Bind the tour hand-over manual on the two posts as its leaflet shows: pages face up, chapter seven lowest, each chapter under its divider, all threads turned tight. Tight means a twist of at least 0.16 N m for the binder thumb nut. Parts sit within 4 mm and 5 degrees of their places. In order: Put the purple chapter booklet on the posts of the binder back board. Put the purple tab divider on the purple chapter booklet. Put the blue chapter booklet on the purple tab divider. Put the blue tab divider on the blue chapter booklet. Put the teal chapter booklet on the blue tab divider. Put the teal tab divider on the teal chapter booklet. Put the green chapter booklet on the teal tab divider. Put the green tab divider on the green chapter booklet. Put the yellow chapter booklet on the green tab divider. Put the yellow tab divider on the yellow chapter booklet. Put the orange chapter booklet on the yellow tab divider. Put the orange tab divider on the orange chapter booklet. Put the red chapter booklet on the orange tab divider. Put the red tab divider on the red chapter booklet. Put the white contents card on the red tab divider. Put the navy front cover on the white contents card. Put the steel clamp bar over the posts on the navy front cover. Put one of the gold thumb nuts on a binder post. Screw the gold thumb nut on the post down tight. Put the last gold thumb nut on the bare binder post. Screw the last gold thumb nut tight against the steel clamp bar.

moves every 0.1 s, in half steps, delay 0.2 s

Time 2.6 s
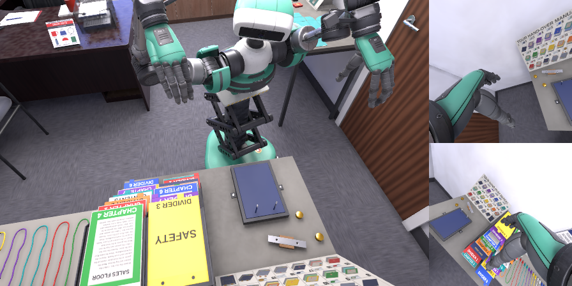C551 R475593372500600500543500410096t515488623i521606624m504606625r487607622l472604602e440617427 L592606375500600500457500590096t515512623i521394624m504394625r487393622l472396602e607604464

hold
R500496502 L500496502
R498486504e498490502 L498486504e498496496
R498474504e498478504 L498474504e494488497
R498466504498500500500e496468504 L498464504e488476499
R499460506e496462504 L498458504498500498500e484468502
R498452504e502454504 L498450502e476462504
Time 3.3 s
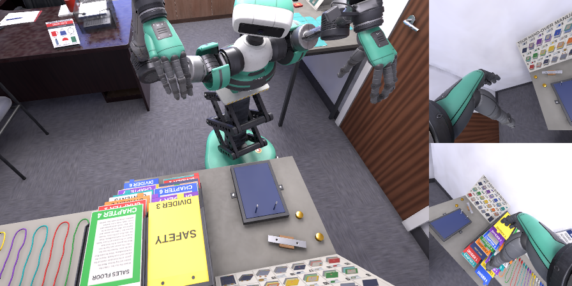C551 R475588373500600500543500410096t515488623i521606624m504606625r487607622l472604602e440613428 L592600376500600500457500590096t515512623i521394624m504394625r487393622l472396602e605602463

R498446500e510450499 L498446502e460456504
R500452500e508456499 L500454500e462458506
R500462500e500464502 L500462500e475462507
R500464500e500464502 L500464500e475462507
R502466500e498466502 L500466500e479462506
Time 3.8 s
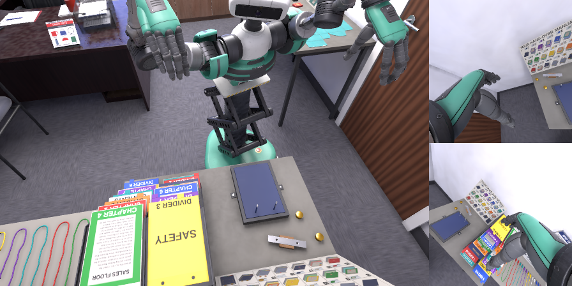C551 R474575374500600500543500410096t515488623i521606624m504606625r487607622l472604602e442600428 L591587377501600499457501590096t515512623i521394624m504394625r487393622l472396602e597590465

R500464500e500464502 L500462500e469460507
R500462500e500464502 L500460498e457454511
R500460500e500460502 L500458498e445448514
R500458500e500458504 L500456500e461450514
R500456500e502456504 L497450506e483452512
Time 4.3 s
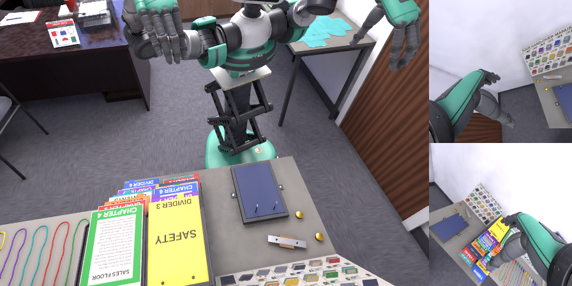C551 R475565374500600499543500410096t515488623i521606624m504606625r487607622l472604602e442590429 L591577376500600499457501590096t515512623i521394624m504394625r487393622l472396602e586578468

R502456500e502456502 L497442510498500498500e493450513
R504454500e504456502 L493432513498500498500e492446517
R502456498e502456504 L494432515498500498500e492446515
R500456498e502456504 L492432515498500498500e492446515
R500456498e502456502 L491432513e494448515
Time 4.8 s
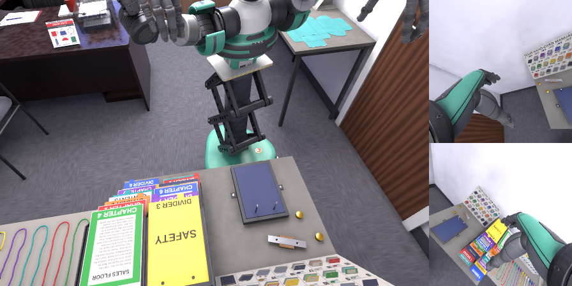C551 R475553373500600500543500410096t515488623i521606624m504606625r487607622l472604602e443577430 L590561380502600496457504590096t515512623i521394624m504394625r487393622l472396602e583564472

R500458500e502456502 L493436511498500498500e493448513
R502456500e502456502 L495436511e493448513
R502456498e502454502 L495438511500500498500e495450511
R502458498e500456502 L495442509e495450511
R502466498e496462502 L497450506500498500500e497454506
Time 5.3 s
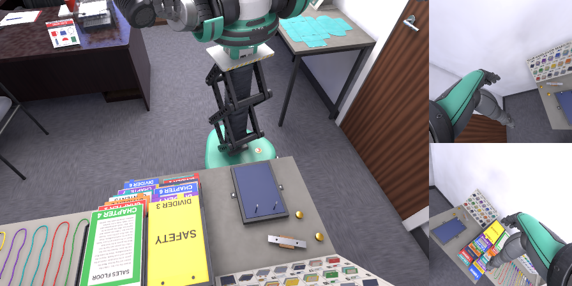C551 R475541373499600500543500410096t515488623i521606624m504606625r487607622l472604602e444565430 L588543383504600493457508590096t515512623i521394624m504394625r487393622l472396602e581549475

R502474498502500500500e494470503 L496462504e500462504
R500484498e498480500 L498478502500500500500e502478502
L500492500e500494500
hold
hold
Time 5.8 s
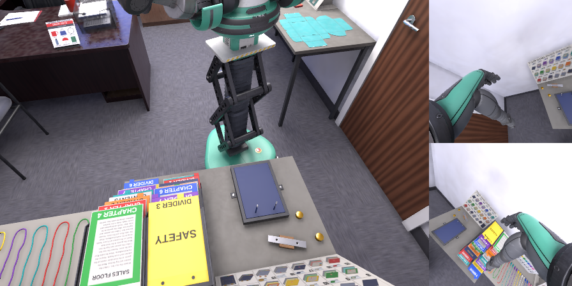C551 R475535373499600501543501410096t515488623i521606624m504606625r487607622l472604602e443558430 L587535384504600493457508590096t515512623i521394624m504394625r487393622l472396602e581541476

hold
hold
B500498498
B500491491
B500482481
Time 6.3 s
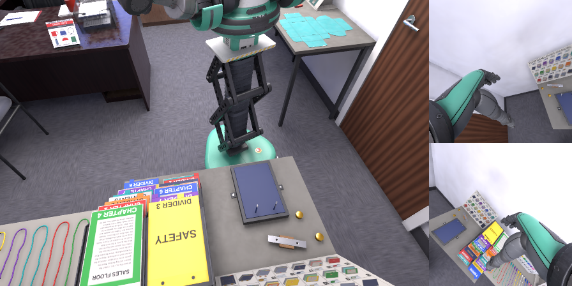C551 R475535373499600500543501410096t515488623i521606624m504606625r487607622l472604602e442558430 L587535384504600493457508590096t515512623i521394624m504394625r487393622l472396602e581541476

B500472471
B499464463
B499458457
B499455453
B499455453
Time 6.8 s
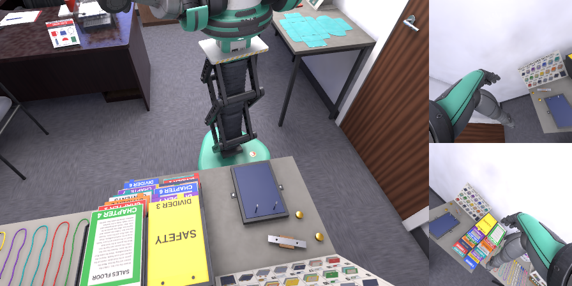C551 R444535373499600501533501405096t515488623i521606624m504606625r487607622l472604602e419558435 L557535371503600493468508594096t515512623i521394624m504394625r487393622l472396602e561541464

B498457455
B499461459
B500467466
B500475474
B500485484
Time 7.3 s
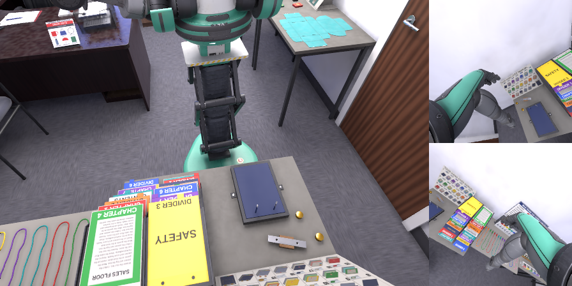C551 R402535381500600500517500401096t515488623i521606624m504606625r487607622l472604602e388558445 L513535361502600492483508598096t515512623i521394624m504394625r487393622l472396602e533541451

hold
hold
hold
hold
hold
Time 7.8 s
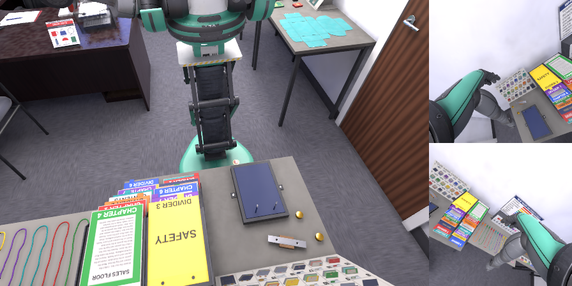C551 R397535383500600501514501401096t515488623i521606624m504606625r487607622l472604602e383558448 L507535360501600492486508599096t515512623i521394624m504394625r487393622l472396602e528541450

hold
hold
hold
R507496501
hold
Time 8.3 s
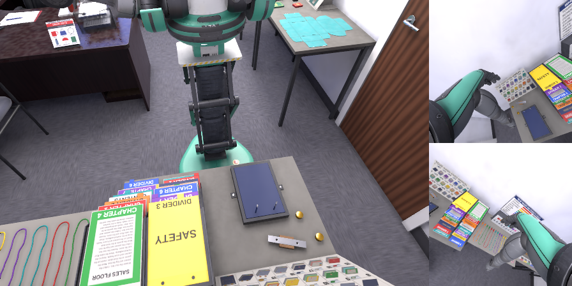C551 R395535383500600501514501401096t515488623i521606624m504606625r487607622l472604602e383558447 L506535360502600492486508599096t515512623i521394624m504394625r487393622l472396602e528541450

E504506
E519527
E541558
R498500501 E563588
E574604
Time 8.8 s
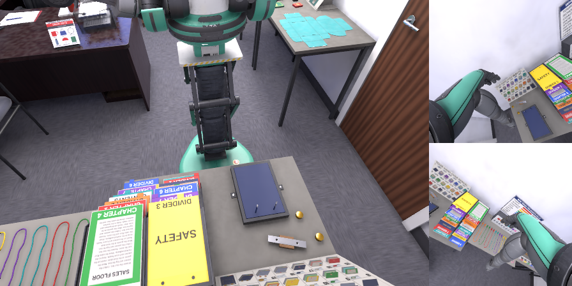C551 R396535383500600501514501401096t515488623i521606624m504606625r487607622l472604602e383558447 L507535360501600492486508599096t515512623i521394624m504394625r487393622l472396602e528541450

E570599
E552574
hold
R500500500
hold
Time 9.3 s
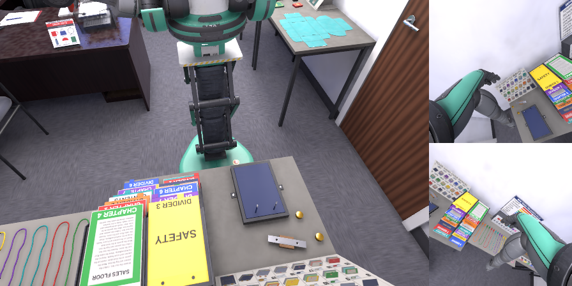C551 R396535383500600501514501401096t515488623i521606624m504606625r487607622l472604602e383558447 L507535360501600492486508599096t515512623i521394624m504394625r487393622l472396602e528541450

hold
hold
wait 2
R502508494500496504500t500505501i500495501m500494500r500495500l500496502 L504512496e554514474
R502516486500494508500t500511501i500489501m500489500r500489500l500492504 L510528496500502498500e592526457
R506518482502494510500t500511501i500488501m500488500r500488500 L520540494502502498500e584528465
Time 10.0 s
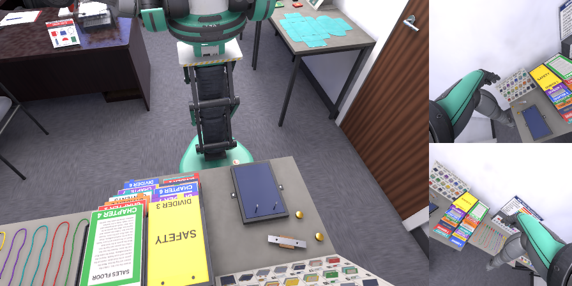C551 R396536382499600500516501401096t515489623i521604625m504605625r488605622l472603603e383558447 L506535360502600492486508599096t515512623i521394624m504394625r487393622l472396602e532542447

R508518482502494512500t500512500i500488500m500488500r500488500l500495502 L520540494502502498500
R506528474500488516500t500512500i500489500m500488500r500488500l501494503 L522552492502504498500
R502544464502482522500t500512500i500489500m500488500r500488500l501490503 L530578492502506496500
R502554458502480526500t500512500i500489500m500488500r500488500l500486502 L536594490502506494500
R506558456502478528500t500511500i500489500m500488500r500488500l500485501 L540600486502508494500
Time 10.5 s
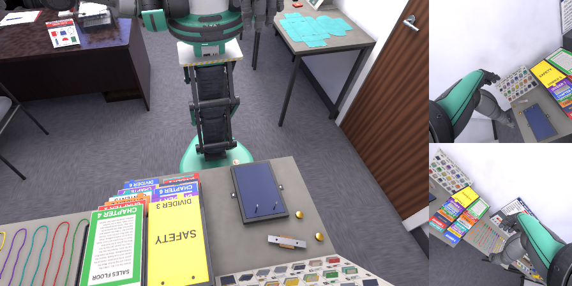C551 R396543376484599501525505403060t515509624i521584626m504585625r488585622l473591608e383561445 L513550358505600492490508599096t515512623i521394624m504394625r487393622l472396602e554552439

R506560458504476528500t500510500i500488500m500488500r500488500l500488500 L542600486504508494500e566556491
R506560460504476526500t500509500i500487500m500488500r500488500l500488500 L540598488504506494500e560552499
R504558464504476526500t500509500i500494500m500495500r500495500l500490500 L538598488502506494500
R502558468504476526500t500508500i500495500m500495500r500495500l500495500 L538598488502506494500
R504560468504474524500t500504499i500495499m500497499l500497500 L538598490502508494500
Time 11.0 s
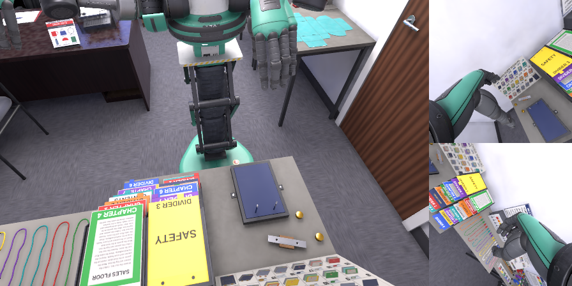C551 R397560364459591499543518412027t515524625i521566626m504567625r488567622l472569609e383566442 L524577354510599493496507600096t515512623i521394624m504394625r487393622l472396602e572568437

R506560468504474524500t501516495i500488497m500493498 L540598488502508494500
R506560470504474524500t500503499i500498499m500499499 L540598488502506494500
R506560474506474524500t501511497i500496498m500498499e498514496 L540598488502506494500
R506560476506474524500t499494502i500506501m500502501e498512498 L540598488502506494500
R506560478506474522500t500500501i500501501m500500501e498512498 L540598488502506494500
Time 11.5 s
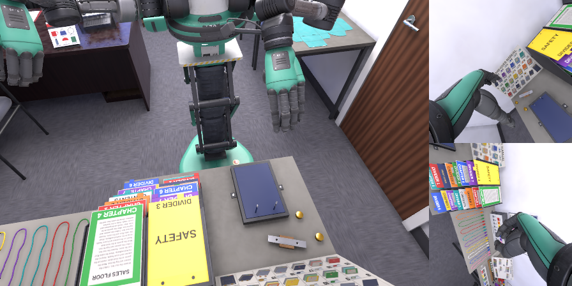C551 R397576355440580491557534426010t515536622i521559624m504563624r488565622l472566609e383571440 L534604351516599494503505600096t515512623i521394624m504394625r487393622l472396602e583583439

R506560480506472522500t499492502i500505502m500501501 L540598488502506492500
R508560480506472522500 L540598488500506492500
R508562482508472522500t500496501 L540600488500506494500
R510560484508472520500 L538598490502508494500
R510560486508472520500 L540598490502508494500
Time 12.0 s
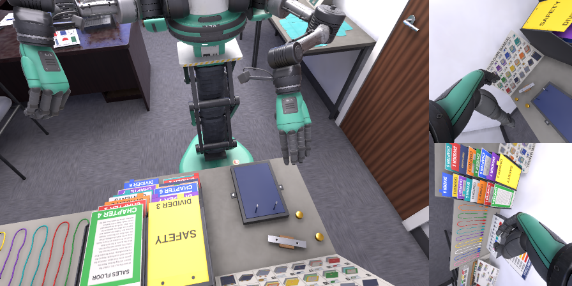C551 R399592349428567479565552445018t515530624i521564625m504563625r488564622l472566609e382576439 L545631347522597494510504599096t515512623i521394624m504394625r487393622l472396602e588595443

R510562488508472520500 L540598488500506494500
R512560490508470518500 L538598488500506494500e500530506
R510560492508470518500 L538596488500506494500e498528506
R512562494508470518500 L540598488500506494500e492532504
R514562496508470518500 L540598490500506494500e488534502
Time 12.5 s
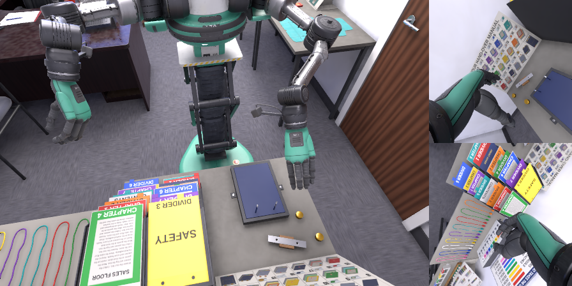C551 R401609345425555463566568468019t515530624i521564625m504563625r488564622l472566609e382580439 L556658344527596494516501599096t515512623i521394624m504394625r487393622l472396602e589604445

R514560496508470518500 L536586490500506494500
R514562498508470516500 L528572492500506494500
R518562502508468516500 L516546494
R516560504508468516500 L508518498
R518560506508470514500
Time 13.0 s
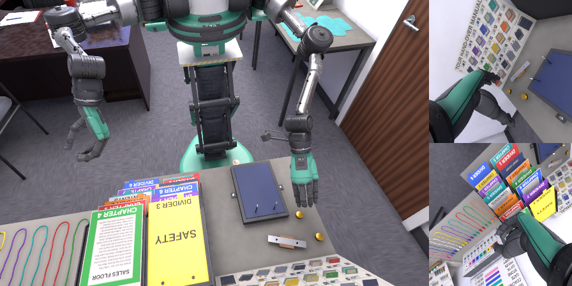C551 R406625344430547446559580492019t515530624i521564625m504563625r488564622l472566609e382585438 L565680341531595494521499598096t515512623i521394624m504394625r487393622l472396602e584612445

R518560508508470514500e498510502
R518556510508470514500e498506502
R514544508508476510500
R510528506506486506500
R504510502502494502500
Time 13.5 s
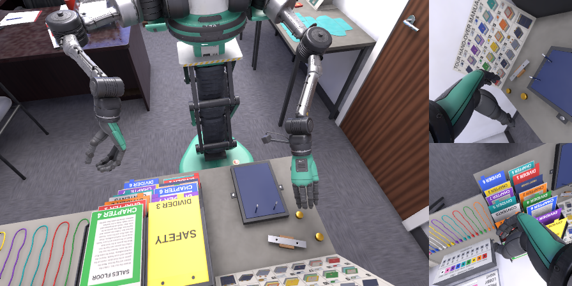C551 R411641345441543432548587514019t515530624i521564625m504563625r488564622l472566609e382588439 L565680341531595493521500598096t515512623i521394624m504394625r487393622l472396602e585612445

hold
hold
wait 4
R498498500
hold
hold
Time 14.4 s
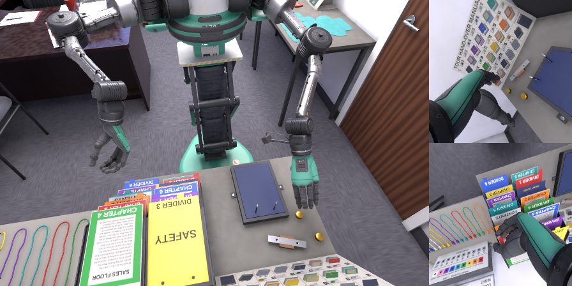C551 R411642345442543431546587516019t515530624i521564625m504563625r488564622l472566609e381588439 L565680341531595493521500598096t515512623i521394624m504394625r487393622l472396602e585612445

hold
R502502502500498500500
R506512504502494502500
R512528508504484506500
R520548512508474510500e498526504
R526564520510466512500e498540506
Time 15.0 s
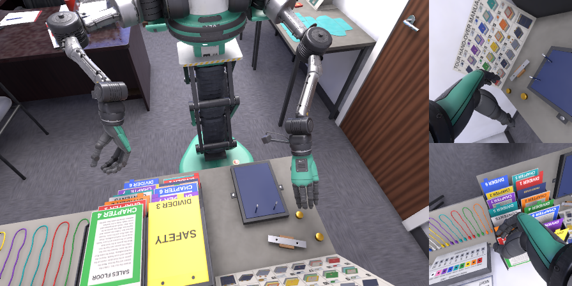C551 R413645346445543428544588520019t515530624i521564625m504563625r488564622l472566609e381589439 L565680341531595493521500598096t515512623i521394624m504394625r487393622l472396602e585612445

R532578528512460512500e498544508
R536584534512454514500e498544510
R540590542512450514500e496546514
R540588548512448514500e494546520
R538584554512448512500e494546524
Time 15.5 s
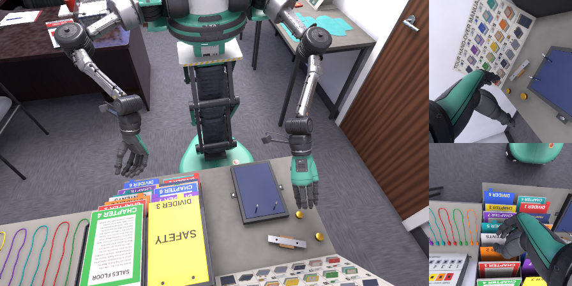C551 R423666354471547417520588542019t515530624i521564625m504563625r488564622l472566609e381601441 L565680341531595493521500598096t515512623i521394624m504394625r487393622l472396602e584612445

R536574554510452510500e494540524
R532564552508458508500e494536524
R526552546506464506500e494530524
R520538538504472504500e496520518
R512524526502482504500e498512512
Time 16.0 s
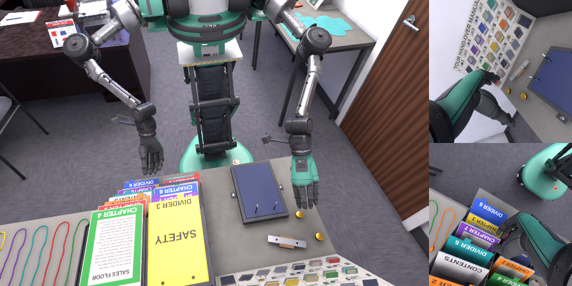C551 R433686367503553415492585553019t515530624i521564625m504563625r488564622l472566609e380611447 L565680341531595493521500598096t515512623i521394624m504394625r487393622l472396602e585612445

R506512514502490502500
L500500500
hold
hold
hold
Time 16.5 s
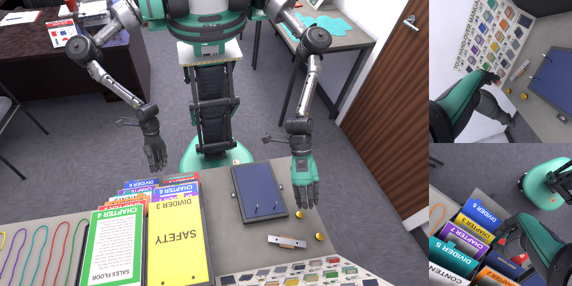C551 R435689371510554417486584553019t515530624i521564625m504563625r488564622l472566609e379613449 L565680341531595493521500598096t515512623i521394624m504394625r487393622l472396602e584612445

R476508486500502500500
R454516470
R442520465500502500500
R442520461
R460514456
R484506452
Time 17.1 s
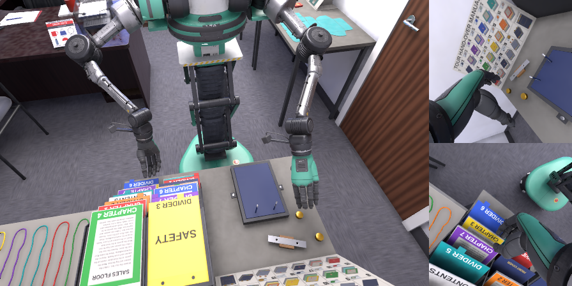C551 R425693365508554417486584553019t515530624i521564625m504563625r488564622l472566609e379612449 L565680341531595493521500598096t515512623i521394624m504394625r487393622l472396602e584612445

R498502454
R504500460
R504500476
hold
hold
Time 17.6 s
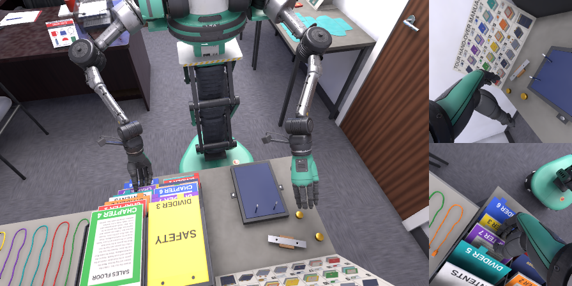C551 R422695353509554417486584553019t515530624i521564625m504563625r488564622l472566609e384615444 L565680341531595493521500598096t515512623i521394624m504394625r487393622l472396602e584612445

hold
hold
Rt500503500i500497500m500498500r500497500l500497500
Rt500505500i500495500m500496500r500495500l500495500
Ri500494500m500496500r500494500l500495500
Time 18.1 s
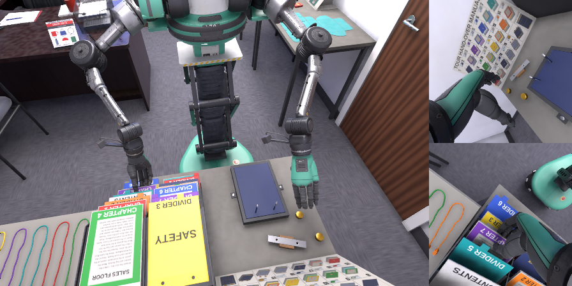C551 R422695353508554417486584553018t515530624i521563626m504563625r488564622l472566609e384615444 L565680341531595493521500598096t515512623i521394624m504394625r487393622l472396602e584612445

Rt500504500i500494500m500495500r500494500l500494500
Rt500504500i500494500m500495500r500494500l500494500
Rt500504500i500499499m500495500r500494500l501494500
Rt500499500m500495500r500494500l501495500
Rm500495500r500500499
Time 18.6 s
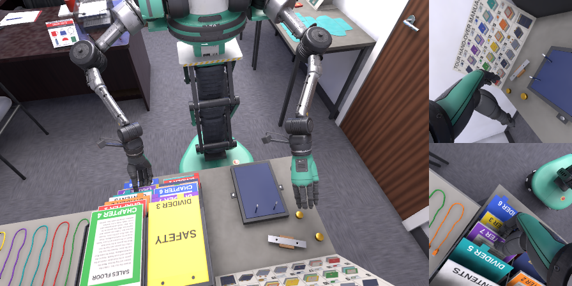C551 R422695353508554417486584553006t515535625i521556626m504556625r487555622l472556609e384615444 L565680341531595493521500598096t515512623i521394624m504394625r487393622l472396602e584612445

Rt501516494i499491497m500497498r501496498l500497500
Rt503531487i499484495m500496497r501495498
R500498504498500500500t505540479i499479491m501492494r501495498l500498499
R496500522488500498500t505537481r501494497l501497499
R490500542478500496500i499479490m501490495r501493497
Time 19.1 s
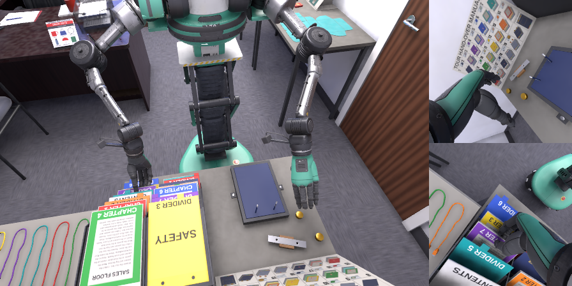C551 R422694353508554416486584552001t515538624i520555625m504554625r488554622l472553610e384615444 L565680341531595493521500598096t515512623i521394624m504394625r487393622l472396602e584612445

R486500558470498496500m500490495
R489500564466498494500i500478490r501494498
R489502566464498494500
R489502564464498494500
R489500568464498494500
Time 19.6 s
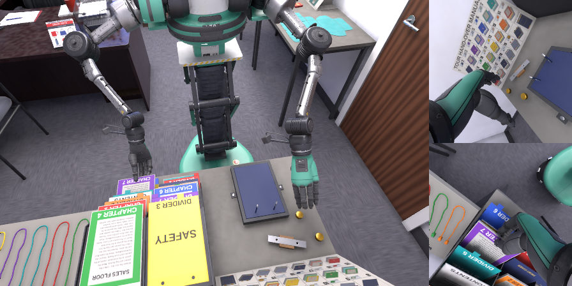C551 R419694367512528405489596527000t516539624i521553625m503553625r488552622l473549609e374611458 L565680341531595493521500598096t515512623i521394624m504394625r487393622l472396602e584612445

R489498574464496496500
R487498586470496498500
R485498598474498500500t503536480i499480490m501494496r500498499
R485498604478498502500
R487496604480496502500
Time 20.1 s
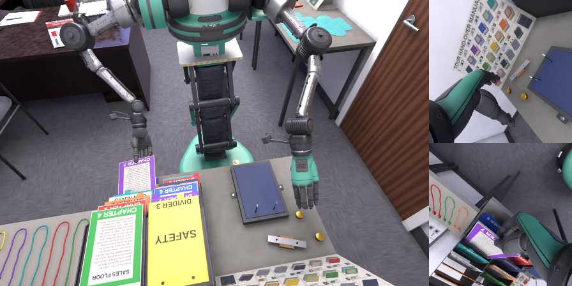C551 R416693390515500401491600499000t516539624i520553625m504551624r488550621l473550609e368607470 L565680341531595493521500598096t515512623i521394624m504394625r487393622l472396602e584612445

R495494600482494504500
R511488590484490504500i500480490m501495498r499500500
R547480560490484502500
R580478531496478500500
R598486515498476500500
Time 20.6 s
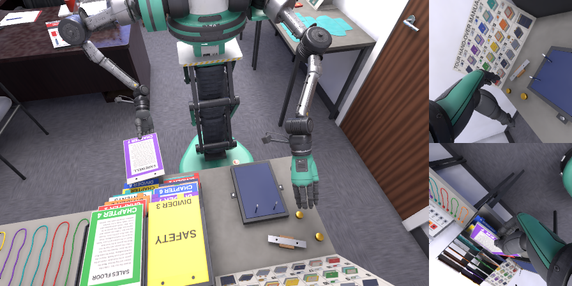C551 R419690414523488404490598485000t516538624i520552625m505552623r487551621l473550609e366604474 L565680341531595493521500598096t515512623i521394624m504394625r487393622l472396602e584612445

R604494511498478500500r501498499
R604498509498482500500
R604500507498482500500e522558492
R604500503500484500500e528560488
R604498495500488500500e534564488
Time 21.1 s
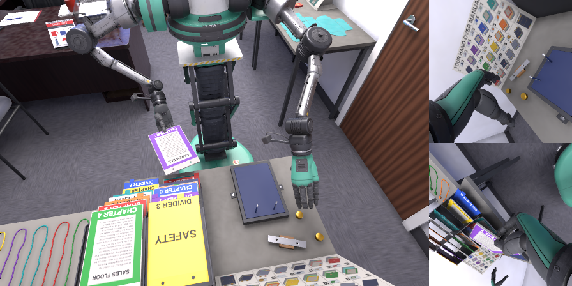C551 R447688418541487410493598482000t516538624i521552625m505552623r488551621l473550609e370616474 L565680341531595493521500598096t515512623i521394624m504394625r487393622l472396602e584612445

R604498487500490500500
R604498481
R604498475
R602494471500502500500
R600492469500508500500t503536480m500495499
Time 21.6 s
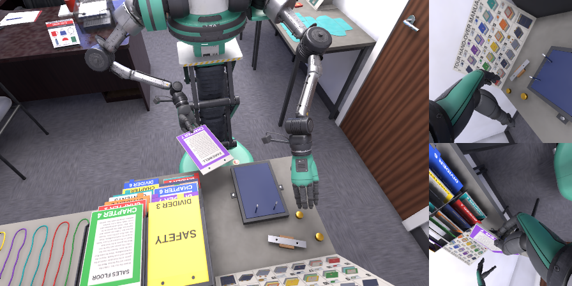C551 R476688414547487413494598482000t516538624i521552625m505552623r488551621l473550609e384635470 L565680341531595493521500598096t515512623i521394624m504394625r487393622l472396602e584612445

R600488465500514500500
R600486461502518500500
R600484459502522498500
R598484455500524498500
R596488451500524500500
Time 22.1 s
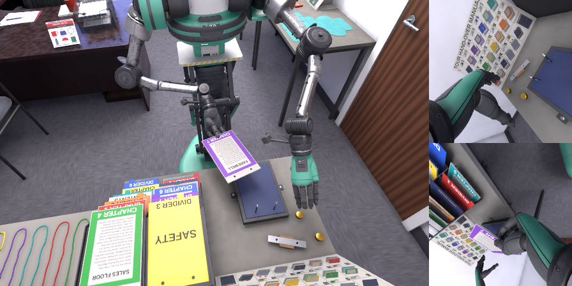C551 R503685403535487407492598483000t516538624i521552625m505552624r488551621l473550609e411653465 L565680341531595493521500598096t515512623i521394624m504394625r487393622l472396602e584612445

R592494447502524500500
R588500443502524500500
R574506449500520500500
R556508460500514498500e584476471
R528506478e542482476
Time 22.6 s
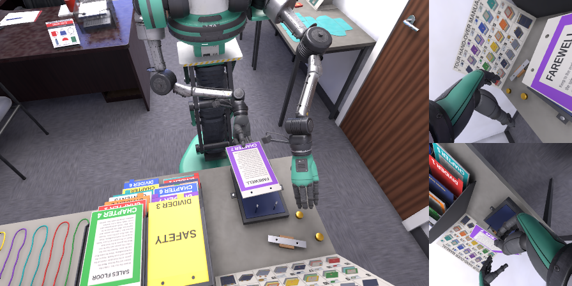C551 R527684388513487402487598485000t516538624i521552625m505552624r488551621l473550609e448655460 L565680341531595493521500598096t515512623i521394624m504394625r487393622l472396602e584612445

R506500492i499480489m500495497r500499500
R498500500500500500500
R498498500500500500500
Rt503536480m500495498r500498499l499506500
hold
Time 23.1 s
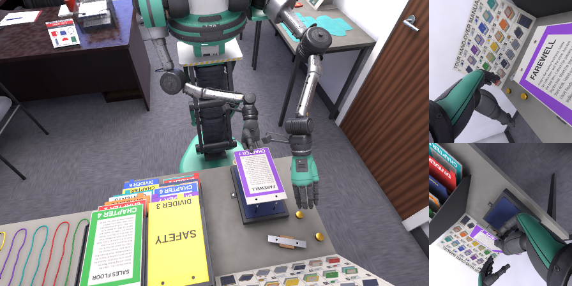C551 R530685385510487401488598486000t515538624i520552624m505552624r487551621l473550609e453653456 L565680341531595493521500598096t515512623i521394624m504394625r487393622l472396602e584612445

Rl499507500
Rl500507501
hold
hold
hold
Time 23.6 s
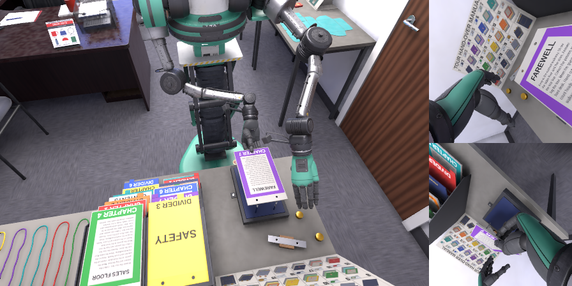C551 R530685385510487401488598486000t515538624i520552624m504552624r487551621l472560609e453653456 L565680341531595493521500598096t515512623i521394624m504394625r487393622l472396602e584612445

hold
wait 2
R504518502500500496500e504496492
R508536502500502490500e510492486
R510540500500502488500e512490486
R508536500500502490500e512490488
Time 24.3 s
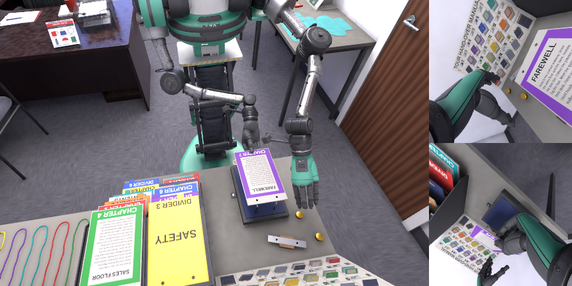C551 R531689386509487401491599486000t515538624i520552624m504552624r487551621l472561610e454652455 L565680341531595493521500598096t515512623i521394624m504394625r487393622l472396602e584612445

R504522502e506492492
R500506502502500498500
hold
hold
hold
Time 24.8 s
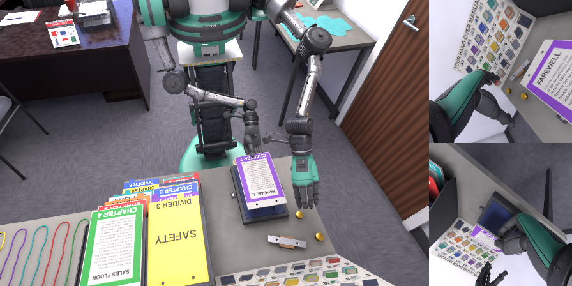C551 R532694386508488401496599487000t515538624i520552624m504552624r487551621l472561610e456651453 L565680341531595493521500598096t515512623i521394624m504394625r487393622l472396602e584612445

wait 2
R504498500
R506498500e508492492
R506498500
hold
R500500500
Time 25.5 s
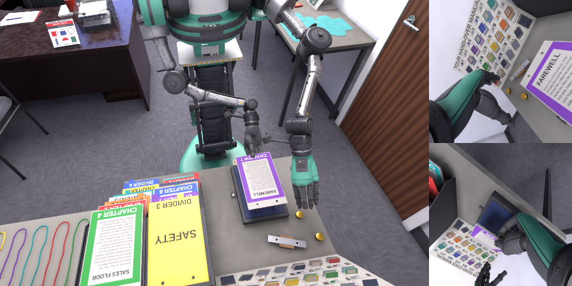C551 R533694386508488401495599487000t515538624i520552624m504552624r487551621l472561610e457650452 L565680341531595493521500598096t515512623i521394624m504394625r487393622l472396602e584612445

hold
hold
hold
hold
R500506500
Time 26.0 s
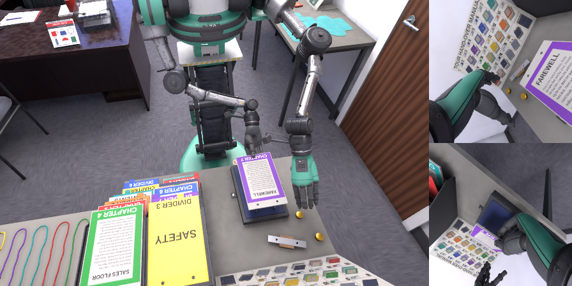C551 R533694385508488401496599487000t515538624i520552624m504552624r487551621l472561610e457650452 L565680341531595493521500598096t515512623i521394624m504394625r487393622l472396602e584612445

R498514500e504496492
R498518502506500500500e502492484
R500516500514500500500e500488480
R502514500522500500500e498486478
R500514500526500500500e498484476
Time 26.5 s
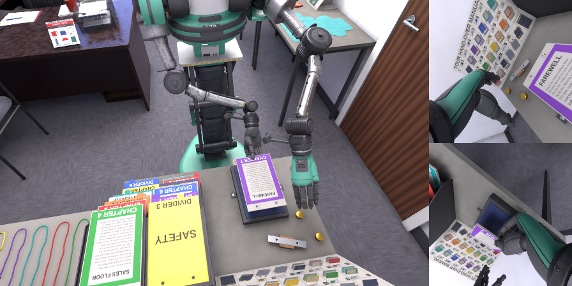C551 R533698386508493401495600492000t515538624i520552624m504552624r487551621l472561610e457648450 L565680341531595493521500598096t515512623i521394624m504394625r487393622l472396602e584612445

R500514500528500500500e500484476
R500514498530502500500e502482476
R500516500530502500500e504482476
R502516500528502500500e504486482
R500516500528500502500e506486484
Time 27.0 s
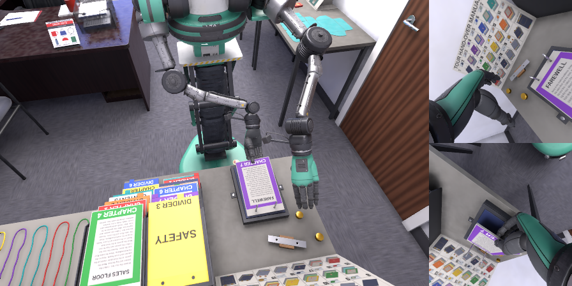C551 R533703385507519402495598519000t515539624i520553624m504553624r487552622l472561610e457643443 L565680341531595493521500598096t515512623i521394624m504394625r487393622l472396602e584612445

R500516498528500502500e508482482
R500514498526502500500e508484486
R500510498522502500500e508486488
R500508498
R500506498504500500500
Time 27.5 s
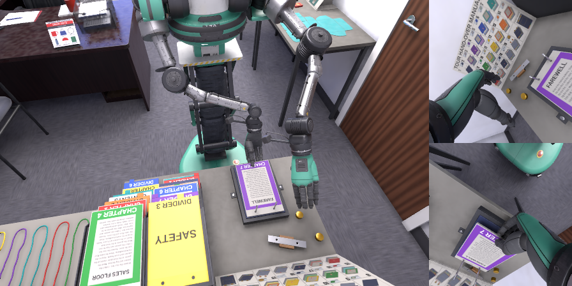C551 R533708386506542409495591541000t515540623i520554625m504553625r487554622l472561610e459639439 L565680341531595493521500598096t515512623i521394624m504394625r487393622l472396602e584612445

Rr501495498
hold
R498506500502500500500t502527487i500483492m500495497r501496498
Rt501509497i500494498m500498499r500499499
Rt500499500i500501500m500501500r500501500
Rt500499500i500501500m500502500r500501500l500502500
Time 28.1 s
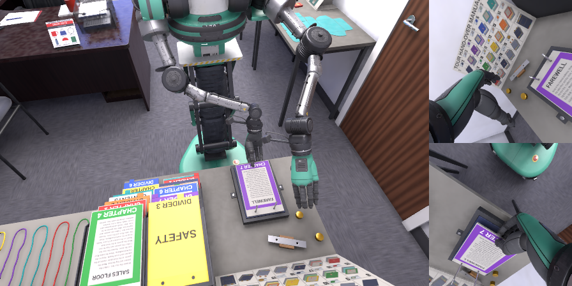C551 R533708386506544410495590543000t514539624i520554625m504553625r487554622l472561610e459639439 L565680341531595493521500598096t515512623i521394624m504394625r487393622l472396602e584612445

Rt500499500i500502500m500503500r500502500l500503500
Rt500499499i500503500m500504500r500503500l500504500
Rt500496500i500506500m500510501r500507500l500505500
Rt500494500i501507500m500512501r500509499l500505500
R498506500t501494500m500515501r500505499l500502500
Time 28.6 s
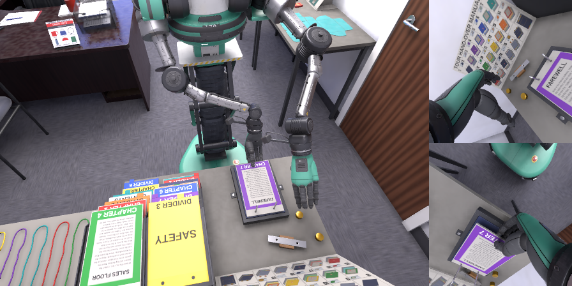C551 R533708386506544410495590544005t514535624i520557625m505553624r487557622l472565610e459639439 L565680341531595493521500598096t515512623i521394624m504394625r487393622l472396602e584612445

Rt501497500m499516502r500507500l500499500
R496510506m499518504r501507501
R494512524t500501500m499519505r501507501
R488510544m499519505r501505501
R477504558m499519505
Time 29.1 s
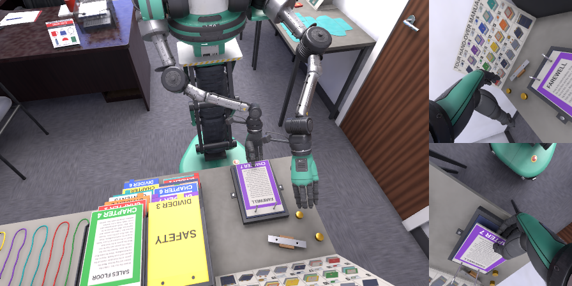C551 R533707386506544410495590544016t515529624i521563625m504557622r488563621l472567610e458639439 L565680341531595493521500598096t515512623i521394624m504394625r487393622l472396602e584612445

R466488552498500502500m499512504r500500501
R454466510500500502500m500498501r499497500
R442446462502498502500m500490499
R435438439502498502500m501490498
R435438437502498504500m500493498
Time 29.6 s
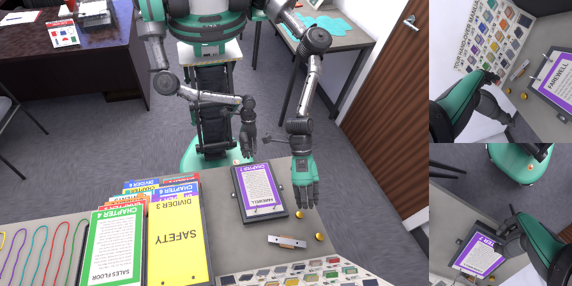C551 R524703394506545411494589545023t515530624i521563625m503573627r488566622l472566610e445641436 L565680341531595493521500598096t515512623i521394624m504394625r487393622l472396602e584612445

R437438437504498504500m500497499
R437438439
R437438439502498502500
R437440439504498502500
R437440439504498502500
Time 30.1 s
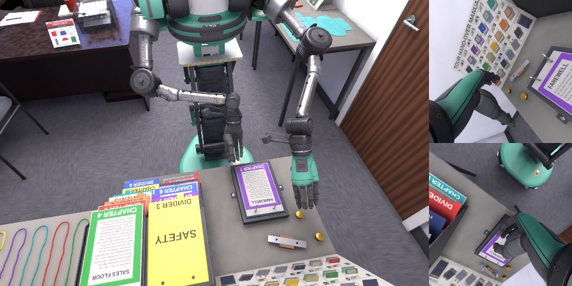C551 R507687378508548413491587548019t515530624i521563625m504564625r487565622l472566610e429633429 L565680341531595493521500598096t515512623i521394624m504394625r487393622l472396602e584612445

R437438439502498504500
R437438439502498504500
R439438439504498502500
R437440441504498502500
R439440441504498502500
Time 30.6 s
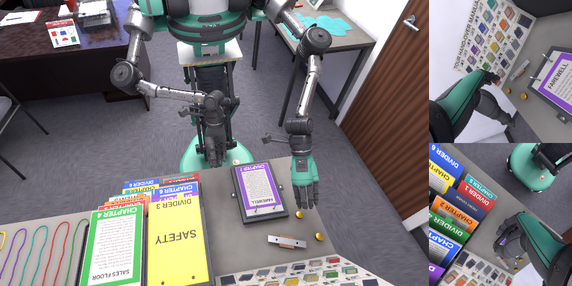C551 R490670361509552415488585550019t515530624i521563625m504564625r487565622l472566610e418623425 L565680341531595493521500598096t515512623i521394624m504394625r487393622l472396602e584612445

R448450448
R460460462502500502500
R478478480
R494492492
hold
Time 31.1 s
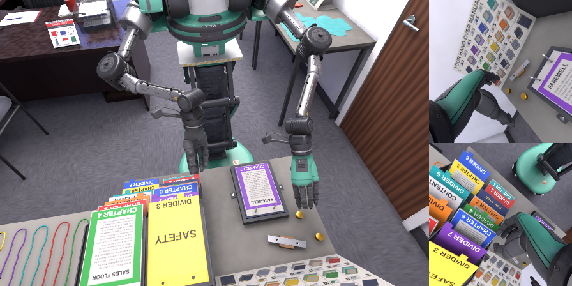C551 R476657348509554417486584553019t515530624i521563625m504564625r487565622l472566610e413616423 L565680341531595493521500598096t515512623i521394624m504394625r487393622l472396602e584612445

hold
R500500502
hold
hold
hold
R480508484
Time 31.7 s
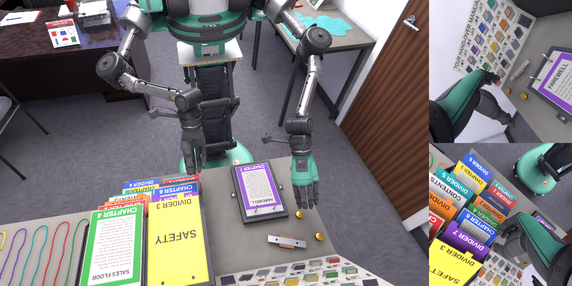C551 R476657347509554416486584553019t515530624i521563625m504564625r487565622l472566610e413616423 L565680341531595493521500598096t515512623i521394624m504394625r487393622l472396602e584612445

R458518466
R446522456
R448520454
R466514452
R486506452
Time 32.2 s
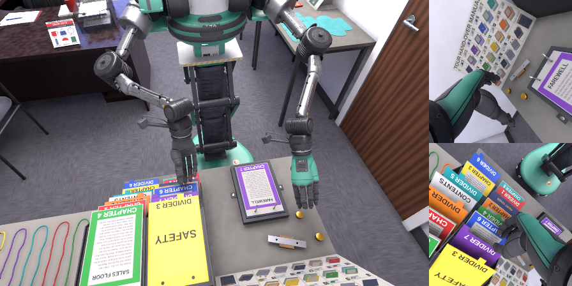C551 R466661339509555417486583553019t515530624i521563625m504564625r487565622l472566610e411616424 L565680341531595493521500598096t515512623i521394624m504394625r487393622l472396602e584612445

R502500454
R508500462
R506500478
R500500494
R498498500
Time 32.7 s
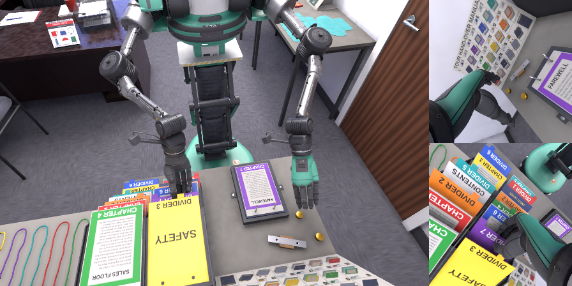C551 R465662328509555417486583553018t515530624i521563625m504563625r487565622l472566610e418614421 L565680341531595493521500598096t515512623i521394624m504394625r487393622l472396602e584612445

hold
Rt500501500i500499500m500498500r500497500l500496500
Rt500503500i500496500m500496500r500495500l500494500
Rm500495500r500495500l500494500
Rt500503500i500496500m500495500r500495500l501493499
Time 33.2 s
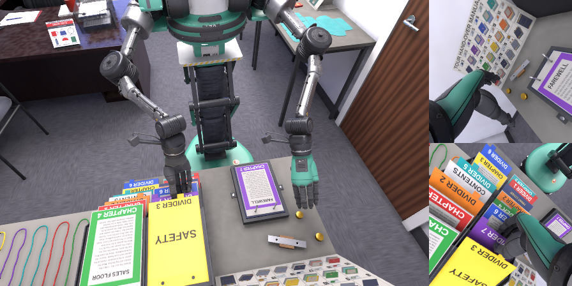C551 R465662328509554417486584553016t515531624i521562625m504562625r487562622l472563610e418614421 L565680341531595493521500598096t515512623i521394624m504394625r487393622l472396602e584612445

Rt500503500i500496500m500495500r500495500l501494500
Rt500503500i500496500m500495500r500495500l500494500
Rt500503500i500496500m500495500r500494500l500496500
Rt500503500i500496500m500495500
Rt500504500i500496500
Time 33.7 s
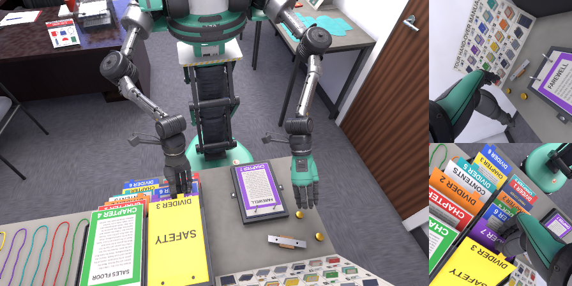C551 R465662328509554417486584553004t515535624i521556625m504554625r487554622l472554610e418614421 L565680341531595493521500598096t515512623i521394624m504394625r487393622l472396602e584612445

Rt499500500i500498500m500499500l500499500
Rt501514495i500494497m501497498r501497499l500497500
Rt503528487i499487493m501493495r501495498
R498500504498498498500t505536480i499482490m501490494r501494497
R494500522488498498500t504534482l501498499
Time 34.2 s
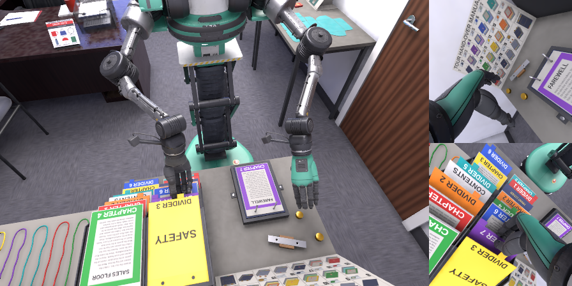C551 R465662328509554416486584553000t516538623i521552624m504551625r487552622l472551610e418614421 L565680341531595493521500598096t515512623i521394624m504394625r487393622l472396602e584612445

R490500542476500496500m501490495l501498499
R489500558468498494500i500481491
R487500566466498494500
R489502568464498494500
R489502570464498494500
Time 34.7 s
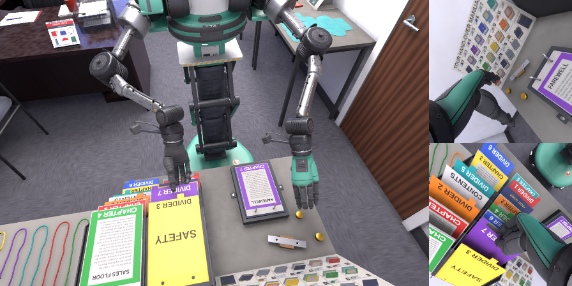C551 R463661339512534407488594533000t516541623i520552624m506550625r488549621l473549609e401619430 L565680341531595493521500598096t515512623i521394624m504394625r487393622l472396602e584612445

R489502576464496494500
R487500584466496496500r500499500
R485498596478498500500
R483496604488500504500
R483496606492500506500
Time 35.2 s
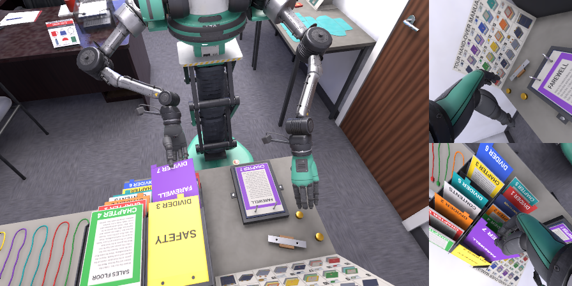C551 R459660361516505401491600504000t516540623i520552624m506550624r488548620l473548609e385620446 L565680341531595493521500598096t515512623i521394624m504394625r487393622l472396602e584612445

R489498604494498506500
R509500594496492506500
R535500576496486504500
R568502539498478502500
R594504507498472502500
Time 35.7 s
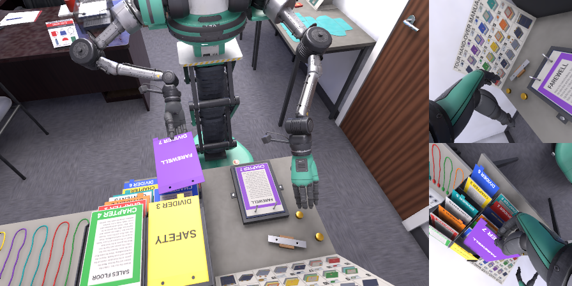C551 R461659388522501402487599498000t516540623i520552624m506550624r488548620l473548609e378619455 L565680341531595493521500598096t515512623i521394624m504394625r487393622l472396602e584612445

R606506493498472502500
R606510497500478500500
R604518505502488500500e576548459
R604528513
R602536519500508500500
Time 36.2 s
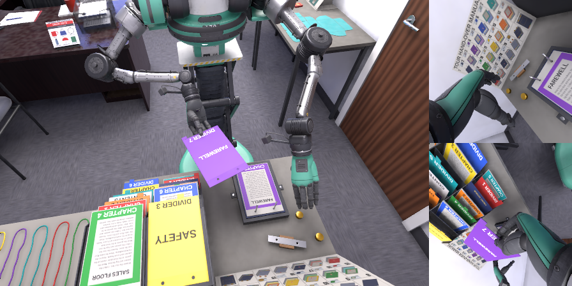C551 R489662389541501409487599495000t516540623i520552624m506550624r488548620l473548609e394631446 L565680341531595493521500598096t515512623i521394624m504394625r487393622l472396602e584612445

R600544523500518500500
R598548521500524500500
R598550513500526500500
R596552495502526500500
R590552477502524498500
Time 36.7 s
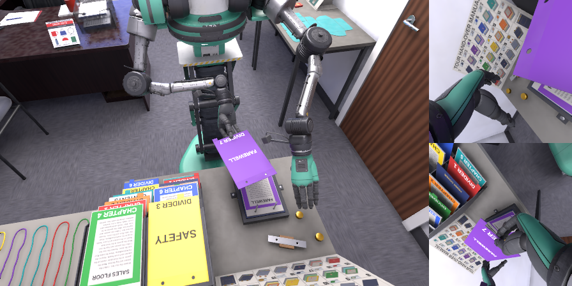C551 R516674393526500403486599497000t516540623i520552624m506550624r488548620l473548609e428647443 L565680341531595493521500598096t515512623i521394624m504394625r487393622l472396602e584612445

R572544467502520498500
R552534466502514500500e582484499
R526518478500508500500e544484494
hold
R496500498
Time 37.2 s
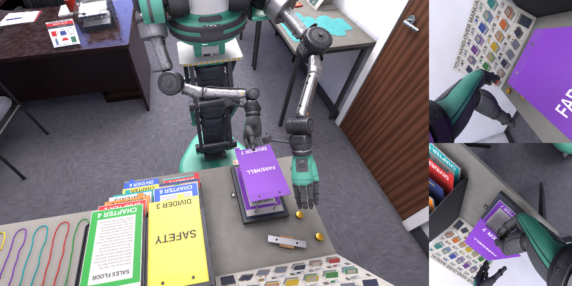C551 R533684386509500400486599499000t516540623i520552624m506550624r488548620l473548609e455646445 L565680341531595493521500598096t515512623i521394624m504394625r487393622l472396602e584612445

hold
hold
hold
R500500498
R500500496
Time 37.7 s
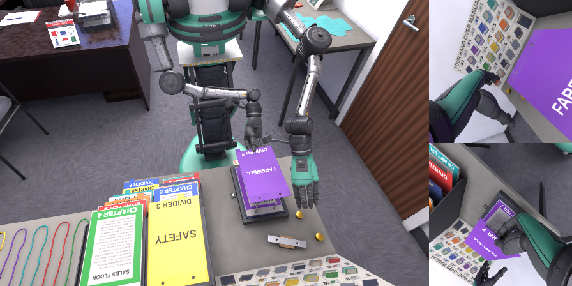C551 R532684386509501400486599499000t516540623i520552624m506550624r488548620l473548609e455646445 L565680341531595493521500598096t515512623i521394624m504394625r487393622l472396602e584612445

R500500498
hold
hold
Rm499491495l499506500
hold
Rl499507500
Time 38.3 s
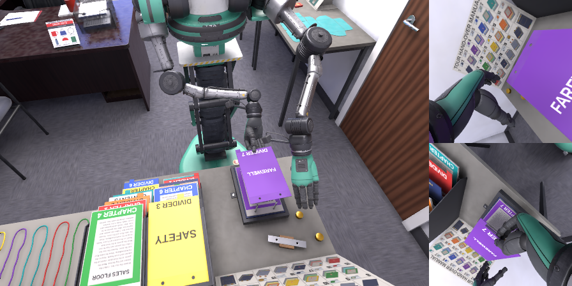C551 R533685385510501400486599499000t516540623i520552624m506550624r488548620l473549608e455646445 L565680341531595493521500598096t515512623i521394624m504394625r487393622l472396602e584612445

Rl499508501
Rl500506501
hold
hold
hold
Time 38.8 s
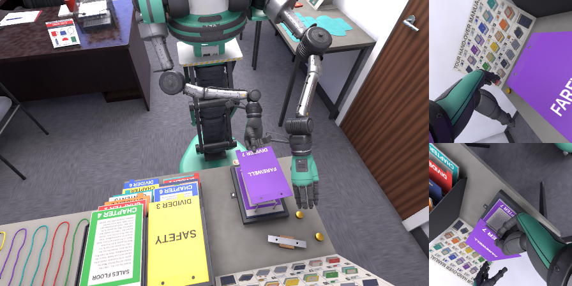C551 R533685386510501400486599499000t516540623i520552624m503549624r488548620l472560609e455646445 L565680341531595493521500598096t515512623i521394624m504394625r487393622l472396602e584612445

hold
hold
hold
R500498502
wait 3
R498518502504500502500e504496494
R496536502508502504500e508490492
R496542502508502504500e512494498
R496536502508502504500
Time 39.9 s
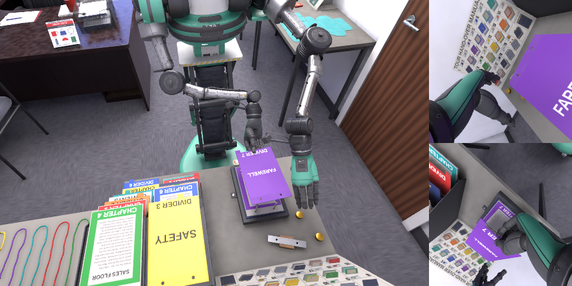C551 R532689386509504400484599502000t516540623i520552624m503549624r488548620l472560609e456645444 L565680341531595493521500598096t515512623i521394624m504394625r487393622l472396602e584612445

R496524502
hold
R500500502
hold
hold
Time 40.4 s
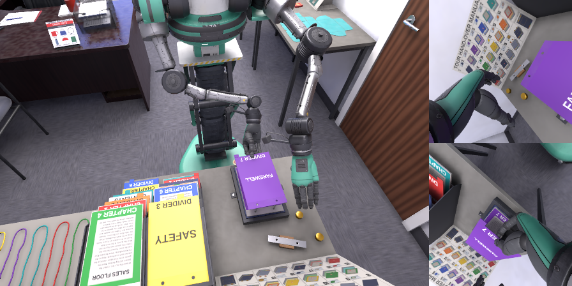C551 R531694386508507401483598506000t516540623i520552624m503549624r488548620l472560609e457645445 L565680341531595493521500598096t515512623i521394624m504394625r487393622l472396602e584612445

hold
hold
R500508500
R500516500502500500500
R500520500506502500500
R502520500514502500500e508492494
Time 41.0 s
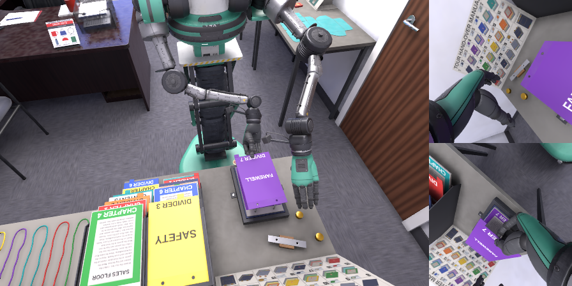C551 R531695386508507401483598506000t516540623i520552624m503549624r488548620l472560609e458645445 L565680341531595493521500598096t515512623i521394624m504394625r487393622l472396602e584612445

R502522500522502500500e508486484
R500522500528504498500e508482480
R500524498530504498500e508482480
R500522498530504498500e512480482
R500520500528504498500e512480484
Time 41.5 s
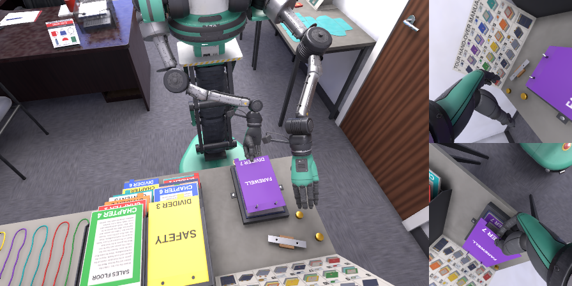C551 R532702386505525403484596524000t516540623i520552624m503549624r488548620l472560609e460641442 L565680341531595493521500598096t515512623i521394624m504394625r487393622l472396602e584612445

R502516500524504498500e512486490
R500510498514502500500
hold
R498500500502500500500
hold
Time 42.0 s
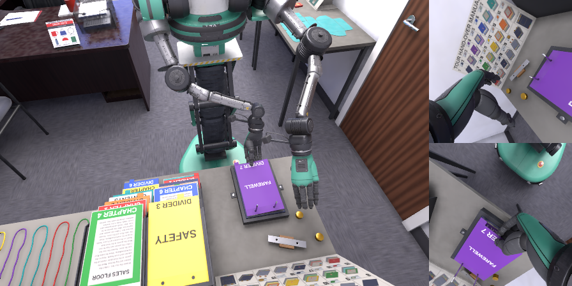C551 R532707386503543410485589542000t516541623i520553625m503549624r488548621l472560609e462638439 L565680341531595493521500598096t515512623i521394624m504394625r487393622l472396602e584612445

R500500500t502525488i499485493m501493496
Rt501509497i500495498m500498499r500499500
Rt500499500i501500500m500501500r500501500
Rt501499500i502501500r500502500l500502500
Rt500499500i501502500m500502500r500503500l500503500
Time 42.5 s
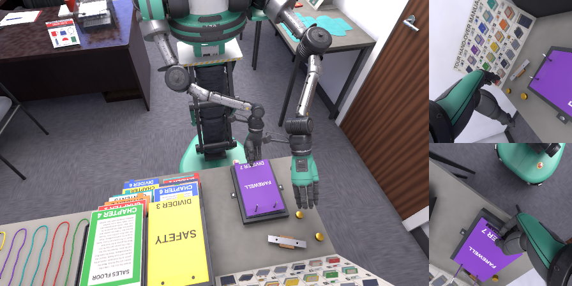C551 R532707386503544410485589543000t516540623i519553625m502550624r487549621l472560609e462638439 L565680341531595493521500598096t515512623i521394624m504394625r487393622l472396602e584612445

Rt500499500i500502500m500503500r500503500l500503500
Rt500495500i500506500m500509500r499508501l500505500
Rt500491500i500507500m499514501r499512501l500506500
Rt500492500i501507500m501514501r500509500l501503500
Rt499497500m501514502r501506500l501500500
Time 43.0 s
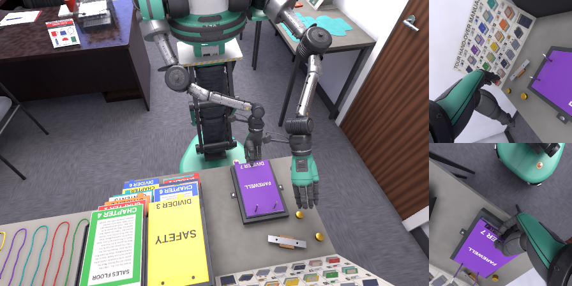C551 R532707386503544410486589543006t516535624i520558625m502554623r487556621l472566609e462638439 L565680341531595493521500598096t515512623i521394624m504394625r487393622l472396602e584612445

R496504504t499500501m502513503r501505500
R492504522m502513504l500499500
R486504544m502513504r500503501
R476498556m502513504
R464482548m500501501r500499500
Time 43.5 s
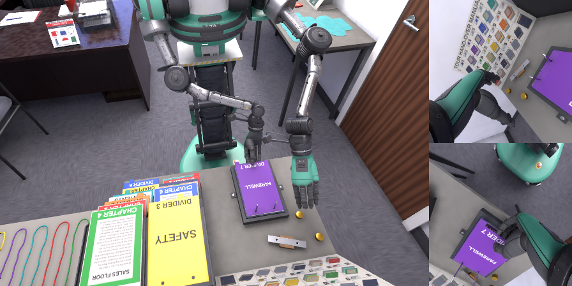C551 R531707389503544410486589543020t515530624i521564625m505565624r488565621l473567609e459640440 L565680341531595493521500598096t515512623i521394624m504394625r487393622l472396602e584612445

R448464508502498500500m498493499
R436450463504498500500m498492499
R429442439504498498500m499494499
R427442437504498498500
R427442437504498500500
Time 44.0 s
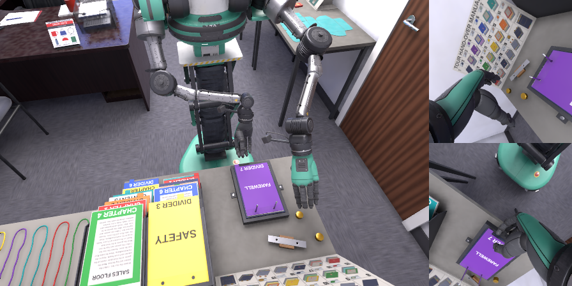C551 R518699392505546411485588545020t515530625i521564625m504566626r488564621l472567609e441640435 L565680341531595493521500598096t515512623i521394624m504394625r487393622l472396602e584612445

R429442439504498500500
R429442441504498500500
R429442439504498498500
R429444439504498498500
R429444439504498500500
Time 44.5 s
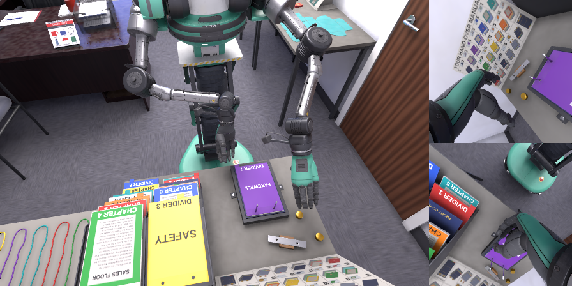C551 R499683375507550414485586549019t515530625i521564625m504564625r488564621l472567609e423631429 L565680341531595493521500598096t515512623i521394624m504394625r487393622l472396602e584612445

R429444439504498500500
R431446441504500498500
R440452451504500498500
R454462460
R474480478
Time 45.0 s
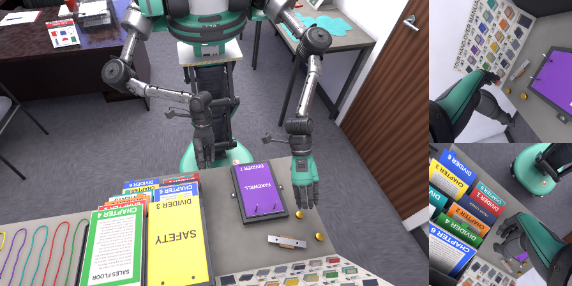C551 R480669359510553416486584552019t515530625i521564625m504564625r488564621l472567609e410622427 L565680341531595493521500598096t515512623i521394624m504394625r487393622l472396602e584612445

hold
R500498500500500500500
hold
hold
hold
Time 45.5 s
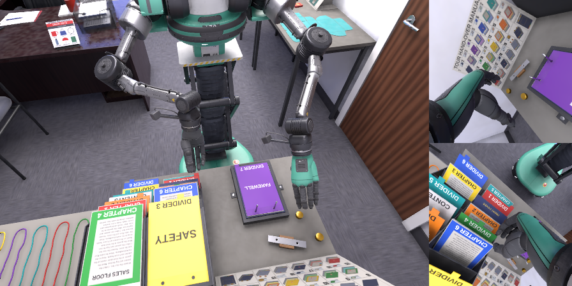C551 R475665355510554416486584553019t515530625i521564625m504564625r488564621l472567609e409621427 L565680341531595493521500598096t515512623i521394624m504394625r487393622l472396602e584612445

hold
R478508492
R454516482500500502500
R442520476
R442520473502502500500
R464514466
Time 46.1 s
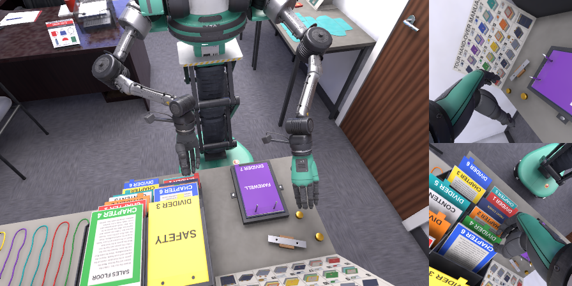C551 R467668352509554416485584553019t515530625i521564625m504564625r488564621l472567609e405620429 L565680341531595493521500598096t515512623i521394624m504394625r487393622l472396602e584612445

R488506460
R502500458
R506498462
R506498478
hold
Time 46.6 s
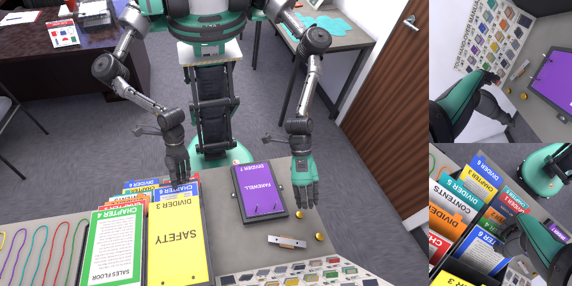C551 R463670341509555417486583554019t515530625i521564625m504564625r488564621l472567609e408619427 L565680341531595493521500598096t515512623i521394624m504394625r487393622l472396602e584612445

hold
hold
Rt500503500i500499501m500497500r500498500l500497500
Rt500506500i500497501m500495500r500496500l500494500
Ri500496500m500495500r500496500
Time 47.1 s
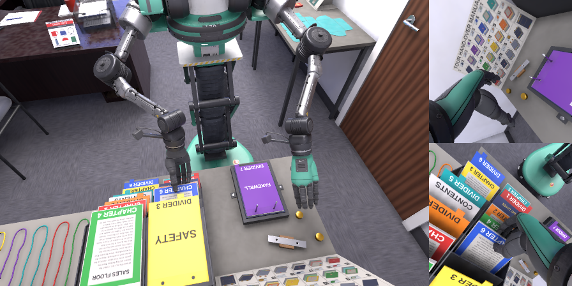C551 R463670340509555417486583553018t515530625i521564625m504563625r488564621l472566609e409619426 L565680341531595493521500598096t515512623i521394624m504394625r487393622l472396602e584612445

Rt500505500i500493500m500494500r500495500l500494500
Rt500505500i500494500m500494500r500495500l500494500
Rt500505500i500494500m500494500r500495500l500494500
Rt501507498i500495498m500498499r500494500l500494500
Rt503522491i499488495m500495497r500497499
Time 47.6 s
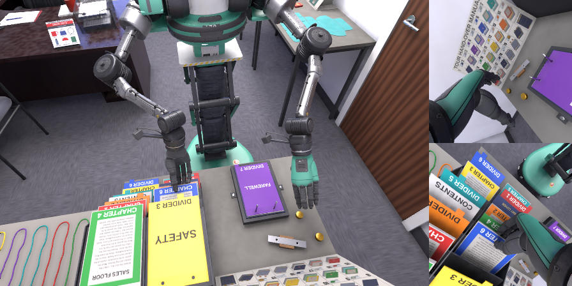C551 R463670340509555417486583553005t515536625i521557626m504555626r488557622l472556610e409619426 L565680341531595493521500598096t515512623i521394624m504394625r487393622l472396602e584612445

Rt505535481i498482491m501492494r500495498
Rt505538478i498480490m501490494r501494497l501498499
R498500504498500500500t505537479i500479490m501489494l502496499
R494500520488500500500t505535481
R490502540478500496500l501497499
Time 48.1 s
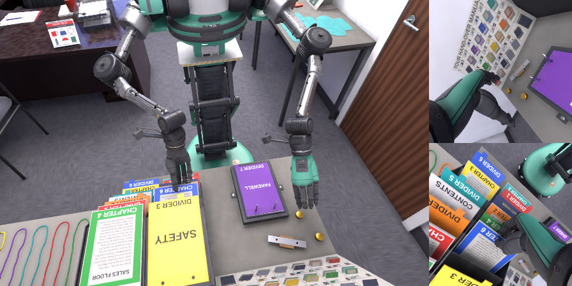C551 R463670340509554416486584552000t516540624i522555625m505555625r488555622l472553610e408619427 L565680341531595493521500598096t515512623i521394624m504394625r487393622l472396602e584612445

R488502556472500494500t504536480i498480491l500498499
R487500564468498494500
R489500564466498494500
R489500564464498494500
R489500566464498494500
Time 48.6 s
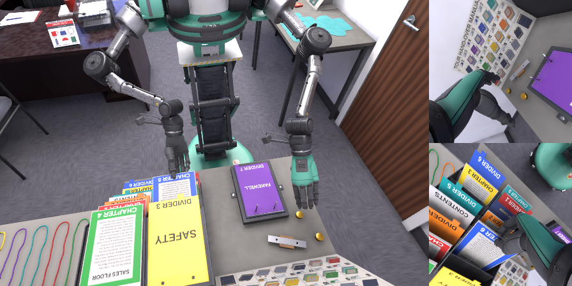C551 R460669354513529405488595528000t516540624i522554625m505553625r488553621l473550609e393622439 L565680341531595493521500598096t515512623i521394624m504394625r487393622l472396602e584612445

R489500572466498496500
R487500584470498496500
R485498596474498498500m500492496r500498499l499501501
R483498602478498500500
R489498600480498500500
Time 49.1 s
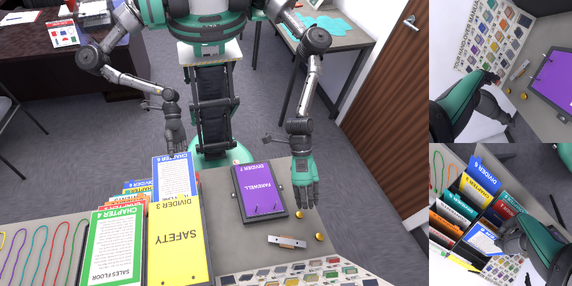C551 R457668376516500401492600499000t516539624i522553625m505553624r488552620l472550609e381622454 L565680341531595493521500598096t515512623i521394624m504394625r487393622l472396602e584612445

R513500586484492500500
R541500568486484500500
R572502535492476500500
R592504505496472500500
R600506493498474500500
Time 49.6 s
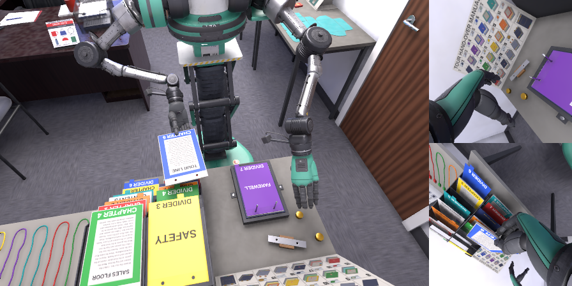C551 R465668397527488405494599486000t516539624i522553625m504553624r488552620l472550609e379624461 L565680341531595493521500598096t515512623i521394624m504394625r487393622l472396602e584612445

R602508493500478500500
R602512497500486500500
R602518499500496500500
R604524501500508500500t503537479m500493497l501500500e608566475
R604530503500518500500e626564483
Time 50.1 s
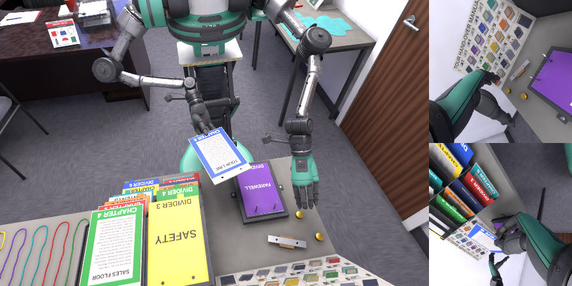C551 R493671395542487410496599484000t516539624i522553625m504553624r488552620l472550609e396639453 L565680341531595493521500598096t515512623i521394624m504394625r487393622l472396602e584612445

R602532499500524500500
R600534493500528500500
R596536479502526500500
R590538467502524500500
R572532461502520500500
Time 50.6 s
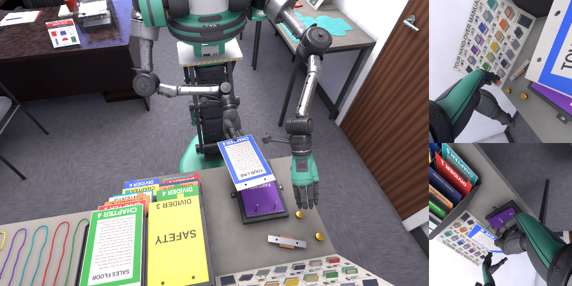C551 R520680393521487403492599485000t516539624i522553625m504553624r488552620l473550609e434652452 L565680341531595493521500598096t515512623i521394624m504394625r487393622l472396602e584612445

R550524466502516498500e586482491
R524514480e544484490
Re512494494
hold
hold
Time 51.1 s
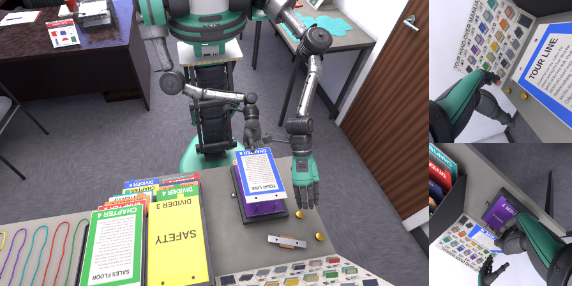C551 R531685386509487401491599487000t516539624i522553625m504553624r488552620l473550609e453650451 L565680341531595493521500598096t515512623i521394624m504394625r487393622l472396602e584612445

hold
hold
Rt502537479m501494498l500507500
hold
R500500500498500500500l500507500
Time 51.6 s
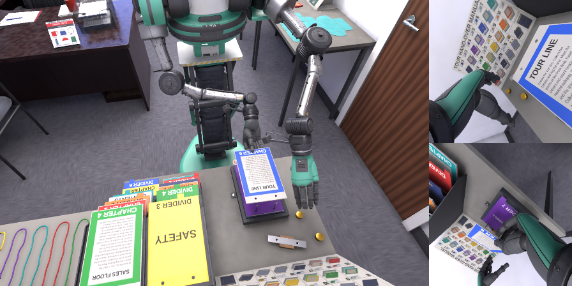C551 R531686386510488401491599487000t516539624i522553625m504553624r488552620l473552609e453650451 L565680341531595493521500598096t515512623i521394624m504394625r487393622l472396602e584612445

Rm500493497l500505500
R500498500
hold
hold
hold
hold
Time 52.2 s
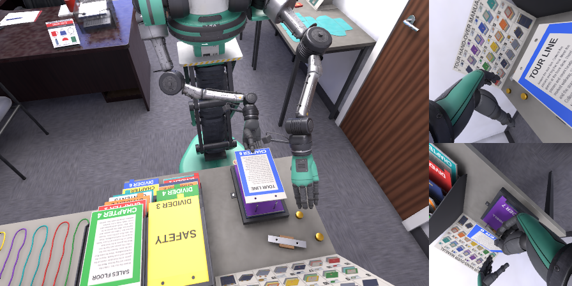C551 R531686386510487401491599487000t516539624i522553625m504553624r488552620l473560609e453650451 L565680341531595493521500598096t515512623i521394624m504394625r487393622l472396602e584612445

R502514500502498498500e498496492
R504528500506496494500e496494486
R502534500508496492500e494496490
R502532502508496492500
R500518502506496496500
hold
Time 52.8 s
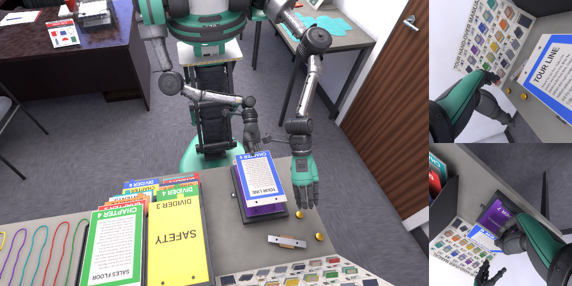C551 R532693386512492401496600492000t516539624i522553625m504553624r488552620l473560609e452649449 L565680341531595493521500598096t515512623i521394624m504394625r487393622l472396602e584612445

hold
hold
hold
hold
hold
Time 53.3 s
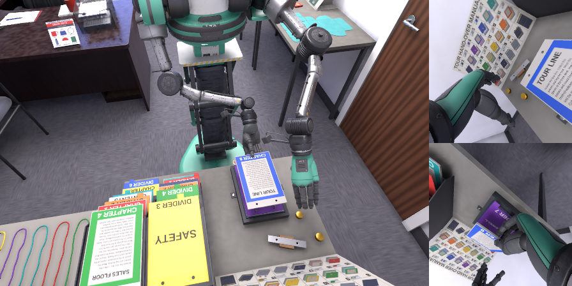C551 R532693386513494401497600493000t516539624i522553625m504553624r488552620l473560609e451649449 L565680341531595493521500598096t515512623i521394624m504394625r487393622l472396602e584612445

R502502500
R504504500
hold
hold
R500498500
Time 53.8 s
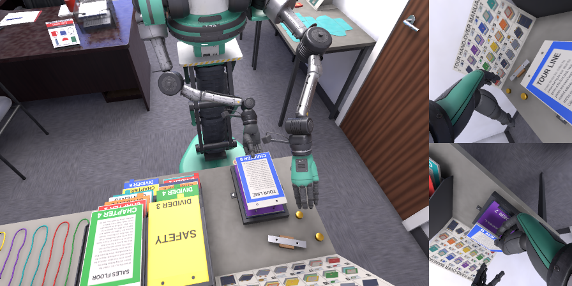C551 R532694386513494401497600493000t516539624i522553625m504553624r488552620l473560609e452649449 L565680341531595493521500598096t515512623i521394624m504394625r487393622l472396602e584612445

hold
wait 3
R500508500
R500516500500500500500e506494494
R500518502510500500500e504488484
R500514500520500500500e500484476
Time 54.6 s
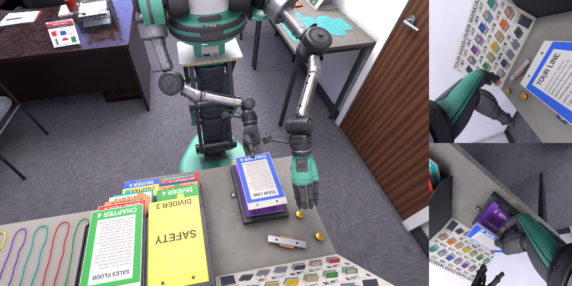C551 R532696386513494401497600493000t516539624i522553625m504553624r488552620l473560609e453649449 L565680341531595493521500598096t515512623i521394624m504394625r487393622l472396602e584612445

R500514498526500502500e500484476
R500516498528500502500e502488482
R500516500530500502500
R500514500532500502500e504488486
R500514502532502502500e506482478
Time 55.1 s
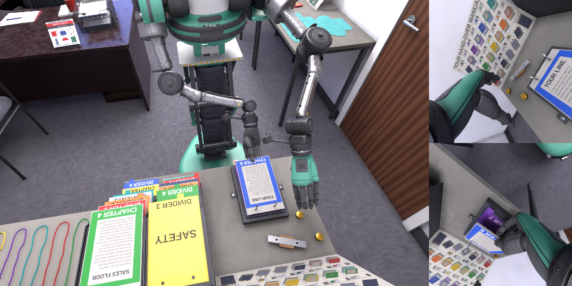C551 R532701386513517402495598517000t515539624i522553625m504553624r488553621l473560609e453645444 L565680341531595493521500598096t515512623i521394624m504394625r487393622l472396602e584612445

R500514500530502502500e508478474
R500516498526500502500e508478476
R502510498522500500500e508478480
R500506498514500500500e504486488
hold
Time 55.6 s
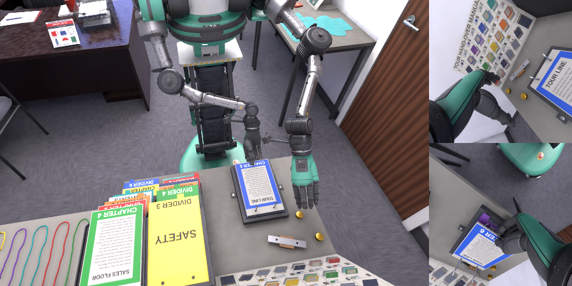C551 R533706386512542410494591541000t515540624i522554625m504554625r487555622l473560609e455640438 L565680341531595493521500598096t515512623i521394624m504394625r487393622l472396602e584612445

hold
hold
Rt502528486i498485493m500494497r501496498
Rt500510496i499495498m500498499r500499499
Rt500499500i500501500m500501500r500501500
Rt500499500i499501500m500502500r500501500l500502500
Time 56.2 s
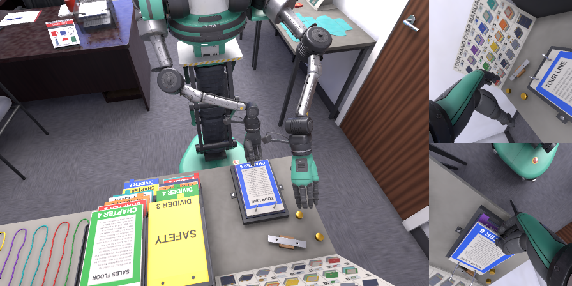C551 R533706386512544411494590543000t515540624i523554625m504554625r488556622l473560609e455639437 L565680341531595493521500598096t515512623i521394624m504394625r487393622l472396602e584612445

Rt500499500i500502500m500503500r500502500l500503500
Rt500499500i500503500m500503500r500502500l500503500
Rt500496500i500506500m500507500r500505500l500506500
R498502498t500492500i499507500m500511500r500506500l500506500
Ri499505500m500512501l500503500
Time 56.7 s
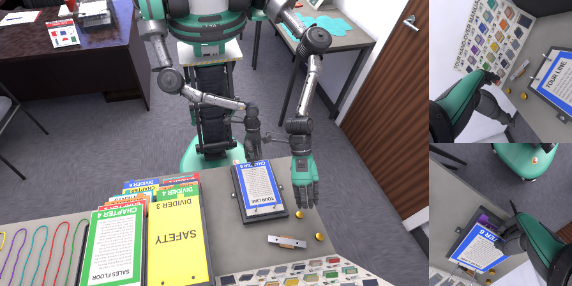C551 R533706386512544411494590544005t515536624i522558625m504556625r487559622l473564609e455639437 L565680341531595493521500598096t515512623i521394624m504394625r487393622l472396602e584612445

Rt500496500m500511502l500499500
R498502502m500510502
R494504520t500501500m500510503
R488504542
R479504562m500507503
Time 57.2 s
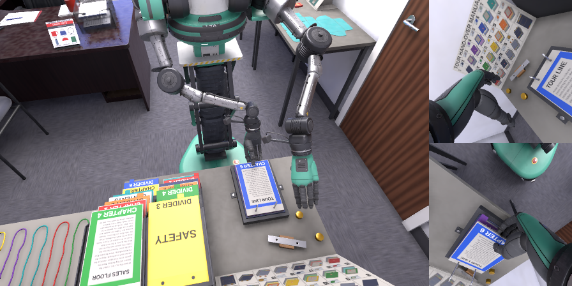C551 R533706387512544411494590544019t515529624i521564625m504564624r487564622l473567609e454640437 L565680341531595493521500598096t515512623i521394624m504394625r487393622l472396602e584612445

R465500566500500502500m500499501
R436500541502500502500m500494499
R410498505502500502500
R396498485502500502500m500496499
R396500481502500504500
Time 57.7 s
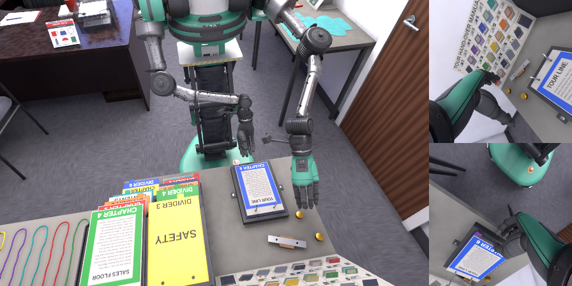C551 R521707400512545412493589545020t515530624i521564625m504566626r487564622l473566609e438643438 L565680341531595493521500598096t515512623i521394624m504394625r487393622l472396602e584612445

R398500483504500504500
R398498483
R398498485502500502500
R398500485502500504500
R398500483502500504500
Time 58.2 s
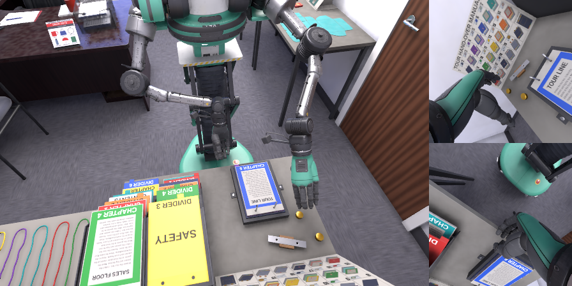C551 R493707395511548413491588547018t515530624i521564625m504564625r487564622l473566609e413638439 L565680341531595493521500598096t515512623i521394624m504394625r487393622l472396602e584612445

R398498483504500504500
R398498483
R398498485502500502500
R398498485504498502500
R398500485504498504500
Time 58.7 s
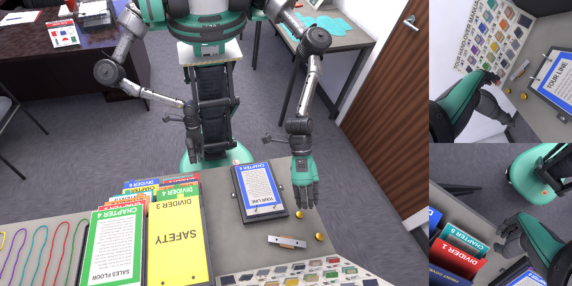C551 R465706391510551415488586550018t515530624i521564625m504564625r487564622l473566609e392628444 L565680341531595493521500598096t515512623i521394624m504394625r487393622l472396602e584612445

R398500483
R400498485502500502500
R414498487504500502500
R434498489
R464498494500500502500
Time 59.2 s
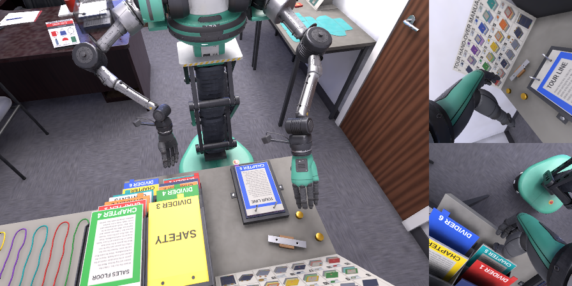C551 R438706387510554416486584552018t515530624i521564625m504564625r487564622l473566609e379616452 L565680341531595493521500598096t515512623i521394624m504394625r487393622l472396602e584612445

hold
hold
R502500500
hold
hold
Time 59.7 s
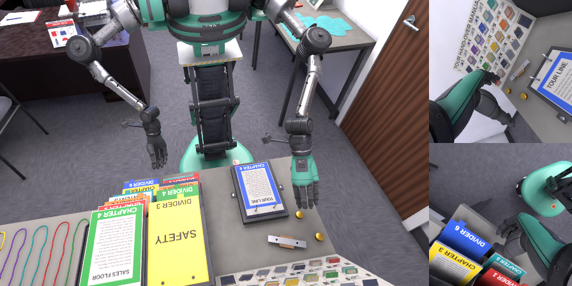C551 R431706386510554417485584553018t515530624i521564625m504564625r487564622l473566609e377614453 L565680341531595493521500598096t515512623i521394624m504394625r487393622l472396602e584612445

hold
R476506490
R454514478500502500500
R440518471
R440518469
R460512462
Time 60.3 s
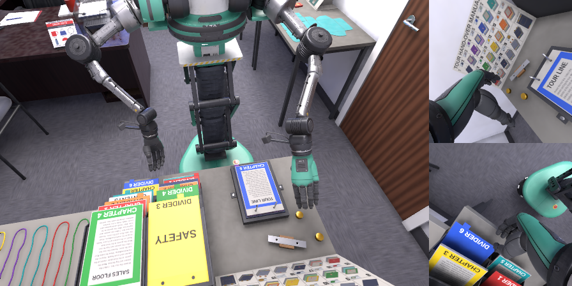C551 R425708383509554417486584553018t515530624i521564625m504564625r487564622l473566609e376613454 L565680341531595493521500598096t515512623i521394624m504394625r487393622l472396602e584612445

R486506456500502500500
R502500456
R504500462
R502498476
hold
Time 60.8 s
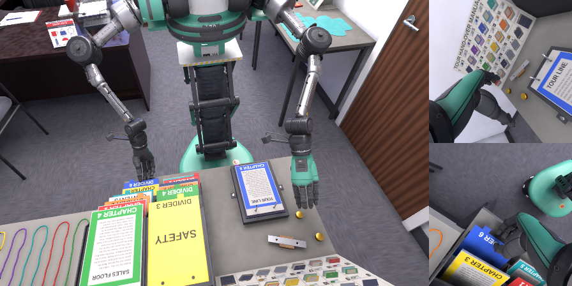C551 R418711372508554417486584553018t515530624i521564625m504564625r487564622l473566609e379615450 L565680341531595493521500598096t515512623i521394624m504394625r487393622l472396602e584612445

hold
R500500502
hold
hold
Rt500504500i500495500m500495500r500495500l500495500
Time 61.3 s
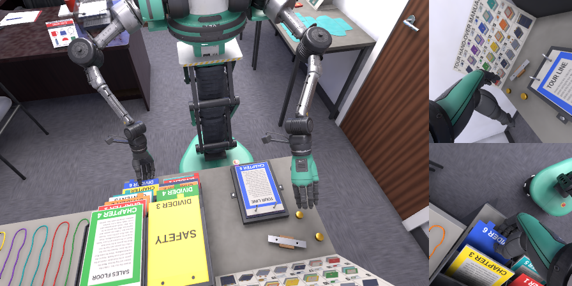C551 R418711370508554417486584553018t515530624i521564625m504564625r487564622l473566609e380615450 L565680341531595493521500598096t515512623i521394624m504394625r487393622l472396602e584612445

hold
Ri500494500m500495500r500494500l500494500
Rt500503500i500494500m500495500r500494500l500494500
Rt500503501i500494500m500495500r500494500l500494500
Rt500503501i499493500m500495500r500494500l500494500
Rt500504500m500495500
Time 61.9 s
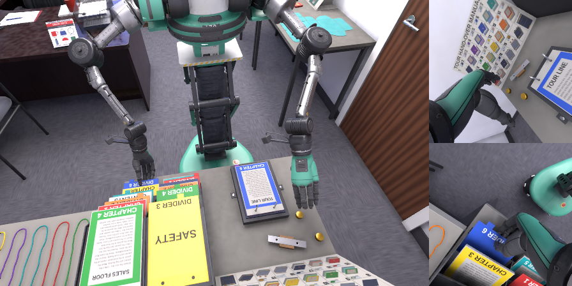C551 R418711370508554417486584553006t515535624i522556626m504556625r487556622l472558610e380615450 L565680341531595493521500598096t515512623i521394624m504394625r487393622l472396602e584612445

Rt501507498i499495498m500498499r500495500l500495500
Rt503523491i499488494m500496497l500496500
Rt505535482i499481490m500493495r501494497
R496500514494500498500t505538479i499480490m501491495r502492496l501497499
R492500536484498498500l501497499
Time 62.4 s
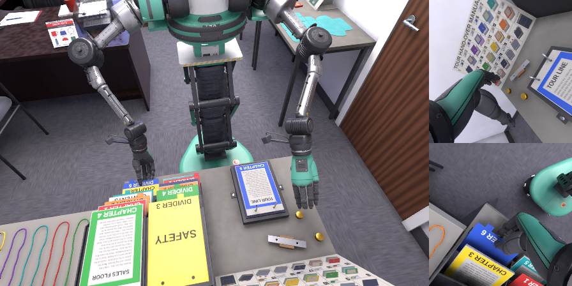C551 R418711370508554416486584553000t515538624i521552625m504552624r487551623l472551610e380615450 L565680341531595493521500598096t515512623i521394624m504394625r487393622l472396602e584612445

R488502556474498496500i500479490r501493497l501497499
R487502568466500494500t505535481
R487500574464498494500
R487500572462498494500
R489500578464498494500
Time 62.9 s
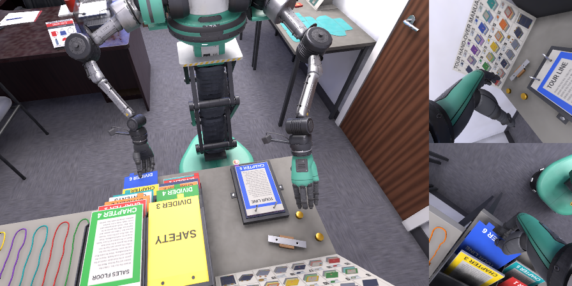C551 R416710382511535407488593533000t516540624i520552625m505550624r487548621l473548609e373613462 L565680341531595493521500598096t515512623i521394624m504394625r487393622l472396602e584612445

R487498588468496496500
R485496598474496502500
R485496606484498506500
R489488604490498508500
R497472596492496508500t503535480m500494497r501498499
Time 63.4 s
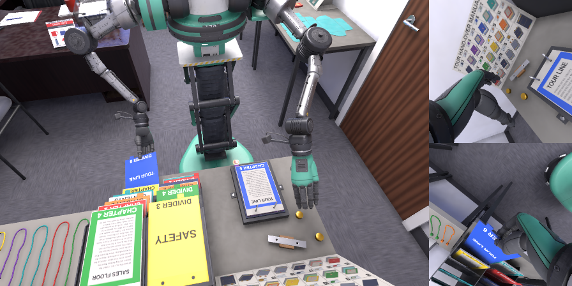C551 R412709406515508401489599507000t516540624i520552625m505550623r487546621l473548609e369611472 L565680341531595493521500598096t515512623i521394624m504394625r487393622l472396602e584612445

R513450572494492506500
R530424540496488504500
R552418518498484502500
R574432511498482500500
R592456509498482500500
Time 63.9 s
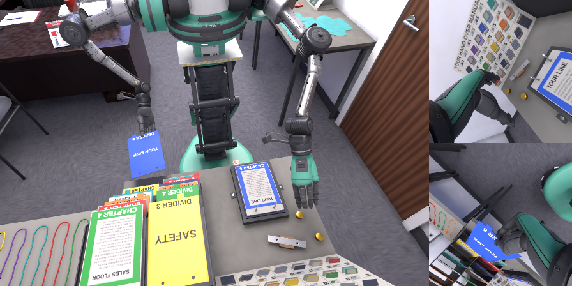C551 R416696425522505403484599502000t516540624i520552625m505550623r488546621l473548609e366600475 L565680341531595493521500598096t515512623i521394624m504394625r487393622l472396602e584612445

R600480511498480500500m499495498r500499500
R604494509498480500500
R606498503500482500500e524570488
R606500491500486500500
R606500479500488500500t503535481i499478489r501497499
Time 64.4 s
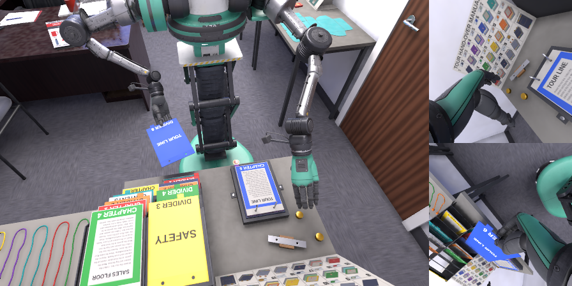C551 R443688428538505408484599498000t516540624i520552625m504550624r488547621l473548609e368610474 L565680341531595493521500598096t515512623i521394624m504394625r487393622l472396602e584612445

R602500469500490500500
R598498457
R598498451
R598496451
R598494453502504500500
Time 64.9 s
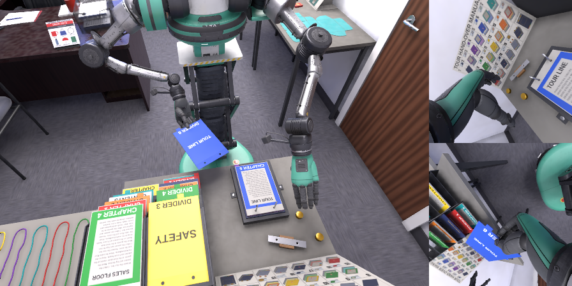C551 R471688420546504411484599496000t516540624i520552625m504550624r488547621l473548609e382632467 L565680341531595493521500598096t515512623i521394624m504394625r487393622l472396602e584612445

R598492453502510500500
R600488455500516500500
R600484455500520500500
R602486457502524500500t502535480m501496498
R602488453502526500500
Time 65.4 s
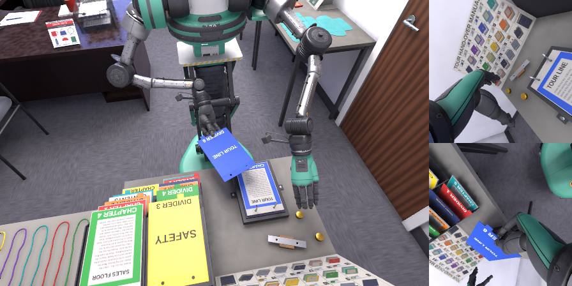C551 R498686406538504407484599498000t516540624i520552625m504550624r488547621l473548609e409650459 L565680341531595493521500598096t515512623i521394624m504394625r487393622l472396602e584612445

R600492451500526498500
R596498445500524498500
R584504445502522500500
R566508453502518500500e600470471
R544508468500510498500e562470469
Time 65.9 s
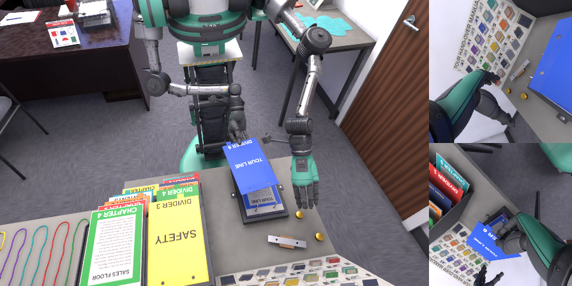C551 R524684392515504401484599502000t515540624i520552625m504550624r488547621l473548609e447653454 L565680341531595493521500598096t515512623i521394624m504394625r487393622l472396602e584612445

R518504484500504498500e524484482
hold
hold
hold
Rm500496499l499506500
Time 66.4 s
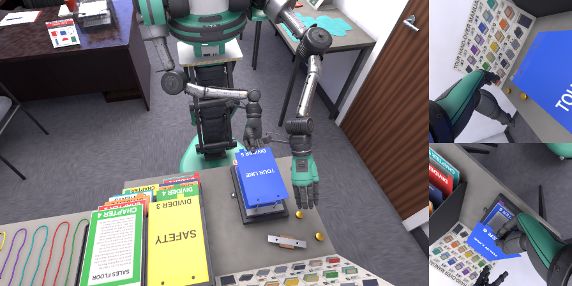C551 R531686386507504400484599503000t515540624i520552625m504550624r488547621l473548609e455649450 L565680341531595493521500598096t515512623i521394624m504394625r487393622l472396602e584612445

hold
Rr500497498l499506500
Rl499508501
hold
Rl500505500
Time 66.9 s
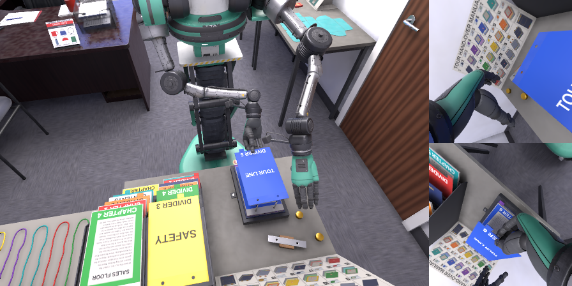C551 R531686386507505400484599503000t515540624i520552625m504550624r488547621l472554609e455649450 L565680341531595493521500598096t515512623i521394624m504394625r487393622l472396602e584612445

R500498500
hold
hold
R502516500e508494494
R504532500500502502500e514488490
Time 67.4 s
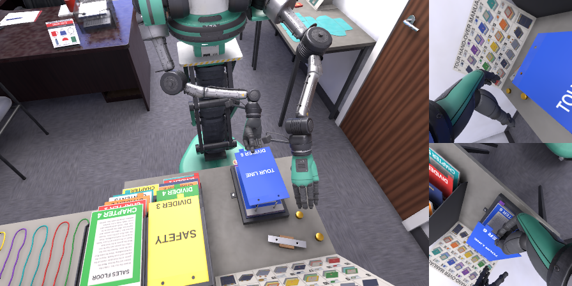C551 R531686386507505400484599503000t515540624i520552625m504550624r488547621l472561609e455649450 L565680341531595493521500598096t515512623i521394624m504394625r487393622l472396602e584612445

R504538502502504502500e520486488
R504534502e518488488
R504520500e512494494
R500506500500500502500e504498498
hold
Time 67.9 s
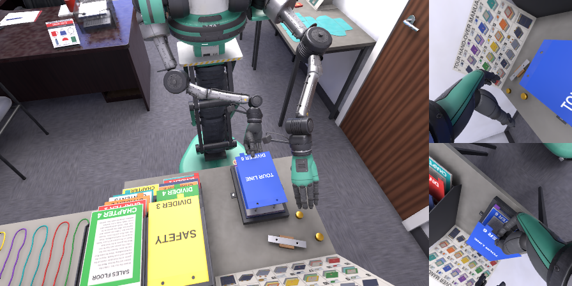C551 R532694386505505400483598504000t515540624i520552625m504550624r488547621l472561609e459646447 L565680341531595493521500598096t515512623i521394624m504394625r487393622l472396602e584612445

hold
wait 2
R500500500
hold
hold
R500506500
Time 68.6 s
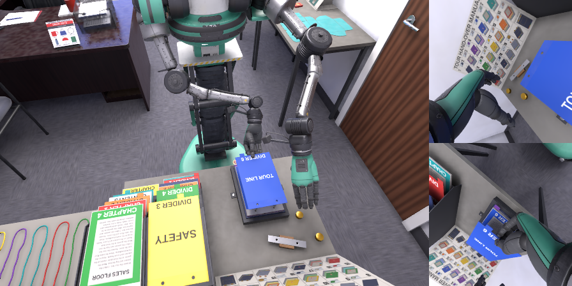C551 R532694386505506400482598505000t515540624i520552625m504550624r488547621l472561609e459646447 L565680341531595493521500598096t515512623i521394624m504394625r487393622l472396602e584612445

R500514500e504494496
R500516502502500498500e506492492
R502514500508500498500e506492490
R502514500516502500500e506490486
R500514500522504500500e506486482
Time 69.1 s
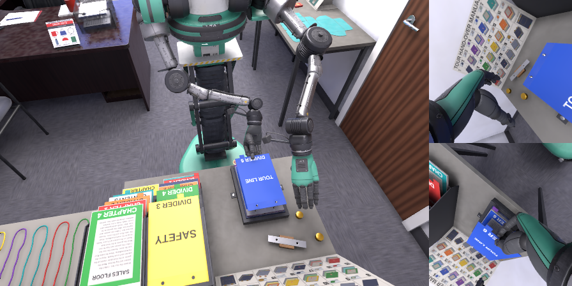C551 R532697386505508400483598507000t515540624i520552625m504550624r488547621l472561609e460644446 L565680341531595493521500598096t515512623i521394624m504394625r487393622l472396602e584612445

R500512498526504498500e504486486
R502514498526504498500e506486486
R502514500526504498500e508482482
R500514500528504498500e508480482
R500510500524504498500e508480484
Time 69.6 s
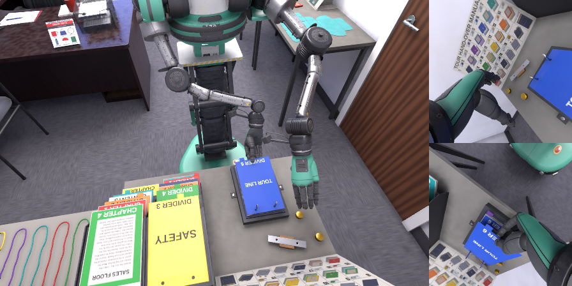C551 R532703386502530405485594530000t515540624i520552625m504550625r487547621l472561609e462641442 L565680341531595493521500598096t515512623i521394624m504394625r487393622l472396602e584612445

R498510500520502500500e508486490
R500506498512502500500e504496496
hold
R500500500
Rl501500500
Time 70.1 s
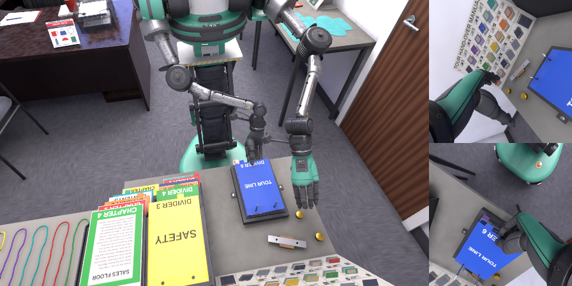C551 R532705386500544410486589543000t515541623i520552626m504551625r487548622l472561609e463638439 L565680341531595493521500598096t515512623i521394624m504394625r487393622l472396602e584612445

Rt501527487i499483492m500496498r501497498
Rt500509497i500494498m500499500r500499499l500499500
Rt500499500i498501500m500501500r500500499l499500500
Ri497502500m500501500r500500499l500502500
Rt499499500i499502500m500502500r500501500l500503500
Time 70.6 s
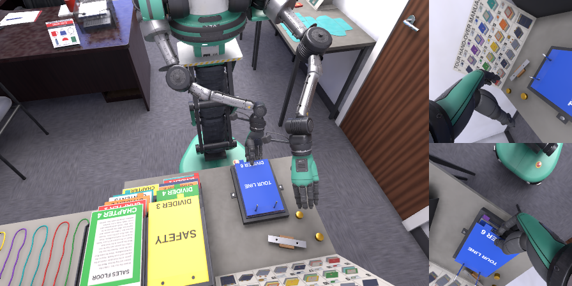C551 R532705386500544410486589543000t516539624i521553626m504551625r487550622l472560609e463638439 L565680341531595493521500598096t515512623i521394624m504394625r487393622l472396602e585612445

Rt499499500i499502500m500503500r500502500l500504500
Rt499495499i499506499m500509500r500507501l500506500
Rt499490500i500509500m500515501r500510500l501508500
Rt500490500m500514501r501508499l501504500
Rt500496501i501504500m500513501r501508500l501500500
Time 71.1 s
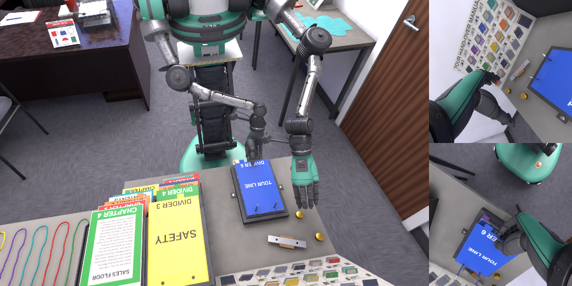C551 R532705386500544410486589543010t515533624i520560625m504557624r487557622l472568609e463638439 L565680341531595493521500598096t515512623i521394624m504394625r487393622l472396602e585612445

R498502502m500512502l500497500
R494502518t500502500m500512503l500497500
R490504538m500510503
R485504560m500506503
R473500566500498500500m500496500
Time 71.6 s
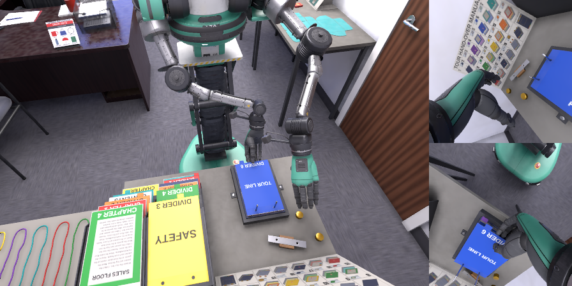C551 R531705390500544410487589544023t515529624i521564625m504571625r488564622l472567609e461640440 L565680341531595493521500598096t515512623i521394624m504394625r487393622l472396602e585612445

R442500540502498500500m500493499
R416500509504498500500m500493499
R402500489506498498500
R400500483506496498500
R402502483506496498500
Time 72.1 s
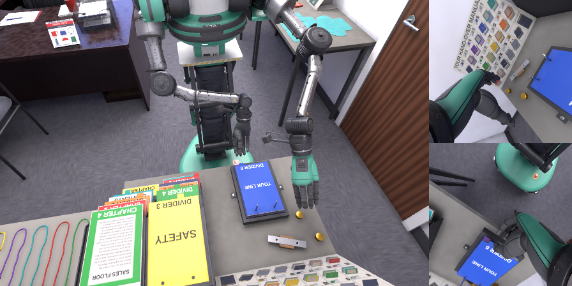C551 R515705399503547412486588546019t515530624i521564625m504564625r488564622l472567609e440644439 L565680341531595493521500598096t515512623i521394624m504394625r487393622l472396602e585612445

R402502485506496500500
R402500485504498500500
R402500485504498498500
R402500483506496498500
R406500483506496500500
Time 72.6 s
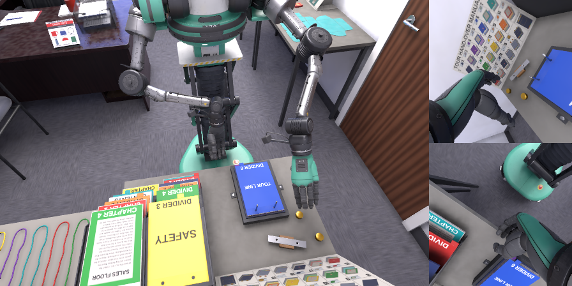C551 R488706395507551414486585550019t515530624i521564625m504564625r488564622l472567609e413639439 L565680341531595493521500598096t515512623i521394624m504394625r487393622l472396602e585612445

R420500487504498500500
R440500491502498498500
R468500496502498500500
hold
hold
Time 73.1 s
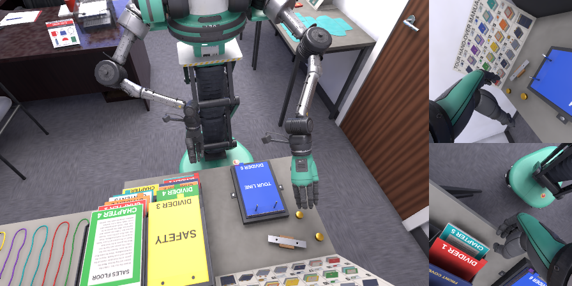C551 R469706392510555417486584553019t515530624i521564625m504564625r488564622l472567609e398632443 L565680341531595493521500598096t515512623i521394624m504394625r487393622l472396602e585612445

R500500498
hold
hold
hold
R480506484
R460514468500502498500
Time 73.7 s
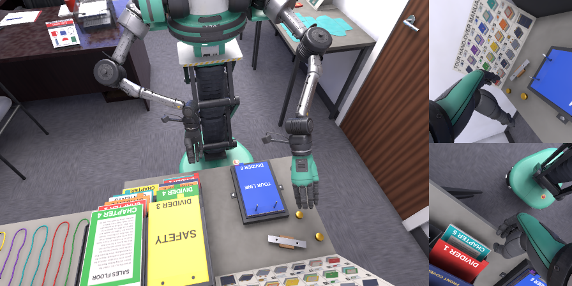C551 R469706392509555417485583553019t515530624i521564625m504564625r488564622l472567609e398632443 L565680341531595493521500598096t515512623i521394624m504394625r487393622l472396602e585612445

R448518458
R450518456
R466512454498500500500
R488506454
R502502456
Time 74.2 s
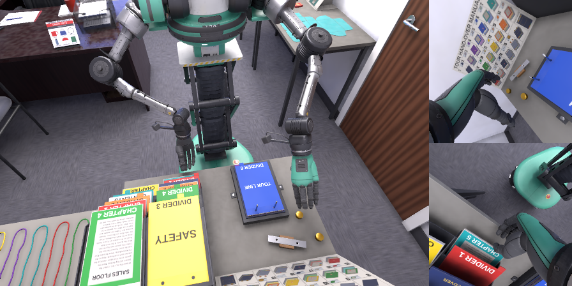C551 R458710382509555417486584553019t515530624i521564625m504564625r488564622l472567609e394629443 L565680341531595493521500598096t515512623i521394624m504394625r487393622l472396602e585612445

R506500462
R504498476
hold
hold
hold
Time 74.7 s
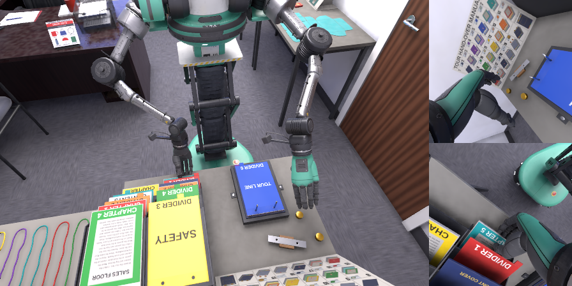C551 R458711373509554416486584553019t515530624i521564625m504564625r488564622l472567609e398629440 L565680341531595493521500598096t515512623i521394624m504394625r487393622l472396602e585612445

hold
Rt500502500i500497500m500497500r500497500l500497500
Rt500504500i500495500m500495500r500495500l500495500
Ri500495500m500495500r500495500l500495500
Rt500504500i500495500m500495500r500495500l500495500
Rt500504500m500495500r500495500l500495500
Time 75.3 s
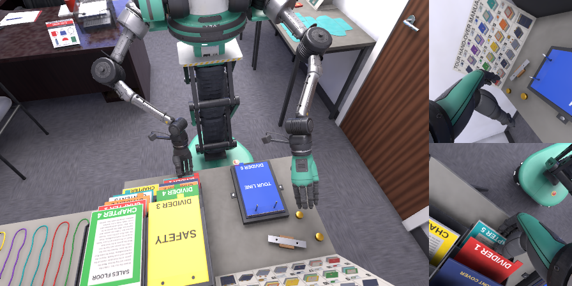C551 R458711373509554416486584553013t515532624i521560625m504560625r488561622l472563609e398629440 L565680341531595493521500598096t515512623i521394624m504394625r487393622l472396602e585612445

Ri500500499m500495500r500495500l501495500
Rt500504500i500501500m500495500r500494500l501495500
Rt501506498i500496499m500498499r500498499l500495500
Rt502521492i499488496m500495497r500496498
Rt504533483i499481492m500492494r500494497
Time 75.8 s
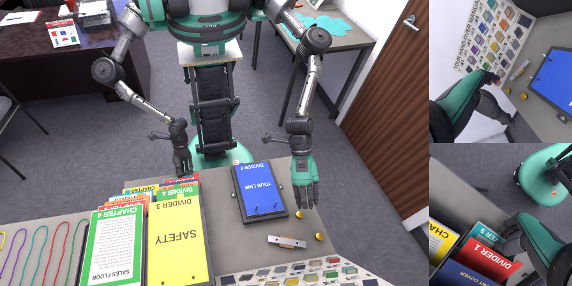C551 R458711373509554416486584553006t515535625i521558625m504554626r488555623l473555609e398629440 L565680341531595493521500598096t515512623i521394624m504394625r487393622l472396602e585612445

R498498504498500500500t505535480i499481491m501490494l501498499
R494500522490500498500t505534481i499480491m501490494l501497499
R490502542478500496500t504533482r502494497
R488502556470498494500m500489495
R489500564466498494500r501495498
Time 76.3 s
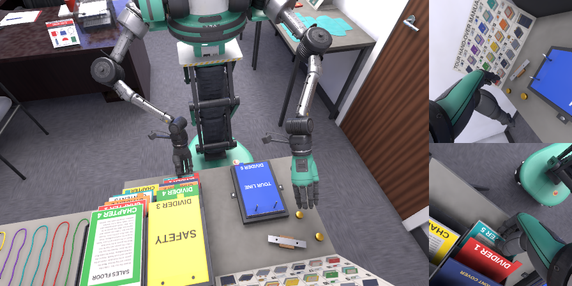C551 R458711376510549413487587548000t516540623i522555625m504554625r487554622l473552609e394630444 L565680341531595493521500598096t515512623i521394624m504394625r487393622l472396602e585612445

R489500566464498494500
R491500564464498494500
R489500568464498494500
R489500574464498494500
R487498586470498494500
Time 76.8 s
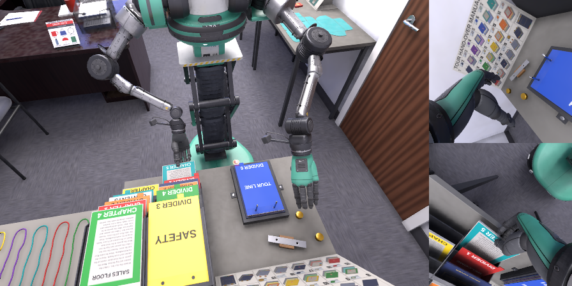C551 R455710392514519403491598518000t516539623i522554625m504552625r488551621l473550608e387633457 L565680341531595493521500598096t515512623i521394624m504394625r487393622l472396602e585612445

R485498600476496494500e486504540
R483498604480498496500m501493496r500499500
R485494602484498496500
R499472588488492496500
R513448570490484498500
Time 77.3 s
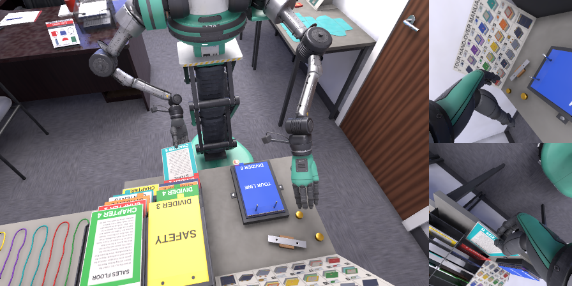C551 R451709418516496401496600495000t516539623i522553624m504552624r488550620l473550608e383634469 L565680341531595493521500598096t515512623i521394624m504394625r487393622l472396602e584612445

R528428540494478500500
R544418508496474500500
R564432477498474500500t503535481i498483492r501498499
R576454459498478500500
R584476447498482500500
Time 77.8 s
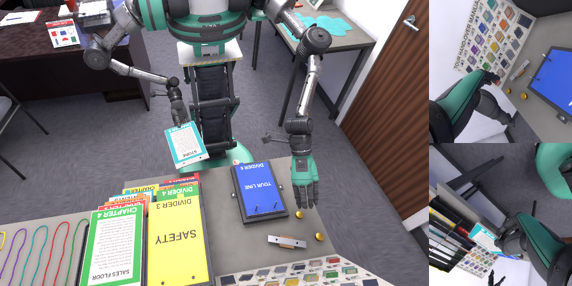C551 R459692430533491406499599490000t516539623i522553624m504552624r488550621l473550608e377627470 L565680341531595493521500598096t515512623i521394624m504394625r487393622l472396602e584612445

R585490439498486500500e542536460
R587496439e554542456
R590496443
R592492449500504498500t502535481m500494498r500499500
R594490453500508498500
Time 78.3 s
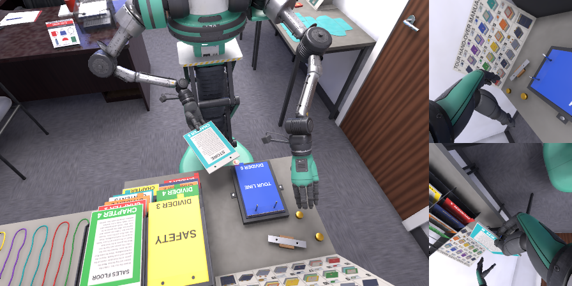C551 R482688415544490411500599489000t516539623i520553624m504552623r488550620l473550608e390637460 L565680341531595493521500598096t515512623i521394624m504394625r487393622l472396602e584612445

R596486455502514500500
R598486457502520500500
R600488457500522500500
R598492455500524500500
R594498449502524500500
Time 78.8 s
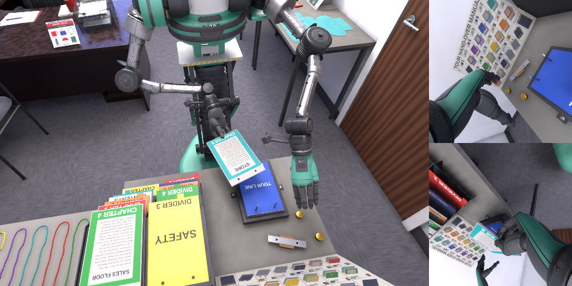C551 R508685402532490406500599489000t515539623i520553624m503552624r488551621l473550608e418651453 L565680341531595493521500598096t515512623i521394624m504394625r487393622l472396602e584612445

R588502445502522500500
R572508449500518500500
R554508460500514500500
R528506478
R508502494500502498500
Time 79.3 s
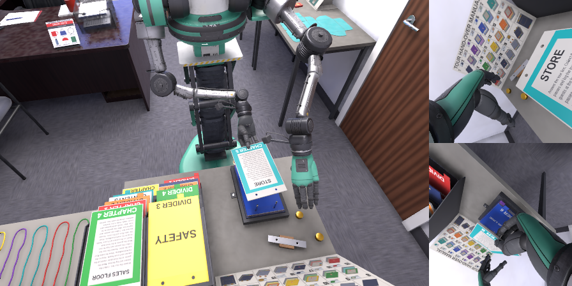C551 R530685388513490401497599489000t515539623i520553624m503552624r488551621l473550608e450651451 L565680341531595493521500598096t515512623i521394624m504394625r487393622l472396602e584612445

hold
hold
hold
hold
Rm501493497l499508501
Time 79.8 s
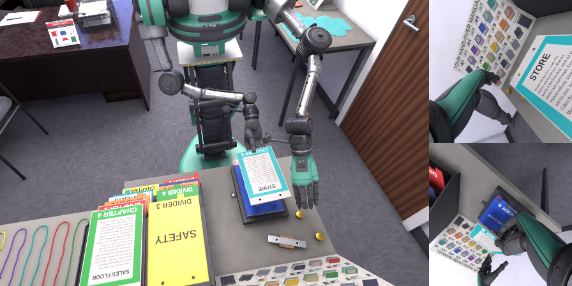C551 R532686386510490401497599490000t515539623i520553624m503552624r488551621l473550608e452650451 L565680341531595493521500598096t515512623i521394624m504394625r487393622l472396602e584612445

R498498500
Rl499508500
Rl500504500
hold
hold
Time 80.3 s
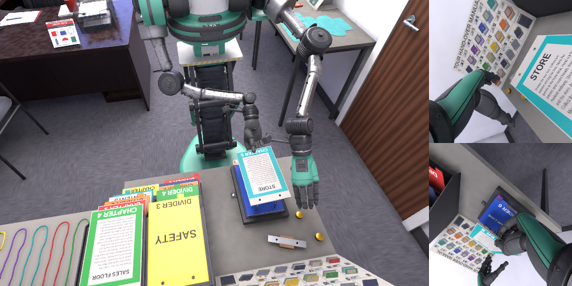C551 R532686386511490401497599490000t515539623i520553624m504552624r488551621l472559609e452650451 L565680341531595493521500598096t515512623i521394624m504394625r487393622l472396602e584612445

hold
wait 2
R500518500498500504500e508492490
R500534500498502508500e516488484
R498540500498502508500e520486484
R498536500498502506500e518488488
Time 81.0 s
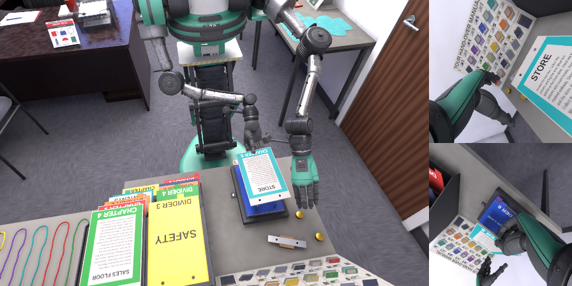C551 R532690386510489401494599489000t515539624i520553624m504552624r488551621l472560609e454649449 L565680341531595493521500598096t515512623i521394624m504394625r487393622l472396602e584612445

R500520498
R500506500500500502500
hold
hold
hold
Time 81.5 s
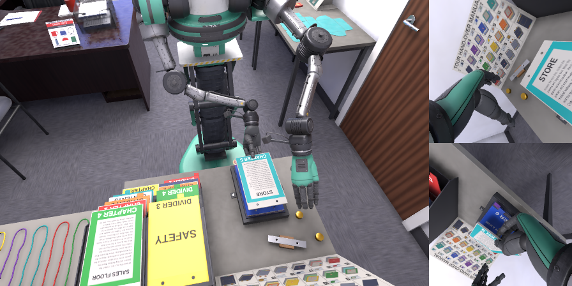C551 R532695386510489401491599488000t515539624i520553624m504552624r488551621l472560609e457647448 L565680341531595493521500598096t515512623i521394624m504394625r487393622l472396602e584612445

hold
hold
R498508500
R498514500500500500500
R498516502504500500500
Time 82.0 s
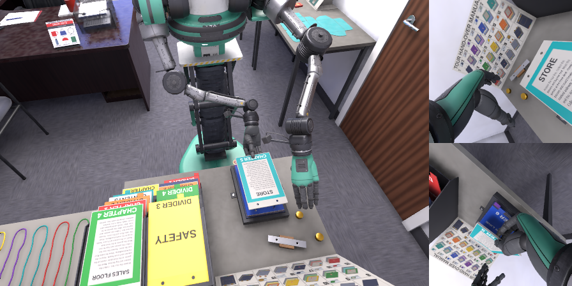C551 R532695386510489401491599488000t515539624i520553624m504552624r488551621l472560609e457647448 L565680341531595493521500598096t515512623i521394624m504394625r487393622l472396602e584612445

R500514502510500500500
R500510500518502500500
R502508500524502500500e498490486
R500508500528502500500e500484476
R500508500530502500500e500480474
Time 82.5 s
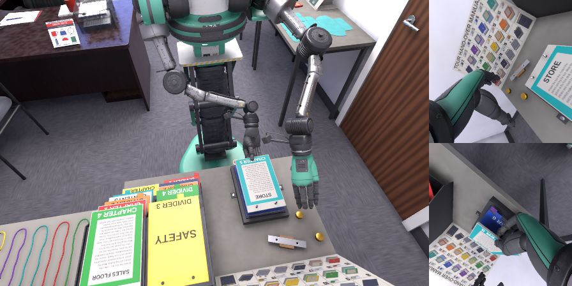C551 R532700386509502400490600501000t515539623i520553624m504552624r488551621l472560609e457647447 L565680341531595493521500598096t515512623i521394624m504394625r487393622l472396602e584612445

R500508500530502500500e502480474
R500508500528502502500e506480476
R500508500528502502500e508478476
R502506498528504500500e508476476
R502506498526504500500e508478478
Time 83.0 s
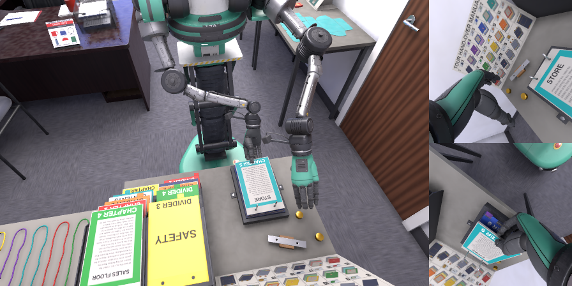C551 R532703386507529405490595528000t515540623i520554625m504553625r488552621l472560609e458641441 L565680341531595493521500598096t515512623i521394624m504394625r487393622l472396602e584612445

R500506498522502500500
hold
hold
R498504500502502500500
hold
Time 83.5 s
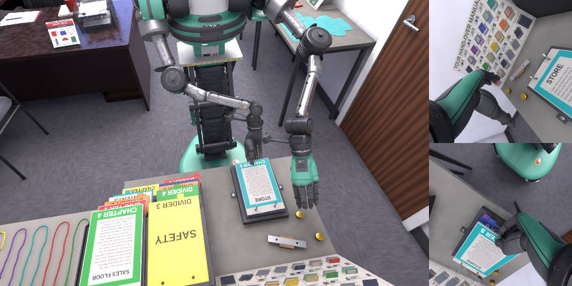C551 R532705386506543410490590542000t515540623i520555625m504553625r488553622l472560609e459638437 L565680341531595493521500598096t515512623i521394624m504394625r487393622l472396602e585612445

hold
Rt502526487i499486494m501494497r500497499
Rt500509497i500495498m500498499r500499500
Rt500499500i500501500m500501500r500501500
Rt500499500i501501500m500502500r500501500l500502500
Rt500499500i500502500m500503500r500502500l500503500
Rt500499499i500503500m500504500r500503500l500503500
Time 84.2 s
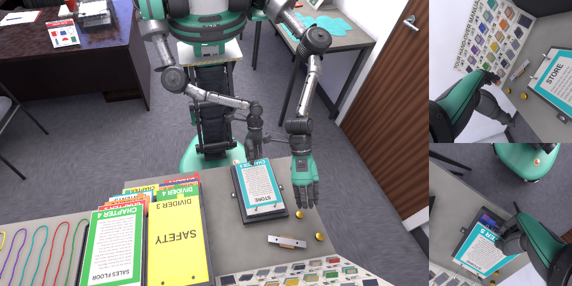C551 R532705386505543410491590543002t515537624i520556625m504553625r488553622l472561609e459638437 L565680341531595493521500598096t515512623i521394624m504394625r487393622l472396602e585612445

Rt500496499i500506500m500510500r500507500l500506500
Rt500494500i500506500m500512500r500508499
Rt500493501m500515502r500507500l500502500
Rt500497501m500516503r500504500
R498504502m500513503r500503500l501499500
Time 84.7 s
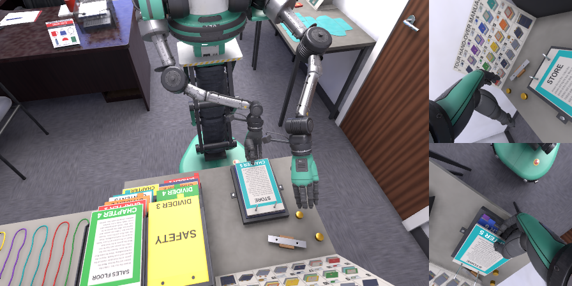C551 R532705386505544410491590543015t515530624i520563625m504558622r488562621l472567609e459638437 L565680341531595493521500598096t515512623i521394624m504394625r487393622l472396602e585612445

R494504520t500501500m500512504r500503500
R488504542500500502500m500511504
R477500558i501500500m500508503r500501500
R461492560m500496500r500499500
R434484525500498500500m500492499
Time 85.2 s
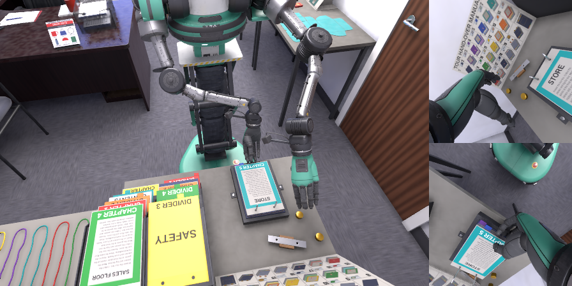C551 R529705394505544410490589544023t515530624i521563625m504572626r488565621l473566609e454641438 L565680341531595493521500598096t515512623i521394624m504394625r487393622l472396602e585612445

R412478483502498500500
R402476461504500502500
R400476459504500502500
R402474459502498500500m500499500
R404474461502498500500
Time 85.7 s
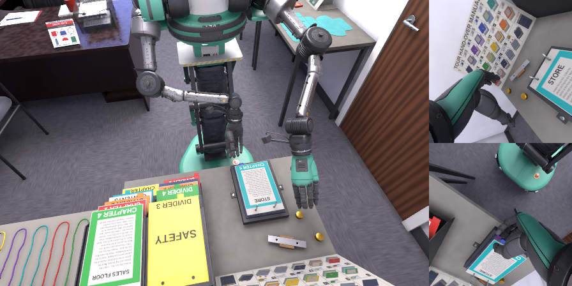C551 R507700392506547412489588546019t515530624i521563625m504564626r488564621l473566609e430640435 L565680341531595493521500598096t515512623i521394624m504394625r487393622l472396602e585612445

R404474461
R402474461502500502500
R402474461504498502500
R404474461
R404474461504500500500
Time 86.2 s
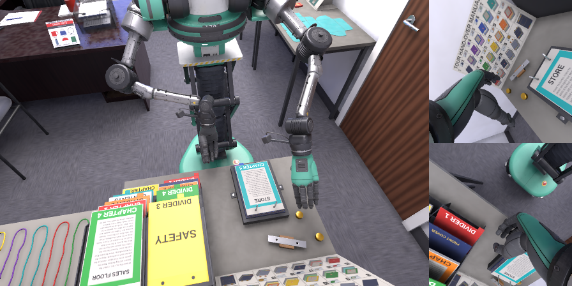C551 R480693381508549413488587548019t515530624i521563625m504564626r488564621l473566609e406631435 L565680341531595493521500598096t515512623i521394624m504394625r487393622l472396602e585612445

R404474463504498500500
R404474461
R404476461502498502500
R402476463504498502500
R404476463
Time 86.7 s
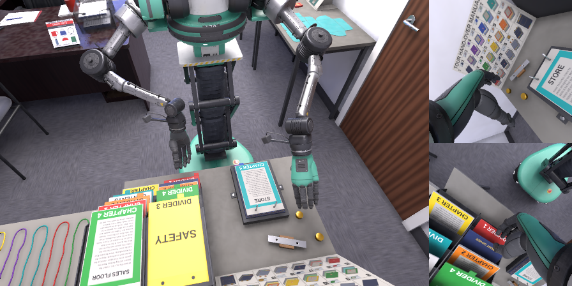C551 R454686371509552415487585551019t515530624i521563625m504564626r488564621l473566609e388619441 L565680341531595493521500598096t515512623i521394624m504394625r487393622l472396602e585612445

R420478469502500500500
R438482477502500500500
R464490486502500500500
hold
hold
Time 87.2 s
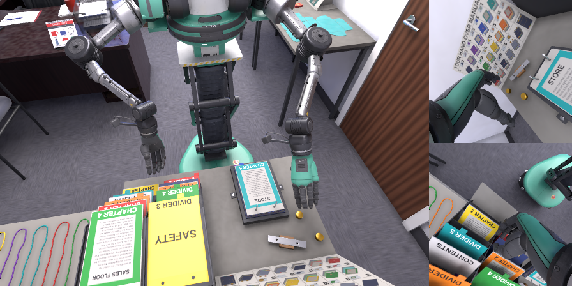C551 R435681364509554416487584553019t515530624i521563625m504564626r488564621l473566609e380612446 L565680341531595493521500598096t515512623i521394624m504394625r487393622l472396602e585612445

hold
hold
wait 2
R480508482
R458516466
R446520456
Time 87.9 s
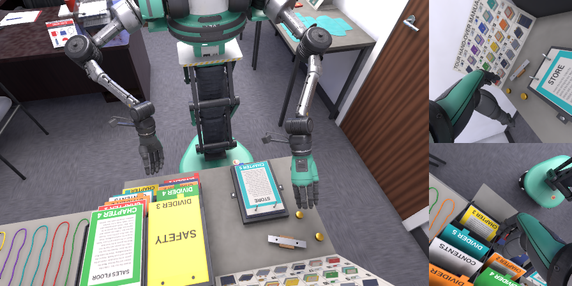C551 R434682363509554416487584553019t515530624i521563625m504564626r488564621l473566609e380612446 L565680341531595493521500598096t515512623i521394624m504394625r487393622l472396602e585612445

R446520454500500502500
R464514450
R486506450
R500500452
R504498460
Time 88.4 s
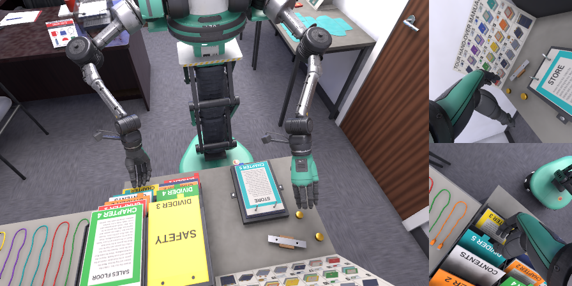C551 R422687351509554416486584553019t515530624i521563625m504564626r488564621l473566609e384613443 L565680341531595493521500598096t515512623i521394624m504394625r487393622l472396602e585612445

R504500478
hold
R500498500
hold
Rt500502500i500498500m500497500r500498500l500497500
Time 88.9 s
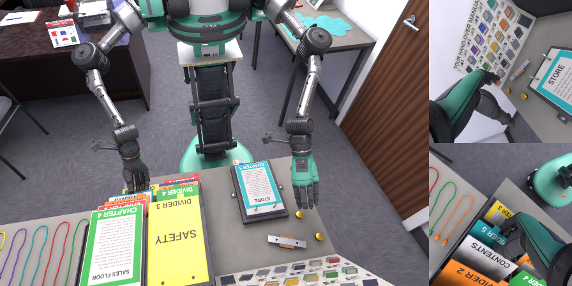C551 R423687344509554416486584553019t515530624i521563625m504564626r488564621l473566609e387615440 L565680341531595493521500598096t515512623i521394624m504394625r487393622l472396602e585612445

R500500500t500504500i500496500m500495500r500495500l500495500
Rt500504500i500495500m500494500l500495500
Rt500504500i500495500m500494500r500495500l500495500
Rt500504500i500495500m500494500r500495500l500495500
Rt500504500i500495500m500494500r500495500l500495500
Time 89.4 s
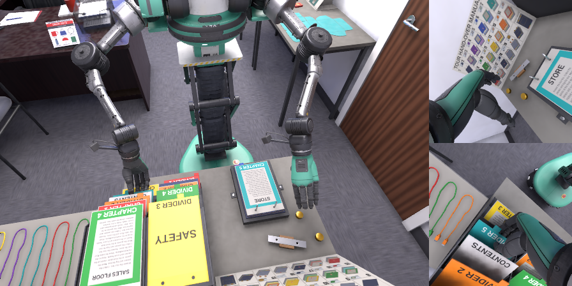C551 R423687344509554416486584553010t515533624i521559625m504558626r488559621l473561609e387615440 L565680341531595493521500598096t515512623i521394624m504394625r487393622l472396602e585612445

Rt500504500i500495500m500495499r500495500l500495500
Rt500501500i499499500m500499500r500494500l500494500
Rt501515495i499492497m500497498r500495500
Rt503529487i499485493m500494496
R498500504498500500500t505537479i499481490m500491494r501494497l501498499
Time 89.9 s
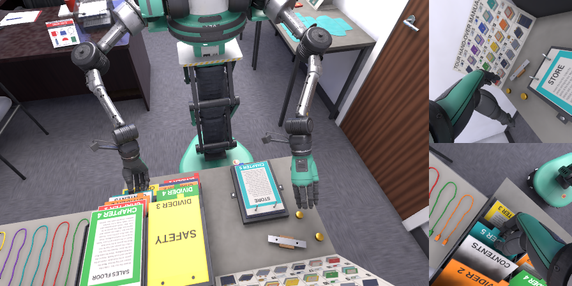C551 R423687344509554416486584553003t515535625i521555626m504552626r488552622l472553610e387615440 L565680341531595493521500598096t515512623i521394624m504394625r487393622l472396602e585612445

R494500524490500498500t505536480i498484492r501493497l501497499
R490502546480500496500i499484492m501490495
R487502562472498496500i498483492
R487500570468498494500m502491496
R487500574466498494500t504534482i500482492
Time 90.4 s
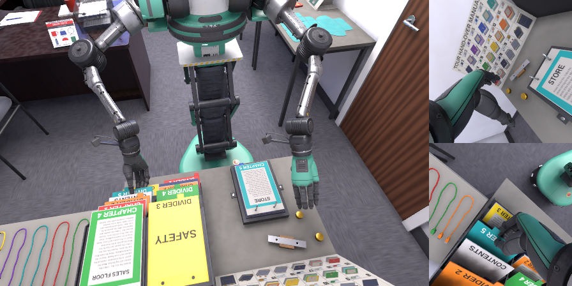C551 R422686350510544411487590543000t516540623i520552624m503550624r488549621l472551609e379613449 L565680341531595493521500598096t515512623i521394624m504394625r487393622l472396602e585612445

R489500574464498494500
R489498580468496496500
R487498590474496498500
R485498598482498502500i499480490
R485496602488498506500
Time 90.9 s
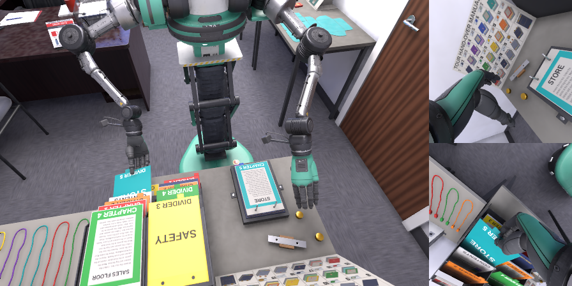C551 R418685371514515402489599514000t516541623i520553625m504549624r488546620l473550609e369605465 L565680341531595493521500598096t515512623i521394624m504394625r487393622l472396602e585612445

R483496602492500508500
R487496600494500508500
R505490590496494506500t502533482r500499500
R527484578496488506500
R556482552496482504500
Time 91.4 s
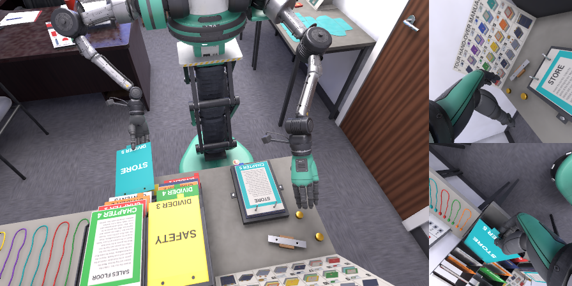C551 R415684398515508401484599505000t517540623i521552625m504549624r488546620l473550609e365594472 L565680341531595493521500598096t515512623i521394624m504394625r487393622l472396602e585612445

R584482527498478502500
R598488513500478500500
R600496511500480500500
R600500511498482500500t499527486i498485493m500494497
R602500509498484500500t499525488i498486494m500495498e524572478
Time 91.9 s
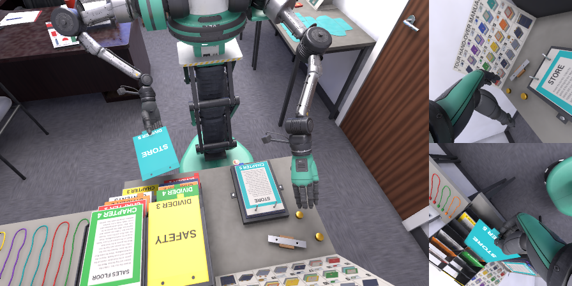C551 R435680409532507406481598501000t517540623i521552625m504549624r488546621l473550609e366601472 L565680341531595493521500598096t515512623i521394624m504394625r487393622l472396602e585612445

R602502507500486500500t500528485i500483492m501494497
R602504503500488500500t500525488i503484493m501495497
R604508501500490500500t501528486i502482492m501494497
R604506495t501532483i498482491m500493496r500498499
R604506491502500498500t501535480i496486492r501496498
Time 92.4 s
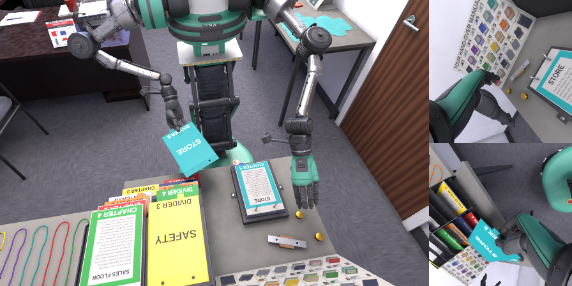C551 R463681411544506411482598498000t516539624i524551625m504549624r488547621l473550609e376623465 L565680341531595493521500598096t515512623i521394624m504394625r487393622l472396602e584612445

R602506487502504498500i497484492m501492496r501496498
R602504481500508500500t501534481
R602504475500514500500i500481490r500498499
R602502471500520500500i497483491
R602502467502524500500
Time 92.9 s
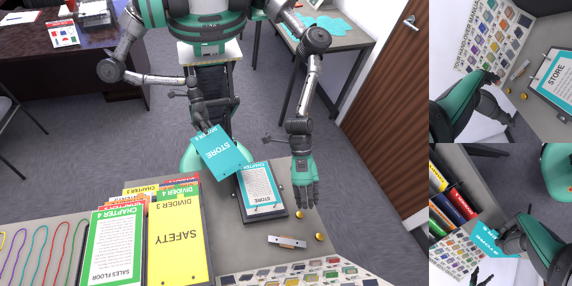C551 R491683407542506409482598498000t516540623i523552625m505549624r488547621l473550609e401645458 L565680341531595493521500598096t515512623i521394624m504394625r487393622l472396602e584612445

R600502461502524500500
R598504457500524498500i500481491
R594510453500524498500
R588512449502524500500
R572512453502518500500i498482491m500493496e608478479
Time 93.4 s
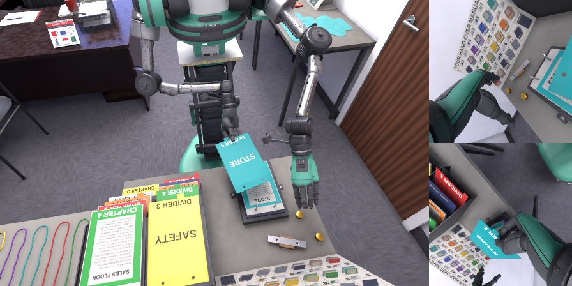C551 R518684396520506402482598502000t516540623i521552625m505549624r487546621l473550609e438653453 L565680341531595493521500598096t515512623i521394624m504394625r487393622l472396602e584612445

R554512462502512498500e580468471
R528508478502506498500e542478480
hold
R498500500500500500500t499531484i500483492m499494497
Rt498523489i500487494m499496498r501499500
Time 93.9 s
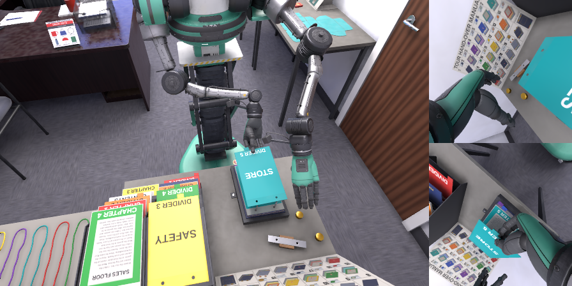C551 R532687386506506400482598505000t516540623i520552625m505549624r487546621l473550609e457648449 L565680341531595493521500598096t515512623i521394624m504394625r487393622l472396602e584612445

Rt498523489
hold
hold
Rr500498499l499506500
hold
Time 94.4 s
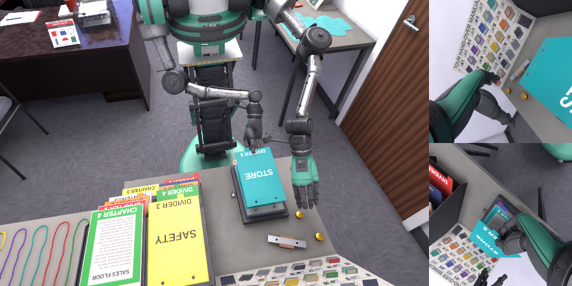C551 R532687386506506400482598505000t515540623i519553625m504550624r488547621l473550609e457648449 L565680341531595493521500598096t515512623i521394624m504394625r487393622l472396602e584612445

Rl499507500
Rl500507501
hold
Rl500503500
hold
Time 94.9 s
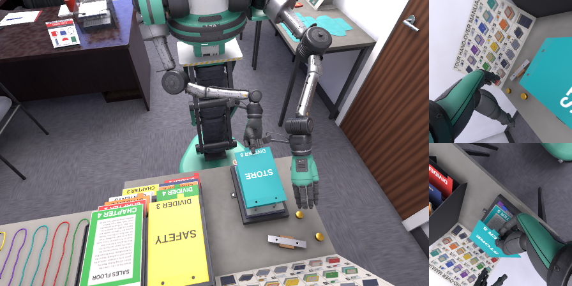C551 R532687386507506400482598505000t515540623i519553625m504550624r487546621l472559609e457648449 L565680341531595493521500598096t515512623i521394624m504394625r487393622l472396602e584612445

hold
hold
R502512498496498502500e502494492
R502526498490498504500e508490486
R502530496488498504500e512490490
R502526496490498502500e512492496
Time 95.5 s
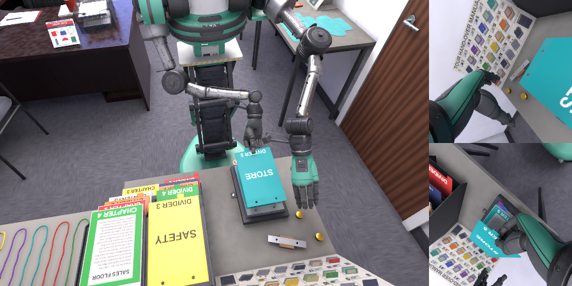C551 R532689386507504400481598503000t515540623i519553625m504550624r487546621l472561609e458647448 L565680341531595493521500598096t515512623i521394624m504394625r487393622l472396602e584612445

R500516498
hold
hold
hold
hold
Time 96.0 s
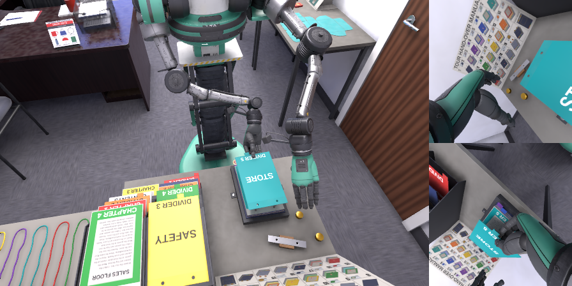C551 R532693385508498400480598497000t515540623i519553625m504550624r487546621l472561609e459646447 L565680341531595493521500598096t515512623i521394624m504394625r487393622l472396602e584612445

hold
hold
R500506500
R500514500
R500516502506502500500
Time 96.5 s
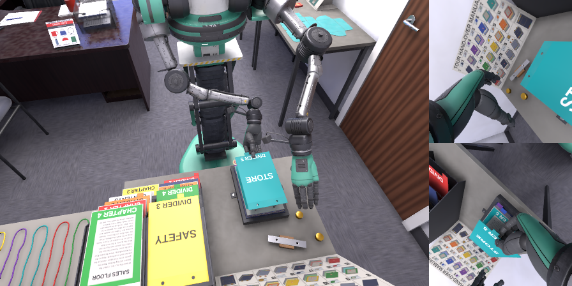C551 R532694385508499400480598497000t515540623i519553625m504550624r487546621l472561609e459646447 L565680341531595493521500598096t515512623i521394624m504394625r487393622l472396602e584612445

R500514502516502500500e504494492
R502512500522502498500e502486480
R500510498526504498500e502482476
R500510500528506496500e504482478
R502510500530506496500e504482478
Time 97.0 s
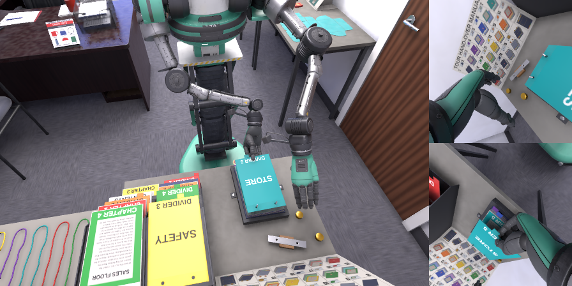C551 R532698385506514401481597512000t515540623i519553625m504550624r487546621l472561609e460643445 L565680341531595493521500598096t515512623i521394624m504394625r487393622l472396602e584612445

R502512498530504498500e506480478
R500510500528504498500e506480480
R500508498524504498500e506478480
R500508498522504498500e506480482
Re504488490
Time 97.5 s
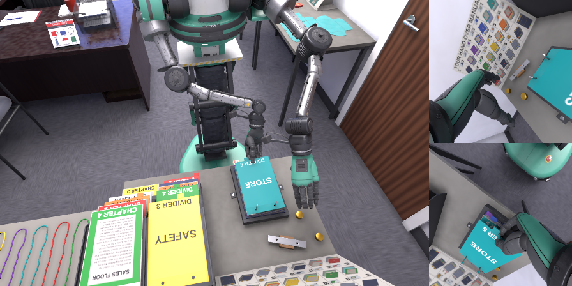C551 R532702385502538408484591537000t515541623i519553625m504550624r487547622l472561609e462638439 L565680341531595493521500598096t515512623i521394624m504394625r487393622l472396602e585612445

R498500500504502498500
hold
R500500500
R500500500
Rt499517492i500489495m501496498r501498499
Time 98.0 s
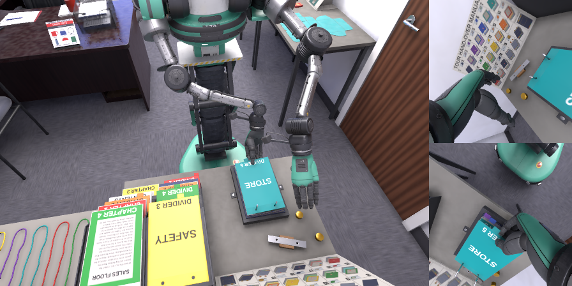C551 R532703385502543410486589543000t515541623i519553625m503551625r487548622l472561609e462637438 L565680341531595493521500598096t515512623i521394624m504394625r487393622l472396602e584612445

Rt499506498i500496499m500499500r500499500
Rt500499500i500501500m500501500r500501500l500501500
Rt500499500i500501500r500501500l500502500
Rt500498500i500501500m500502500r500502500l500503500
Rt500498500i500502500m500503500r500503500l500503500
Rt500494500i500506500m500508500r500503499l500505500
Rt500491500i501507500m500511500r500511499l501505500
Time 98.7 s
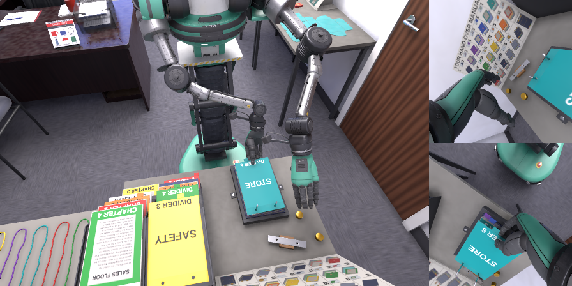C551 R532703385502543410486589543001t515538623i519555625m504552625r487550622l471563609e462637438 L565680341531595493521500598096t515512623i521394624m504394625r487393622l472396602e584612445

Rt500492501i501506500m500514501l501503500
Rt500497501i501503500m500516503r500509500l501499500
R498504502m500516503r500505500
R494502518m500513503
R488502540500500502500i501500500
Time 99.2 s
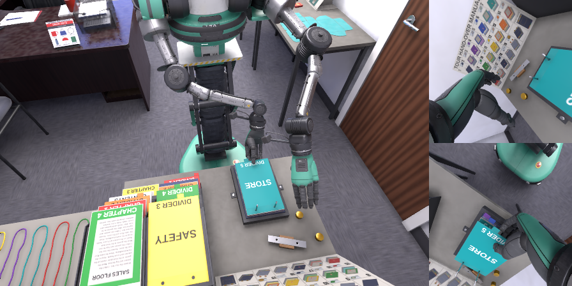C551 R532703386502543410486589543018t515529624i520563625m504561623r487562621l472567609e462637438 L565680341531595493521500598096t515512623i521394624m504394625r487393622l472396602e584612445

R480498556m500508503
R466488556500500500500m500495500
R448472516502498500500m500492500
R432458469m500492499
R424452443502500498500
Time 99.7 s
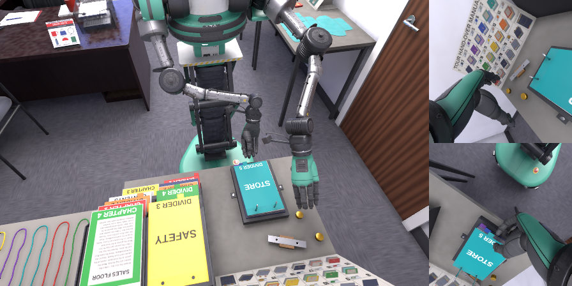C551 R527701397502544410486589543021t515530624i521563625m504570626r487564621l472566609e451640437 L565680341531595493521500598096t515512623i521394624m504394625r487393622l472396602e584612445

R421452441504500498500
R424452443
R426452445502498500500
R426452445502498500500
R424454445502498500500
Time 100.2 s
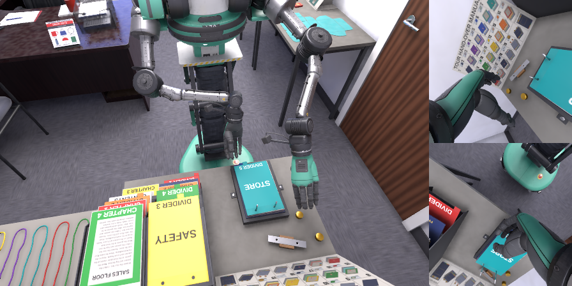C551 R506689383504547412486588546019t515530624i521563625m504564625r487564621l472566609e429634430 L565680341531595493521500598096t515512623i521394624m504394625r487393622l472396602e584612445

R424454445
R424454443502500500500
R426452443504500500500
R426452445504498500500
R424454445
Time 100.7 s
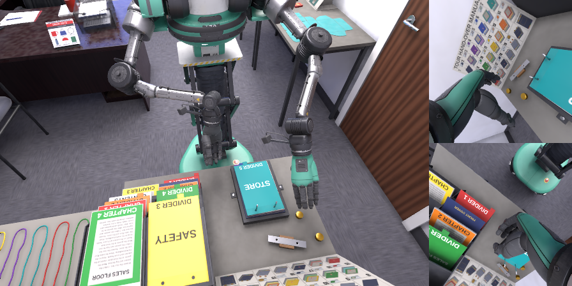C551 R485676367505549413486587548019t515530624i521563625m504564625r487564621l472566609e412625428 L565680341531595493521500598096t515512623i521394624m504394625r487393622l472396602e584612445

R424454445502498498500
R424452445
R426452445502498500500
R426454445504498500500
R424452445
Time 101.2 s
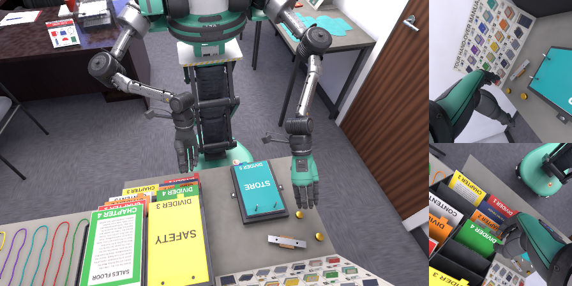C551 R464664352508551414486586550019t515530624i521563625m504564625r487564621l472566609e401616429 L565680341531595493521500598096t515512623i521394624m504394625r487393622l472396602e584612445

R424452447502500500500
R428454447502498498500
R438462455502498498500
R452470464502500500500
R474482482
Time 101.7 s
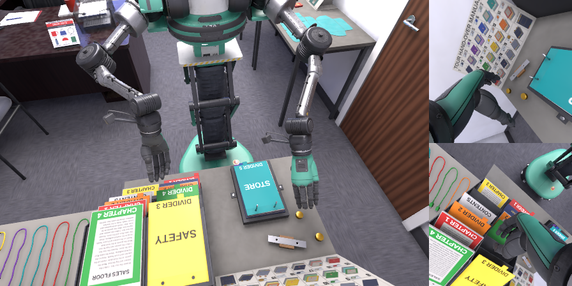C551 R444651337510554416486584552019t515530624i521563625m504564625r487564621l472566609e396609429 L565680341531595493521500598096t515512623i521394624m504394625r487393622l472396602e584612445

hold
hold
R500500500
hold
hold
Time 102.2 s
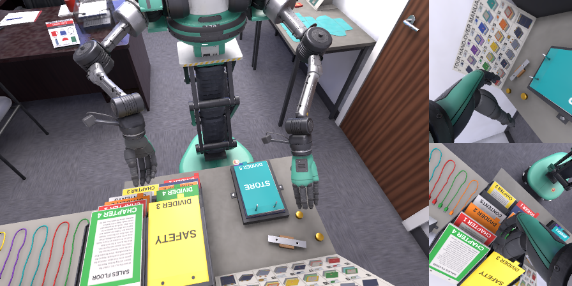C551 R439648334509554417485584553019t515530624i521563625m504564625r487564621l472566609e396608429 L565680341531595493521500598096t515512623i521394624m504394625r487393622l472396602e584612445

hold
R480508486
R458516470
R446520460
R446520456
R464514452500502498500
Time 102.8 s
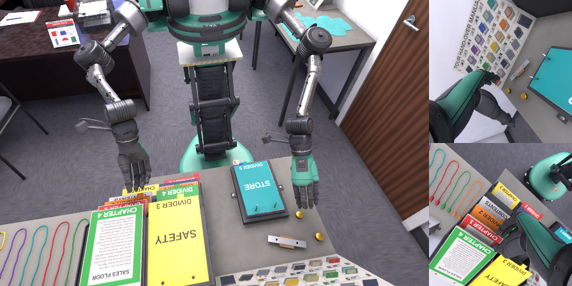C551 R432651328509554417485584553019t515530624i521563625m504564625r487564621l472566609e397608429 L565680341531595493521500598096t515512623i521394624m504394625r487393622l472396602e584612445

R486506452
R502500454
R506498460
R506498478
hold
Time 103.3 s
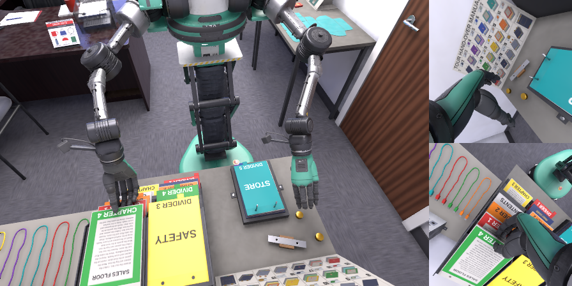C551 R427654316509555417487584553019t515530624i521563625m504564625r487564621l472566609e407607422 L565680341531595493521500598096t515512623i521394624m504394625r487393622l472396602e584612445

R498500500
hold
hold
hold
hold
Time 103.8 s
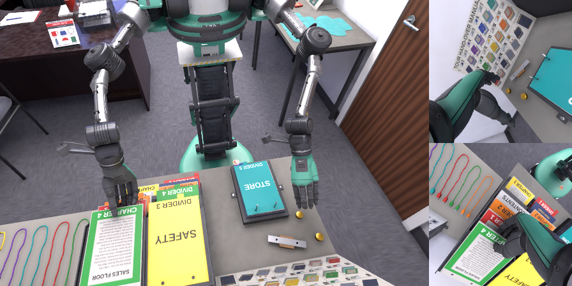C551 R427654315509554417487584553019t515530624i521563625m504564625r487564621l472566609e408607422 L565680341531595493521500598096t515512623i521394624m504394625r487393622l472396602e584612445

Rt500505500i500496500m500495500r501496500l500495500
hold
Rt500505500i500495500m500495500r500496500l500495500
Rt500505500i500495500m500495500r500496500l500495500
Rt500505500i500495500m500495500r500496500l500495500
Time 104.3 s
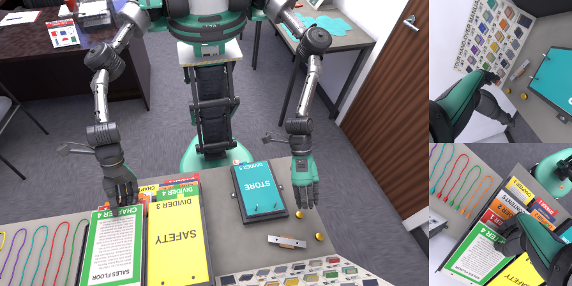C551 R428654315509554417487584553009t515535624i521559625m504559625r488560621l472561609e408607422 L565680341531595493521500598096t515512623i521394624m504394625r487393622l472396602e584612445

Rt500505500i499500500m500495500r500495500l500495500
Rt501507498i499496499m500498499r500493500l500495500
Rt502522491i499488495m500495497r500498499
Rt505534482i499481492m501492495r501495498
Rt505537479i499480490m501490494r501493497l501498499
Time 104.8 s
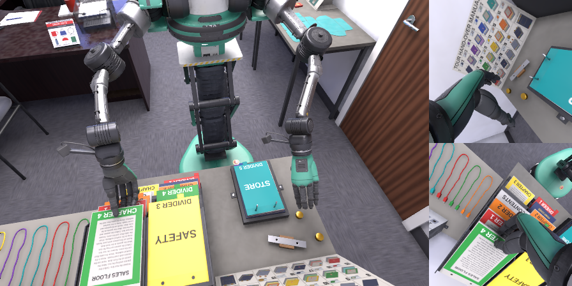C551 R428654315509554416486584553003t515538625i521556625m504555625r487556622l472554609e408607422 L565680341531595493521500598096t515512623i521394624m504394625r487393622l472396602e584612445

R498500512494500500500t505536480i499479490m501489494r501494497
R492500532484498498500r501493497
R488500550474498496500
R487498560468498494500t504535481r500495498
R487498564466498494500
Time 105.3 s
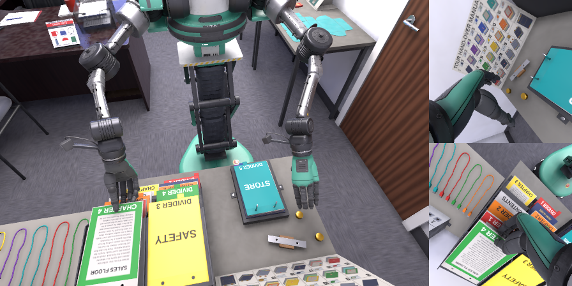C551 R427653321510544411487590542000t516540624i522555625m505555625r488555621l473553608e397610429 L565680341531595493521500598096t515512623i521394624m504394625r487393622l472396602e584612445

R489498564466498494500
R491500564464498494500
R489500568464496494500
R487500578468496494500
R485498592476498496500
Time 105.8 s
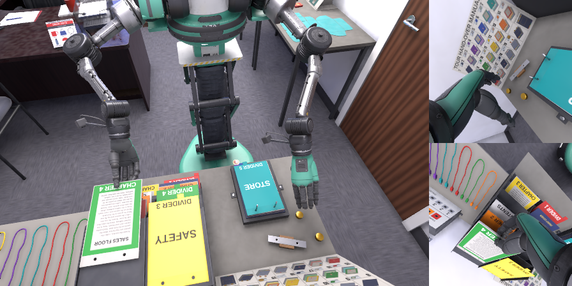C551 R424652338514512402491599511000t516540624i522554625m505554624r487553621l473552608e377609451 L565680341531595493521500598096t515512623i521394624m504394625r487393622l472396602e584612445

R485498602482498496500
R485498604486498496500t503535480i498482492m499492497
R487496602488498498500
R491494600488496498500
R517488582490488498500
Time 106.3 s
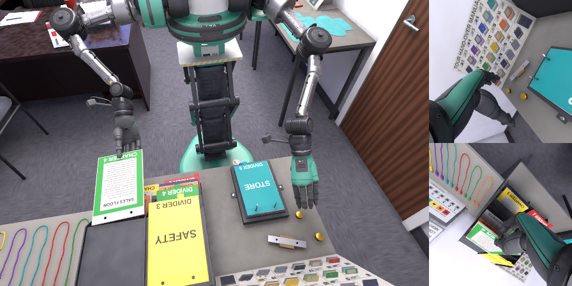C551 R420651365517495401494600494000t516540624i520554625m504553624r488551620l473552608e366592469 L565680341531595493521500598096t515512623i521394624m504394625r487393622l472396602e584612445

R554480550494478498500
R578480523496472500500
R586488511498466500500
R586496509500464500500
R586498509498464500500
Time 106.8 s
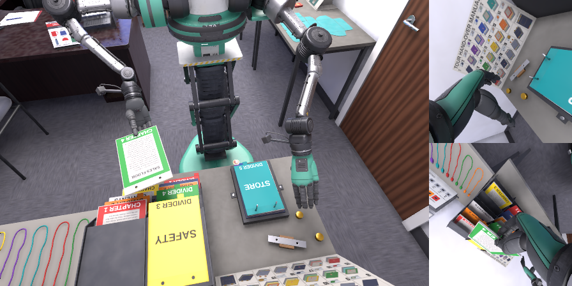C551 R436647379537491408497599489000t515540624i519554625m503552624r488551620l473552608e365586472 L565680341531595493521500598096t515512623i521394624m504394625r487393622l472396602e584612445

R590498509498466500500
R596500507500472500500
R600502503500480500500e522576460
R602504499500488500500t503536480i500481491m501493497e534580448
R604506499500498500500e549592442
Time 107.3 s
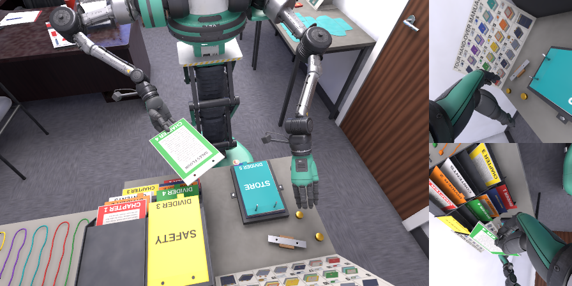C551 R462648382561490421501599488000t515540624i519554625m503552624r488551620l473552608e368601465 L565680341531595493521500598096t515512623i521394624m504394625r487393622l472396602e584612445

R606510501500506500500
R604520505500514500500
R600530511500518500500
R594542523500522500500
R586552531500524498500
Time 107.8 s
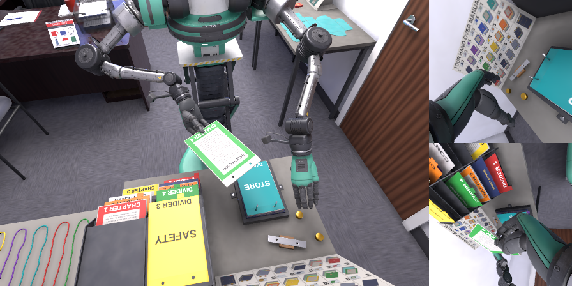C551 R490652382556491417499599488000t515540624i521554625m503553624r487552620l473552608e388628451 L565680341531595493521500598096t515512623i521394624m504394625r487393622l472396602e584612445

R580560537500526498500
R576566541500528500500
R574568539500528500500
R576570529500528498500
R578568511500528500500
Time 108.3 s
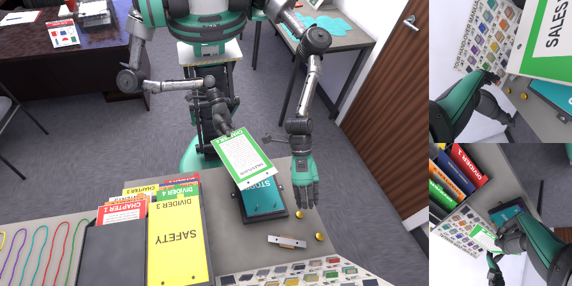C551 R512668391534491407497599489000t515539624i521554625m503553624r487552620l473552608e418650452 L565680341531595493521500598096t515512623i521394624m504394625r487393622l472396602e584612445

R578568489500526500500
R570560473500520500500t502536479i498482492m501494497
R556548468502516498500
R534530474502510498500e558484489
Rt502537479i495486493
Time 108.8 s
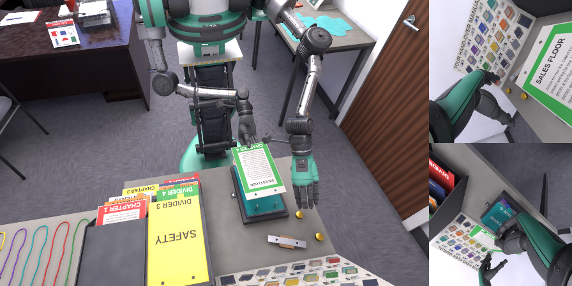C551 R531685387513490401494599489000t515539624i525552624m504553624r487553621l473552608e450653455 L565680341531595493521500598096t515512623i521394624m504394625r487393622l472396602e584612445

R498504496
hold
Ri499483492
hold
hold
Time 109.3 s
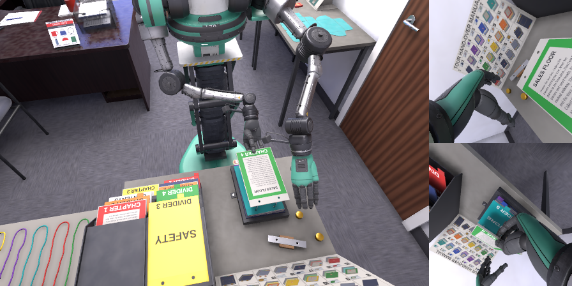C551 R532687386511490401495599490000t513539624i519554624m504553624r487552620l473552608e452652454 L565680341531595493521500598096t515512623i521394624m504394625r487393622l472396602e584612445

R500498498t506537479i502482491
R500498498
hold
Ri497485493r501497499
hold
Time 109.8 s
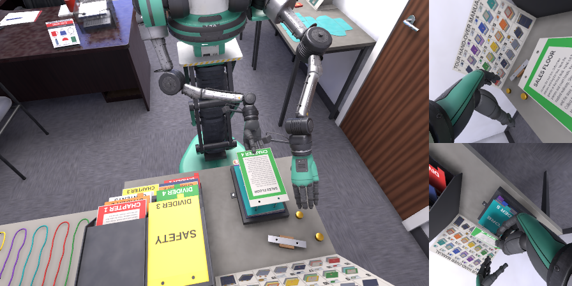C551 R532687386511491401495599490000t513539624i523552624m504554624r487554621l473552608e452652454 L565680341531595493521500598096t515512623i521394624m504394625r487393622l472396602e584612445

Rt505537479l499508501
Ri503483492
hold
Ri500483492r500498499
Rt506537479i494486494r500496498l500501500
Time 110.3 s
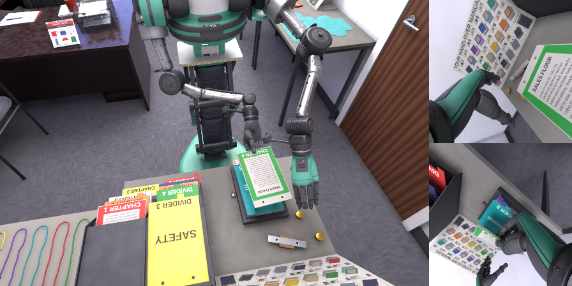C551 R532687386512491401495599490000t513539624i525552624m504554624r488554621l472560609e452652454 L565680341531595493521500598096t515512623i521394624m504394625r487393622l472396602e584612445

Ri492487494m501491497r500494498
hold
hold
hold
hold
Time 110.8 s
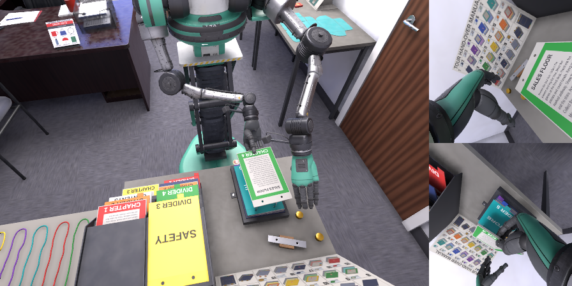C551 R532687385512491401495599490000t512540623i519555625m505554625r487553621l472561609e452652454 L565680341531595493521500598096t515512623i521394624m504394625r487393622l472396602e584612445

hold
hold
hold
R500498502
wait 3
R498512500496504498500e506496494
R496526500494508498500e512490488
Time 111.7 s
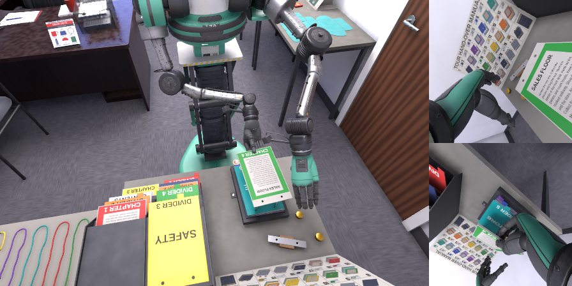C551 R532686386512491401495599490000t512540623i519555625m505554625r487553621l472561609e452652454 L565680341531595493521500598096t515512623i521394624m504394625r487393622l472396602e584612445

R496530498494508498500e516488486
R496526498494506498500e516488488
R498516500496504498500e510492492
hold
hold
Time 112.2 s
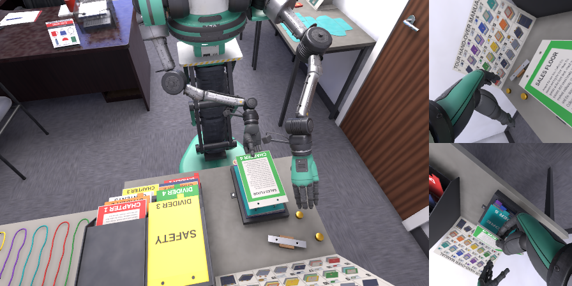C551 R531693385506486401495599485000t512540623i519555625m505554625r487553621l472561609e456649451 L565680341531595493521500598096t515512623i521394624m504394625r487393622l472396602e584612445

hold
hold
hold
hold
R500506500
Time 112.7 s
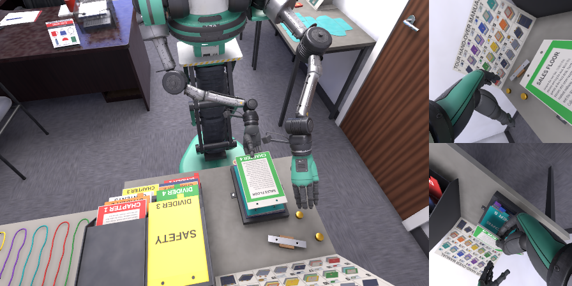C551 R531693385505486401496599486000t512540623i519555625m505554625r487553621l472561609e456649451 L565680341531595493521500598096t515512623i521394624m504394625r487393622l472396602e584612445

R500514500500500500500e506494496
R500516500504500500500e506492490
R502514500510500500500e502494490
R502510500518500498500e496496490
R502506500526500498500e494492484
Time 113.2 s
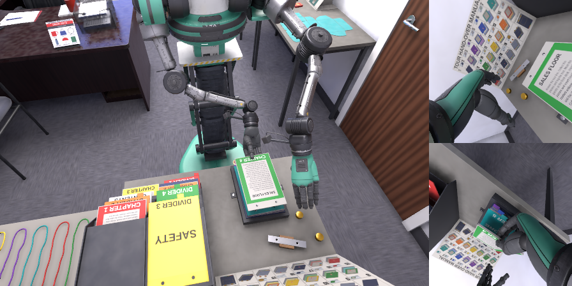C551 R531697385505490401495599489000t512540623i519555625m505554625r487553621l472561609e457648449 L565680341531595493521500598096t515512623i521394624m504394625r487393622l472396602e584612445

R498506500530502500500e494486476
R498508500532502500500e496482472
R500508500532500500500e498480472
R502506498530500500500e500478474
R500506498530502500500e502478474
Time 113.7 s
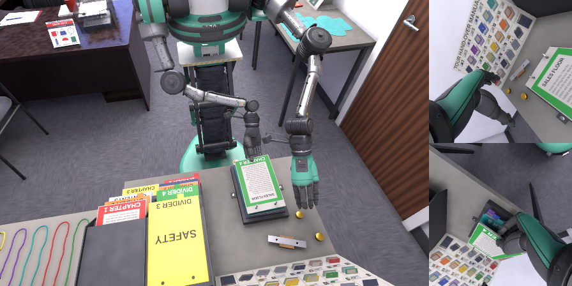C551 R531700385504517402496598517000t513541623i519556625m505555626r487553621l472561609e456644443 L565680341531595493521500598096t515512623i521394624m504394625r487393622l472396602e584612445

R500506498530502500500e502478474
R500506498528500498500e500478476
R500504498524500498500e502478478
R500504500514502500500l501500500
hold
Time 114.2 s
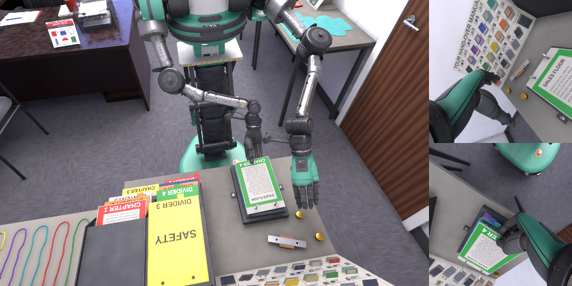C551 R531702385504541409497591541000t513543622i519557626m505555626r487555622l472561609e456638437 L565680341531595493521500598096t515512623i521394624m504394625r487393622l472396602e584612445

hold
R498504500502500500500t504526487i500486495m500493497r501496498
Rt501509497i500495499m500498499r500498499
Rt500499500i500501500m500501500r500501500l500501500
Rt500499500m500501500r500501500l500502500
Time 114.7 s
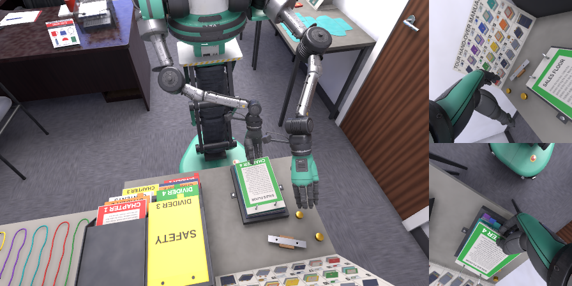C551 R531703385504544410497590544000t512542623i519557626m505555627r487555622l473561609e456638436 L565680341531595493521500598096t515512623i521394624m504394625r487393622l472396602e584612445

Rt500499499i500502499m500503499r500502500l500503500
Rt500499500i500503500m500504500r500502500l500503500
Rt501496500i500506500m500509500r500507500l500505500
Rt502492501i501505500m500512500r501508499l500505500
Rt503491501m500513501r501505499l500502500
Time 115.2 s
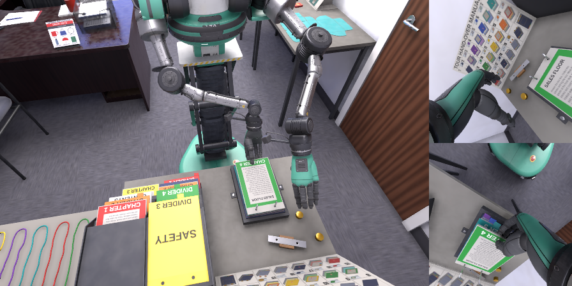C551 R531703385504544410497590544006t512537623i519561626m505555625r487559622l473565609e456638436 L565680341531595493521500598096t515512623i521394624m504394625r487393622l472396602e584612445

Rt502494501i501501500m499515502r501503500l500499500
R498506506t501499501m499515503
R494506520t500501500m499514503
R490506538m499511503
R482500556m499508503r500499500
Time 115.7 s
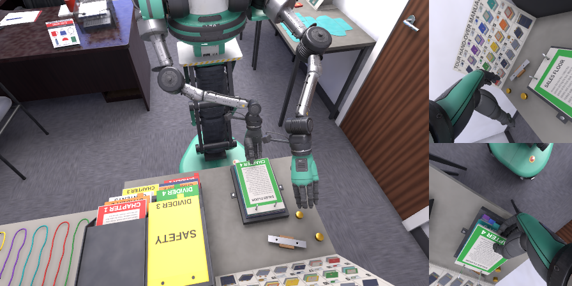C551 R531703387504544411497590544020t515530625i521564626m504566624r488565622l473566609e455638436 L565680341531595493521500598096t515512623i521394624m504394625r487393622l472396602e584612445

R475492560m500497501
R452478522502498502500m501492499
R434464477502496504500m501492499
R424458451504496504500
R424458445504496502500
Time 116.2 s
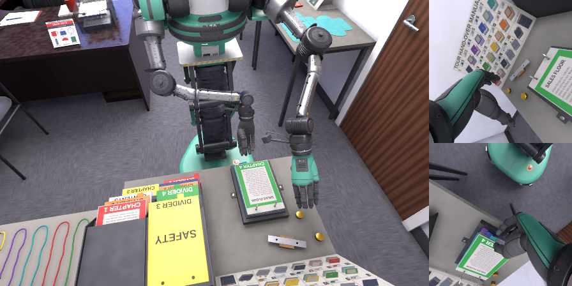C551 R521699395505545411495589545019t515530624i521564626m504566626r488564622l473566609e442640435 L565680341531595493521500598096t515512623i521394624m504394625r487393622l472396602e584612445

R426458447504496502500
R428458449504498504500
R426456449504498504500
R426458449504496504500
R426458447504496504500
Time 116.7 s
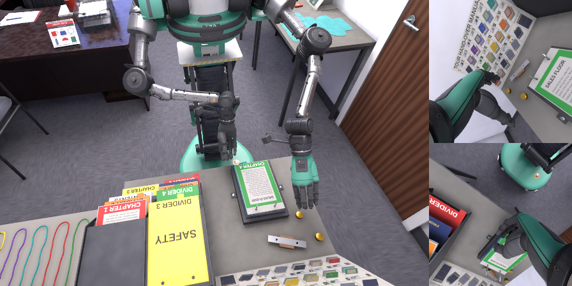C551 R500688381507550414491587549019t515530624i521564626m504564626r488564622l473566609e423633430 L565680341531595493521500598096t515512623i521394624m504394625r487393622l472396602e584612445

R426460447504496502500
R428458449504496502500
R430460451504496504500
R440464459
R454474468502498502500
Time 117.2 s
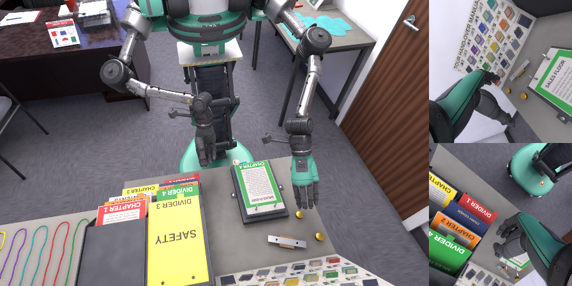C551 R480677367510553416487584552019t515530624i521564626m504564626r488564622l473566609e409624429 L565680341531595493521500598096t515512623i521394624m504394625r487393622l472396602e584612445

R474486482
R492496494
hold
hold
hold
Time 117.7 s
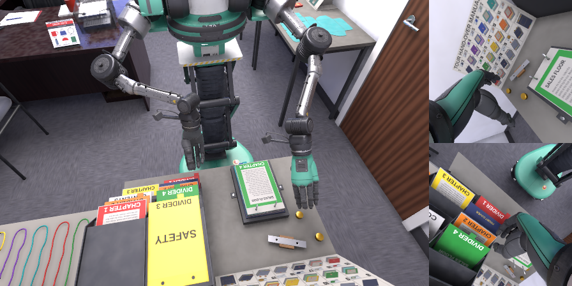C551 R474673362510554417485584553019t515530624i521564626m504564626r488564622l473566609e405621430 L565680341531595493521500598096t515512623i521394624m504394625r487393622l472396602e584612445

hold
hold
R480508484
R460516466500502500500
R448520456
R448522454
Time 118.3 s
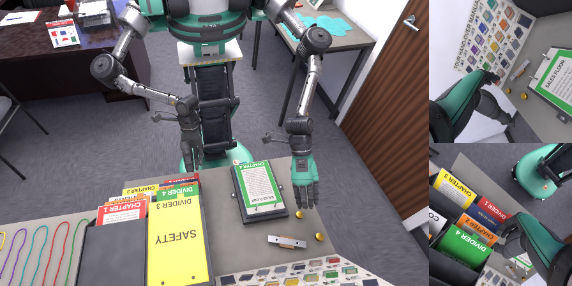C551 R470675359509554417486584553019t515530624i521564626m504564626r488564622l473566609e403621430 L565680341531595493521500598096t515512623i521394624m504394625r487393622l472396602e584612445

R464516452500502500500
R488506452
R502500454
R506500460
R504498476
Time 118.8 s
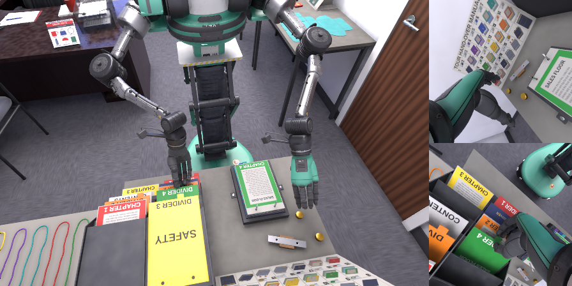C551 R462679346508555417486583553019t515530624i521564626m504564626r488564622l473566609e406620428 L565680341531595493521500598096t515512623i521394624m504394625r487393622l472396602e584612445

hold
hold
hold
Rt500501501i500496500m500497500r500497500l500497500
Rt500504501i500494500m500495500r500495500l500495500
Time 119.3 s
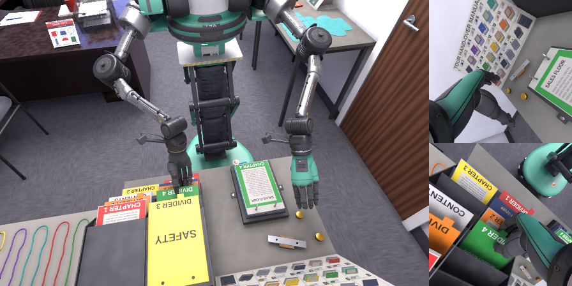C551 R463678343508554417486584553019t515530624i521564626m504564626r488564622l473566609e408620427 L565680341531595493521500598096t515512623i521394624m504394625r487393622l472396602e584612445

Rt500505500i500494500m500494500r500495500l500495500
Rt500507500i500493500m500494500r500495500l500495500
Rt500506500i500493500m500494500r500495500l500495500
Rt500506500i500496500m500494500r500495500l500495500
Rt500504498i500496498m500499499r500493500l500493500
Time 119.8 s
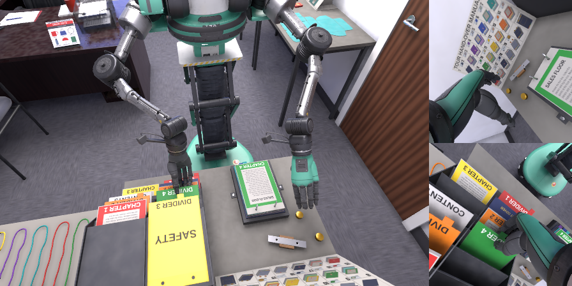C551 R463678343508554416486584553006t515535625i521557627m504556626r488557622l473559609e408620427 L565680341531595493521500598096t515512623i521394624m504394625r487393622l472396602e584612445

Rt502519493i500488496m500497498r500494500l500494500
Rt504532485i499482492m500495496
Rt505541478i498479490m500492495r501494497l501497499
R498502504500500500500t505540478r501494497l501496499
R494504524490500498500i498483492m501494497
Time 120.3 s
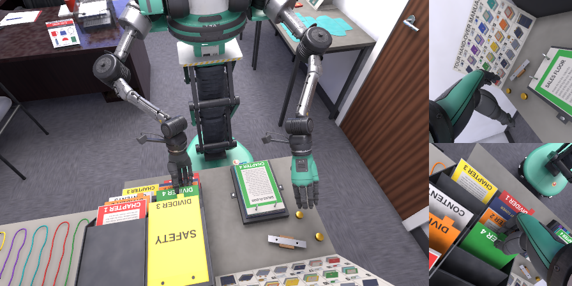C551 R463678343509554416486584552000t515537625i521552625m504551623r488550622l472553610e408620427 L565680341531595493521500598096t515512623i521394624m504394625r487393622l472396602e584612445

R490504546480498496500t505539479
R487502562472498496500l502496498
R487500570468498496500
R489500572466498494500
R489500574466498494500t504536480i498481490m500493496l501500500
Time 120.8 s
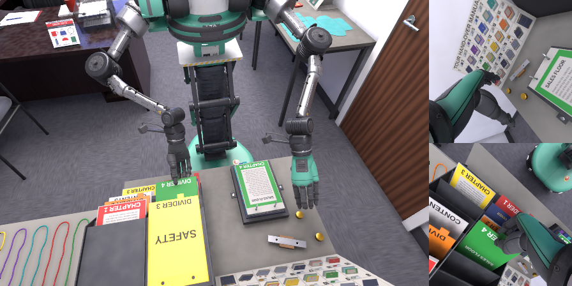C551 R461678354511534407488594533000t516540624i521552625m505551623r488549621l473550609e395622437 L565680341531595493521500598096t515512623i521394624m504394625r487393622l472396602e584612445

R489500582468498496500
R487498592472496498500
R485498600480496502500
R483496604488498506500
R483496604492500508500
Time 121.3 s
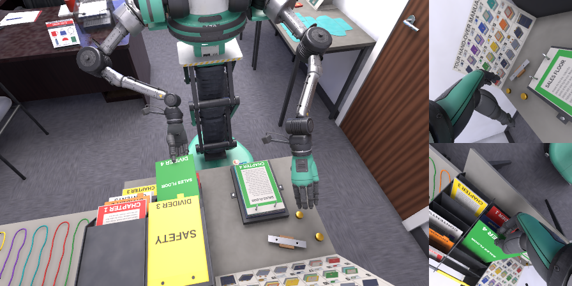C551 R457677378515509402489599508000t516540624i521552625m505550623r488548621l474550609e383622451 L565680341531595493521500598096t515512623i521394624m504394625r487393622l472396602e584612445

R489498600494500510500
R513500588496492510500
R541500570496484506500e510518504
R570500537496478504500
R594502505498472502500
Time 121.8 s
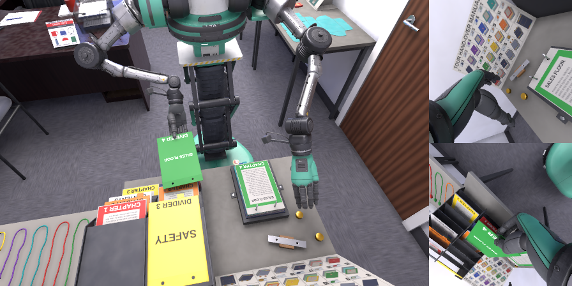C551 R459676403521506402482598502000t516540624i521552625m505550622r488547621l474550609e379623458 L565680341531595493521500598096t515512623i521394624m504394625r487393622l472396602e584612445

R602504491500474500500
R602504489500478500500
R604506489t503535480i498482491m500495498l499500500
R604506489500498500500
R606508487502508500500
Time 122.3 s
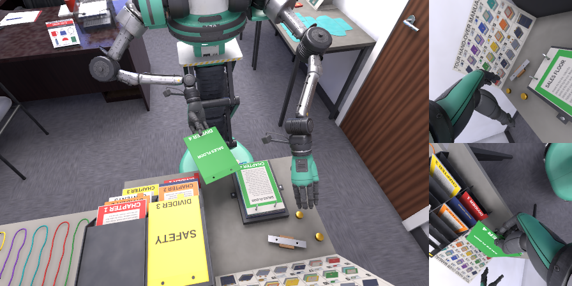C551 R487677402539505408481598497000t516540624i521552625m505550623r488547621l474550609e395635450 L565680341531595493521500598096t515512623i521394624m504394625r487393622l472396602e584612445

R606512483502518500500
R606514479500524500500
R604516473500528498500
R598518465502528498500
R590520457502524500500
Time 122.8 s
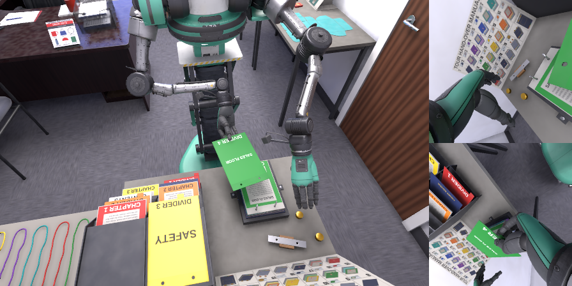C551 R515681396523505403481598500000t516540624i521552625m505550623r488547621l473550609e430648445 L565680341531595493521500598096t515512623i521394624m504394625r487393622l472396602e584612445

R574520457500520500500e610482493
R554518462500514500500e584470483
R528510476502506498500e544478486
R506502492502502498500
R496500500
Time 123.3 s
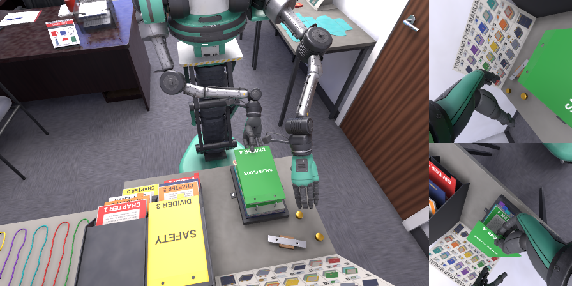C551 R532685386507505400481598504000t516540624i521552625m505550623r488547621l473550609e457644444 L565680341531595493521500598096t515512623i521394624m504394625r487393622l472396602e584612445

Rt502535480
hold
hold
R500500498
R500500498
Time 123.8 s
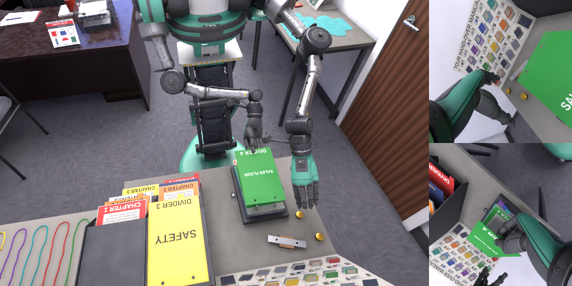C551 R532686386507506400482598504000t516540624i521552625m505550623r488547621l473550609e456644443 L565680341531595493521500598096t515512623i521394624m504394625r487393622l472396602e584612445

R500500498
hold
hold
Ri499482492l499506500
hold
Rl499508500
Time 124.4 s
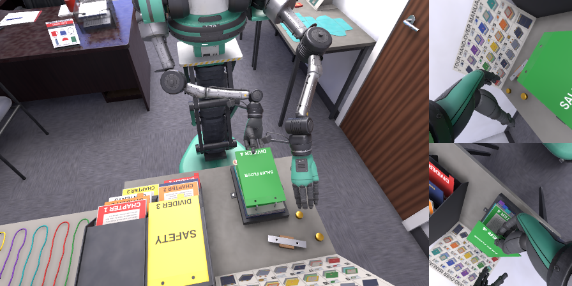C551 R532686386507506400482598504000t516540624i521552625m505550623r488547621l473550609e456644443 L565680341531595493521500598096t515512623i521394624m504394625r487393622l472396602e584612445

Rl500507501
Ri501481491
hold
hold
hold
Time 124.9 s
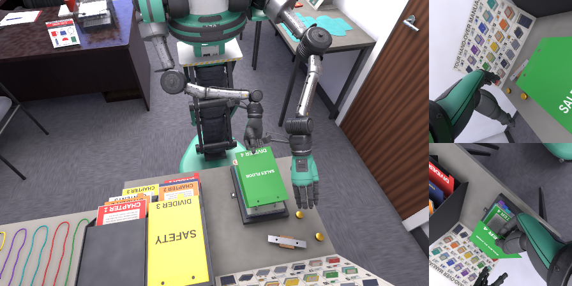C551 R532686386507506400482598504000t515541624i520552625m505550623r488547620l472561609e456644443 L565680341531595493521500598096t515512623i521394624m504394625r487393622l472396602e584612445

hold
hold
hold
R500498502
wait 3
R500512500e500494494
R500524498498498500500e502490488
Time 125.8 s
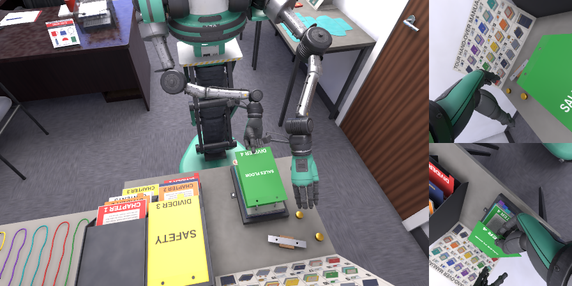C551 R532686386507506400482598504000t515540624i521552625m505550623r488547621l472561609e456644443 L565680341531595493521500598096t515512623i521394624m504394625r487393622l472396602e584612445

R498528498e500494494
R498524498498498498500
R500514500
hold
hold
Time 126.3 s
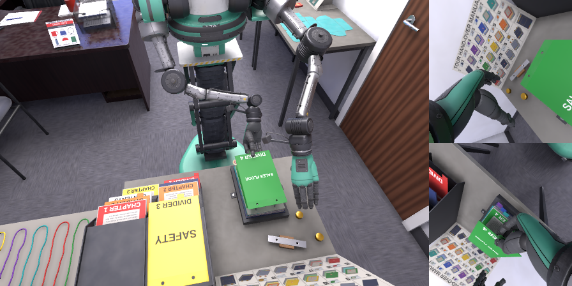C551 R532692385508504400482598502000t515540624i521552625m505550623r488547621l472561609e457643442 L565680341531595493521500598096t515512623i521394624m504394625r487393622l472396602e584612445

hold
hold
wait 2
R500506500
R500514498
R500516498504500500500
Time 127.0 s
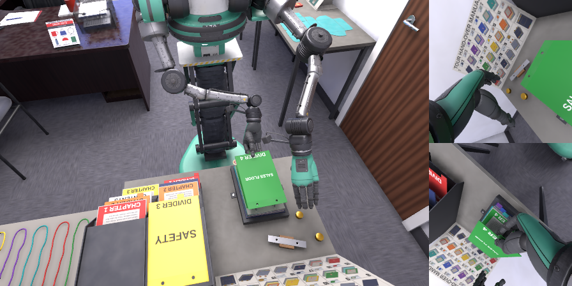C551 R532692385508504400483598503000t515540624i521552625m505550623r488547621l472561609e457643443 L565680341531595493521500598096t515512623i521394624m504394625r487393622l472396602e584612445

R500514500508500500500
R500514502516502500500
R502512500522504498500
R502512500526504498500e506488490
R500512500528504500500e506482480
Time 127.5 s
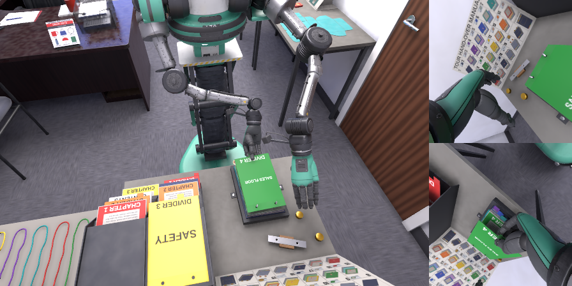C551 R532697385507515401483598514000t516540624i521552625m505550623r488547621l472561609e458643443 L565680341531595493521500598096t515512623i521394624m504394625r487393622l472396602e584612445

R500510500528504500500e506478478
R500512500528504498500e508478480
R500508498524504498500e508478482
R500508498520502500500e508480484
R500506498512502500500e506488488
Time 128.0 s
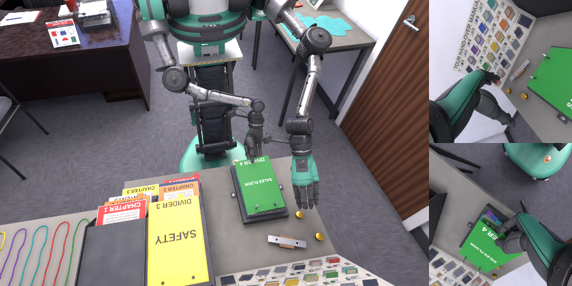C551 R532701385503539408485591538000t516541624i521553625m505551623r488548621l472561610e460638438 L565680341531595493521500598096t515512623i521394624m504394625r487393622l472396602e584612445

hold
hold
hold
Rt501527487i499485494m500495498r501497499
Rt500510496i500495498m500498499r500499500
Rt500499500i499500500m500501500r500501500
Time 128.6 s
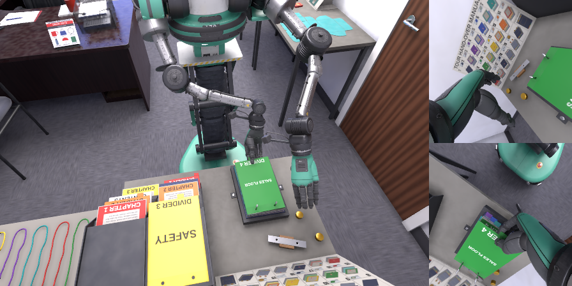C551 R532702385503543410485589542000t516541624i521553626m505551624r488549622l472561610e461636436 L565680341531595493521500598096t515512623i521394624m504394625r487393622l472396602e584612445

Rt500499500i499501500l500502500
Rt500499500i500502500m500503500r500502500l500503500
Rt500499499i500503499m500504500r500503500l500503500
Rt500496500i500507500m500508501r500508500l500505500
Rt499492500i500509500m500513502r500513500l500506500
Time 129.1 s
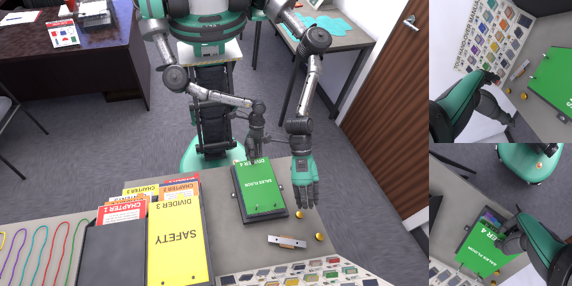C551 R532702385503543410486589543001t516537624i521555625m505552623r488552622l472563610e461636436 L565680341531595493521500598096t515512623i521394624m504394625r487393622l472396602e584612445

Rt499491500m499516503r500510500l500503500
Rt500496500m499518504r500505500l500499500
R498504502m499516504r499504500
R494504518m499514504r499504501
R488504540t500501500m499513504r500502500
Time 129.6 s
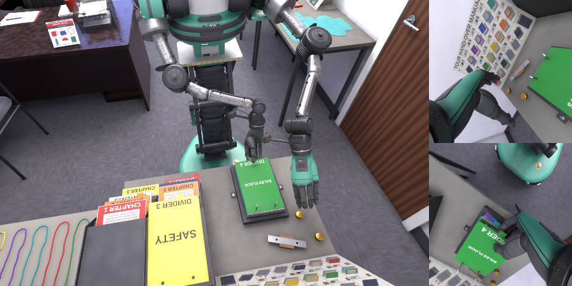C551 R532701386503544410486589543019t515529624i521564625m504562623r488563621l472567610e460636436 L565680341531595493521500598096t515512623i521394624m504394625r487393622l472396602e584612445

R479504558
R467500564m500498500r500499500
R436496537502498500500m501491499
R412494501m501491499
R398496479502500500500
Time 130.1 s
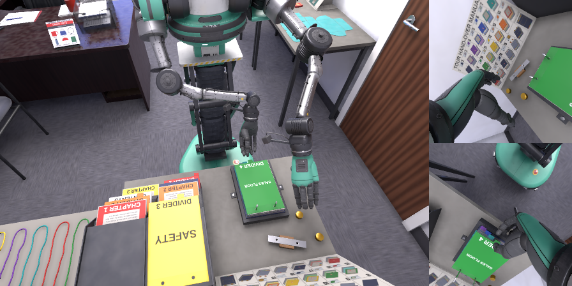C551 R523702398504544411485589544022t515530624i521564625m504570626r487564622l472566610e449641437 L565680341531595493521500598096t515512623i521394624m504394625r487393622l472396602e585612445

R398496475504500500500
R398494475504498500500
R400494475502498500500
R400496477502500498500
R400496477504500498500
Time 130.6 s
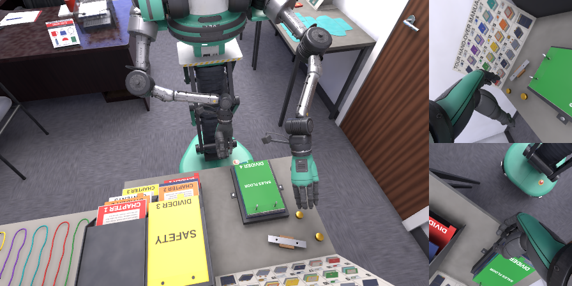C551 R496701392505547412485587546019t515530624i521564625m504564626r487564622l472566610e421638435 L565680341531595493521500598096t515512623i521394624m504394625r487393622l472396602e584612445

R398496477504498500500
R398494477502498500500
R400494477504500500500
R400496477504500500500
R400496477502498500500
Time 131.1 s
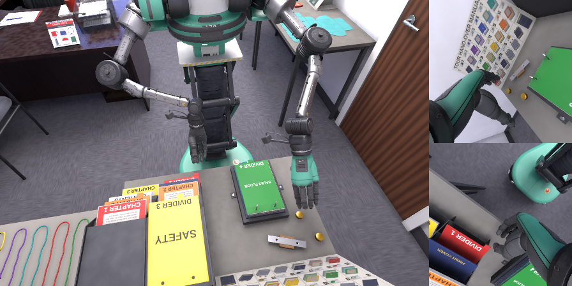C551 R468699386507551414486586549019t515530624i521564625m504564626r487564622l472566610e397628440 L565680341531595493521500598096t515512623i521394624m504394625r487393622l472396602e584612445

R400494479504498500500
R400494477504498498500
R402496477504498498500
R416496481
R436496485
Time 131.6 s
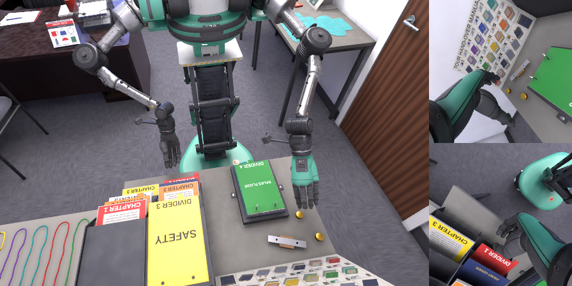C551 R441698380509554416486584552019t515530624i521564625m504564626r487564622l472566610e381616448 L565680341531595493521500598096t515512623i521394624m504394625r487393622l472396602e585612445

R464498492
hold
hold
hold
hold
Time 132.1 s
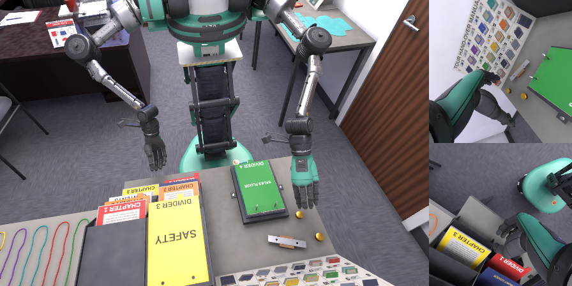C551 R432698378509554416486584552019t515530624i521564625m504564626r487564622l472566610e378613451 L565680341531595493521500598096t515512623i521394624m504394625r487393622l472396602e585612445

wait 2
R482506482502500500500
R462514464
R452518454
R454518450
R470512450
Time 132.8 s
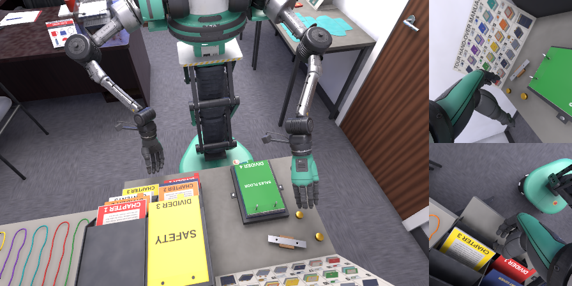C551 R427700373509555417486583553019t515530624i521564625m504564626r487564622l472566610e378613451 L565680341531595493521500598096t515512623i521394624m504394625r487393622l472396602e584612445

R490504452
R502500456
R506498462500502500500
R504500478
hold
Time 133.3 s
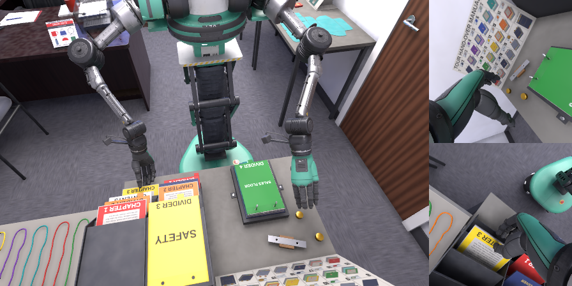C551 R422703360509555417486583553019t515530624i521564625m504564626r487564622l472566610e383615445 L565680341531595493521500598096t515512623i521394624m504394625r487393622l472396602e584612445

hold
hold
Rt500504500i500495500m500494499r500495500l501494500
hold
Ri500495500m500495500r500495500l500494500
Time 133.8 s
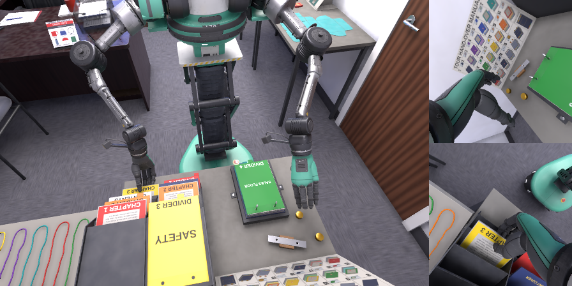C551 R422703359508555417486583553019t515530624i521564625m504564626r487564622l472566610e383616445 L565680341531595493521500598096t515512623i521394624m504394625r487393622l472396602e584612445

Rt500503500i500495500m500496500r500495500l500494500
Rt500503500i500495500m500496500r500495500l500494500
R500498500t500503500i500494500m500495500r500494500l500494499
Ri500499499m500495500r500495500
Rt500501500i500498499m500497500r500499499l500498500
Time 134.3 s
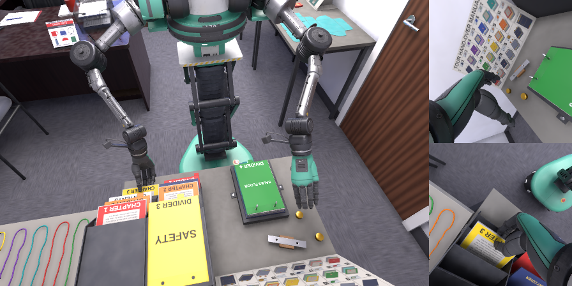C551 R422703359508555417486583553006t515535624i521556626m504556625r487556622l472555610e383616445 L565680341531595493521500598096t515512623i521394624m504394625r487393622l472396602e584612445

Rt501515495i500492497m500498498r501497499l500498500
Rt503529487i499484494m500495496r501495498
Rt505538480i498479491m500491495r501494498
Rt505536481i498480490r501494497l501498499
R496500512494500498500i498479490m501490495r501493497
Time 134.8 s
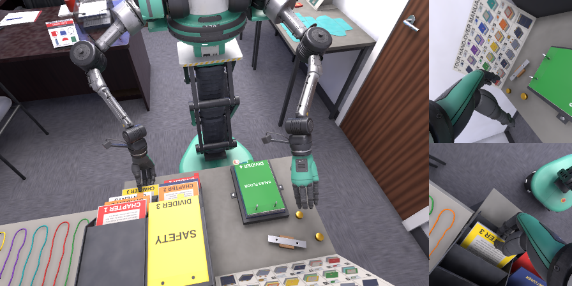C551 R422703358508554417486584553001t515537624i521554625m504553625r487554622l472552609e383616445 L565680341531595493521500598096t515512623i521394624m504394625r487393622l472396602e584612445

R492502532484498498500
R488502550474498496500m501491495r501494497
R489500560468498494500
R489500564466498494500
R491500564464496494500
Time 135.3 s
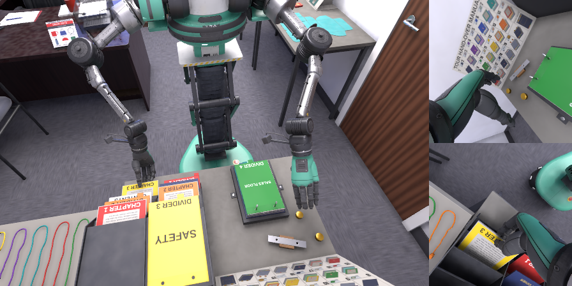C551 R421702366510541409487591540000t516539623i520554625m504552625r487552621l473550608e377614454 L565680341531595493521500598096t515512623i521394624m504394625r487393622l472396602e584612445

R491500566464496494500t504534482r500498499
R489500570464498494500
R487498578468498494500
R487498592474496496500
R485496600480498498500
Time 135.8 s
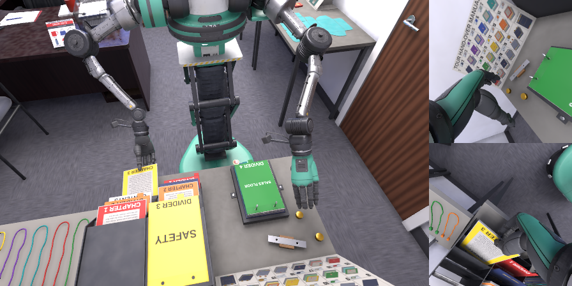C551 R418702384514510402492599509000t516539623i520553625m504552624r487550620l473550608e371612467 L565680341531595493521500598096t515512623i521394624m504394625r487393622l472396602e585612445

R485496604486498498500
R487494602488498498500
R491492600488496498500t503534481i499479490m501493497
R509474584490492498500
R534448554494486498500
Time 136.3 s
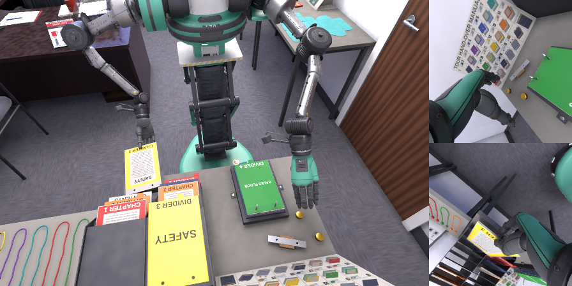C551 R414700412517496401494600495000t516538624i520553625m504551623r488550620l473550608e367607474 L565680341531595493521500598096t515512623i521394624m504394625r487393622l472396602e585612445

R562440529496482500500
R584454517496480500500
R596476513498478500500
R600490509498478500500
R600496505498480500500e518554492
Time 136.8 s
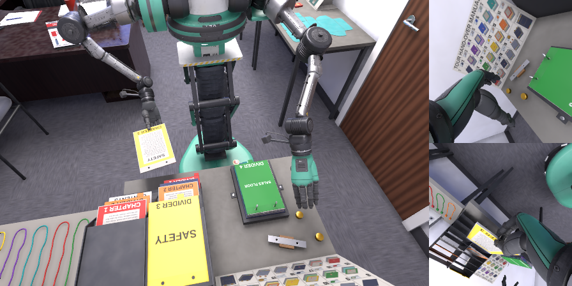C551 R430688424531493405496600491000t516538624i521552625m505551624r487550620l473550608e366604475 L565680341531595493521500598096t515512623i521394624m504394625r487393622l472396602e584612445

R602500499500484500500
R604498489500486500500
R602498479500490500500t502536480m500494497r500499500
R598500469500492500500
R598498463
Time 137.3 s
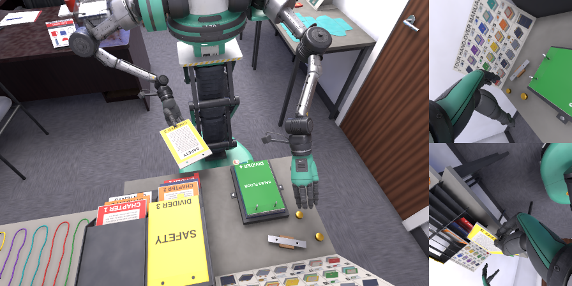C551 R458688423545492411498599490000t516538624i521552625m505551624r487550620l473550608e373621472 L565680341531595493521500598096t515512623i521394624m504394625r487393622l472396602e584612445

R596496459
R596496457500502498500
R596494457500508498500e580566465
R598490457500512500500
R598486459502516500500
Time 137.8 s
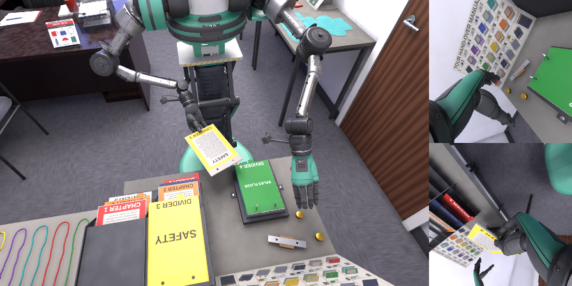C551 R484687412546491412498599489000t516538624i521552625m504552624r487551621l473550608e391641465 L565680341531595493521500598096t515512623i521394624m504394625r487393622l472396602e584612445

R598486459502522500500
R598486459500524500500
R596488455500524500500
R594494451500524500500
R592500445502524498500
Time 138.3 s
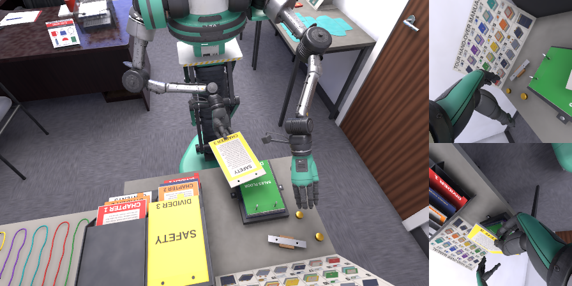C551 R511684400529492405496599490000t516538624i521552625m504552624r487551621l473550608e424655459 L565680341531595493521500598096t515512623i521394624m504394625r487393622l472396602e584612445

R580504447502520498500
R564508455500516500500
R542508470500510500500e566480481
R516502486
hold
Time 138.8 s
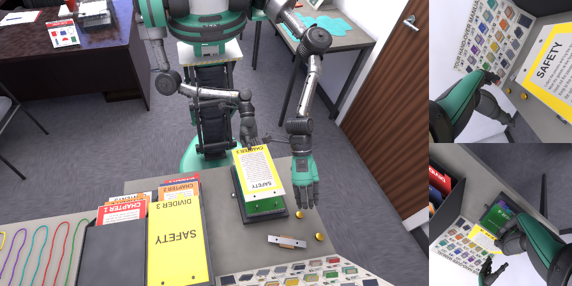C551 R531685387510492401494599491000t516538624i521552625m504552624r487551621l473550608e453652455 L565680341531595493521500598096t515512623i521394624m504394625r487393622l472396602e584612445

R496500500500500498500
Rt502536480m500495498
hold
Rl498508501
hold
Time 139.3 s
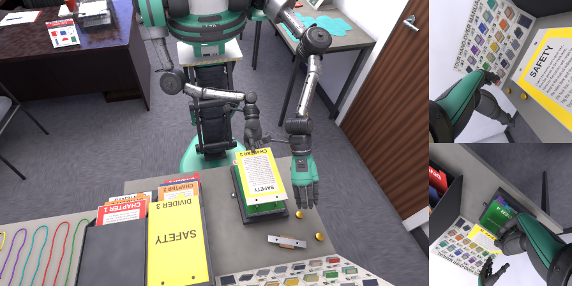C551 R532685386509492401495600492000t516538624i521552625m504552624r487551621l473550608e453652454 L565680341531595493521500598096t515512623i521394624m504394625r487393622l472396602e584612445

Rl499508501
Rm501494498l501505500
hold
hold
hold
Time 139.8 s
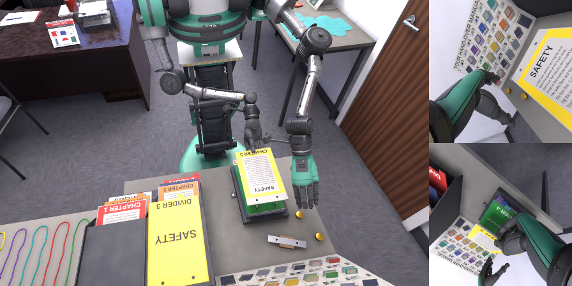C551 R532685386509492401495600492000t516538624i521552625m504552624r487551621l472560609e453652454 L565680341531595493521500598096t515512623i521394624m504394625r487393622l472396602e584612445

hold
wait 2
R502514502e502494490
R504530502502498500500e504490482
R502536502502496502500e504490482
R502534502502496502500e504490484
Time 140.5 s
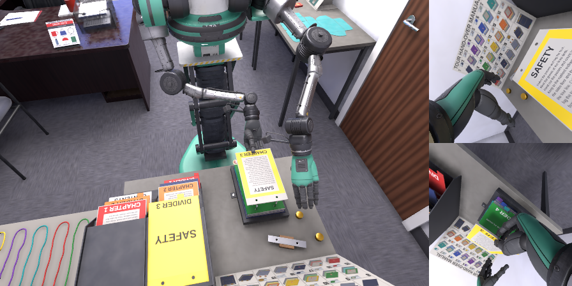C551 R532689386509493401495600492000t516538624i521552625m505552624r487551621l472561609e454651452 L565680341531595493521500598096t515512623i521394624m504394625r487393622l472396602e584612445

R500520502502498500500e502494490
hold
hold
R500498500
hold
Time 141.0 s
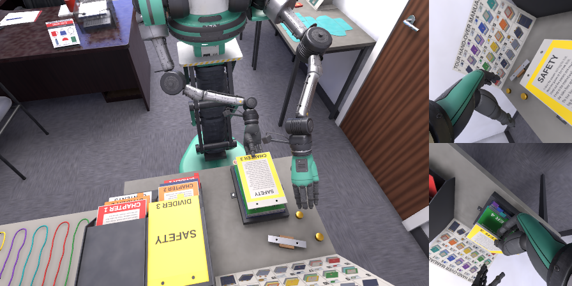C551 R533694386511494401494600494000t516538624i521552625m505552624r487551621l472561609e454649450 L565680341531595493521500598096t515512623i521394624m504394625r487393622l472396602e584612445

hold
hold
R500508500
R500514500502500500500e506494492
R500514500510500500500e504488482
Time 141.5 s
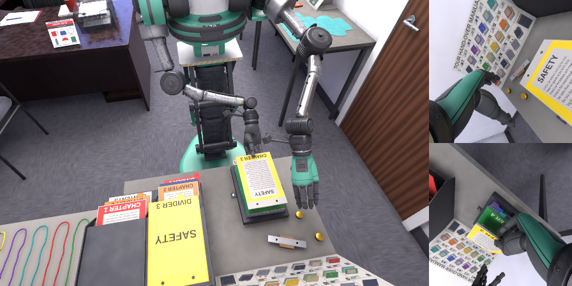C551 R533694386511494401494600494000t516538624i521552625m505552624r487551621l472561609e454649450 L565680341531595493521500598096t515512623i521394624m504394625r487393622l472396602e584612445

R500508500518500500500e500484476
R500506500524502500500e500482474
R500506498528502500500e500482472
R500506498530502502500e502480472
R500506500530502502500e504478472
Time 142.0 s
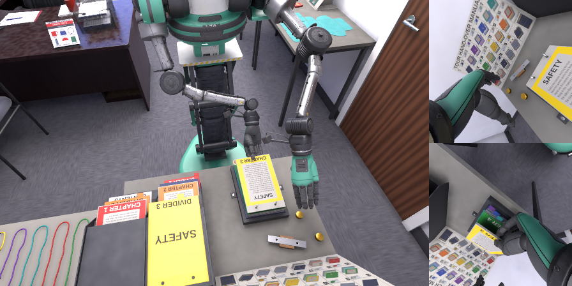C551 R533698386510512401494599512000t516538624i521552625m505552624r487551621l472561609e455645444 L565680341531595493521500598096t515512623i521394624m504394625r487393622l472396602e584612445

R502506500530500500500e504476474
R500506498530500500500e504476474
R500504498528502500500e506476476
R500504498522502500500e508478480
R500502498514500500500
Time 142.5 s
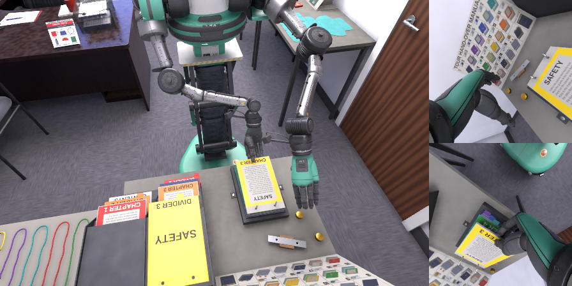C551 R533701386509539408493592538000t515539623i521553626m504553625r487554622l472561609e456639437 L565680341531595493521500598096t515512623i521394624m504394625r487393622l472396602e584612445

hold
Rr501495498
hold
R500502500t501527487i498484493m500494497r501496498
Rt500509497i499494498m500498499r500499499
Rt500499500i501500500m500501500r500501500
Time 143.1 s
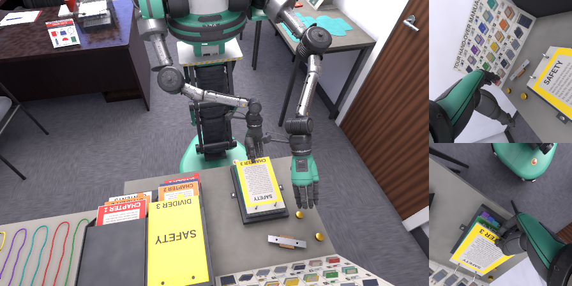C551 R533701386509544411493590544000t515540623i521553626m504553625r487554622l472561609e456637436 L565680341531595493521500598096t515512623i521394624m504394625r487393622l472396602e584612445

Rt500499500i501501500m500502500r500502500l500502500
Rt500499500i501502500m500502500r500502500l500503500
Rt500499499i500503499m500503500r500502500l500503500
Rt500495499i500507499m500508500r500506500l500506500
Rt500492500i500508500m500511500r501508499l500506500
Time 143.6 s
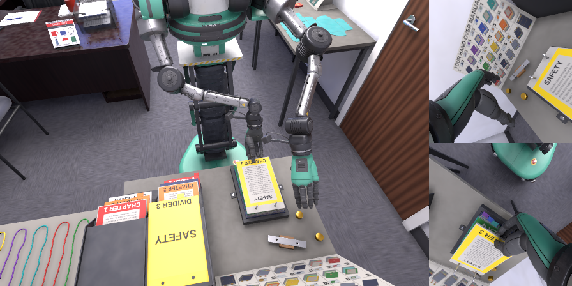C551 R533701386509544411493590544004t515536624i522556626m504554625r486556622l472563609e456637436 L565680341531595493521500598096t515512623i521394624m504394625r487393622l472396602e584612445

Rm500513501l500503500
Rt500498501m500512501l500499500
R496504502i499504500m500512502
R494504520
R490504540500502502500m499510503
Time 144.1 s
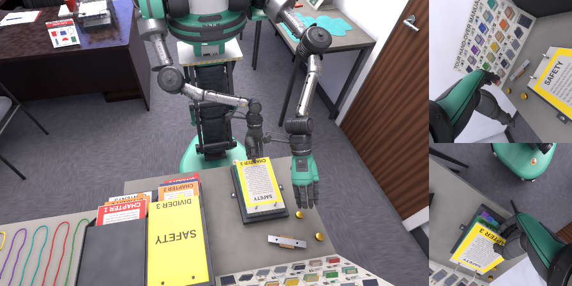C551 R533701386509544411493590544017t515529624i522562625m504561623r487565621l472567609e456637436 L565680341531595493521500598096t515512623i521394624m504394625r487393622l472396602e584612445

R482498556i500503501m499507503
R475488558i500504501m500501502
R462468514500498502500i500500501m500495500
R450452464502498502500i500498500m500493499
R445444438504500502500m500494499
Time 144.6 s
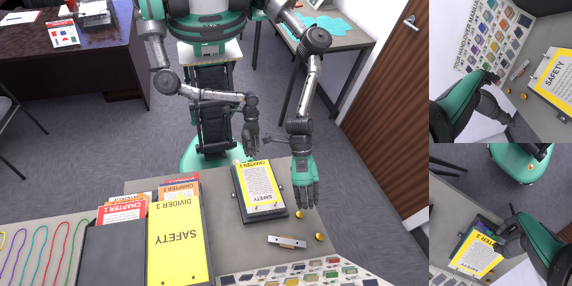C551 R528700398508545411493589544023t515530624i521566626m504571627r487565621l472567609e448640436 L565680341531595493521500598096t515512623i521394624m504394625r487393622l472396602e584612445

R445442434504500502500
R445442434502498502500
R445444436502498502500
R445444438502500502500
R445442438504500502500
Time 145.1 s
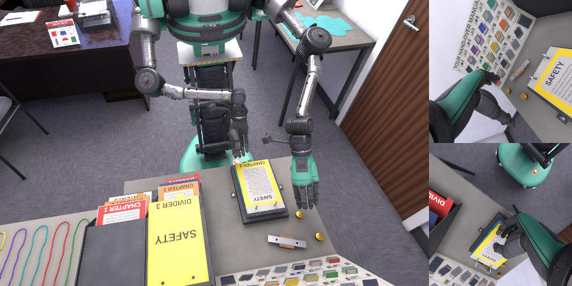C551 R513685381509548413491588547019t515530624i521564626m504564626r487565621l472567609e434632428 L565680341531595493521500598096t515512623i521394624m504394625r487393622l472396602e584612445

R445442436504498502500
R445444436502498502500
R445444436502500502500
R445444436504500502500
R445444438504498502500
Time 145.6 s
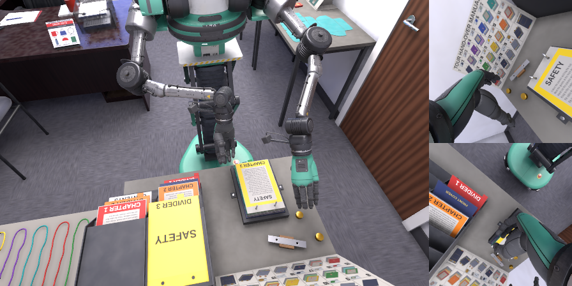C551 R499670364509551414488586550019t515530624i521564626m504564626r487565621l472567609e424623424 L565680341531595493521500598096t515512623i521394624m504394625r487393622l472396602e584612445

R445444438
R445444438502498502500
R447446438504498502500
R456454448
R466464462
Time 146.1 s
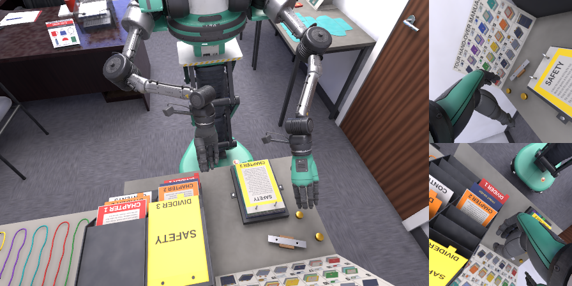C551 R484655347510554416486584552019t515530624i521564626m504564626r487565621l472567609e418614421 L565680341531595493521500598096t515512623i521394624m504394625r487393622l472396602e584612445

R480480480500500502500
R494492494
R502498500500500500500
hold
hold
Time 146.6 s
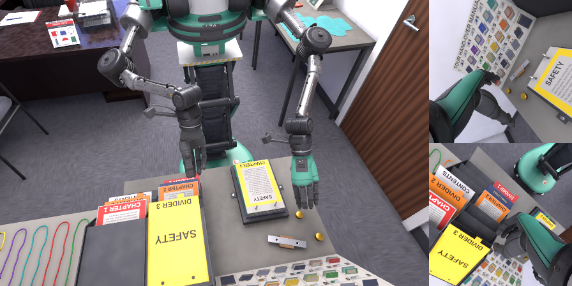C551 R477648340510555417485583553019t515530624i521564626m504564626r487565621l472567609e418611420 L565680341531595493521500598096t515512623i521394624m504394625r487393622l472396602e584612445

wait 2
R478508484
R458516466500502500500
R446520456
R448520454498502500500
R464516452
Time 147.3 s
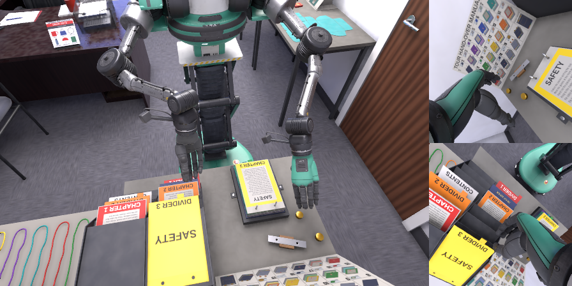C551 R472651335509555417486583554019t515530624i521564626m504564626r487565621l472567609e417611420 L565680341531595493521500598096t515512623i521394624m504394625r487393622l472396602e584612445

R486508452
R502500454
R506498460
R506498478
hold
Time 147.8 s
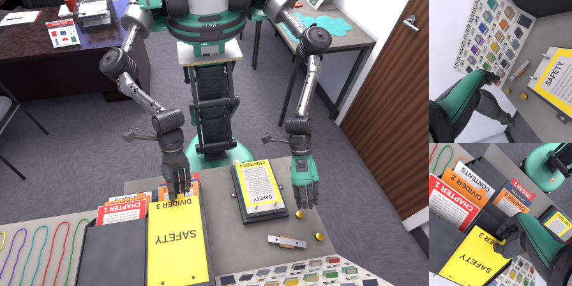C551 R466654322509554417486584553019t515530624i521564626m504564626r487565621l472567609e424609417 L565680341531595493521500598096t515512623i521394624m504394625r487393622l472396602e584612445

hold
hold
Rt500501501i500497500m500496500r500498500l500497500
R500500500t500504501i500494500m500494500r500495500l500495500
Rt500504500m500494500l501495500
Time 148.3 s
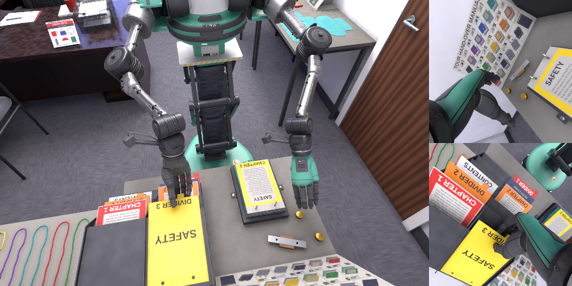C551 R466653321509554416486584553019t515530624i521563626m504564626r487565621l472567609e425608417 L565680341531595493521500598096t515512623i521394624m504394625r487393622l472396602e584612445

Rt500506500i500494500m500494500r500495500l501495500
Rt500506500i500494500m500494500r500495500l500495500
Rt500505500i500494500m500494500r500495500l500495500
R498498504498500500500t500506499m500495499r500495500l500495500
R496498522488500498500t500509497i500494498m500498499r500492500l500492500
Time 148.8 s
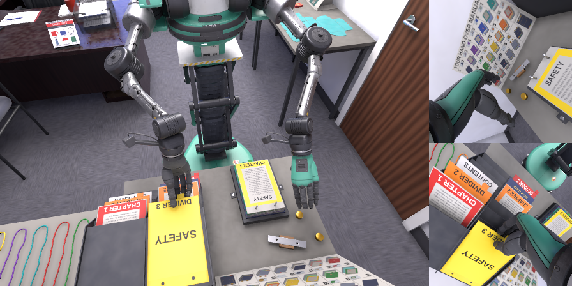C551 R466654321509554416486584553003t515537625i521555626m504554626r487557621l472558609e425608417 L565680341531595493521500598096t515512623i521394624m504394625r487393622l472396602e584612445

R492500546476498496500t502524490i499487494m501495497
R487500564468498496500t505536481i498481490m501492495r501495498l501496499
R485500572464498494500t505538478i498481490m501491494r501493497
R487500574464498494500t504537479i498479490m501490495l501498499
R489500576464498494500r501496498l500499500
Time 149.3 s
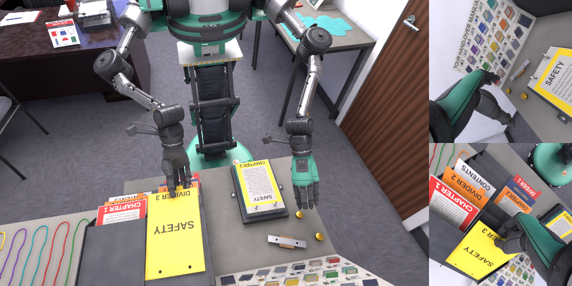C551 R464653331511537408488593536000t516540624i523552625m504551625r487550622l472551609e405615427 L565680341531595493521500598096t515512623i521394624m504394625r487393622l472396602e584612445

R489498586468496498500t503535480i497478489r501496498
R487498598474496500500m499492495
R485498604482498504500r500499500
R483496606490498508500
R483496608494500510500
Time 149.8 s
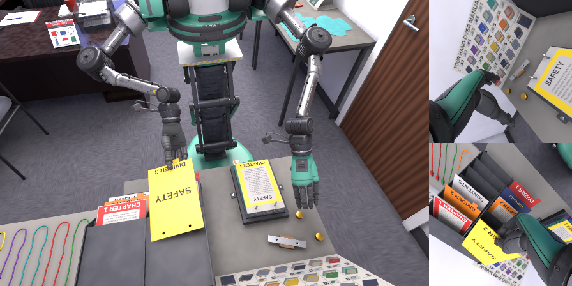C551 R461652354514509401489599508000t516541624i521553626m504550624r488547620l473549609e387617442 L565680341531595493521500598096t515512623i521394624m504394625r487393622l472396602e584612445

R491498602496498510500m501493497r501498499
R527500578496488508500
R564502549496478506500
R590502519498474504500e538526466
R602504499500472502500
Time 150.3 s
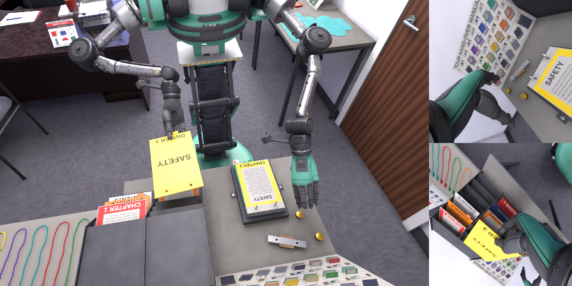C551 R462651380521506402482598502000t516541624i521553626m504550624r488548621l473549609e382618448 L565680341531595493521500598096t515512623i521394624m504394625r487393622l472396602e584612445

R606510497500474500500
R604518505500482500500
R600530519500494500500
R596544529500504500500
R590554537500514500500
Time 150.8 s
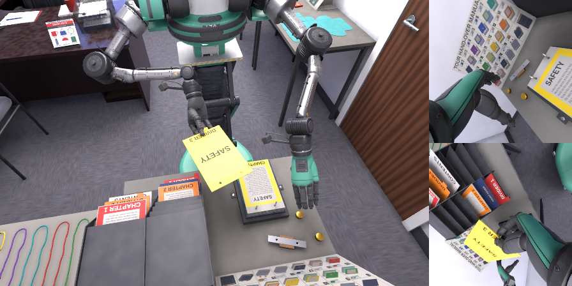C551 R490654382540505409481598497000t516541624i521553626m504550624r488548621l473549609e400628437 L565680341531595493521500598096t515512623i521394624m504394625r487393622l472396602e584612445

R584558541500522500500
R584562537502526500500
R586564527502526500500
R586566505500524500500
R582564485500522498500
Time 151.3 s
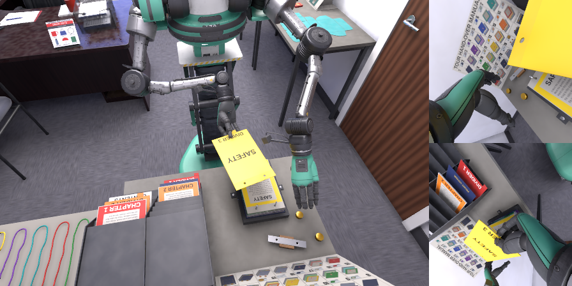C551 R514670391524506403481598501000t516541624i521553626m504550624r488548621l473549609e433643438 L565680341531595493521500598096t515512623i521394624m504394625r487393622l472396602e584612445

R568552471502518498500
R550538468502514500500e580480499
R526522478e544478490
hold
hold
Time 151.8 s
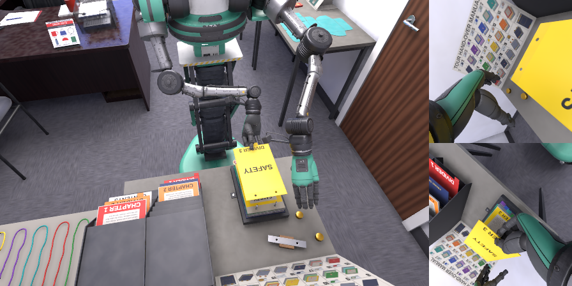C551 R532684386506504400481598503000t516541624i521553626m504550624r488548621l473549609e457642441 L565680341531595493521500598096t515512623i521394624m504394625r487393622l472396602e584612445

hold
hold
Rt502535480i498477488m501494497
R500500498
R500500498
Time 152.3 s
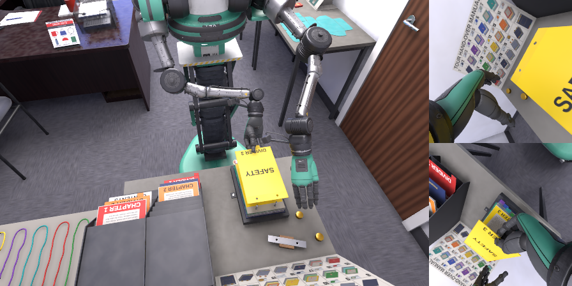C551 R532684386506505400481598504000t516541624i521553626m504550624r488548621l473549609e457641440 L565680341531595493521500598096t515512623i521394624m504394625r487393622l472396602e584612445

hold
R500498500
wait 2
Rl499506500
hold
Rl499507500
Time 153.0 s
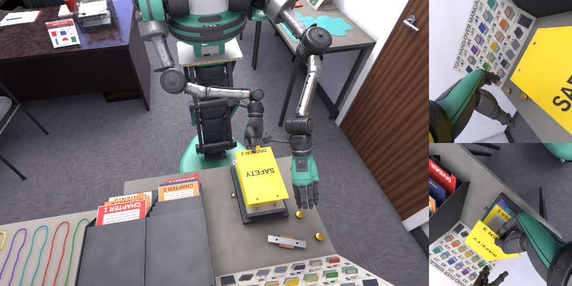C551 R532684385506506400481598504000t516541624i521552625m505550624r488548621l473550609e457641440 L565680341531595493521500598096t515512623i521394624m504394625r487393622l472396602e584612445

Rl500507501
hold
hold
hold
hold
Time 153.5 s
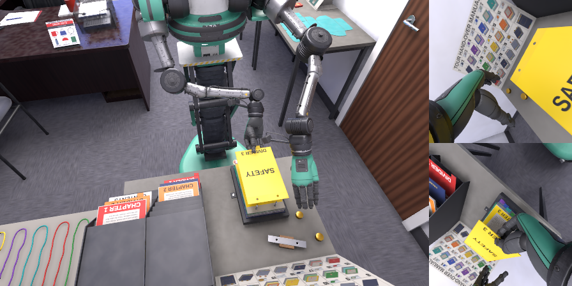C551 R532684385506506400481598504000t516541624i521552625m505550624r488548621l472561610e457641440 L565680341531595493521500598096t515512623i521394624m504394625r487393622l472396602e584612445

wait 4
R500498502
hold
hold
hold
R498514500504500500500
R498528500508498500500
R498530502510496500500
R498528500510498500500
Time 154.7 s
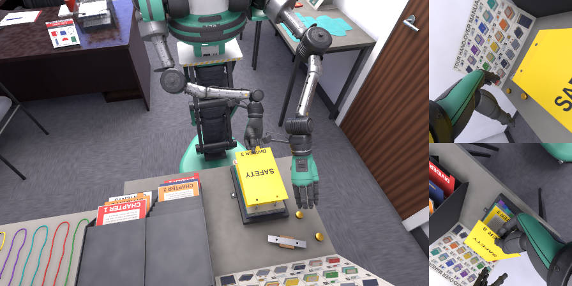C551 R532687385507508401481598507000t516541624i521552625m505550624r488548621l472561610e457642441 L565680341531595493521500598096t515512623i521394624m504394625r487393622l472396602e584612445

R500516500506498500500
hold
hold
R498500500
hold
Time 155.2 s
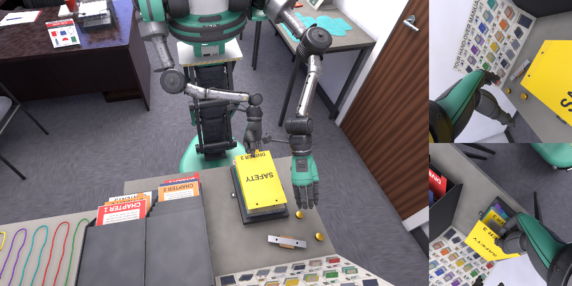C551 R532691386509513401481597511000t516541624i521552625m505550624r488548621l472561610e457642441 L565680341531595493521500598096t515512623i521394624m504394625r487393622l472396602e584612445

hold
hold
R502506500
R502512500502500500500
R500514500506502500500
R500514500510502498500
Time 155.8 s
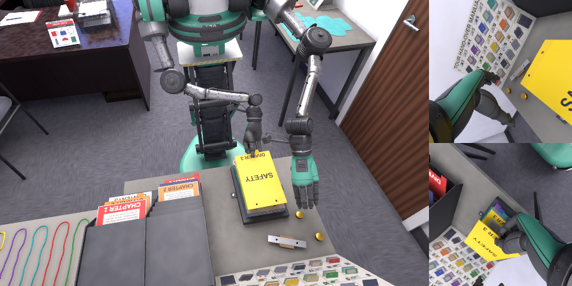C551 R532692385509513401481597512000t516541624i521552625m505550624r488548621l472561610e457642441 L565680341531595493521500598096t515512623i521394624m504394625r487393622l472396602e584612445

R502514500516502498500e504492492
R500514500524502498500e506482482
R500512498526504498500e506478480
R500510498526504498500e508478480
R502510500524504498500e508480480
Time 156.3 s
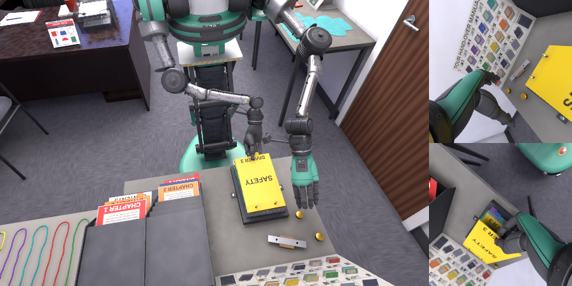C551 R532697385507528404482595526000t516541624i521553625m505550624r488548621l472561610e458639439 L565680341531595493521500598096t515512623i521394624m504394625r487393622l472396602e584612445

R502508500520502498500e508480482
R500504498512502500500
hold
hold
hold
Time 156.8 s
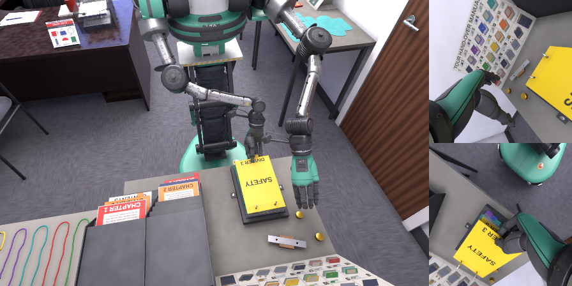C551 R532700385505543410484589542000t516541624i521553626m505551625r488549621l472561610e460635436 L565680341531595493521500598096t515512623i521394624m504394625r487393622l472396602e584612445

hold
R498502500
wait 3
Rt501519492i499488495m500496498r500498499
Rt501500500i500499500m500499500r500499500
Rt500499500i500501500m500501500r500501500l500501500
Rt500499500i500501500m500502500r500502500l500502500
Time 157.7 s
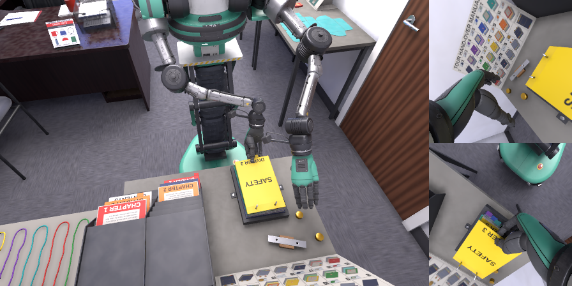C551 R532700385505543410484589542000t516540624i520554626m505551625r488549622l472561610e460636436 L565680341531595493521500598096t515512623i521394624m504394625r487393622l472396602e584612445

Rt500499500i500502500m500503500r500503500l500503500
Rt500498499i500503499m500504500r500503500l500504500
Rt499491500i500509499m500510500r500511500l500508500
Rt499490500m500513501r500511500l500505500
Rt499493500m499516502r500509500l500501500
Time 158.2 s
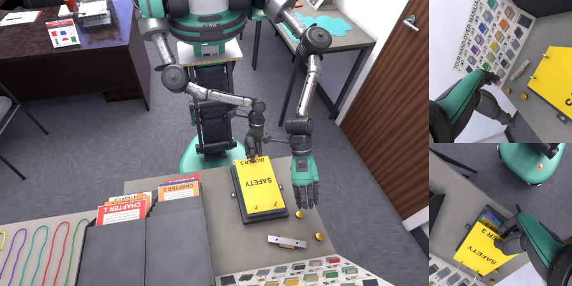C551 R532700385505543410484589542005t516535624i520558625m505553623r488555621l472566610e460636436 L565680341531595493521500598096t515512623i521394624m504394625r487393622l472396602e584612445

Rt500499500i501502500m499516503r500505500l500497500
R496504508t500501500m499514502
R492504530m499513503r500502500
R484504554m499513504
R471500566
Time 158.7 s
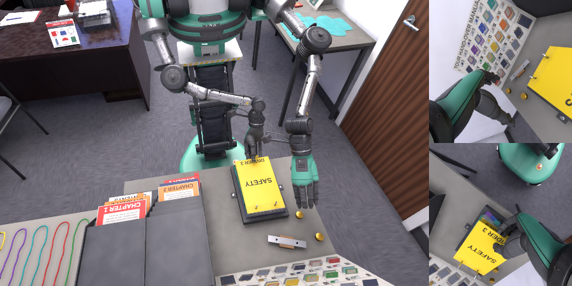C551 R532699388505544410485589542019t515530624i521564625m504564623r488565621l472566610e458636436 L565680341531595493521500598096t515512623i521394624m504394625r487393622l472396602e584612445

R452486542502500500500m500499501r500499500
R430476495504498500500m500492499
R416472461504498498500m500492499
R410470449506500498500m500494499
R410470449506500500500
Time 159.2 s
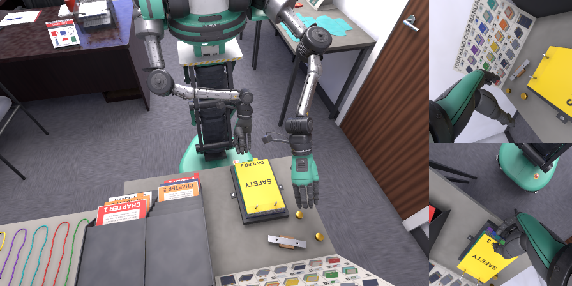C551 R517696393506546411485588545020t515530624i521564625m503566626r488564621l472566610e440638433 L565680341531595493521500598096t515512623i521394624m504394625r487393622l472396602e584612445

R412468451504498500500
R412468451504498498500
R412470453506500498500
R412470453506500500500
R412470451504498500500
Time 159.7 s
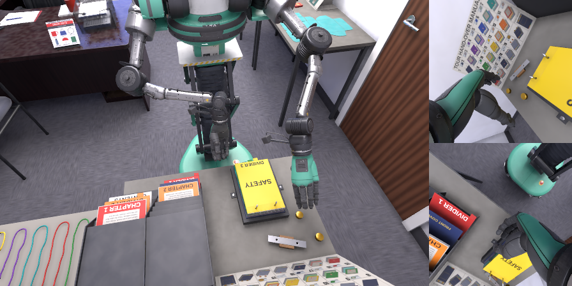C551 R492688380508551414486586549019t515530624i521564625m504564625r488564621l472566610e417631431 L565680341531595493521500598096t515512623i521394624m504394625r487393622l472396602e584612445

R420472455504498498500
R434476465504500498500
R456484476502500500500
R480494490
hold
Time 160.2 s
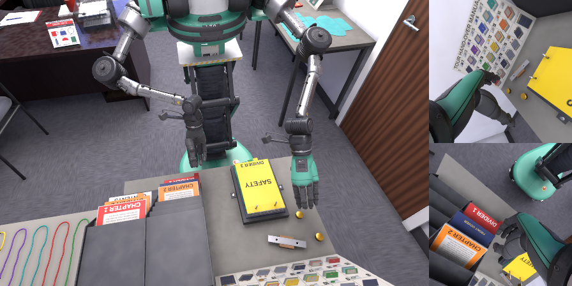C551 R473682370510554416486584552019t515530624i521564625m504564625r488564621l472566610e402624433 L565680341531595493521500598096t515512623i521394624m504394625r487393622l472396602e584612445

hold
hold
R500500500
hold
hold
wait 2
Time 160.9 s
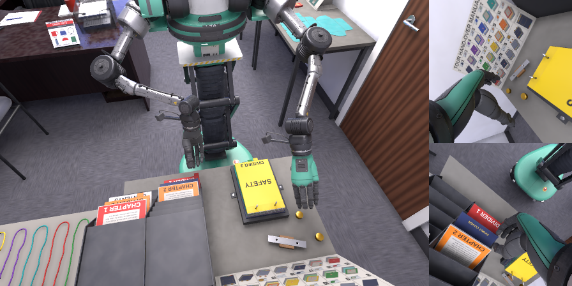C551 R472682369509554416486584552019t515530624i521564625m504564625r488564621l472566610e402623433 L565680341531595493521500598096t515512623i521394624m504394625r487393622l472396602e584612445

hold
R502498502
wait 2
R500500500
hold
R490504492
R470512476502500500500
R452516464
R446518458500502500500
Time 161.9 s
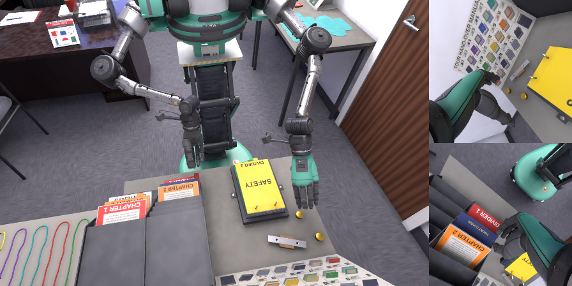C551 R471682368509554416485584553019t515530624i521564625m504564625r488564621l472566610e401623433 L565680341531595493521500598096t515512623i521394624m504394625r487393622l472396602e584612445

R456516454
R478510452
R496502454
R506500456
R506498468
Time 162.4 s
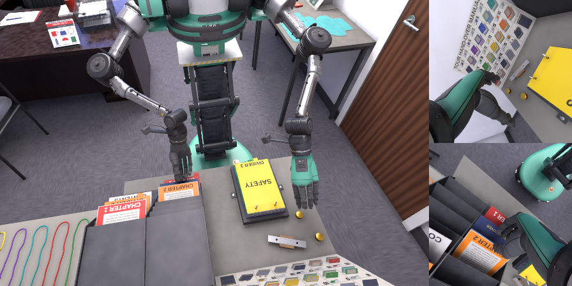C551 R461686356508555417486583553019t515530624i521564625m504564625r488564621l472566610e401622432 L565680341531595493521500598096t515512623i521394624m504394625r487393622l472396602e584612445

hold
hold
hold
R500500500
Rt500501500i500499500m500497500r500498500l500496500
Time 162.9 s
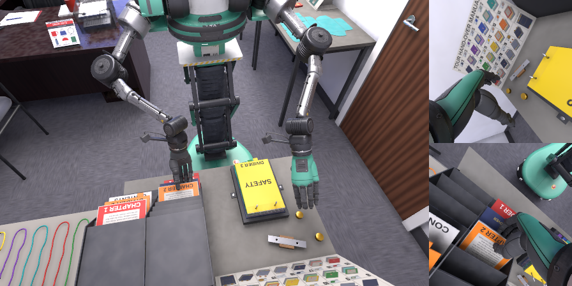C551 R462686351508554417486584553019t515530624i521564625m504564625r488564621l472566610e404622431 L565680341531595493521500598096t515512623i521394624m504394625r487393622l472396602e584612445

Rt500504500i500496500m500495500r500496500l500494500
Rm500495500r500496500l500494500
Rt500504500i500496500m500495500r500496500l501493499
Rt500503500i500496500m500495500r500496500l501493500
Rt500503500i500496500m500494499r500496500l500494500
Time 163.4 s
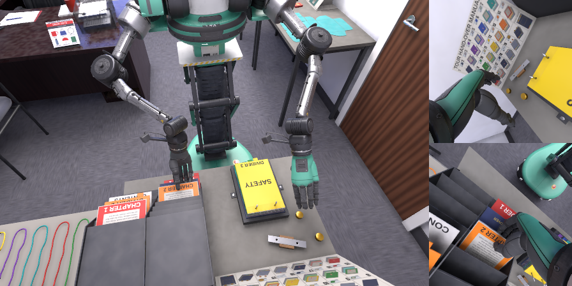C551 R462686351508554417486584553011t515533624i521560625m504559625r488560621l472560610e404622431 L565680341531595493521500598096t515512623i521394624m504394625r487393622l472396602e584612445

Rt500503500i500496500m500494499r500495500
Rt499500500i500496500m501499499r500495500l500499499
Rt500499500i500495500m501501500r500495500
Rt500508498i499497499m501497499r500499500l500499500
Rt502524491i499491496m500493498r500497499l501500500
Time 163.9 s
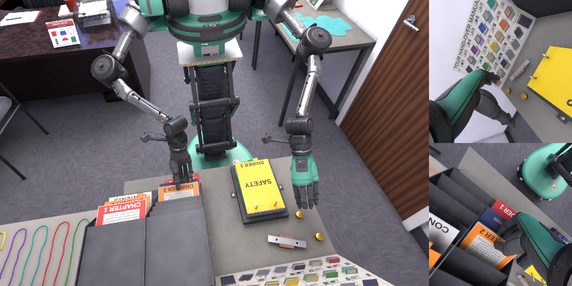C551 R462686351508554417486584553006t515534625i521556626m504554625r487554622l472553609e404622431 L565680341531595493521500598096t515512623i521394624m504394625r487393622l472396602e584612445

Rt505537482i499485492m500489495r501495498l501499500
R498498504500500498500t505537480i499482491m501489494r501493497l501498499
R494500520490500498500i498481490m501488493l500499500
R492502540478498496500t504534482m501487493r501492497
R488502554472498496500i502480490
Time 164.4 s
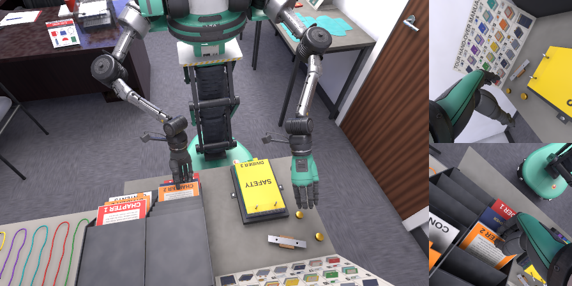C551 R462686351509553416486584552000t515539623i518555625m504553626r487553622l473552609e402622432 L565680341531595493521500598096t515512623i521394624m504394625r487393622l472396602e584612445

R487500560468498494500i502480491l500499500
R489500564466498494500
R491500564466498494500
R491502564464498494500
R489502568466498494500
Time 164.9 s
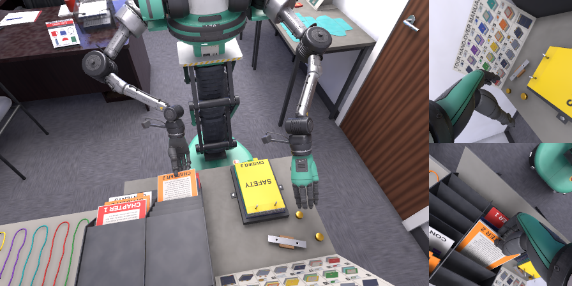C551 R459685366513527404489596526000t516539623i519554625m503551625r487550621l473551609e389624445 L565680341531595493521500598096t515512623i521394624m504394625r487393622l472396602e584612445

R487500582472496496500
R485498596478498496500t503534481m502491495r500499500l500499500
R483498602484498498500
R485498602488498498500
R489498600488498498500
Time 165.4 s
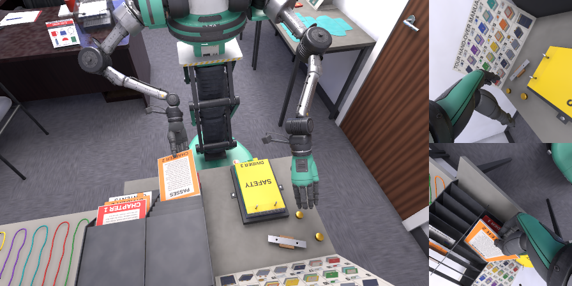C551 R456684388516502401493600501000t516539623i519553624m503550624r488548620l473550609e380624458 L565680341531595493521500598096t515512623i521394624m504394625r487393622l472396602e584612445

R501498592490496500500t501534482m501492496r501497499l500499500
R537500562492486500500e506516508
R574502529494476500500e524530488
R594504505498472500500
R598504493500472500500
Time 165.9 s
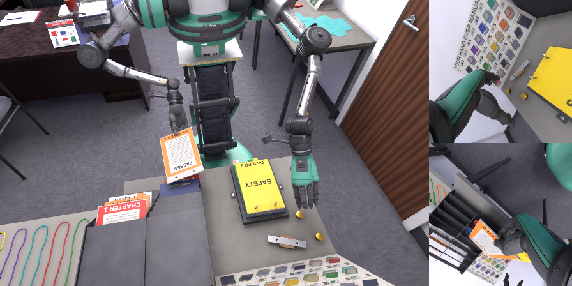C551 R459684411524494403494600492000t517538624i519553624m504550624r488546620l473549609e380627463 L565680341531595493521500598096t515512623i521394624m504394625r487393622l472396602e584612445

R598502487500478500500
R600498483500486500500
R600496479
R600496475500504500500t500535481
R598494469500514500500
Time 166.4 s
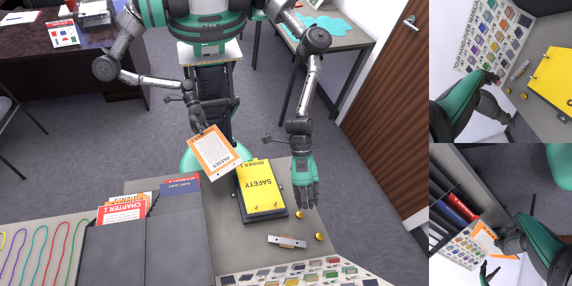C551 R487684408542494409496600491000t517538624i519553624m505550624r488546620l473549609e395639456 L565680341531595493521500598096t515512623i521394624m504394625r487393622l472396602e584612445

R598492465500522500500
R598494461500524500500
R596496457502524498500
R590500451502524498500
R584506449500524500500
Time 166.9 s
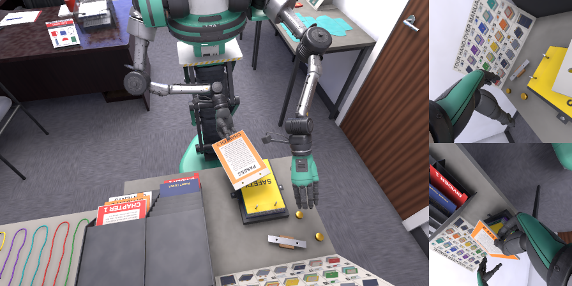C551 R513683398526493404494599491000t517538624i519553624m505550624r488546620l473549609e428651451 L565680341531595493521500598096t515512623i521394624m504394625r487393622l472396602e584612445

R570510453500520500500t499535481m500493497
R552510462502514498500e582478483
R526506478e542482484
R506500492500500500500e512492492
Re500500498
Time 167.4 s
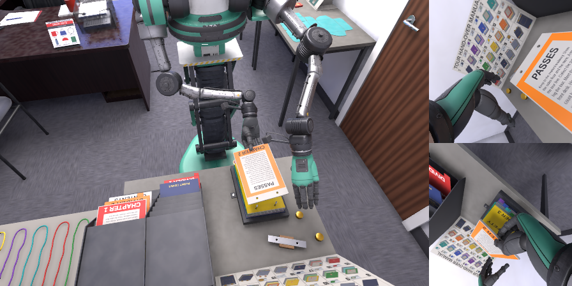C551 R532685386508493401493600493000t516538624i518553624m504550624r488546620l473549609e453648448 L565680341531595493521500598096t515512623i521394624m504394625r487393622l472396602e584612445

hold
hold
Rt498535481l500501500
Rl499506500
hold
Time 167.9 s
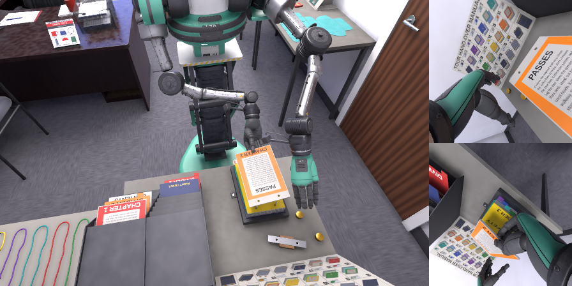C551 R532685386509494401493600493000t516538624i518553624m504550624r488546620l473549609e453648448 L565680341531595493521500598096t515512623i521394624m504394625r487393622l472396602e584612445

Rl499507500
Rl500507500
Rt499535481
hold
hold
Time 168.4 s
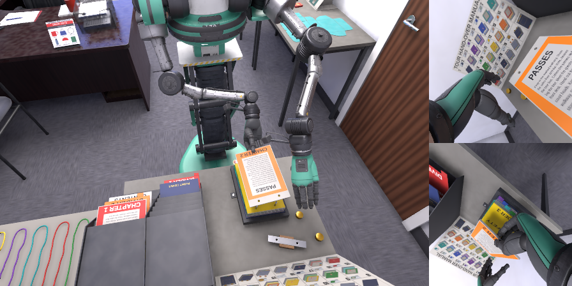C551 R532685386509494401493600493000t516538624i518553624m504550624r488546620l472559609e453648448 L565680341531595493521500598096t515512623i521394624m504394625r487393622l472396602e584612445

hold
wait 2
R500508500498500504500
R500514500498502510500e514492492
R500518502498502512500e518488490
R502518500498500512500e516490494
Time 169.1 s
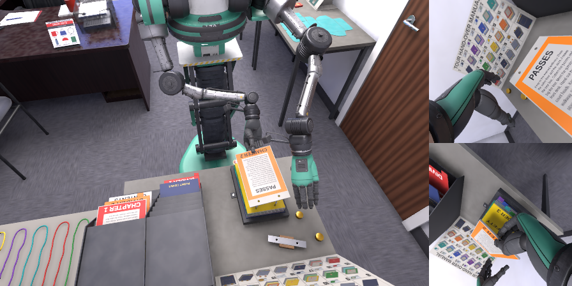C551 R532687385508494401489599493000t516538624i518553624m504550624r488546620l472560609e454648447 L565680341531595493521500598096t515512623i521394624m504394625r487393622l472396602e584612445

R502516500498500512500e516494500
R498516502498500512500e516496504
R500516502500500510500e514498506
R500514502500500510500e514498506
R500510502
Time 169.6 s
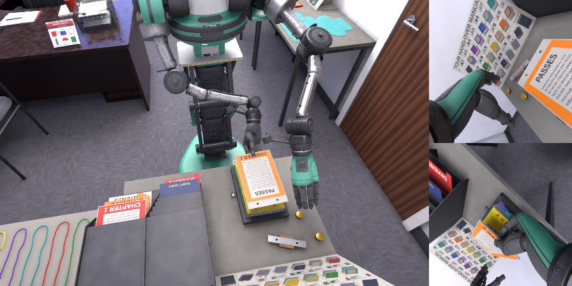C551 R532692385509493401479597492000t516538624i518553624m504550624r488546620l472560609e459646447 L565680341531595493521500598096t515512623i521394624m504394625r487393622l472396602e584612445

hold
hold
hold
hold
hold
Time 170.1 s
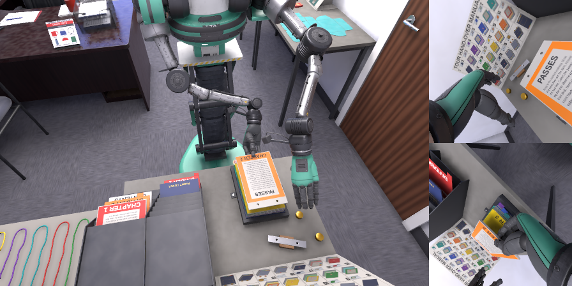C551 R532693386509494401476597492000t516538624i518553624m504550624r488546620l472560609e460646448 L565680341531595493521500598096t515512623i521394624m504394625r487393622l472396602e584612445

hold
R498506500502500500500
R498510498506500500500
R498510500512502498500
R500506500520504496500e500492488
R502506500526506496500e500486480
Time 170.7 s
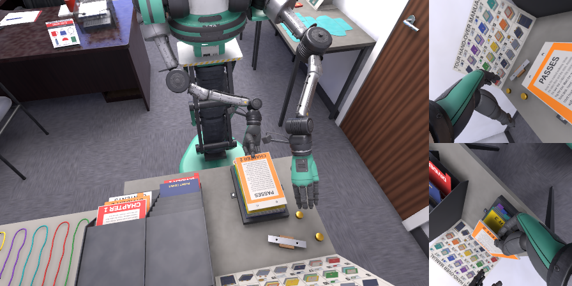C551 R532695385509497400476597495000t516538624i518553624m504550624r488546620l472560609e460646448 L565680341531595493521500598096t515512623i521394624m504394625r487393622l472396602e584612445

R502504500528506496500e502482476
R502506500528506494500e500482476
R500504498528506494500e500480476
R500506498530506494500e502480478
R500506498530506494500e502478478
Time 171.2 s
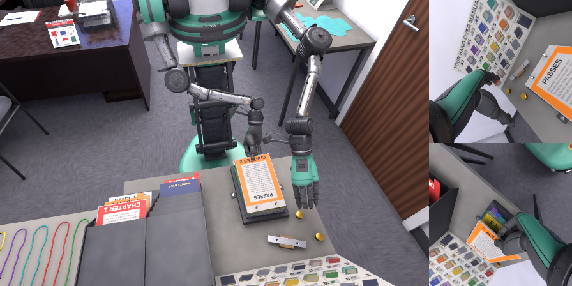C551 R532698386504521402481596520000t516539624i518553624m504550624r488547621l472560609e460641442 L565680341531595493521500598096t515512623i521394624m504394625r487393622l472396602e585612445

R500506498526504496500e504478478
R500506498520504496500e504480480
R500504498512504498500r501495498
Rr501494497
hold
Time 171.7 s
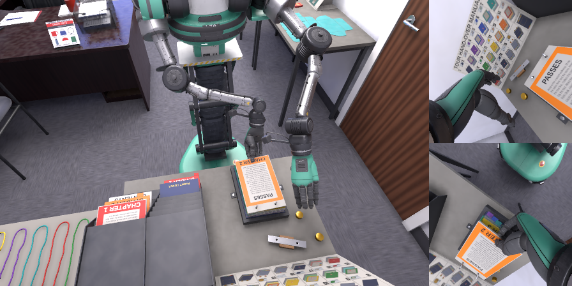C551 R532700385502542409486590542000t515539623i518554625m504551625r488549622l472560609e461636437 L565680341531595493521500598096t515512623i521394624m504394625r487393622l472396602e584612445

Rt500533482
Rt499526488i501485494m501494497r501495498
Rt499509497i500495498m500498499r500498499
Rt500499500i500501500m500501500r500501500
Rt500499500i500501500m500501500r500501500l500502500
Rt500499500i500502500m500502500r500502500l500503500
Rt499499500i500502500m500504500r500503500l500503500
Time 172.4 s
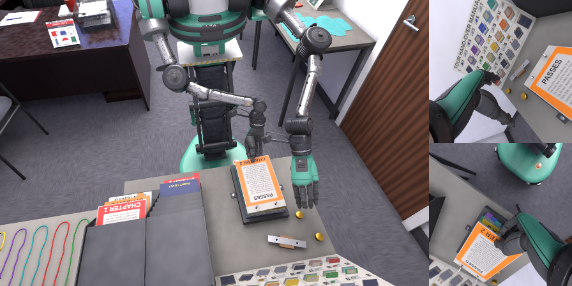C551 R532700386501544410486589543002t516537624i518556625m504551625r488551622l472561609e461636437 L565680341531595493521500598096t515512623i521394624m504394625r487393622l472396602e584612445

R500504498500500500500t499496500i500506500m500509501r500507500l500506500
Rt499492500i501507500m500515501r500513500l500506500
Rt500492500i502505500m500517501r499513501l500504500
Rt500497500m500517501r500511501l501500500
R498508504t500501500i502501500m500516502r500510501l501498500
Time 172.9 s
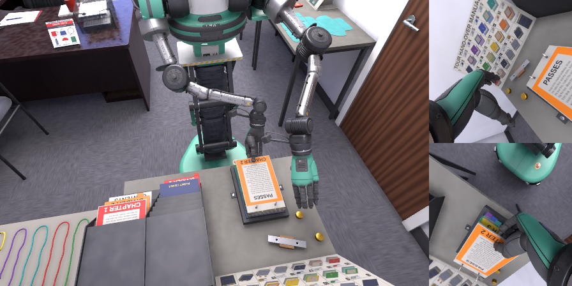C551 R532699385502544410486589543016t515529624i519563625m504556623r488557620l472568609e461636437 L565680341531595493521500598096t515512623i521394624m504394625r487393622l472396602e584612445

R494508522m500513503r500512501
R488510544r499513502
R479506562m499510503r499514503
R466494558m499500501
R442482520500500500500m500493500r500498500
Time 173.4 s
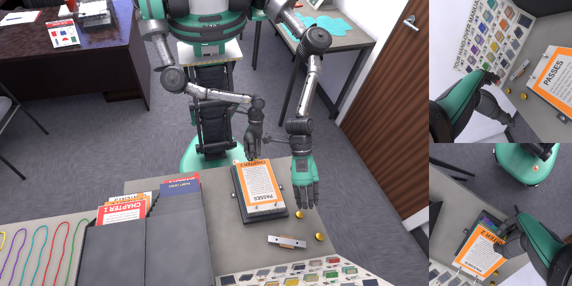C551 R530700394502544410486589544023t515530624i521564625m504573626r488569622l473566609e456639438 L565680341531595493521500598096t515512623i521394624m504394625r487393622l472396602e584612445

R422472477502498500500m500492499r500494499
R414466453502498500500m500494499r500494499
R412466449502498500500m500497500r500496500
R414466449502500500500
R414466451502500500500
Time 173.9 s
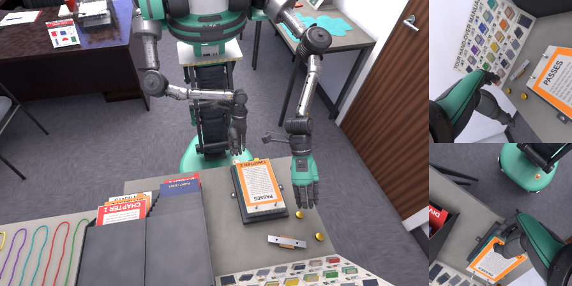C551 R510693390504546411486588545019t515530624i521564625m504564625r487565621l473566609e435638433 L565680341531595493521500598096t515512623i521394624m504394625r487393622l472396602e584612445

R414466453504498498500
R414466451
R416466451502498500500
R416466451502498500500
R414466451502498500500
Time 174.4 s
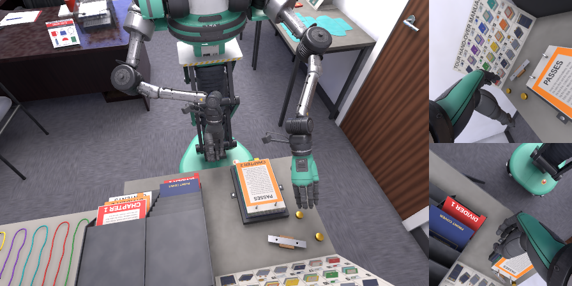C551 R487684376506549413486587548019t515530624i521564625m504564625r488564622l473566609e413630432 L565680341531595493521500598096t515512623i521394624m504394625r487393622l472396602e584612445

R414466453504498500500
R414466453
R414466453502498500500
R416466453504498498500
R416468453
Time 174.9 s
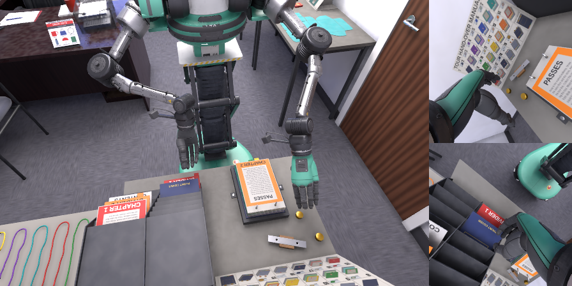C551 R463675363507551415485585550019t515530624i521564625m504564625r488564622l473566609e397621435 L565680341531595493521500598096t515512623i521394624m504394625r487393622l472396602e584612445

R414466451502498500500
R416466453504498500500
R430472461
R446478470
R470488484500500500500
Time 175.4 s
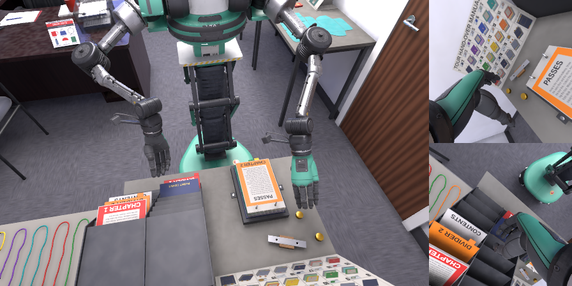C551 R441666351509554417486584553019t515530624i521564625m504564625r488564622l473566609e388613438 L565680341531595493521500598096t515512623i521394624m504394625r487393622l472396602e584612445

hold
R500500500
hold
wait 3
R480508484
R460516468
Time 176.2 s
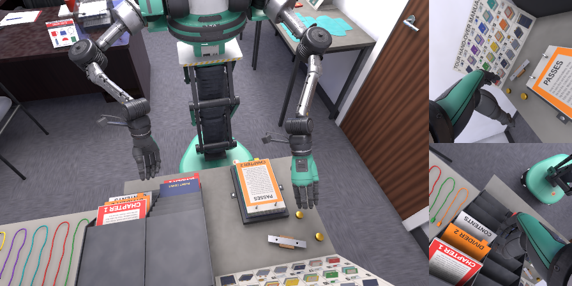C551 R437665349509554417486584553019t515530624i521564625m504564625r488564622l473566609e387612439 L565680341531595493521500598096t515512623i521394624m504394625r487393622l472396602e584612445

R448520460500502500500
R448522456
R466514454
R488506454
R502500456500500500500
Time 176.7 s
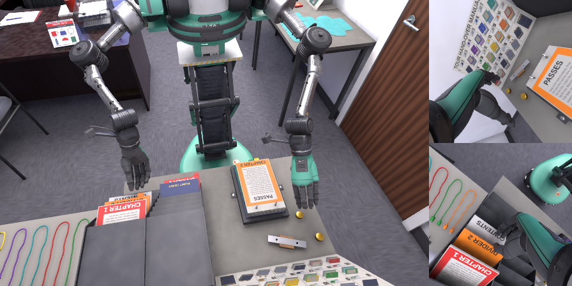C551 R426670339509555417486583553019t515530624i521564625m504564625r488564622l473566609e389613437 L565680341531595493521500598096t515512623i521394624m504394625r487393622l472396602e584612445

R506498460
R504498478
R502498494
hold
hold
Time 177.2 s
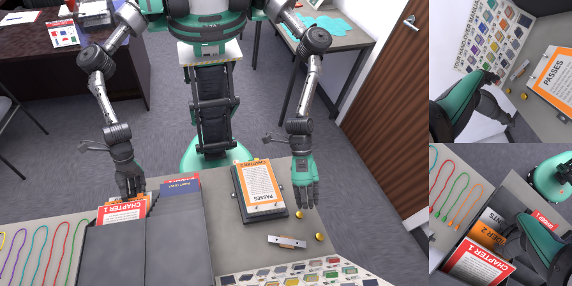C551 R426670330509555417486583553019t515530624i521564625m504564625r488564622l473566609e395613432 L565680341531595493521500598096t515512623i521394624m504394625r487393622l472396602e584612445

Rt500504500i500496500m500495500r500495500l500496500
R500500500
Rt500504500i500496500m500495500r500494500l500496500
Rt500504500i500495500m500494500r500494500l500496500
Rt500504500m500495500r500494500l500496500
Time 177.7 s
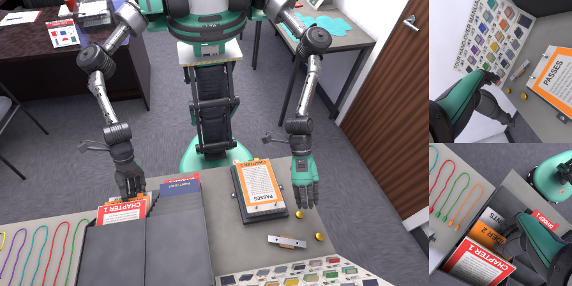C551 R426670330509555417486583553012t515533624i521560625m504559625r488560622l473563609e395613432 L565680341531595493521500598096t515512623i521394624m504394625r487393622l472396602e584612445

Rt500504500i500495500m500494500r500494500l500496500
Rt500504500i500495500m500495500l500501500
Rt500499500i500495500
Rt501507498i500497499m500498499r500497499l501500500
Rt503523491i499491496m501495497r501496498l500499500
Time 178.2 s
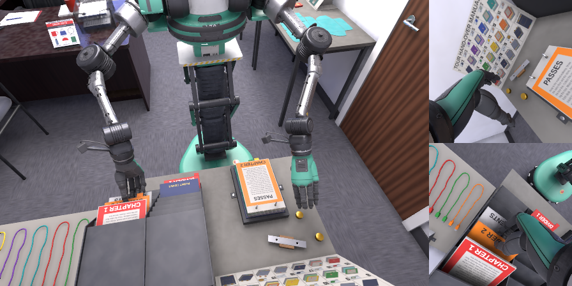C551 R426670330509555417486584553002t515536625i521554626m504552626r487552622l472560609e395613432 L565680341531595493521500598096t515512623i521394624m504394625r487393622l472396602e584612445

Rt505536482i499485492m501492495r501495498
Rt505537480i498482491m501490494r501494497l500499500
R496500514494500498500i497481491m500489494
R492500538482500498500m500489494r501493497l500498500
R487500560474498496500
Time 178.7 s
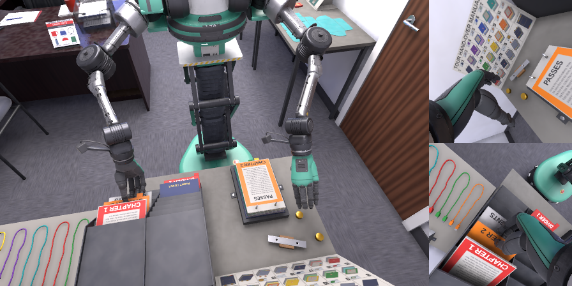C551 R426670330509554416486584552000t516540624i524552625m505551625r487552622l473560609e394613433 L565680341531595493521500598096t515512623i521394624m504394625r487393622l472396602e584612445

R485500574468498494500i497481490
R485498580464498494500
R487498582464496494500t504534481i498481490l500499500
R489500586468496496500
R487500598474496500500
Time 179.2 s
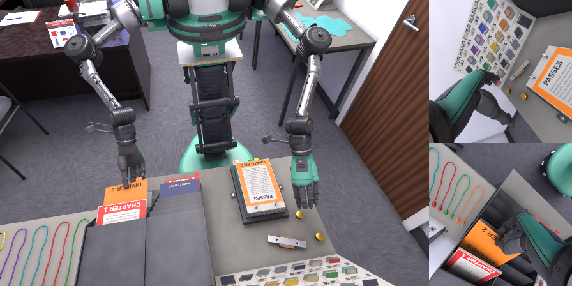C551 R422669348512528405489596526000t516541623i521552625m503550625r488548621l473558609e375609454 L565680341531595493521500598096t515512623i521394624m504394625r487393622l472396602e584612445

R485498606482496504500r500499500l500499500
R483496606490498508500
R485496606494498510500
R487496606496498510500
R509490588496492508500t503534481i500480490l500499500
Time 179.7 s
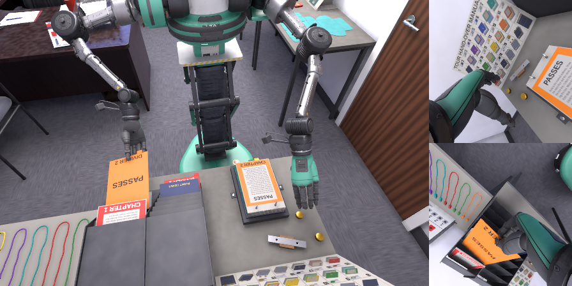C551 R419668375514511402485599509000t516541623i519553625m503549624r488547621l473556609e366594470 L565680341531595493521500598096t515512623i521394624m504394625r487393622l472396602e584612445

R549478560496482506500
R576478533498472502500
R586486517498466500500
R588496511498462500500l500499500
R588500509500462500500
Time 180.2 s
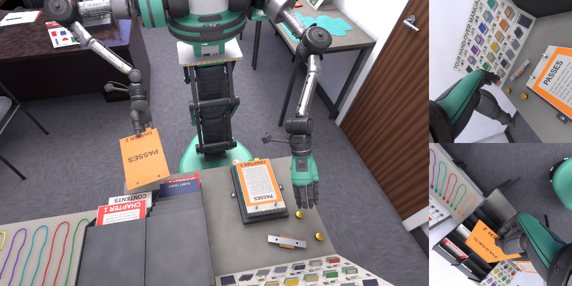C551 R430664393530510405480598504000t516540623i521552625m503549624r488547621l473555609e365588472 L565680341531595493521500598096t515512623i521394624m504394625r487393622l472396602e584612445

R592500509500466500500
R598500507500470500500
R604502505500478500500l500499500
R608504501500488500500e538594452
R608506497500498500500
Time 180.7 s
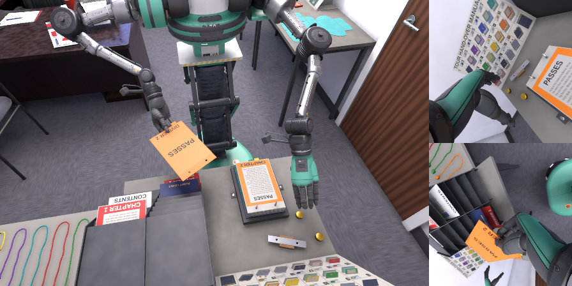C551 R457664396558509419480598497000t516540623i521552625m503549624r488547621l473554609e368604466 L565680341531595493521500598096t515512623i521394624m504394625r487393622l472396602e584612445

R608508495500508500500
R610514497500516500500t502534481l500499500
R610518499500522500500
R610522503500526500500
R610526505500532500500
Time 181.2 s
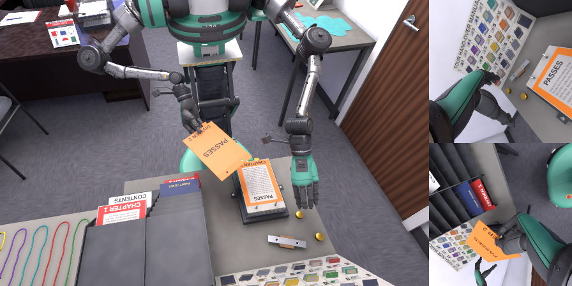C551 R486667395554509416479598497000t515540623i521552625m503549624r488547621l473553609e392634452 L565680341531595493521500598096t515512623i521394624m504394625r487393622l472396602e585612445

R610532503502534500500l500499500
R608534497502536498500
R604536487500534498500
R600540473500532500500
R586538463502526500500
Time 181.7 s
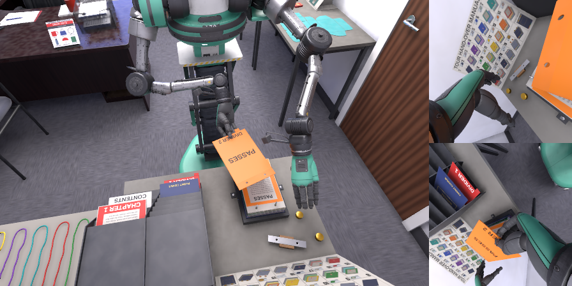C551 R515675394526509404480598504000t515540623i521552625m503549624r488547621l473552609e434651449 L565680341531595493521500598096t515512623i521394624m504394625r487393622l472396602e585612445

R566532461502520498500t501534481l500499500e600474489
R540522470500512498500e562472483
R516510484e524484488
R500504496
hold
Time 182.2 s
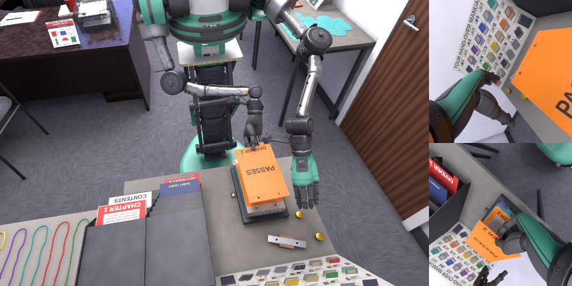C551 R533683386507508401480598507000t515540623i521552625m503549624r488547621l473551609e457646447 L565680341531595493521500598096t515512623i521394624m504394625r487393622l472396602e584612445

hold
Rl500499500
hold
R500500498
hold
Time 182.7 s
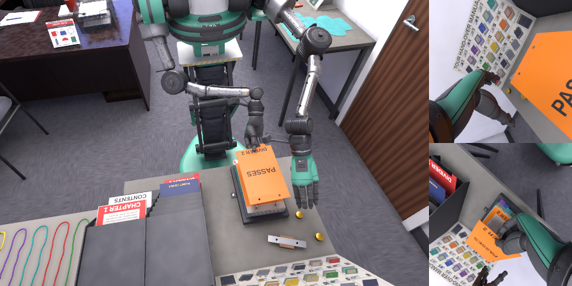C551 R532683385507509401481598507000t515540623i521552625m503549624r488547621l473550609e457646447 L565680341531595493521500598096t515512623i521394624m504394625r487393622l472396602e584612445

hold
R500500500
hold
Rl499506500
hold
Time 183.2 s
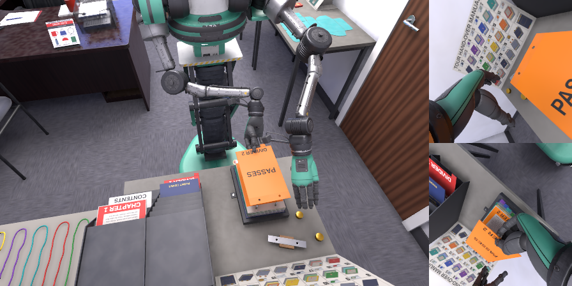C551 R532683385507509401481598507000t515540623i521552625m503549624r488547621l473550609e457646447 L565680341531595493521500598096t515512623i521394624m504394625r487393622l472396602e584612445

Rl499507500
Rl500506500
hold
hold
hold
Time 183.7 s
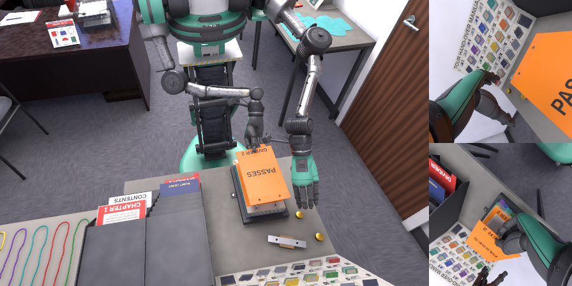C551 R532683385507509401481598507000t515540623i521552625m503549624r488547621l472559609e457646447 L565680341531595493521500598096t515512623i521394624m504394625r487393622l472396602e584612445

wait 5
R498498502
hold
hold
hold
R500514500502502502500e506494494
R500530502504502502500e510488488
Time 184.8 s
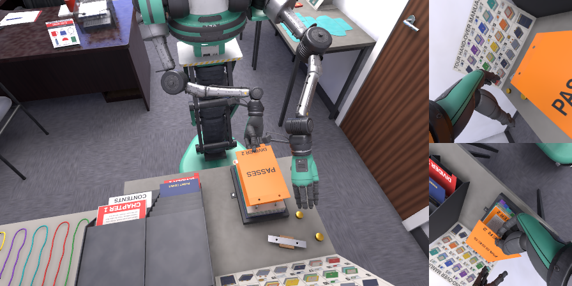C551 R532683385507509401481598507000t515540623i521552625m503549624r488547621l472560609e457646447 L565680341531595493521500598096t515512623i521394624m504394625r487393622l472396602e584612445

R500536502504502502500e510488488
R500534500504502502500e510488488
R500520500e506492492
hold
R500500502
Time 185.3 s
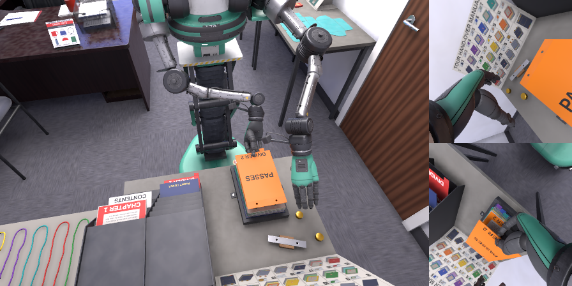C551 R532691385505512401479597511000t515540623i521552625m503549624r488547621l472560609e459643444 L565680341531595493521500598096t515512623i521394624m504394625r487393622l472396602e584612445

hold
hold
hold
hold
R502502500
R502504500e504494494
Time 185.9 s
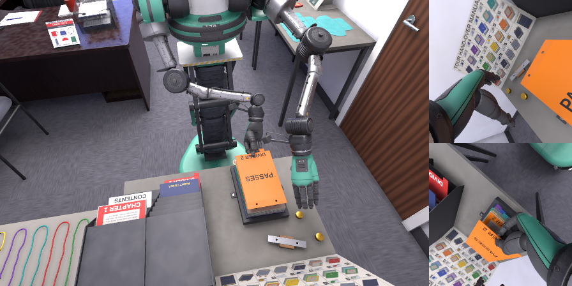C551 R532691386505513401479597511000t515540623i521552625m503549624r488547621l472560609e459643444 L565680341531595493521500598096t515512623i521394624m504394625r487393622l472396602e584612445

hold
R500500500
hold
hold
hold
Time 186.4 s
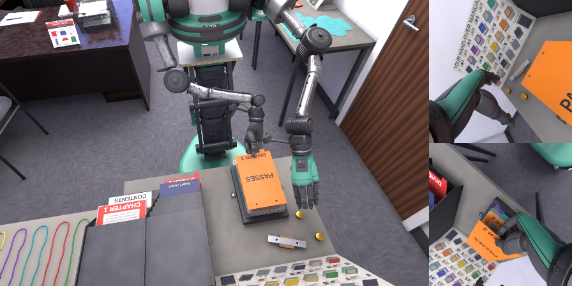C551 R532692386505513401479597511000t515540623i521552625m503549624r488547621l472560609e460643443 L565680341531595493521500598096t515512623i521394624m504394625r487393622l472396602e584612445

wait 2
R502500500502500500500
R502502498506500500500e504490490
R502504498508500500500e502486486
R500506498512500500500e502488488
R500508500518502498500e502488486
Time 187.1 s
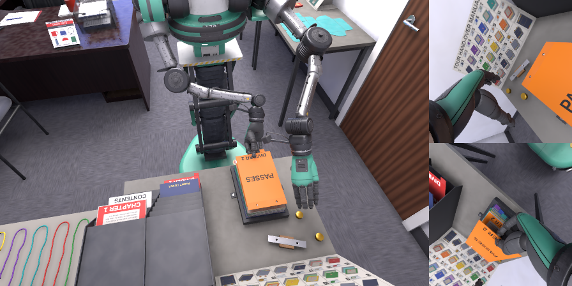C551 R533693385505515401479597514000t515540623i521552625m503549624r488547621l472560609e460641442 L565680341531595493521500598096t515512623i521394624m504394625r487393622l472396602e584612445

R500510500522504496500e502484482
R500512500524506494500e502482480
R500512498526506494500e502480482
R500510498524504496500e504484486
R500508500520502496500e504488490
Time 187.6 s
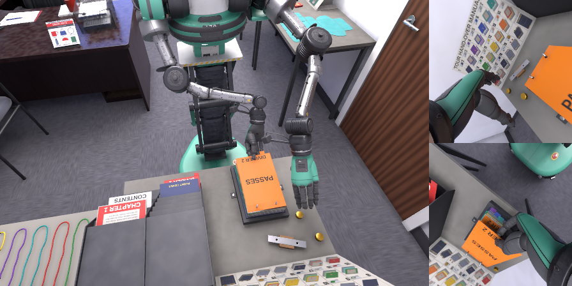C551 R533696385503533406483593532000t515541623i521552625m503549624r488548621l472560609e461637437 L565680341531595493521500598096t515512623i521394624m504394625r487393622l472396602e584612445

R500504500e502494494
hold
R500502500502502500500
R500500500
hold
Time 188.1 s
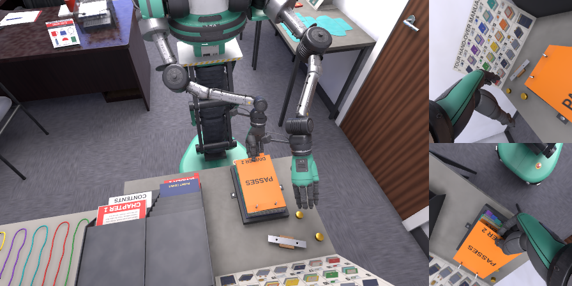C551 R533698385503543410485589543000t515541623i521553625m502550625r487549622l472560609e461635436 L565680341531595493521500598096t515512623i521394624m504394625r487393622l472396602e584612445

Rt501526487i499485493m502492496
Rt500509497i500495498m501497499r500499500
Rt500499500i500501500m500501500r500501500
R500500500500500500500t500499500i500501500r500501500l500502500
Rt500499500i500501500m500502500r500502500l500503500
Rt500498500i500502500m499503500r500503500l500503500
Rt499495500i500506500m499508500r500507500l500506500
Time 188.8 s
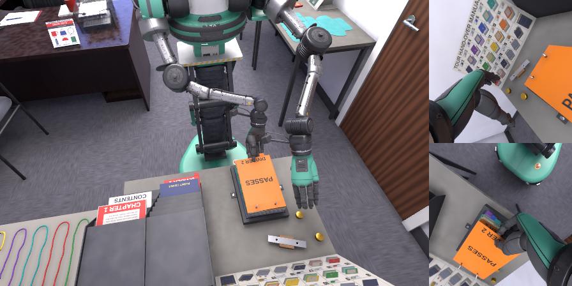C551 R533698385502544410485589543000t515538624i521555625m503551625r487550622l472561609e461635436 L565680341531595493521500598096t515512623i521394624m504394625r487393622l472396602e584612445

Rt500490500i500509500m499511500r500513500l500507500
Rt500491500i500506500m501514500l500504500
Rt500496501i500503500m501517502l501500500
R496502502m502514502l501498500
R492504522t500502500m502513503
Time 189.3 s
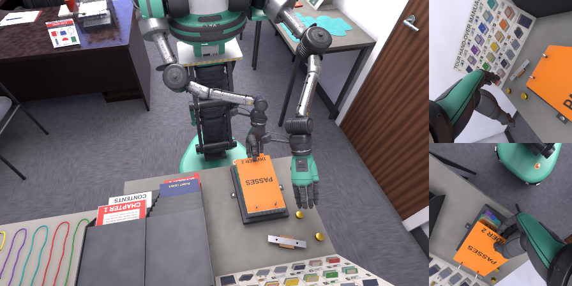C551 R533698385502544410486589543017t515529624i521563625m503559623r487562621l472569609e461635436 L565680341531595493521500598096t515512623i521394624m504394625r487393622l472396602e584612445

R488506544m502513503l500499500
R474502558m501512504
R462488552500500500500m499498501
R440476515m499492499
R422466469502498500500m499492499
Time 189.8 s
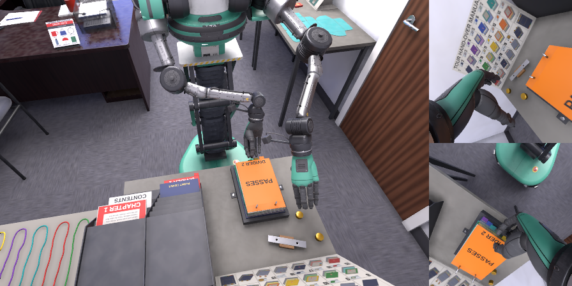C551 R529698395502544410486589544023t515530624i521563625m506573626r487565622l473567609e453639436 L565680341531595493521500598096t515512623i521394624m504394625r487393622l472396602e584612445

R414460445
R414460443504500500500
R414460443504500500500m500499500
R414460445502498500500
R416458447502498500500
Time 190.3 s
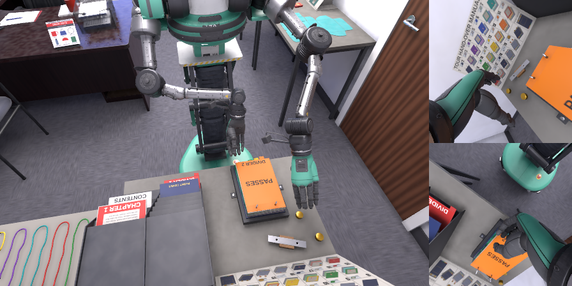C551 R508688386504547412486588546018t515530624i521563625m504564625r487565622l473567609e431634430 L565680341531595493521500598096t515512623i521394624m504394625r487393622l472396602e584612445

R416460447504500498500
R416462445
R416462445502498500500
R416460445502498500500
R416460445504498500500
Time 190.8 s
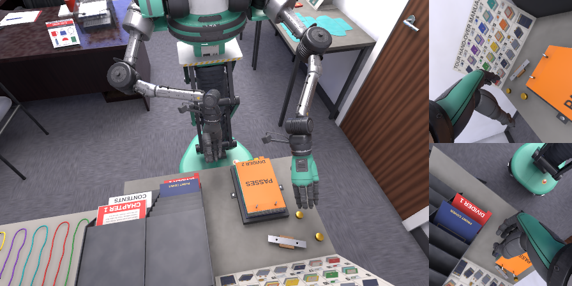C551 R485678371506549413486587548018t515530624i521563625m504564625r487565622l473567609e411626430 L565680341531595493521500598096t515512623i521394624m504394625r487393622l472396602e584612445

R416460447
R416460447502498498500
R416460447502498498500
R416462447504498500500
R416460447504500500500
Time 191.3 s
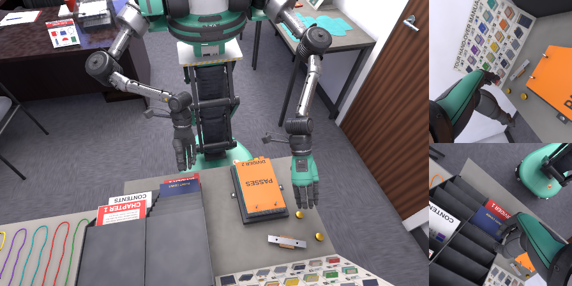C551 R462667356508552415486585550018t515530624i521563625m504564625r487565622l473567609e397617432 L565680341531595493521500598096t515512623i521394624m504394625r487393622l472396602e584612445

R418462447502500500500
R430466455502498498500
R446474466
R468486482
R490494494
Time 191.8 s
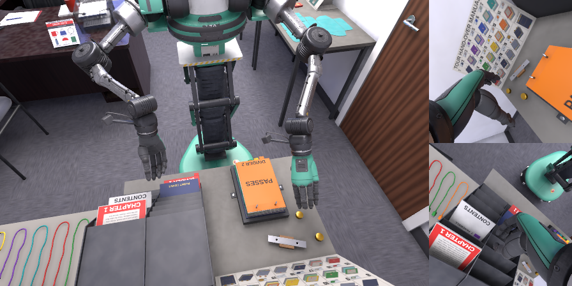C551 R441658343510554417486584553018t515530624i521563625m504564625r487565622l473567609e391610434 L565680341531595493521500598096t515512623i521394624m504394625r487393622l472396602e584612445

hold
hold
hold
hold
hold
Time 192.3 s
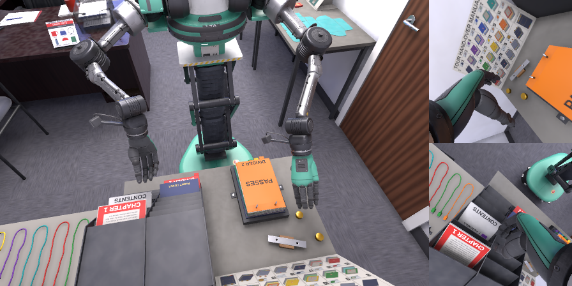C551 R438657341510554417486584553018t515530624i521563625m504564625r487565622l473567609e391610434 L565680341531595493521500598096t515512623i521394624m504394625r487393622l472396602e584612445

R480508486
R458518470
R448522460502502502500
R448520456
R466512454500502500500
R488506454
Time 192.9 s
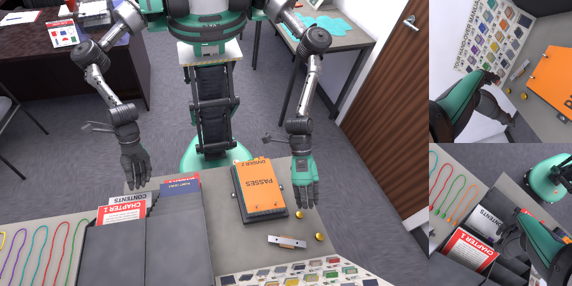C551 R430660335509555417486583554018t515530624i521563625m504564625r487565622l473567609e393610433 L565680341531595493521500598096t515512623i521394624m504394625r487393622l472396602e584612445

R502502456
R506500462
R504498478
hold
hold
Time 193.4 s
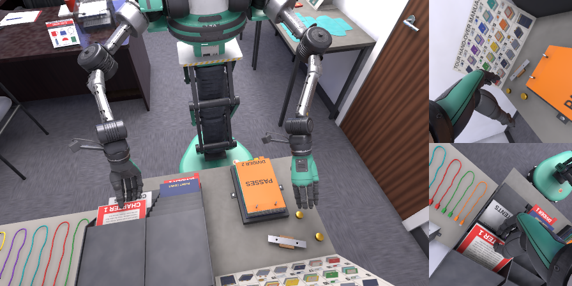C551 R427662323508555417486583554018t515530624i521563625m504564625r487565622l473567609e401610427 L565680341531595493521500598096t515512623i521394624m504394625r487393622l472396602e584612445

hold
R500500500
Rt500501500i500498500m500497500r500496500l500497500
Rt500504500i500495500m500495500r500494500l500495500
Rm500495500r500494500
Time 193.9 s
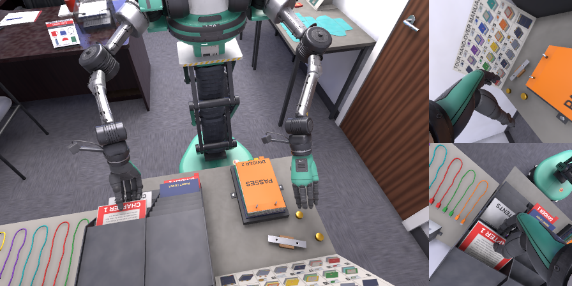C551 R427662323508555417486583554018t515530624i521563625m504564625r487564622l473566609e401610427 L565680341531595493521500598096t515512623i521394624m504394625r487393622l472396602e584612445

Rt500504500i500495500m500495500r500494500l500495500
Rt500503500i500495500m500495500r500494500l500495500
Rt500503500i500495500m500495500r500494499l500495500
Ri500499500m500495500r500498499l500495500
Rt501506498i500496498m500498499r501498499l500494500
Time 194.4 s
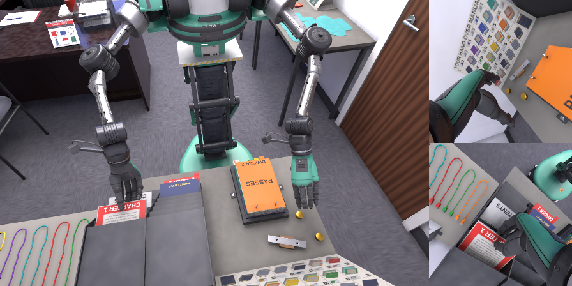C551 R427662323508555417486583554006t515535624i521557626m504556626r487555622l472558609e401610427 L565680341531595493521500598096t515512623i521394624m504394625r487393622l472396602e584612445

Rt502521492i499489495m500496497r501497499
Rt504533484i499482492m500492495r501495498
R498500504498500500500t505536481i498481491m500491495r501494498l501498499
R494500522488500498500i496480491m501490495r501494497l501498499
R490500542478498496500
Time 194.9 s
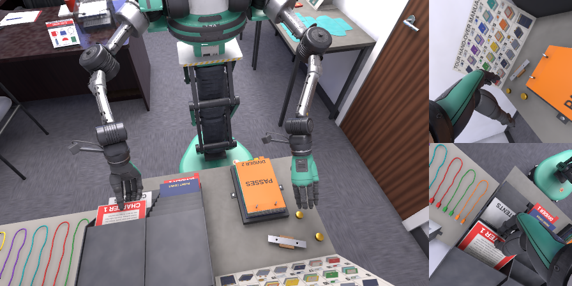C551 R427662323508554417486584553001t516538623i525554625m504553625r488554622l472553609e400610427 L565680341531595493521500598096t515512623i521394624m504394625r487393622l472396602e584612445

R486500556470498496500t503534482
R489500564466498494500
R489498566464498494500
R489498566464496494500
R489500570464496494500
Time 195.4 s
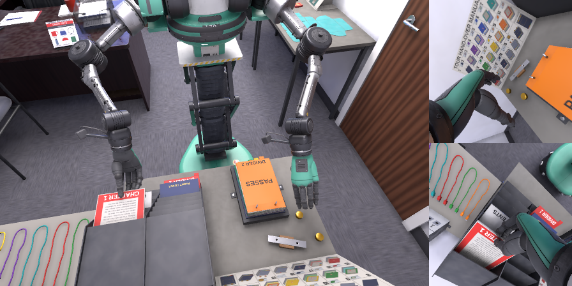C551 R425661335511532406488595530000t517539623i524553625m505553625r488553621l473551608e381611445 L565680341531595493521500598096t515512623i521394624m504394625r487393622l472396602e584612445

R489500578466498496500
R487498590474498498500i496481490r500498499
R485498600482496500500
R483498604486498502500
R485496604490498504500
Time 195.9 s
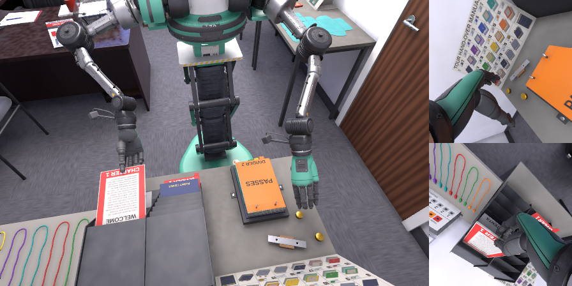C551 R421660357515503401491600502000t516539623i521553625m505552624r488551620l473551608e368601464 L565680341531595493521500598096t515512623i521394624m504394625r487393622l472396602e584612445

R497492600490494504500
R513490590492490502500
R547484560494480500500
R576480527496472500500
R588486511498466500500t503534481i500481491m500493497r500499500
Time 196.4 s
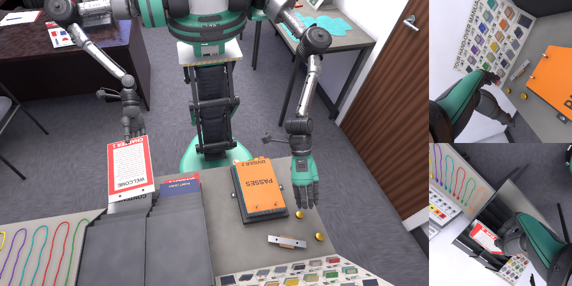C551 R422658384522496402489599494000t516539623i519553625m505551624r488550620l473551608e365585474 L565680341531595493521500598096t515512623i521394624m504394625r487393622l472396602e584612445

R588494507498464500500
R590500507498464500500
R592500509500464500500r500497499
R596500507500470500500
R602502503498480500500e522574460
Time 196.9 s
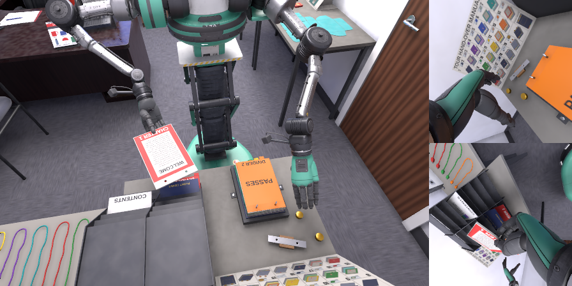C551 R447656388551495414492599490000t516538623i523552625m504552624r488551621l473551608e366594470 L565680341531595493521500598096t515512623i521394624m504394625r487393622l472396602e584612445

R606504501500490500500e536590450
R608504497500498500500t502535481i497482491m500493497r501496498
R608512499500508500500
R606516503500516500500
R604526509500522500500
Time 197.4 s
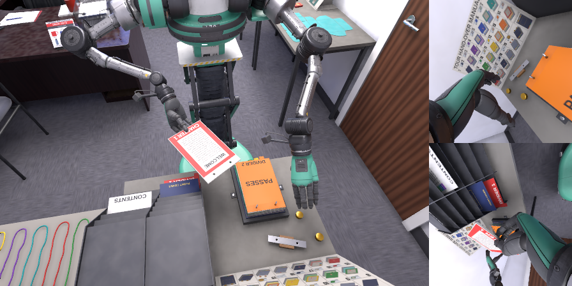C551 R476657388561495421493599489000t516538623i521553625m504552624r488550620l473551608e378619457 L565680341531595493521500598096t515512623i521394624m504394625r487393622l472396602e585612445

R604534515500526500500
R600542523500532500500
R596550525500534498500
R596554521500536498500
R596556511500536500500
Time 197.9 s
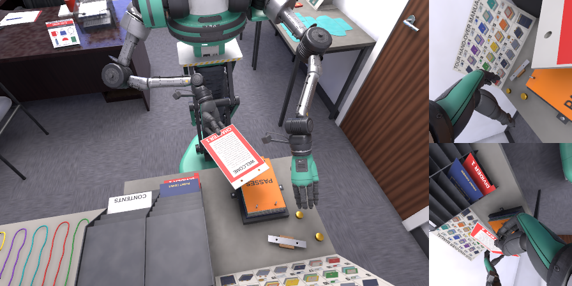C551 R504666391541495409490599491000t516538623i520553625m503551624r488549620l473551608e412647451 L565680341531595493521500598096t515512623i521394624m504394625r487393622l472396602e585612445

R592558493500534500500
R586554477500528498500
R570546469502522498500t502534481m501495497
R550536468502516500500e582474485
R524520478e542476480
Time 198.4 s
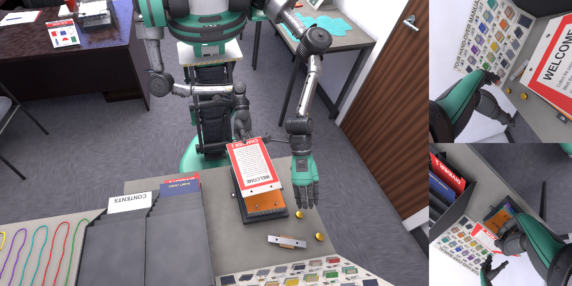C551 R528681390512495401488599493000t515538623i520553625m503551624r488549620l473551608e450652453 L565680341531595493521500598096t515512623i521394624m504394625r487393622l472396602e585612445

hold
hold
Rt501534481m501495498
hold
hold
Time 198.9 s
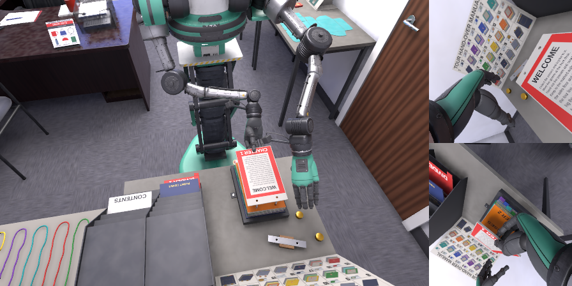C551 R532684386507495400488599494000t515538623i520553625m504551623r488549620l473551608e455649451 L565680341531595493521500598096t515512623i521394624m504394625r487393622l472396602e584612445

R500500498
R500500498m500496499r501497498
hold
hold
Rm500495498l499508501
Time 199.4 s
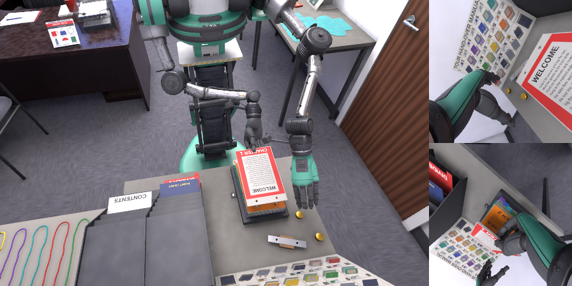C551 R532685386507496400488599495000t515538623i520553625m504552624r488549620l473551608e455649450 L565680341531595493521500598096t515512623i521394624m504394625r487393622l472396602e584612445

hold
Rl499508501
Rl500504500
Rr500497499
hold
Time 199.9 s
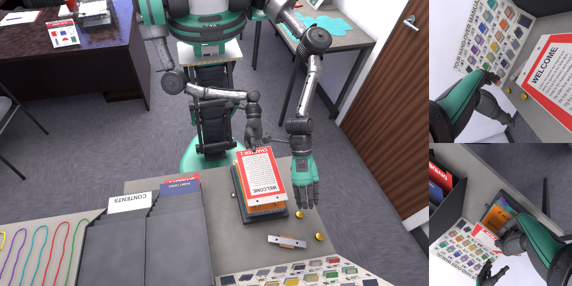C551 R532685386507496400488599495000t515538623i520553625m504552624r489549619l472559609e455649450 L565680341531595493521500598096t515512623i521394624m504394625r487393622l472396602e584612445

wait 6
R500498502
hold
hold
hold
R500512500498500498500e500496492
R500524498e502490486
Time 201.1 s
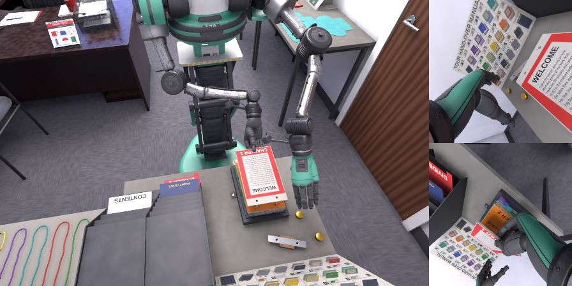C551 R532684386507495400488599495000t515538623i520553625m504552624r488549620l472561609e455649451 L565680341531595493521500598096t515512623i521394624m504394625r487393622l472396602e584612445

R500526498498498500500e504490486
R502524500498498500500e504494492
R500514500
R500504500
hold
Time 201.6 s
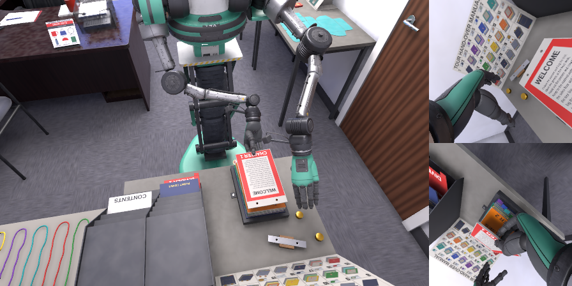C551 R532690386508494401488599493000t515538623i520553625m504552624r488549620l472561609e456648448 L565680341531595493521500598096t515512623i521394624m504394625r487393622l472396602e584612445

hold
hold
hold
hold
R502500500
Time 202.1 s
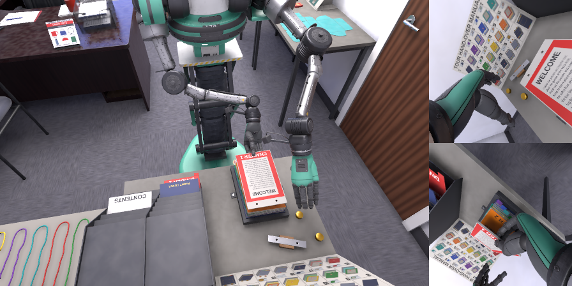C551 R532691385508494401488599493000t515538623i520553625m504552624r488549620l472561609e456648448 L565680341531595493521500598096t515512623i521394624m504394625r487393622l472396602e584612445

R504502500e504492492
hold
hold
hold
hold
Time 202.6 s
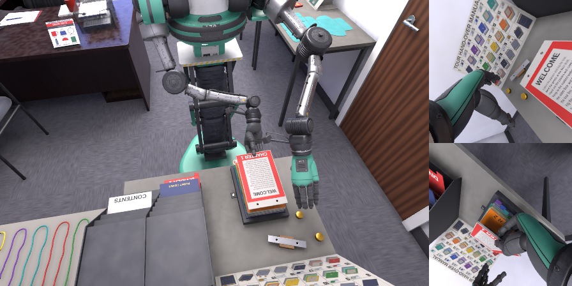C551 R533691385508494401488599493000t515538623i520553625m504552624r488549620l472561609e457647447 L565680341531595493521500598096t515512623i521394624m504394625r487393622l472396602e584612445

hold
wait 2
R500506500502500500500
R498512498506500500500
R500510500512500500500e500492490
R500506500520502500500e500484480
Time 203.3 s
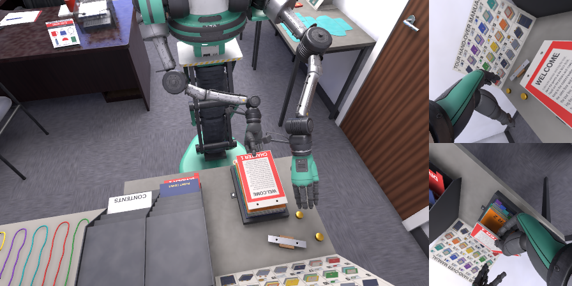C551 R533692385508496400488599495000t515538623i520553625m504552624r488549620l472561609e457647447 L565680341531595493521500598096t515512623i521394624m504394625r487393622l472396602e584612445

R500502500526502500500e502482474
R500504500528502500500e502480474
R500504500528504500500e504478474
R500504498528504500500e506478476
R502504498528502500500e506478476
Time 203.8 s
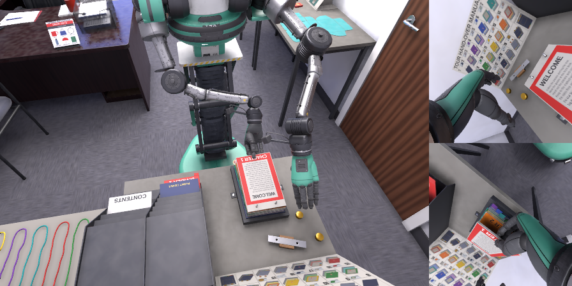C551 R533695385507517402488598516000t515539623i520553625m504552624r488550620l472561609e457642441 L565680341531595493521500598096t515512623i521394624m504394625r487393622l472396602e584612445

R502504498528504500500e508476478
R500504498526504500500e508474478
R500502498522502500500
Re504486490
R500500498504502500500r501493497
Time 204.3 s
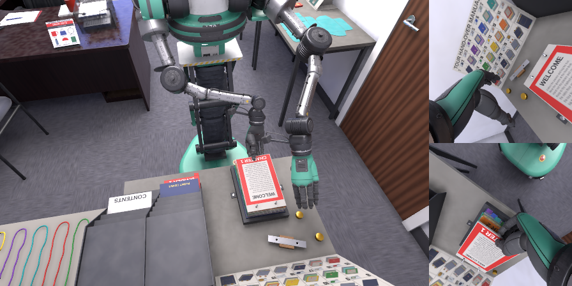C551 R533697385504541409489591540000t514540622i520554625m504553625r488552621l472561609e459636435 L565680341531595493521500598096t515512623i521394624m504394625r487393622l472396602e584612445

Rt502531483
Ri500479490
Rt501524488i500484493m501495497r501495498
Rt500509497i500494498m500498499r500498499
Rt500499500i500501500m500501500r500501500
Rt500499500i500501500m500501500r500501500l500502500
Rt500499500i500501500m500502500r500502500l500503500
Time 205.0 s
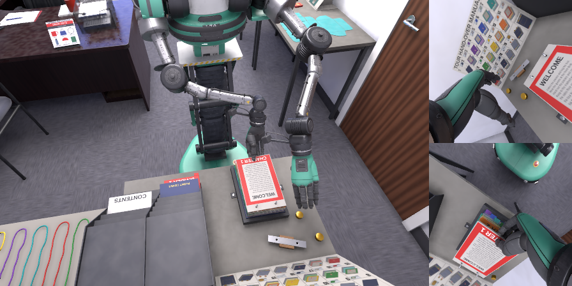C551 R533697385503544410489590543000t515540623i520556626m504554625r487553621l472561609e459635435 L565680341531595493521500598096t515512623i521394624m504394625r487393622l472396602e584612445

Rt500498500i500502500m500503500r500502500l500503500
Rt500494500i500506499m500508500r500507500l500506500
Rt500491500i500507499m500511500r500509500
Rt500492501i501505500m500513501l500502500
Rt500497501m500513502l500499500
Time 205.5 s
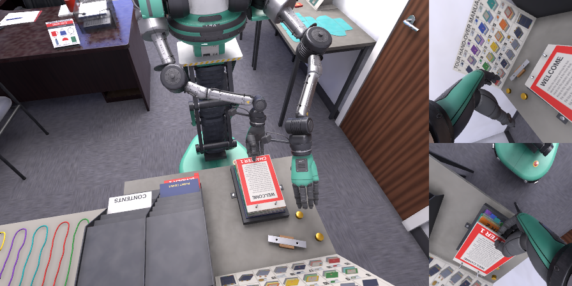C551 R533697385503544410489590543008t515535623i520560625m504556624r487559621l472566609e459635435 L565680341531595493521500598096t515512623i521394624m504394625r487393622l472396602e584612445

R498504506m500512503r500503500
R496506520m500510503r500503501
R492506540r500503501
R485502562
R473500566500500500500i500499500m500498501r500499500
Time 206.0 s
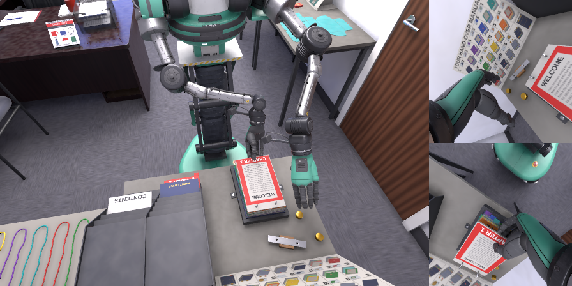C551 R532697388503544410489589543021t515530624i521564626m504567625r488565622l472566609e457636435 L565680341531595493521500598096t515512623i521394624m504394625r487393622l472396602e584612445

R444500536504498500500m500494500
R416500501506498500500m500493499
R402500479506498500500
R402500473504496502500
R404500471504496502500
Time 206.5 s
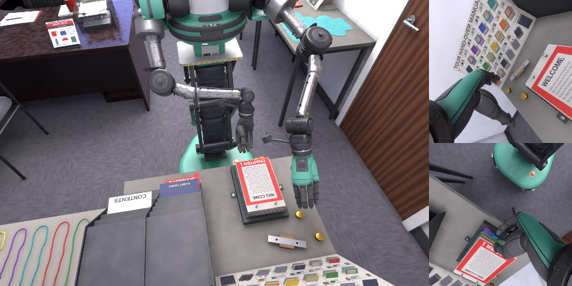C551 R518698397505547412489588546019t515530624i521564626m504565626r488564622l472566609e438639434 L565680341531595493521500598096t515512623i521394624m504394625r487393622l472396602e584612445

R404500475506498500500
R404500475506498500500
R404500475504498500500
R404500475504496502500
R408500475506496502500
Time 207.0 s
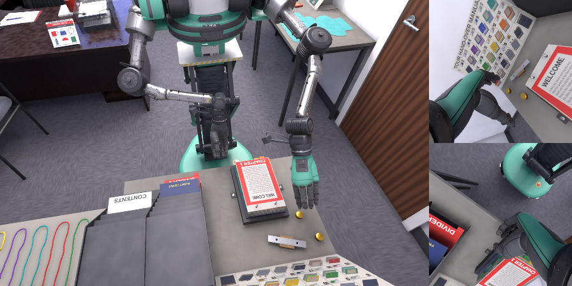C551 R491698390507551415487585550019t515530624i521564626m504564626r488564622l472566609e413634434 L565680341531595493521500598096t515512623i521394624m504394625r487393622l472396602e584612445

R422498479
R440500485504498500500
R468500492
hold
R500500500
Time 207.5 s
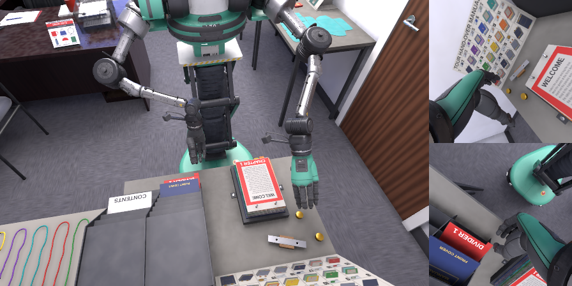C551 R471698385510555417485583553019t515530624i521563626m504564626r488564622l472566609e399627438 L565680341531595493521500598096t515512623i521394624m504394625r487393622l472396602e584612445

hold
hold
hold
hold
R482508486498502500500
R464516468
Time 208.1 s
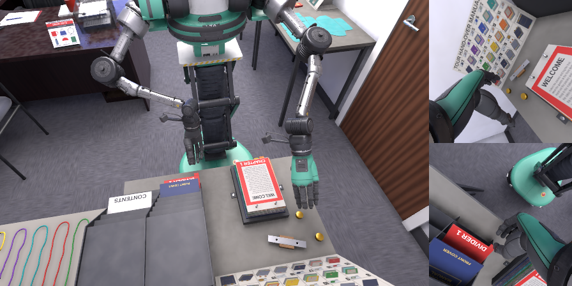C551 R470698385510555417485583553019t515530624i521563626m504564626r488564622l472566609e399627438 L565680341531595493521500598096t515512623i521394624m504394625r487393622l472396602e584612445

R454520460500502500500
R456520456500502498500
R472514454
R490504454
R502500458
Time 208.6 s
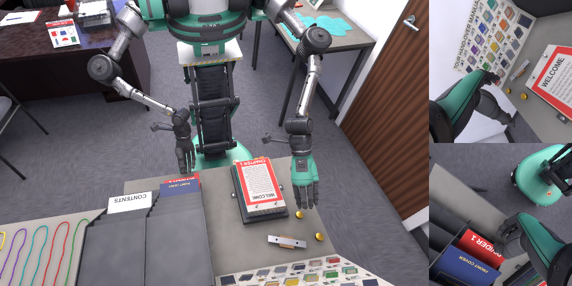C551 R460703374508554416487584553019t515530624i521563626m504564626r488564622l472566609e396626439 L565680341531595493521500598096t515512623i521394624m504394625r487393622l472396602e584612445

R506498464
R504498480
R502500494
R500500500
hold
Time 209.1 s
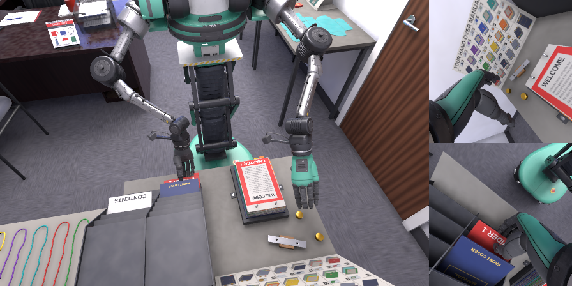C551 R461703366508554416487584553019t515530624i521563626m504564626r488564622l472566609e400626436 L565680341531595493521500598096t515512623i521394624m504394625r487393622l472396602e584612445

Rt500501501i500496500m500497500r500497500l501497500
Rt500503501i500494500m500495500r500494500l501495500
Rt500504500i500494500m500495500l500495500
Rt500506500i500494500m500494500r500494500l500495500
Rt500506500i500494500m500494500r500494500l500495500
Rt500505500i500493500m500494500r500494500l500495500
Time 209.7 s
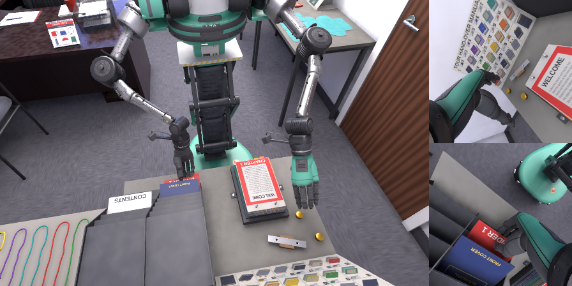C551 R461703366508554416487584553009t515534625i521557626m504558626r488558622l472561609e400626436 L565680341531595493521500598096t515512623i521394624m504394625r487393622l472396602e584612445

Rt500506500i500496500m500495500r500495500l500495500
Rt502515495i500491496m500497498r500494499l500493500
Rt504529487i499483492m500495496r500496499
Rt506539477i498478488m501492494r501494497l501497499
R498500506498500500500t505537478i497481490r501493497l501497499
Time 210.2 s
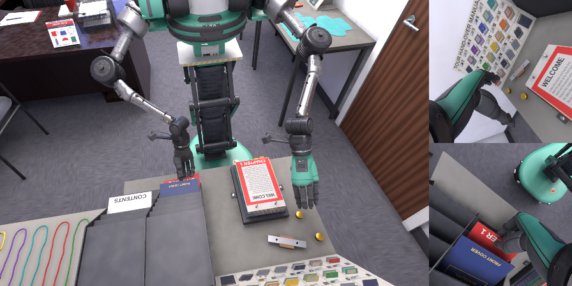C551 R461703366509554416487584553000t516538625i522552625m504552625r487551622l472553610e400626436 L565680341531595493521500598096t515512623i521394624m504394625r487393622l472396602e584612445

R494502528490500500500t504536480
R490502554480500498500
R487500572472498496500r502493497l501497499
R485498582466498494500
R485498588466498494500
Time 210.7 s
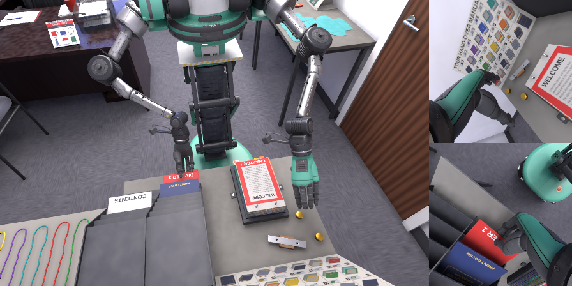C551 R459703376510541410487591540000t516540624i521552625m505551624r487549622l472550609e393627442 L565680341531595493521500598096t515512623i521394624m504394625r487393622l472396602e584612445

R485498592466498496500t503534481i498480490m499494497r501496498
R485498596474498500500
R487496602482498502500
R485496602488498506500
R485496604492498510500m501496498r500498499
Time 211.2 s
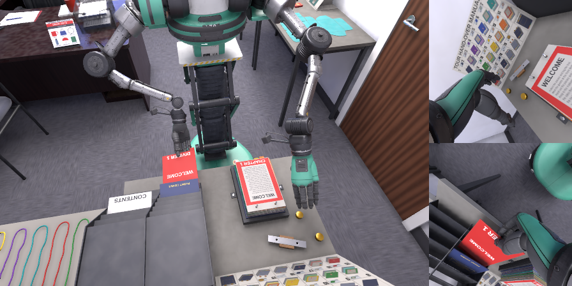C551 R455701401513517402488598516000t516540623i521552625m504550623r488547621l473549608e384629456 L565680341531595493521500598096t515512623i521394624m504394625r487393622l472396602e584612445

R487492602494496510500e490504526
R497484594496492508500
R519462566496482506500
R544442532496472504500
R564446495498470502500
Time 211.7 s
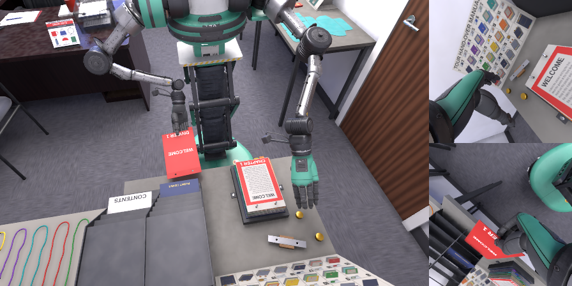C551 R455696426520514403480597510000t516540624i521552625m504550623r488547621l473549608e380629463 L565680341531595493521500598096t515512623i521394624m504394625r487393622l472396602e584612445

R578462469500474500500
R586480451500480500500t502534481m500497499
R588490443498486500500
R588494445
R588492447
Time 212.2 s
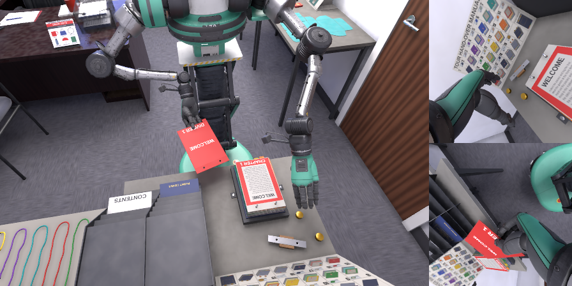C551 R476688418540513409477597504000t516540623i521552625m504550623r488547621l473549608e388633456 L565680341531595493521500598096t515512623i521394624m504394625r487393622l472396602e584612445

R590486451502504500500
R592482455502510500500
R594480457500518498500
R596480459500522498500
R596480457502522500500
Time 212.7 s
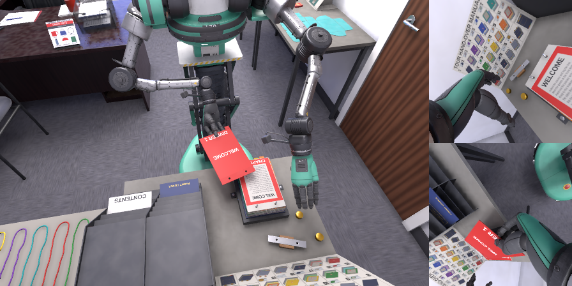C551 R501684405534513407478597506000t516540623i521552625m504550623r488547621l473549608e412644446 L565680341531595493521500598096t515512623i521394624m504394625r487393622l472396602e584612445

R594484453502522500500
R590494449500522500500
R586500447500522500500
R570506451500518500500m500498500e602476489
R552506462500514498500e576466481
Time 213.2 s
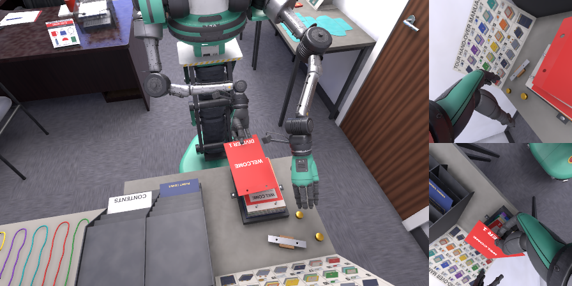C551 R525682391512513402479597511000t516540623i521552625m504550623r488547621l473549608e446646443 L565680341531595493521500598096t515512623i521394624m504394625r487393622l472396602e584612445

R526504478e540476486
R508502492
hold
hold
Rt502534481l499506500
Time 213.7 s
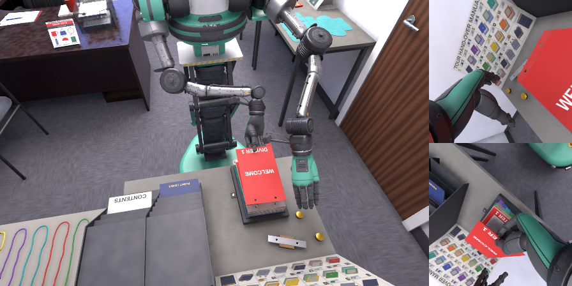C551 R532683385506513401481597512000t516540623i521552625m504551624r488548621l473549608e457641440 L565680341531595493521500598096t515512623i521394624m504394625r487393622l472396602e584612445

hold
Rl499507500
Rr500497498l500508501
hold
hold
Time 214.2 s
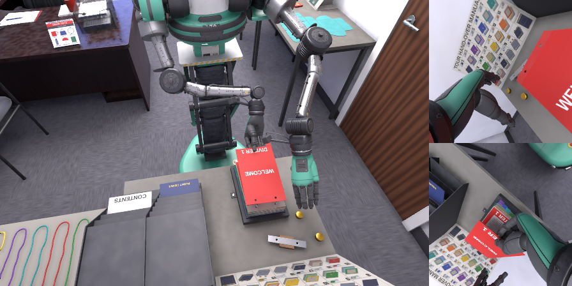C551 R532683385507513401481597512000t515540623i521552625m504551624r488548621l472557609e457641440 L565680341531595493521500598096t515512623i521394624m504394625r487393622l472396602e584612445

Rr501497499
hold
hold
R500512498500500498500e498496492
R498526496500498496500e496492488
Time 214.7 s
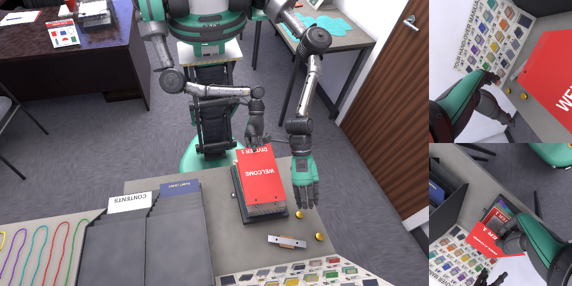C551 R532683385507513401481597512000t515540623i521552625m504551624r488548621l472561609e456641440 L565680341531595493521500598096t515512623i521394624m504394625r487393622l472396602e584612445

R498530496500496496500e492496492
R498528498500496496500
R498518500
hold
hold
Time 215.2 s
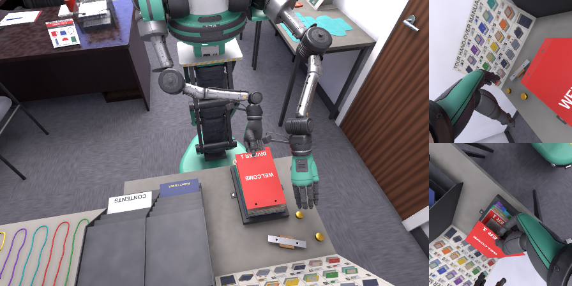C551 R532689385509513401484598511000t515540623i521552625m504551624r488548621l472561609e455641439 L565680341531595493521500598096t515512623i521394624m504394625r487393622l472396602e584612445

hold
hold
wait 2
R504500500
R506502502
R504502502
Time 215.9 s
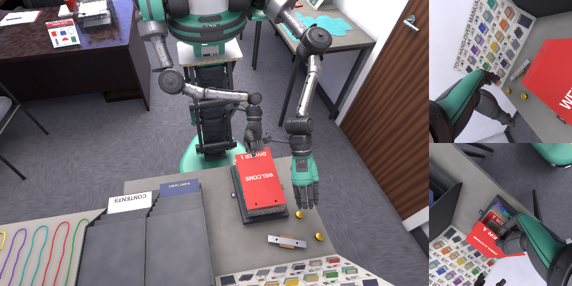C551 R532690385509513401484598512000t515540623i521552625m504551624r488548621l472561609e456641439 L565680341531595493521500598096t515512623i521394624m504394625r487393622l472396602e584612445

hold
hold
hold
hold
hold
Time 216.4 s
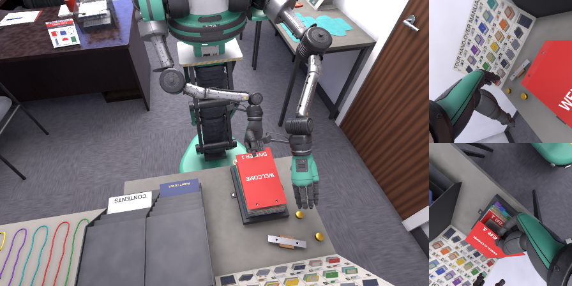C551 R533690385509513401484598512000t515540623i521552625m504551624r488548621l472561609e456641439 L565680341531595493521500598096t515512623i521394624m504394625r487393622l472396602e584612445

hold
R502502500502500500500
R502506500504500500500
R502506500508500500500
R500506500512500500500
R500508500518502500500e504490492
R500510500522504500500e508482484
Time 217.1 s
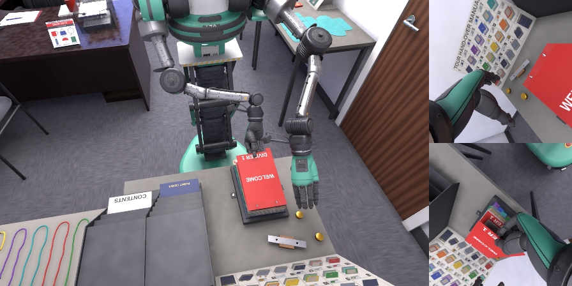C551 R533692385509519402484597517000t515540623i521552625m504551624r488548621l472561609e457641439 L565680341531595493521500598096t515512623i521394624m504394625r487393622l472396602e584612445

R502510500524504500500e508478480
R500510500524502500500e508478480
R500508498522502500500e508480486
R500506498518504500500e508484490
R500504500510502500500
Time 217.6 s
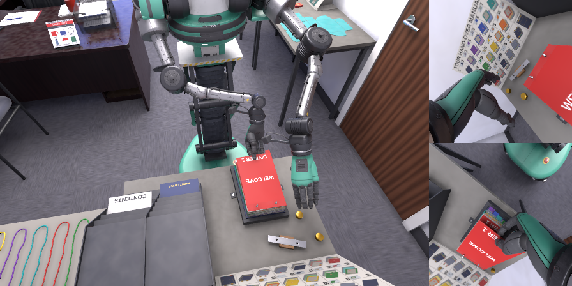C551 R533695385506539408484591538000t515541623i521552625m504551625r488549621l472561609e459635435 L565680341531595493521500598096t515512623i521394624m504394625r487393622l472396602e584612445

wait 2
Rt501526487i499484493m500497499r501496498
Rt500509497i500495498m500499500r500499499
Rt500499500i499500500m500501500r500501500
Rt500499500i499501500r500501500l500502500
Rt500499500i499502500m500502500r500502500l500503500
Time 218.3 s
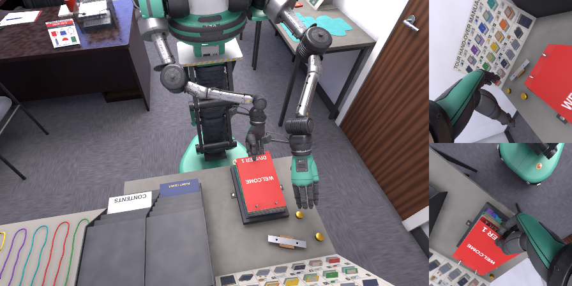C551 R533696385506543410485590542000t515540624i522553626m504552625r487550622l472561609e459635434 L565680341531595493521500598096t515512623i521394624m504394625r487393622l472396602e584612445

Rt500499500m500503500r500502500l500503500
Rt499495500i500506500m500507500r500507500l500506500
Rt499490500i500509499m500511500r500511500l500507500
Rt500493501i501507500m500513501r500510500l501504500
Rm500514502l501499500
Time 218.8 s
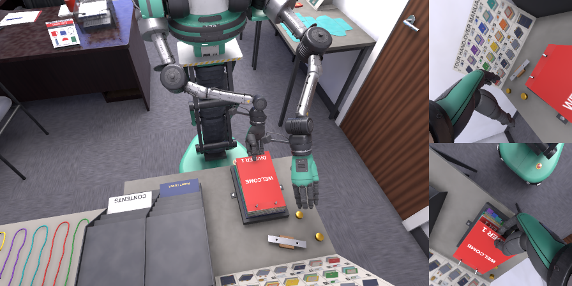C551 R533696385506543410485590542006t515535624i520558626m504555624r487556622l472567609e459634434 L565680341531595493521500598096t515512623i521394624m504394625r487393622l472396602e584612445

R498504506m500514502l500497500
R494504524m500514503r500501500
R488504542m500510503
R474498556
R456492556502500500500m500495500
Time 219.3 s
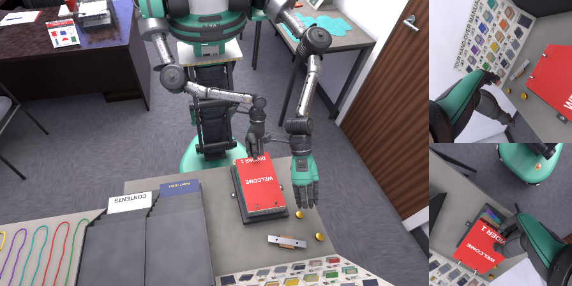C551 R533696389506543410485589542022t515530625i521564626m504569625r487564622l472567609e457636435 L565680341531595493521500598096t515512623i521394624m504394625r487393622l472396602e584612445

R432486519m500492500
R412478477502500500500m500493499
R402476455504500500500
R402476451504500500500
R404476453504500500500
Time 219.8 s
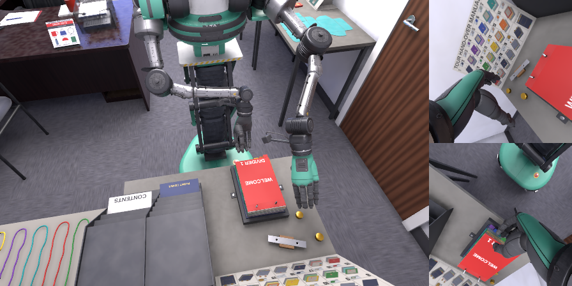C551 R516692393507545411485589544019t515530625i521564626m504565626r487564622l472567609e436637432 L565680341531595493521500598096t515512623i521394624m504394625r487393622l472396602e584612445

R404476455
R404474455502500500500
R402474455504500500500
R402476455
R404476455502500500500
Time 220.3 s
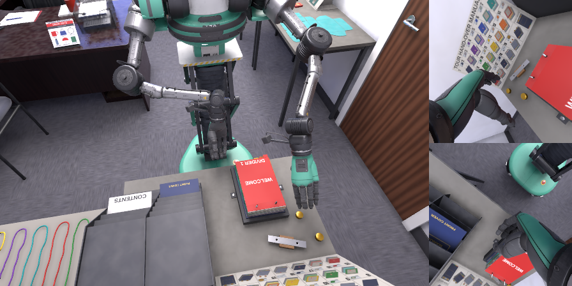C551 R489686381507548413485587547019t515530625i521564626m504564625r487564622l472567609e412629431 L565680341531595493521500598096t515512623i521394624m504394625r487393622l472396602e584612445

R404476455504500500500
R404474455504500498500
R404474455
R404476455502498500500
R404476455504498500500
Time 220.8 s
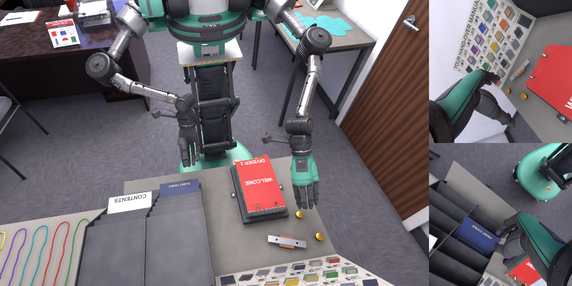C551 R463680369508551414486586550019t515530625i521564626m504564625r487564622l472567609e393619437 L565680341531595493521500598096t515512623i521394624m504394625r487393622l472396602e584612445

R406476457504500500500
R418478463504500500500
R436484471
R466492484
R490496496
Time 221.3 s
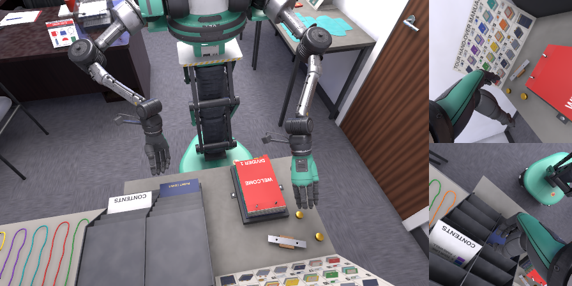C551 R438674357509554416486584553019t515530625i521564626m504564625r487564622l472567609e383611442 L565680341531595493521500598096t515512623i521394624m504394625r487393622l472396602e584612445

hold
hold
R500500500
hold
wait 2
R480508486
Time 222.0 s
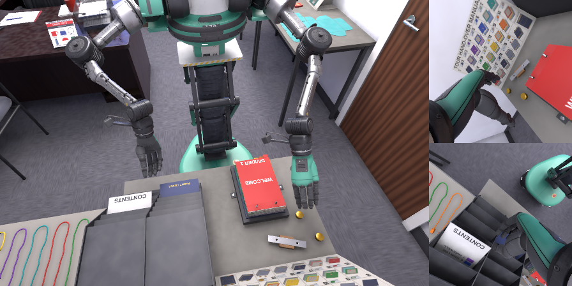C551 R436673356509554416486584553019t515530625i521564626m504564625r487564622l472567609e383611442 L565680341531595493521500598096t515512623i521394624m504394625r487393622l472396602e584612445

R458516470
R446522460
R446522456500502498500
R466514454
R488506454
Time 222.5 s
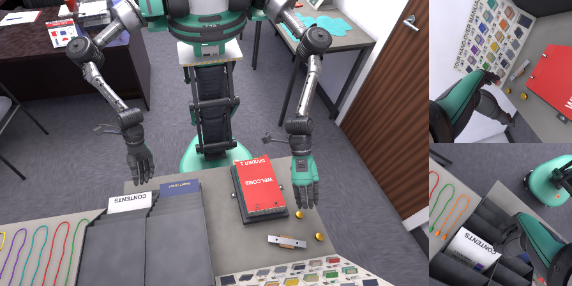C551 R425678348509554416486584553019t515530625i521564626m504564625r487564622l472567609e383611442 L565680341531595493521500598096t515512623i521394624m504394625r487393622l472396602e584612445

R502502456
R506500460
R504498478
R500498494
hold
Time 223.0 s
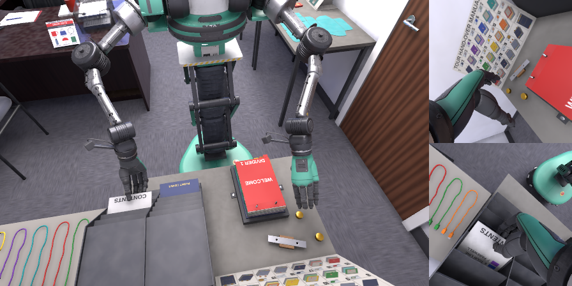C551 R424679338509554416487584553019t515530625i521564626m504564625r487564622l472567609e390613436 L565680341531595493521500598096t515512623i521394624m504394625r487393622l472396602e584612445

hold
Rt500504500i500496500m500497500r500497500l500496500
Rt500506500i500494500m500495500r500495500l500494500
Rt500506500i500494500m500495500r500495500l500494500
Rt500506500i500493500m500495500r500494500l501494500
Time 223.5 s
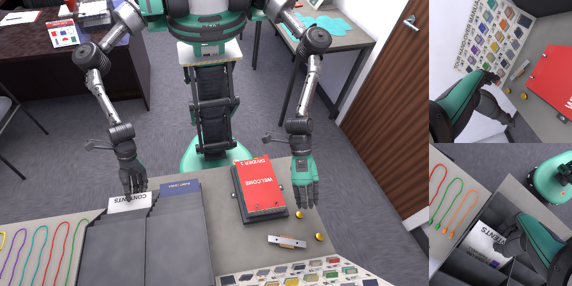C551 R424679338508554416487584553013t515533625i521560626m504561625r487562622l472563609e390613436 L565680341531595493521500598096t515512623i521394624m504394625r487393622l472396602e584612445

Rt500506500i500493500m500495500r500495500l501494500
Rt500506499i500493499m500495500r500494500l500494500
Rt500501499i499498499m500495500r500494500l500495500
Rt500505499i499496499m500499500r500495500l500499499
Rt501520493i499489496m500498498r500495500l501498499
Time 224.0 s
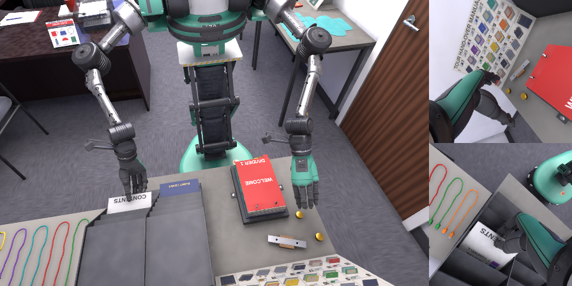C551 R424678338508554416487584553002t515536625i521554626m504554625r487553622l472555610e390613436 L565680341531595493521500598096t515512623i521394624m504394625r487393622l472396602e584612445

Rt503534485i499482492m500495496r501495498
R500498504t505542477i498476489m500492495r502492496
R494500528490500500500i495478489
R488502558478498498500
R483502580470498496500t504539478l500499500
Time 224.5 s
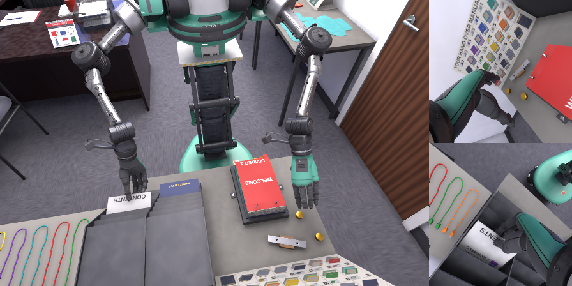C551 R424678339509551414487586549000t516540625i522552626m503552624r487551623l473553609e387613439 L565680341531595493521500598096t515512623i521394624m504394625r487393622l472396602e584612445

R483498592468498494500i497480490
R483498598468496494500
R485498600470496496500
R487498602478496500500i497478489r501496498l500499500
R487498602488498506500
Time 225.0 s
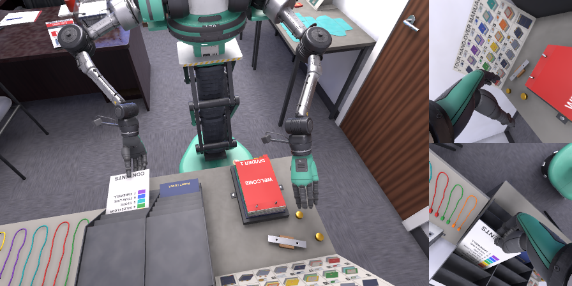C551 R419677364513523404489597522000t516541624i522552626m503551623r488549621l473552609e370604460 L565680341531595493521500598096t515512623i521394624m504394625r487393622l472396602e584612445

R485498604492500508500
R485496604494498508500
R495492600496494508500
R513490590496490508500m501495499r500498499l500499500
R549484560496480504500
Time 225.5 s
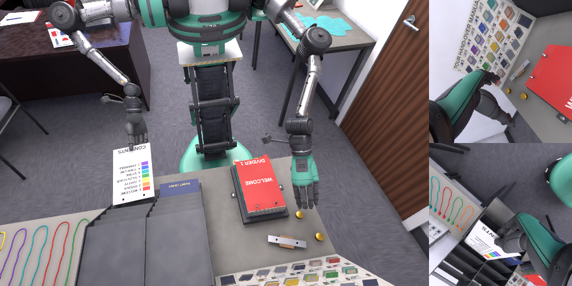C551 R416675392514517403482597514000t516541624i521552626m503550623r488548621l473551609e365590472 L565680341531595493521500598096t515512623i521394624m504394625r487393622l472396602e584612445

R578480529498472502500
R590486513500466500500
R590496509500464500500
R588500509500464500500
R590500509500464500500
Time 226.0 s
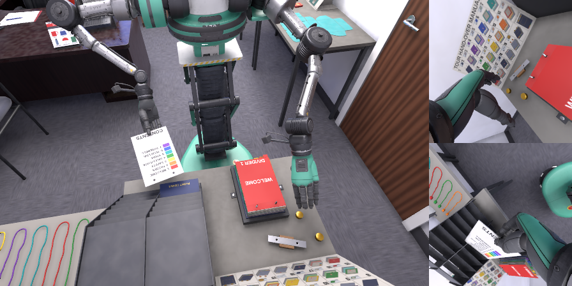C551 R437672402539516409478597508000t516541624i521552626m504551624r488548621l473551609e365592472 L565680341531595493521500598096t515512623i521394624m504394625r487393622l472396602e584612445

R596500507498470500500
R602502503498478500500e524572462
R604504501e538586450
R606506497t502537479l500499500
R608508495502508500500
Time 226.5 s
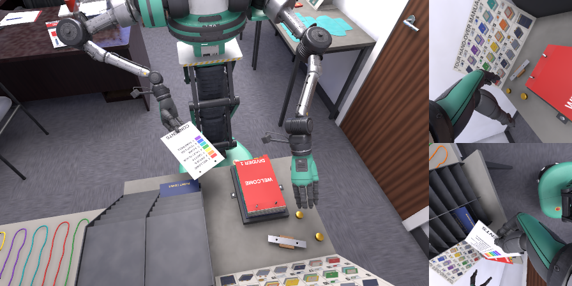C551 R464673404559515420477597501000t516541624i521552626m504551624r488548621l473551609e371609463 L565680341531595493521500598096t515512623i521394624m504394625r487393622l472396602e584612445

R608506493502514500500
R608508491500518500500
R608508491500524500500
R608508489500528498500
R610508485500530498500
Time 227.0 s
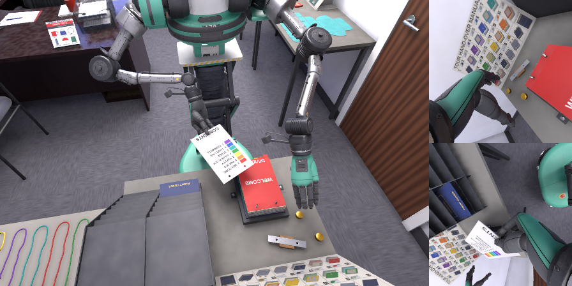C551 R493675401547516413477597505000t516541624i521552626m504551624r488548621l473550609e397638449 L565680341531595493521500598096t515512623i521394624m504394625r487393622l472396602e585612445

R610510479500532500500
R606512473502534500500
R602518463502532498500
R594522455500528498500
R574520457500520500500
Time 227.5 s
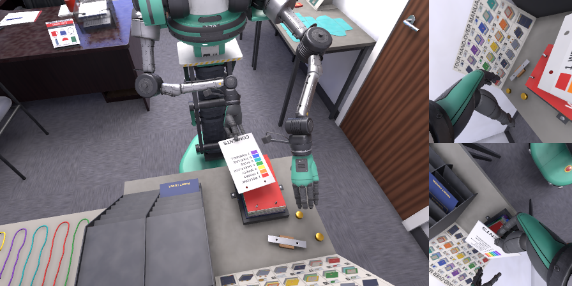C551 R521679393519516403479597512000t516541624i521552626m504551624r488548621l473550609e439649445 L565680341531595493521500598096t515512623i521394624m504394625r487393622l472396602e585612445

R554518464502514500500e578470485
R528510478e540474484
R508504492500502498500e510490492
hold
R498500500500498498500
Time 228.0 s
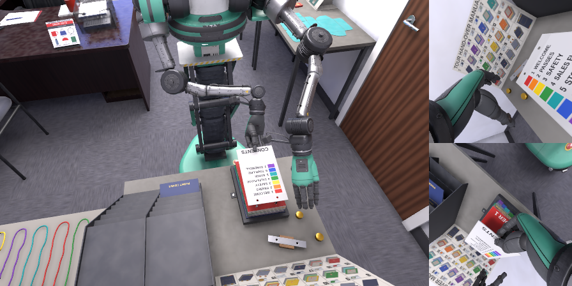C551 R533683386507516401481597514000t516541624i521552626m504551624r488548621l473550609e457644443 L565680341531595493521500598096t515512623i521394624m504394625r487393622l472396602e584612445

hold
hold
hold
hold
Rt502537479m501496498l499506500
hold
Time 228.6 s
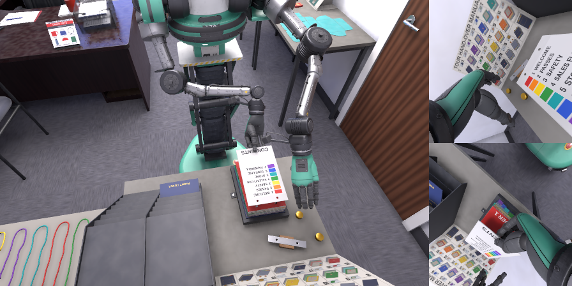C551 R533683386508516402481597514000t516541624i521552626m504551624r488548621l473550609e456644443 L565680341531595493521500598096t515512623i521394624m504394625r487393622l472396602e585612445

Rl499506500
Rl499507500
hold
hold
hold
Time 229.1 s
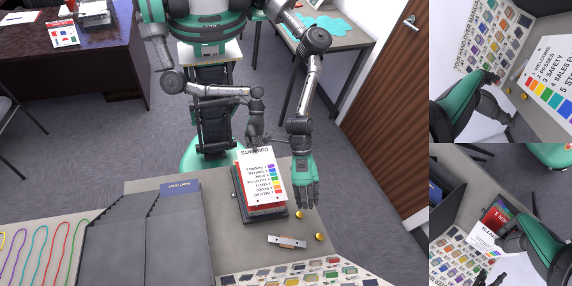C551 R533683386508516402481597514000t516541624i521552626m505551624r488549621l472559609e456644443 L565680341531595493521500598096t515512623i521394624m504394625r487393622l472396602e585612445

R500498500
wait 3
R500512498e498494494
R498524498498500496500e496490488
R496528498e494492490
R496524498498498496500e494496494
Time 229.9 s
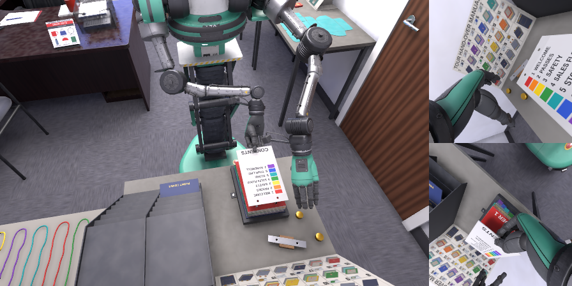C551 R533684385508515402482597514000t516541624i521552626m505551624r488549621l472561609e456643442 L565680341531595493521500598096t515512623i521394624m504394625r487393622l472396602e584612445

R498516500e496500496
hold
hold
hold
hold
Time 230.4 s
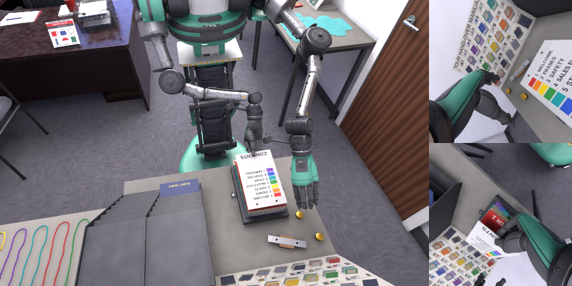C551 R532689385509514401484598513000t516541624i521552626m505551624r488549621l472561609e455642441 L565680341531595493521500598096t515512623i521394624m504394625r487393622l472396602e584612445

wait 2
R500504500502500500500
R500508500504500500500e504492494
R502508500506500500500e504488488
R502506498508500500500e506488488
R500508500516502500500e506486486
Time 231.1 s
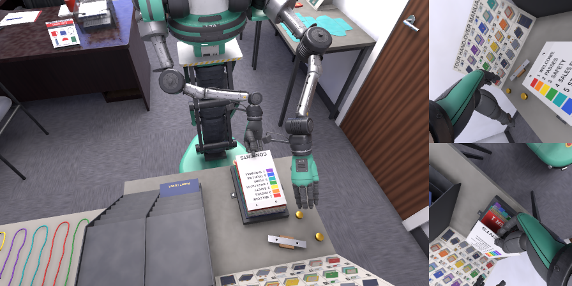C551 R532690385509517402484598515000t516541624i521552626m505551624r488549621l472561609e456641440 L565680341531595493521500598096t515512623i521394624m504394625r487393622l472396602e584612445

R500508500522504500500e506480482
R502510500524504500500e508478480
R502510500526504500500e508478482
R500510498524502500500e508482486
R500508498518502500500e506486490
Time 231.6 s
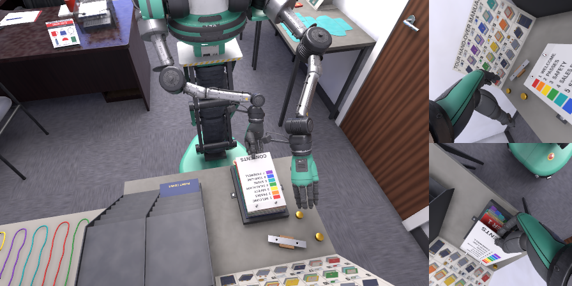C551 R532694385506535407485593534000t516541624i521552626m505552624r488550621l472561609e458636435 L565680341531595493521500598096t515512623i521394624m504394625r487393622l472396602e584612445

R498504498510502500500e504492494
hold
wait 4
R500500500t500520492i499488496m500497499r500498499
Rt501500500i500499500m500499500r500499500
Rt500499500i500501500m500501500r500501500l500501500
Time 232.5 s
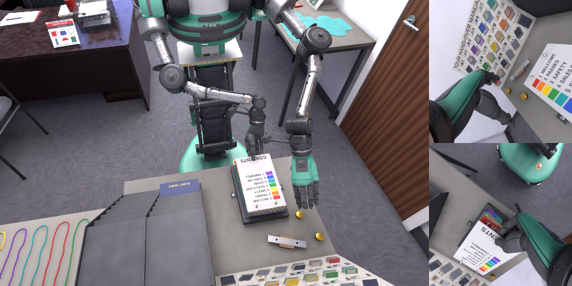C551 R532695385505543410485590542000t515541624i521553626m505552624r488551622l472561609e459634434 L565680341531595493521500598096t515512623i521394624m504394625r487393622l472396602e584612445

R500500500502500500500t500499499i500503500m500502499r500502500l500502500
Rt500499499i500503500m500503500r500503500l500503500
Rt500498500i500502500m500503500r500503500l500503500
Rt499492500i500507499m500510501r500508499l500508500
Rt499491500i500508499m500513500r500508499l500508500
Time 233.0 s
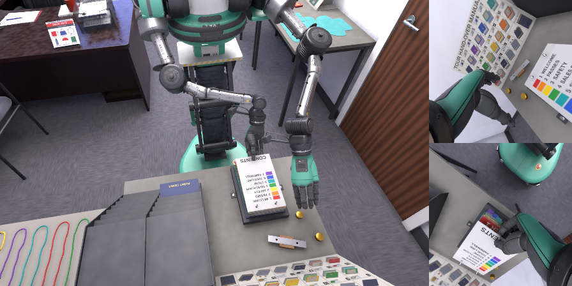C551 R532695385505544410485589542002t516538624i521557627m505554624r487554622l472563609e459634434 L565680341531595493521500598096t515512623i521394624m504394625r487393622l472396602e584612445

Rt500494500i500506499m499515501r500508500l500504500
Rm499515502l501499500
Rm499514503l501497500
Rl500496500
R496504508m499510503
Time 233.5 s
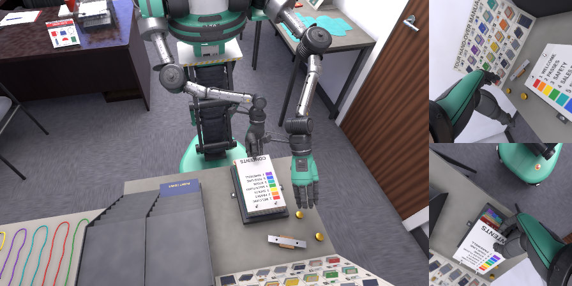C551 R533695385505544410485589543019t515530624i521564625m504565623r487564621l472569609e459634434 L565680341531595493521500598096t515512623i521394624m504394625r487393622l472396602e584612445

R492504528m499509504
R486502550
R479500566
R458496550502500500500m501493499
R430492509504500498500m501490498
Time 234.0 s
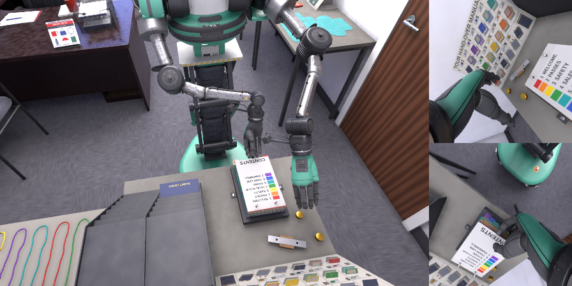C551 R530695393505544410485589543024t515530624i521564625m503574627r487564622l472566609e454637435 L565680341531595493521500598096t515512623i521394624m504394625r487393622l472396602e584612445

R412490475504500498500
R406490461504498500500m500496499
R406490459506498500500m500498500
R408490461506500500500
R408490465506500500500
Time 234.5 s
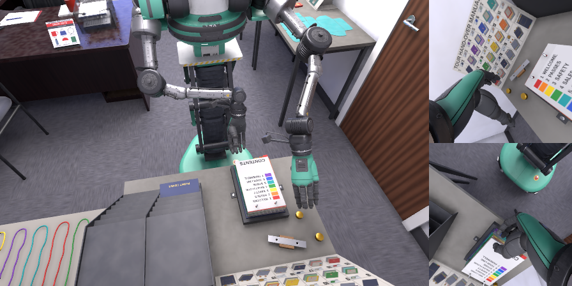C551 R510694392507547412485588546019t515530624i521564625m504565625r487564622l472566609e430636431 L565680341531595493521500598096t515512623i521394624m504394625r487393622l472396602e584612445

R408490465506498500500
R408488463504498498500
R408490463504498498500
R416490467506500500500
R432492473504500500500
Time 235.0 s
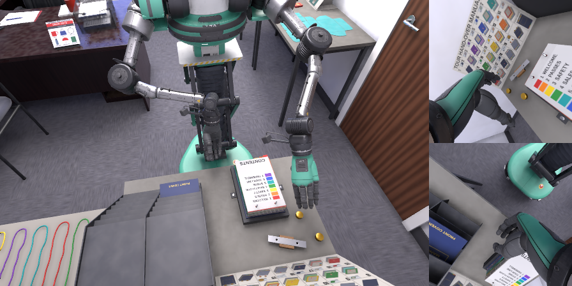C551 R485691382509552415486585550019t515530624i521564625m504564625r487564622l472566609e407629433 L565680341531595493521500598096t515512623i521394624m504394625r487393622l472396602e584612445

R456494482502500500500
R480498492
hold
hold
hold
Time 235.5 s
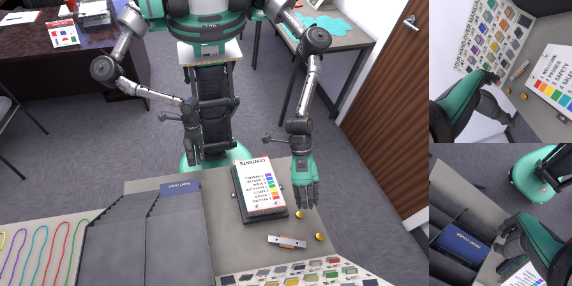C551 R472690377509554417486584553019t515530624i521564625m504564625r487564622l472566609e400625435 L565680341531595493521500598096t515512623i521394624m504394625r487393622l472396602e584612445

hold
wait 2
R480508486
R460516468
R448520458
R448520456500502498500
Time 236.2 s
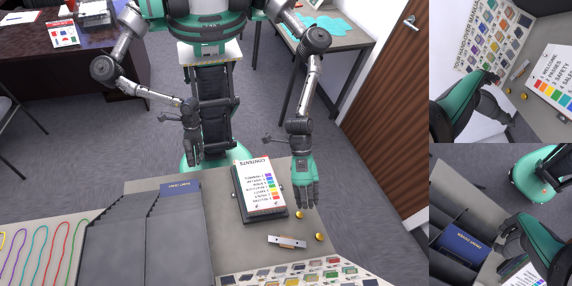C551 R469691375509554417486584553019t515530624i521564625m504564625r487564622l472566609e398624436 L565680341531595493521500598096t515512623i521394624m504394625r487393622l472396602e584612445

R466514454
R488506452
R502500454
R506498462
R504498478
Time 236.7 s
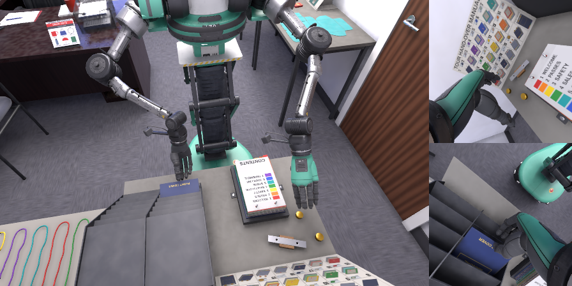C551 R460695362509554416487584553019t515530624i521564625m504564625r487564622l472566609e399624435 L565680341531595493521500598096t515512623i521394624m504394625r487393622l472396602e584612445

hold
hold
hold
Rt500504500i500495500m500495500r500495500l500495500
R500500500
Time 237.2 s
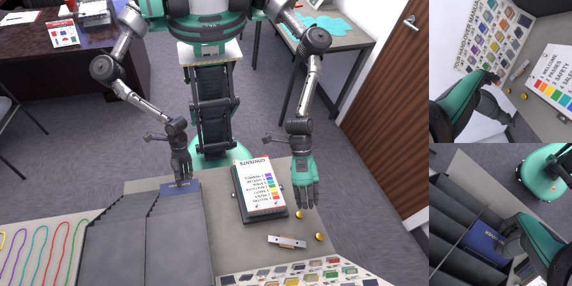C551 R461695358509554416487584553019t515530624i521564625m504564625r487564622l472566609e401624434 L565680341531595493521500598096t515512623i521394624m504394625r487393622l472396602e584612445

Rt500504500i500495500m500495500r500495500l500495500
Rt500504500i500495500m500495500r500495500l500495500
Rt500504500i500495500m500495500r500495500l500495500
Rt500504500i500495500m500495500r500495500l501495500
Rt500504500i500494500m500495500r500495500l501495500
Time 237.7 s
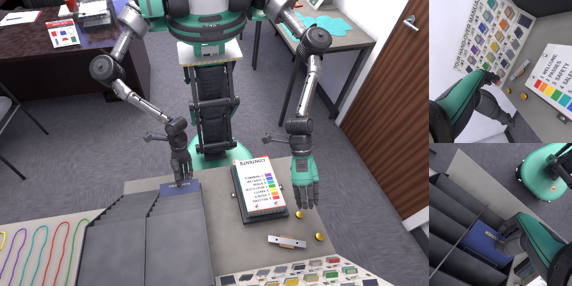C551 R461695358509554416487584553006t515535624i521557626m504556625r487557622l472559609e401624434 L565680341531595493521500598096t515512623i521394624m504394625r487393622l472396602e584612445

Rt500507498i500496499m500499499r500495500l500495500
Rt502522491i499489495m500496497r501497499
Rt504536481i499483490m501493495r501495498l500499500
R496500512494500500500t505537479i499482490m501492495r501493497l501498499
R492500532484500498500t505536480i499481491m501490495r501493497l501497499
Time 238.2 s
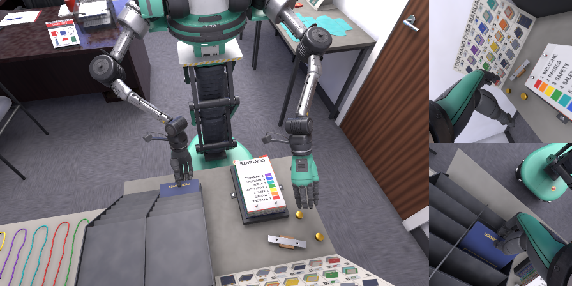C551 R461695358509554416487584553000t515538624i521553625m504553625r487553622l472554610e401624434 L565680341531595493521500598096t515512623i521394624m504394625r487393622l472396602e584612445

R488502552474500496500
R487502562466498494500t504534481i499480490
R487502566464498494500i500480490
R489502568464498494500
R491500570462498494500
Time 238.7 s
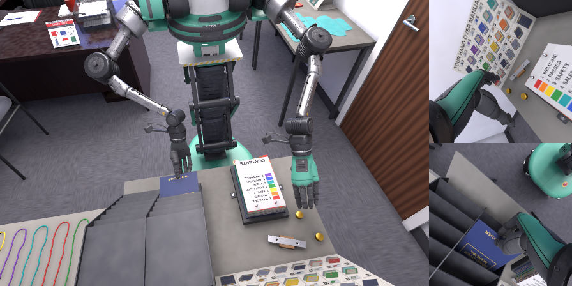C551 R458694369512534407488594533000t516540623i521553625m506551624r488550621l473551609e390625444 L565680341531595493521500598096t515512623i521394624m504394625r487393622l472396602e584612445

R489500576464498494500
R487498588470498496500m499493497r500498499
R485498600478498502500
R483498606486498504500
R483498606490498506500
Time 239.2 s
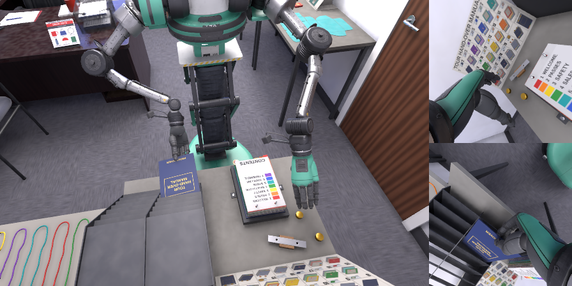C551 R455693390515505401491600504000t516540624i520552625m505550624r488548620l473551609e382627457 L565680341531595493521500598096t515512623i521394624m504394625r487393622l472396602e584612445

R491494602492496506500e484496528
R501490596494488506500
R525484570494480504500
R552480532496470502500
R576482497498468500500t503536480m501495498
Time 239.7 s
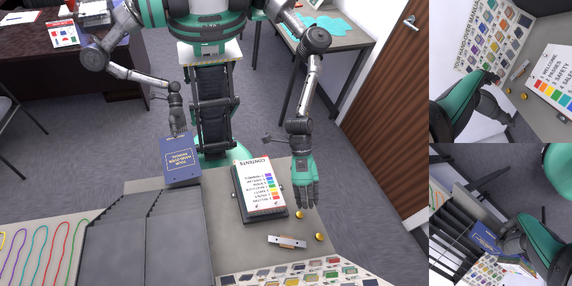C551 R454691418522499403487599496000t516539624i520552625m504550624r488548620l473551609e378626465 L565680341531595493521500598096t515512623i521394624m504394625r487393622l472396602e584612445

R592490475500474500500
R600494465500482500500
R602494463500488500500
R602490461500496500500
R602486461500504500500
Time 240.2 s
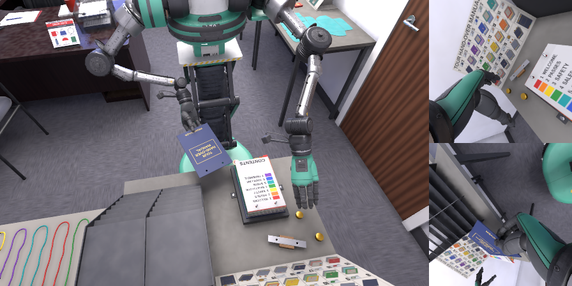C551 R477688415544498410488599492000t516540624i520552625m505550624r488548620l473551609e388635459 L565680341531595493521500598096t515512623i521394624m504394625r487393622l472396602e584612445

R600482461500512500500e602552461
R600480459502520500500e616548465
R600480457502524500500
R600480455500524500500r500500501
R598486451500524498500
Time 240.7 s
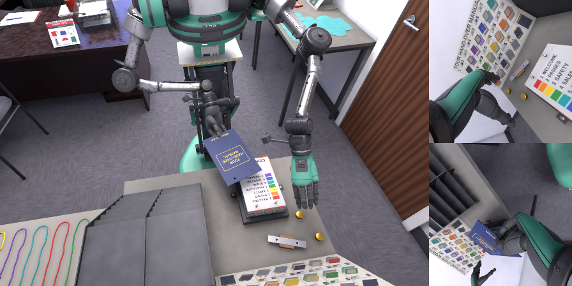C551 R505684403534498406487599493000t516540624i520552625m505550624r488548620l473551609e417648450 L565680341531595493521500598096t515512623i521394624m504394625r487393622l472396602e585612445

R596494445500524498500
R584502447502522500500r500497499
R568508453502518500500
R542508468500512500500e568478491
R516502484e526484490
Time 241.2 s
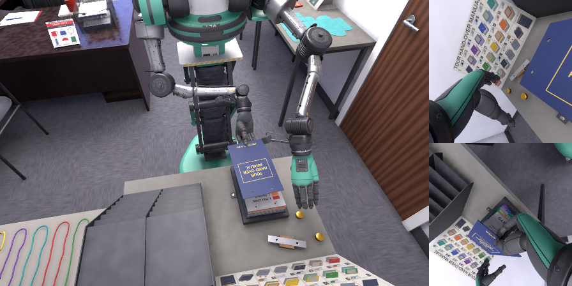C551 R529682389512498401486599496000t516540624i520552625m505550624r487548621l473551609e451649447 L565680341531595493521500598096t515512623i521394624m504394625r487393622l472396602e585612445

hold
hold
hold
Rt502536480l499507500
hold
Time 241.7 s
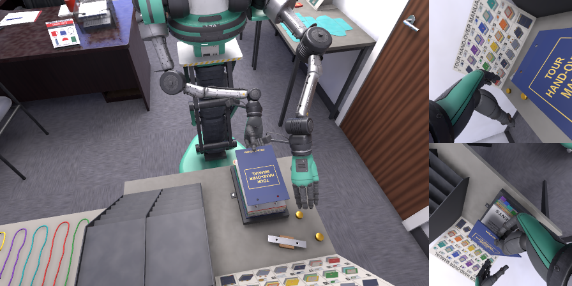C551 R532683386509498400486599497000t516540624i520552625m505550624r487547621l473551609e455647446 L565680341531595493521500598096t515512623i521394624m504394625r487393622l472396602e584612445

Rl499508501
hold
Rl500503500
hold
hold
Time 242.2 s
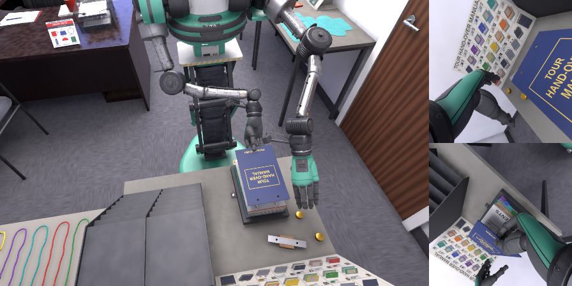C551 R532683386509498400486599497000t516539624i520552625m505550624r487547621l472560609e455647446 L565680341531595493521500598096t515512623i521394624m504394625r487393622l472396602e584612445

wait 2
R500514500500500500500e502494492
R500530500502498500500e504490488
R500534500504498502500e504494494
R498528500
R498518502
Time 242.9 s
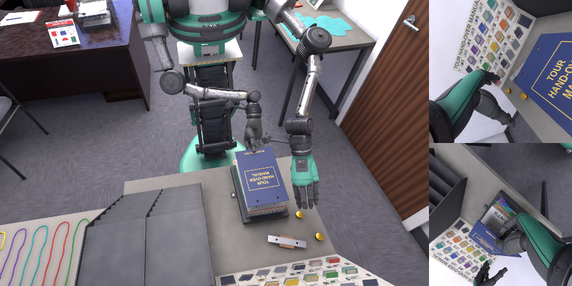C551 R532687386510499400485599497000t516539624i520552625m505550624r487547621l472561609e455645445 L565680341531595493521500598096t515512623i521394624m504394625r487393622l472396602e584612445

hold
R500500500
hold
hold
hold
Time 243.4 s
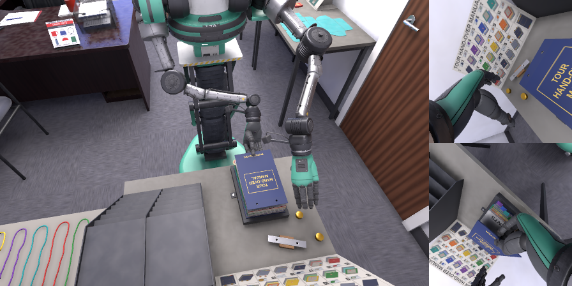C551 R532691386510500400485599499000t516539624i520552625m505550624r487547621l472561609e456646445 L565680341531595493521500598096t515512623i521394624m504394625r487393622l472396602e584612445

hold
R502502502502500500500
R502504502504500500500e502494492
R502502500506500500500e502490486
R500500498508500502500e500490486
R500500498512500502500e500490488
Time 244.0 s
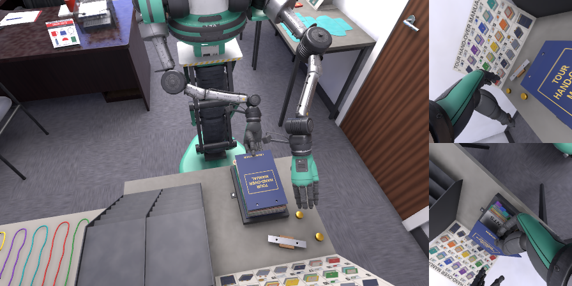C551 R533691386510502401485599501000t516539624i520552625m505550624r487547621l472561609e456645444 L565680341531595493521500598096t515512623i521394624m504394625r487393622l472396602e584612445

R500502500518502500500e502488486
R500502500526504500500e504482480
R500504500530504500500e506478478
R502506500530504500500e508476478
R502506500530506500500e510474478
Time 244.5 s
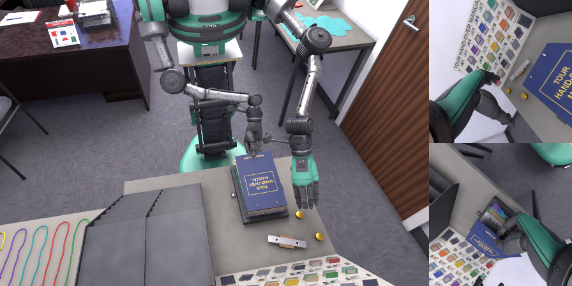C551 R532693386508520402484597518000t516540624i520552625m505550624r487548621l472561609e457640439 L565680341531595493521500598096t515512623i521394624m504394625r487393622l472396602e584612445

R500504498528506500500e510476478
R500502498524504500500e508478482
R500502498514502500500
R500500500l501500500
hold
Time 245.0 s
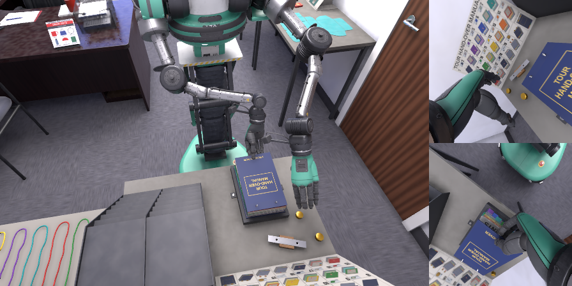C551 R533695386504542410485590541000t516541623i520553625m505551625r487549622l472561609e459635435 L565680341531595493521500598096t515512623i521394624m504394625r487393622l472396602e584612445

hold
hold
R500500500502502500500 Li499500500m500507500r500502500
Li497500500m500533494r500520501l501508504
Li495500500m501555473r501552487l503537506
Lm502550457r502562457l507561486
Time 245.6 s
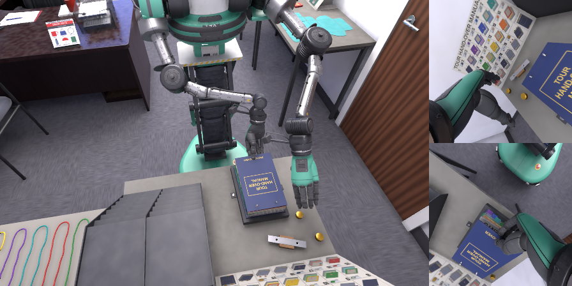C551 R533695386504544410485589543000t516541623i520553625m505552625r487550622l472561609e459635435 L565680341531595493521500598096t515512623i520394624m504407625r487400622l472398603e584612445

Li497500500m502526462r502540448l506552460
Lm501508479r502512462l504525456
Lr501501488l500503475
Lm500500495r500500498l501500492
R498500500500500500500t501527487i499484493m500495498r501497499 Lt500498501i500507502m500500496r500500497l500500495
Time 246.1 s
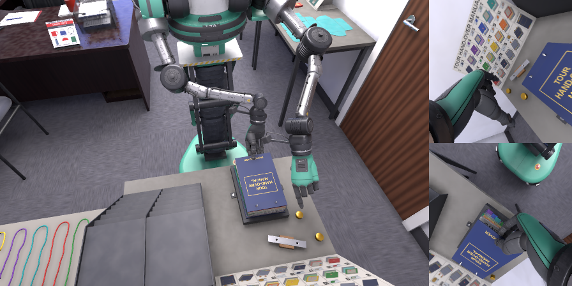C551 R533695386504544410485589543000t516541623i520553625m505552625r487550622l472561609e459635435 L565680341531595493521500598071t515512623i515395624m506457578r490460569l478461565e584612445

Rt500510496i500495498m500498499r500499500 Lt500492501i500512501l500500496
Rt500499500i501500500m500501500r500501500l500501500 Lt500488501i500515498
Rt501498500i501501500l500502500 Lt500487501i500511494
Rt500498500i500501500m500502500r500502499l500503500 Li500511487
Rt500499500i500502500m500503500r500502499l500503500 Li501511485
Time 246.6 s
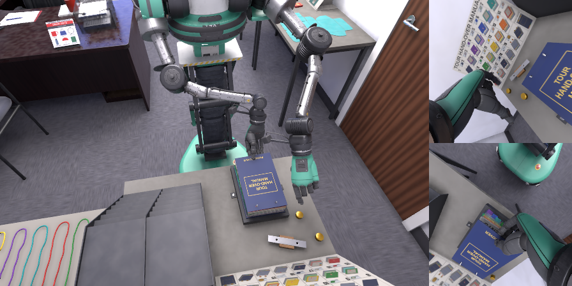C551 R532695386504544410485589543001t516538624i520555626m505553625r487551623l472562609e459635435 L565680341531595493521500598051t515501626i515412622m506457574r490460566l478461560e584612445

Rt500495500i500505500m500508500r500507499l501504500 Lt500499497i501511489
Rt499488500i501511500m500511500r499514500l500508500 Lt500495493i501510496
Rm500514500r501509499l501508500 Lt500490485i500506499
Rt500494501m499516501r501509500l501505500 Lt500489484i500505500
Rm499515501l501500500 Lt500490489i500502500
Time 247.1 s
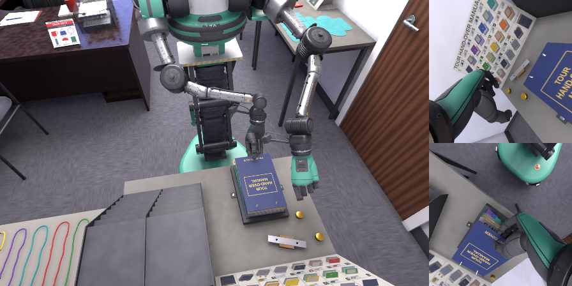C551 R533695386504544410485589543020t515528624i521565625m505560623r486563621l472571609e459635435 L565680341531595493521500598032t516490618i517429608m506457574r490460566l478461560e584612445

Ri500501500m499514502l500497500 Lt501490495
Rm499512503r500503500 Lt501495499i500501499
Lt500497499i501506498m500500499r500500499l500500499
Lt500502500i500501500m500499500r499500500l501500500
Rm499510504r500502501 Lt501497500r500500501
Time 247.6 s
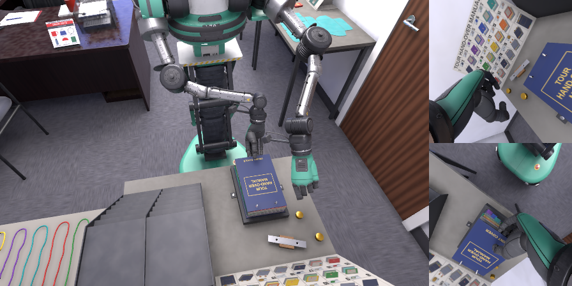C551 R533695386504544410485589543026t515526625i521568626m504568623r487568621l472570609e459635435 L565680341531595493521500598018t516478607i517433607m506457574r490460566l478461559e584612445

Lt501493498i501504498m500500499r500500499l500500499
Rm499510505 Lt500498500i500499500m500501500r500499500l500499500
Lt500499500r500499500l500499500
Lt500501501m500500501r500500501l500500501
R498506498m500510504
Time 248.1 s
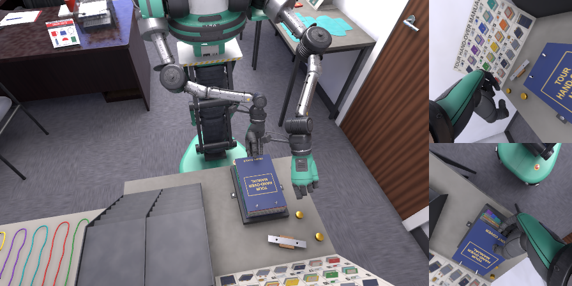C551 R533694386504544410485589543026t515526625i521568626m504568625r488568622l472570609e459635434 L565680341531595493521500598014t517474606i517433607m506457574r490459566l479460559e584612445

R496506516
R490506538i500499499
R481506564r500499500
R471500574m500498499
R443498559498500498500m500492497
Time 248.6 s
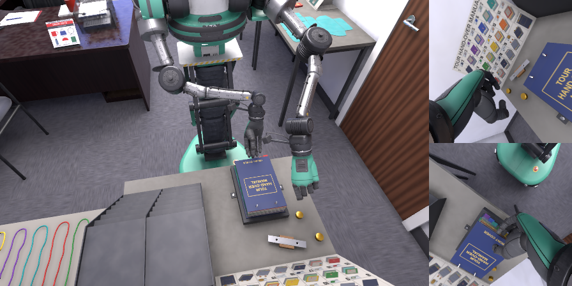C551 R531695394504544410485589543030t515526625i521567625m504577629r487569622l472570609e455638436 L565680341531595493521500598015t517474607i517432608m506457574r490460566l478461560e584612445

R414498537i500501501m500492498
R400498523500498498500m500495499
R396498519500498498500m500498499
R396498519500500498500
R398496521500500498500
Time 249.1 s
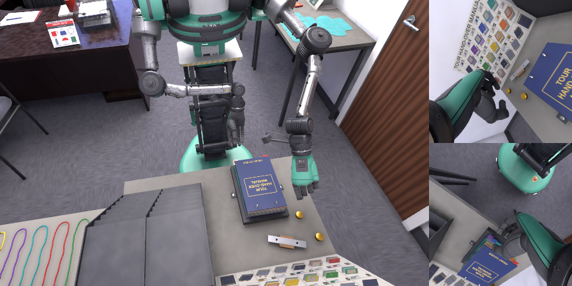C551 R509695405507544410487590542026t515526625i521568626m504568626r487568622l472570609e431640436 L565680341531595493521500598015t517474607i517432608m506457574r490460566l478461560e584612445

R398498521498500498500
R398498521498498498500
R400498519500498498500
R400498519500500496500
R400498521500500496500
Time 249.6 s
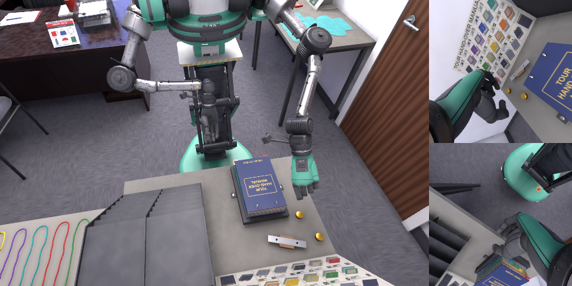C551 R481694411509543410489590542026t515526625i521568626m504568625r487568622l472570609e403634441 L565680341531595493521500598015t517474607i517432608m506457574r490460566l478461560e584612445

R400496521
R400496519498498498500
R400498521
R398498521500498498500
R398498519500498496500
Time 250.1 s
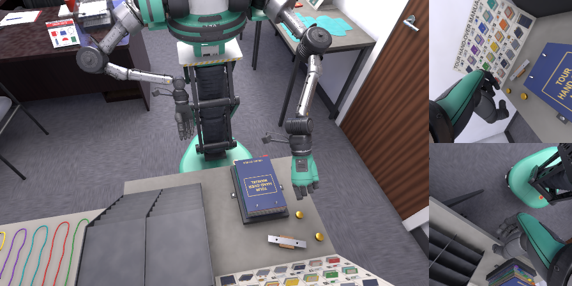C551 R454693417512543410491590542026t515526625i521568626m504568625r487568622l472570609e378618455 L565680341531595493521500598015t517474607i517432608m506457574r490460566l478461560e584612445

R400498521
R404498521500500498500
R418498517500498498500
R436498513500498498500
R464498506
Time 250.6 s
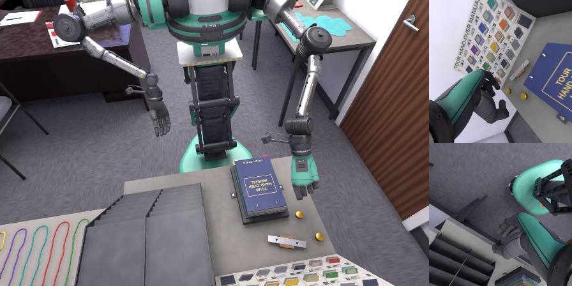C551 R428693422514543411493590542026t515526625i521568626m504568625r487568622l472570609e366596471 L565680341531595493521500598015t517474607i517432608m506457574r490460566l478461560e584612445

R488500502
hold
hold
hold
L500500502
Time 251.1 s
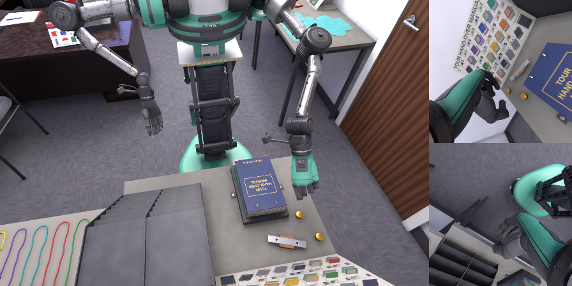C551 R424693423515543411493590542026t515526625i521568626m504568625r487568622l472570609e365592474 L565680341531595493521500598015t517474607i517432608m506457574r490460566l478461560e584612445

L500500504 B502499500
L498500508 B504499500
L498500508 B505500500
L498502510 B506500500
L500500514 B507500500
L498500516 B508500500
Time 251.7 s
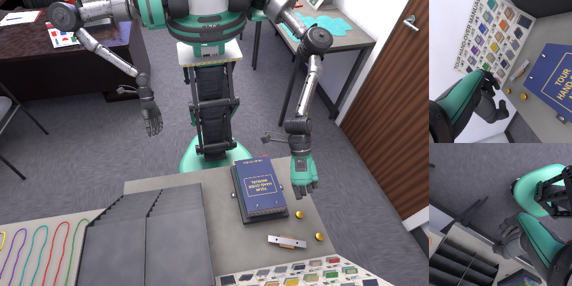C551 R424693421515543411493590542026t515526625i521568626m504568625r487568622l472570609e365592472 L565680341532595493521500598015t517474607i517432608m506457574r490460566l478461560e586612444

L498500518 B509500501
L496500522 B511499501
L496500522 B512499500
L496500522 B512500500
L494500524 B513500501
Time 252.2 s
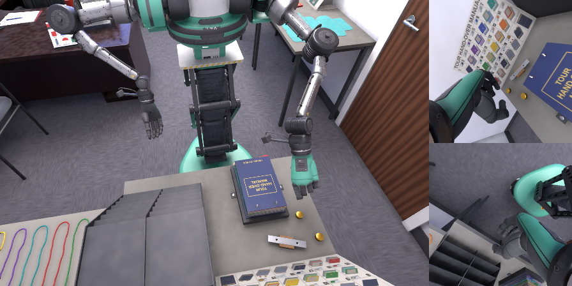C551 R425692416515542411493591542026t515526625i521568626m504568625r487568622l472570609e365592467 L565680342531595493521500598015t517474607i517432608m506457574r490460566l478461560e591612442

L496500528 B514500501
L496500530 B515499500
L496502530502502500500 B516499500
L496500530e518492514 B516499501
L494500530 B516500501
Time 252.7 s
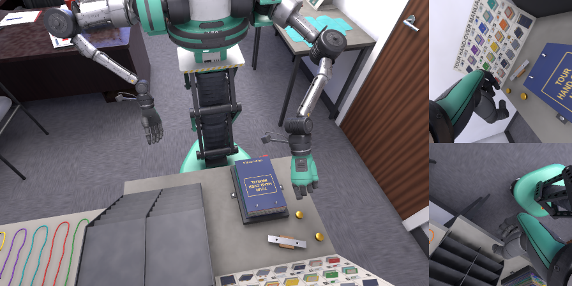C551 R426692408515543411493591542026t515526625i521568626m504568625r487568622l472570609e366592459 L565680342531595493521500598015t517474607i517432608m506457574r490460566l478461560e597613439

L496500532 B517500501
L494502534 B517500500
L496500532 B517499500
L494500532 B517499501
L494500532 B517499501
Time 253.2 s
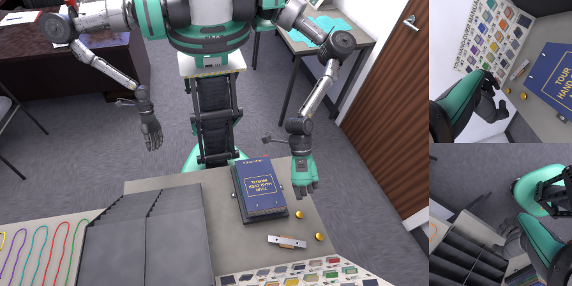C551 R427693399515543411493590542026t515526625i521568626m504568625r487568622l472570609e368592449 L565680341531595493521500598015t517474607i517432608m506457574r490460566l478461560e603612435

L494500532 B516500500
L494498530 B516500501
L498500530 B515499501
L496500530 B515499500
L494500528 B514500500
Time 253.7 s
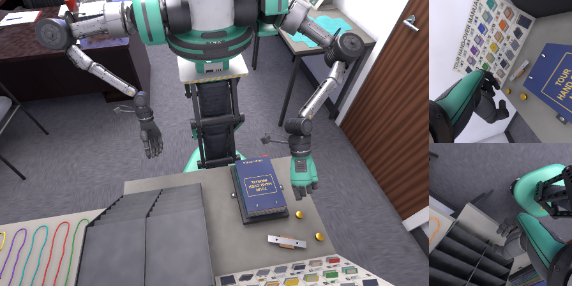C551 R428693390515543411493590542026t515526625i521568626m504568625r487568622l472570609e369592440 L565680341531595493521500598015t517474607i517432608m506457574r490460566l478461560e608612432

L494500524 B513500501
L498500524 B512499501
L498500524 B512499500
L496500520 B511500500
L496500518 B509500500
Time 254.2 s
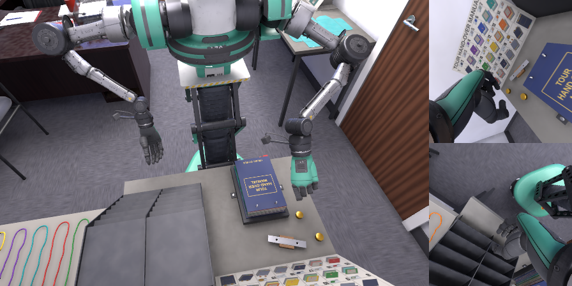C551 R429693383515543411493590542026t515526625i521568626m504568625r487568622l472570609e370592433 L565680341531595493521500598015t517474607i517432608m506457574r490460566l478461560e611612429

L498500516e506492506 B508500501
L498498516 B507500501
L498498512 B506500500
L498500510 B505500500
hold
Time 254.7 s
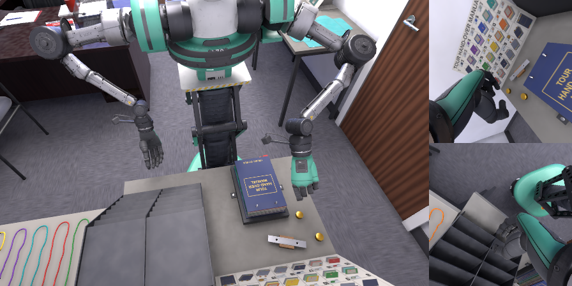C551 R430693378516543411493590542026t515526625i521568626m504568625r487568622l472570609e370592428 L565680341531595493521500598015t517474607i517432608m506457574r490460566l478461560e613611427

L500500502 B502500500
hold
hold
hold
L500506468502500510500
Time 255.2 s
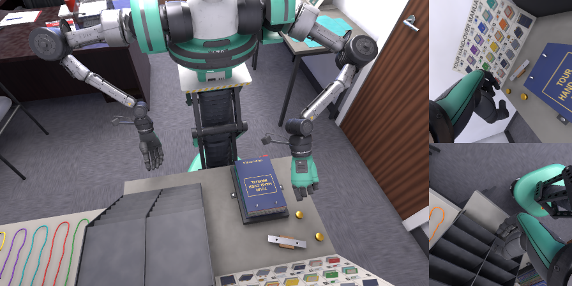C551 R430693377516543411493590542026t515526625i521568626m504568625r487568622l472570609e371592427 L565680341531595494521500598015t517474607i517432608m506457574r490460566l478461560e614611426

L500516434504498520500
L500520412504498524500
L500522402504498528500
L500528402504496530500
L500536408502496528500
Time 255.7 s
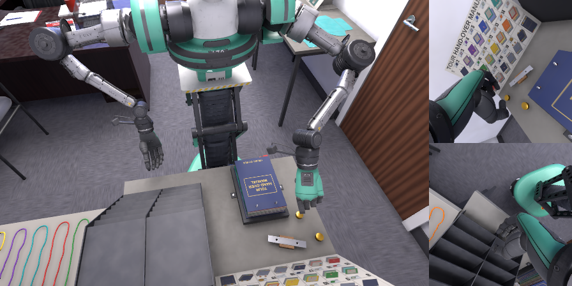C551 R430693377516543411493590542026t515526625i521568626m504568625r487568622l472570609e371592427 L564684326518598497520499598015t517474607i517432608m506457574r490460566l478461560e607613417

L500558434500498518500e444522454
L500580464498500510500e448528468
L502580486498500504500
L502564496
L500536500
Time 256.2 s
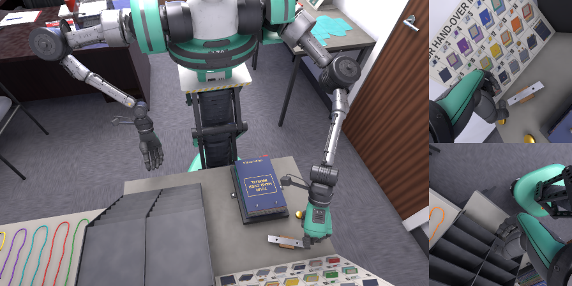C551 R430693377516543411493590542026t515526625i521568626m504568625r487568622l472570609e371592427 L564700309500600501518499598015t517474607i517432608m506457574r490460566l478461560e593620407

hold
hold
hold
hold
hold
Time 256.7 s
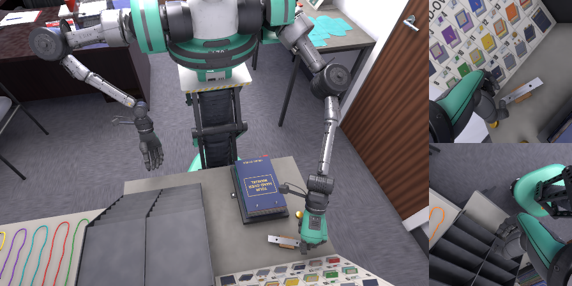C551 R430693377516543411493590542026t515526625i521568626m504568625r487568622l472570609e371592427 L564706309500600500518500598015t517474607i517432608m506457574r490460566l478461560e590622406

L500500500
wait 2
L490522502
L480542504
L482544504500502500500
L492538502
L498532500
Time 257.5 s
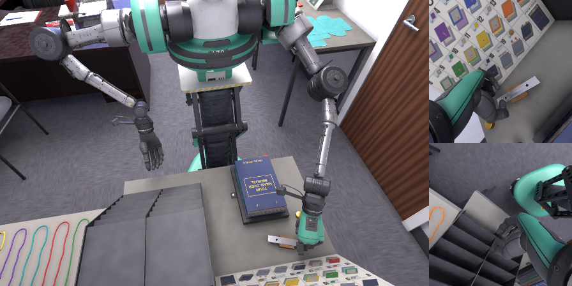C551 R430693377516543411493590542026t515526625i521568626m504568625r487568622l472570609e371592427 L561712309500600500518500598015t517474607i517432608m506457574r490460566l478461560e586626405

L500526500
L500514500
L500504500
hold
hold
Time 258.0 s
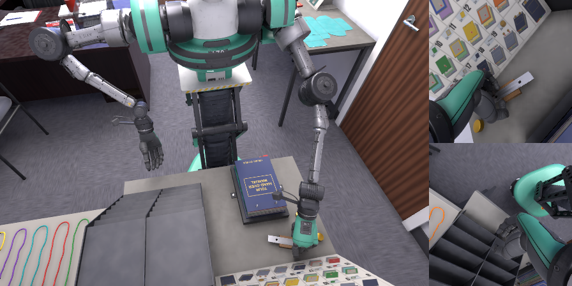C551 R430693377516543411493590542026t515526625i521568626m504568625r487568622l472570609e371592427 L561719310500600500519500598015t517474607i517432607m506457574r490460566l478461560e581628404

Lt500495500i500505500
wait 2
Li500504500
Lt500499500i500500501
Lt501499498i501504498r500500499l501500499
Lm500500498r500500498l501500498
Lt501497498i501505498
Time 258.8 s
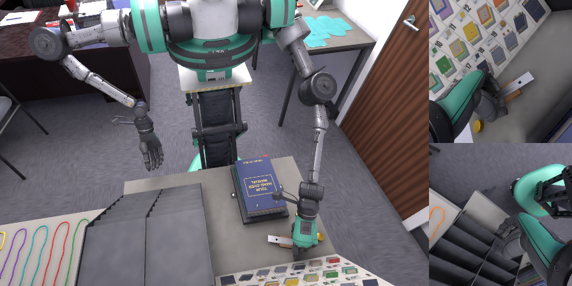C551 R430693377516543411493590542026t515526625i521568626m504568625r487568622l472570609e371592427 L560719310500600500519500598008t517470607i518436608m506457574r490460566l478461560e581628404

Lm500500497r500500498l500500498
Lt500496499i501506499r500499498
Lt500495498i501506498m500500498r500499498l500499498
Lr500501505
Lr499500508
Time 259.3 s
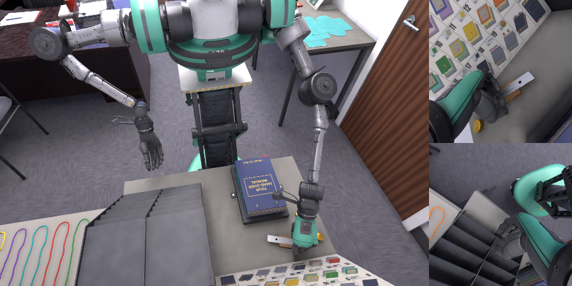C551 R430693377516543411493590542026t515526625i521568626m504568625r487568622l472570609e371592427 L561719310500600500519500598008t518470606i518437608m506457571r490459563l479461557e581628404

hold
Lr500501506
Lr500502505
Lr500502504
Lr500502504
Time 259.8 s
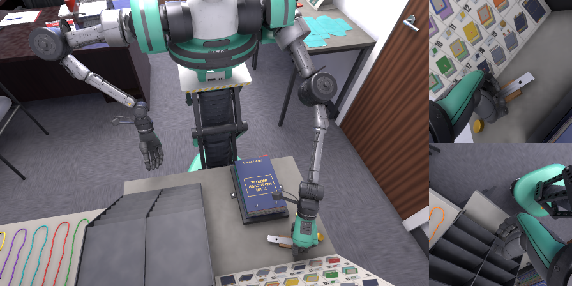C551 R430693377516543411493590542026t515526625i521568626m504568625r487568622l472570609e371592427 L561719310500600500519500598008t518470607i518437608m506457570r490461572l479460556e581628404

hold
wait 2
Lr500501505
hold
Lr500501505
Lr500501505
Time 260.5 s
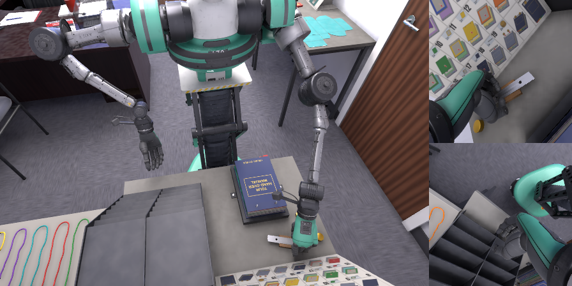C551 R430693377516543411493590542026t515526625i521568626m504568625r487568622l472570609e371592427 L561719310500600500519500598008t518470606i518437608m506457570r490464581l479460556e581628404

Lr500501505
Lr500500505
hold
hold
hold
Lr500500504
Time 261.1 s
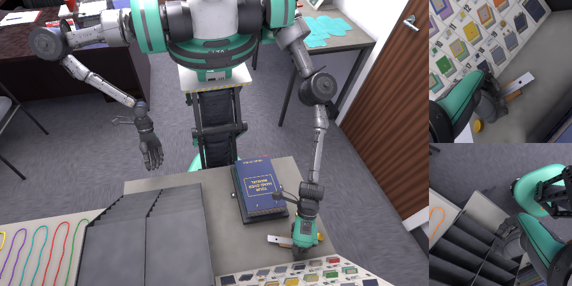C551 R430693377516543411493590542026t515526625i521568626m504568625r487568622l472570609e371592427 L561719310500600500519500598008t518470606i518437608m506457570r490465590l479460556e581628404

hold
Lr500500504
Lr500500504
Lr500500504
Lr500500504
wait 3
L500480500
L500454500
L502424498
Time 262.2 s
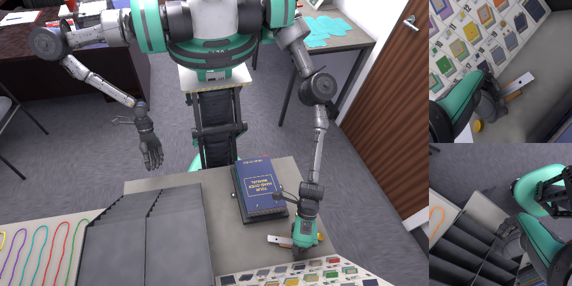C551 R430693377516543411493590542026t515526625i521568626m504568625r487568622l472570609e371592427 L560719310500600500519500598008t518470607i518437608m506457570r490465599l479460556e583628405

L498406502r500498505e556458510
L492400512500496500500e558456514
L486412528502490502500r500497505e554464522
L470448556502480504500r500497505
L456482580502472506500r500497505
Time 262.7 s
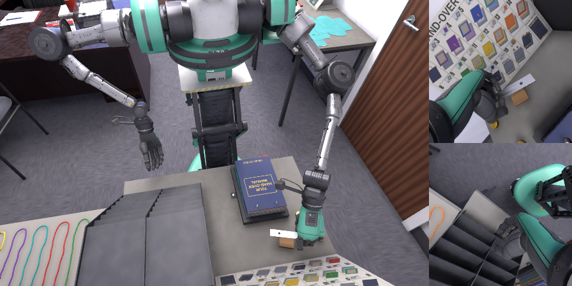C551 R430693377516543411493590542026t515526625i521568626m504568625r487568622l472570609e371592427 L560697311500600499516501599007t518470607i518437608m506457570r490463603l479460556e597618409

L450502592502468506500
L450506590500468504500
L458510576500474504500
L470512556502482504500
L482510530502490502500
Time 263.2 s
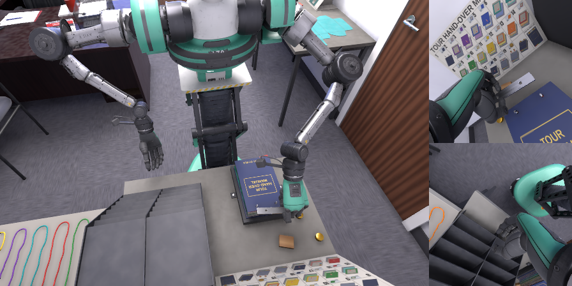C551 R430693377516543411493590542026t515526625i521568626m504568625r487568622l472570609e371592427 L548693333496600499490501600007t518470607i518437608m506457570r490461607l479460556e604623420

hold
hold
hold
hold
hold
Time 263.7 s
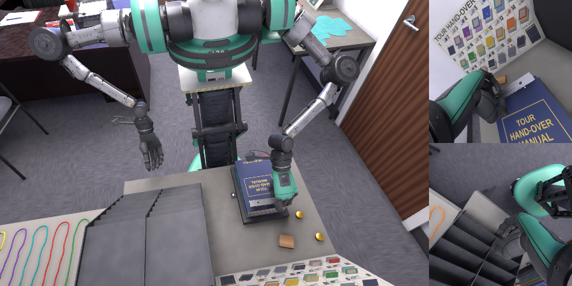C551 R430693377516543411493590542026t515526625i521568626m504568625r487568622l472570609e371592427 L545695338495600499484500599007t518470607i518437608m506457570r490461607l479460556e603624421

hold
L498502500500500496500
L498506500502502492500
L496508500502502490500
L498506500502502490500
L498502500
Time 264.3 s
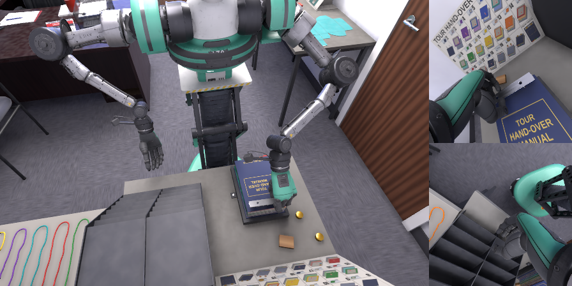C551 R430693377516543411493590542026t515526625i521568626m504568625r487568622l472570609e371592427 L545696338500600500485500599007t518470607i518437608m506457570r490461607l479460556e602625419

hold
hold
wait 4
L500502500500500498500
L500506500e498496494
L500510500500500498500
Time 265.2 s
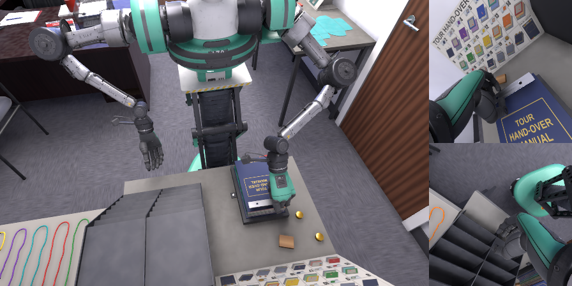C551 R430693377516543411493590542026t515526625i521568626m504568625r487568622l472570609e371592427 L545696338503600501485500599007t518470607i518437608m506457570r490461607l479460556e601625419

L502510500
L500514502500500502500
L500514500
L500508500500500502500
hold
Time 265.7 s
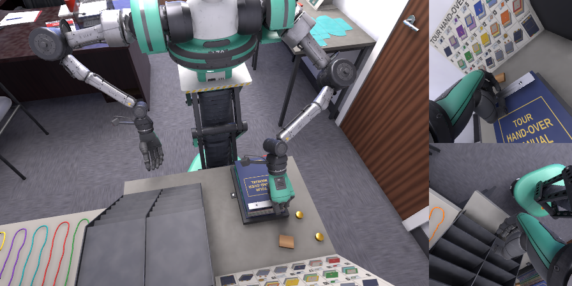C551 R430693377516543411493590542026t515526625i521568626m504568625r487568622l472570609e371592427 L545700338503600501485500599007t518470607i518437608m506457570r490461607l479460556e600626418

hold
Lt500496498i501504498r500501498
Lt500499499i500501499r500501499
Lt500501500i500499500r500500501
L500496500t500502500r500499501
L500472500t500503500i500498500
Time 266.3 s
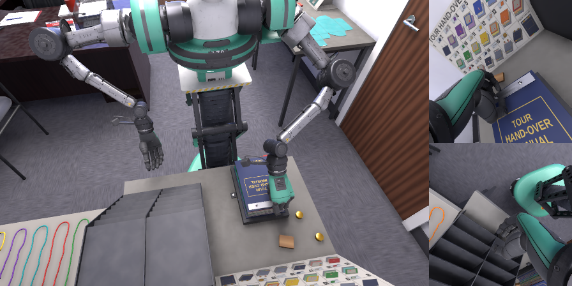C551 R430693377516543411493590542026t515526625i521568626m504568625r487568622l472570609e371592427 L545700338502600501485500599008t518470606i518437608m506457570r490462606l479460556e600626418

L500448500t499507500i499493500m500500502r502505480l500501502
L500440500t499508501i498491499m500500503r502505472l500501503
L500446500m500500503r500500471
L500466500t500503500r498496481
Li500499500m500500501r499497491l500500501
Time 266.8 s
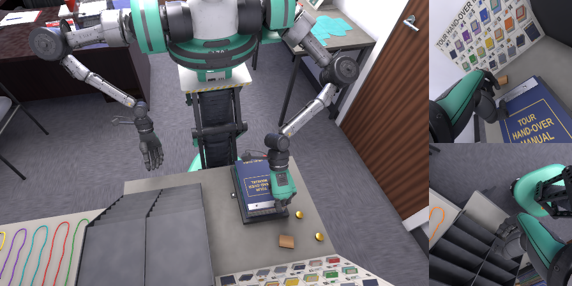C551 R430693377516543411493590542026t515526625i521568626m504568625r487568622l472570609e371592427 L545690338502600500485500599020t517478607i517429608m506457572r492466583l479461558e603622418

Lr499497494
hold
hold
Lt500502504i500496506m500500505
Lt501510513i501486515m499498521
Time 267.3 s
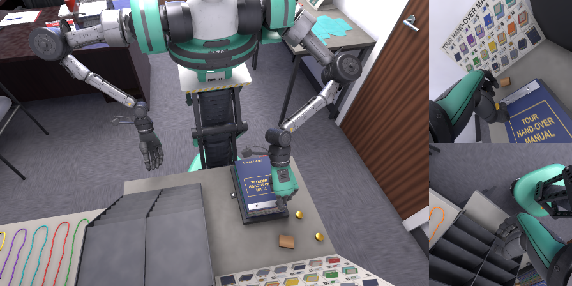C551 R430693377516543411493590542026t515526625i521568626m504568625r487568622l472570609e371592427 L545687338502600501485500599022t517480607i517427607m506457574r490460567l479461559e603622418

Lt500521516i501475516m499477542r500500499
Lt500528511i504474509m500445544
Lt500522503i506486502m501447527r500499499
Lt498511499i506495499m501462507
Li503499500m501483500
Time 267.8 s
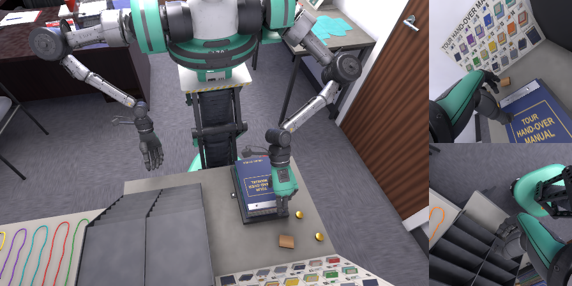C551 R430693377516543411493590542026t515526625i521568626m504568625r487568622l472570609e371592427 L545687338502600501485500599090t517509624i521395625m506411626r490460566l479461559e603622418

Lt498501500
hold
hold
L526500486498490500500t500495501i500502500m500501499
L554500470498478502500t500489502i500507501m500507500e504490498
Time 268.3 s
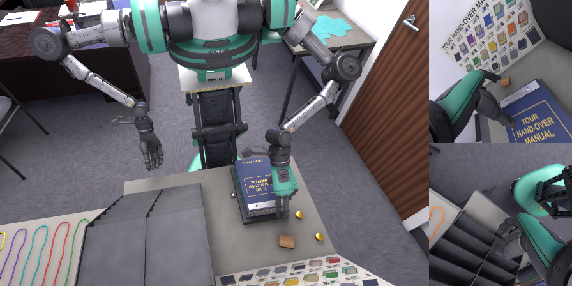C551 R430693377516543411493590542026t515526625i521568626m504568625r487568622l472570609e371592427 L545687338502600501485500599096t515512623i524395625m506394626r490460566l479461559e603622418

L572498460500470502500t500488501i500512501m500512500
L578498456500468502500t500487500m500512500
L580498454498466502500t500490500i500504498m500511500
L582498454498466500500t500489500i500505499m500512500
L580504454498466500500t500488500i500509500m500512500
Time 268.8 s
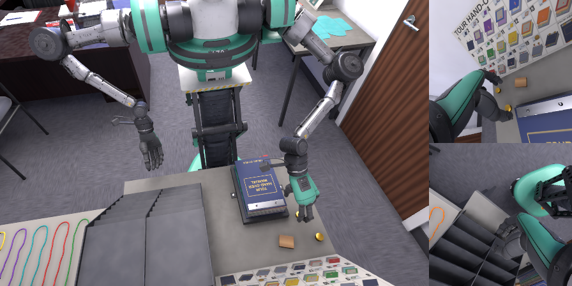C551 R430693377516543411493590542026t515526625i521568626m504568625r487568622l472570609e371592427 L563687327501600500460500592071t515495625i523409626m506408625r490460566l479461559e603620417

L578512456498468500500t500496500i500511500m500512500
L566540462498476500500t500497500i500510500m500505500
L550564472498484500500t500498500i500504500m500504500e472514480
L530570484i500504500
L514556492t500501500i500501500m500501500
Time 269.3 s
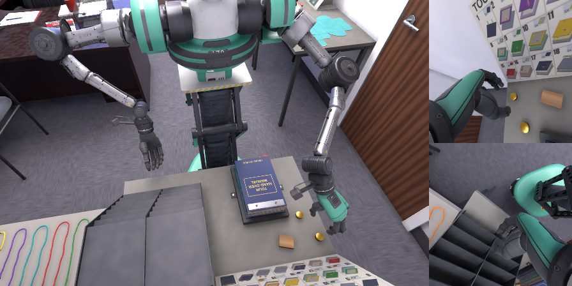C551 R430693377516543411493590542026t515526625i521568626m504568625r487568622l472570609e371592427 L582696317499600500438500579048t515485625i523422626m506422626r490460566l479461559e598622413

L504534500t500494499i500505499m500504499r500500499l500500499
Lt500498500i500501500m500500499r500501500l501500500
Lm500499500r500501500l500500501
L498500500r500500501l500500501
Lr500499500
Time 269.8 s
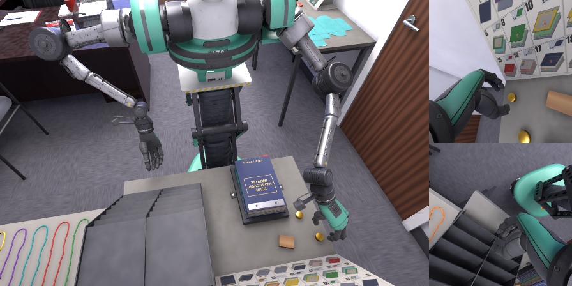C551 R430693377516543411493590542026t515526625i521568626m504568625r487568622l472570609e371592427 L584703316500600499438500578043t515482625i523424626m506424625r490460566l479461560e595625412

hold
L500500500
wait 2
L500520494502498500500
L500540490
L500544492
L500538496
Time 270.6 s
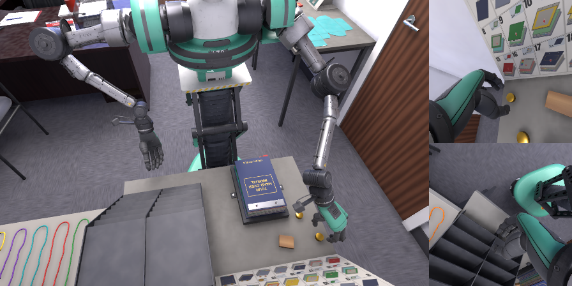C551 R430693377516543411493590542026t515526625i521568626m504568625r487568622l472570609e371592427 L584708315500600500437499578044t515483625i523424626m506423625r490460566l479461560e591627410

L500532500
L500528502
L500516500
hold
hold
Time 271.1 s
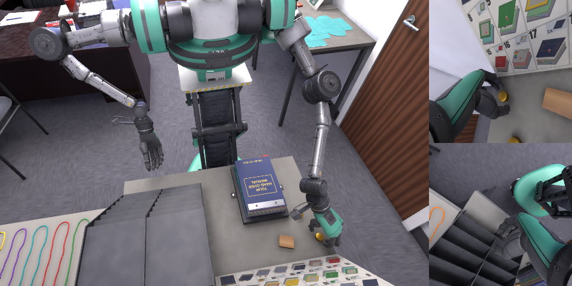C551 R430693377516543411493590542026t515526625i521568626m504568625r487568622l472570609e371592427 L584716314500600501437499578044t515483625i523424626m506423625r490460566l479461560e585630408

L500500500
Lt500496500i500504500m500503500
Lt500494500i500506500m500505500
Li500506500m500505500
Lt500495500i500506500m500505500
Lt500495500i500506500m500505500
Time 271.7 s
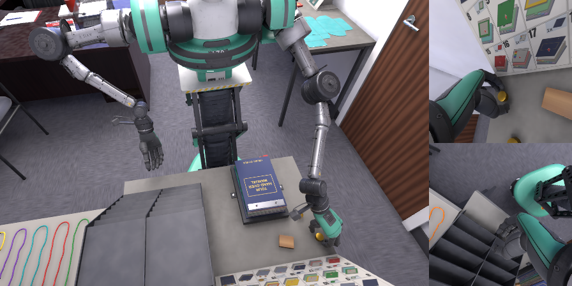C551 R430693377516543411493590542026t515526625i521568626m504568625r487568622l472570609e371592427 L584716314500600500437500578034t515478625i523430626m506428625r490460566l479461560e585630408

Lt500495500i500507500m500505500
Lt500495500i500507500m500505500
Lt500495500i500507500m500505500
Lt500500499i500502499m500502500
Lt500493498i500504498m500502499r500500499l500500499
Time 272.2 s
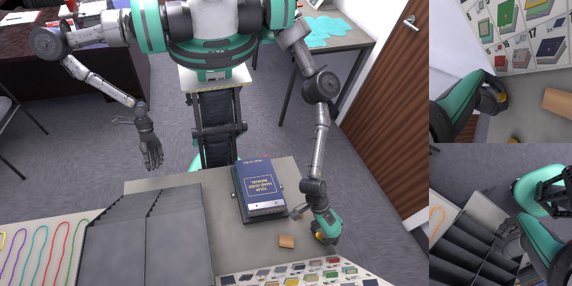C551 R430693377516543411493590542026t515526625i521568626m504568625r487568622l472570609e371592427 L584716314500600500437500578021t515473625i524438626m506435626r490460566l479461560e585630408

Lt501486496i499506498m500504498r500500497l500500497
Lt501482495i499508498m500507497l501500497
L500496500r500500497
L500478502i498509497m499508497r500500497l501499497
L498456502t502484496
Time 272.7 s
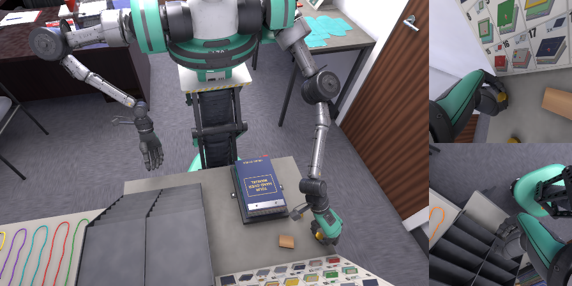C551 R430693377516543411493590542026t515526625i521568626m504568625r487568622l472570609e371592427 L584716314500600500437500578018t515471624i524439626m507435625r490460563l479461557e585630408

L494432504r500500497l500500498e540474510
L488416508m500508497r500500497l500500498e544468512
L480408514e544468514
L468414522t502484495r500499497l500499498e538472514
L450436536
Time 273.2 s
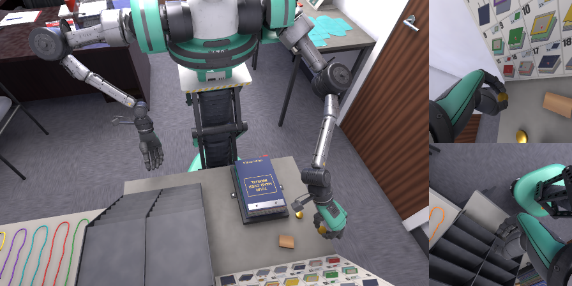C551 R430693377516543411493590542026t515526625i521568626m504568625r487568622l472570609e371592427 L581697316500600500437500578018t515471624i524439626m506435625r490460559l479460553e596623412

L432462548
L420484554r499499499l500499499
L418494556
L416500558
L418506556r500498499
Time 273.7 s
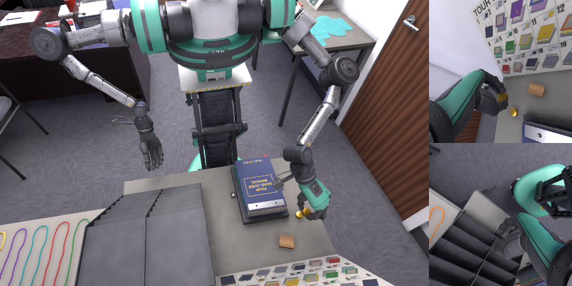C551 R430693377516543411493590542026t515526625i521568626m504568625r487568622l472570609e371592427 L563687328500600499437501578018t515471624i524439626m506435625r490458556l478458551e600623415

L430510546e482514494
L448512536e484510494
L472506520
hold
hold
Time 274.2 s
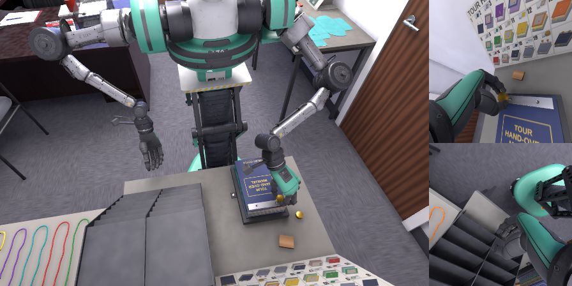C551 R430693377516543411493590542026t515526625i521568626m504568625r487568622l472570609e371592427 L548689339500600500437500578018t515471624i524439626m506435625r490457556l478458551e596627415

hold
hold
hold
L500500500
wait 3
L496506496
L492514492
L494514494
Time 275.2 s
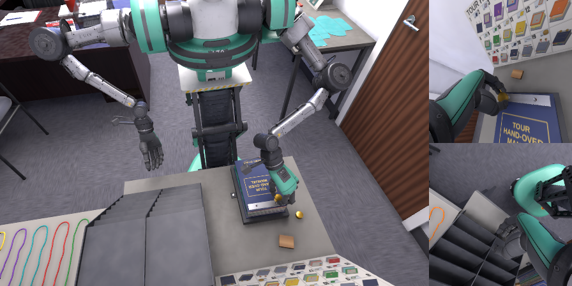C551 R430693377516543411493590542026t515526625i521568626m504568625r487568622l472570609e371592427 L547690339500600500437500578018t515471624i524439626m506435625r490457556l478458551e595627414

L498512498
L500510500
L502510502
L502510502
hold
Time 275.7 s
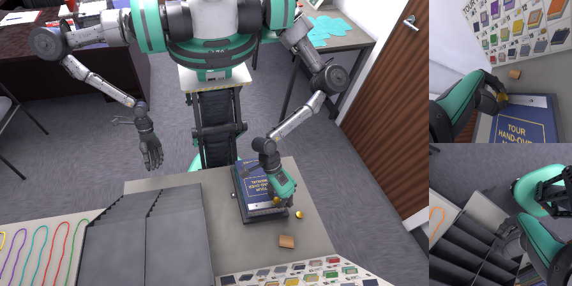C551 R430693377516543411493591542026t515526625i521568626m504568625r487568622l472570609e371592427 L546693338500600500437500578018t515471624i524440626m506436625r490457556l478458551e594628414

hold
L504498502
L504488502
hold
hold
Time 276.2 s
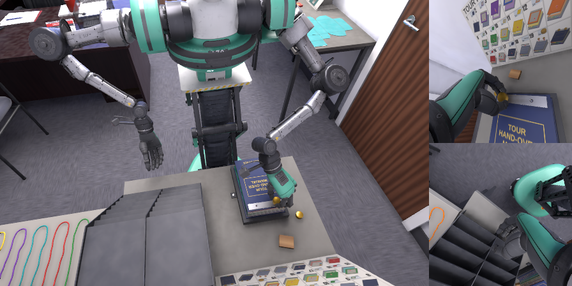C551 R430693377516543411493590542026t515526625i521568626m504568625r487568622l472570609e371592427 L547692338500600500437500578018t515471624i524440626m506436625r490457556l478458551e594628414

L500498500
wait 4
L500502500
L502506500500500498500
L502510500
L500510500
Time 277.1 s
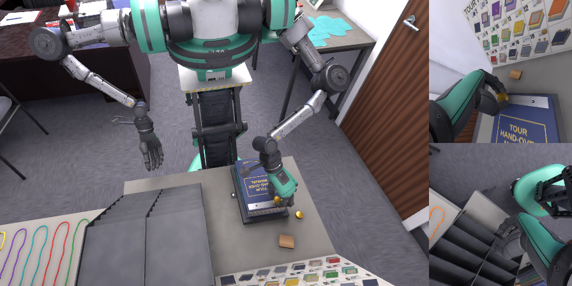C551 R430693377516543411493590542026t515526625i521568626m504568625r487568622l472570609e371592427 L547692338500600500437500578018t515471624i524440626m506436625r490457556l478458551e594628414

L500508502
L500506502
L502504500
hold
hold
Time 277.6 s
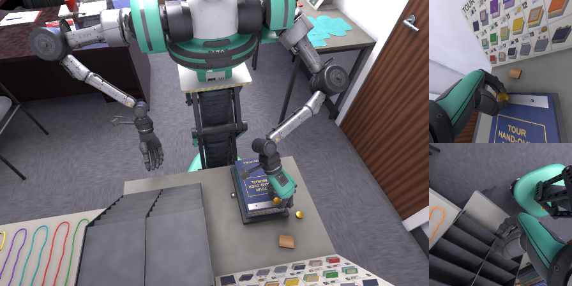C551 R430693377516543411493590542026t515526625i521568626m504568625r487568622l472570609e371592427 L547694338501600500437500578018t515471624i524440626m506436625r490457556l478458551e594629414

hold
L500502500500524500500
L502502500500548500500e538478516
L502502502500558500500
L502502500500558500500
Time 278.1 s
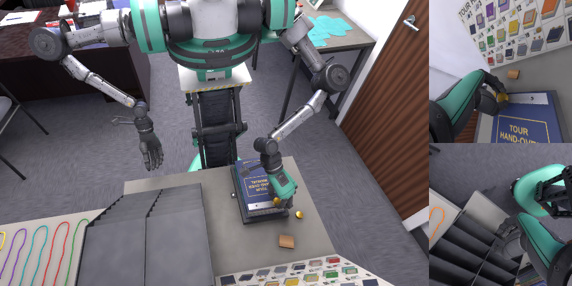C551 R430693377516543411493590542026t515526625i521568626m504568625r487568622l472570609e371592427 L547694338501600500451500587018t516471624i523440626m506436625r490457556l478458551e597626416

L502502500500558502500
L502502500500560502500t499484495
L502502498500560500500e526468510
L502502498500554500500
L504502498500534502500
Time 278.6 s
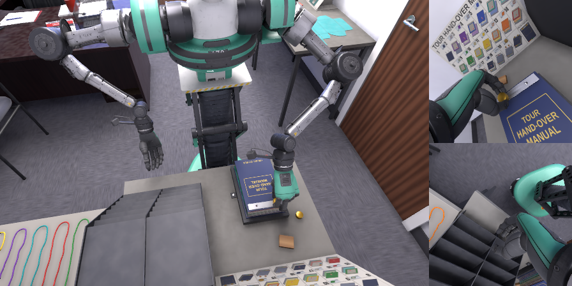C551 R430692377516542411493591542026t515526625i521568626m504568625r487568622l472570609e371592427 L547694338501600500504500600018t516472624i523440625m506437625r490457556l478458551e606620420

hold
hold
hold
L504502498500502500500t499491498i499504499m500503499
Lt500499500i500501500m500501500
L504504500t500501500i500499500m500499500
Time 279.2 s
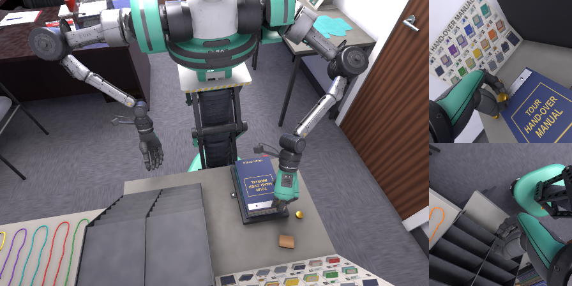C551 R430693377516543411493591542026t515526625i521568626m504568625r487568622l472570609e371592427 L547694338500600500519500598018t516472624i523440625m506437625r490457556l478458551e608617421

L502504502500498500500t500501500i500498500m500498500
L486504506t499502500i500498500m500497500
L468500504t500502500i500498500m500497500
L466498486t499507500i500489500m500492500r500502504l501502502
L478498466t499505500m500493500r500501503l501503503
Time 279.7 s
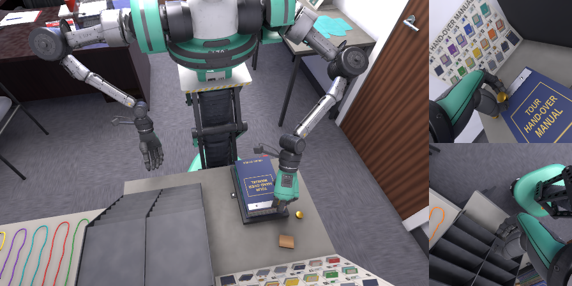C551 R430693377516543411493590542026t515526625i521568626m504568625r487568622l472570609e371592427 L545695339500600500519500598024t516475625i524437626m506433625r490457556l478458551e606618420

L502498470m500496500r500502507l500502505
L524498484r500501504l500501504
L538500492t499500500r500500504
L542500494r500500502l501500502
L548500492t491498499r500500502
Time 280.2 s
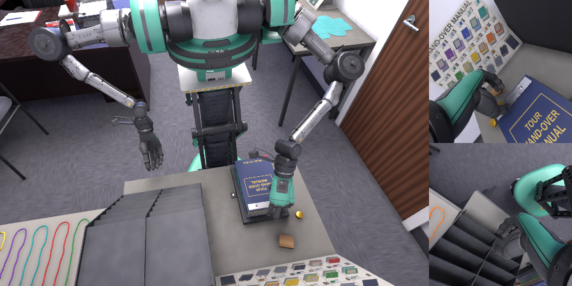C551 R430693377516543411493590542026t515526625i521568626m504568625r487568622l472570609e371592427 L544694333499600500519500598039t520481625i524427626m506427625r490459562l478461557e604618417

L552502496t490497499r500500502l500500502
L544500528498500498500t485491499r500500502e530484530
L524500564t491490498r500501501
L496500556t499498500r500501501
L472500528t503501500
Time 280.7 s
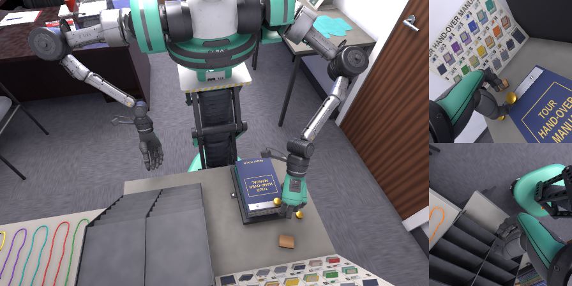C551 R430693376516543411493590542026t515526625i521568626m504568625r487568622l472570609e371592427 L553695338500600499519501598038t513480624i524426626m506427625r490459566l478461559e611616425

L458500512t504502501i501504499
L452500512i501507499
L452500514i501512498
L456500508i500511498
L464500472i500506499m502509499
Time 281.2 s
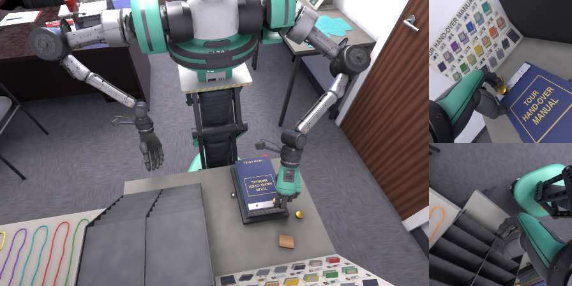C551 R430693376516543411493590542026t515526625i521568626m504568625r487568622l472570609e371592427 L547695343501600499518501598043t515480624i524422626m505421626r490460566l478461559e609618424

L478500436i500499501m501509499
L502498444i500497501m501503500e478494466
L526500474i500497501m500499500
L538500490
L542498492
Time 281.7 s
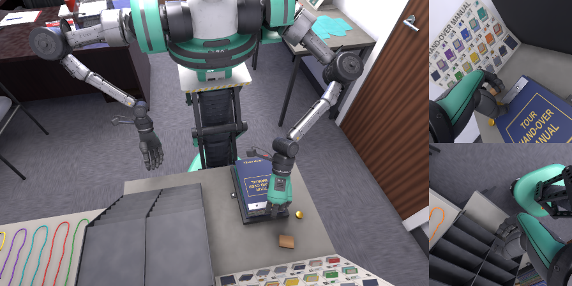C551 R430693377516543411493590542026t515526625i521568626m504568625r487568622l472570609e371592427 L542695334500600500519500598037t517480625i524428625m507429625r490460566l478461559e604619417

L546500492t491497499
L550500496t490496500
L544500526t488490499
L524500562t492490499
L496500558t498498500
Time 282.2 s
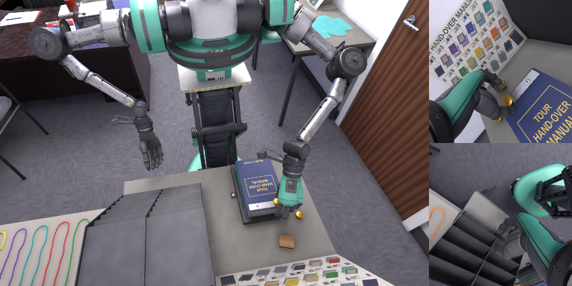C551 R430693377516542411493591542026t515526625i521568626m504568625r487568622l472570609e371592427 L552694334500600499518501598040t516482625i524427626m506427625r490460566l478461559e609616422

L472498528t501501500
L458500514t503502500
L450500512i501507499
L452500514i501512499
L454500510i500511498e484506480
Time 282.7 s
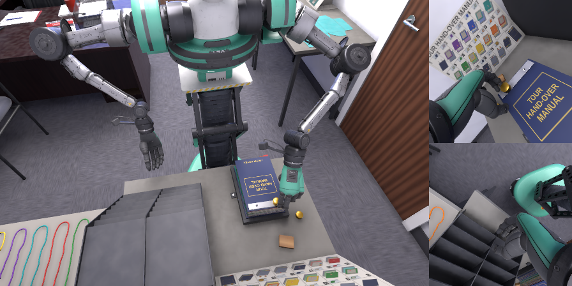C551 R430693376516543411493590542026t515526625i521568626m504568625r487568622l472570609e371592427 L550695342501600499518501598042t514479624i524418626m506425626r490460566l478461559e610618425

L464502474m501509498
L480500436i500499500m500509498
L504498442i500497501m500502500
L526500472i500497501
L536500490m500498500
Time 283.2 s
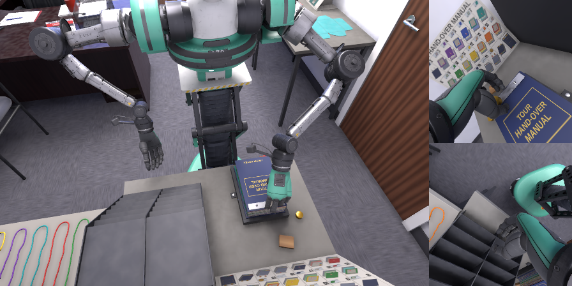C551 R430693377515542411493591542026t515526625i521568626m504568625r487568622l472570609e371592427 L541695336500600500519500598035t515479624i524429625m506429625r490460566l478461559e603619417

L542498492m500499500
L546500492t491498500
L552500496t490497500
L546500528t486492499
L528500562t489489498
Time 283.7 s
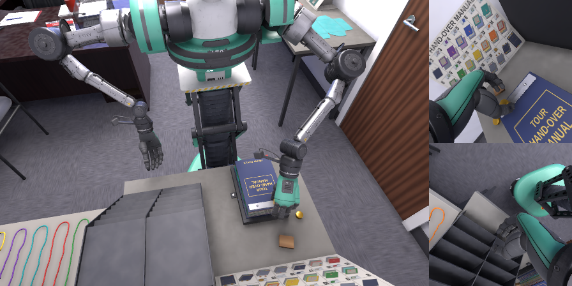C551 R430693377516542411493591542026t515526625i521568626m504568625r487568622l472570609e371592427 L549695334500600500519500598046t525489625i524428625m506427625r490460566l478461559e606618420

L512502554t497497500
L502498522t501500500
Lt504502501
L496500502
L494500502i500505499
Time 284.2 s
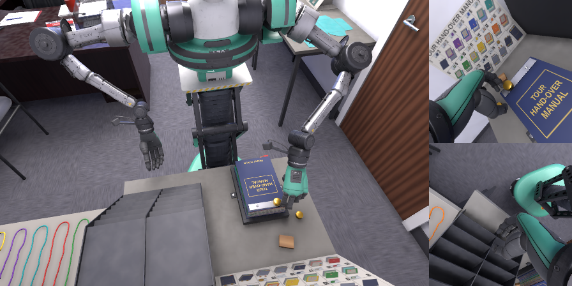C551 R430693377516543411493590542026t515526625i521568626m504568625r487568622l472570609e371592427 L555695342500600499519501598038t513478624i524424626m506427625r490460566l478461559e612616427

L482500506e496498492
L468500510i500505499
L458500512i500506499
L448500514
L446500516i501512499
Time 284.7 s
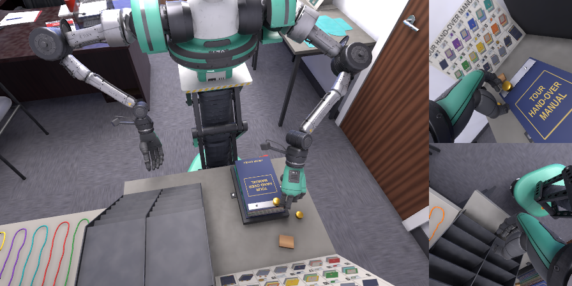C551 R431692376516543411493590542026t515526625i521568626m504568625r487568622l472570609e371592427 L553695342501600499517501598040t515480625i522422626m506427625r490460566l478461559e611617425

L452500510i501513499
L464500474i500507499m501508498
L480500436i500498500m500508498
L504500444i500495501m500502500
L526500472m500500501
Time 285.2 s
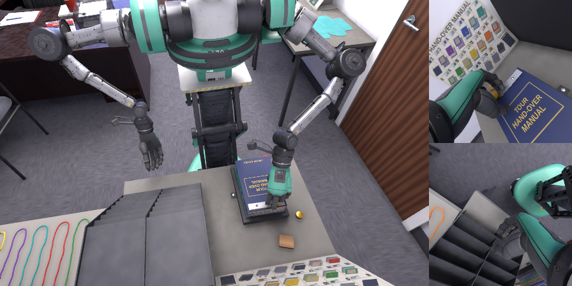C551 R430693377516542411493591542026t515526625i521568626m504568625r487568622l472570609e371592427 L541695339500600499519501598035t515480625i524432624m506427625r490460566l478461559e604620418

L536498490m500499501
L542498492t496498499m500499500e514484506
L546500492t491497499
L552500496t490496499
L544498528t485490499
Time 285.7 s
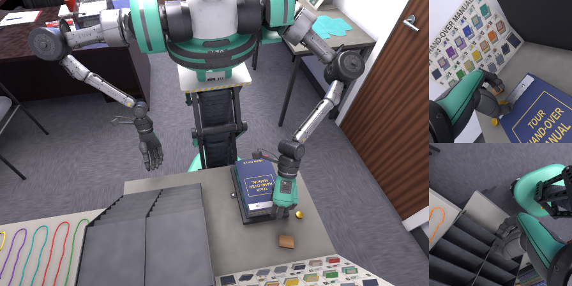C551 R430693377516542411493591542026t515526625i521568626m504568625r487568622l472570609e371592427 L546695333499600500519500598043t527485625i524427626m506427625r490460566l478461559e605618418

L524500562t492490499
L496502556t499498500
L472498528t503501500
L458500514
L450500512i501506499
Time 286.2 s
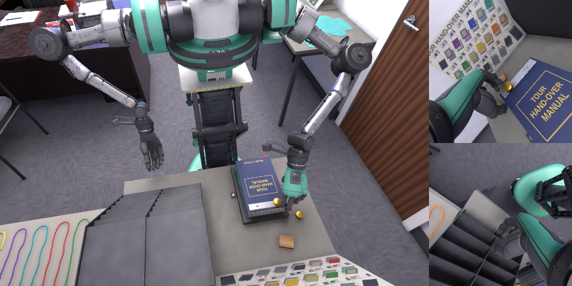C551 R431692376516543411493590542026t515526625i521568626m504568625r487568622l472570609e371592427 L553695342500600499518501598037t512478624i523423626m506427625r490460566l478461559e611617426

L452500514i501511498
L454500510i500511498
L466500474i500504500m501509499e474506464
L480500436i500499501m501509499e464502448
L502500442i500497501m500503500
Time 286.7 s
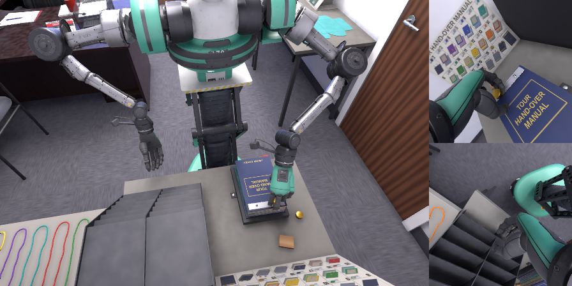C551 R430693377516543411493590542026t515526625i521568626m504568625r487568622l472570609e371592427 L543695343500600500519500598037t515479624i524430624m506424626r490460566l478461559e606620421

L524500472m500499499
L536498490m500498500
L544498492t496499500
L548498492t492498500
L552500496t490497500
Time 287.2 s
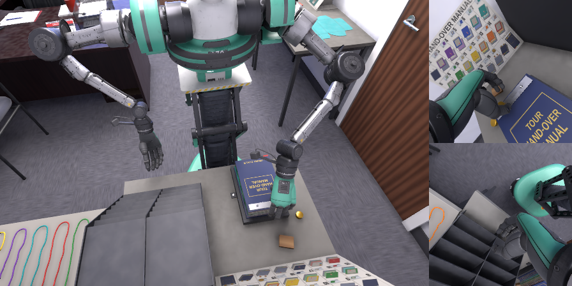C551 R430693377516543411493590542026t515526625i521568626m504568625r487568622l472570609e371592428 L545695333499600500519500598039t524481624i524427625m507427625r490460566l478461559e605619418

L546500528t487491500
L524500562t489489499
L496502556t497497500
L472498528t501501500
L458500514t504502500
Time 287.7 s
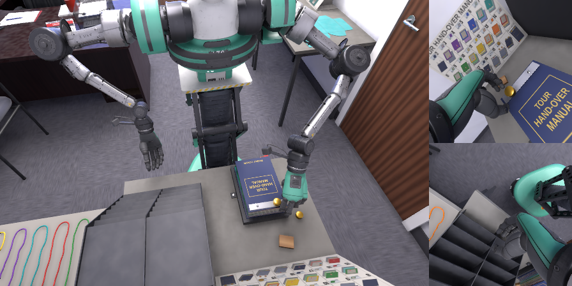C551 R431693376516543411493590542026t515526625i521568626m504568625r487568622l472570609e371592427 L554695341500600499519501598036t512478624i524426626m507427625r490460566l478461559e611617426

L452500512i501507499
L454500514i501512499e488506486
L454500510i500511499
L464500474i500505499m500509498
L480500440i500499500m500509498
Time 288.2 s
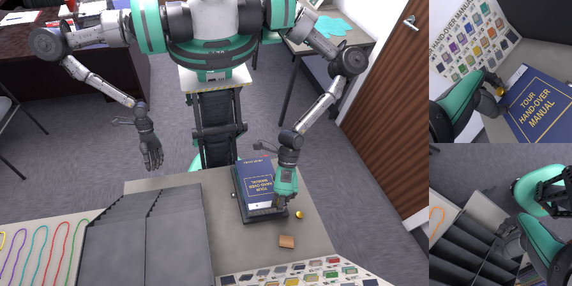C551 R430693376516543411493590542026t515526625i521568626m504568625r487568622l472570609e371592427 L545695343500600499518501598040t515479624i524428625m506419627r490460566l478461559e608619423

L504498446i500497500m500502499
L526500472m500499500
L536500490i500498500
L542498494
L546498492t492498500
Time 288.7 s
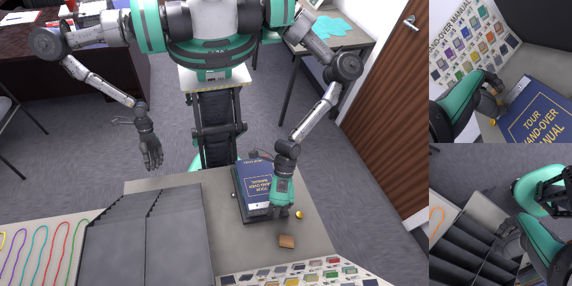C551 R430693376516543411493590542026t515526625i521568626m504568625r487568622l472570609e371592427 L544695334500600500519500598038t520481625i524428625m506428625r490460566l478461559e604619418

L548500494
L538498522t489490499
L522500554e534484540
L510500548t500499499
Lt502501500
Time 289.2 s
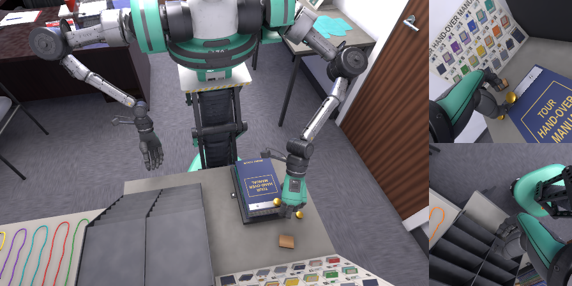C551 R430693376516543411493590542026t515526625i521568626m504568625r487568622l472570609e371592427 L553695337500600499519501598037t513479624i524427625m506427625r490460566l478461559e610617425

hold
Li500503500
L496500500
L484500504i500504500
L470500508
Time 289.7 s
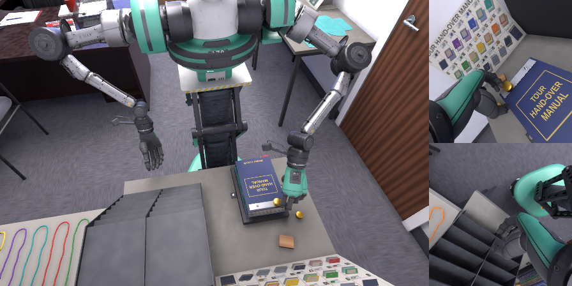C551 R430693376516543411493590542026t515526625i521568626m504568625r487568622l472570609e371592427 L554695341500600499519501598038t514479624i524425625m506427625r490460566l478461559e611616426

L458500512i500504500
L454500512
L456500512i500509499
L458500508i500508499
L468498478i500502499m501507499
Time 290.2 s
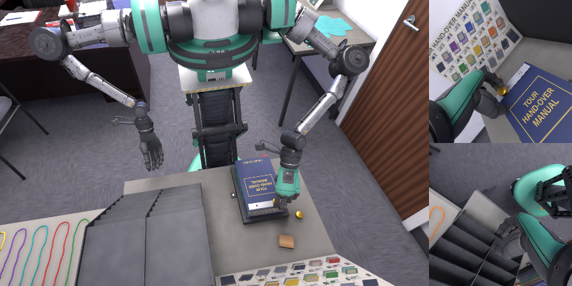C551 R430693376515543411493590542026t515526625i521568626m504568625r487568622l472570609e371592427 L547695342500600499518501598040t515479624i524426626m506422626r490460566l478461559e608619423

L484500446i500498500
L506500452i500497500m500501500
L526498476
L536498490i500499500m500499500
L542498492m500499500
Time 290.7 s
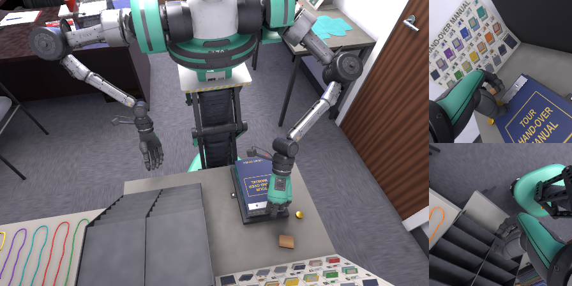C551 R430693377516543411493590542026t515526625i521568626m504568625r487568622l472570609e371592427 L543695335500600500519500598037t516480624i524428625m507428625r490460566l478461559e604620418

L546500492t493497499e514482506
L548500494t490495499
L536498518t490490499
L516502550t497495499
L492500544t501500500
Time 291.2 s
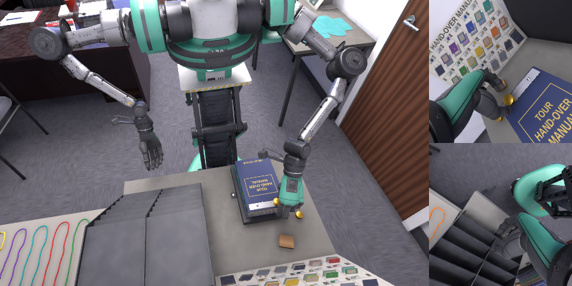C551 R430692377516542411493591542026t515526625i521568626m504568625r487568622l472570609e371592427 L552695334500600499519501598038t514481624i524428625m507427625r490460566l478461559e608617422

L472498522
L464500510
L458500510
L460500510
L460500506i500504500
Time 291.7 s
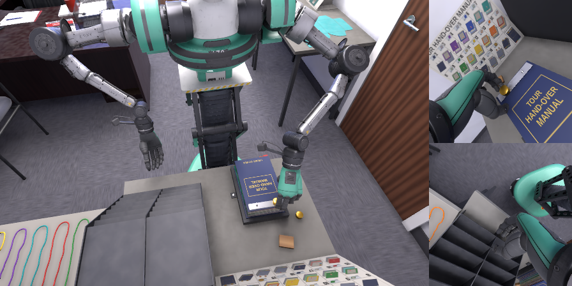C551 R430693377516543411493590542026t515526625i521568626m504568625r487568622l472570609e371592427 L548695341500600499518501598039t514479624i523423626m506426625r490460566l478461559e609619424

L468500478i500501500m500505499
L484498450m500504499
L506498456t501500500i500499500m500501500
L526500478
L536500490
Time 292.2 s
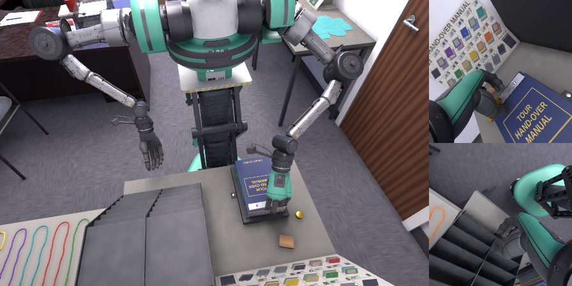C551 R430693377516543411493591542026t515526625i521568626m504568625r487568622l472570609e371592427 L541695336500600500519500598036t514479624i524428625m506428625r490460566l478461559e603621418

L542498492t497499500m500499500e514484506
L546498492t493498500
L550500494t490497500
L546500520t486496500
L540502546t482494500
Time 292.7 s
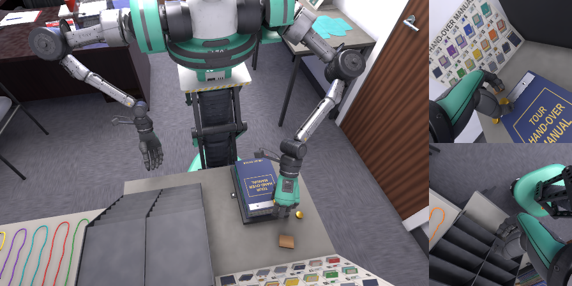C551 R430693377516542411493591542026t515526625i521568626m504568625r487568622l472570609e370592428 L548695334499600500519501598041t530483624i523427625m506427625r490460566l478461559e606618420

L500502542t491496499
L474500522t498499500
L458498510t501501500
L452498510t503501500
L456500510
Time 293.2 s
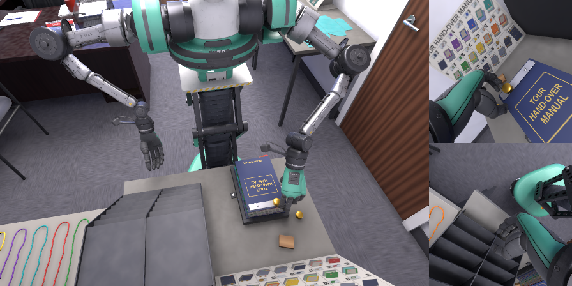C551 R431692377516543411493590542026t515526625i521568626m504568625r487568622l472570609e371592427 L551695341500600499518501598038t513479624i523424626m506427625r490460566l478461559e609618425

L466500508500500500500i501503500
L490500498500490500500i500501500m500505499
L516500484500478500500e492502490
L522500480500470500500i500499500
L520500482500464500500
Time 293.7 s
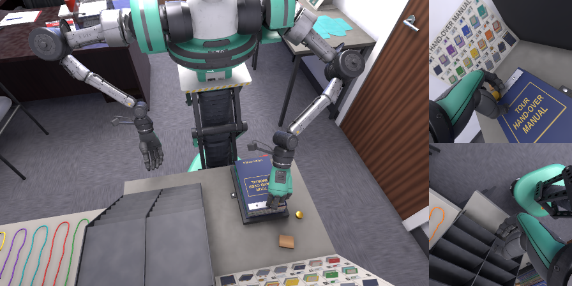C551 R430693377516543411493591542026t515526625i521568626m504568625r487568622l472570609e371592427 L544695341500600499513501599037t515479624i524428625m506426625r490460566l478461559e606621422

L510500490500446500500
L502500496500426500500m500499500
L500500500500416498500e448536470
L498500502500420498500
L498498500500450498500
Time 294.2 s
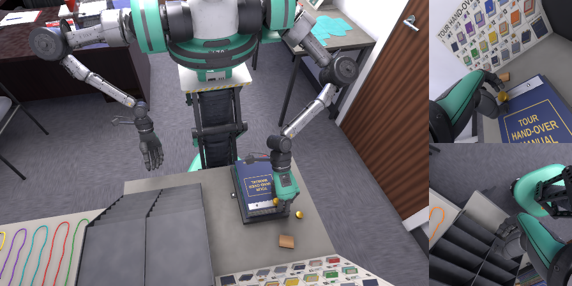C551 R430693377516543411493590542026t515526625i521568626m504568625r487568622l472570609e371592427 L548696338499600500463500593037t515479624i524427625m506427625r490460566l478461559e598628418

hold
hold
L500500502
Lt500498500i500503500m500502500
Lt500496500i500505500m500504500
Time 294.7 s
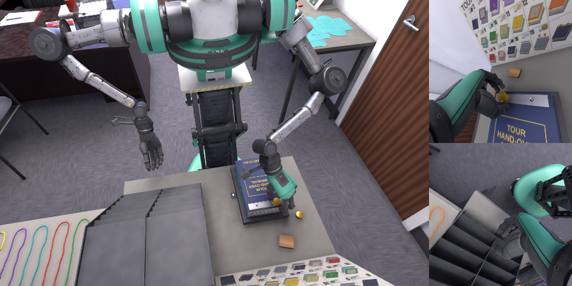C551 R430693377516543411493590542026t515526625i521568626m504568625r487568622l472570609e371592427 L547695338500600500437500578037t515479624i524427625m506427625r490460566l478461559e594630415

Lt500496500i500505500
Lt500496500i500505500m500504500
Lt500497500i500505500m500504500
Lt500497500i500505500m500504500
Lt500496500i500505500m500504500
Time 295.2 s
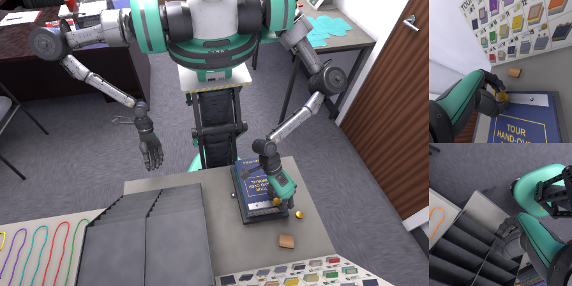C551 R430693377516543411493590542026t515526625i521568626m504568625r487568622l472570609e371592427 L547696338500600500437500578027t515475624i524433625m506432625r490460566l478461559e593630415

Li500505500m500504500
Lt500501500i500501500m500502500
Lt500491497i499505498m500503498r500500499
Lt502480494i498510497m500508497r500500497l501499498
Lt503473490i497513495m500511495
L500498500500504500500t502475491r500500497l501499497
L502498500500522500500t502475491i498514495m499512495r500500497
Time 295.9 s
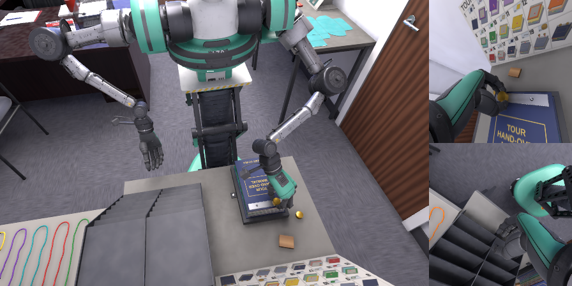C551 R430693377516543411493590542026t515526625i521568626m504568625r487568622l472570609e371592427 L547696338500600500437500578018t515471624i524439625m506436625r490460564l479461558e593630415

L502498500500544500500r500500497l500500498
L502498500500554502500r500500497l500500498
L500498500500556502500e538470518
L500498500500556500500t497475491m500509497r500499497l500499498
L498498500500556500500
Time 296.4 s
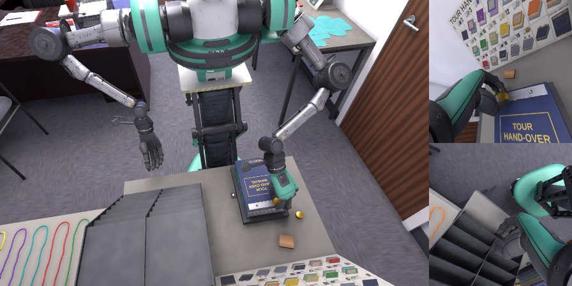C551 R430693377516543411493591542026t515526625i521568626m504568625r487568622l472570609e371592427 L548696338500600500465500594016t520470624i524439625m506439624r490460560l479460554e601626419

L498498500500556502500t493475491m500507497r500499498l500499498
L500498500500552502500
L502498498498532500500t491476491m501509495r499499498l500499498
hold
L502498498500504502500t488477491r499499499
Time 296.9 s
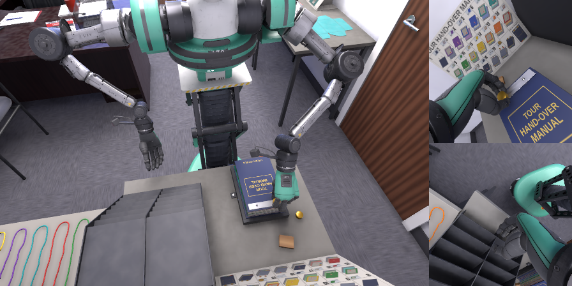C551 R430693377516543411493590542026t515526625i521568626m504568625r487568622l472570609e371592427 L547696339501600500513500599014t524468624i525439626m505439625r490459557l478459552e607620422

Lt487477491r500499500
hold
Lt494483494i498511496m501507497r500499500
Lt496494498i499504499m500502499r500500499
Lt500501500i500499500m500499500r500501500
L500498500t499501500i500498500m500498500
Lt499501500i500498500m500498500
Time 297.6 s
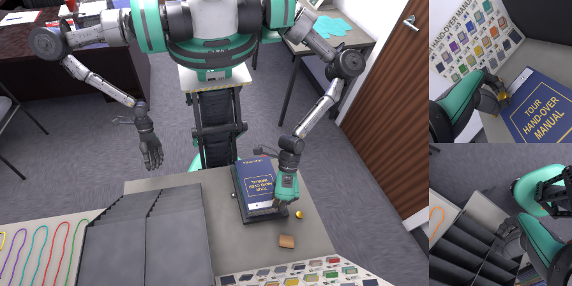C551 R430693377516543411493590542026t515526625i521568626m504568625r487568622l472570609e371592427 L547696338500600499515501599016t525470624i525438626m505438625r490458556l478458551e607620422

Lt499502500i500497500m500498500
Lt497505500i500493500m500494500r500500501l500501501
Lt493512500i500488500m500489500r500502503l500501503
Lt492512500m501490500r500501506l501503504
Lt494506501i499494500r500501504l501502505
hold
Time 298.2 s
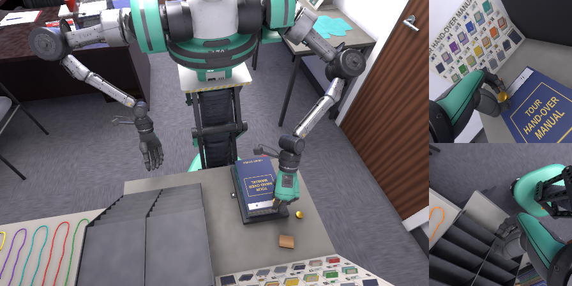C551 R430693377516543411493590542026t515526625i521568626m504568625r487568622l472570609e371592427 L547695338500600499516501599036t520479624i525427626m505428625r490460558l478459553e607620422

Lt498499500m500499501r500499504
Ll500500502
hold
L502496500r500500502l500500502
L510476498500496500500r500501501
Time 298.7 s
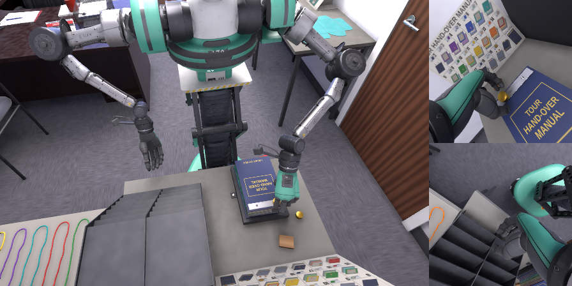C551 R430693377516543411493590542026t515526625i521568626m504568625r487568622l472570609e371592427 L547695338500600499516501599043t515482624i524424626m506424626r490459565l478461558e607620422

L522454496500490500500
L534458496500478500500e516478504
L540474494500470500500
L538488494502466500500
L534494494502464500500
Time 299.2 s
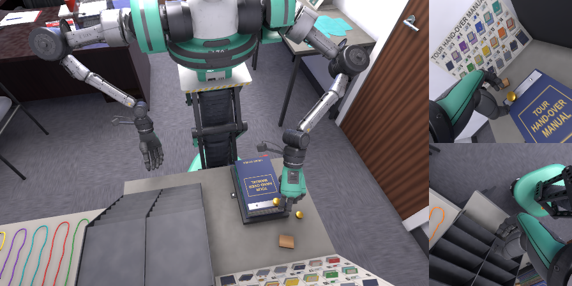C551 R430693377516543411493590542026t515526625i521568626m504568625r487568622l472570609e371592427 L553688338500600499504501600043t515482624i524424626m506424626r490460566l478461559e610616424

L532500494500464498500
L530500494500464498500
L530500496500464500500
L532508496500464500500
L534538496500470498500
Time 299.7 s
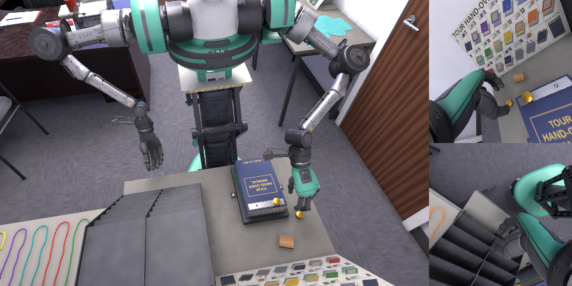C551 R430693377516543411493590542026t515526625i521568626m504568625r487568622l472570609e371592427 L562687336500600500471500596043t515482624i524424626m506424626r490460566l478461559e609618424

L532566494500478498500
L524572496
L514562498e486516496
L506536500
L502510500
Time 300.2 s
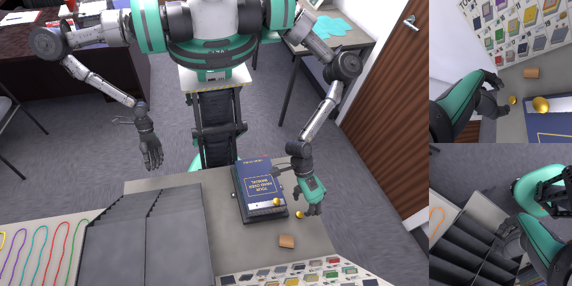C551 R430693377516543411493590542026t515526625i521568626m504568625r487568622l472570609e371592427 L570700335500600500452500588043t515482624i524424626m506424626r490460566l478461559e605624423

hold
hold
L500498500500498500500
hold
hold
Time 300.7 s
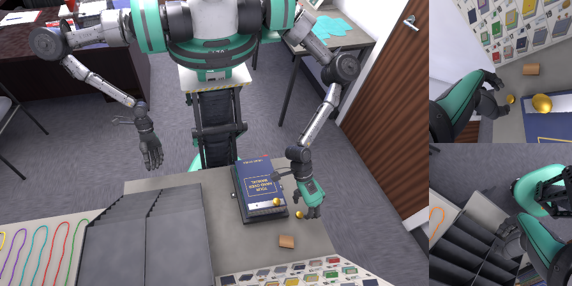C551 R430693377516543411493590542026t515526625i521568626m504568625r487568622l472570609e371592427 L571703335500600500452500588043t515482624i524424626m506424626r490460566l478461559e605624422

L502522498
L504542498500502500500
L504546500
L502538500
L500534500
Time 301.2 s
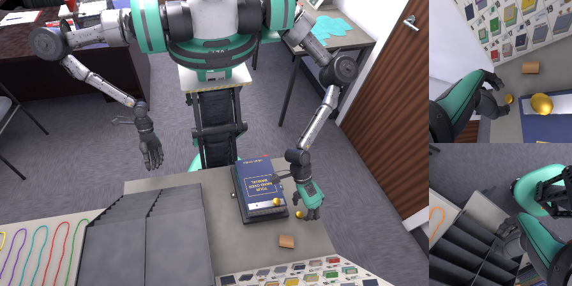C551 R430693377516543411493590542026t515526625i521568626m504568625r487568622l472570609e371592427 L571709334500600500452500588043t515482624i524424626m506424626r490460566l478461559e602627422

L500530500
L500518502
hold
hold
hold
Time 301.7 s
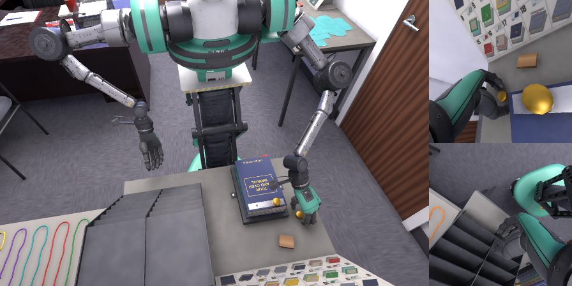C551 R430693377516543411493590542026t515526625i521568626m504568625r487568622l472570609e371592427 L571717335500600500452500588043t515482624i524424626m506424626r490460566l478461559e600629422

Lt500495500i500506500m500506500
hold
Li500506500m500506500
Lt500496500i500506500m501506500
Lt500496500i500506500m501506500
Lt500496500i500506500m500506500
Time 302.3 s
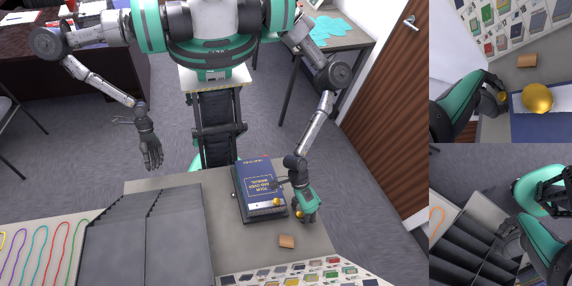C551 R430693377516543411493590542026t515526625i521568626m504568625r487568622l472570609e371592427 L571716335500600500452500588031t515477624i524431626m506432626r490460566l478461559e600629422

Lt500496500i500506500m500506499
Lt500496500i500506500m500506499
Lt499500500m500501500
Lt500493499i499503499m500503499
Lt501486496i499505497m499506497r500500497l501499498
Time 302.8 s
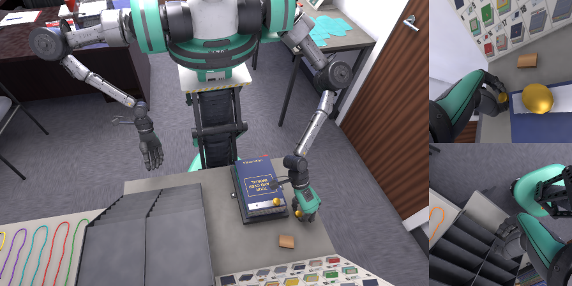C551 R430693377516543411493590542026t515526625i521568626m504568625r487568622l472570609e371592427 L571716334500600500452500588022t515475625i524439626m507438626r490460566l478461559e600629422

Lt502481495i499507497m499508496
L500488500t502483495r500500497l501499497
L498470500t502483496i498509498m500509497r500500497
L494446500500498502500r500500497l500500498e520476500
L490426500500496500500r500500497l500500498e522470500
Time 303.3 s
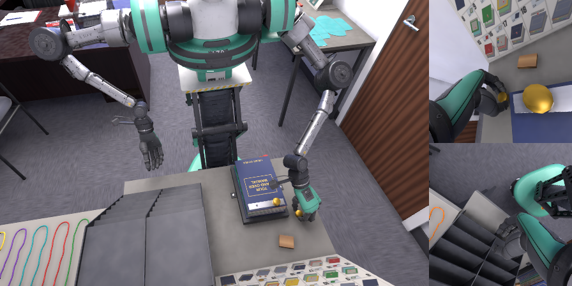C551 R430693377516543411493590542026t515526625i521568626m504568625r487568622l472570609e371592427 L571714335500600500452500588019t516473624i524439626m506438625r490460562l479460556e601628422

L482414500500496500500e520472498
L474410500500496500500t501483495r500499497l500499498e514474494
L458422502500492500500
L432442502502490500500
L412468502502490500500r499499498l500499498
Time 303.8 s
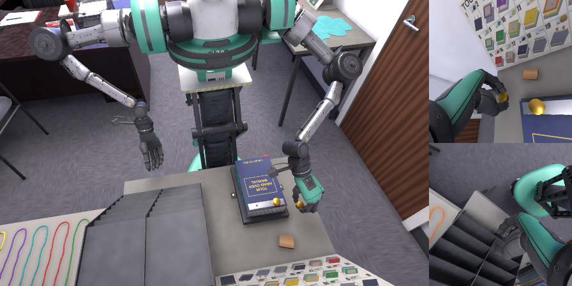C551 R430693377516543411493590542026t515526625i521568626m504568625r487568622l472570609e371592427 L565692335500600499448501585019t516473625i524439626m506438626r490459558l478459553e605622421

L404486502500490500500
L402496502500490500500e440520456
L404502504500492500500r500498499e434518456
L414504502500492500500e436518464
L430510504500494500500
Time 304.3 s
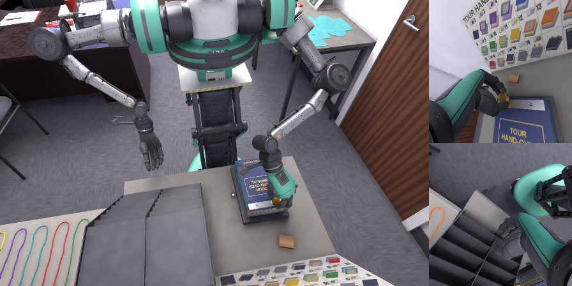C551 R430693377516543411493590542026t515526625i521568626m504568625r487568622l472570609e371592427 L540688335500600499440500580019t516473625i524439626m506438626r490458556l478458551e591627410

L454508502500496500500
L480504502
L496500500
hold
hold
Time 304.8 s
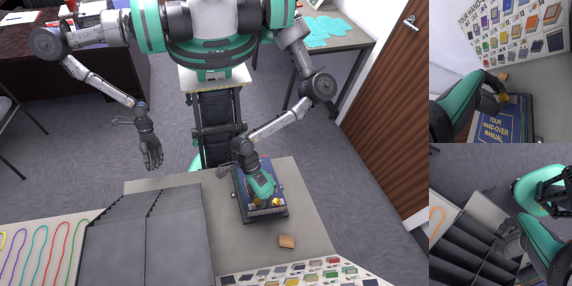C551 R430693377516543411493590542026t515526625i521568626m504568625r487568622l472570609e371592427 L529690336500600500437500578019t516473625i524439626m506438626r490457556l478458551e582630406

hold
hold
hold
L502508500
L502516498
L500518498
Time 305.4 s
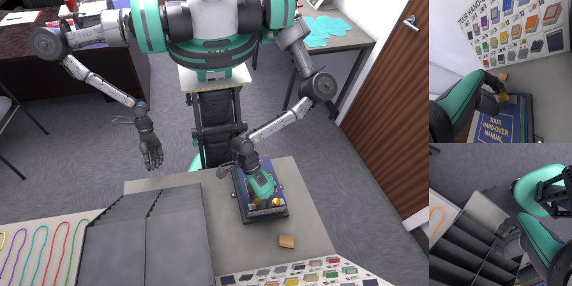C551 R430693377516543411493590542026t515526625i521568626m504568625r487568622l472570609e371592427 L529690336500600500437500578019t516473625i524439626m506438626r490457556l478458551e582630406

L500514498
L500510500
L500510502
Lt500484495m500507497
L502508502502500500500
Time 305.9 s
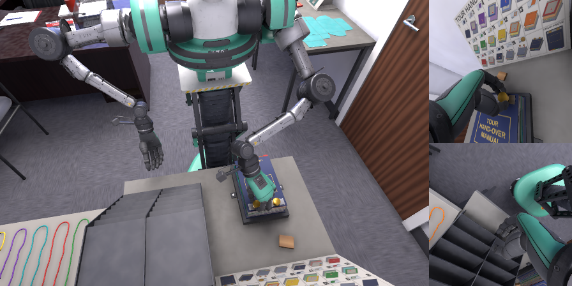C551 R430693377516543411493591542026t515526625i521568626m504568625r487568622l472570609e371592427 L529693335500600499437500578018t516473624i524439626m506439625r490457556l478458551e581631407

hold
hold
L502498502
L502488504
hold
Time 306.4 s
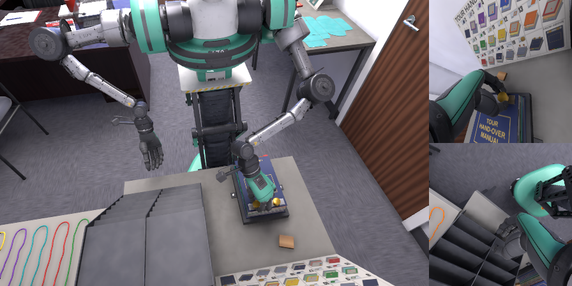C551 R430693377516543411493590542026t515526625i521568626m504568625r487568622l472570609e371592427 L529693335500600500437500578019t515473624i524439626m507438625r490457556l478458551e581631407

L502494500
hold
hold
hold
hold
hold
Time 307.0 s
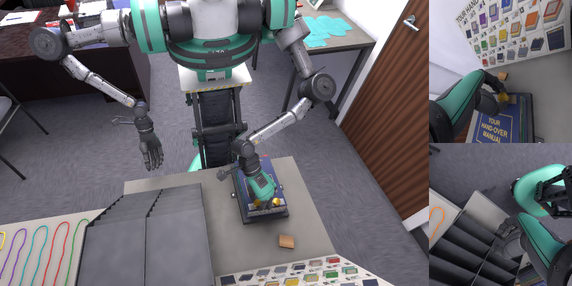C551 R430693377516543411493590542026t515526625i521568626m504568625r487568622l472570609e371592427 L530692336500600500437500578019t515473624i524439626m507438625r490457556l478458551e582631407

L500504500
L500508500
L500510502
L502508500
L502510500
L502512502
L502512502
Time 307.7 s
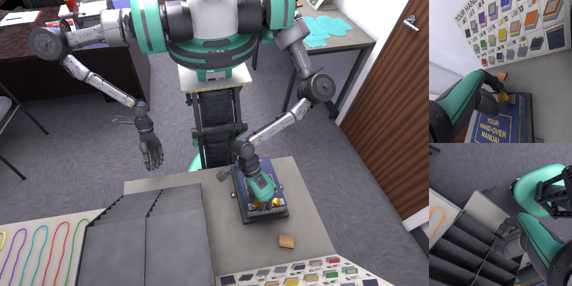C551 R430693377516543411493591542026t515526625i521568626m504568625r487568622l472570609e371592427 L530693336500600500437500578018t515473624i524439626m507439625r490457556l478458551e582631407

hold
hold
L498494502
L496480504e504490494
L496480502
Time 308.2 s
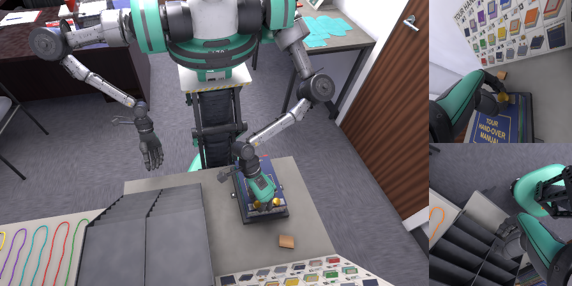C551 R430693376516543411493590542026t515526625i521568626m504568625r487568622l472570609e371592427 L530694336500600500437500578019t515472624i524439626m507438626r490457556l478458551e582631407

Lt502485496i498510496m499510496
Lt502488497m499511496
Lt501498500i500503499m499507497r500500501
Lt500501501i500502500m500506498r500501502l501501502
Lr500501503l501501503
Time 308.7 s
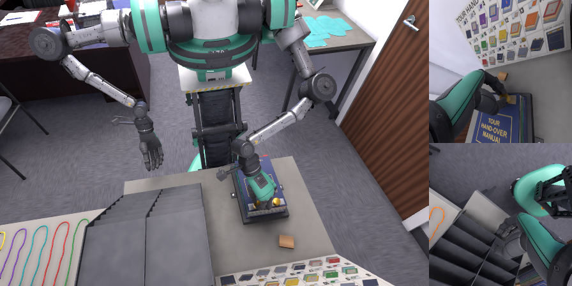C551 R430693377516543411493590542026t515526625i521568626m504568625r487568622l472570609e371592427 L530692335500600500437500578008t515464622i523443625m506438626r490457556l478458551e582630406

Lr500501503
L500500504
Lr500501502l500501501
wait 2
L500500504500498498500
L502500506
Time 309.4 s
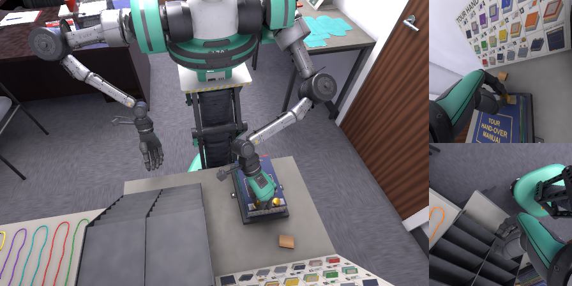C551 R430693376516543411493590542026t515526625i521568626m504568625r487568622l472570609e371592427 L530692335500600500437500578008t515464623i523443625m507438627r490459560l478460555e582630406

L502502506
L502506506m499506497
L502510504
L502512504
L502512506
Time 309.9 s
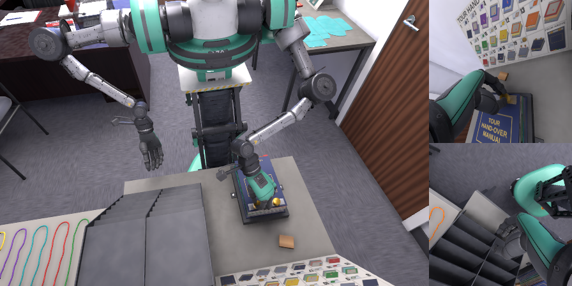C551 R430693377516543411493590542026t515526625i521568626m504568625r487568622l472570609e371592427 L530692336500600499437501577008t515464623i523443625m507438627r490459561l478460555e582630406

hold
hold
L504500506
L504490506
L504488504
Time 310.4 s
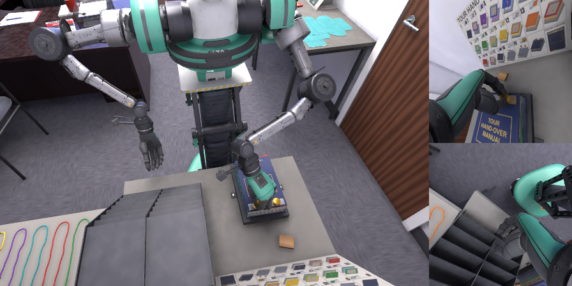C551 R430693377516543411493590542026t515526625i521568626m504568625r487568622l472570609e371592427 L530692336500600499437501577008t515464623i523443625m506438627r490459561l478460555e582630407

Lt500496499i500504499m500507498
Lt501495499m500504499r500499499
Lt500503502i501499501m500499502r500501506l501501505
Lt500502502i500502501m500502501r500501506
Lt499500502m500503501
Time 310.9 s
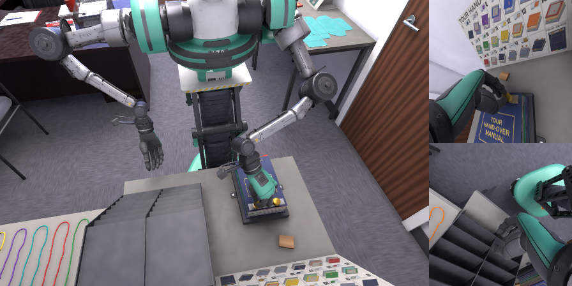C551 R430693377516543411493591542026t515526625i521568626m504568625r487568622l472570609e371592427 L530690336501600500437500577000t516461622i523447624m506446624r490459560l478460555e583630407

Lt500496500i500504500m500504500l500500501
Lt500495500
Lt500495500m500501500
Lt500498499i500501499
Lt500501499i500499500m500499500
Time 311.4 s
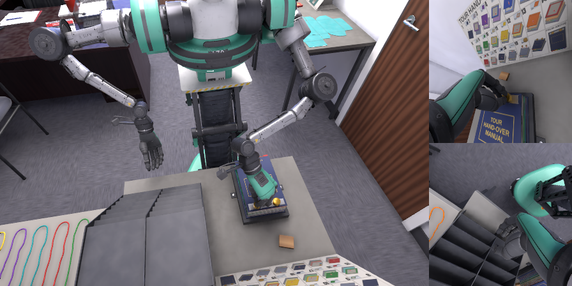C551 R430693377516543411493590542026t515526625i521568626m504568625r487568622l472570609e371592427 L530690336501600500437500577000t515460624i524449625m506449625r490460566l479461559e583630407

Lt500510500i502490501m501490500
Lt500518501i502480501m500481500
Lt500519500i501480500m500481500
Lt500513500i499485499m500486500
Li498493499m500493500
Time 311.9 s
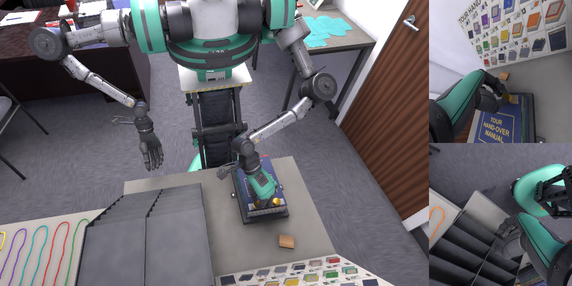C551 R430693377516543411493590542026t515526625i521568626m504568625r487568622l472570609e371592427 L530690336501600500437500577022t515472625i526435626m506435625r490460566l479461560e582630407

hold
hold
hold
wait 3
L498494500
L494482500
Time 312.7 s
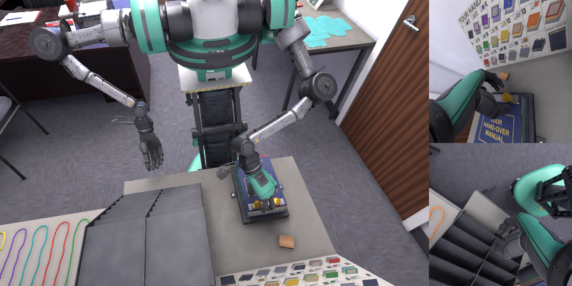C551 R430693377516543411493590542026t515526625i521568626m504568625r487568622l472570609e371592427 L530690336501600500437500577041t515482625i524425625m506425625r490460566l479461560e583630407

L494480500500502502500
hold
L500498500500500500500
hold
hold
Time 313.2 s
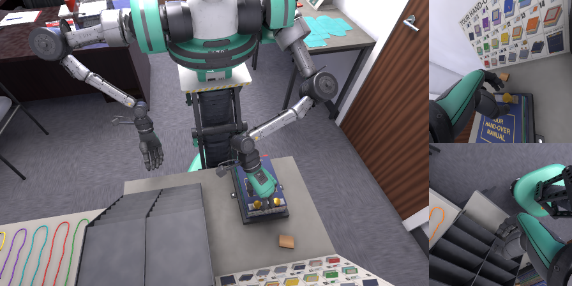C551 R430693377516543411493590542026t515526625i521568626m504568625r487568622l472570609e371592427 L529687336500600500437500578041t515482625i524425625m506425625r490460566l479461560e583629406

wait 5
L500512500
L502526500
L502530502
L502528502
L500516500
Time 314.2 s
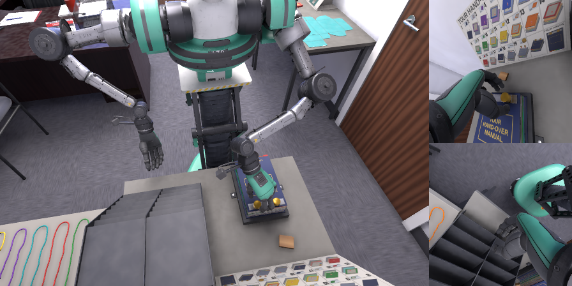C551 R430693377516543411493590542026t515526625i521568626m504568625r487568622l472570609e371592427 L530692336500600500437500578041t515482625i524425625m506425625r490460566l479461560e582631407

L500504500
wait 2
Lt500494500i500504500m500505500
hold
Lt500494500i500504500m500505500
Lt500495500i500504500m500505500
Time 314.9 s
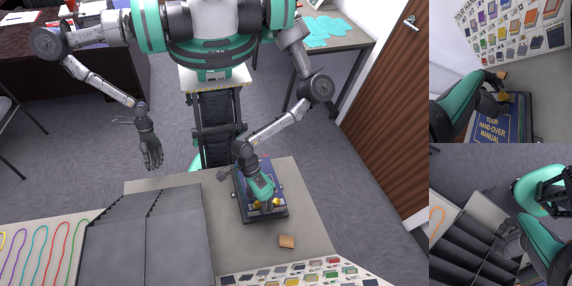C551 R430693377516543411493590542026t515526625i521568626m504568625r487568622l472570609e371592427 L530694336500600500437500578034t515477625i524428625m506429625r490460566l479461560e581631407

Lt500495500i500504500m500505500
Lt500495500i500504500m500505500
Lt500495500i500504501m500500499
Lt500495500i500504501
Lt500501500i500505500m500499500
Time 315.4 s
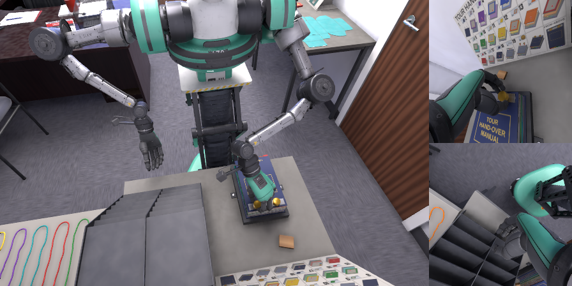C551 R430693377516543411493590542026t515526625i521568626m504568625r487568622l472570609e371592427 L530694336500600500437500578022t515471625i524434625m506433626r490460566l479461560e581631407

Lt500495499i499503499m500504500
Lt501489497i499505498m500507499r500500497l500499498
Lt501487496i499505498m500506498l501500497
Lr500500497l501500497
Lr500500497l501499497
Li499506498m500506498r500500497l501500498
Lr500500497l500500498
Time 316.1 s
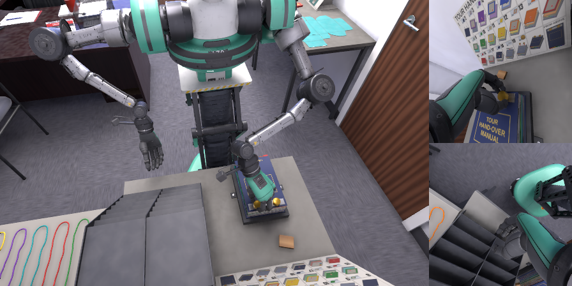C551 R430693377516543411493590542026t515526625i521568626m504568625r487568622l472570609e371592427 L529694336500600500437500578020t515469624i524435626m506433625r490460563l479461556e581632407

Lr500500497l500500498
L500498500500508500500t501488496l500500498
L500498500500524500500i499506498r500499497l500499498
L502498500500536500500t501487496m499507497
L502498500500538500500l500499499e536482508
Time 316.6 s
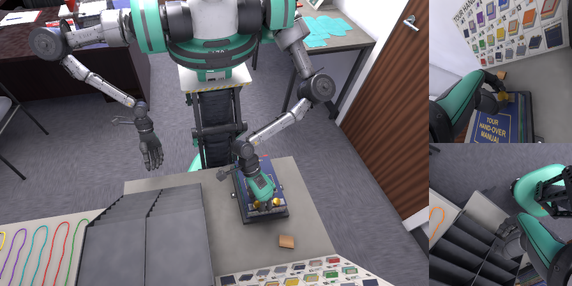C551 R430693377516543411493590542026t515526625i521568626m504568625r487568622l472570609e371592427 L530694336500600500444500583019t516469624i524435625m506434625r490460558l479460553e583631408

L502498500500538502500t500486496i499507498r499499499l500499499
L502498502500538502500t500485495
L502498500500538500500r499499499l500499499
L502498500500538500500t499485496r500498499
L502498500500538500500
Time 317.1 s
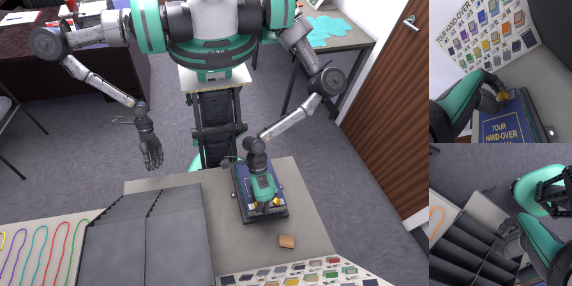C551 R430693377516543411493590542026t515526625i521568626m504568625r487568622l472570609e371592427 L530694337500600500477500597019t517469624i524436625m505434625r490458556l478459551e592627411

L502498500500540500500e526478508
L502498500500540502500
L502498500500538502500
L502498500500528502500
L502498500500514500500
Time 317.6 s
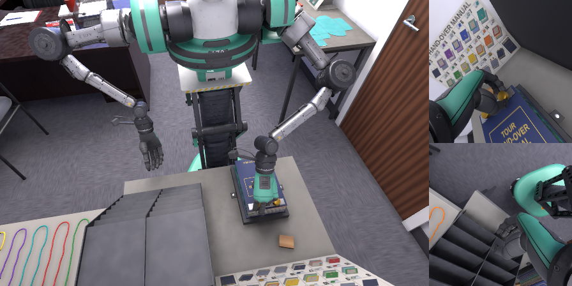C551 R430693377516543411493590542026t515526625i521568626m504568625r487568622l472570609e371592427 L530694337500600500513500599019t516469624i524436625m505434625r490457556l478458551e598622413

hold
hold
L502500498500502500500t499489497i499506499m501505499
Lt499496499i500502500m500502500
L504502496t500501500i500499500m500499500
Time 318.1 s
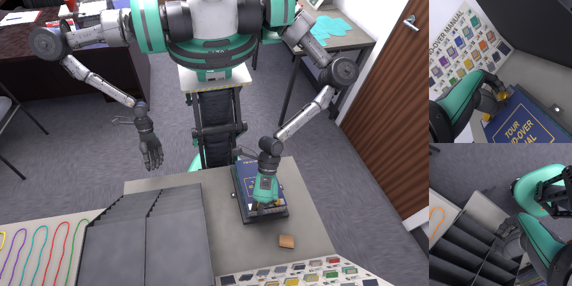C551 R430693377516543411493590542026t515526625i521568626m504568625r487568622l472570609e371592427 L530694337500600500520500598019t516469624i524436625m506434625r490457556l478458551e599621413

L502504496500498500500t500501500i500498500m499499500
L486504500t500501500i500498500m500497500
L468502502t500501500i500497500m500497500
L466500484t500506500i500494500m500494500r500501501l500501501
L478500468t499508500m500495500r500501502e472498474
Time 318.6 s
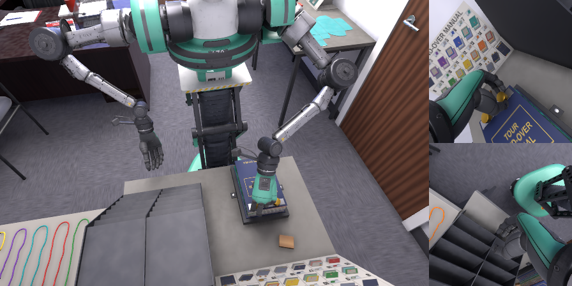C551 R430693377516543411493590542026t515526625i521568626m504568625r487568622l472570609e371592427 L527695336500600500519500598025t516472625i525433625m505431625r490457556l478458551e597623412

L502498472i499496500m501497500r500502506l500501504
L524498486r500501504l501503505
L538498492r500501507l501501506
L544500492t495500499r500501505
L548500490t490499499r500501503l500499503
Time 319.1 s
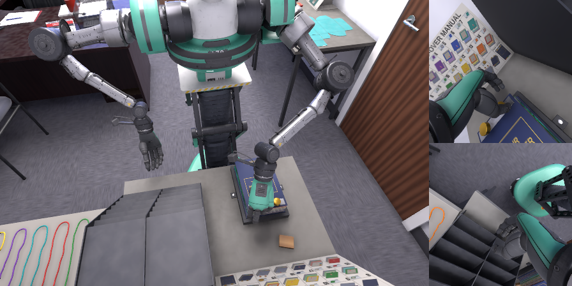C551 R430693377516543411493590542026t515526625i521568626m504568625r487568622l472570609e371592427 L527695331500600501520500598038t523480625i524427625m506427625r490459562l478461556e595622409

L550500494t489496499r500500502l500500502
L542498526498500500500t488489499r500500501
L520502566
L496502558t500498500e524498526
L472498528t502501500
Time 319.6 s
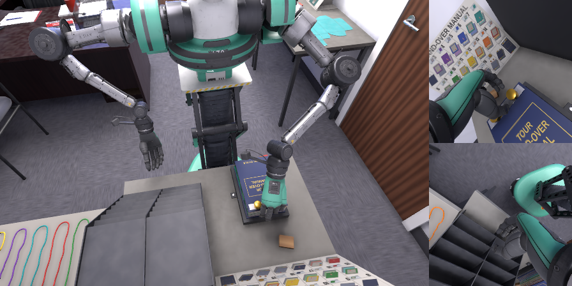C551 R430693376516543411493590542026t515526625i521568626m504568625r487568622l472570609e371592427 L537695337500600500519500598036t512479624i524427625m506427625r490460566l478461560e603620416

L460500512t503501500
L452500512i501506499
L452500514i501511499
L454500510i501512499
L464500474i500508499m501508498
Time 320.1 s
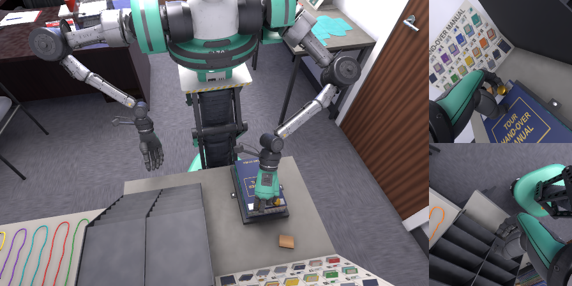C551 R430693376516543411493590542026t515526625i521568626m504568625r487568622l472570609e371592427 L529695340500600499518501598042t515479624i524424625m506420626r490460566l478461560e600622415

L478500438i500499500m500509498
L504498444m500503500
L526498472i500496501m500500501
L536500488e518486504
L542500492t495499500m500499500
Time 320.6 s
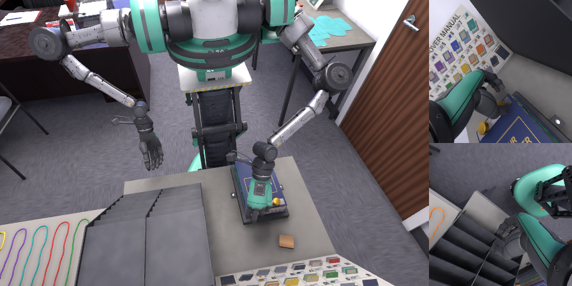C551 R430693377516543411493590542026t515526625i521568626m504568625r487568622l472570609e371592427 L526695331500600500519500598038t519481624i524428625m506428625r490460566l478461560e594623409

L548500492t491498500
L552500494t489497501
L544500526t488490500
L522502566t494492499
L496502558t499498499
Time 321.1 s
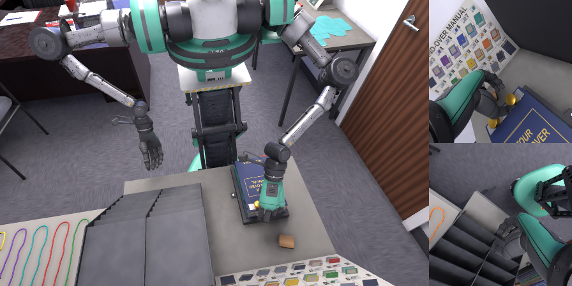C551 R430693377516543411493590542026t515526625i521568626m504568625r487568622l472570609e371592427 L536695333500600500519500598038t515481625i524427626m506427625r490460566l478461560e600620413

L472498528t502501500
L458500512
L452500512i501506499
L452500514i501511499
L454500510i500512498e478506482
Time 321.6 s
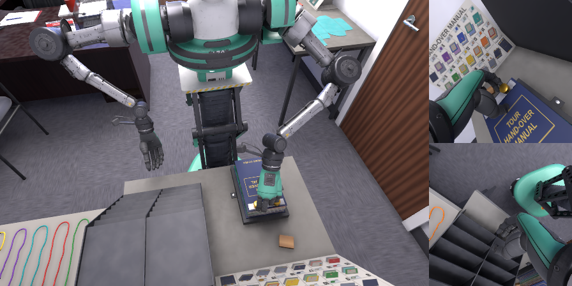C551 R430693376516543411493590542026t515526625i521568626m504568625r487568622l472570609e371592427 L532695340501600499518501598043t515480625i523419626m506424626r490460566l478461560e601622416

L462500474m501508499e466500468
L478500438i500499500m500509498e458498460
L504498444m500503499
L526500472i500497501m500499500
L536500488
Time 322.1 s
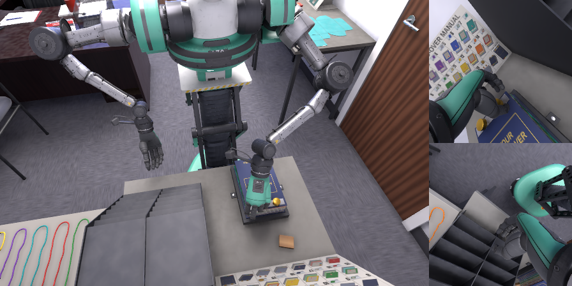C551 R430693377516543411493591542026t515526625i521568626m504568625r487568622l472570609e371592427 L525695332500600500519500598036t515480625i524429625m506429625r490460566l478461560e593623409

L544498492t496498499i500499500
L548500490t491497499
L550500494t490494499
L540498526t489488498
L522500564t496494499
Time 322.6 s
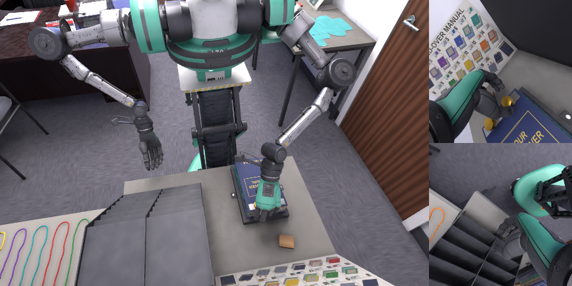C551 R430693377516542411493591542026t515526625i521568626m504568625r487568622l472570609e371592427 L534695331500600500519500598041t516483625i524427625m506427625r490460566l478461560e598621412

L510500554t500499500
L502498522t502501501
hold
Lt501501500
L496500500
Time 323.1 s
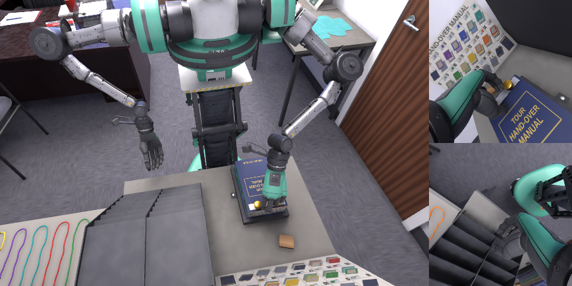C551 R430693377516542411493591542026t515526625i521568626m504568625r487568622l472570609e371592427 L538695340500600499519501598037t514479624i523425625m506427625r490460566l478461560e604621418

L484500504i501502500e494498492
L468500508i501502500e488502486
L458500510
L450500514i502505500
L452500516i502510499
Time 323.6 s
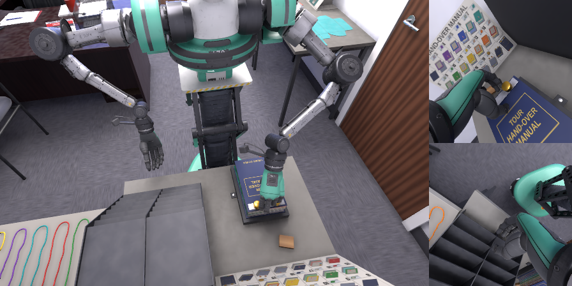C551 R431693376516543411493590542026t515526625i521568626m504568625r487568622l472570609e371592427 L534695340500600499518501598041t515479624i523419626m506427625r490460566l478461560e602621416

L456500510i500511499
L466500474m501509498
L480500436i499499500m500509498
L504498442i499497500m500503499
L526498472m500499500
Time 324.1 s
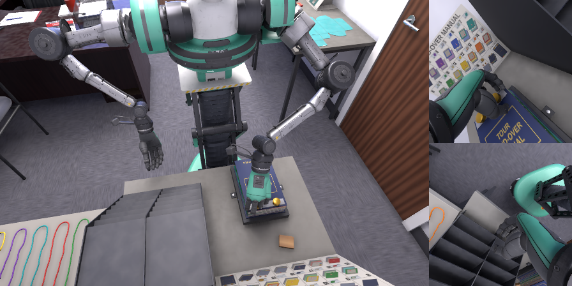C551 R430692377515542411493591542026t515526625i521568626m504568625r487568622l472570609e371592428 L524695335500600500519500598035t515479624i524430625m506428625r490460566l478461560e594624410

L538500490
L544500492t496498500m500499501
L548500492t491497500e520484508
L552500494t490495500
L544500526t488489499
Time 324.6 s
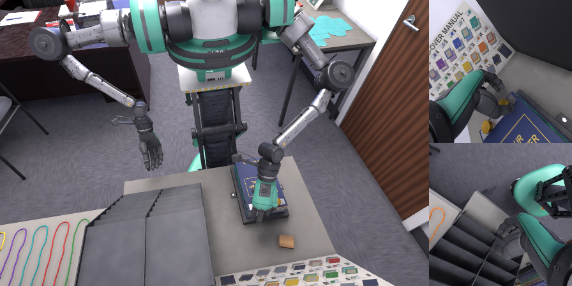C551 R430693377516542411493591542026t515526625i521568626m504568625r487568622l472570609e371592428 L531695331500600500519500598045t524488625i523427625m506427625r490460566l478461560e596622411

L522502564t495493499
L496500556t499499500
L472498528t502501500
L458500514
L452500512
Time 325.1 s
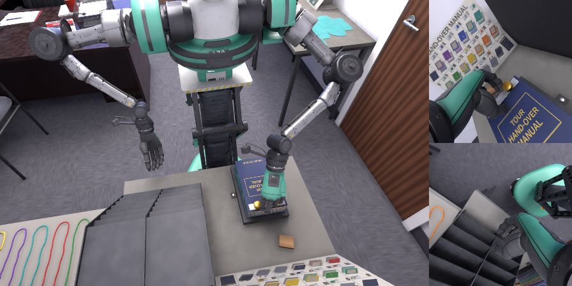C551 R430692377516543411493590542026t515526625i521568626m504568625r487568622l472570609e371592427 L536695340501600499518501598038t514478624i522422626m506427626r490460566l478461560e603621417

L452500514i501511499
L454500510i501512499
L462500474i500508499m501508498e466502468
L478500438i501500500m501509498e458494456
L504498444i500497500m500503499
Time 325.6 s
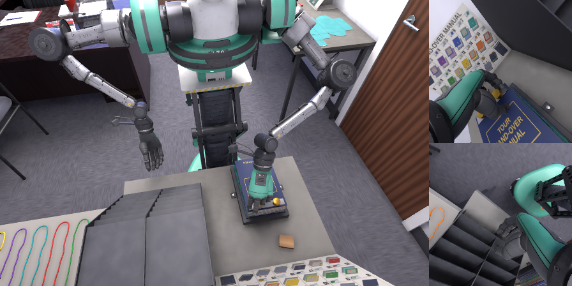C551 R430693377515543411493591542026t515526625i521568626m504568625r487568622l472570609e371592427 L525695339500600500519500598036t515479624i524430625m506425626r490460566l478461560e596624412

L526500472m500499500
L538500488
L544500492i500499501
L548500492t491498500
L550500494t490496500
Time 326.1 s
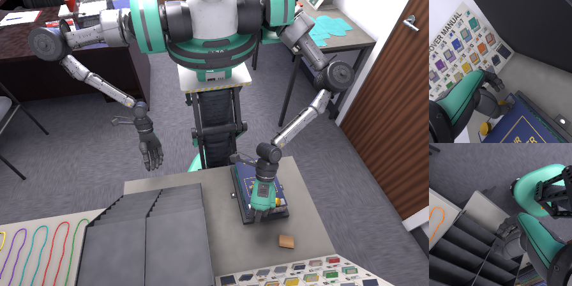C551 R430693377516543411493591542026t515526625i521568626m504568625r487568622l472570609e371592427 L529695331499600500519500598041t526483625i524427625m506427625r490460566l478461560e595622410

L542500526t488490499
L522502564t494493499
L496502558t499498500
L472498528t502501500
L460500514i500503499e486504486
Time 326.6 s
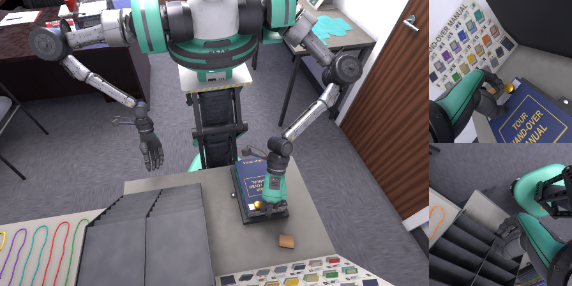C551 R431693376516543411493590542026t515526625i521568626m504568625r487568622l472570609e371592427 L537695339500600499519501598037t512478624i524424626m506427625r490460566l478461560e603621418

L452500512i501506499
L452500514i501512498
L454500510i500512498
L462500476i500508499m501508499
L478500440i500500501m501510498
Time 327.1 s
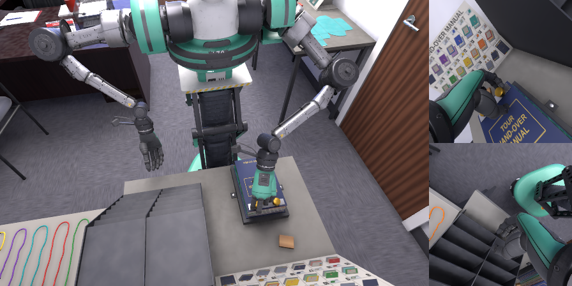C551 R430693376516543411493590542026t515526625i521568626m504568625r487568622l472570609e371592427 L527695341500600500519500598040t515480624i524429624m506420626r490460566l478461560e598624414

L504498444i500497501m500504499
L526500472m500500501
L536498490i500498500m500498501
L544498492t496498500
L546500490t492497500
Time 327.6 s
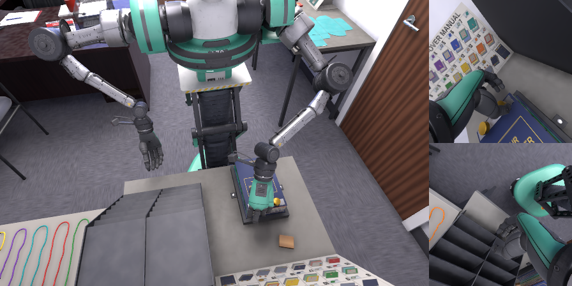C551 R430693377516543411493590542026t515526625i521568626m504568625r487568622l472570609e371592427 L527695332500600500519500598039t522482625i524428625m506428626r490460566l478461560e595623410

L546500492t490492499e522484510
L536498524t491489499
L522502558t498495499
L510500548t501500500
hold
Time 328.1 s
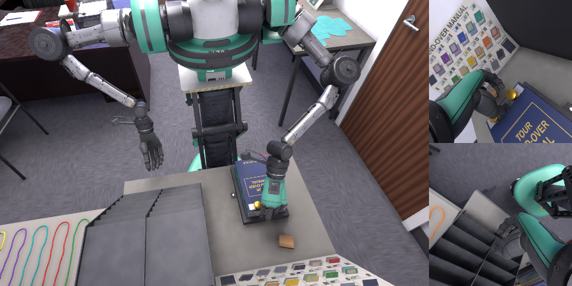C551 R430693376516543411493590542026t515526625i521568626m504568625r487568622l472570609e371592427 L537695337500600500519500598035t512478624i524427625m507427626r490460566l478461560e602621416

Lt502502500
hold
L496502500t501501500
L484500504
L470500508i500501500
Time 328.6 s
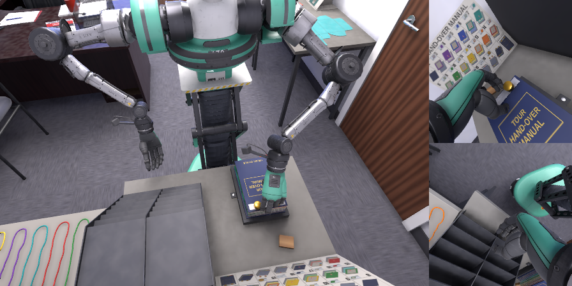C551 R430693376516543411493590542026t515526625i521568626m504568625r487568622l472570609e371592427 L537695339500600500519500598037t515479624i524427625m507427626r490460566l478461560e603621418

L460500510
L454500512i501504500
L456500514i501508500
L458500508i500508499
L470500478i500503499m500507498e472502472
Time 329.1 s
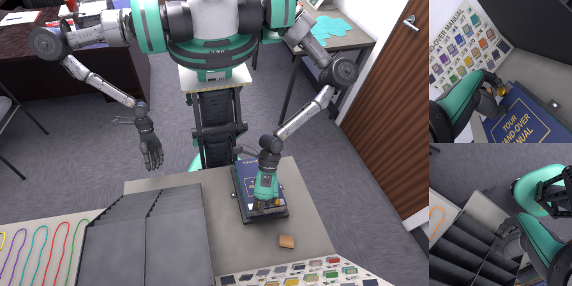C551 R430693376516543411493590542026t515526625i521568626m504568625r487568622l472570609e371592427 L529695340500600500519500598041t515480624i524426626m506421627r490460566l478461560e599624415

L484500446i500499500m500507498e466494464
L506498452m500502499
L526498476i500498500m500499500
L536500490
L544498492m500499501
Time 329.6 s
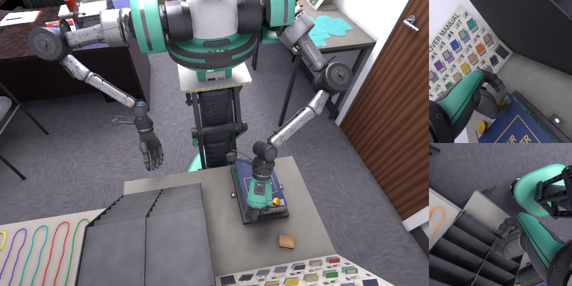C551 R430693376516543411493590542026t515526625i521568626m504568625r487568622l472570609e371592427 L526695332500600500519500598038t518481624i524428625m506428625r490460566l478461560e594623410

L546498492t493497500
L546500492t490493499
L532500520t493491499
L516500550t499497500
L492500546t502500500
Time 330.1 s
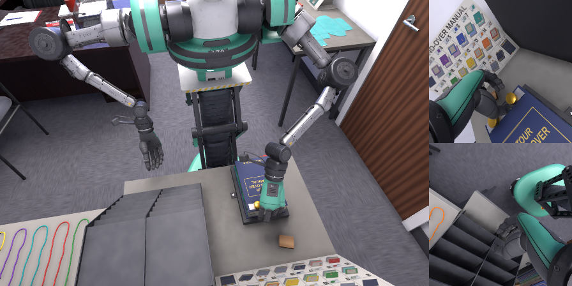C551 R430693376516543411493590542026t515526625i521568626m504568625r487568622l472570609e371592427 L536695333500600500519500598036t513479624i524427625m506427626r490460566l478461560e600621414

L472500524t503502500
L462500510
L458500508e484504484
L460500510i500506500
L460500506i500505500
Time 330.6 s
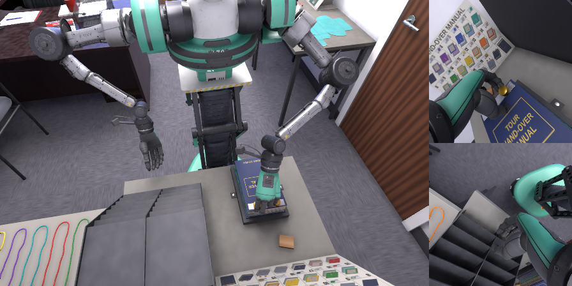C551 R430693376516543411493590542026t515526625i521568626m504568625r487568622l472570609e371592427 L531695339500600500519500598040t515480624i524424625m506426626r490460566l478461560e600623415

L468498480m500504499
L482498452m500504499
L506498456i500500499m500501500
L526500478i500499500
L536500490
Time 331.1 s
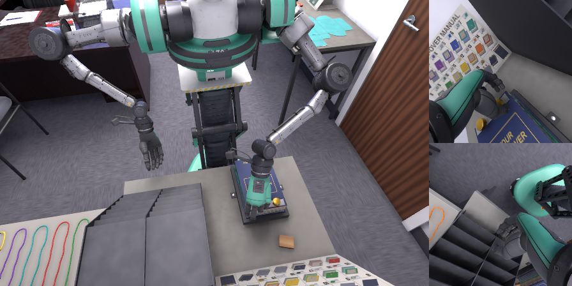C551 R430693377516543411493591542026t515526625i521568626m504568625r487568622l472570609e371592427 L525695333500600500519500598036t515480624i524429625m506428625r490460566l478461560e593624410

L542498492t496499500
L546498492t492497500
L546498494t490493500
L532500520t493491499e528488520
L514502550t499497500
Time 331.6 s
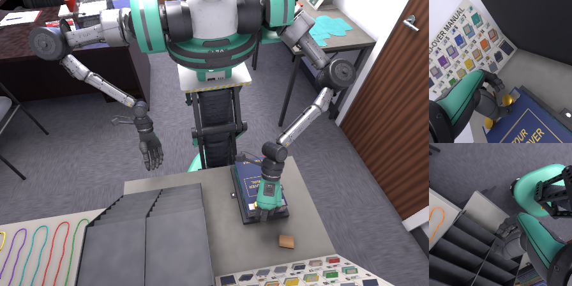C551 R430693377516542411493591542026t515526625i521568626m504568625r487568622l472570609e371592427 L535695331500600500519500598039t514481625i524427625m506427626r490460566l478461560e598622413

L492500544t502500500
L474498522
L462500510t502501500
L458500510
L458500512i500506499
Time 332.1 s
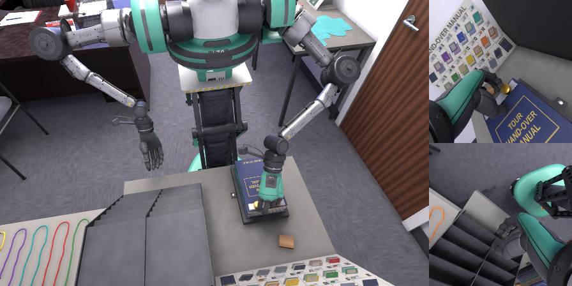C551 R430693377516543411493590542026t515526625i521568626m504568625r487568622l472570609e371592427 L533695339500600499519501598039t514479624i524422626m506427626r490460566l478461560e601623416

L462500510500500500500i500505499
L486500498500490500500i500501500
L512500486500478500500m500505498
L524500480500470500500i500499500
L522502482500464500500e486506492
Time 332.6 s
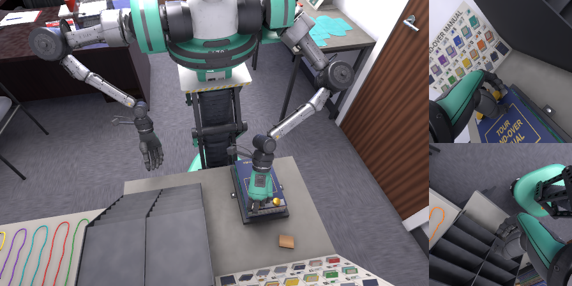C551 R430693377516543411493591542026t515526625i521568626m504568625r487568622l472570609e371592427 L527695339500600499511501599037t515479624i524428625m507425626r490460566l478461560e596625414

L512500490500446500500m500501500e472516486
L504498496500426500500m500499501e452528482
L498500500500416500500
L496498500500420498500
L498500502500450498500m500499500
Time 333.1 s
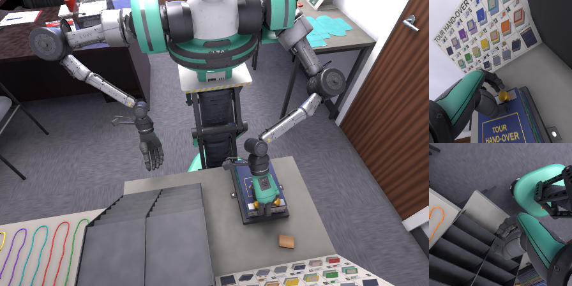C551 R430693377516543411493590542026t515526625i521568626m504568625r487568622l472570609e371592427 L531695336499600500456500590036t515479624i524427625m506428625r490460566l478461560e587631411

hold
hold
hold
Lt500497500i500502500m500503500
Lt500495500i500504500m500505500
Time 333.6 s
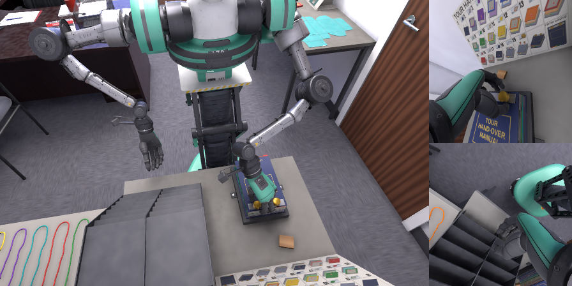C551 R430693377516543411493590542026t515526625i521568626m504568625r487568622l472570609e371592427 L531696336500600500437500578037t515479624i524427625m506427625r490460566l478461560e581634409

Lt500495500m500505500
Lt500496500i500504500m500505500
Lt500496500i500504500m500505500
Lt500501500i500504500m500500499
Lt500501500i500504500m500499499
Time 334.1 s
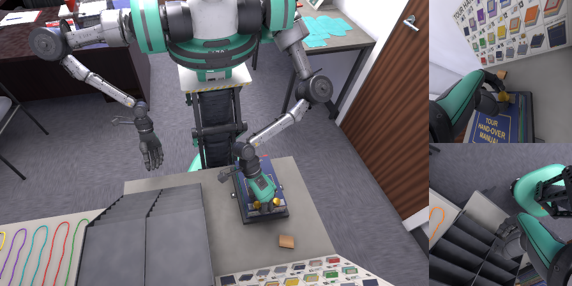C551 R430693377516543411493590542026t515526625i521568626m504568625r487568622l472570609e371592427 L531696336500600500437500578026t515474625i524433625m506432626r490460566l478461560e581633409

Li500504500
Li500504500
Lt500498500i499500500
Lt501490498i499503499m500504499r500500499l501500499
Lt501486496i499505498m500506498r500500497l501500497
L500500500500502500500t501488497
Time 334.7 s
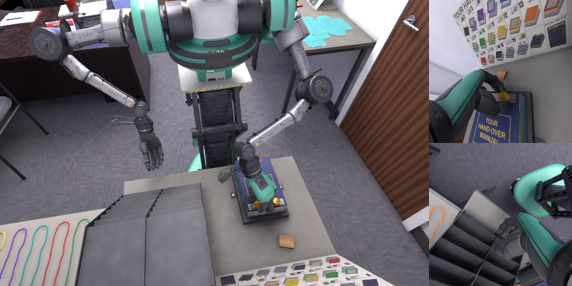C551 R430693377516543411493590542026t515526625i521568626m504568625r487568622l472570609e371592427 L531696336500600500437500578024t515473625i523437625m506432625r490460566l479461559e581633409

L500498498500522500500t501489497i499507498m500503499r500500497l501500497
L502498498500544500500t501486496i499509497m500504499r500500497l501500498e540480508
L502498500500554500500t501483495i499510497m500505499r500500497l500500498
L502498498500556500500t500481494i498511496r500500497l500500498
L500498498500556502500t499478493i498512496m499505498r500500497l500500498
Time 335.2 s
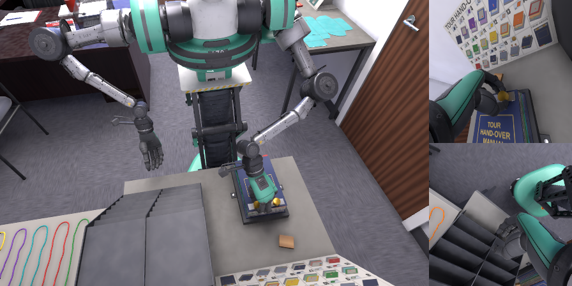C551 R430693377516543411493590542026t515526625i521568626m504568625r487568622l472570609e371592427 L530696336500600500460500592019t517471624i524437625m506437624r490460561l479461555e588631411

L500498498500556502500t498476491i498514495m499506497l500499498
L500498500500556500500t498475491i498515495r500499498l500499498e536472508
L500498500500554500500
L500498498500534502500t497476491l500499499
Lt495476491r499499499l500499499
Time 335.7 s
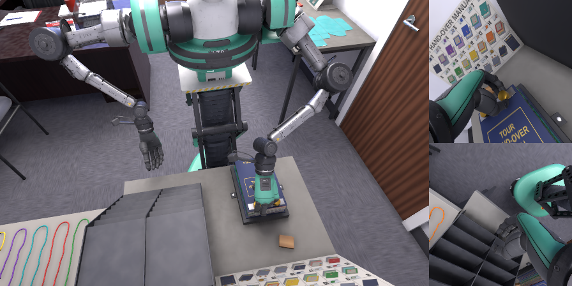C551 R430693377516543411493590542026t515526625i521568626m504568625r487568622l472570609e371592427 L531696336501600500510500599017t519470624i523436625m505439623r491459558l479460552e597624413

hold
hold
Lt493476491i498517494r500499499
L498498500500504500500m501503499
L498498500500516500500
L500498500500530500500
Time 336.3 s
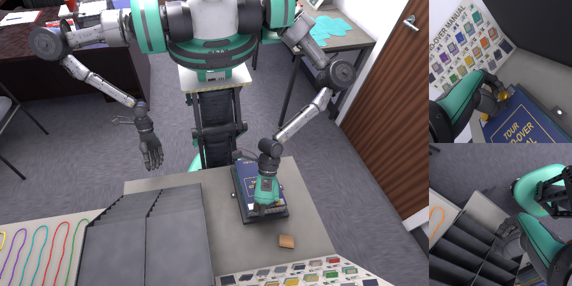C551 R430693377516543411493590542026t515526625i521568626m504568625r487568622l472570609e371592427 L531696336500600500515500599017t519470624i523436625m505440623r490458556l478458551e598624414

L500498500500536500500t492476491r500499500
L498498500500534500500
L498498500500522500500
hold
Lt491476491
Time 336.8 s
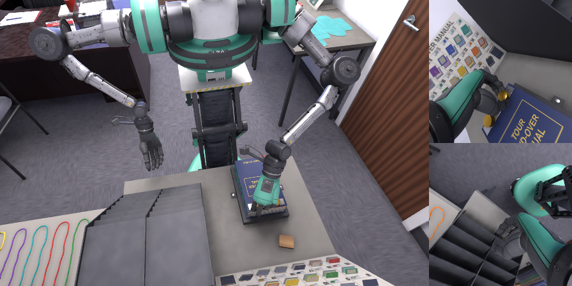C551 R430693377516543411493590542026t515526625i521568626m504568625r487568622l472570609e371592427 L531696336500600499540501592017t519470624i523436625m506440623r490457556l478458551e600620413

hold
L498498502502504500500
L498498502502516500500
L498498500500530500500e504474488
L498498502500536500500
L498498502500534500500t491476491i499518494
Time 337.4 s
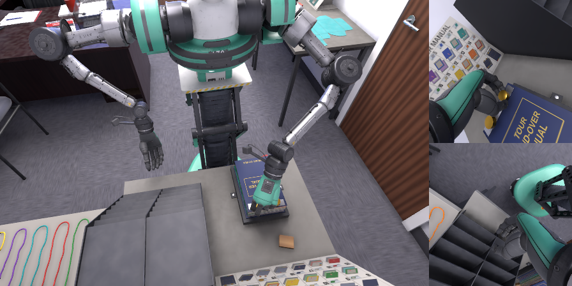C551 R430693377516543411493590542026t515526625i521568626m504568625r487568622l472570609e371592427 L531696336500600500549500587018t517470624i523435626m506440623r490457556l478458551e601618412

L496498502500524500500
L496498502t498475491i500517495m500505498
hold
hold
Rt500498500i500502500m500502500r500502500l500502500 L494498504500502500500t497481493i500513496m500503498
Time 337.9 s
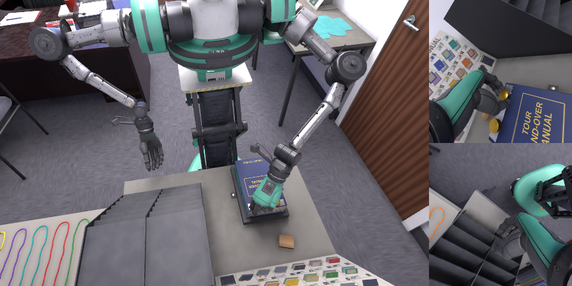C551 R430693377516543411493590542026t515526625i521568626m504568625r487568622l472570609e371592427 L531696335500600500562500579018t522470624i522434626m506441623r490457556l478458551e601615411

Rt500492500i500507500m500507500r500507500l500508500 L494498504500498500500t498494498i500504499m500501499
Rt500487500i500512500m500513500r500511500l501511500 L494498504502498502500t499501500i500499500m500499500
Rt500484500i500515500m500515500r500513500l501513500 L496494504502498502500t500502500i500498500m500498500
Rr500511500 L496474504500502500500t500502500i500498500m500498500
L500452506500506500500t500502500i500497500m500498500
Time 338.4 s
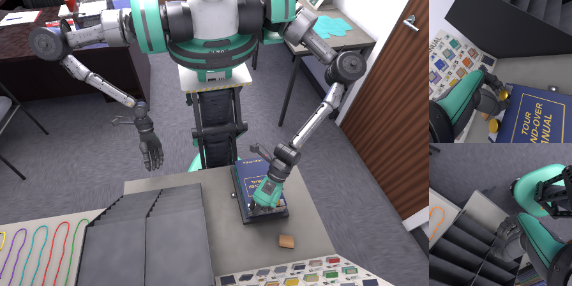C551 R430693377516543411493590542051t515514625i521580626m504580625r487579622l473581609e371592427 L531695336500600500560500580021t522472624i522433626m506439623r490457556l478458551e601615411

Rl500502500 L516438514502500500500t499505500i500495500m500495500r500501501l500501501
Rl499502500 L532436526502490500500t496510500i500491499m500487501r500502504l500501504
L550450544500482500500t495514500i501488499m500482502r500501503l500501503
Rl500501500 L564466558500476500500t495514500i501488499m500483501r500501507l501501505
L570476564502474500500i501492500l501501504
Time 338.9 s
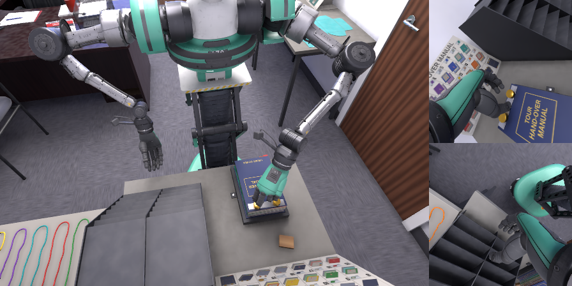C551 R430693377516543411493590542062t515508625i521585626m504585625r487586622l472587609e371592427 L537681342500600499557501582043t519482624i523422625m506426624r490459559l478460554e610609418

L570478566502474500500t498505500m501495500l501501504
L568478564502474500500r500500502l500500502e540470580
L566478562502474500500e534464578
L558480554502478498500r500500501l500500501
L544484540502484498500
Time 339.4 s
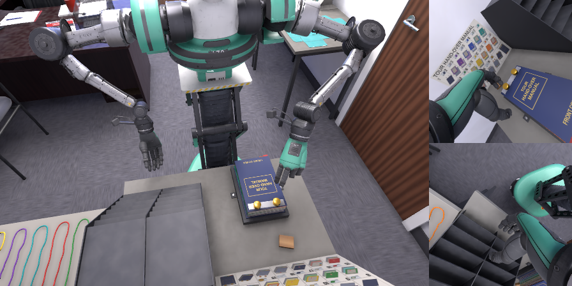C551 R430693377516543411493590542062t515508625i521585626m504585625r487586622l473588609e371592427 L555674359499600500535501594062t516492624i524414625m507415625r490460565l479461559e622601440

L524492522500490500500
hold
L502502500
hold
hold
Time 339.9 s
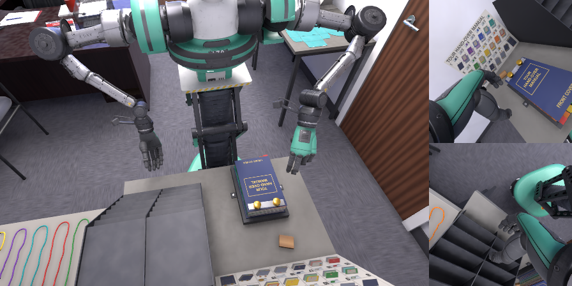C551 R430693377516543411493590542062t515508625i521585626m504585625r487586622l473588609e371592427 L561672364500600499527501596062t515492624i524414625m507415625r490459566l479461560e624598448

hold
L500498500
hold
hold
R502500500
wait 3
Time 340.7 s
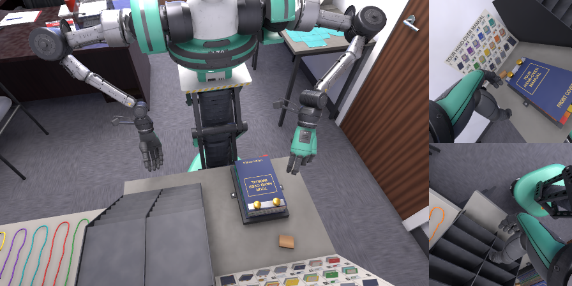C551 R430693377516543411493590542062t515508625i521585626m504585625r487586622l473588609e371592427 L561672364500600500527500596062t515492624i524414625m507415625r490459566l479461560e624598448

hold
hold
hold
hold
hold
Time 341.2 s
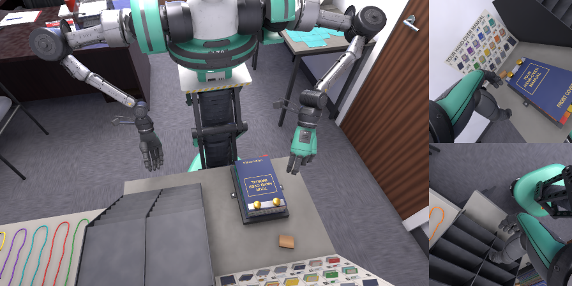C551 R430693377516543411493590542062t515508625i521585626m504585625r487586622l473588609e371592427 L561672364500600500527501596062t515492624i524414625m507415625r490459566l479461560e624598448

hold
hold
hold
hold
hold
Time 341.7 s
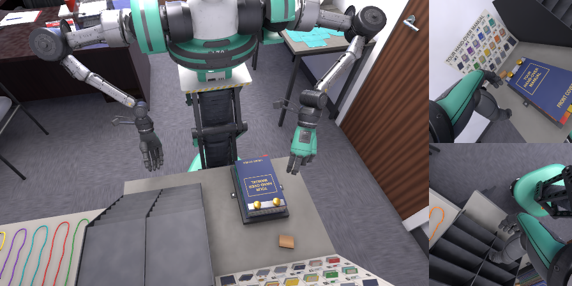C551 R430693377516543411493590542062t515508625i521585626m504585625r487586622l473588609e371592427 L561672364500600500527501596062t515492624i524414625m507415625r490459566l479461560e624598448

done
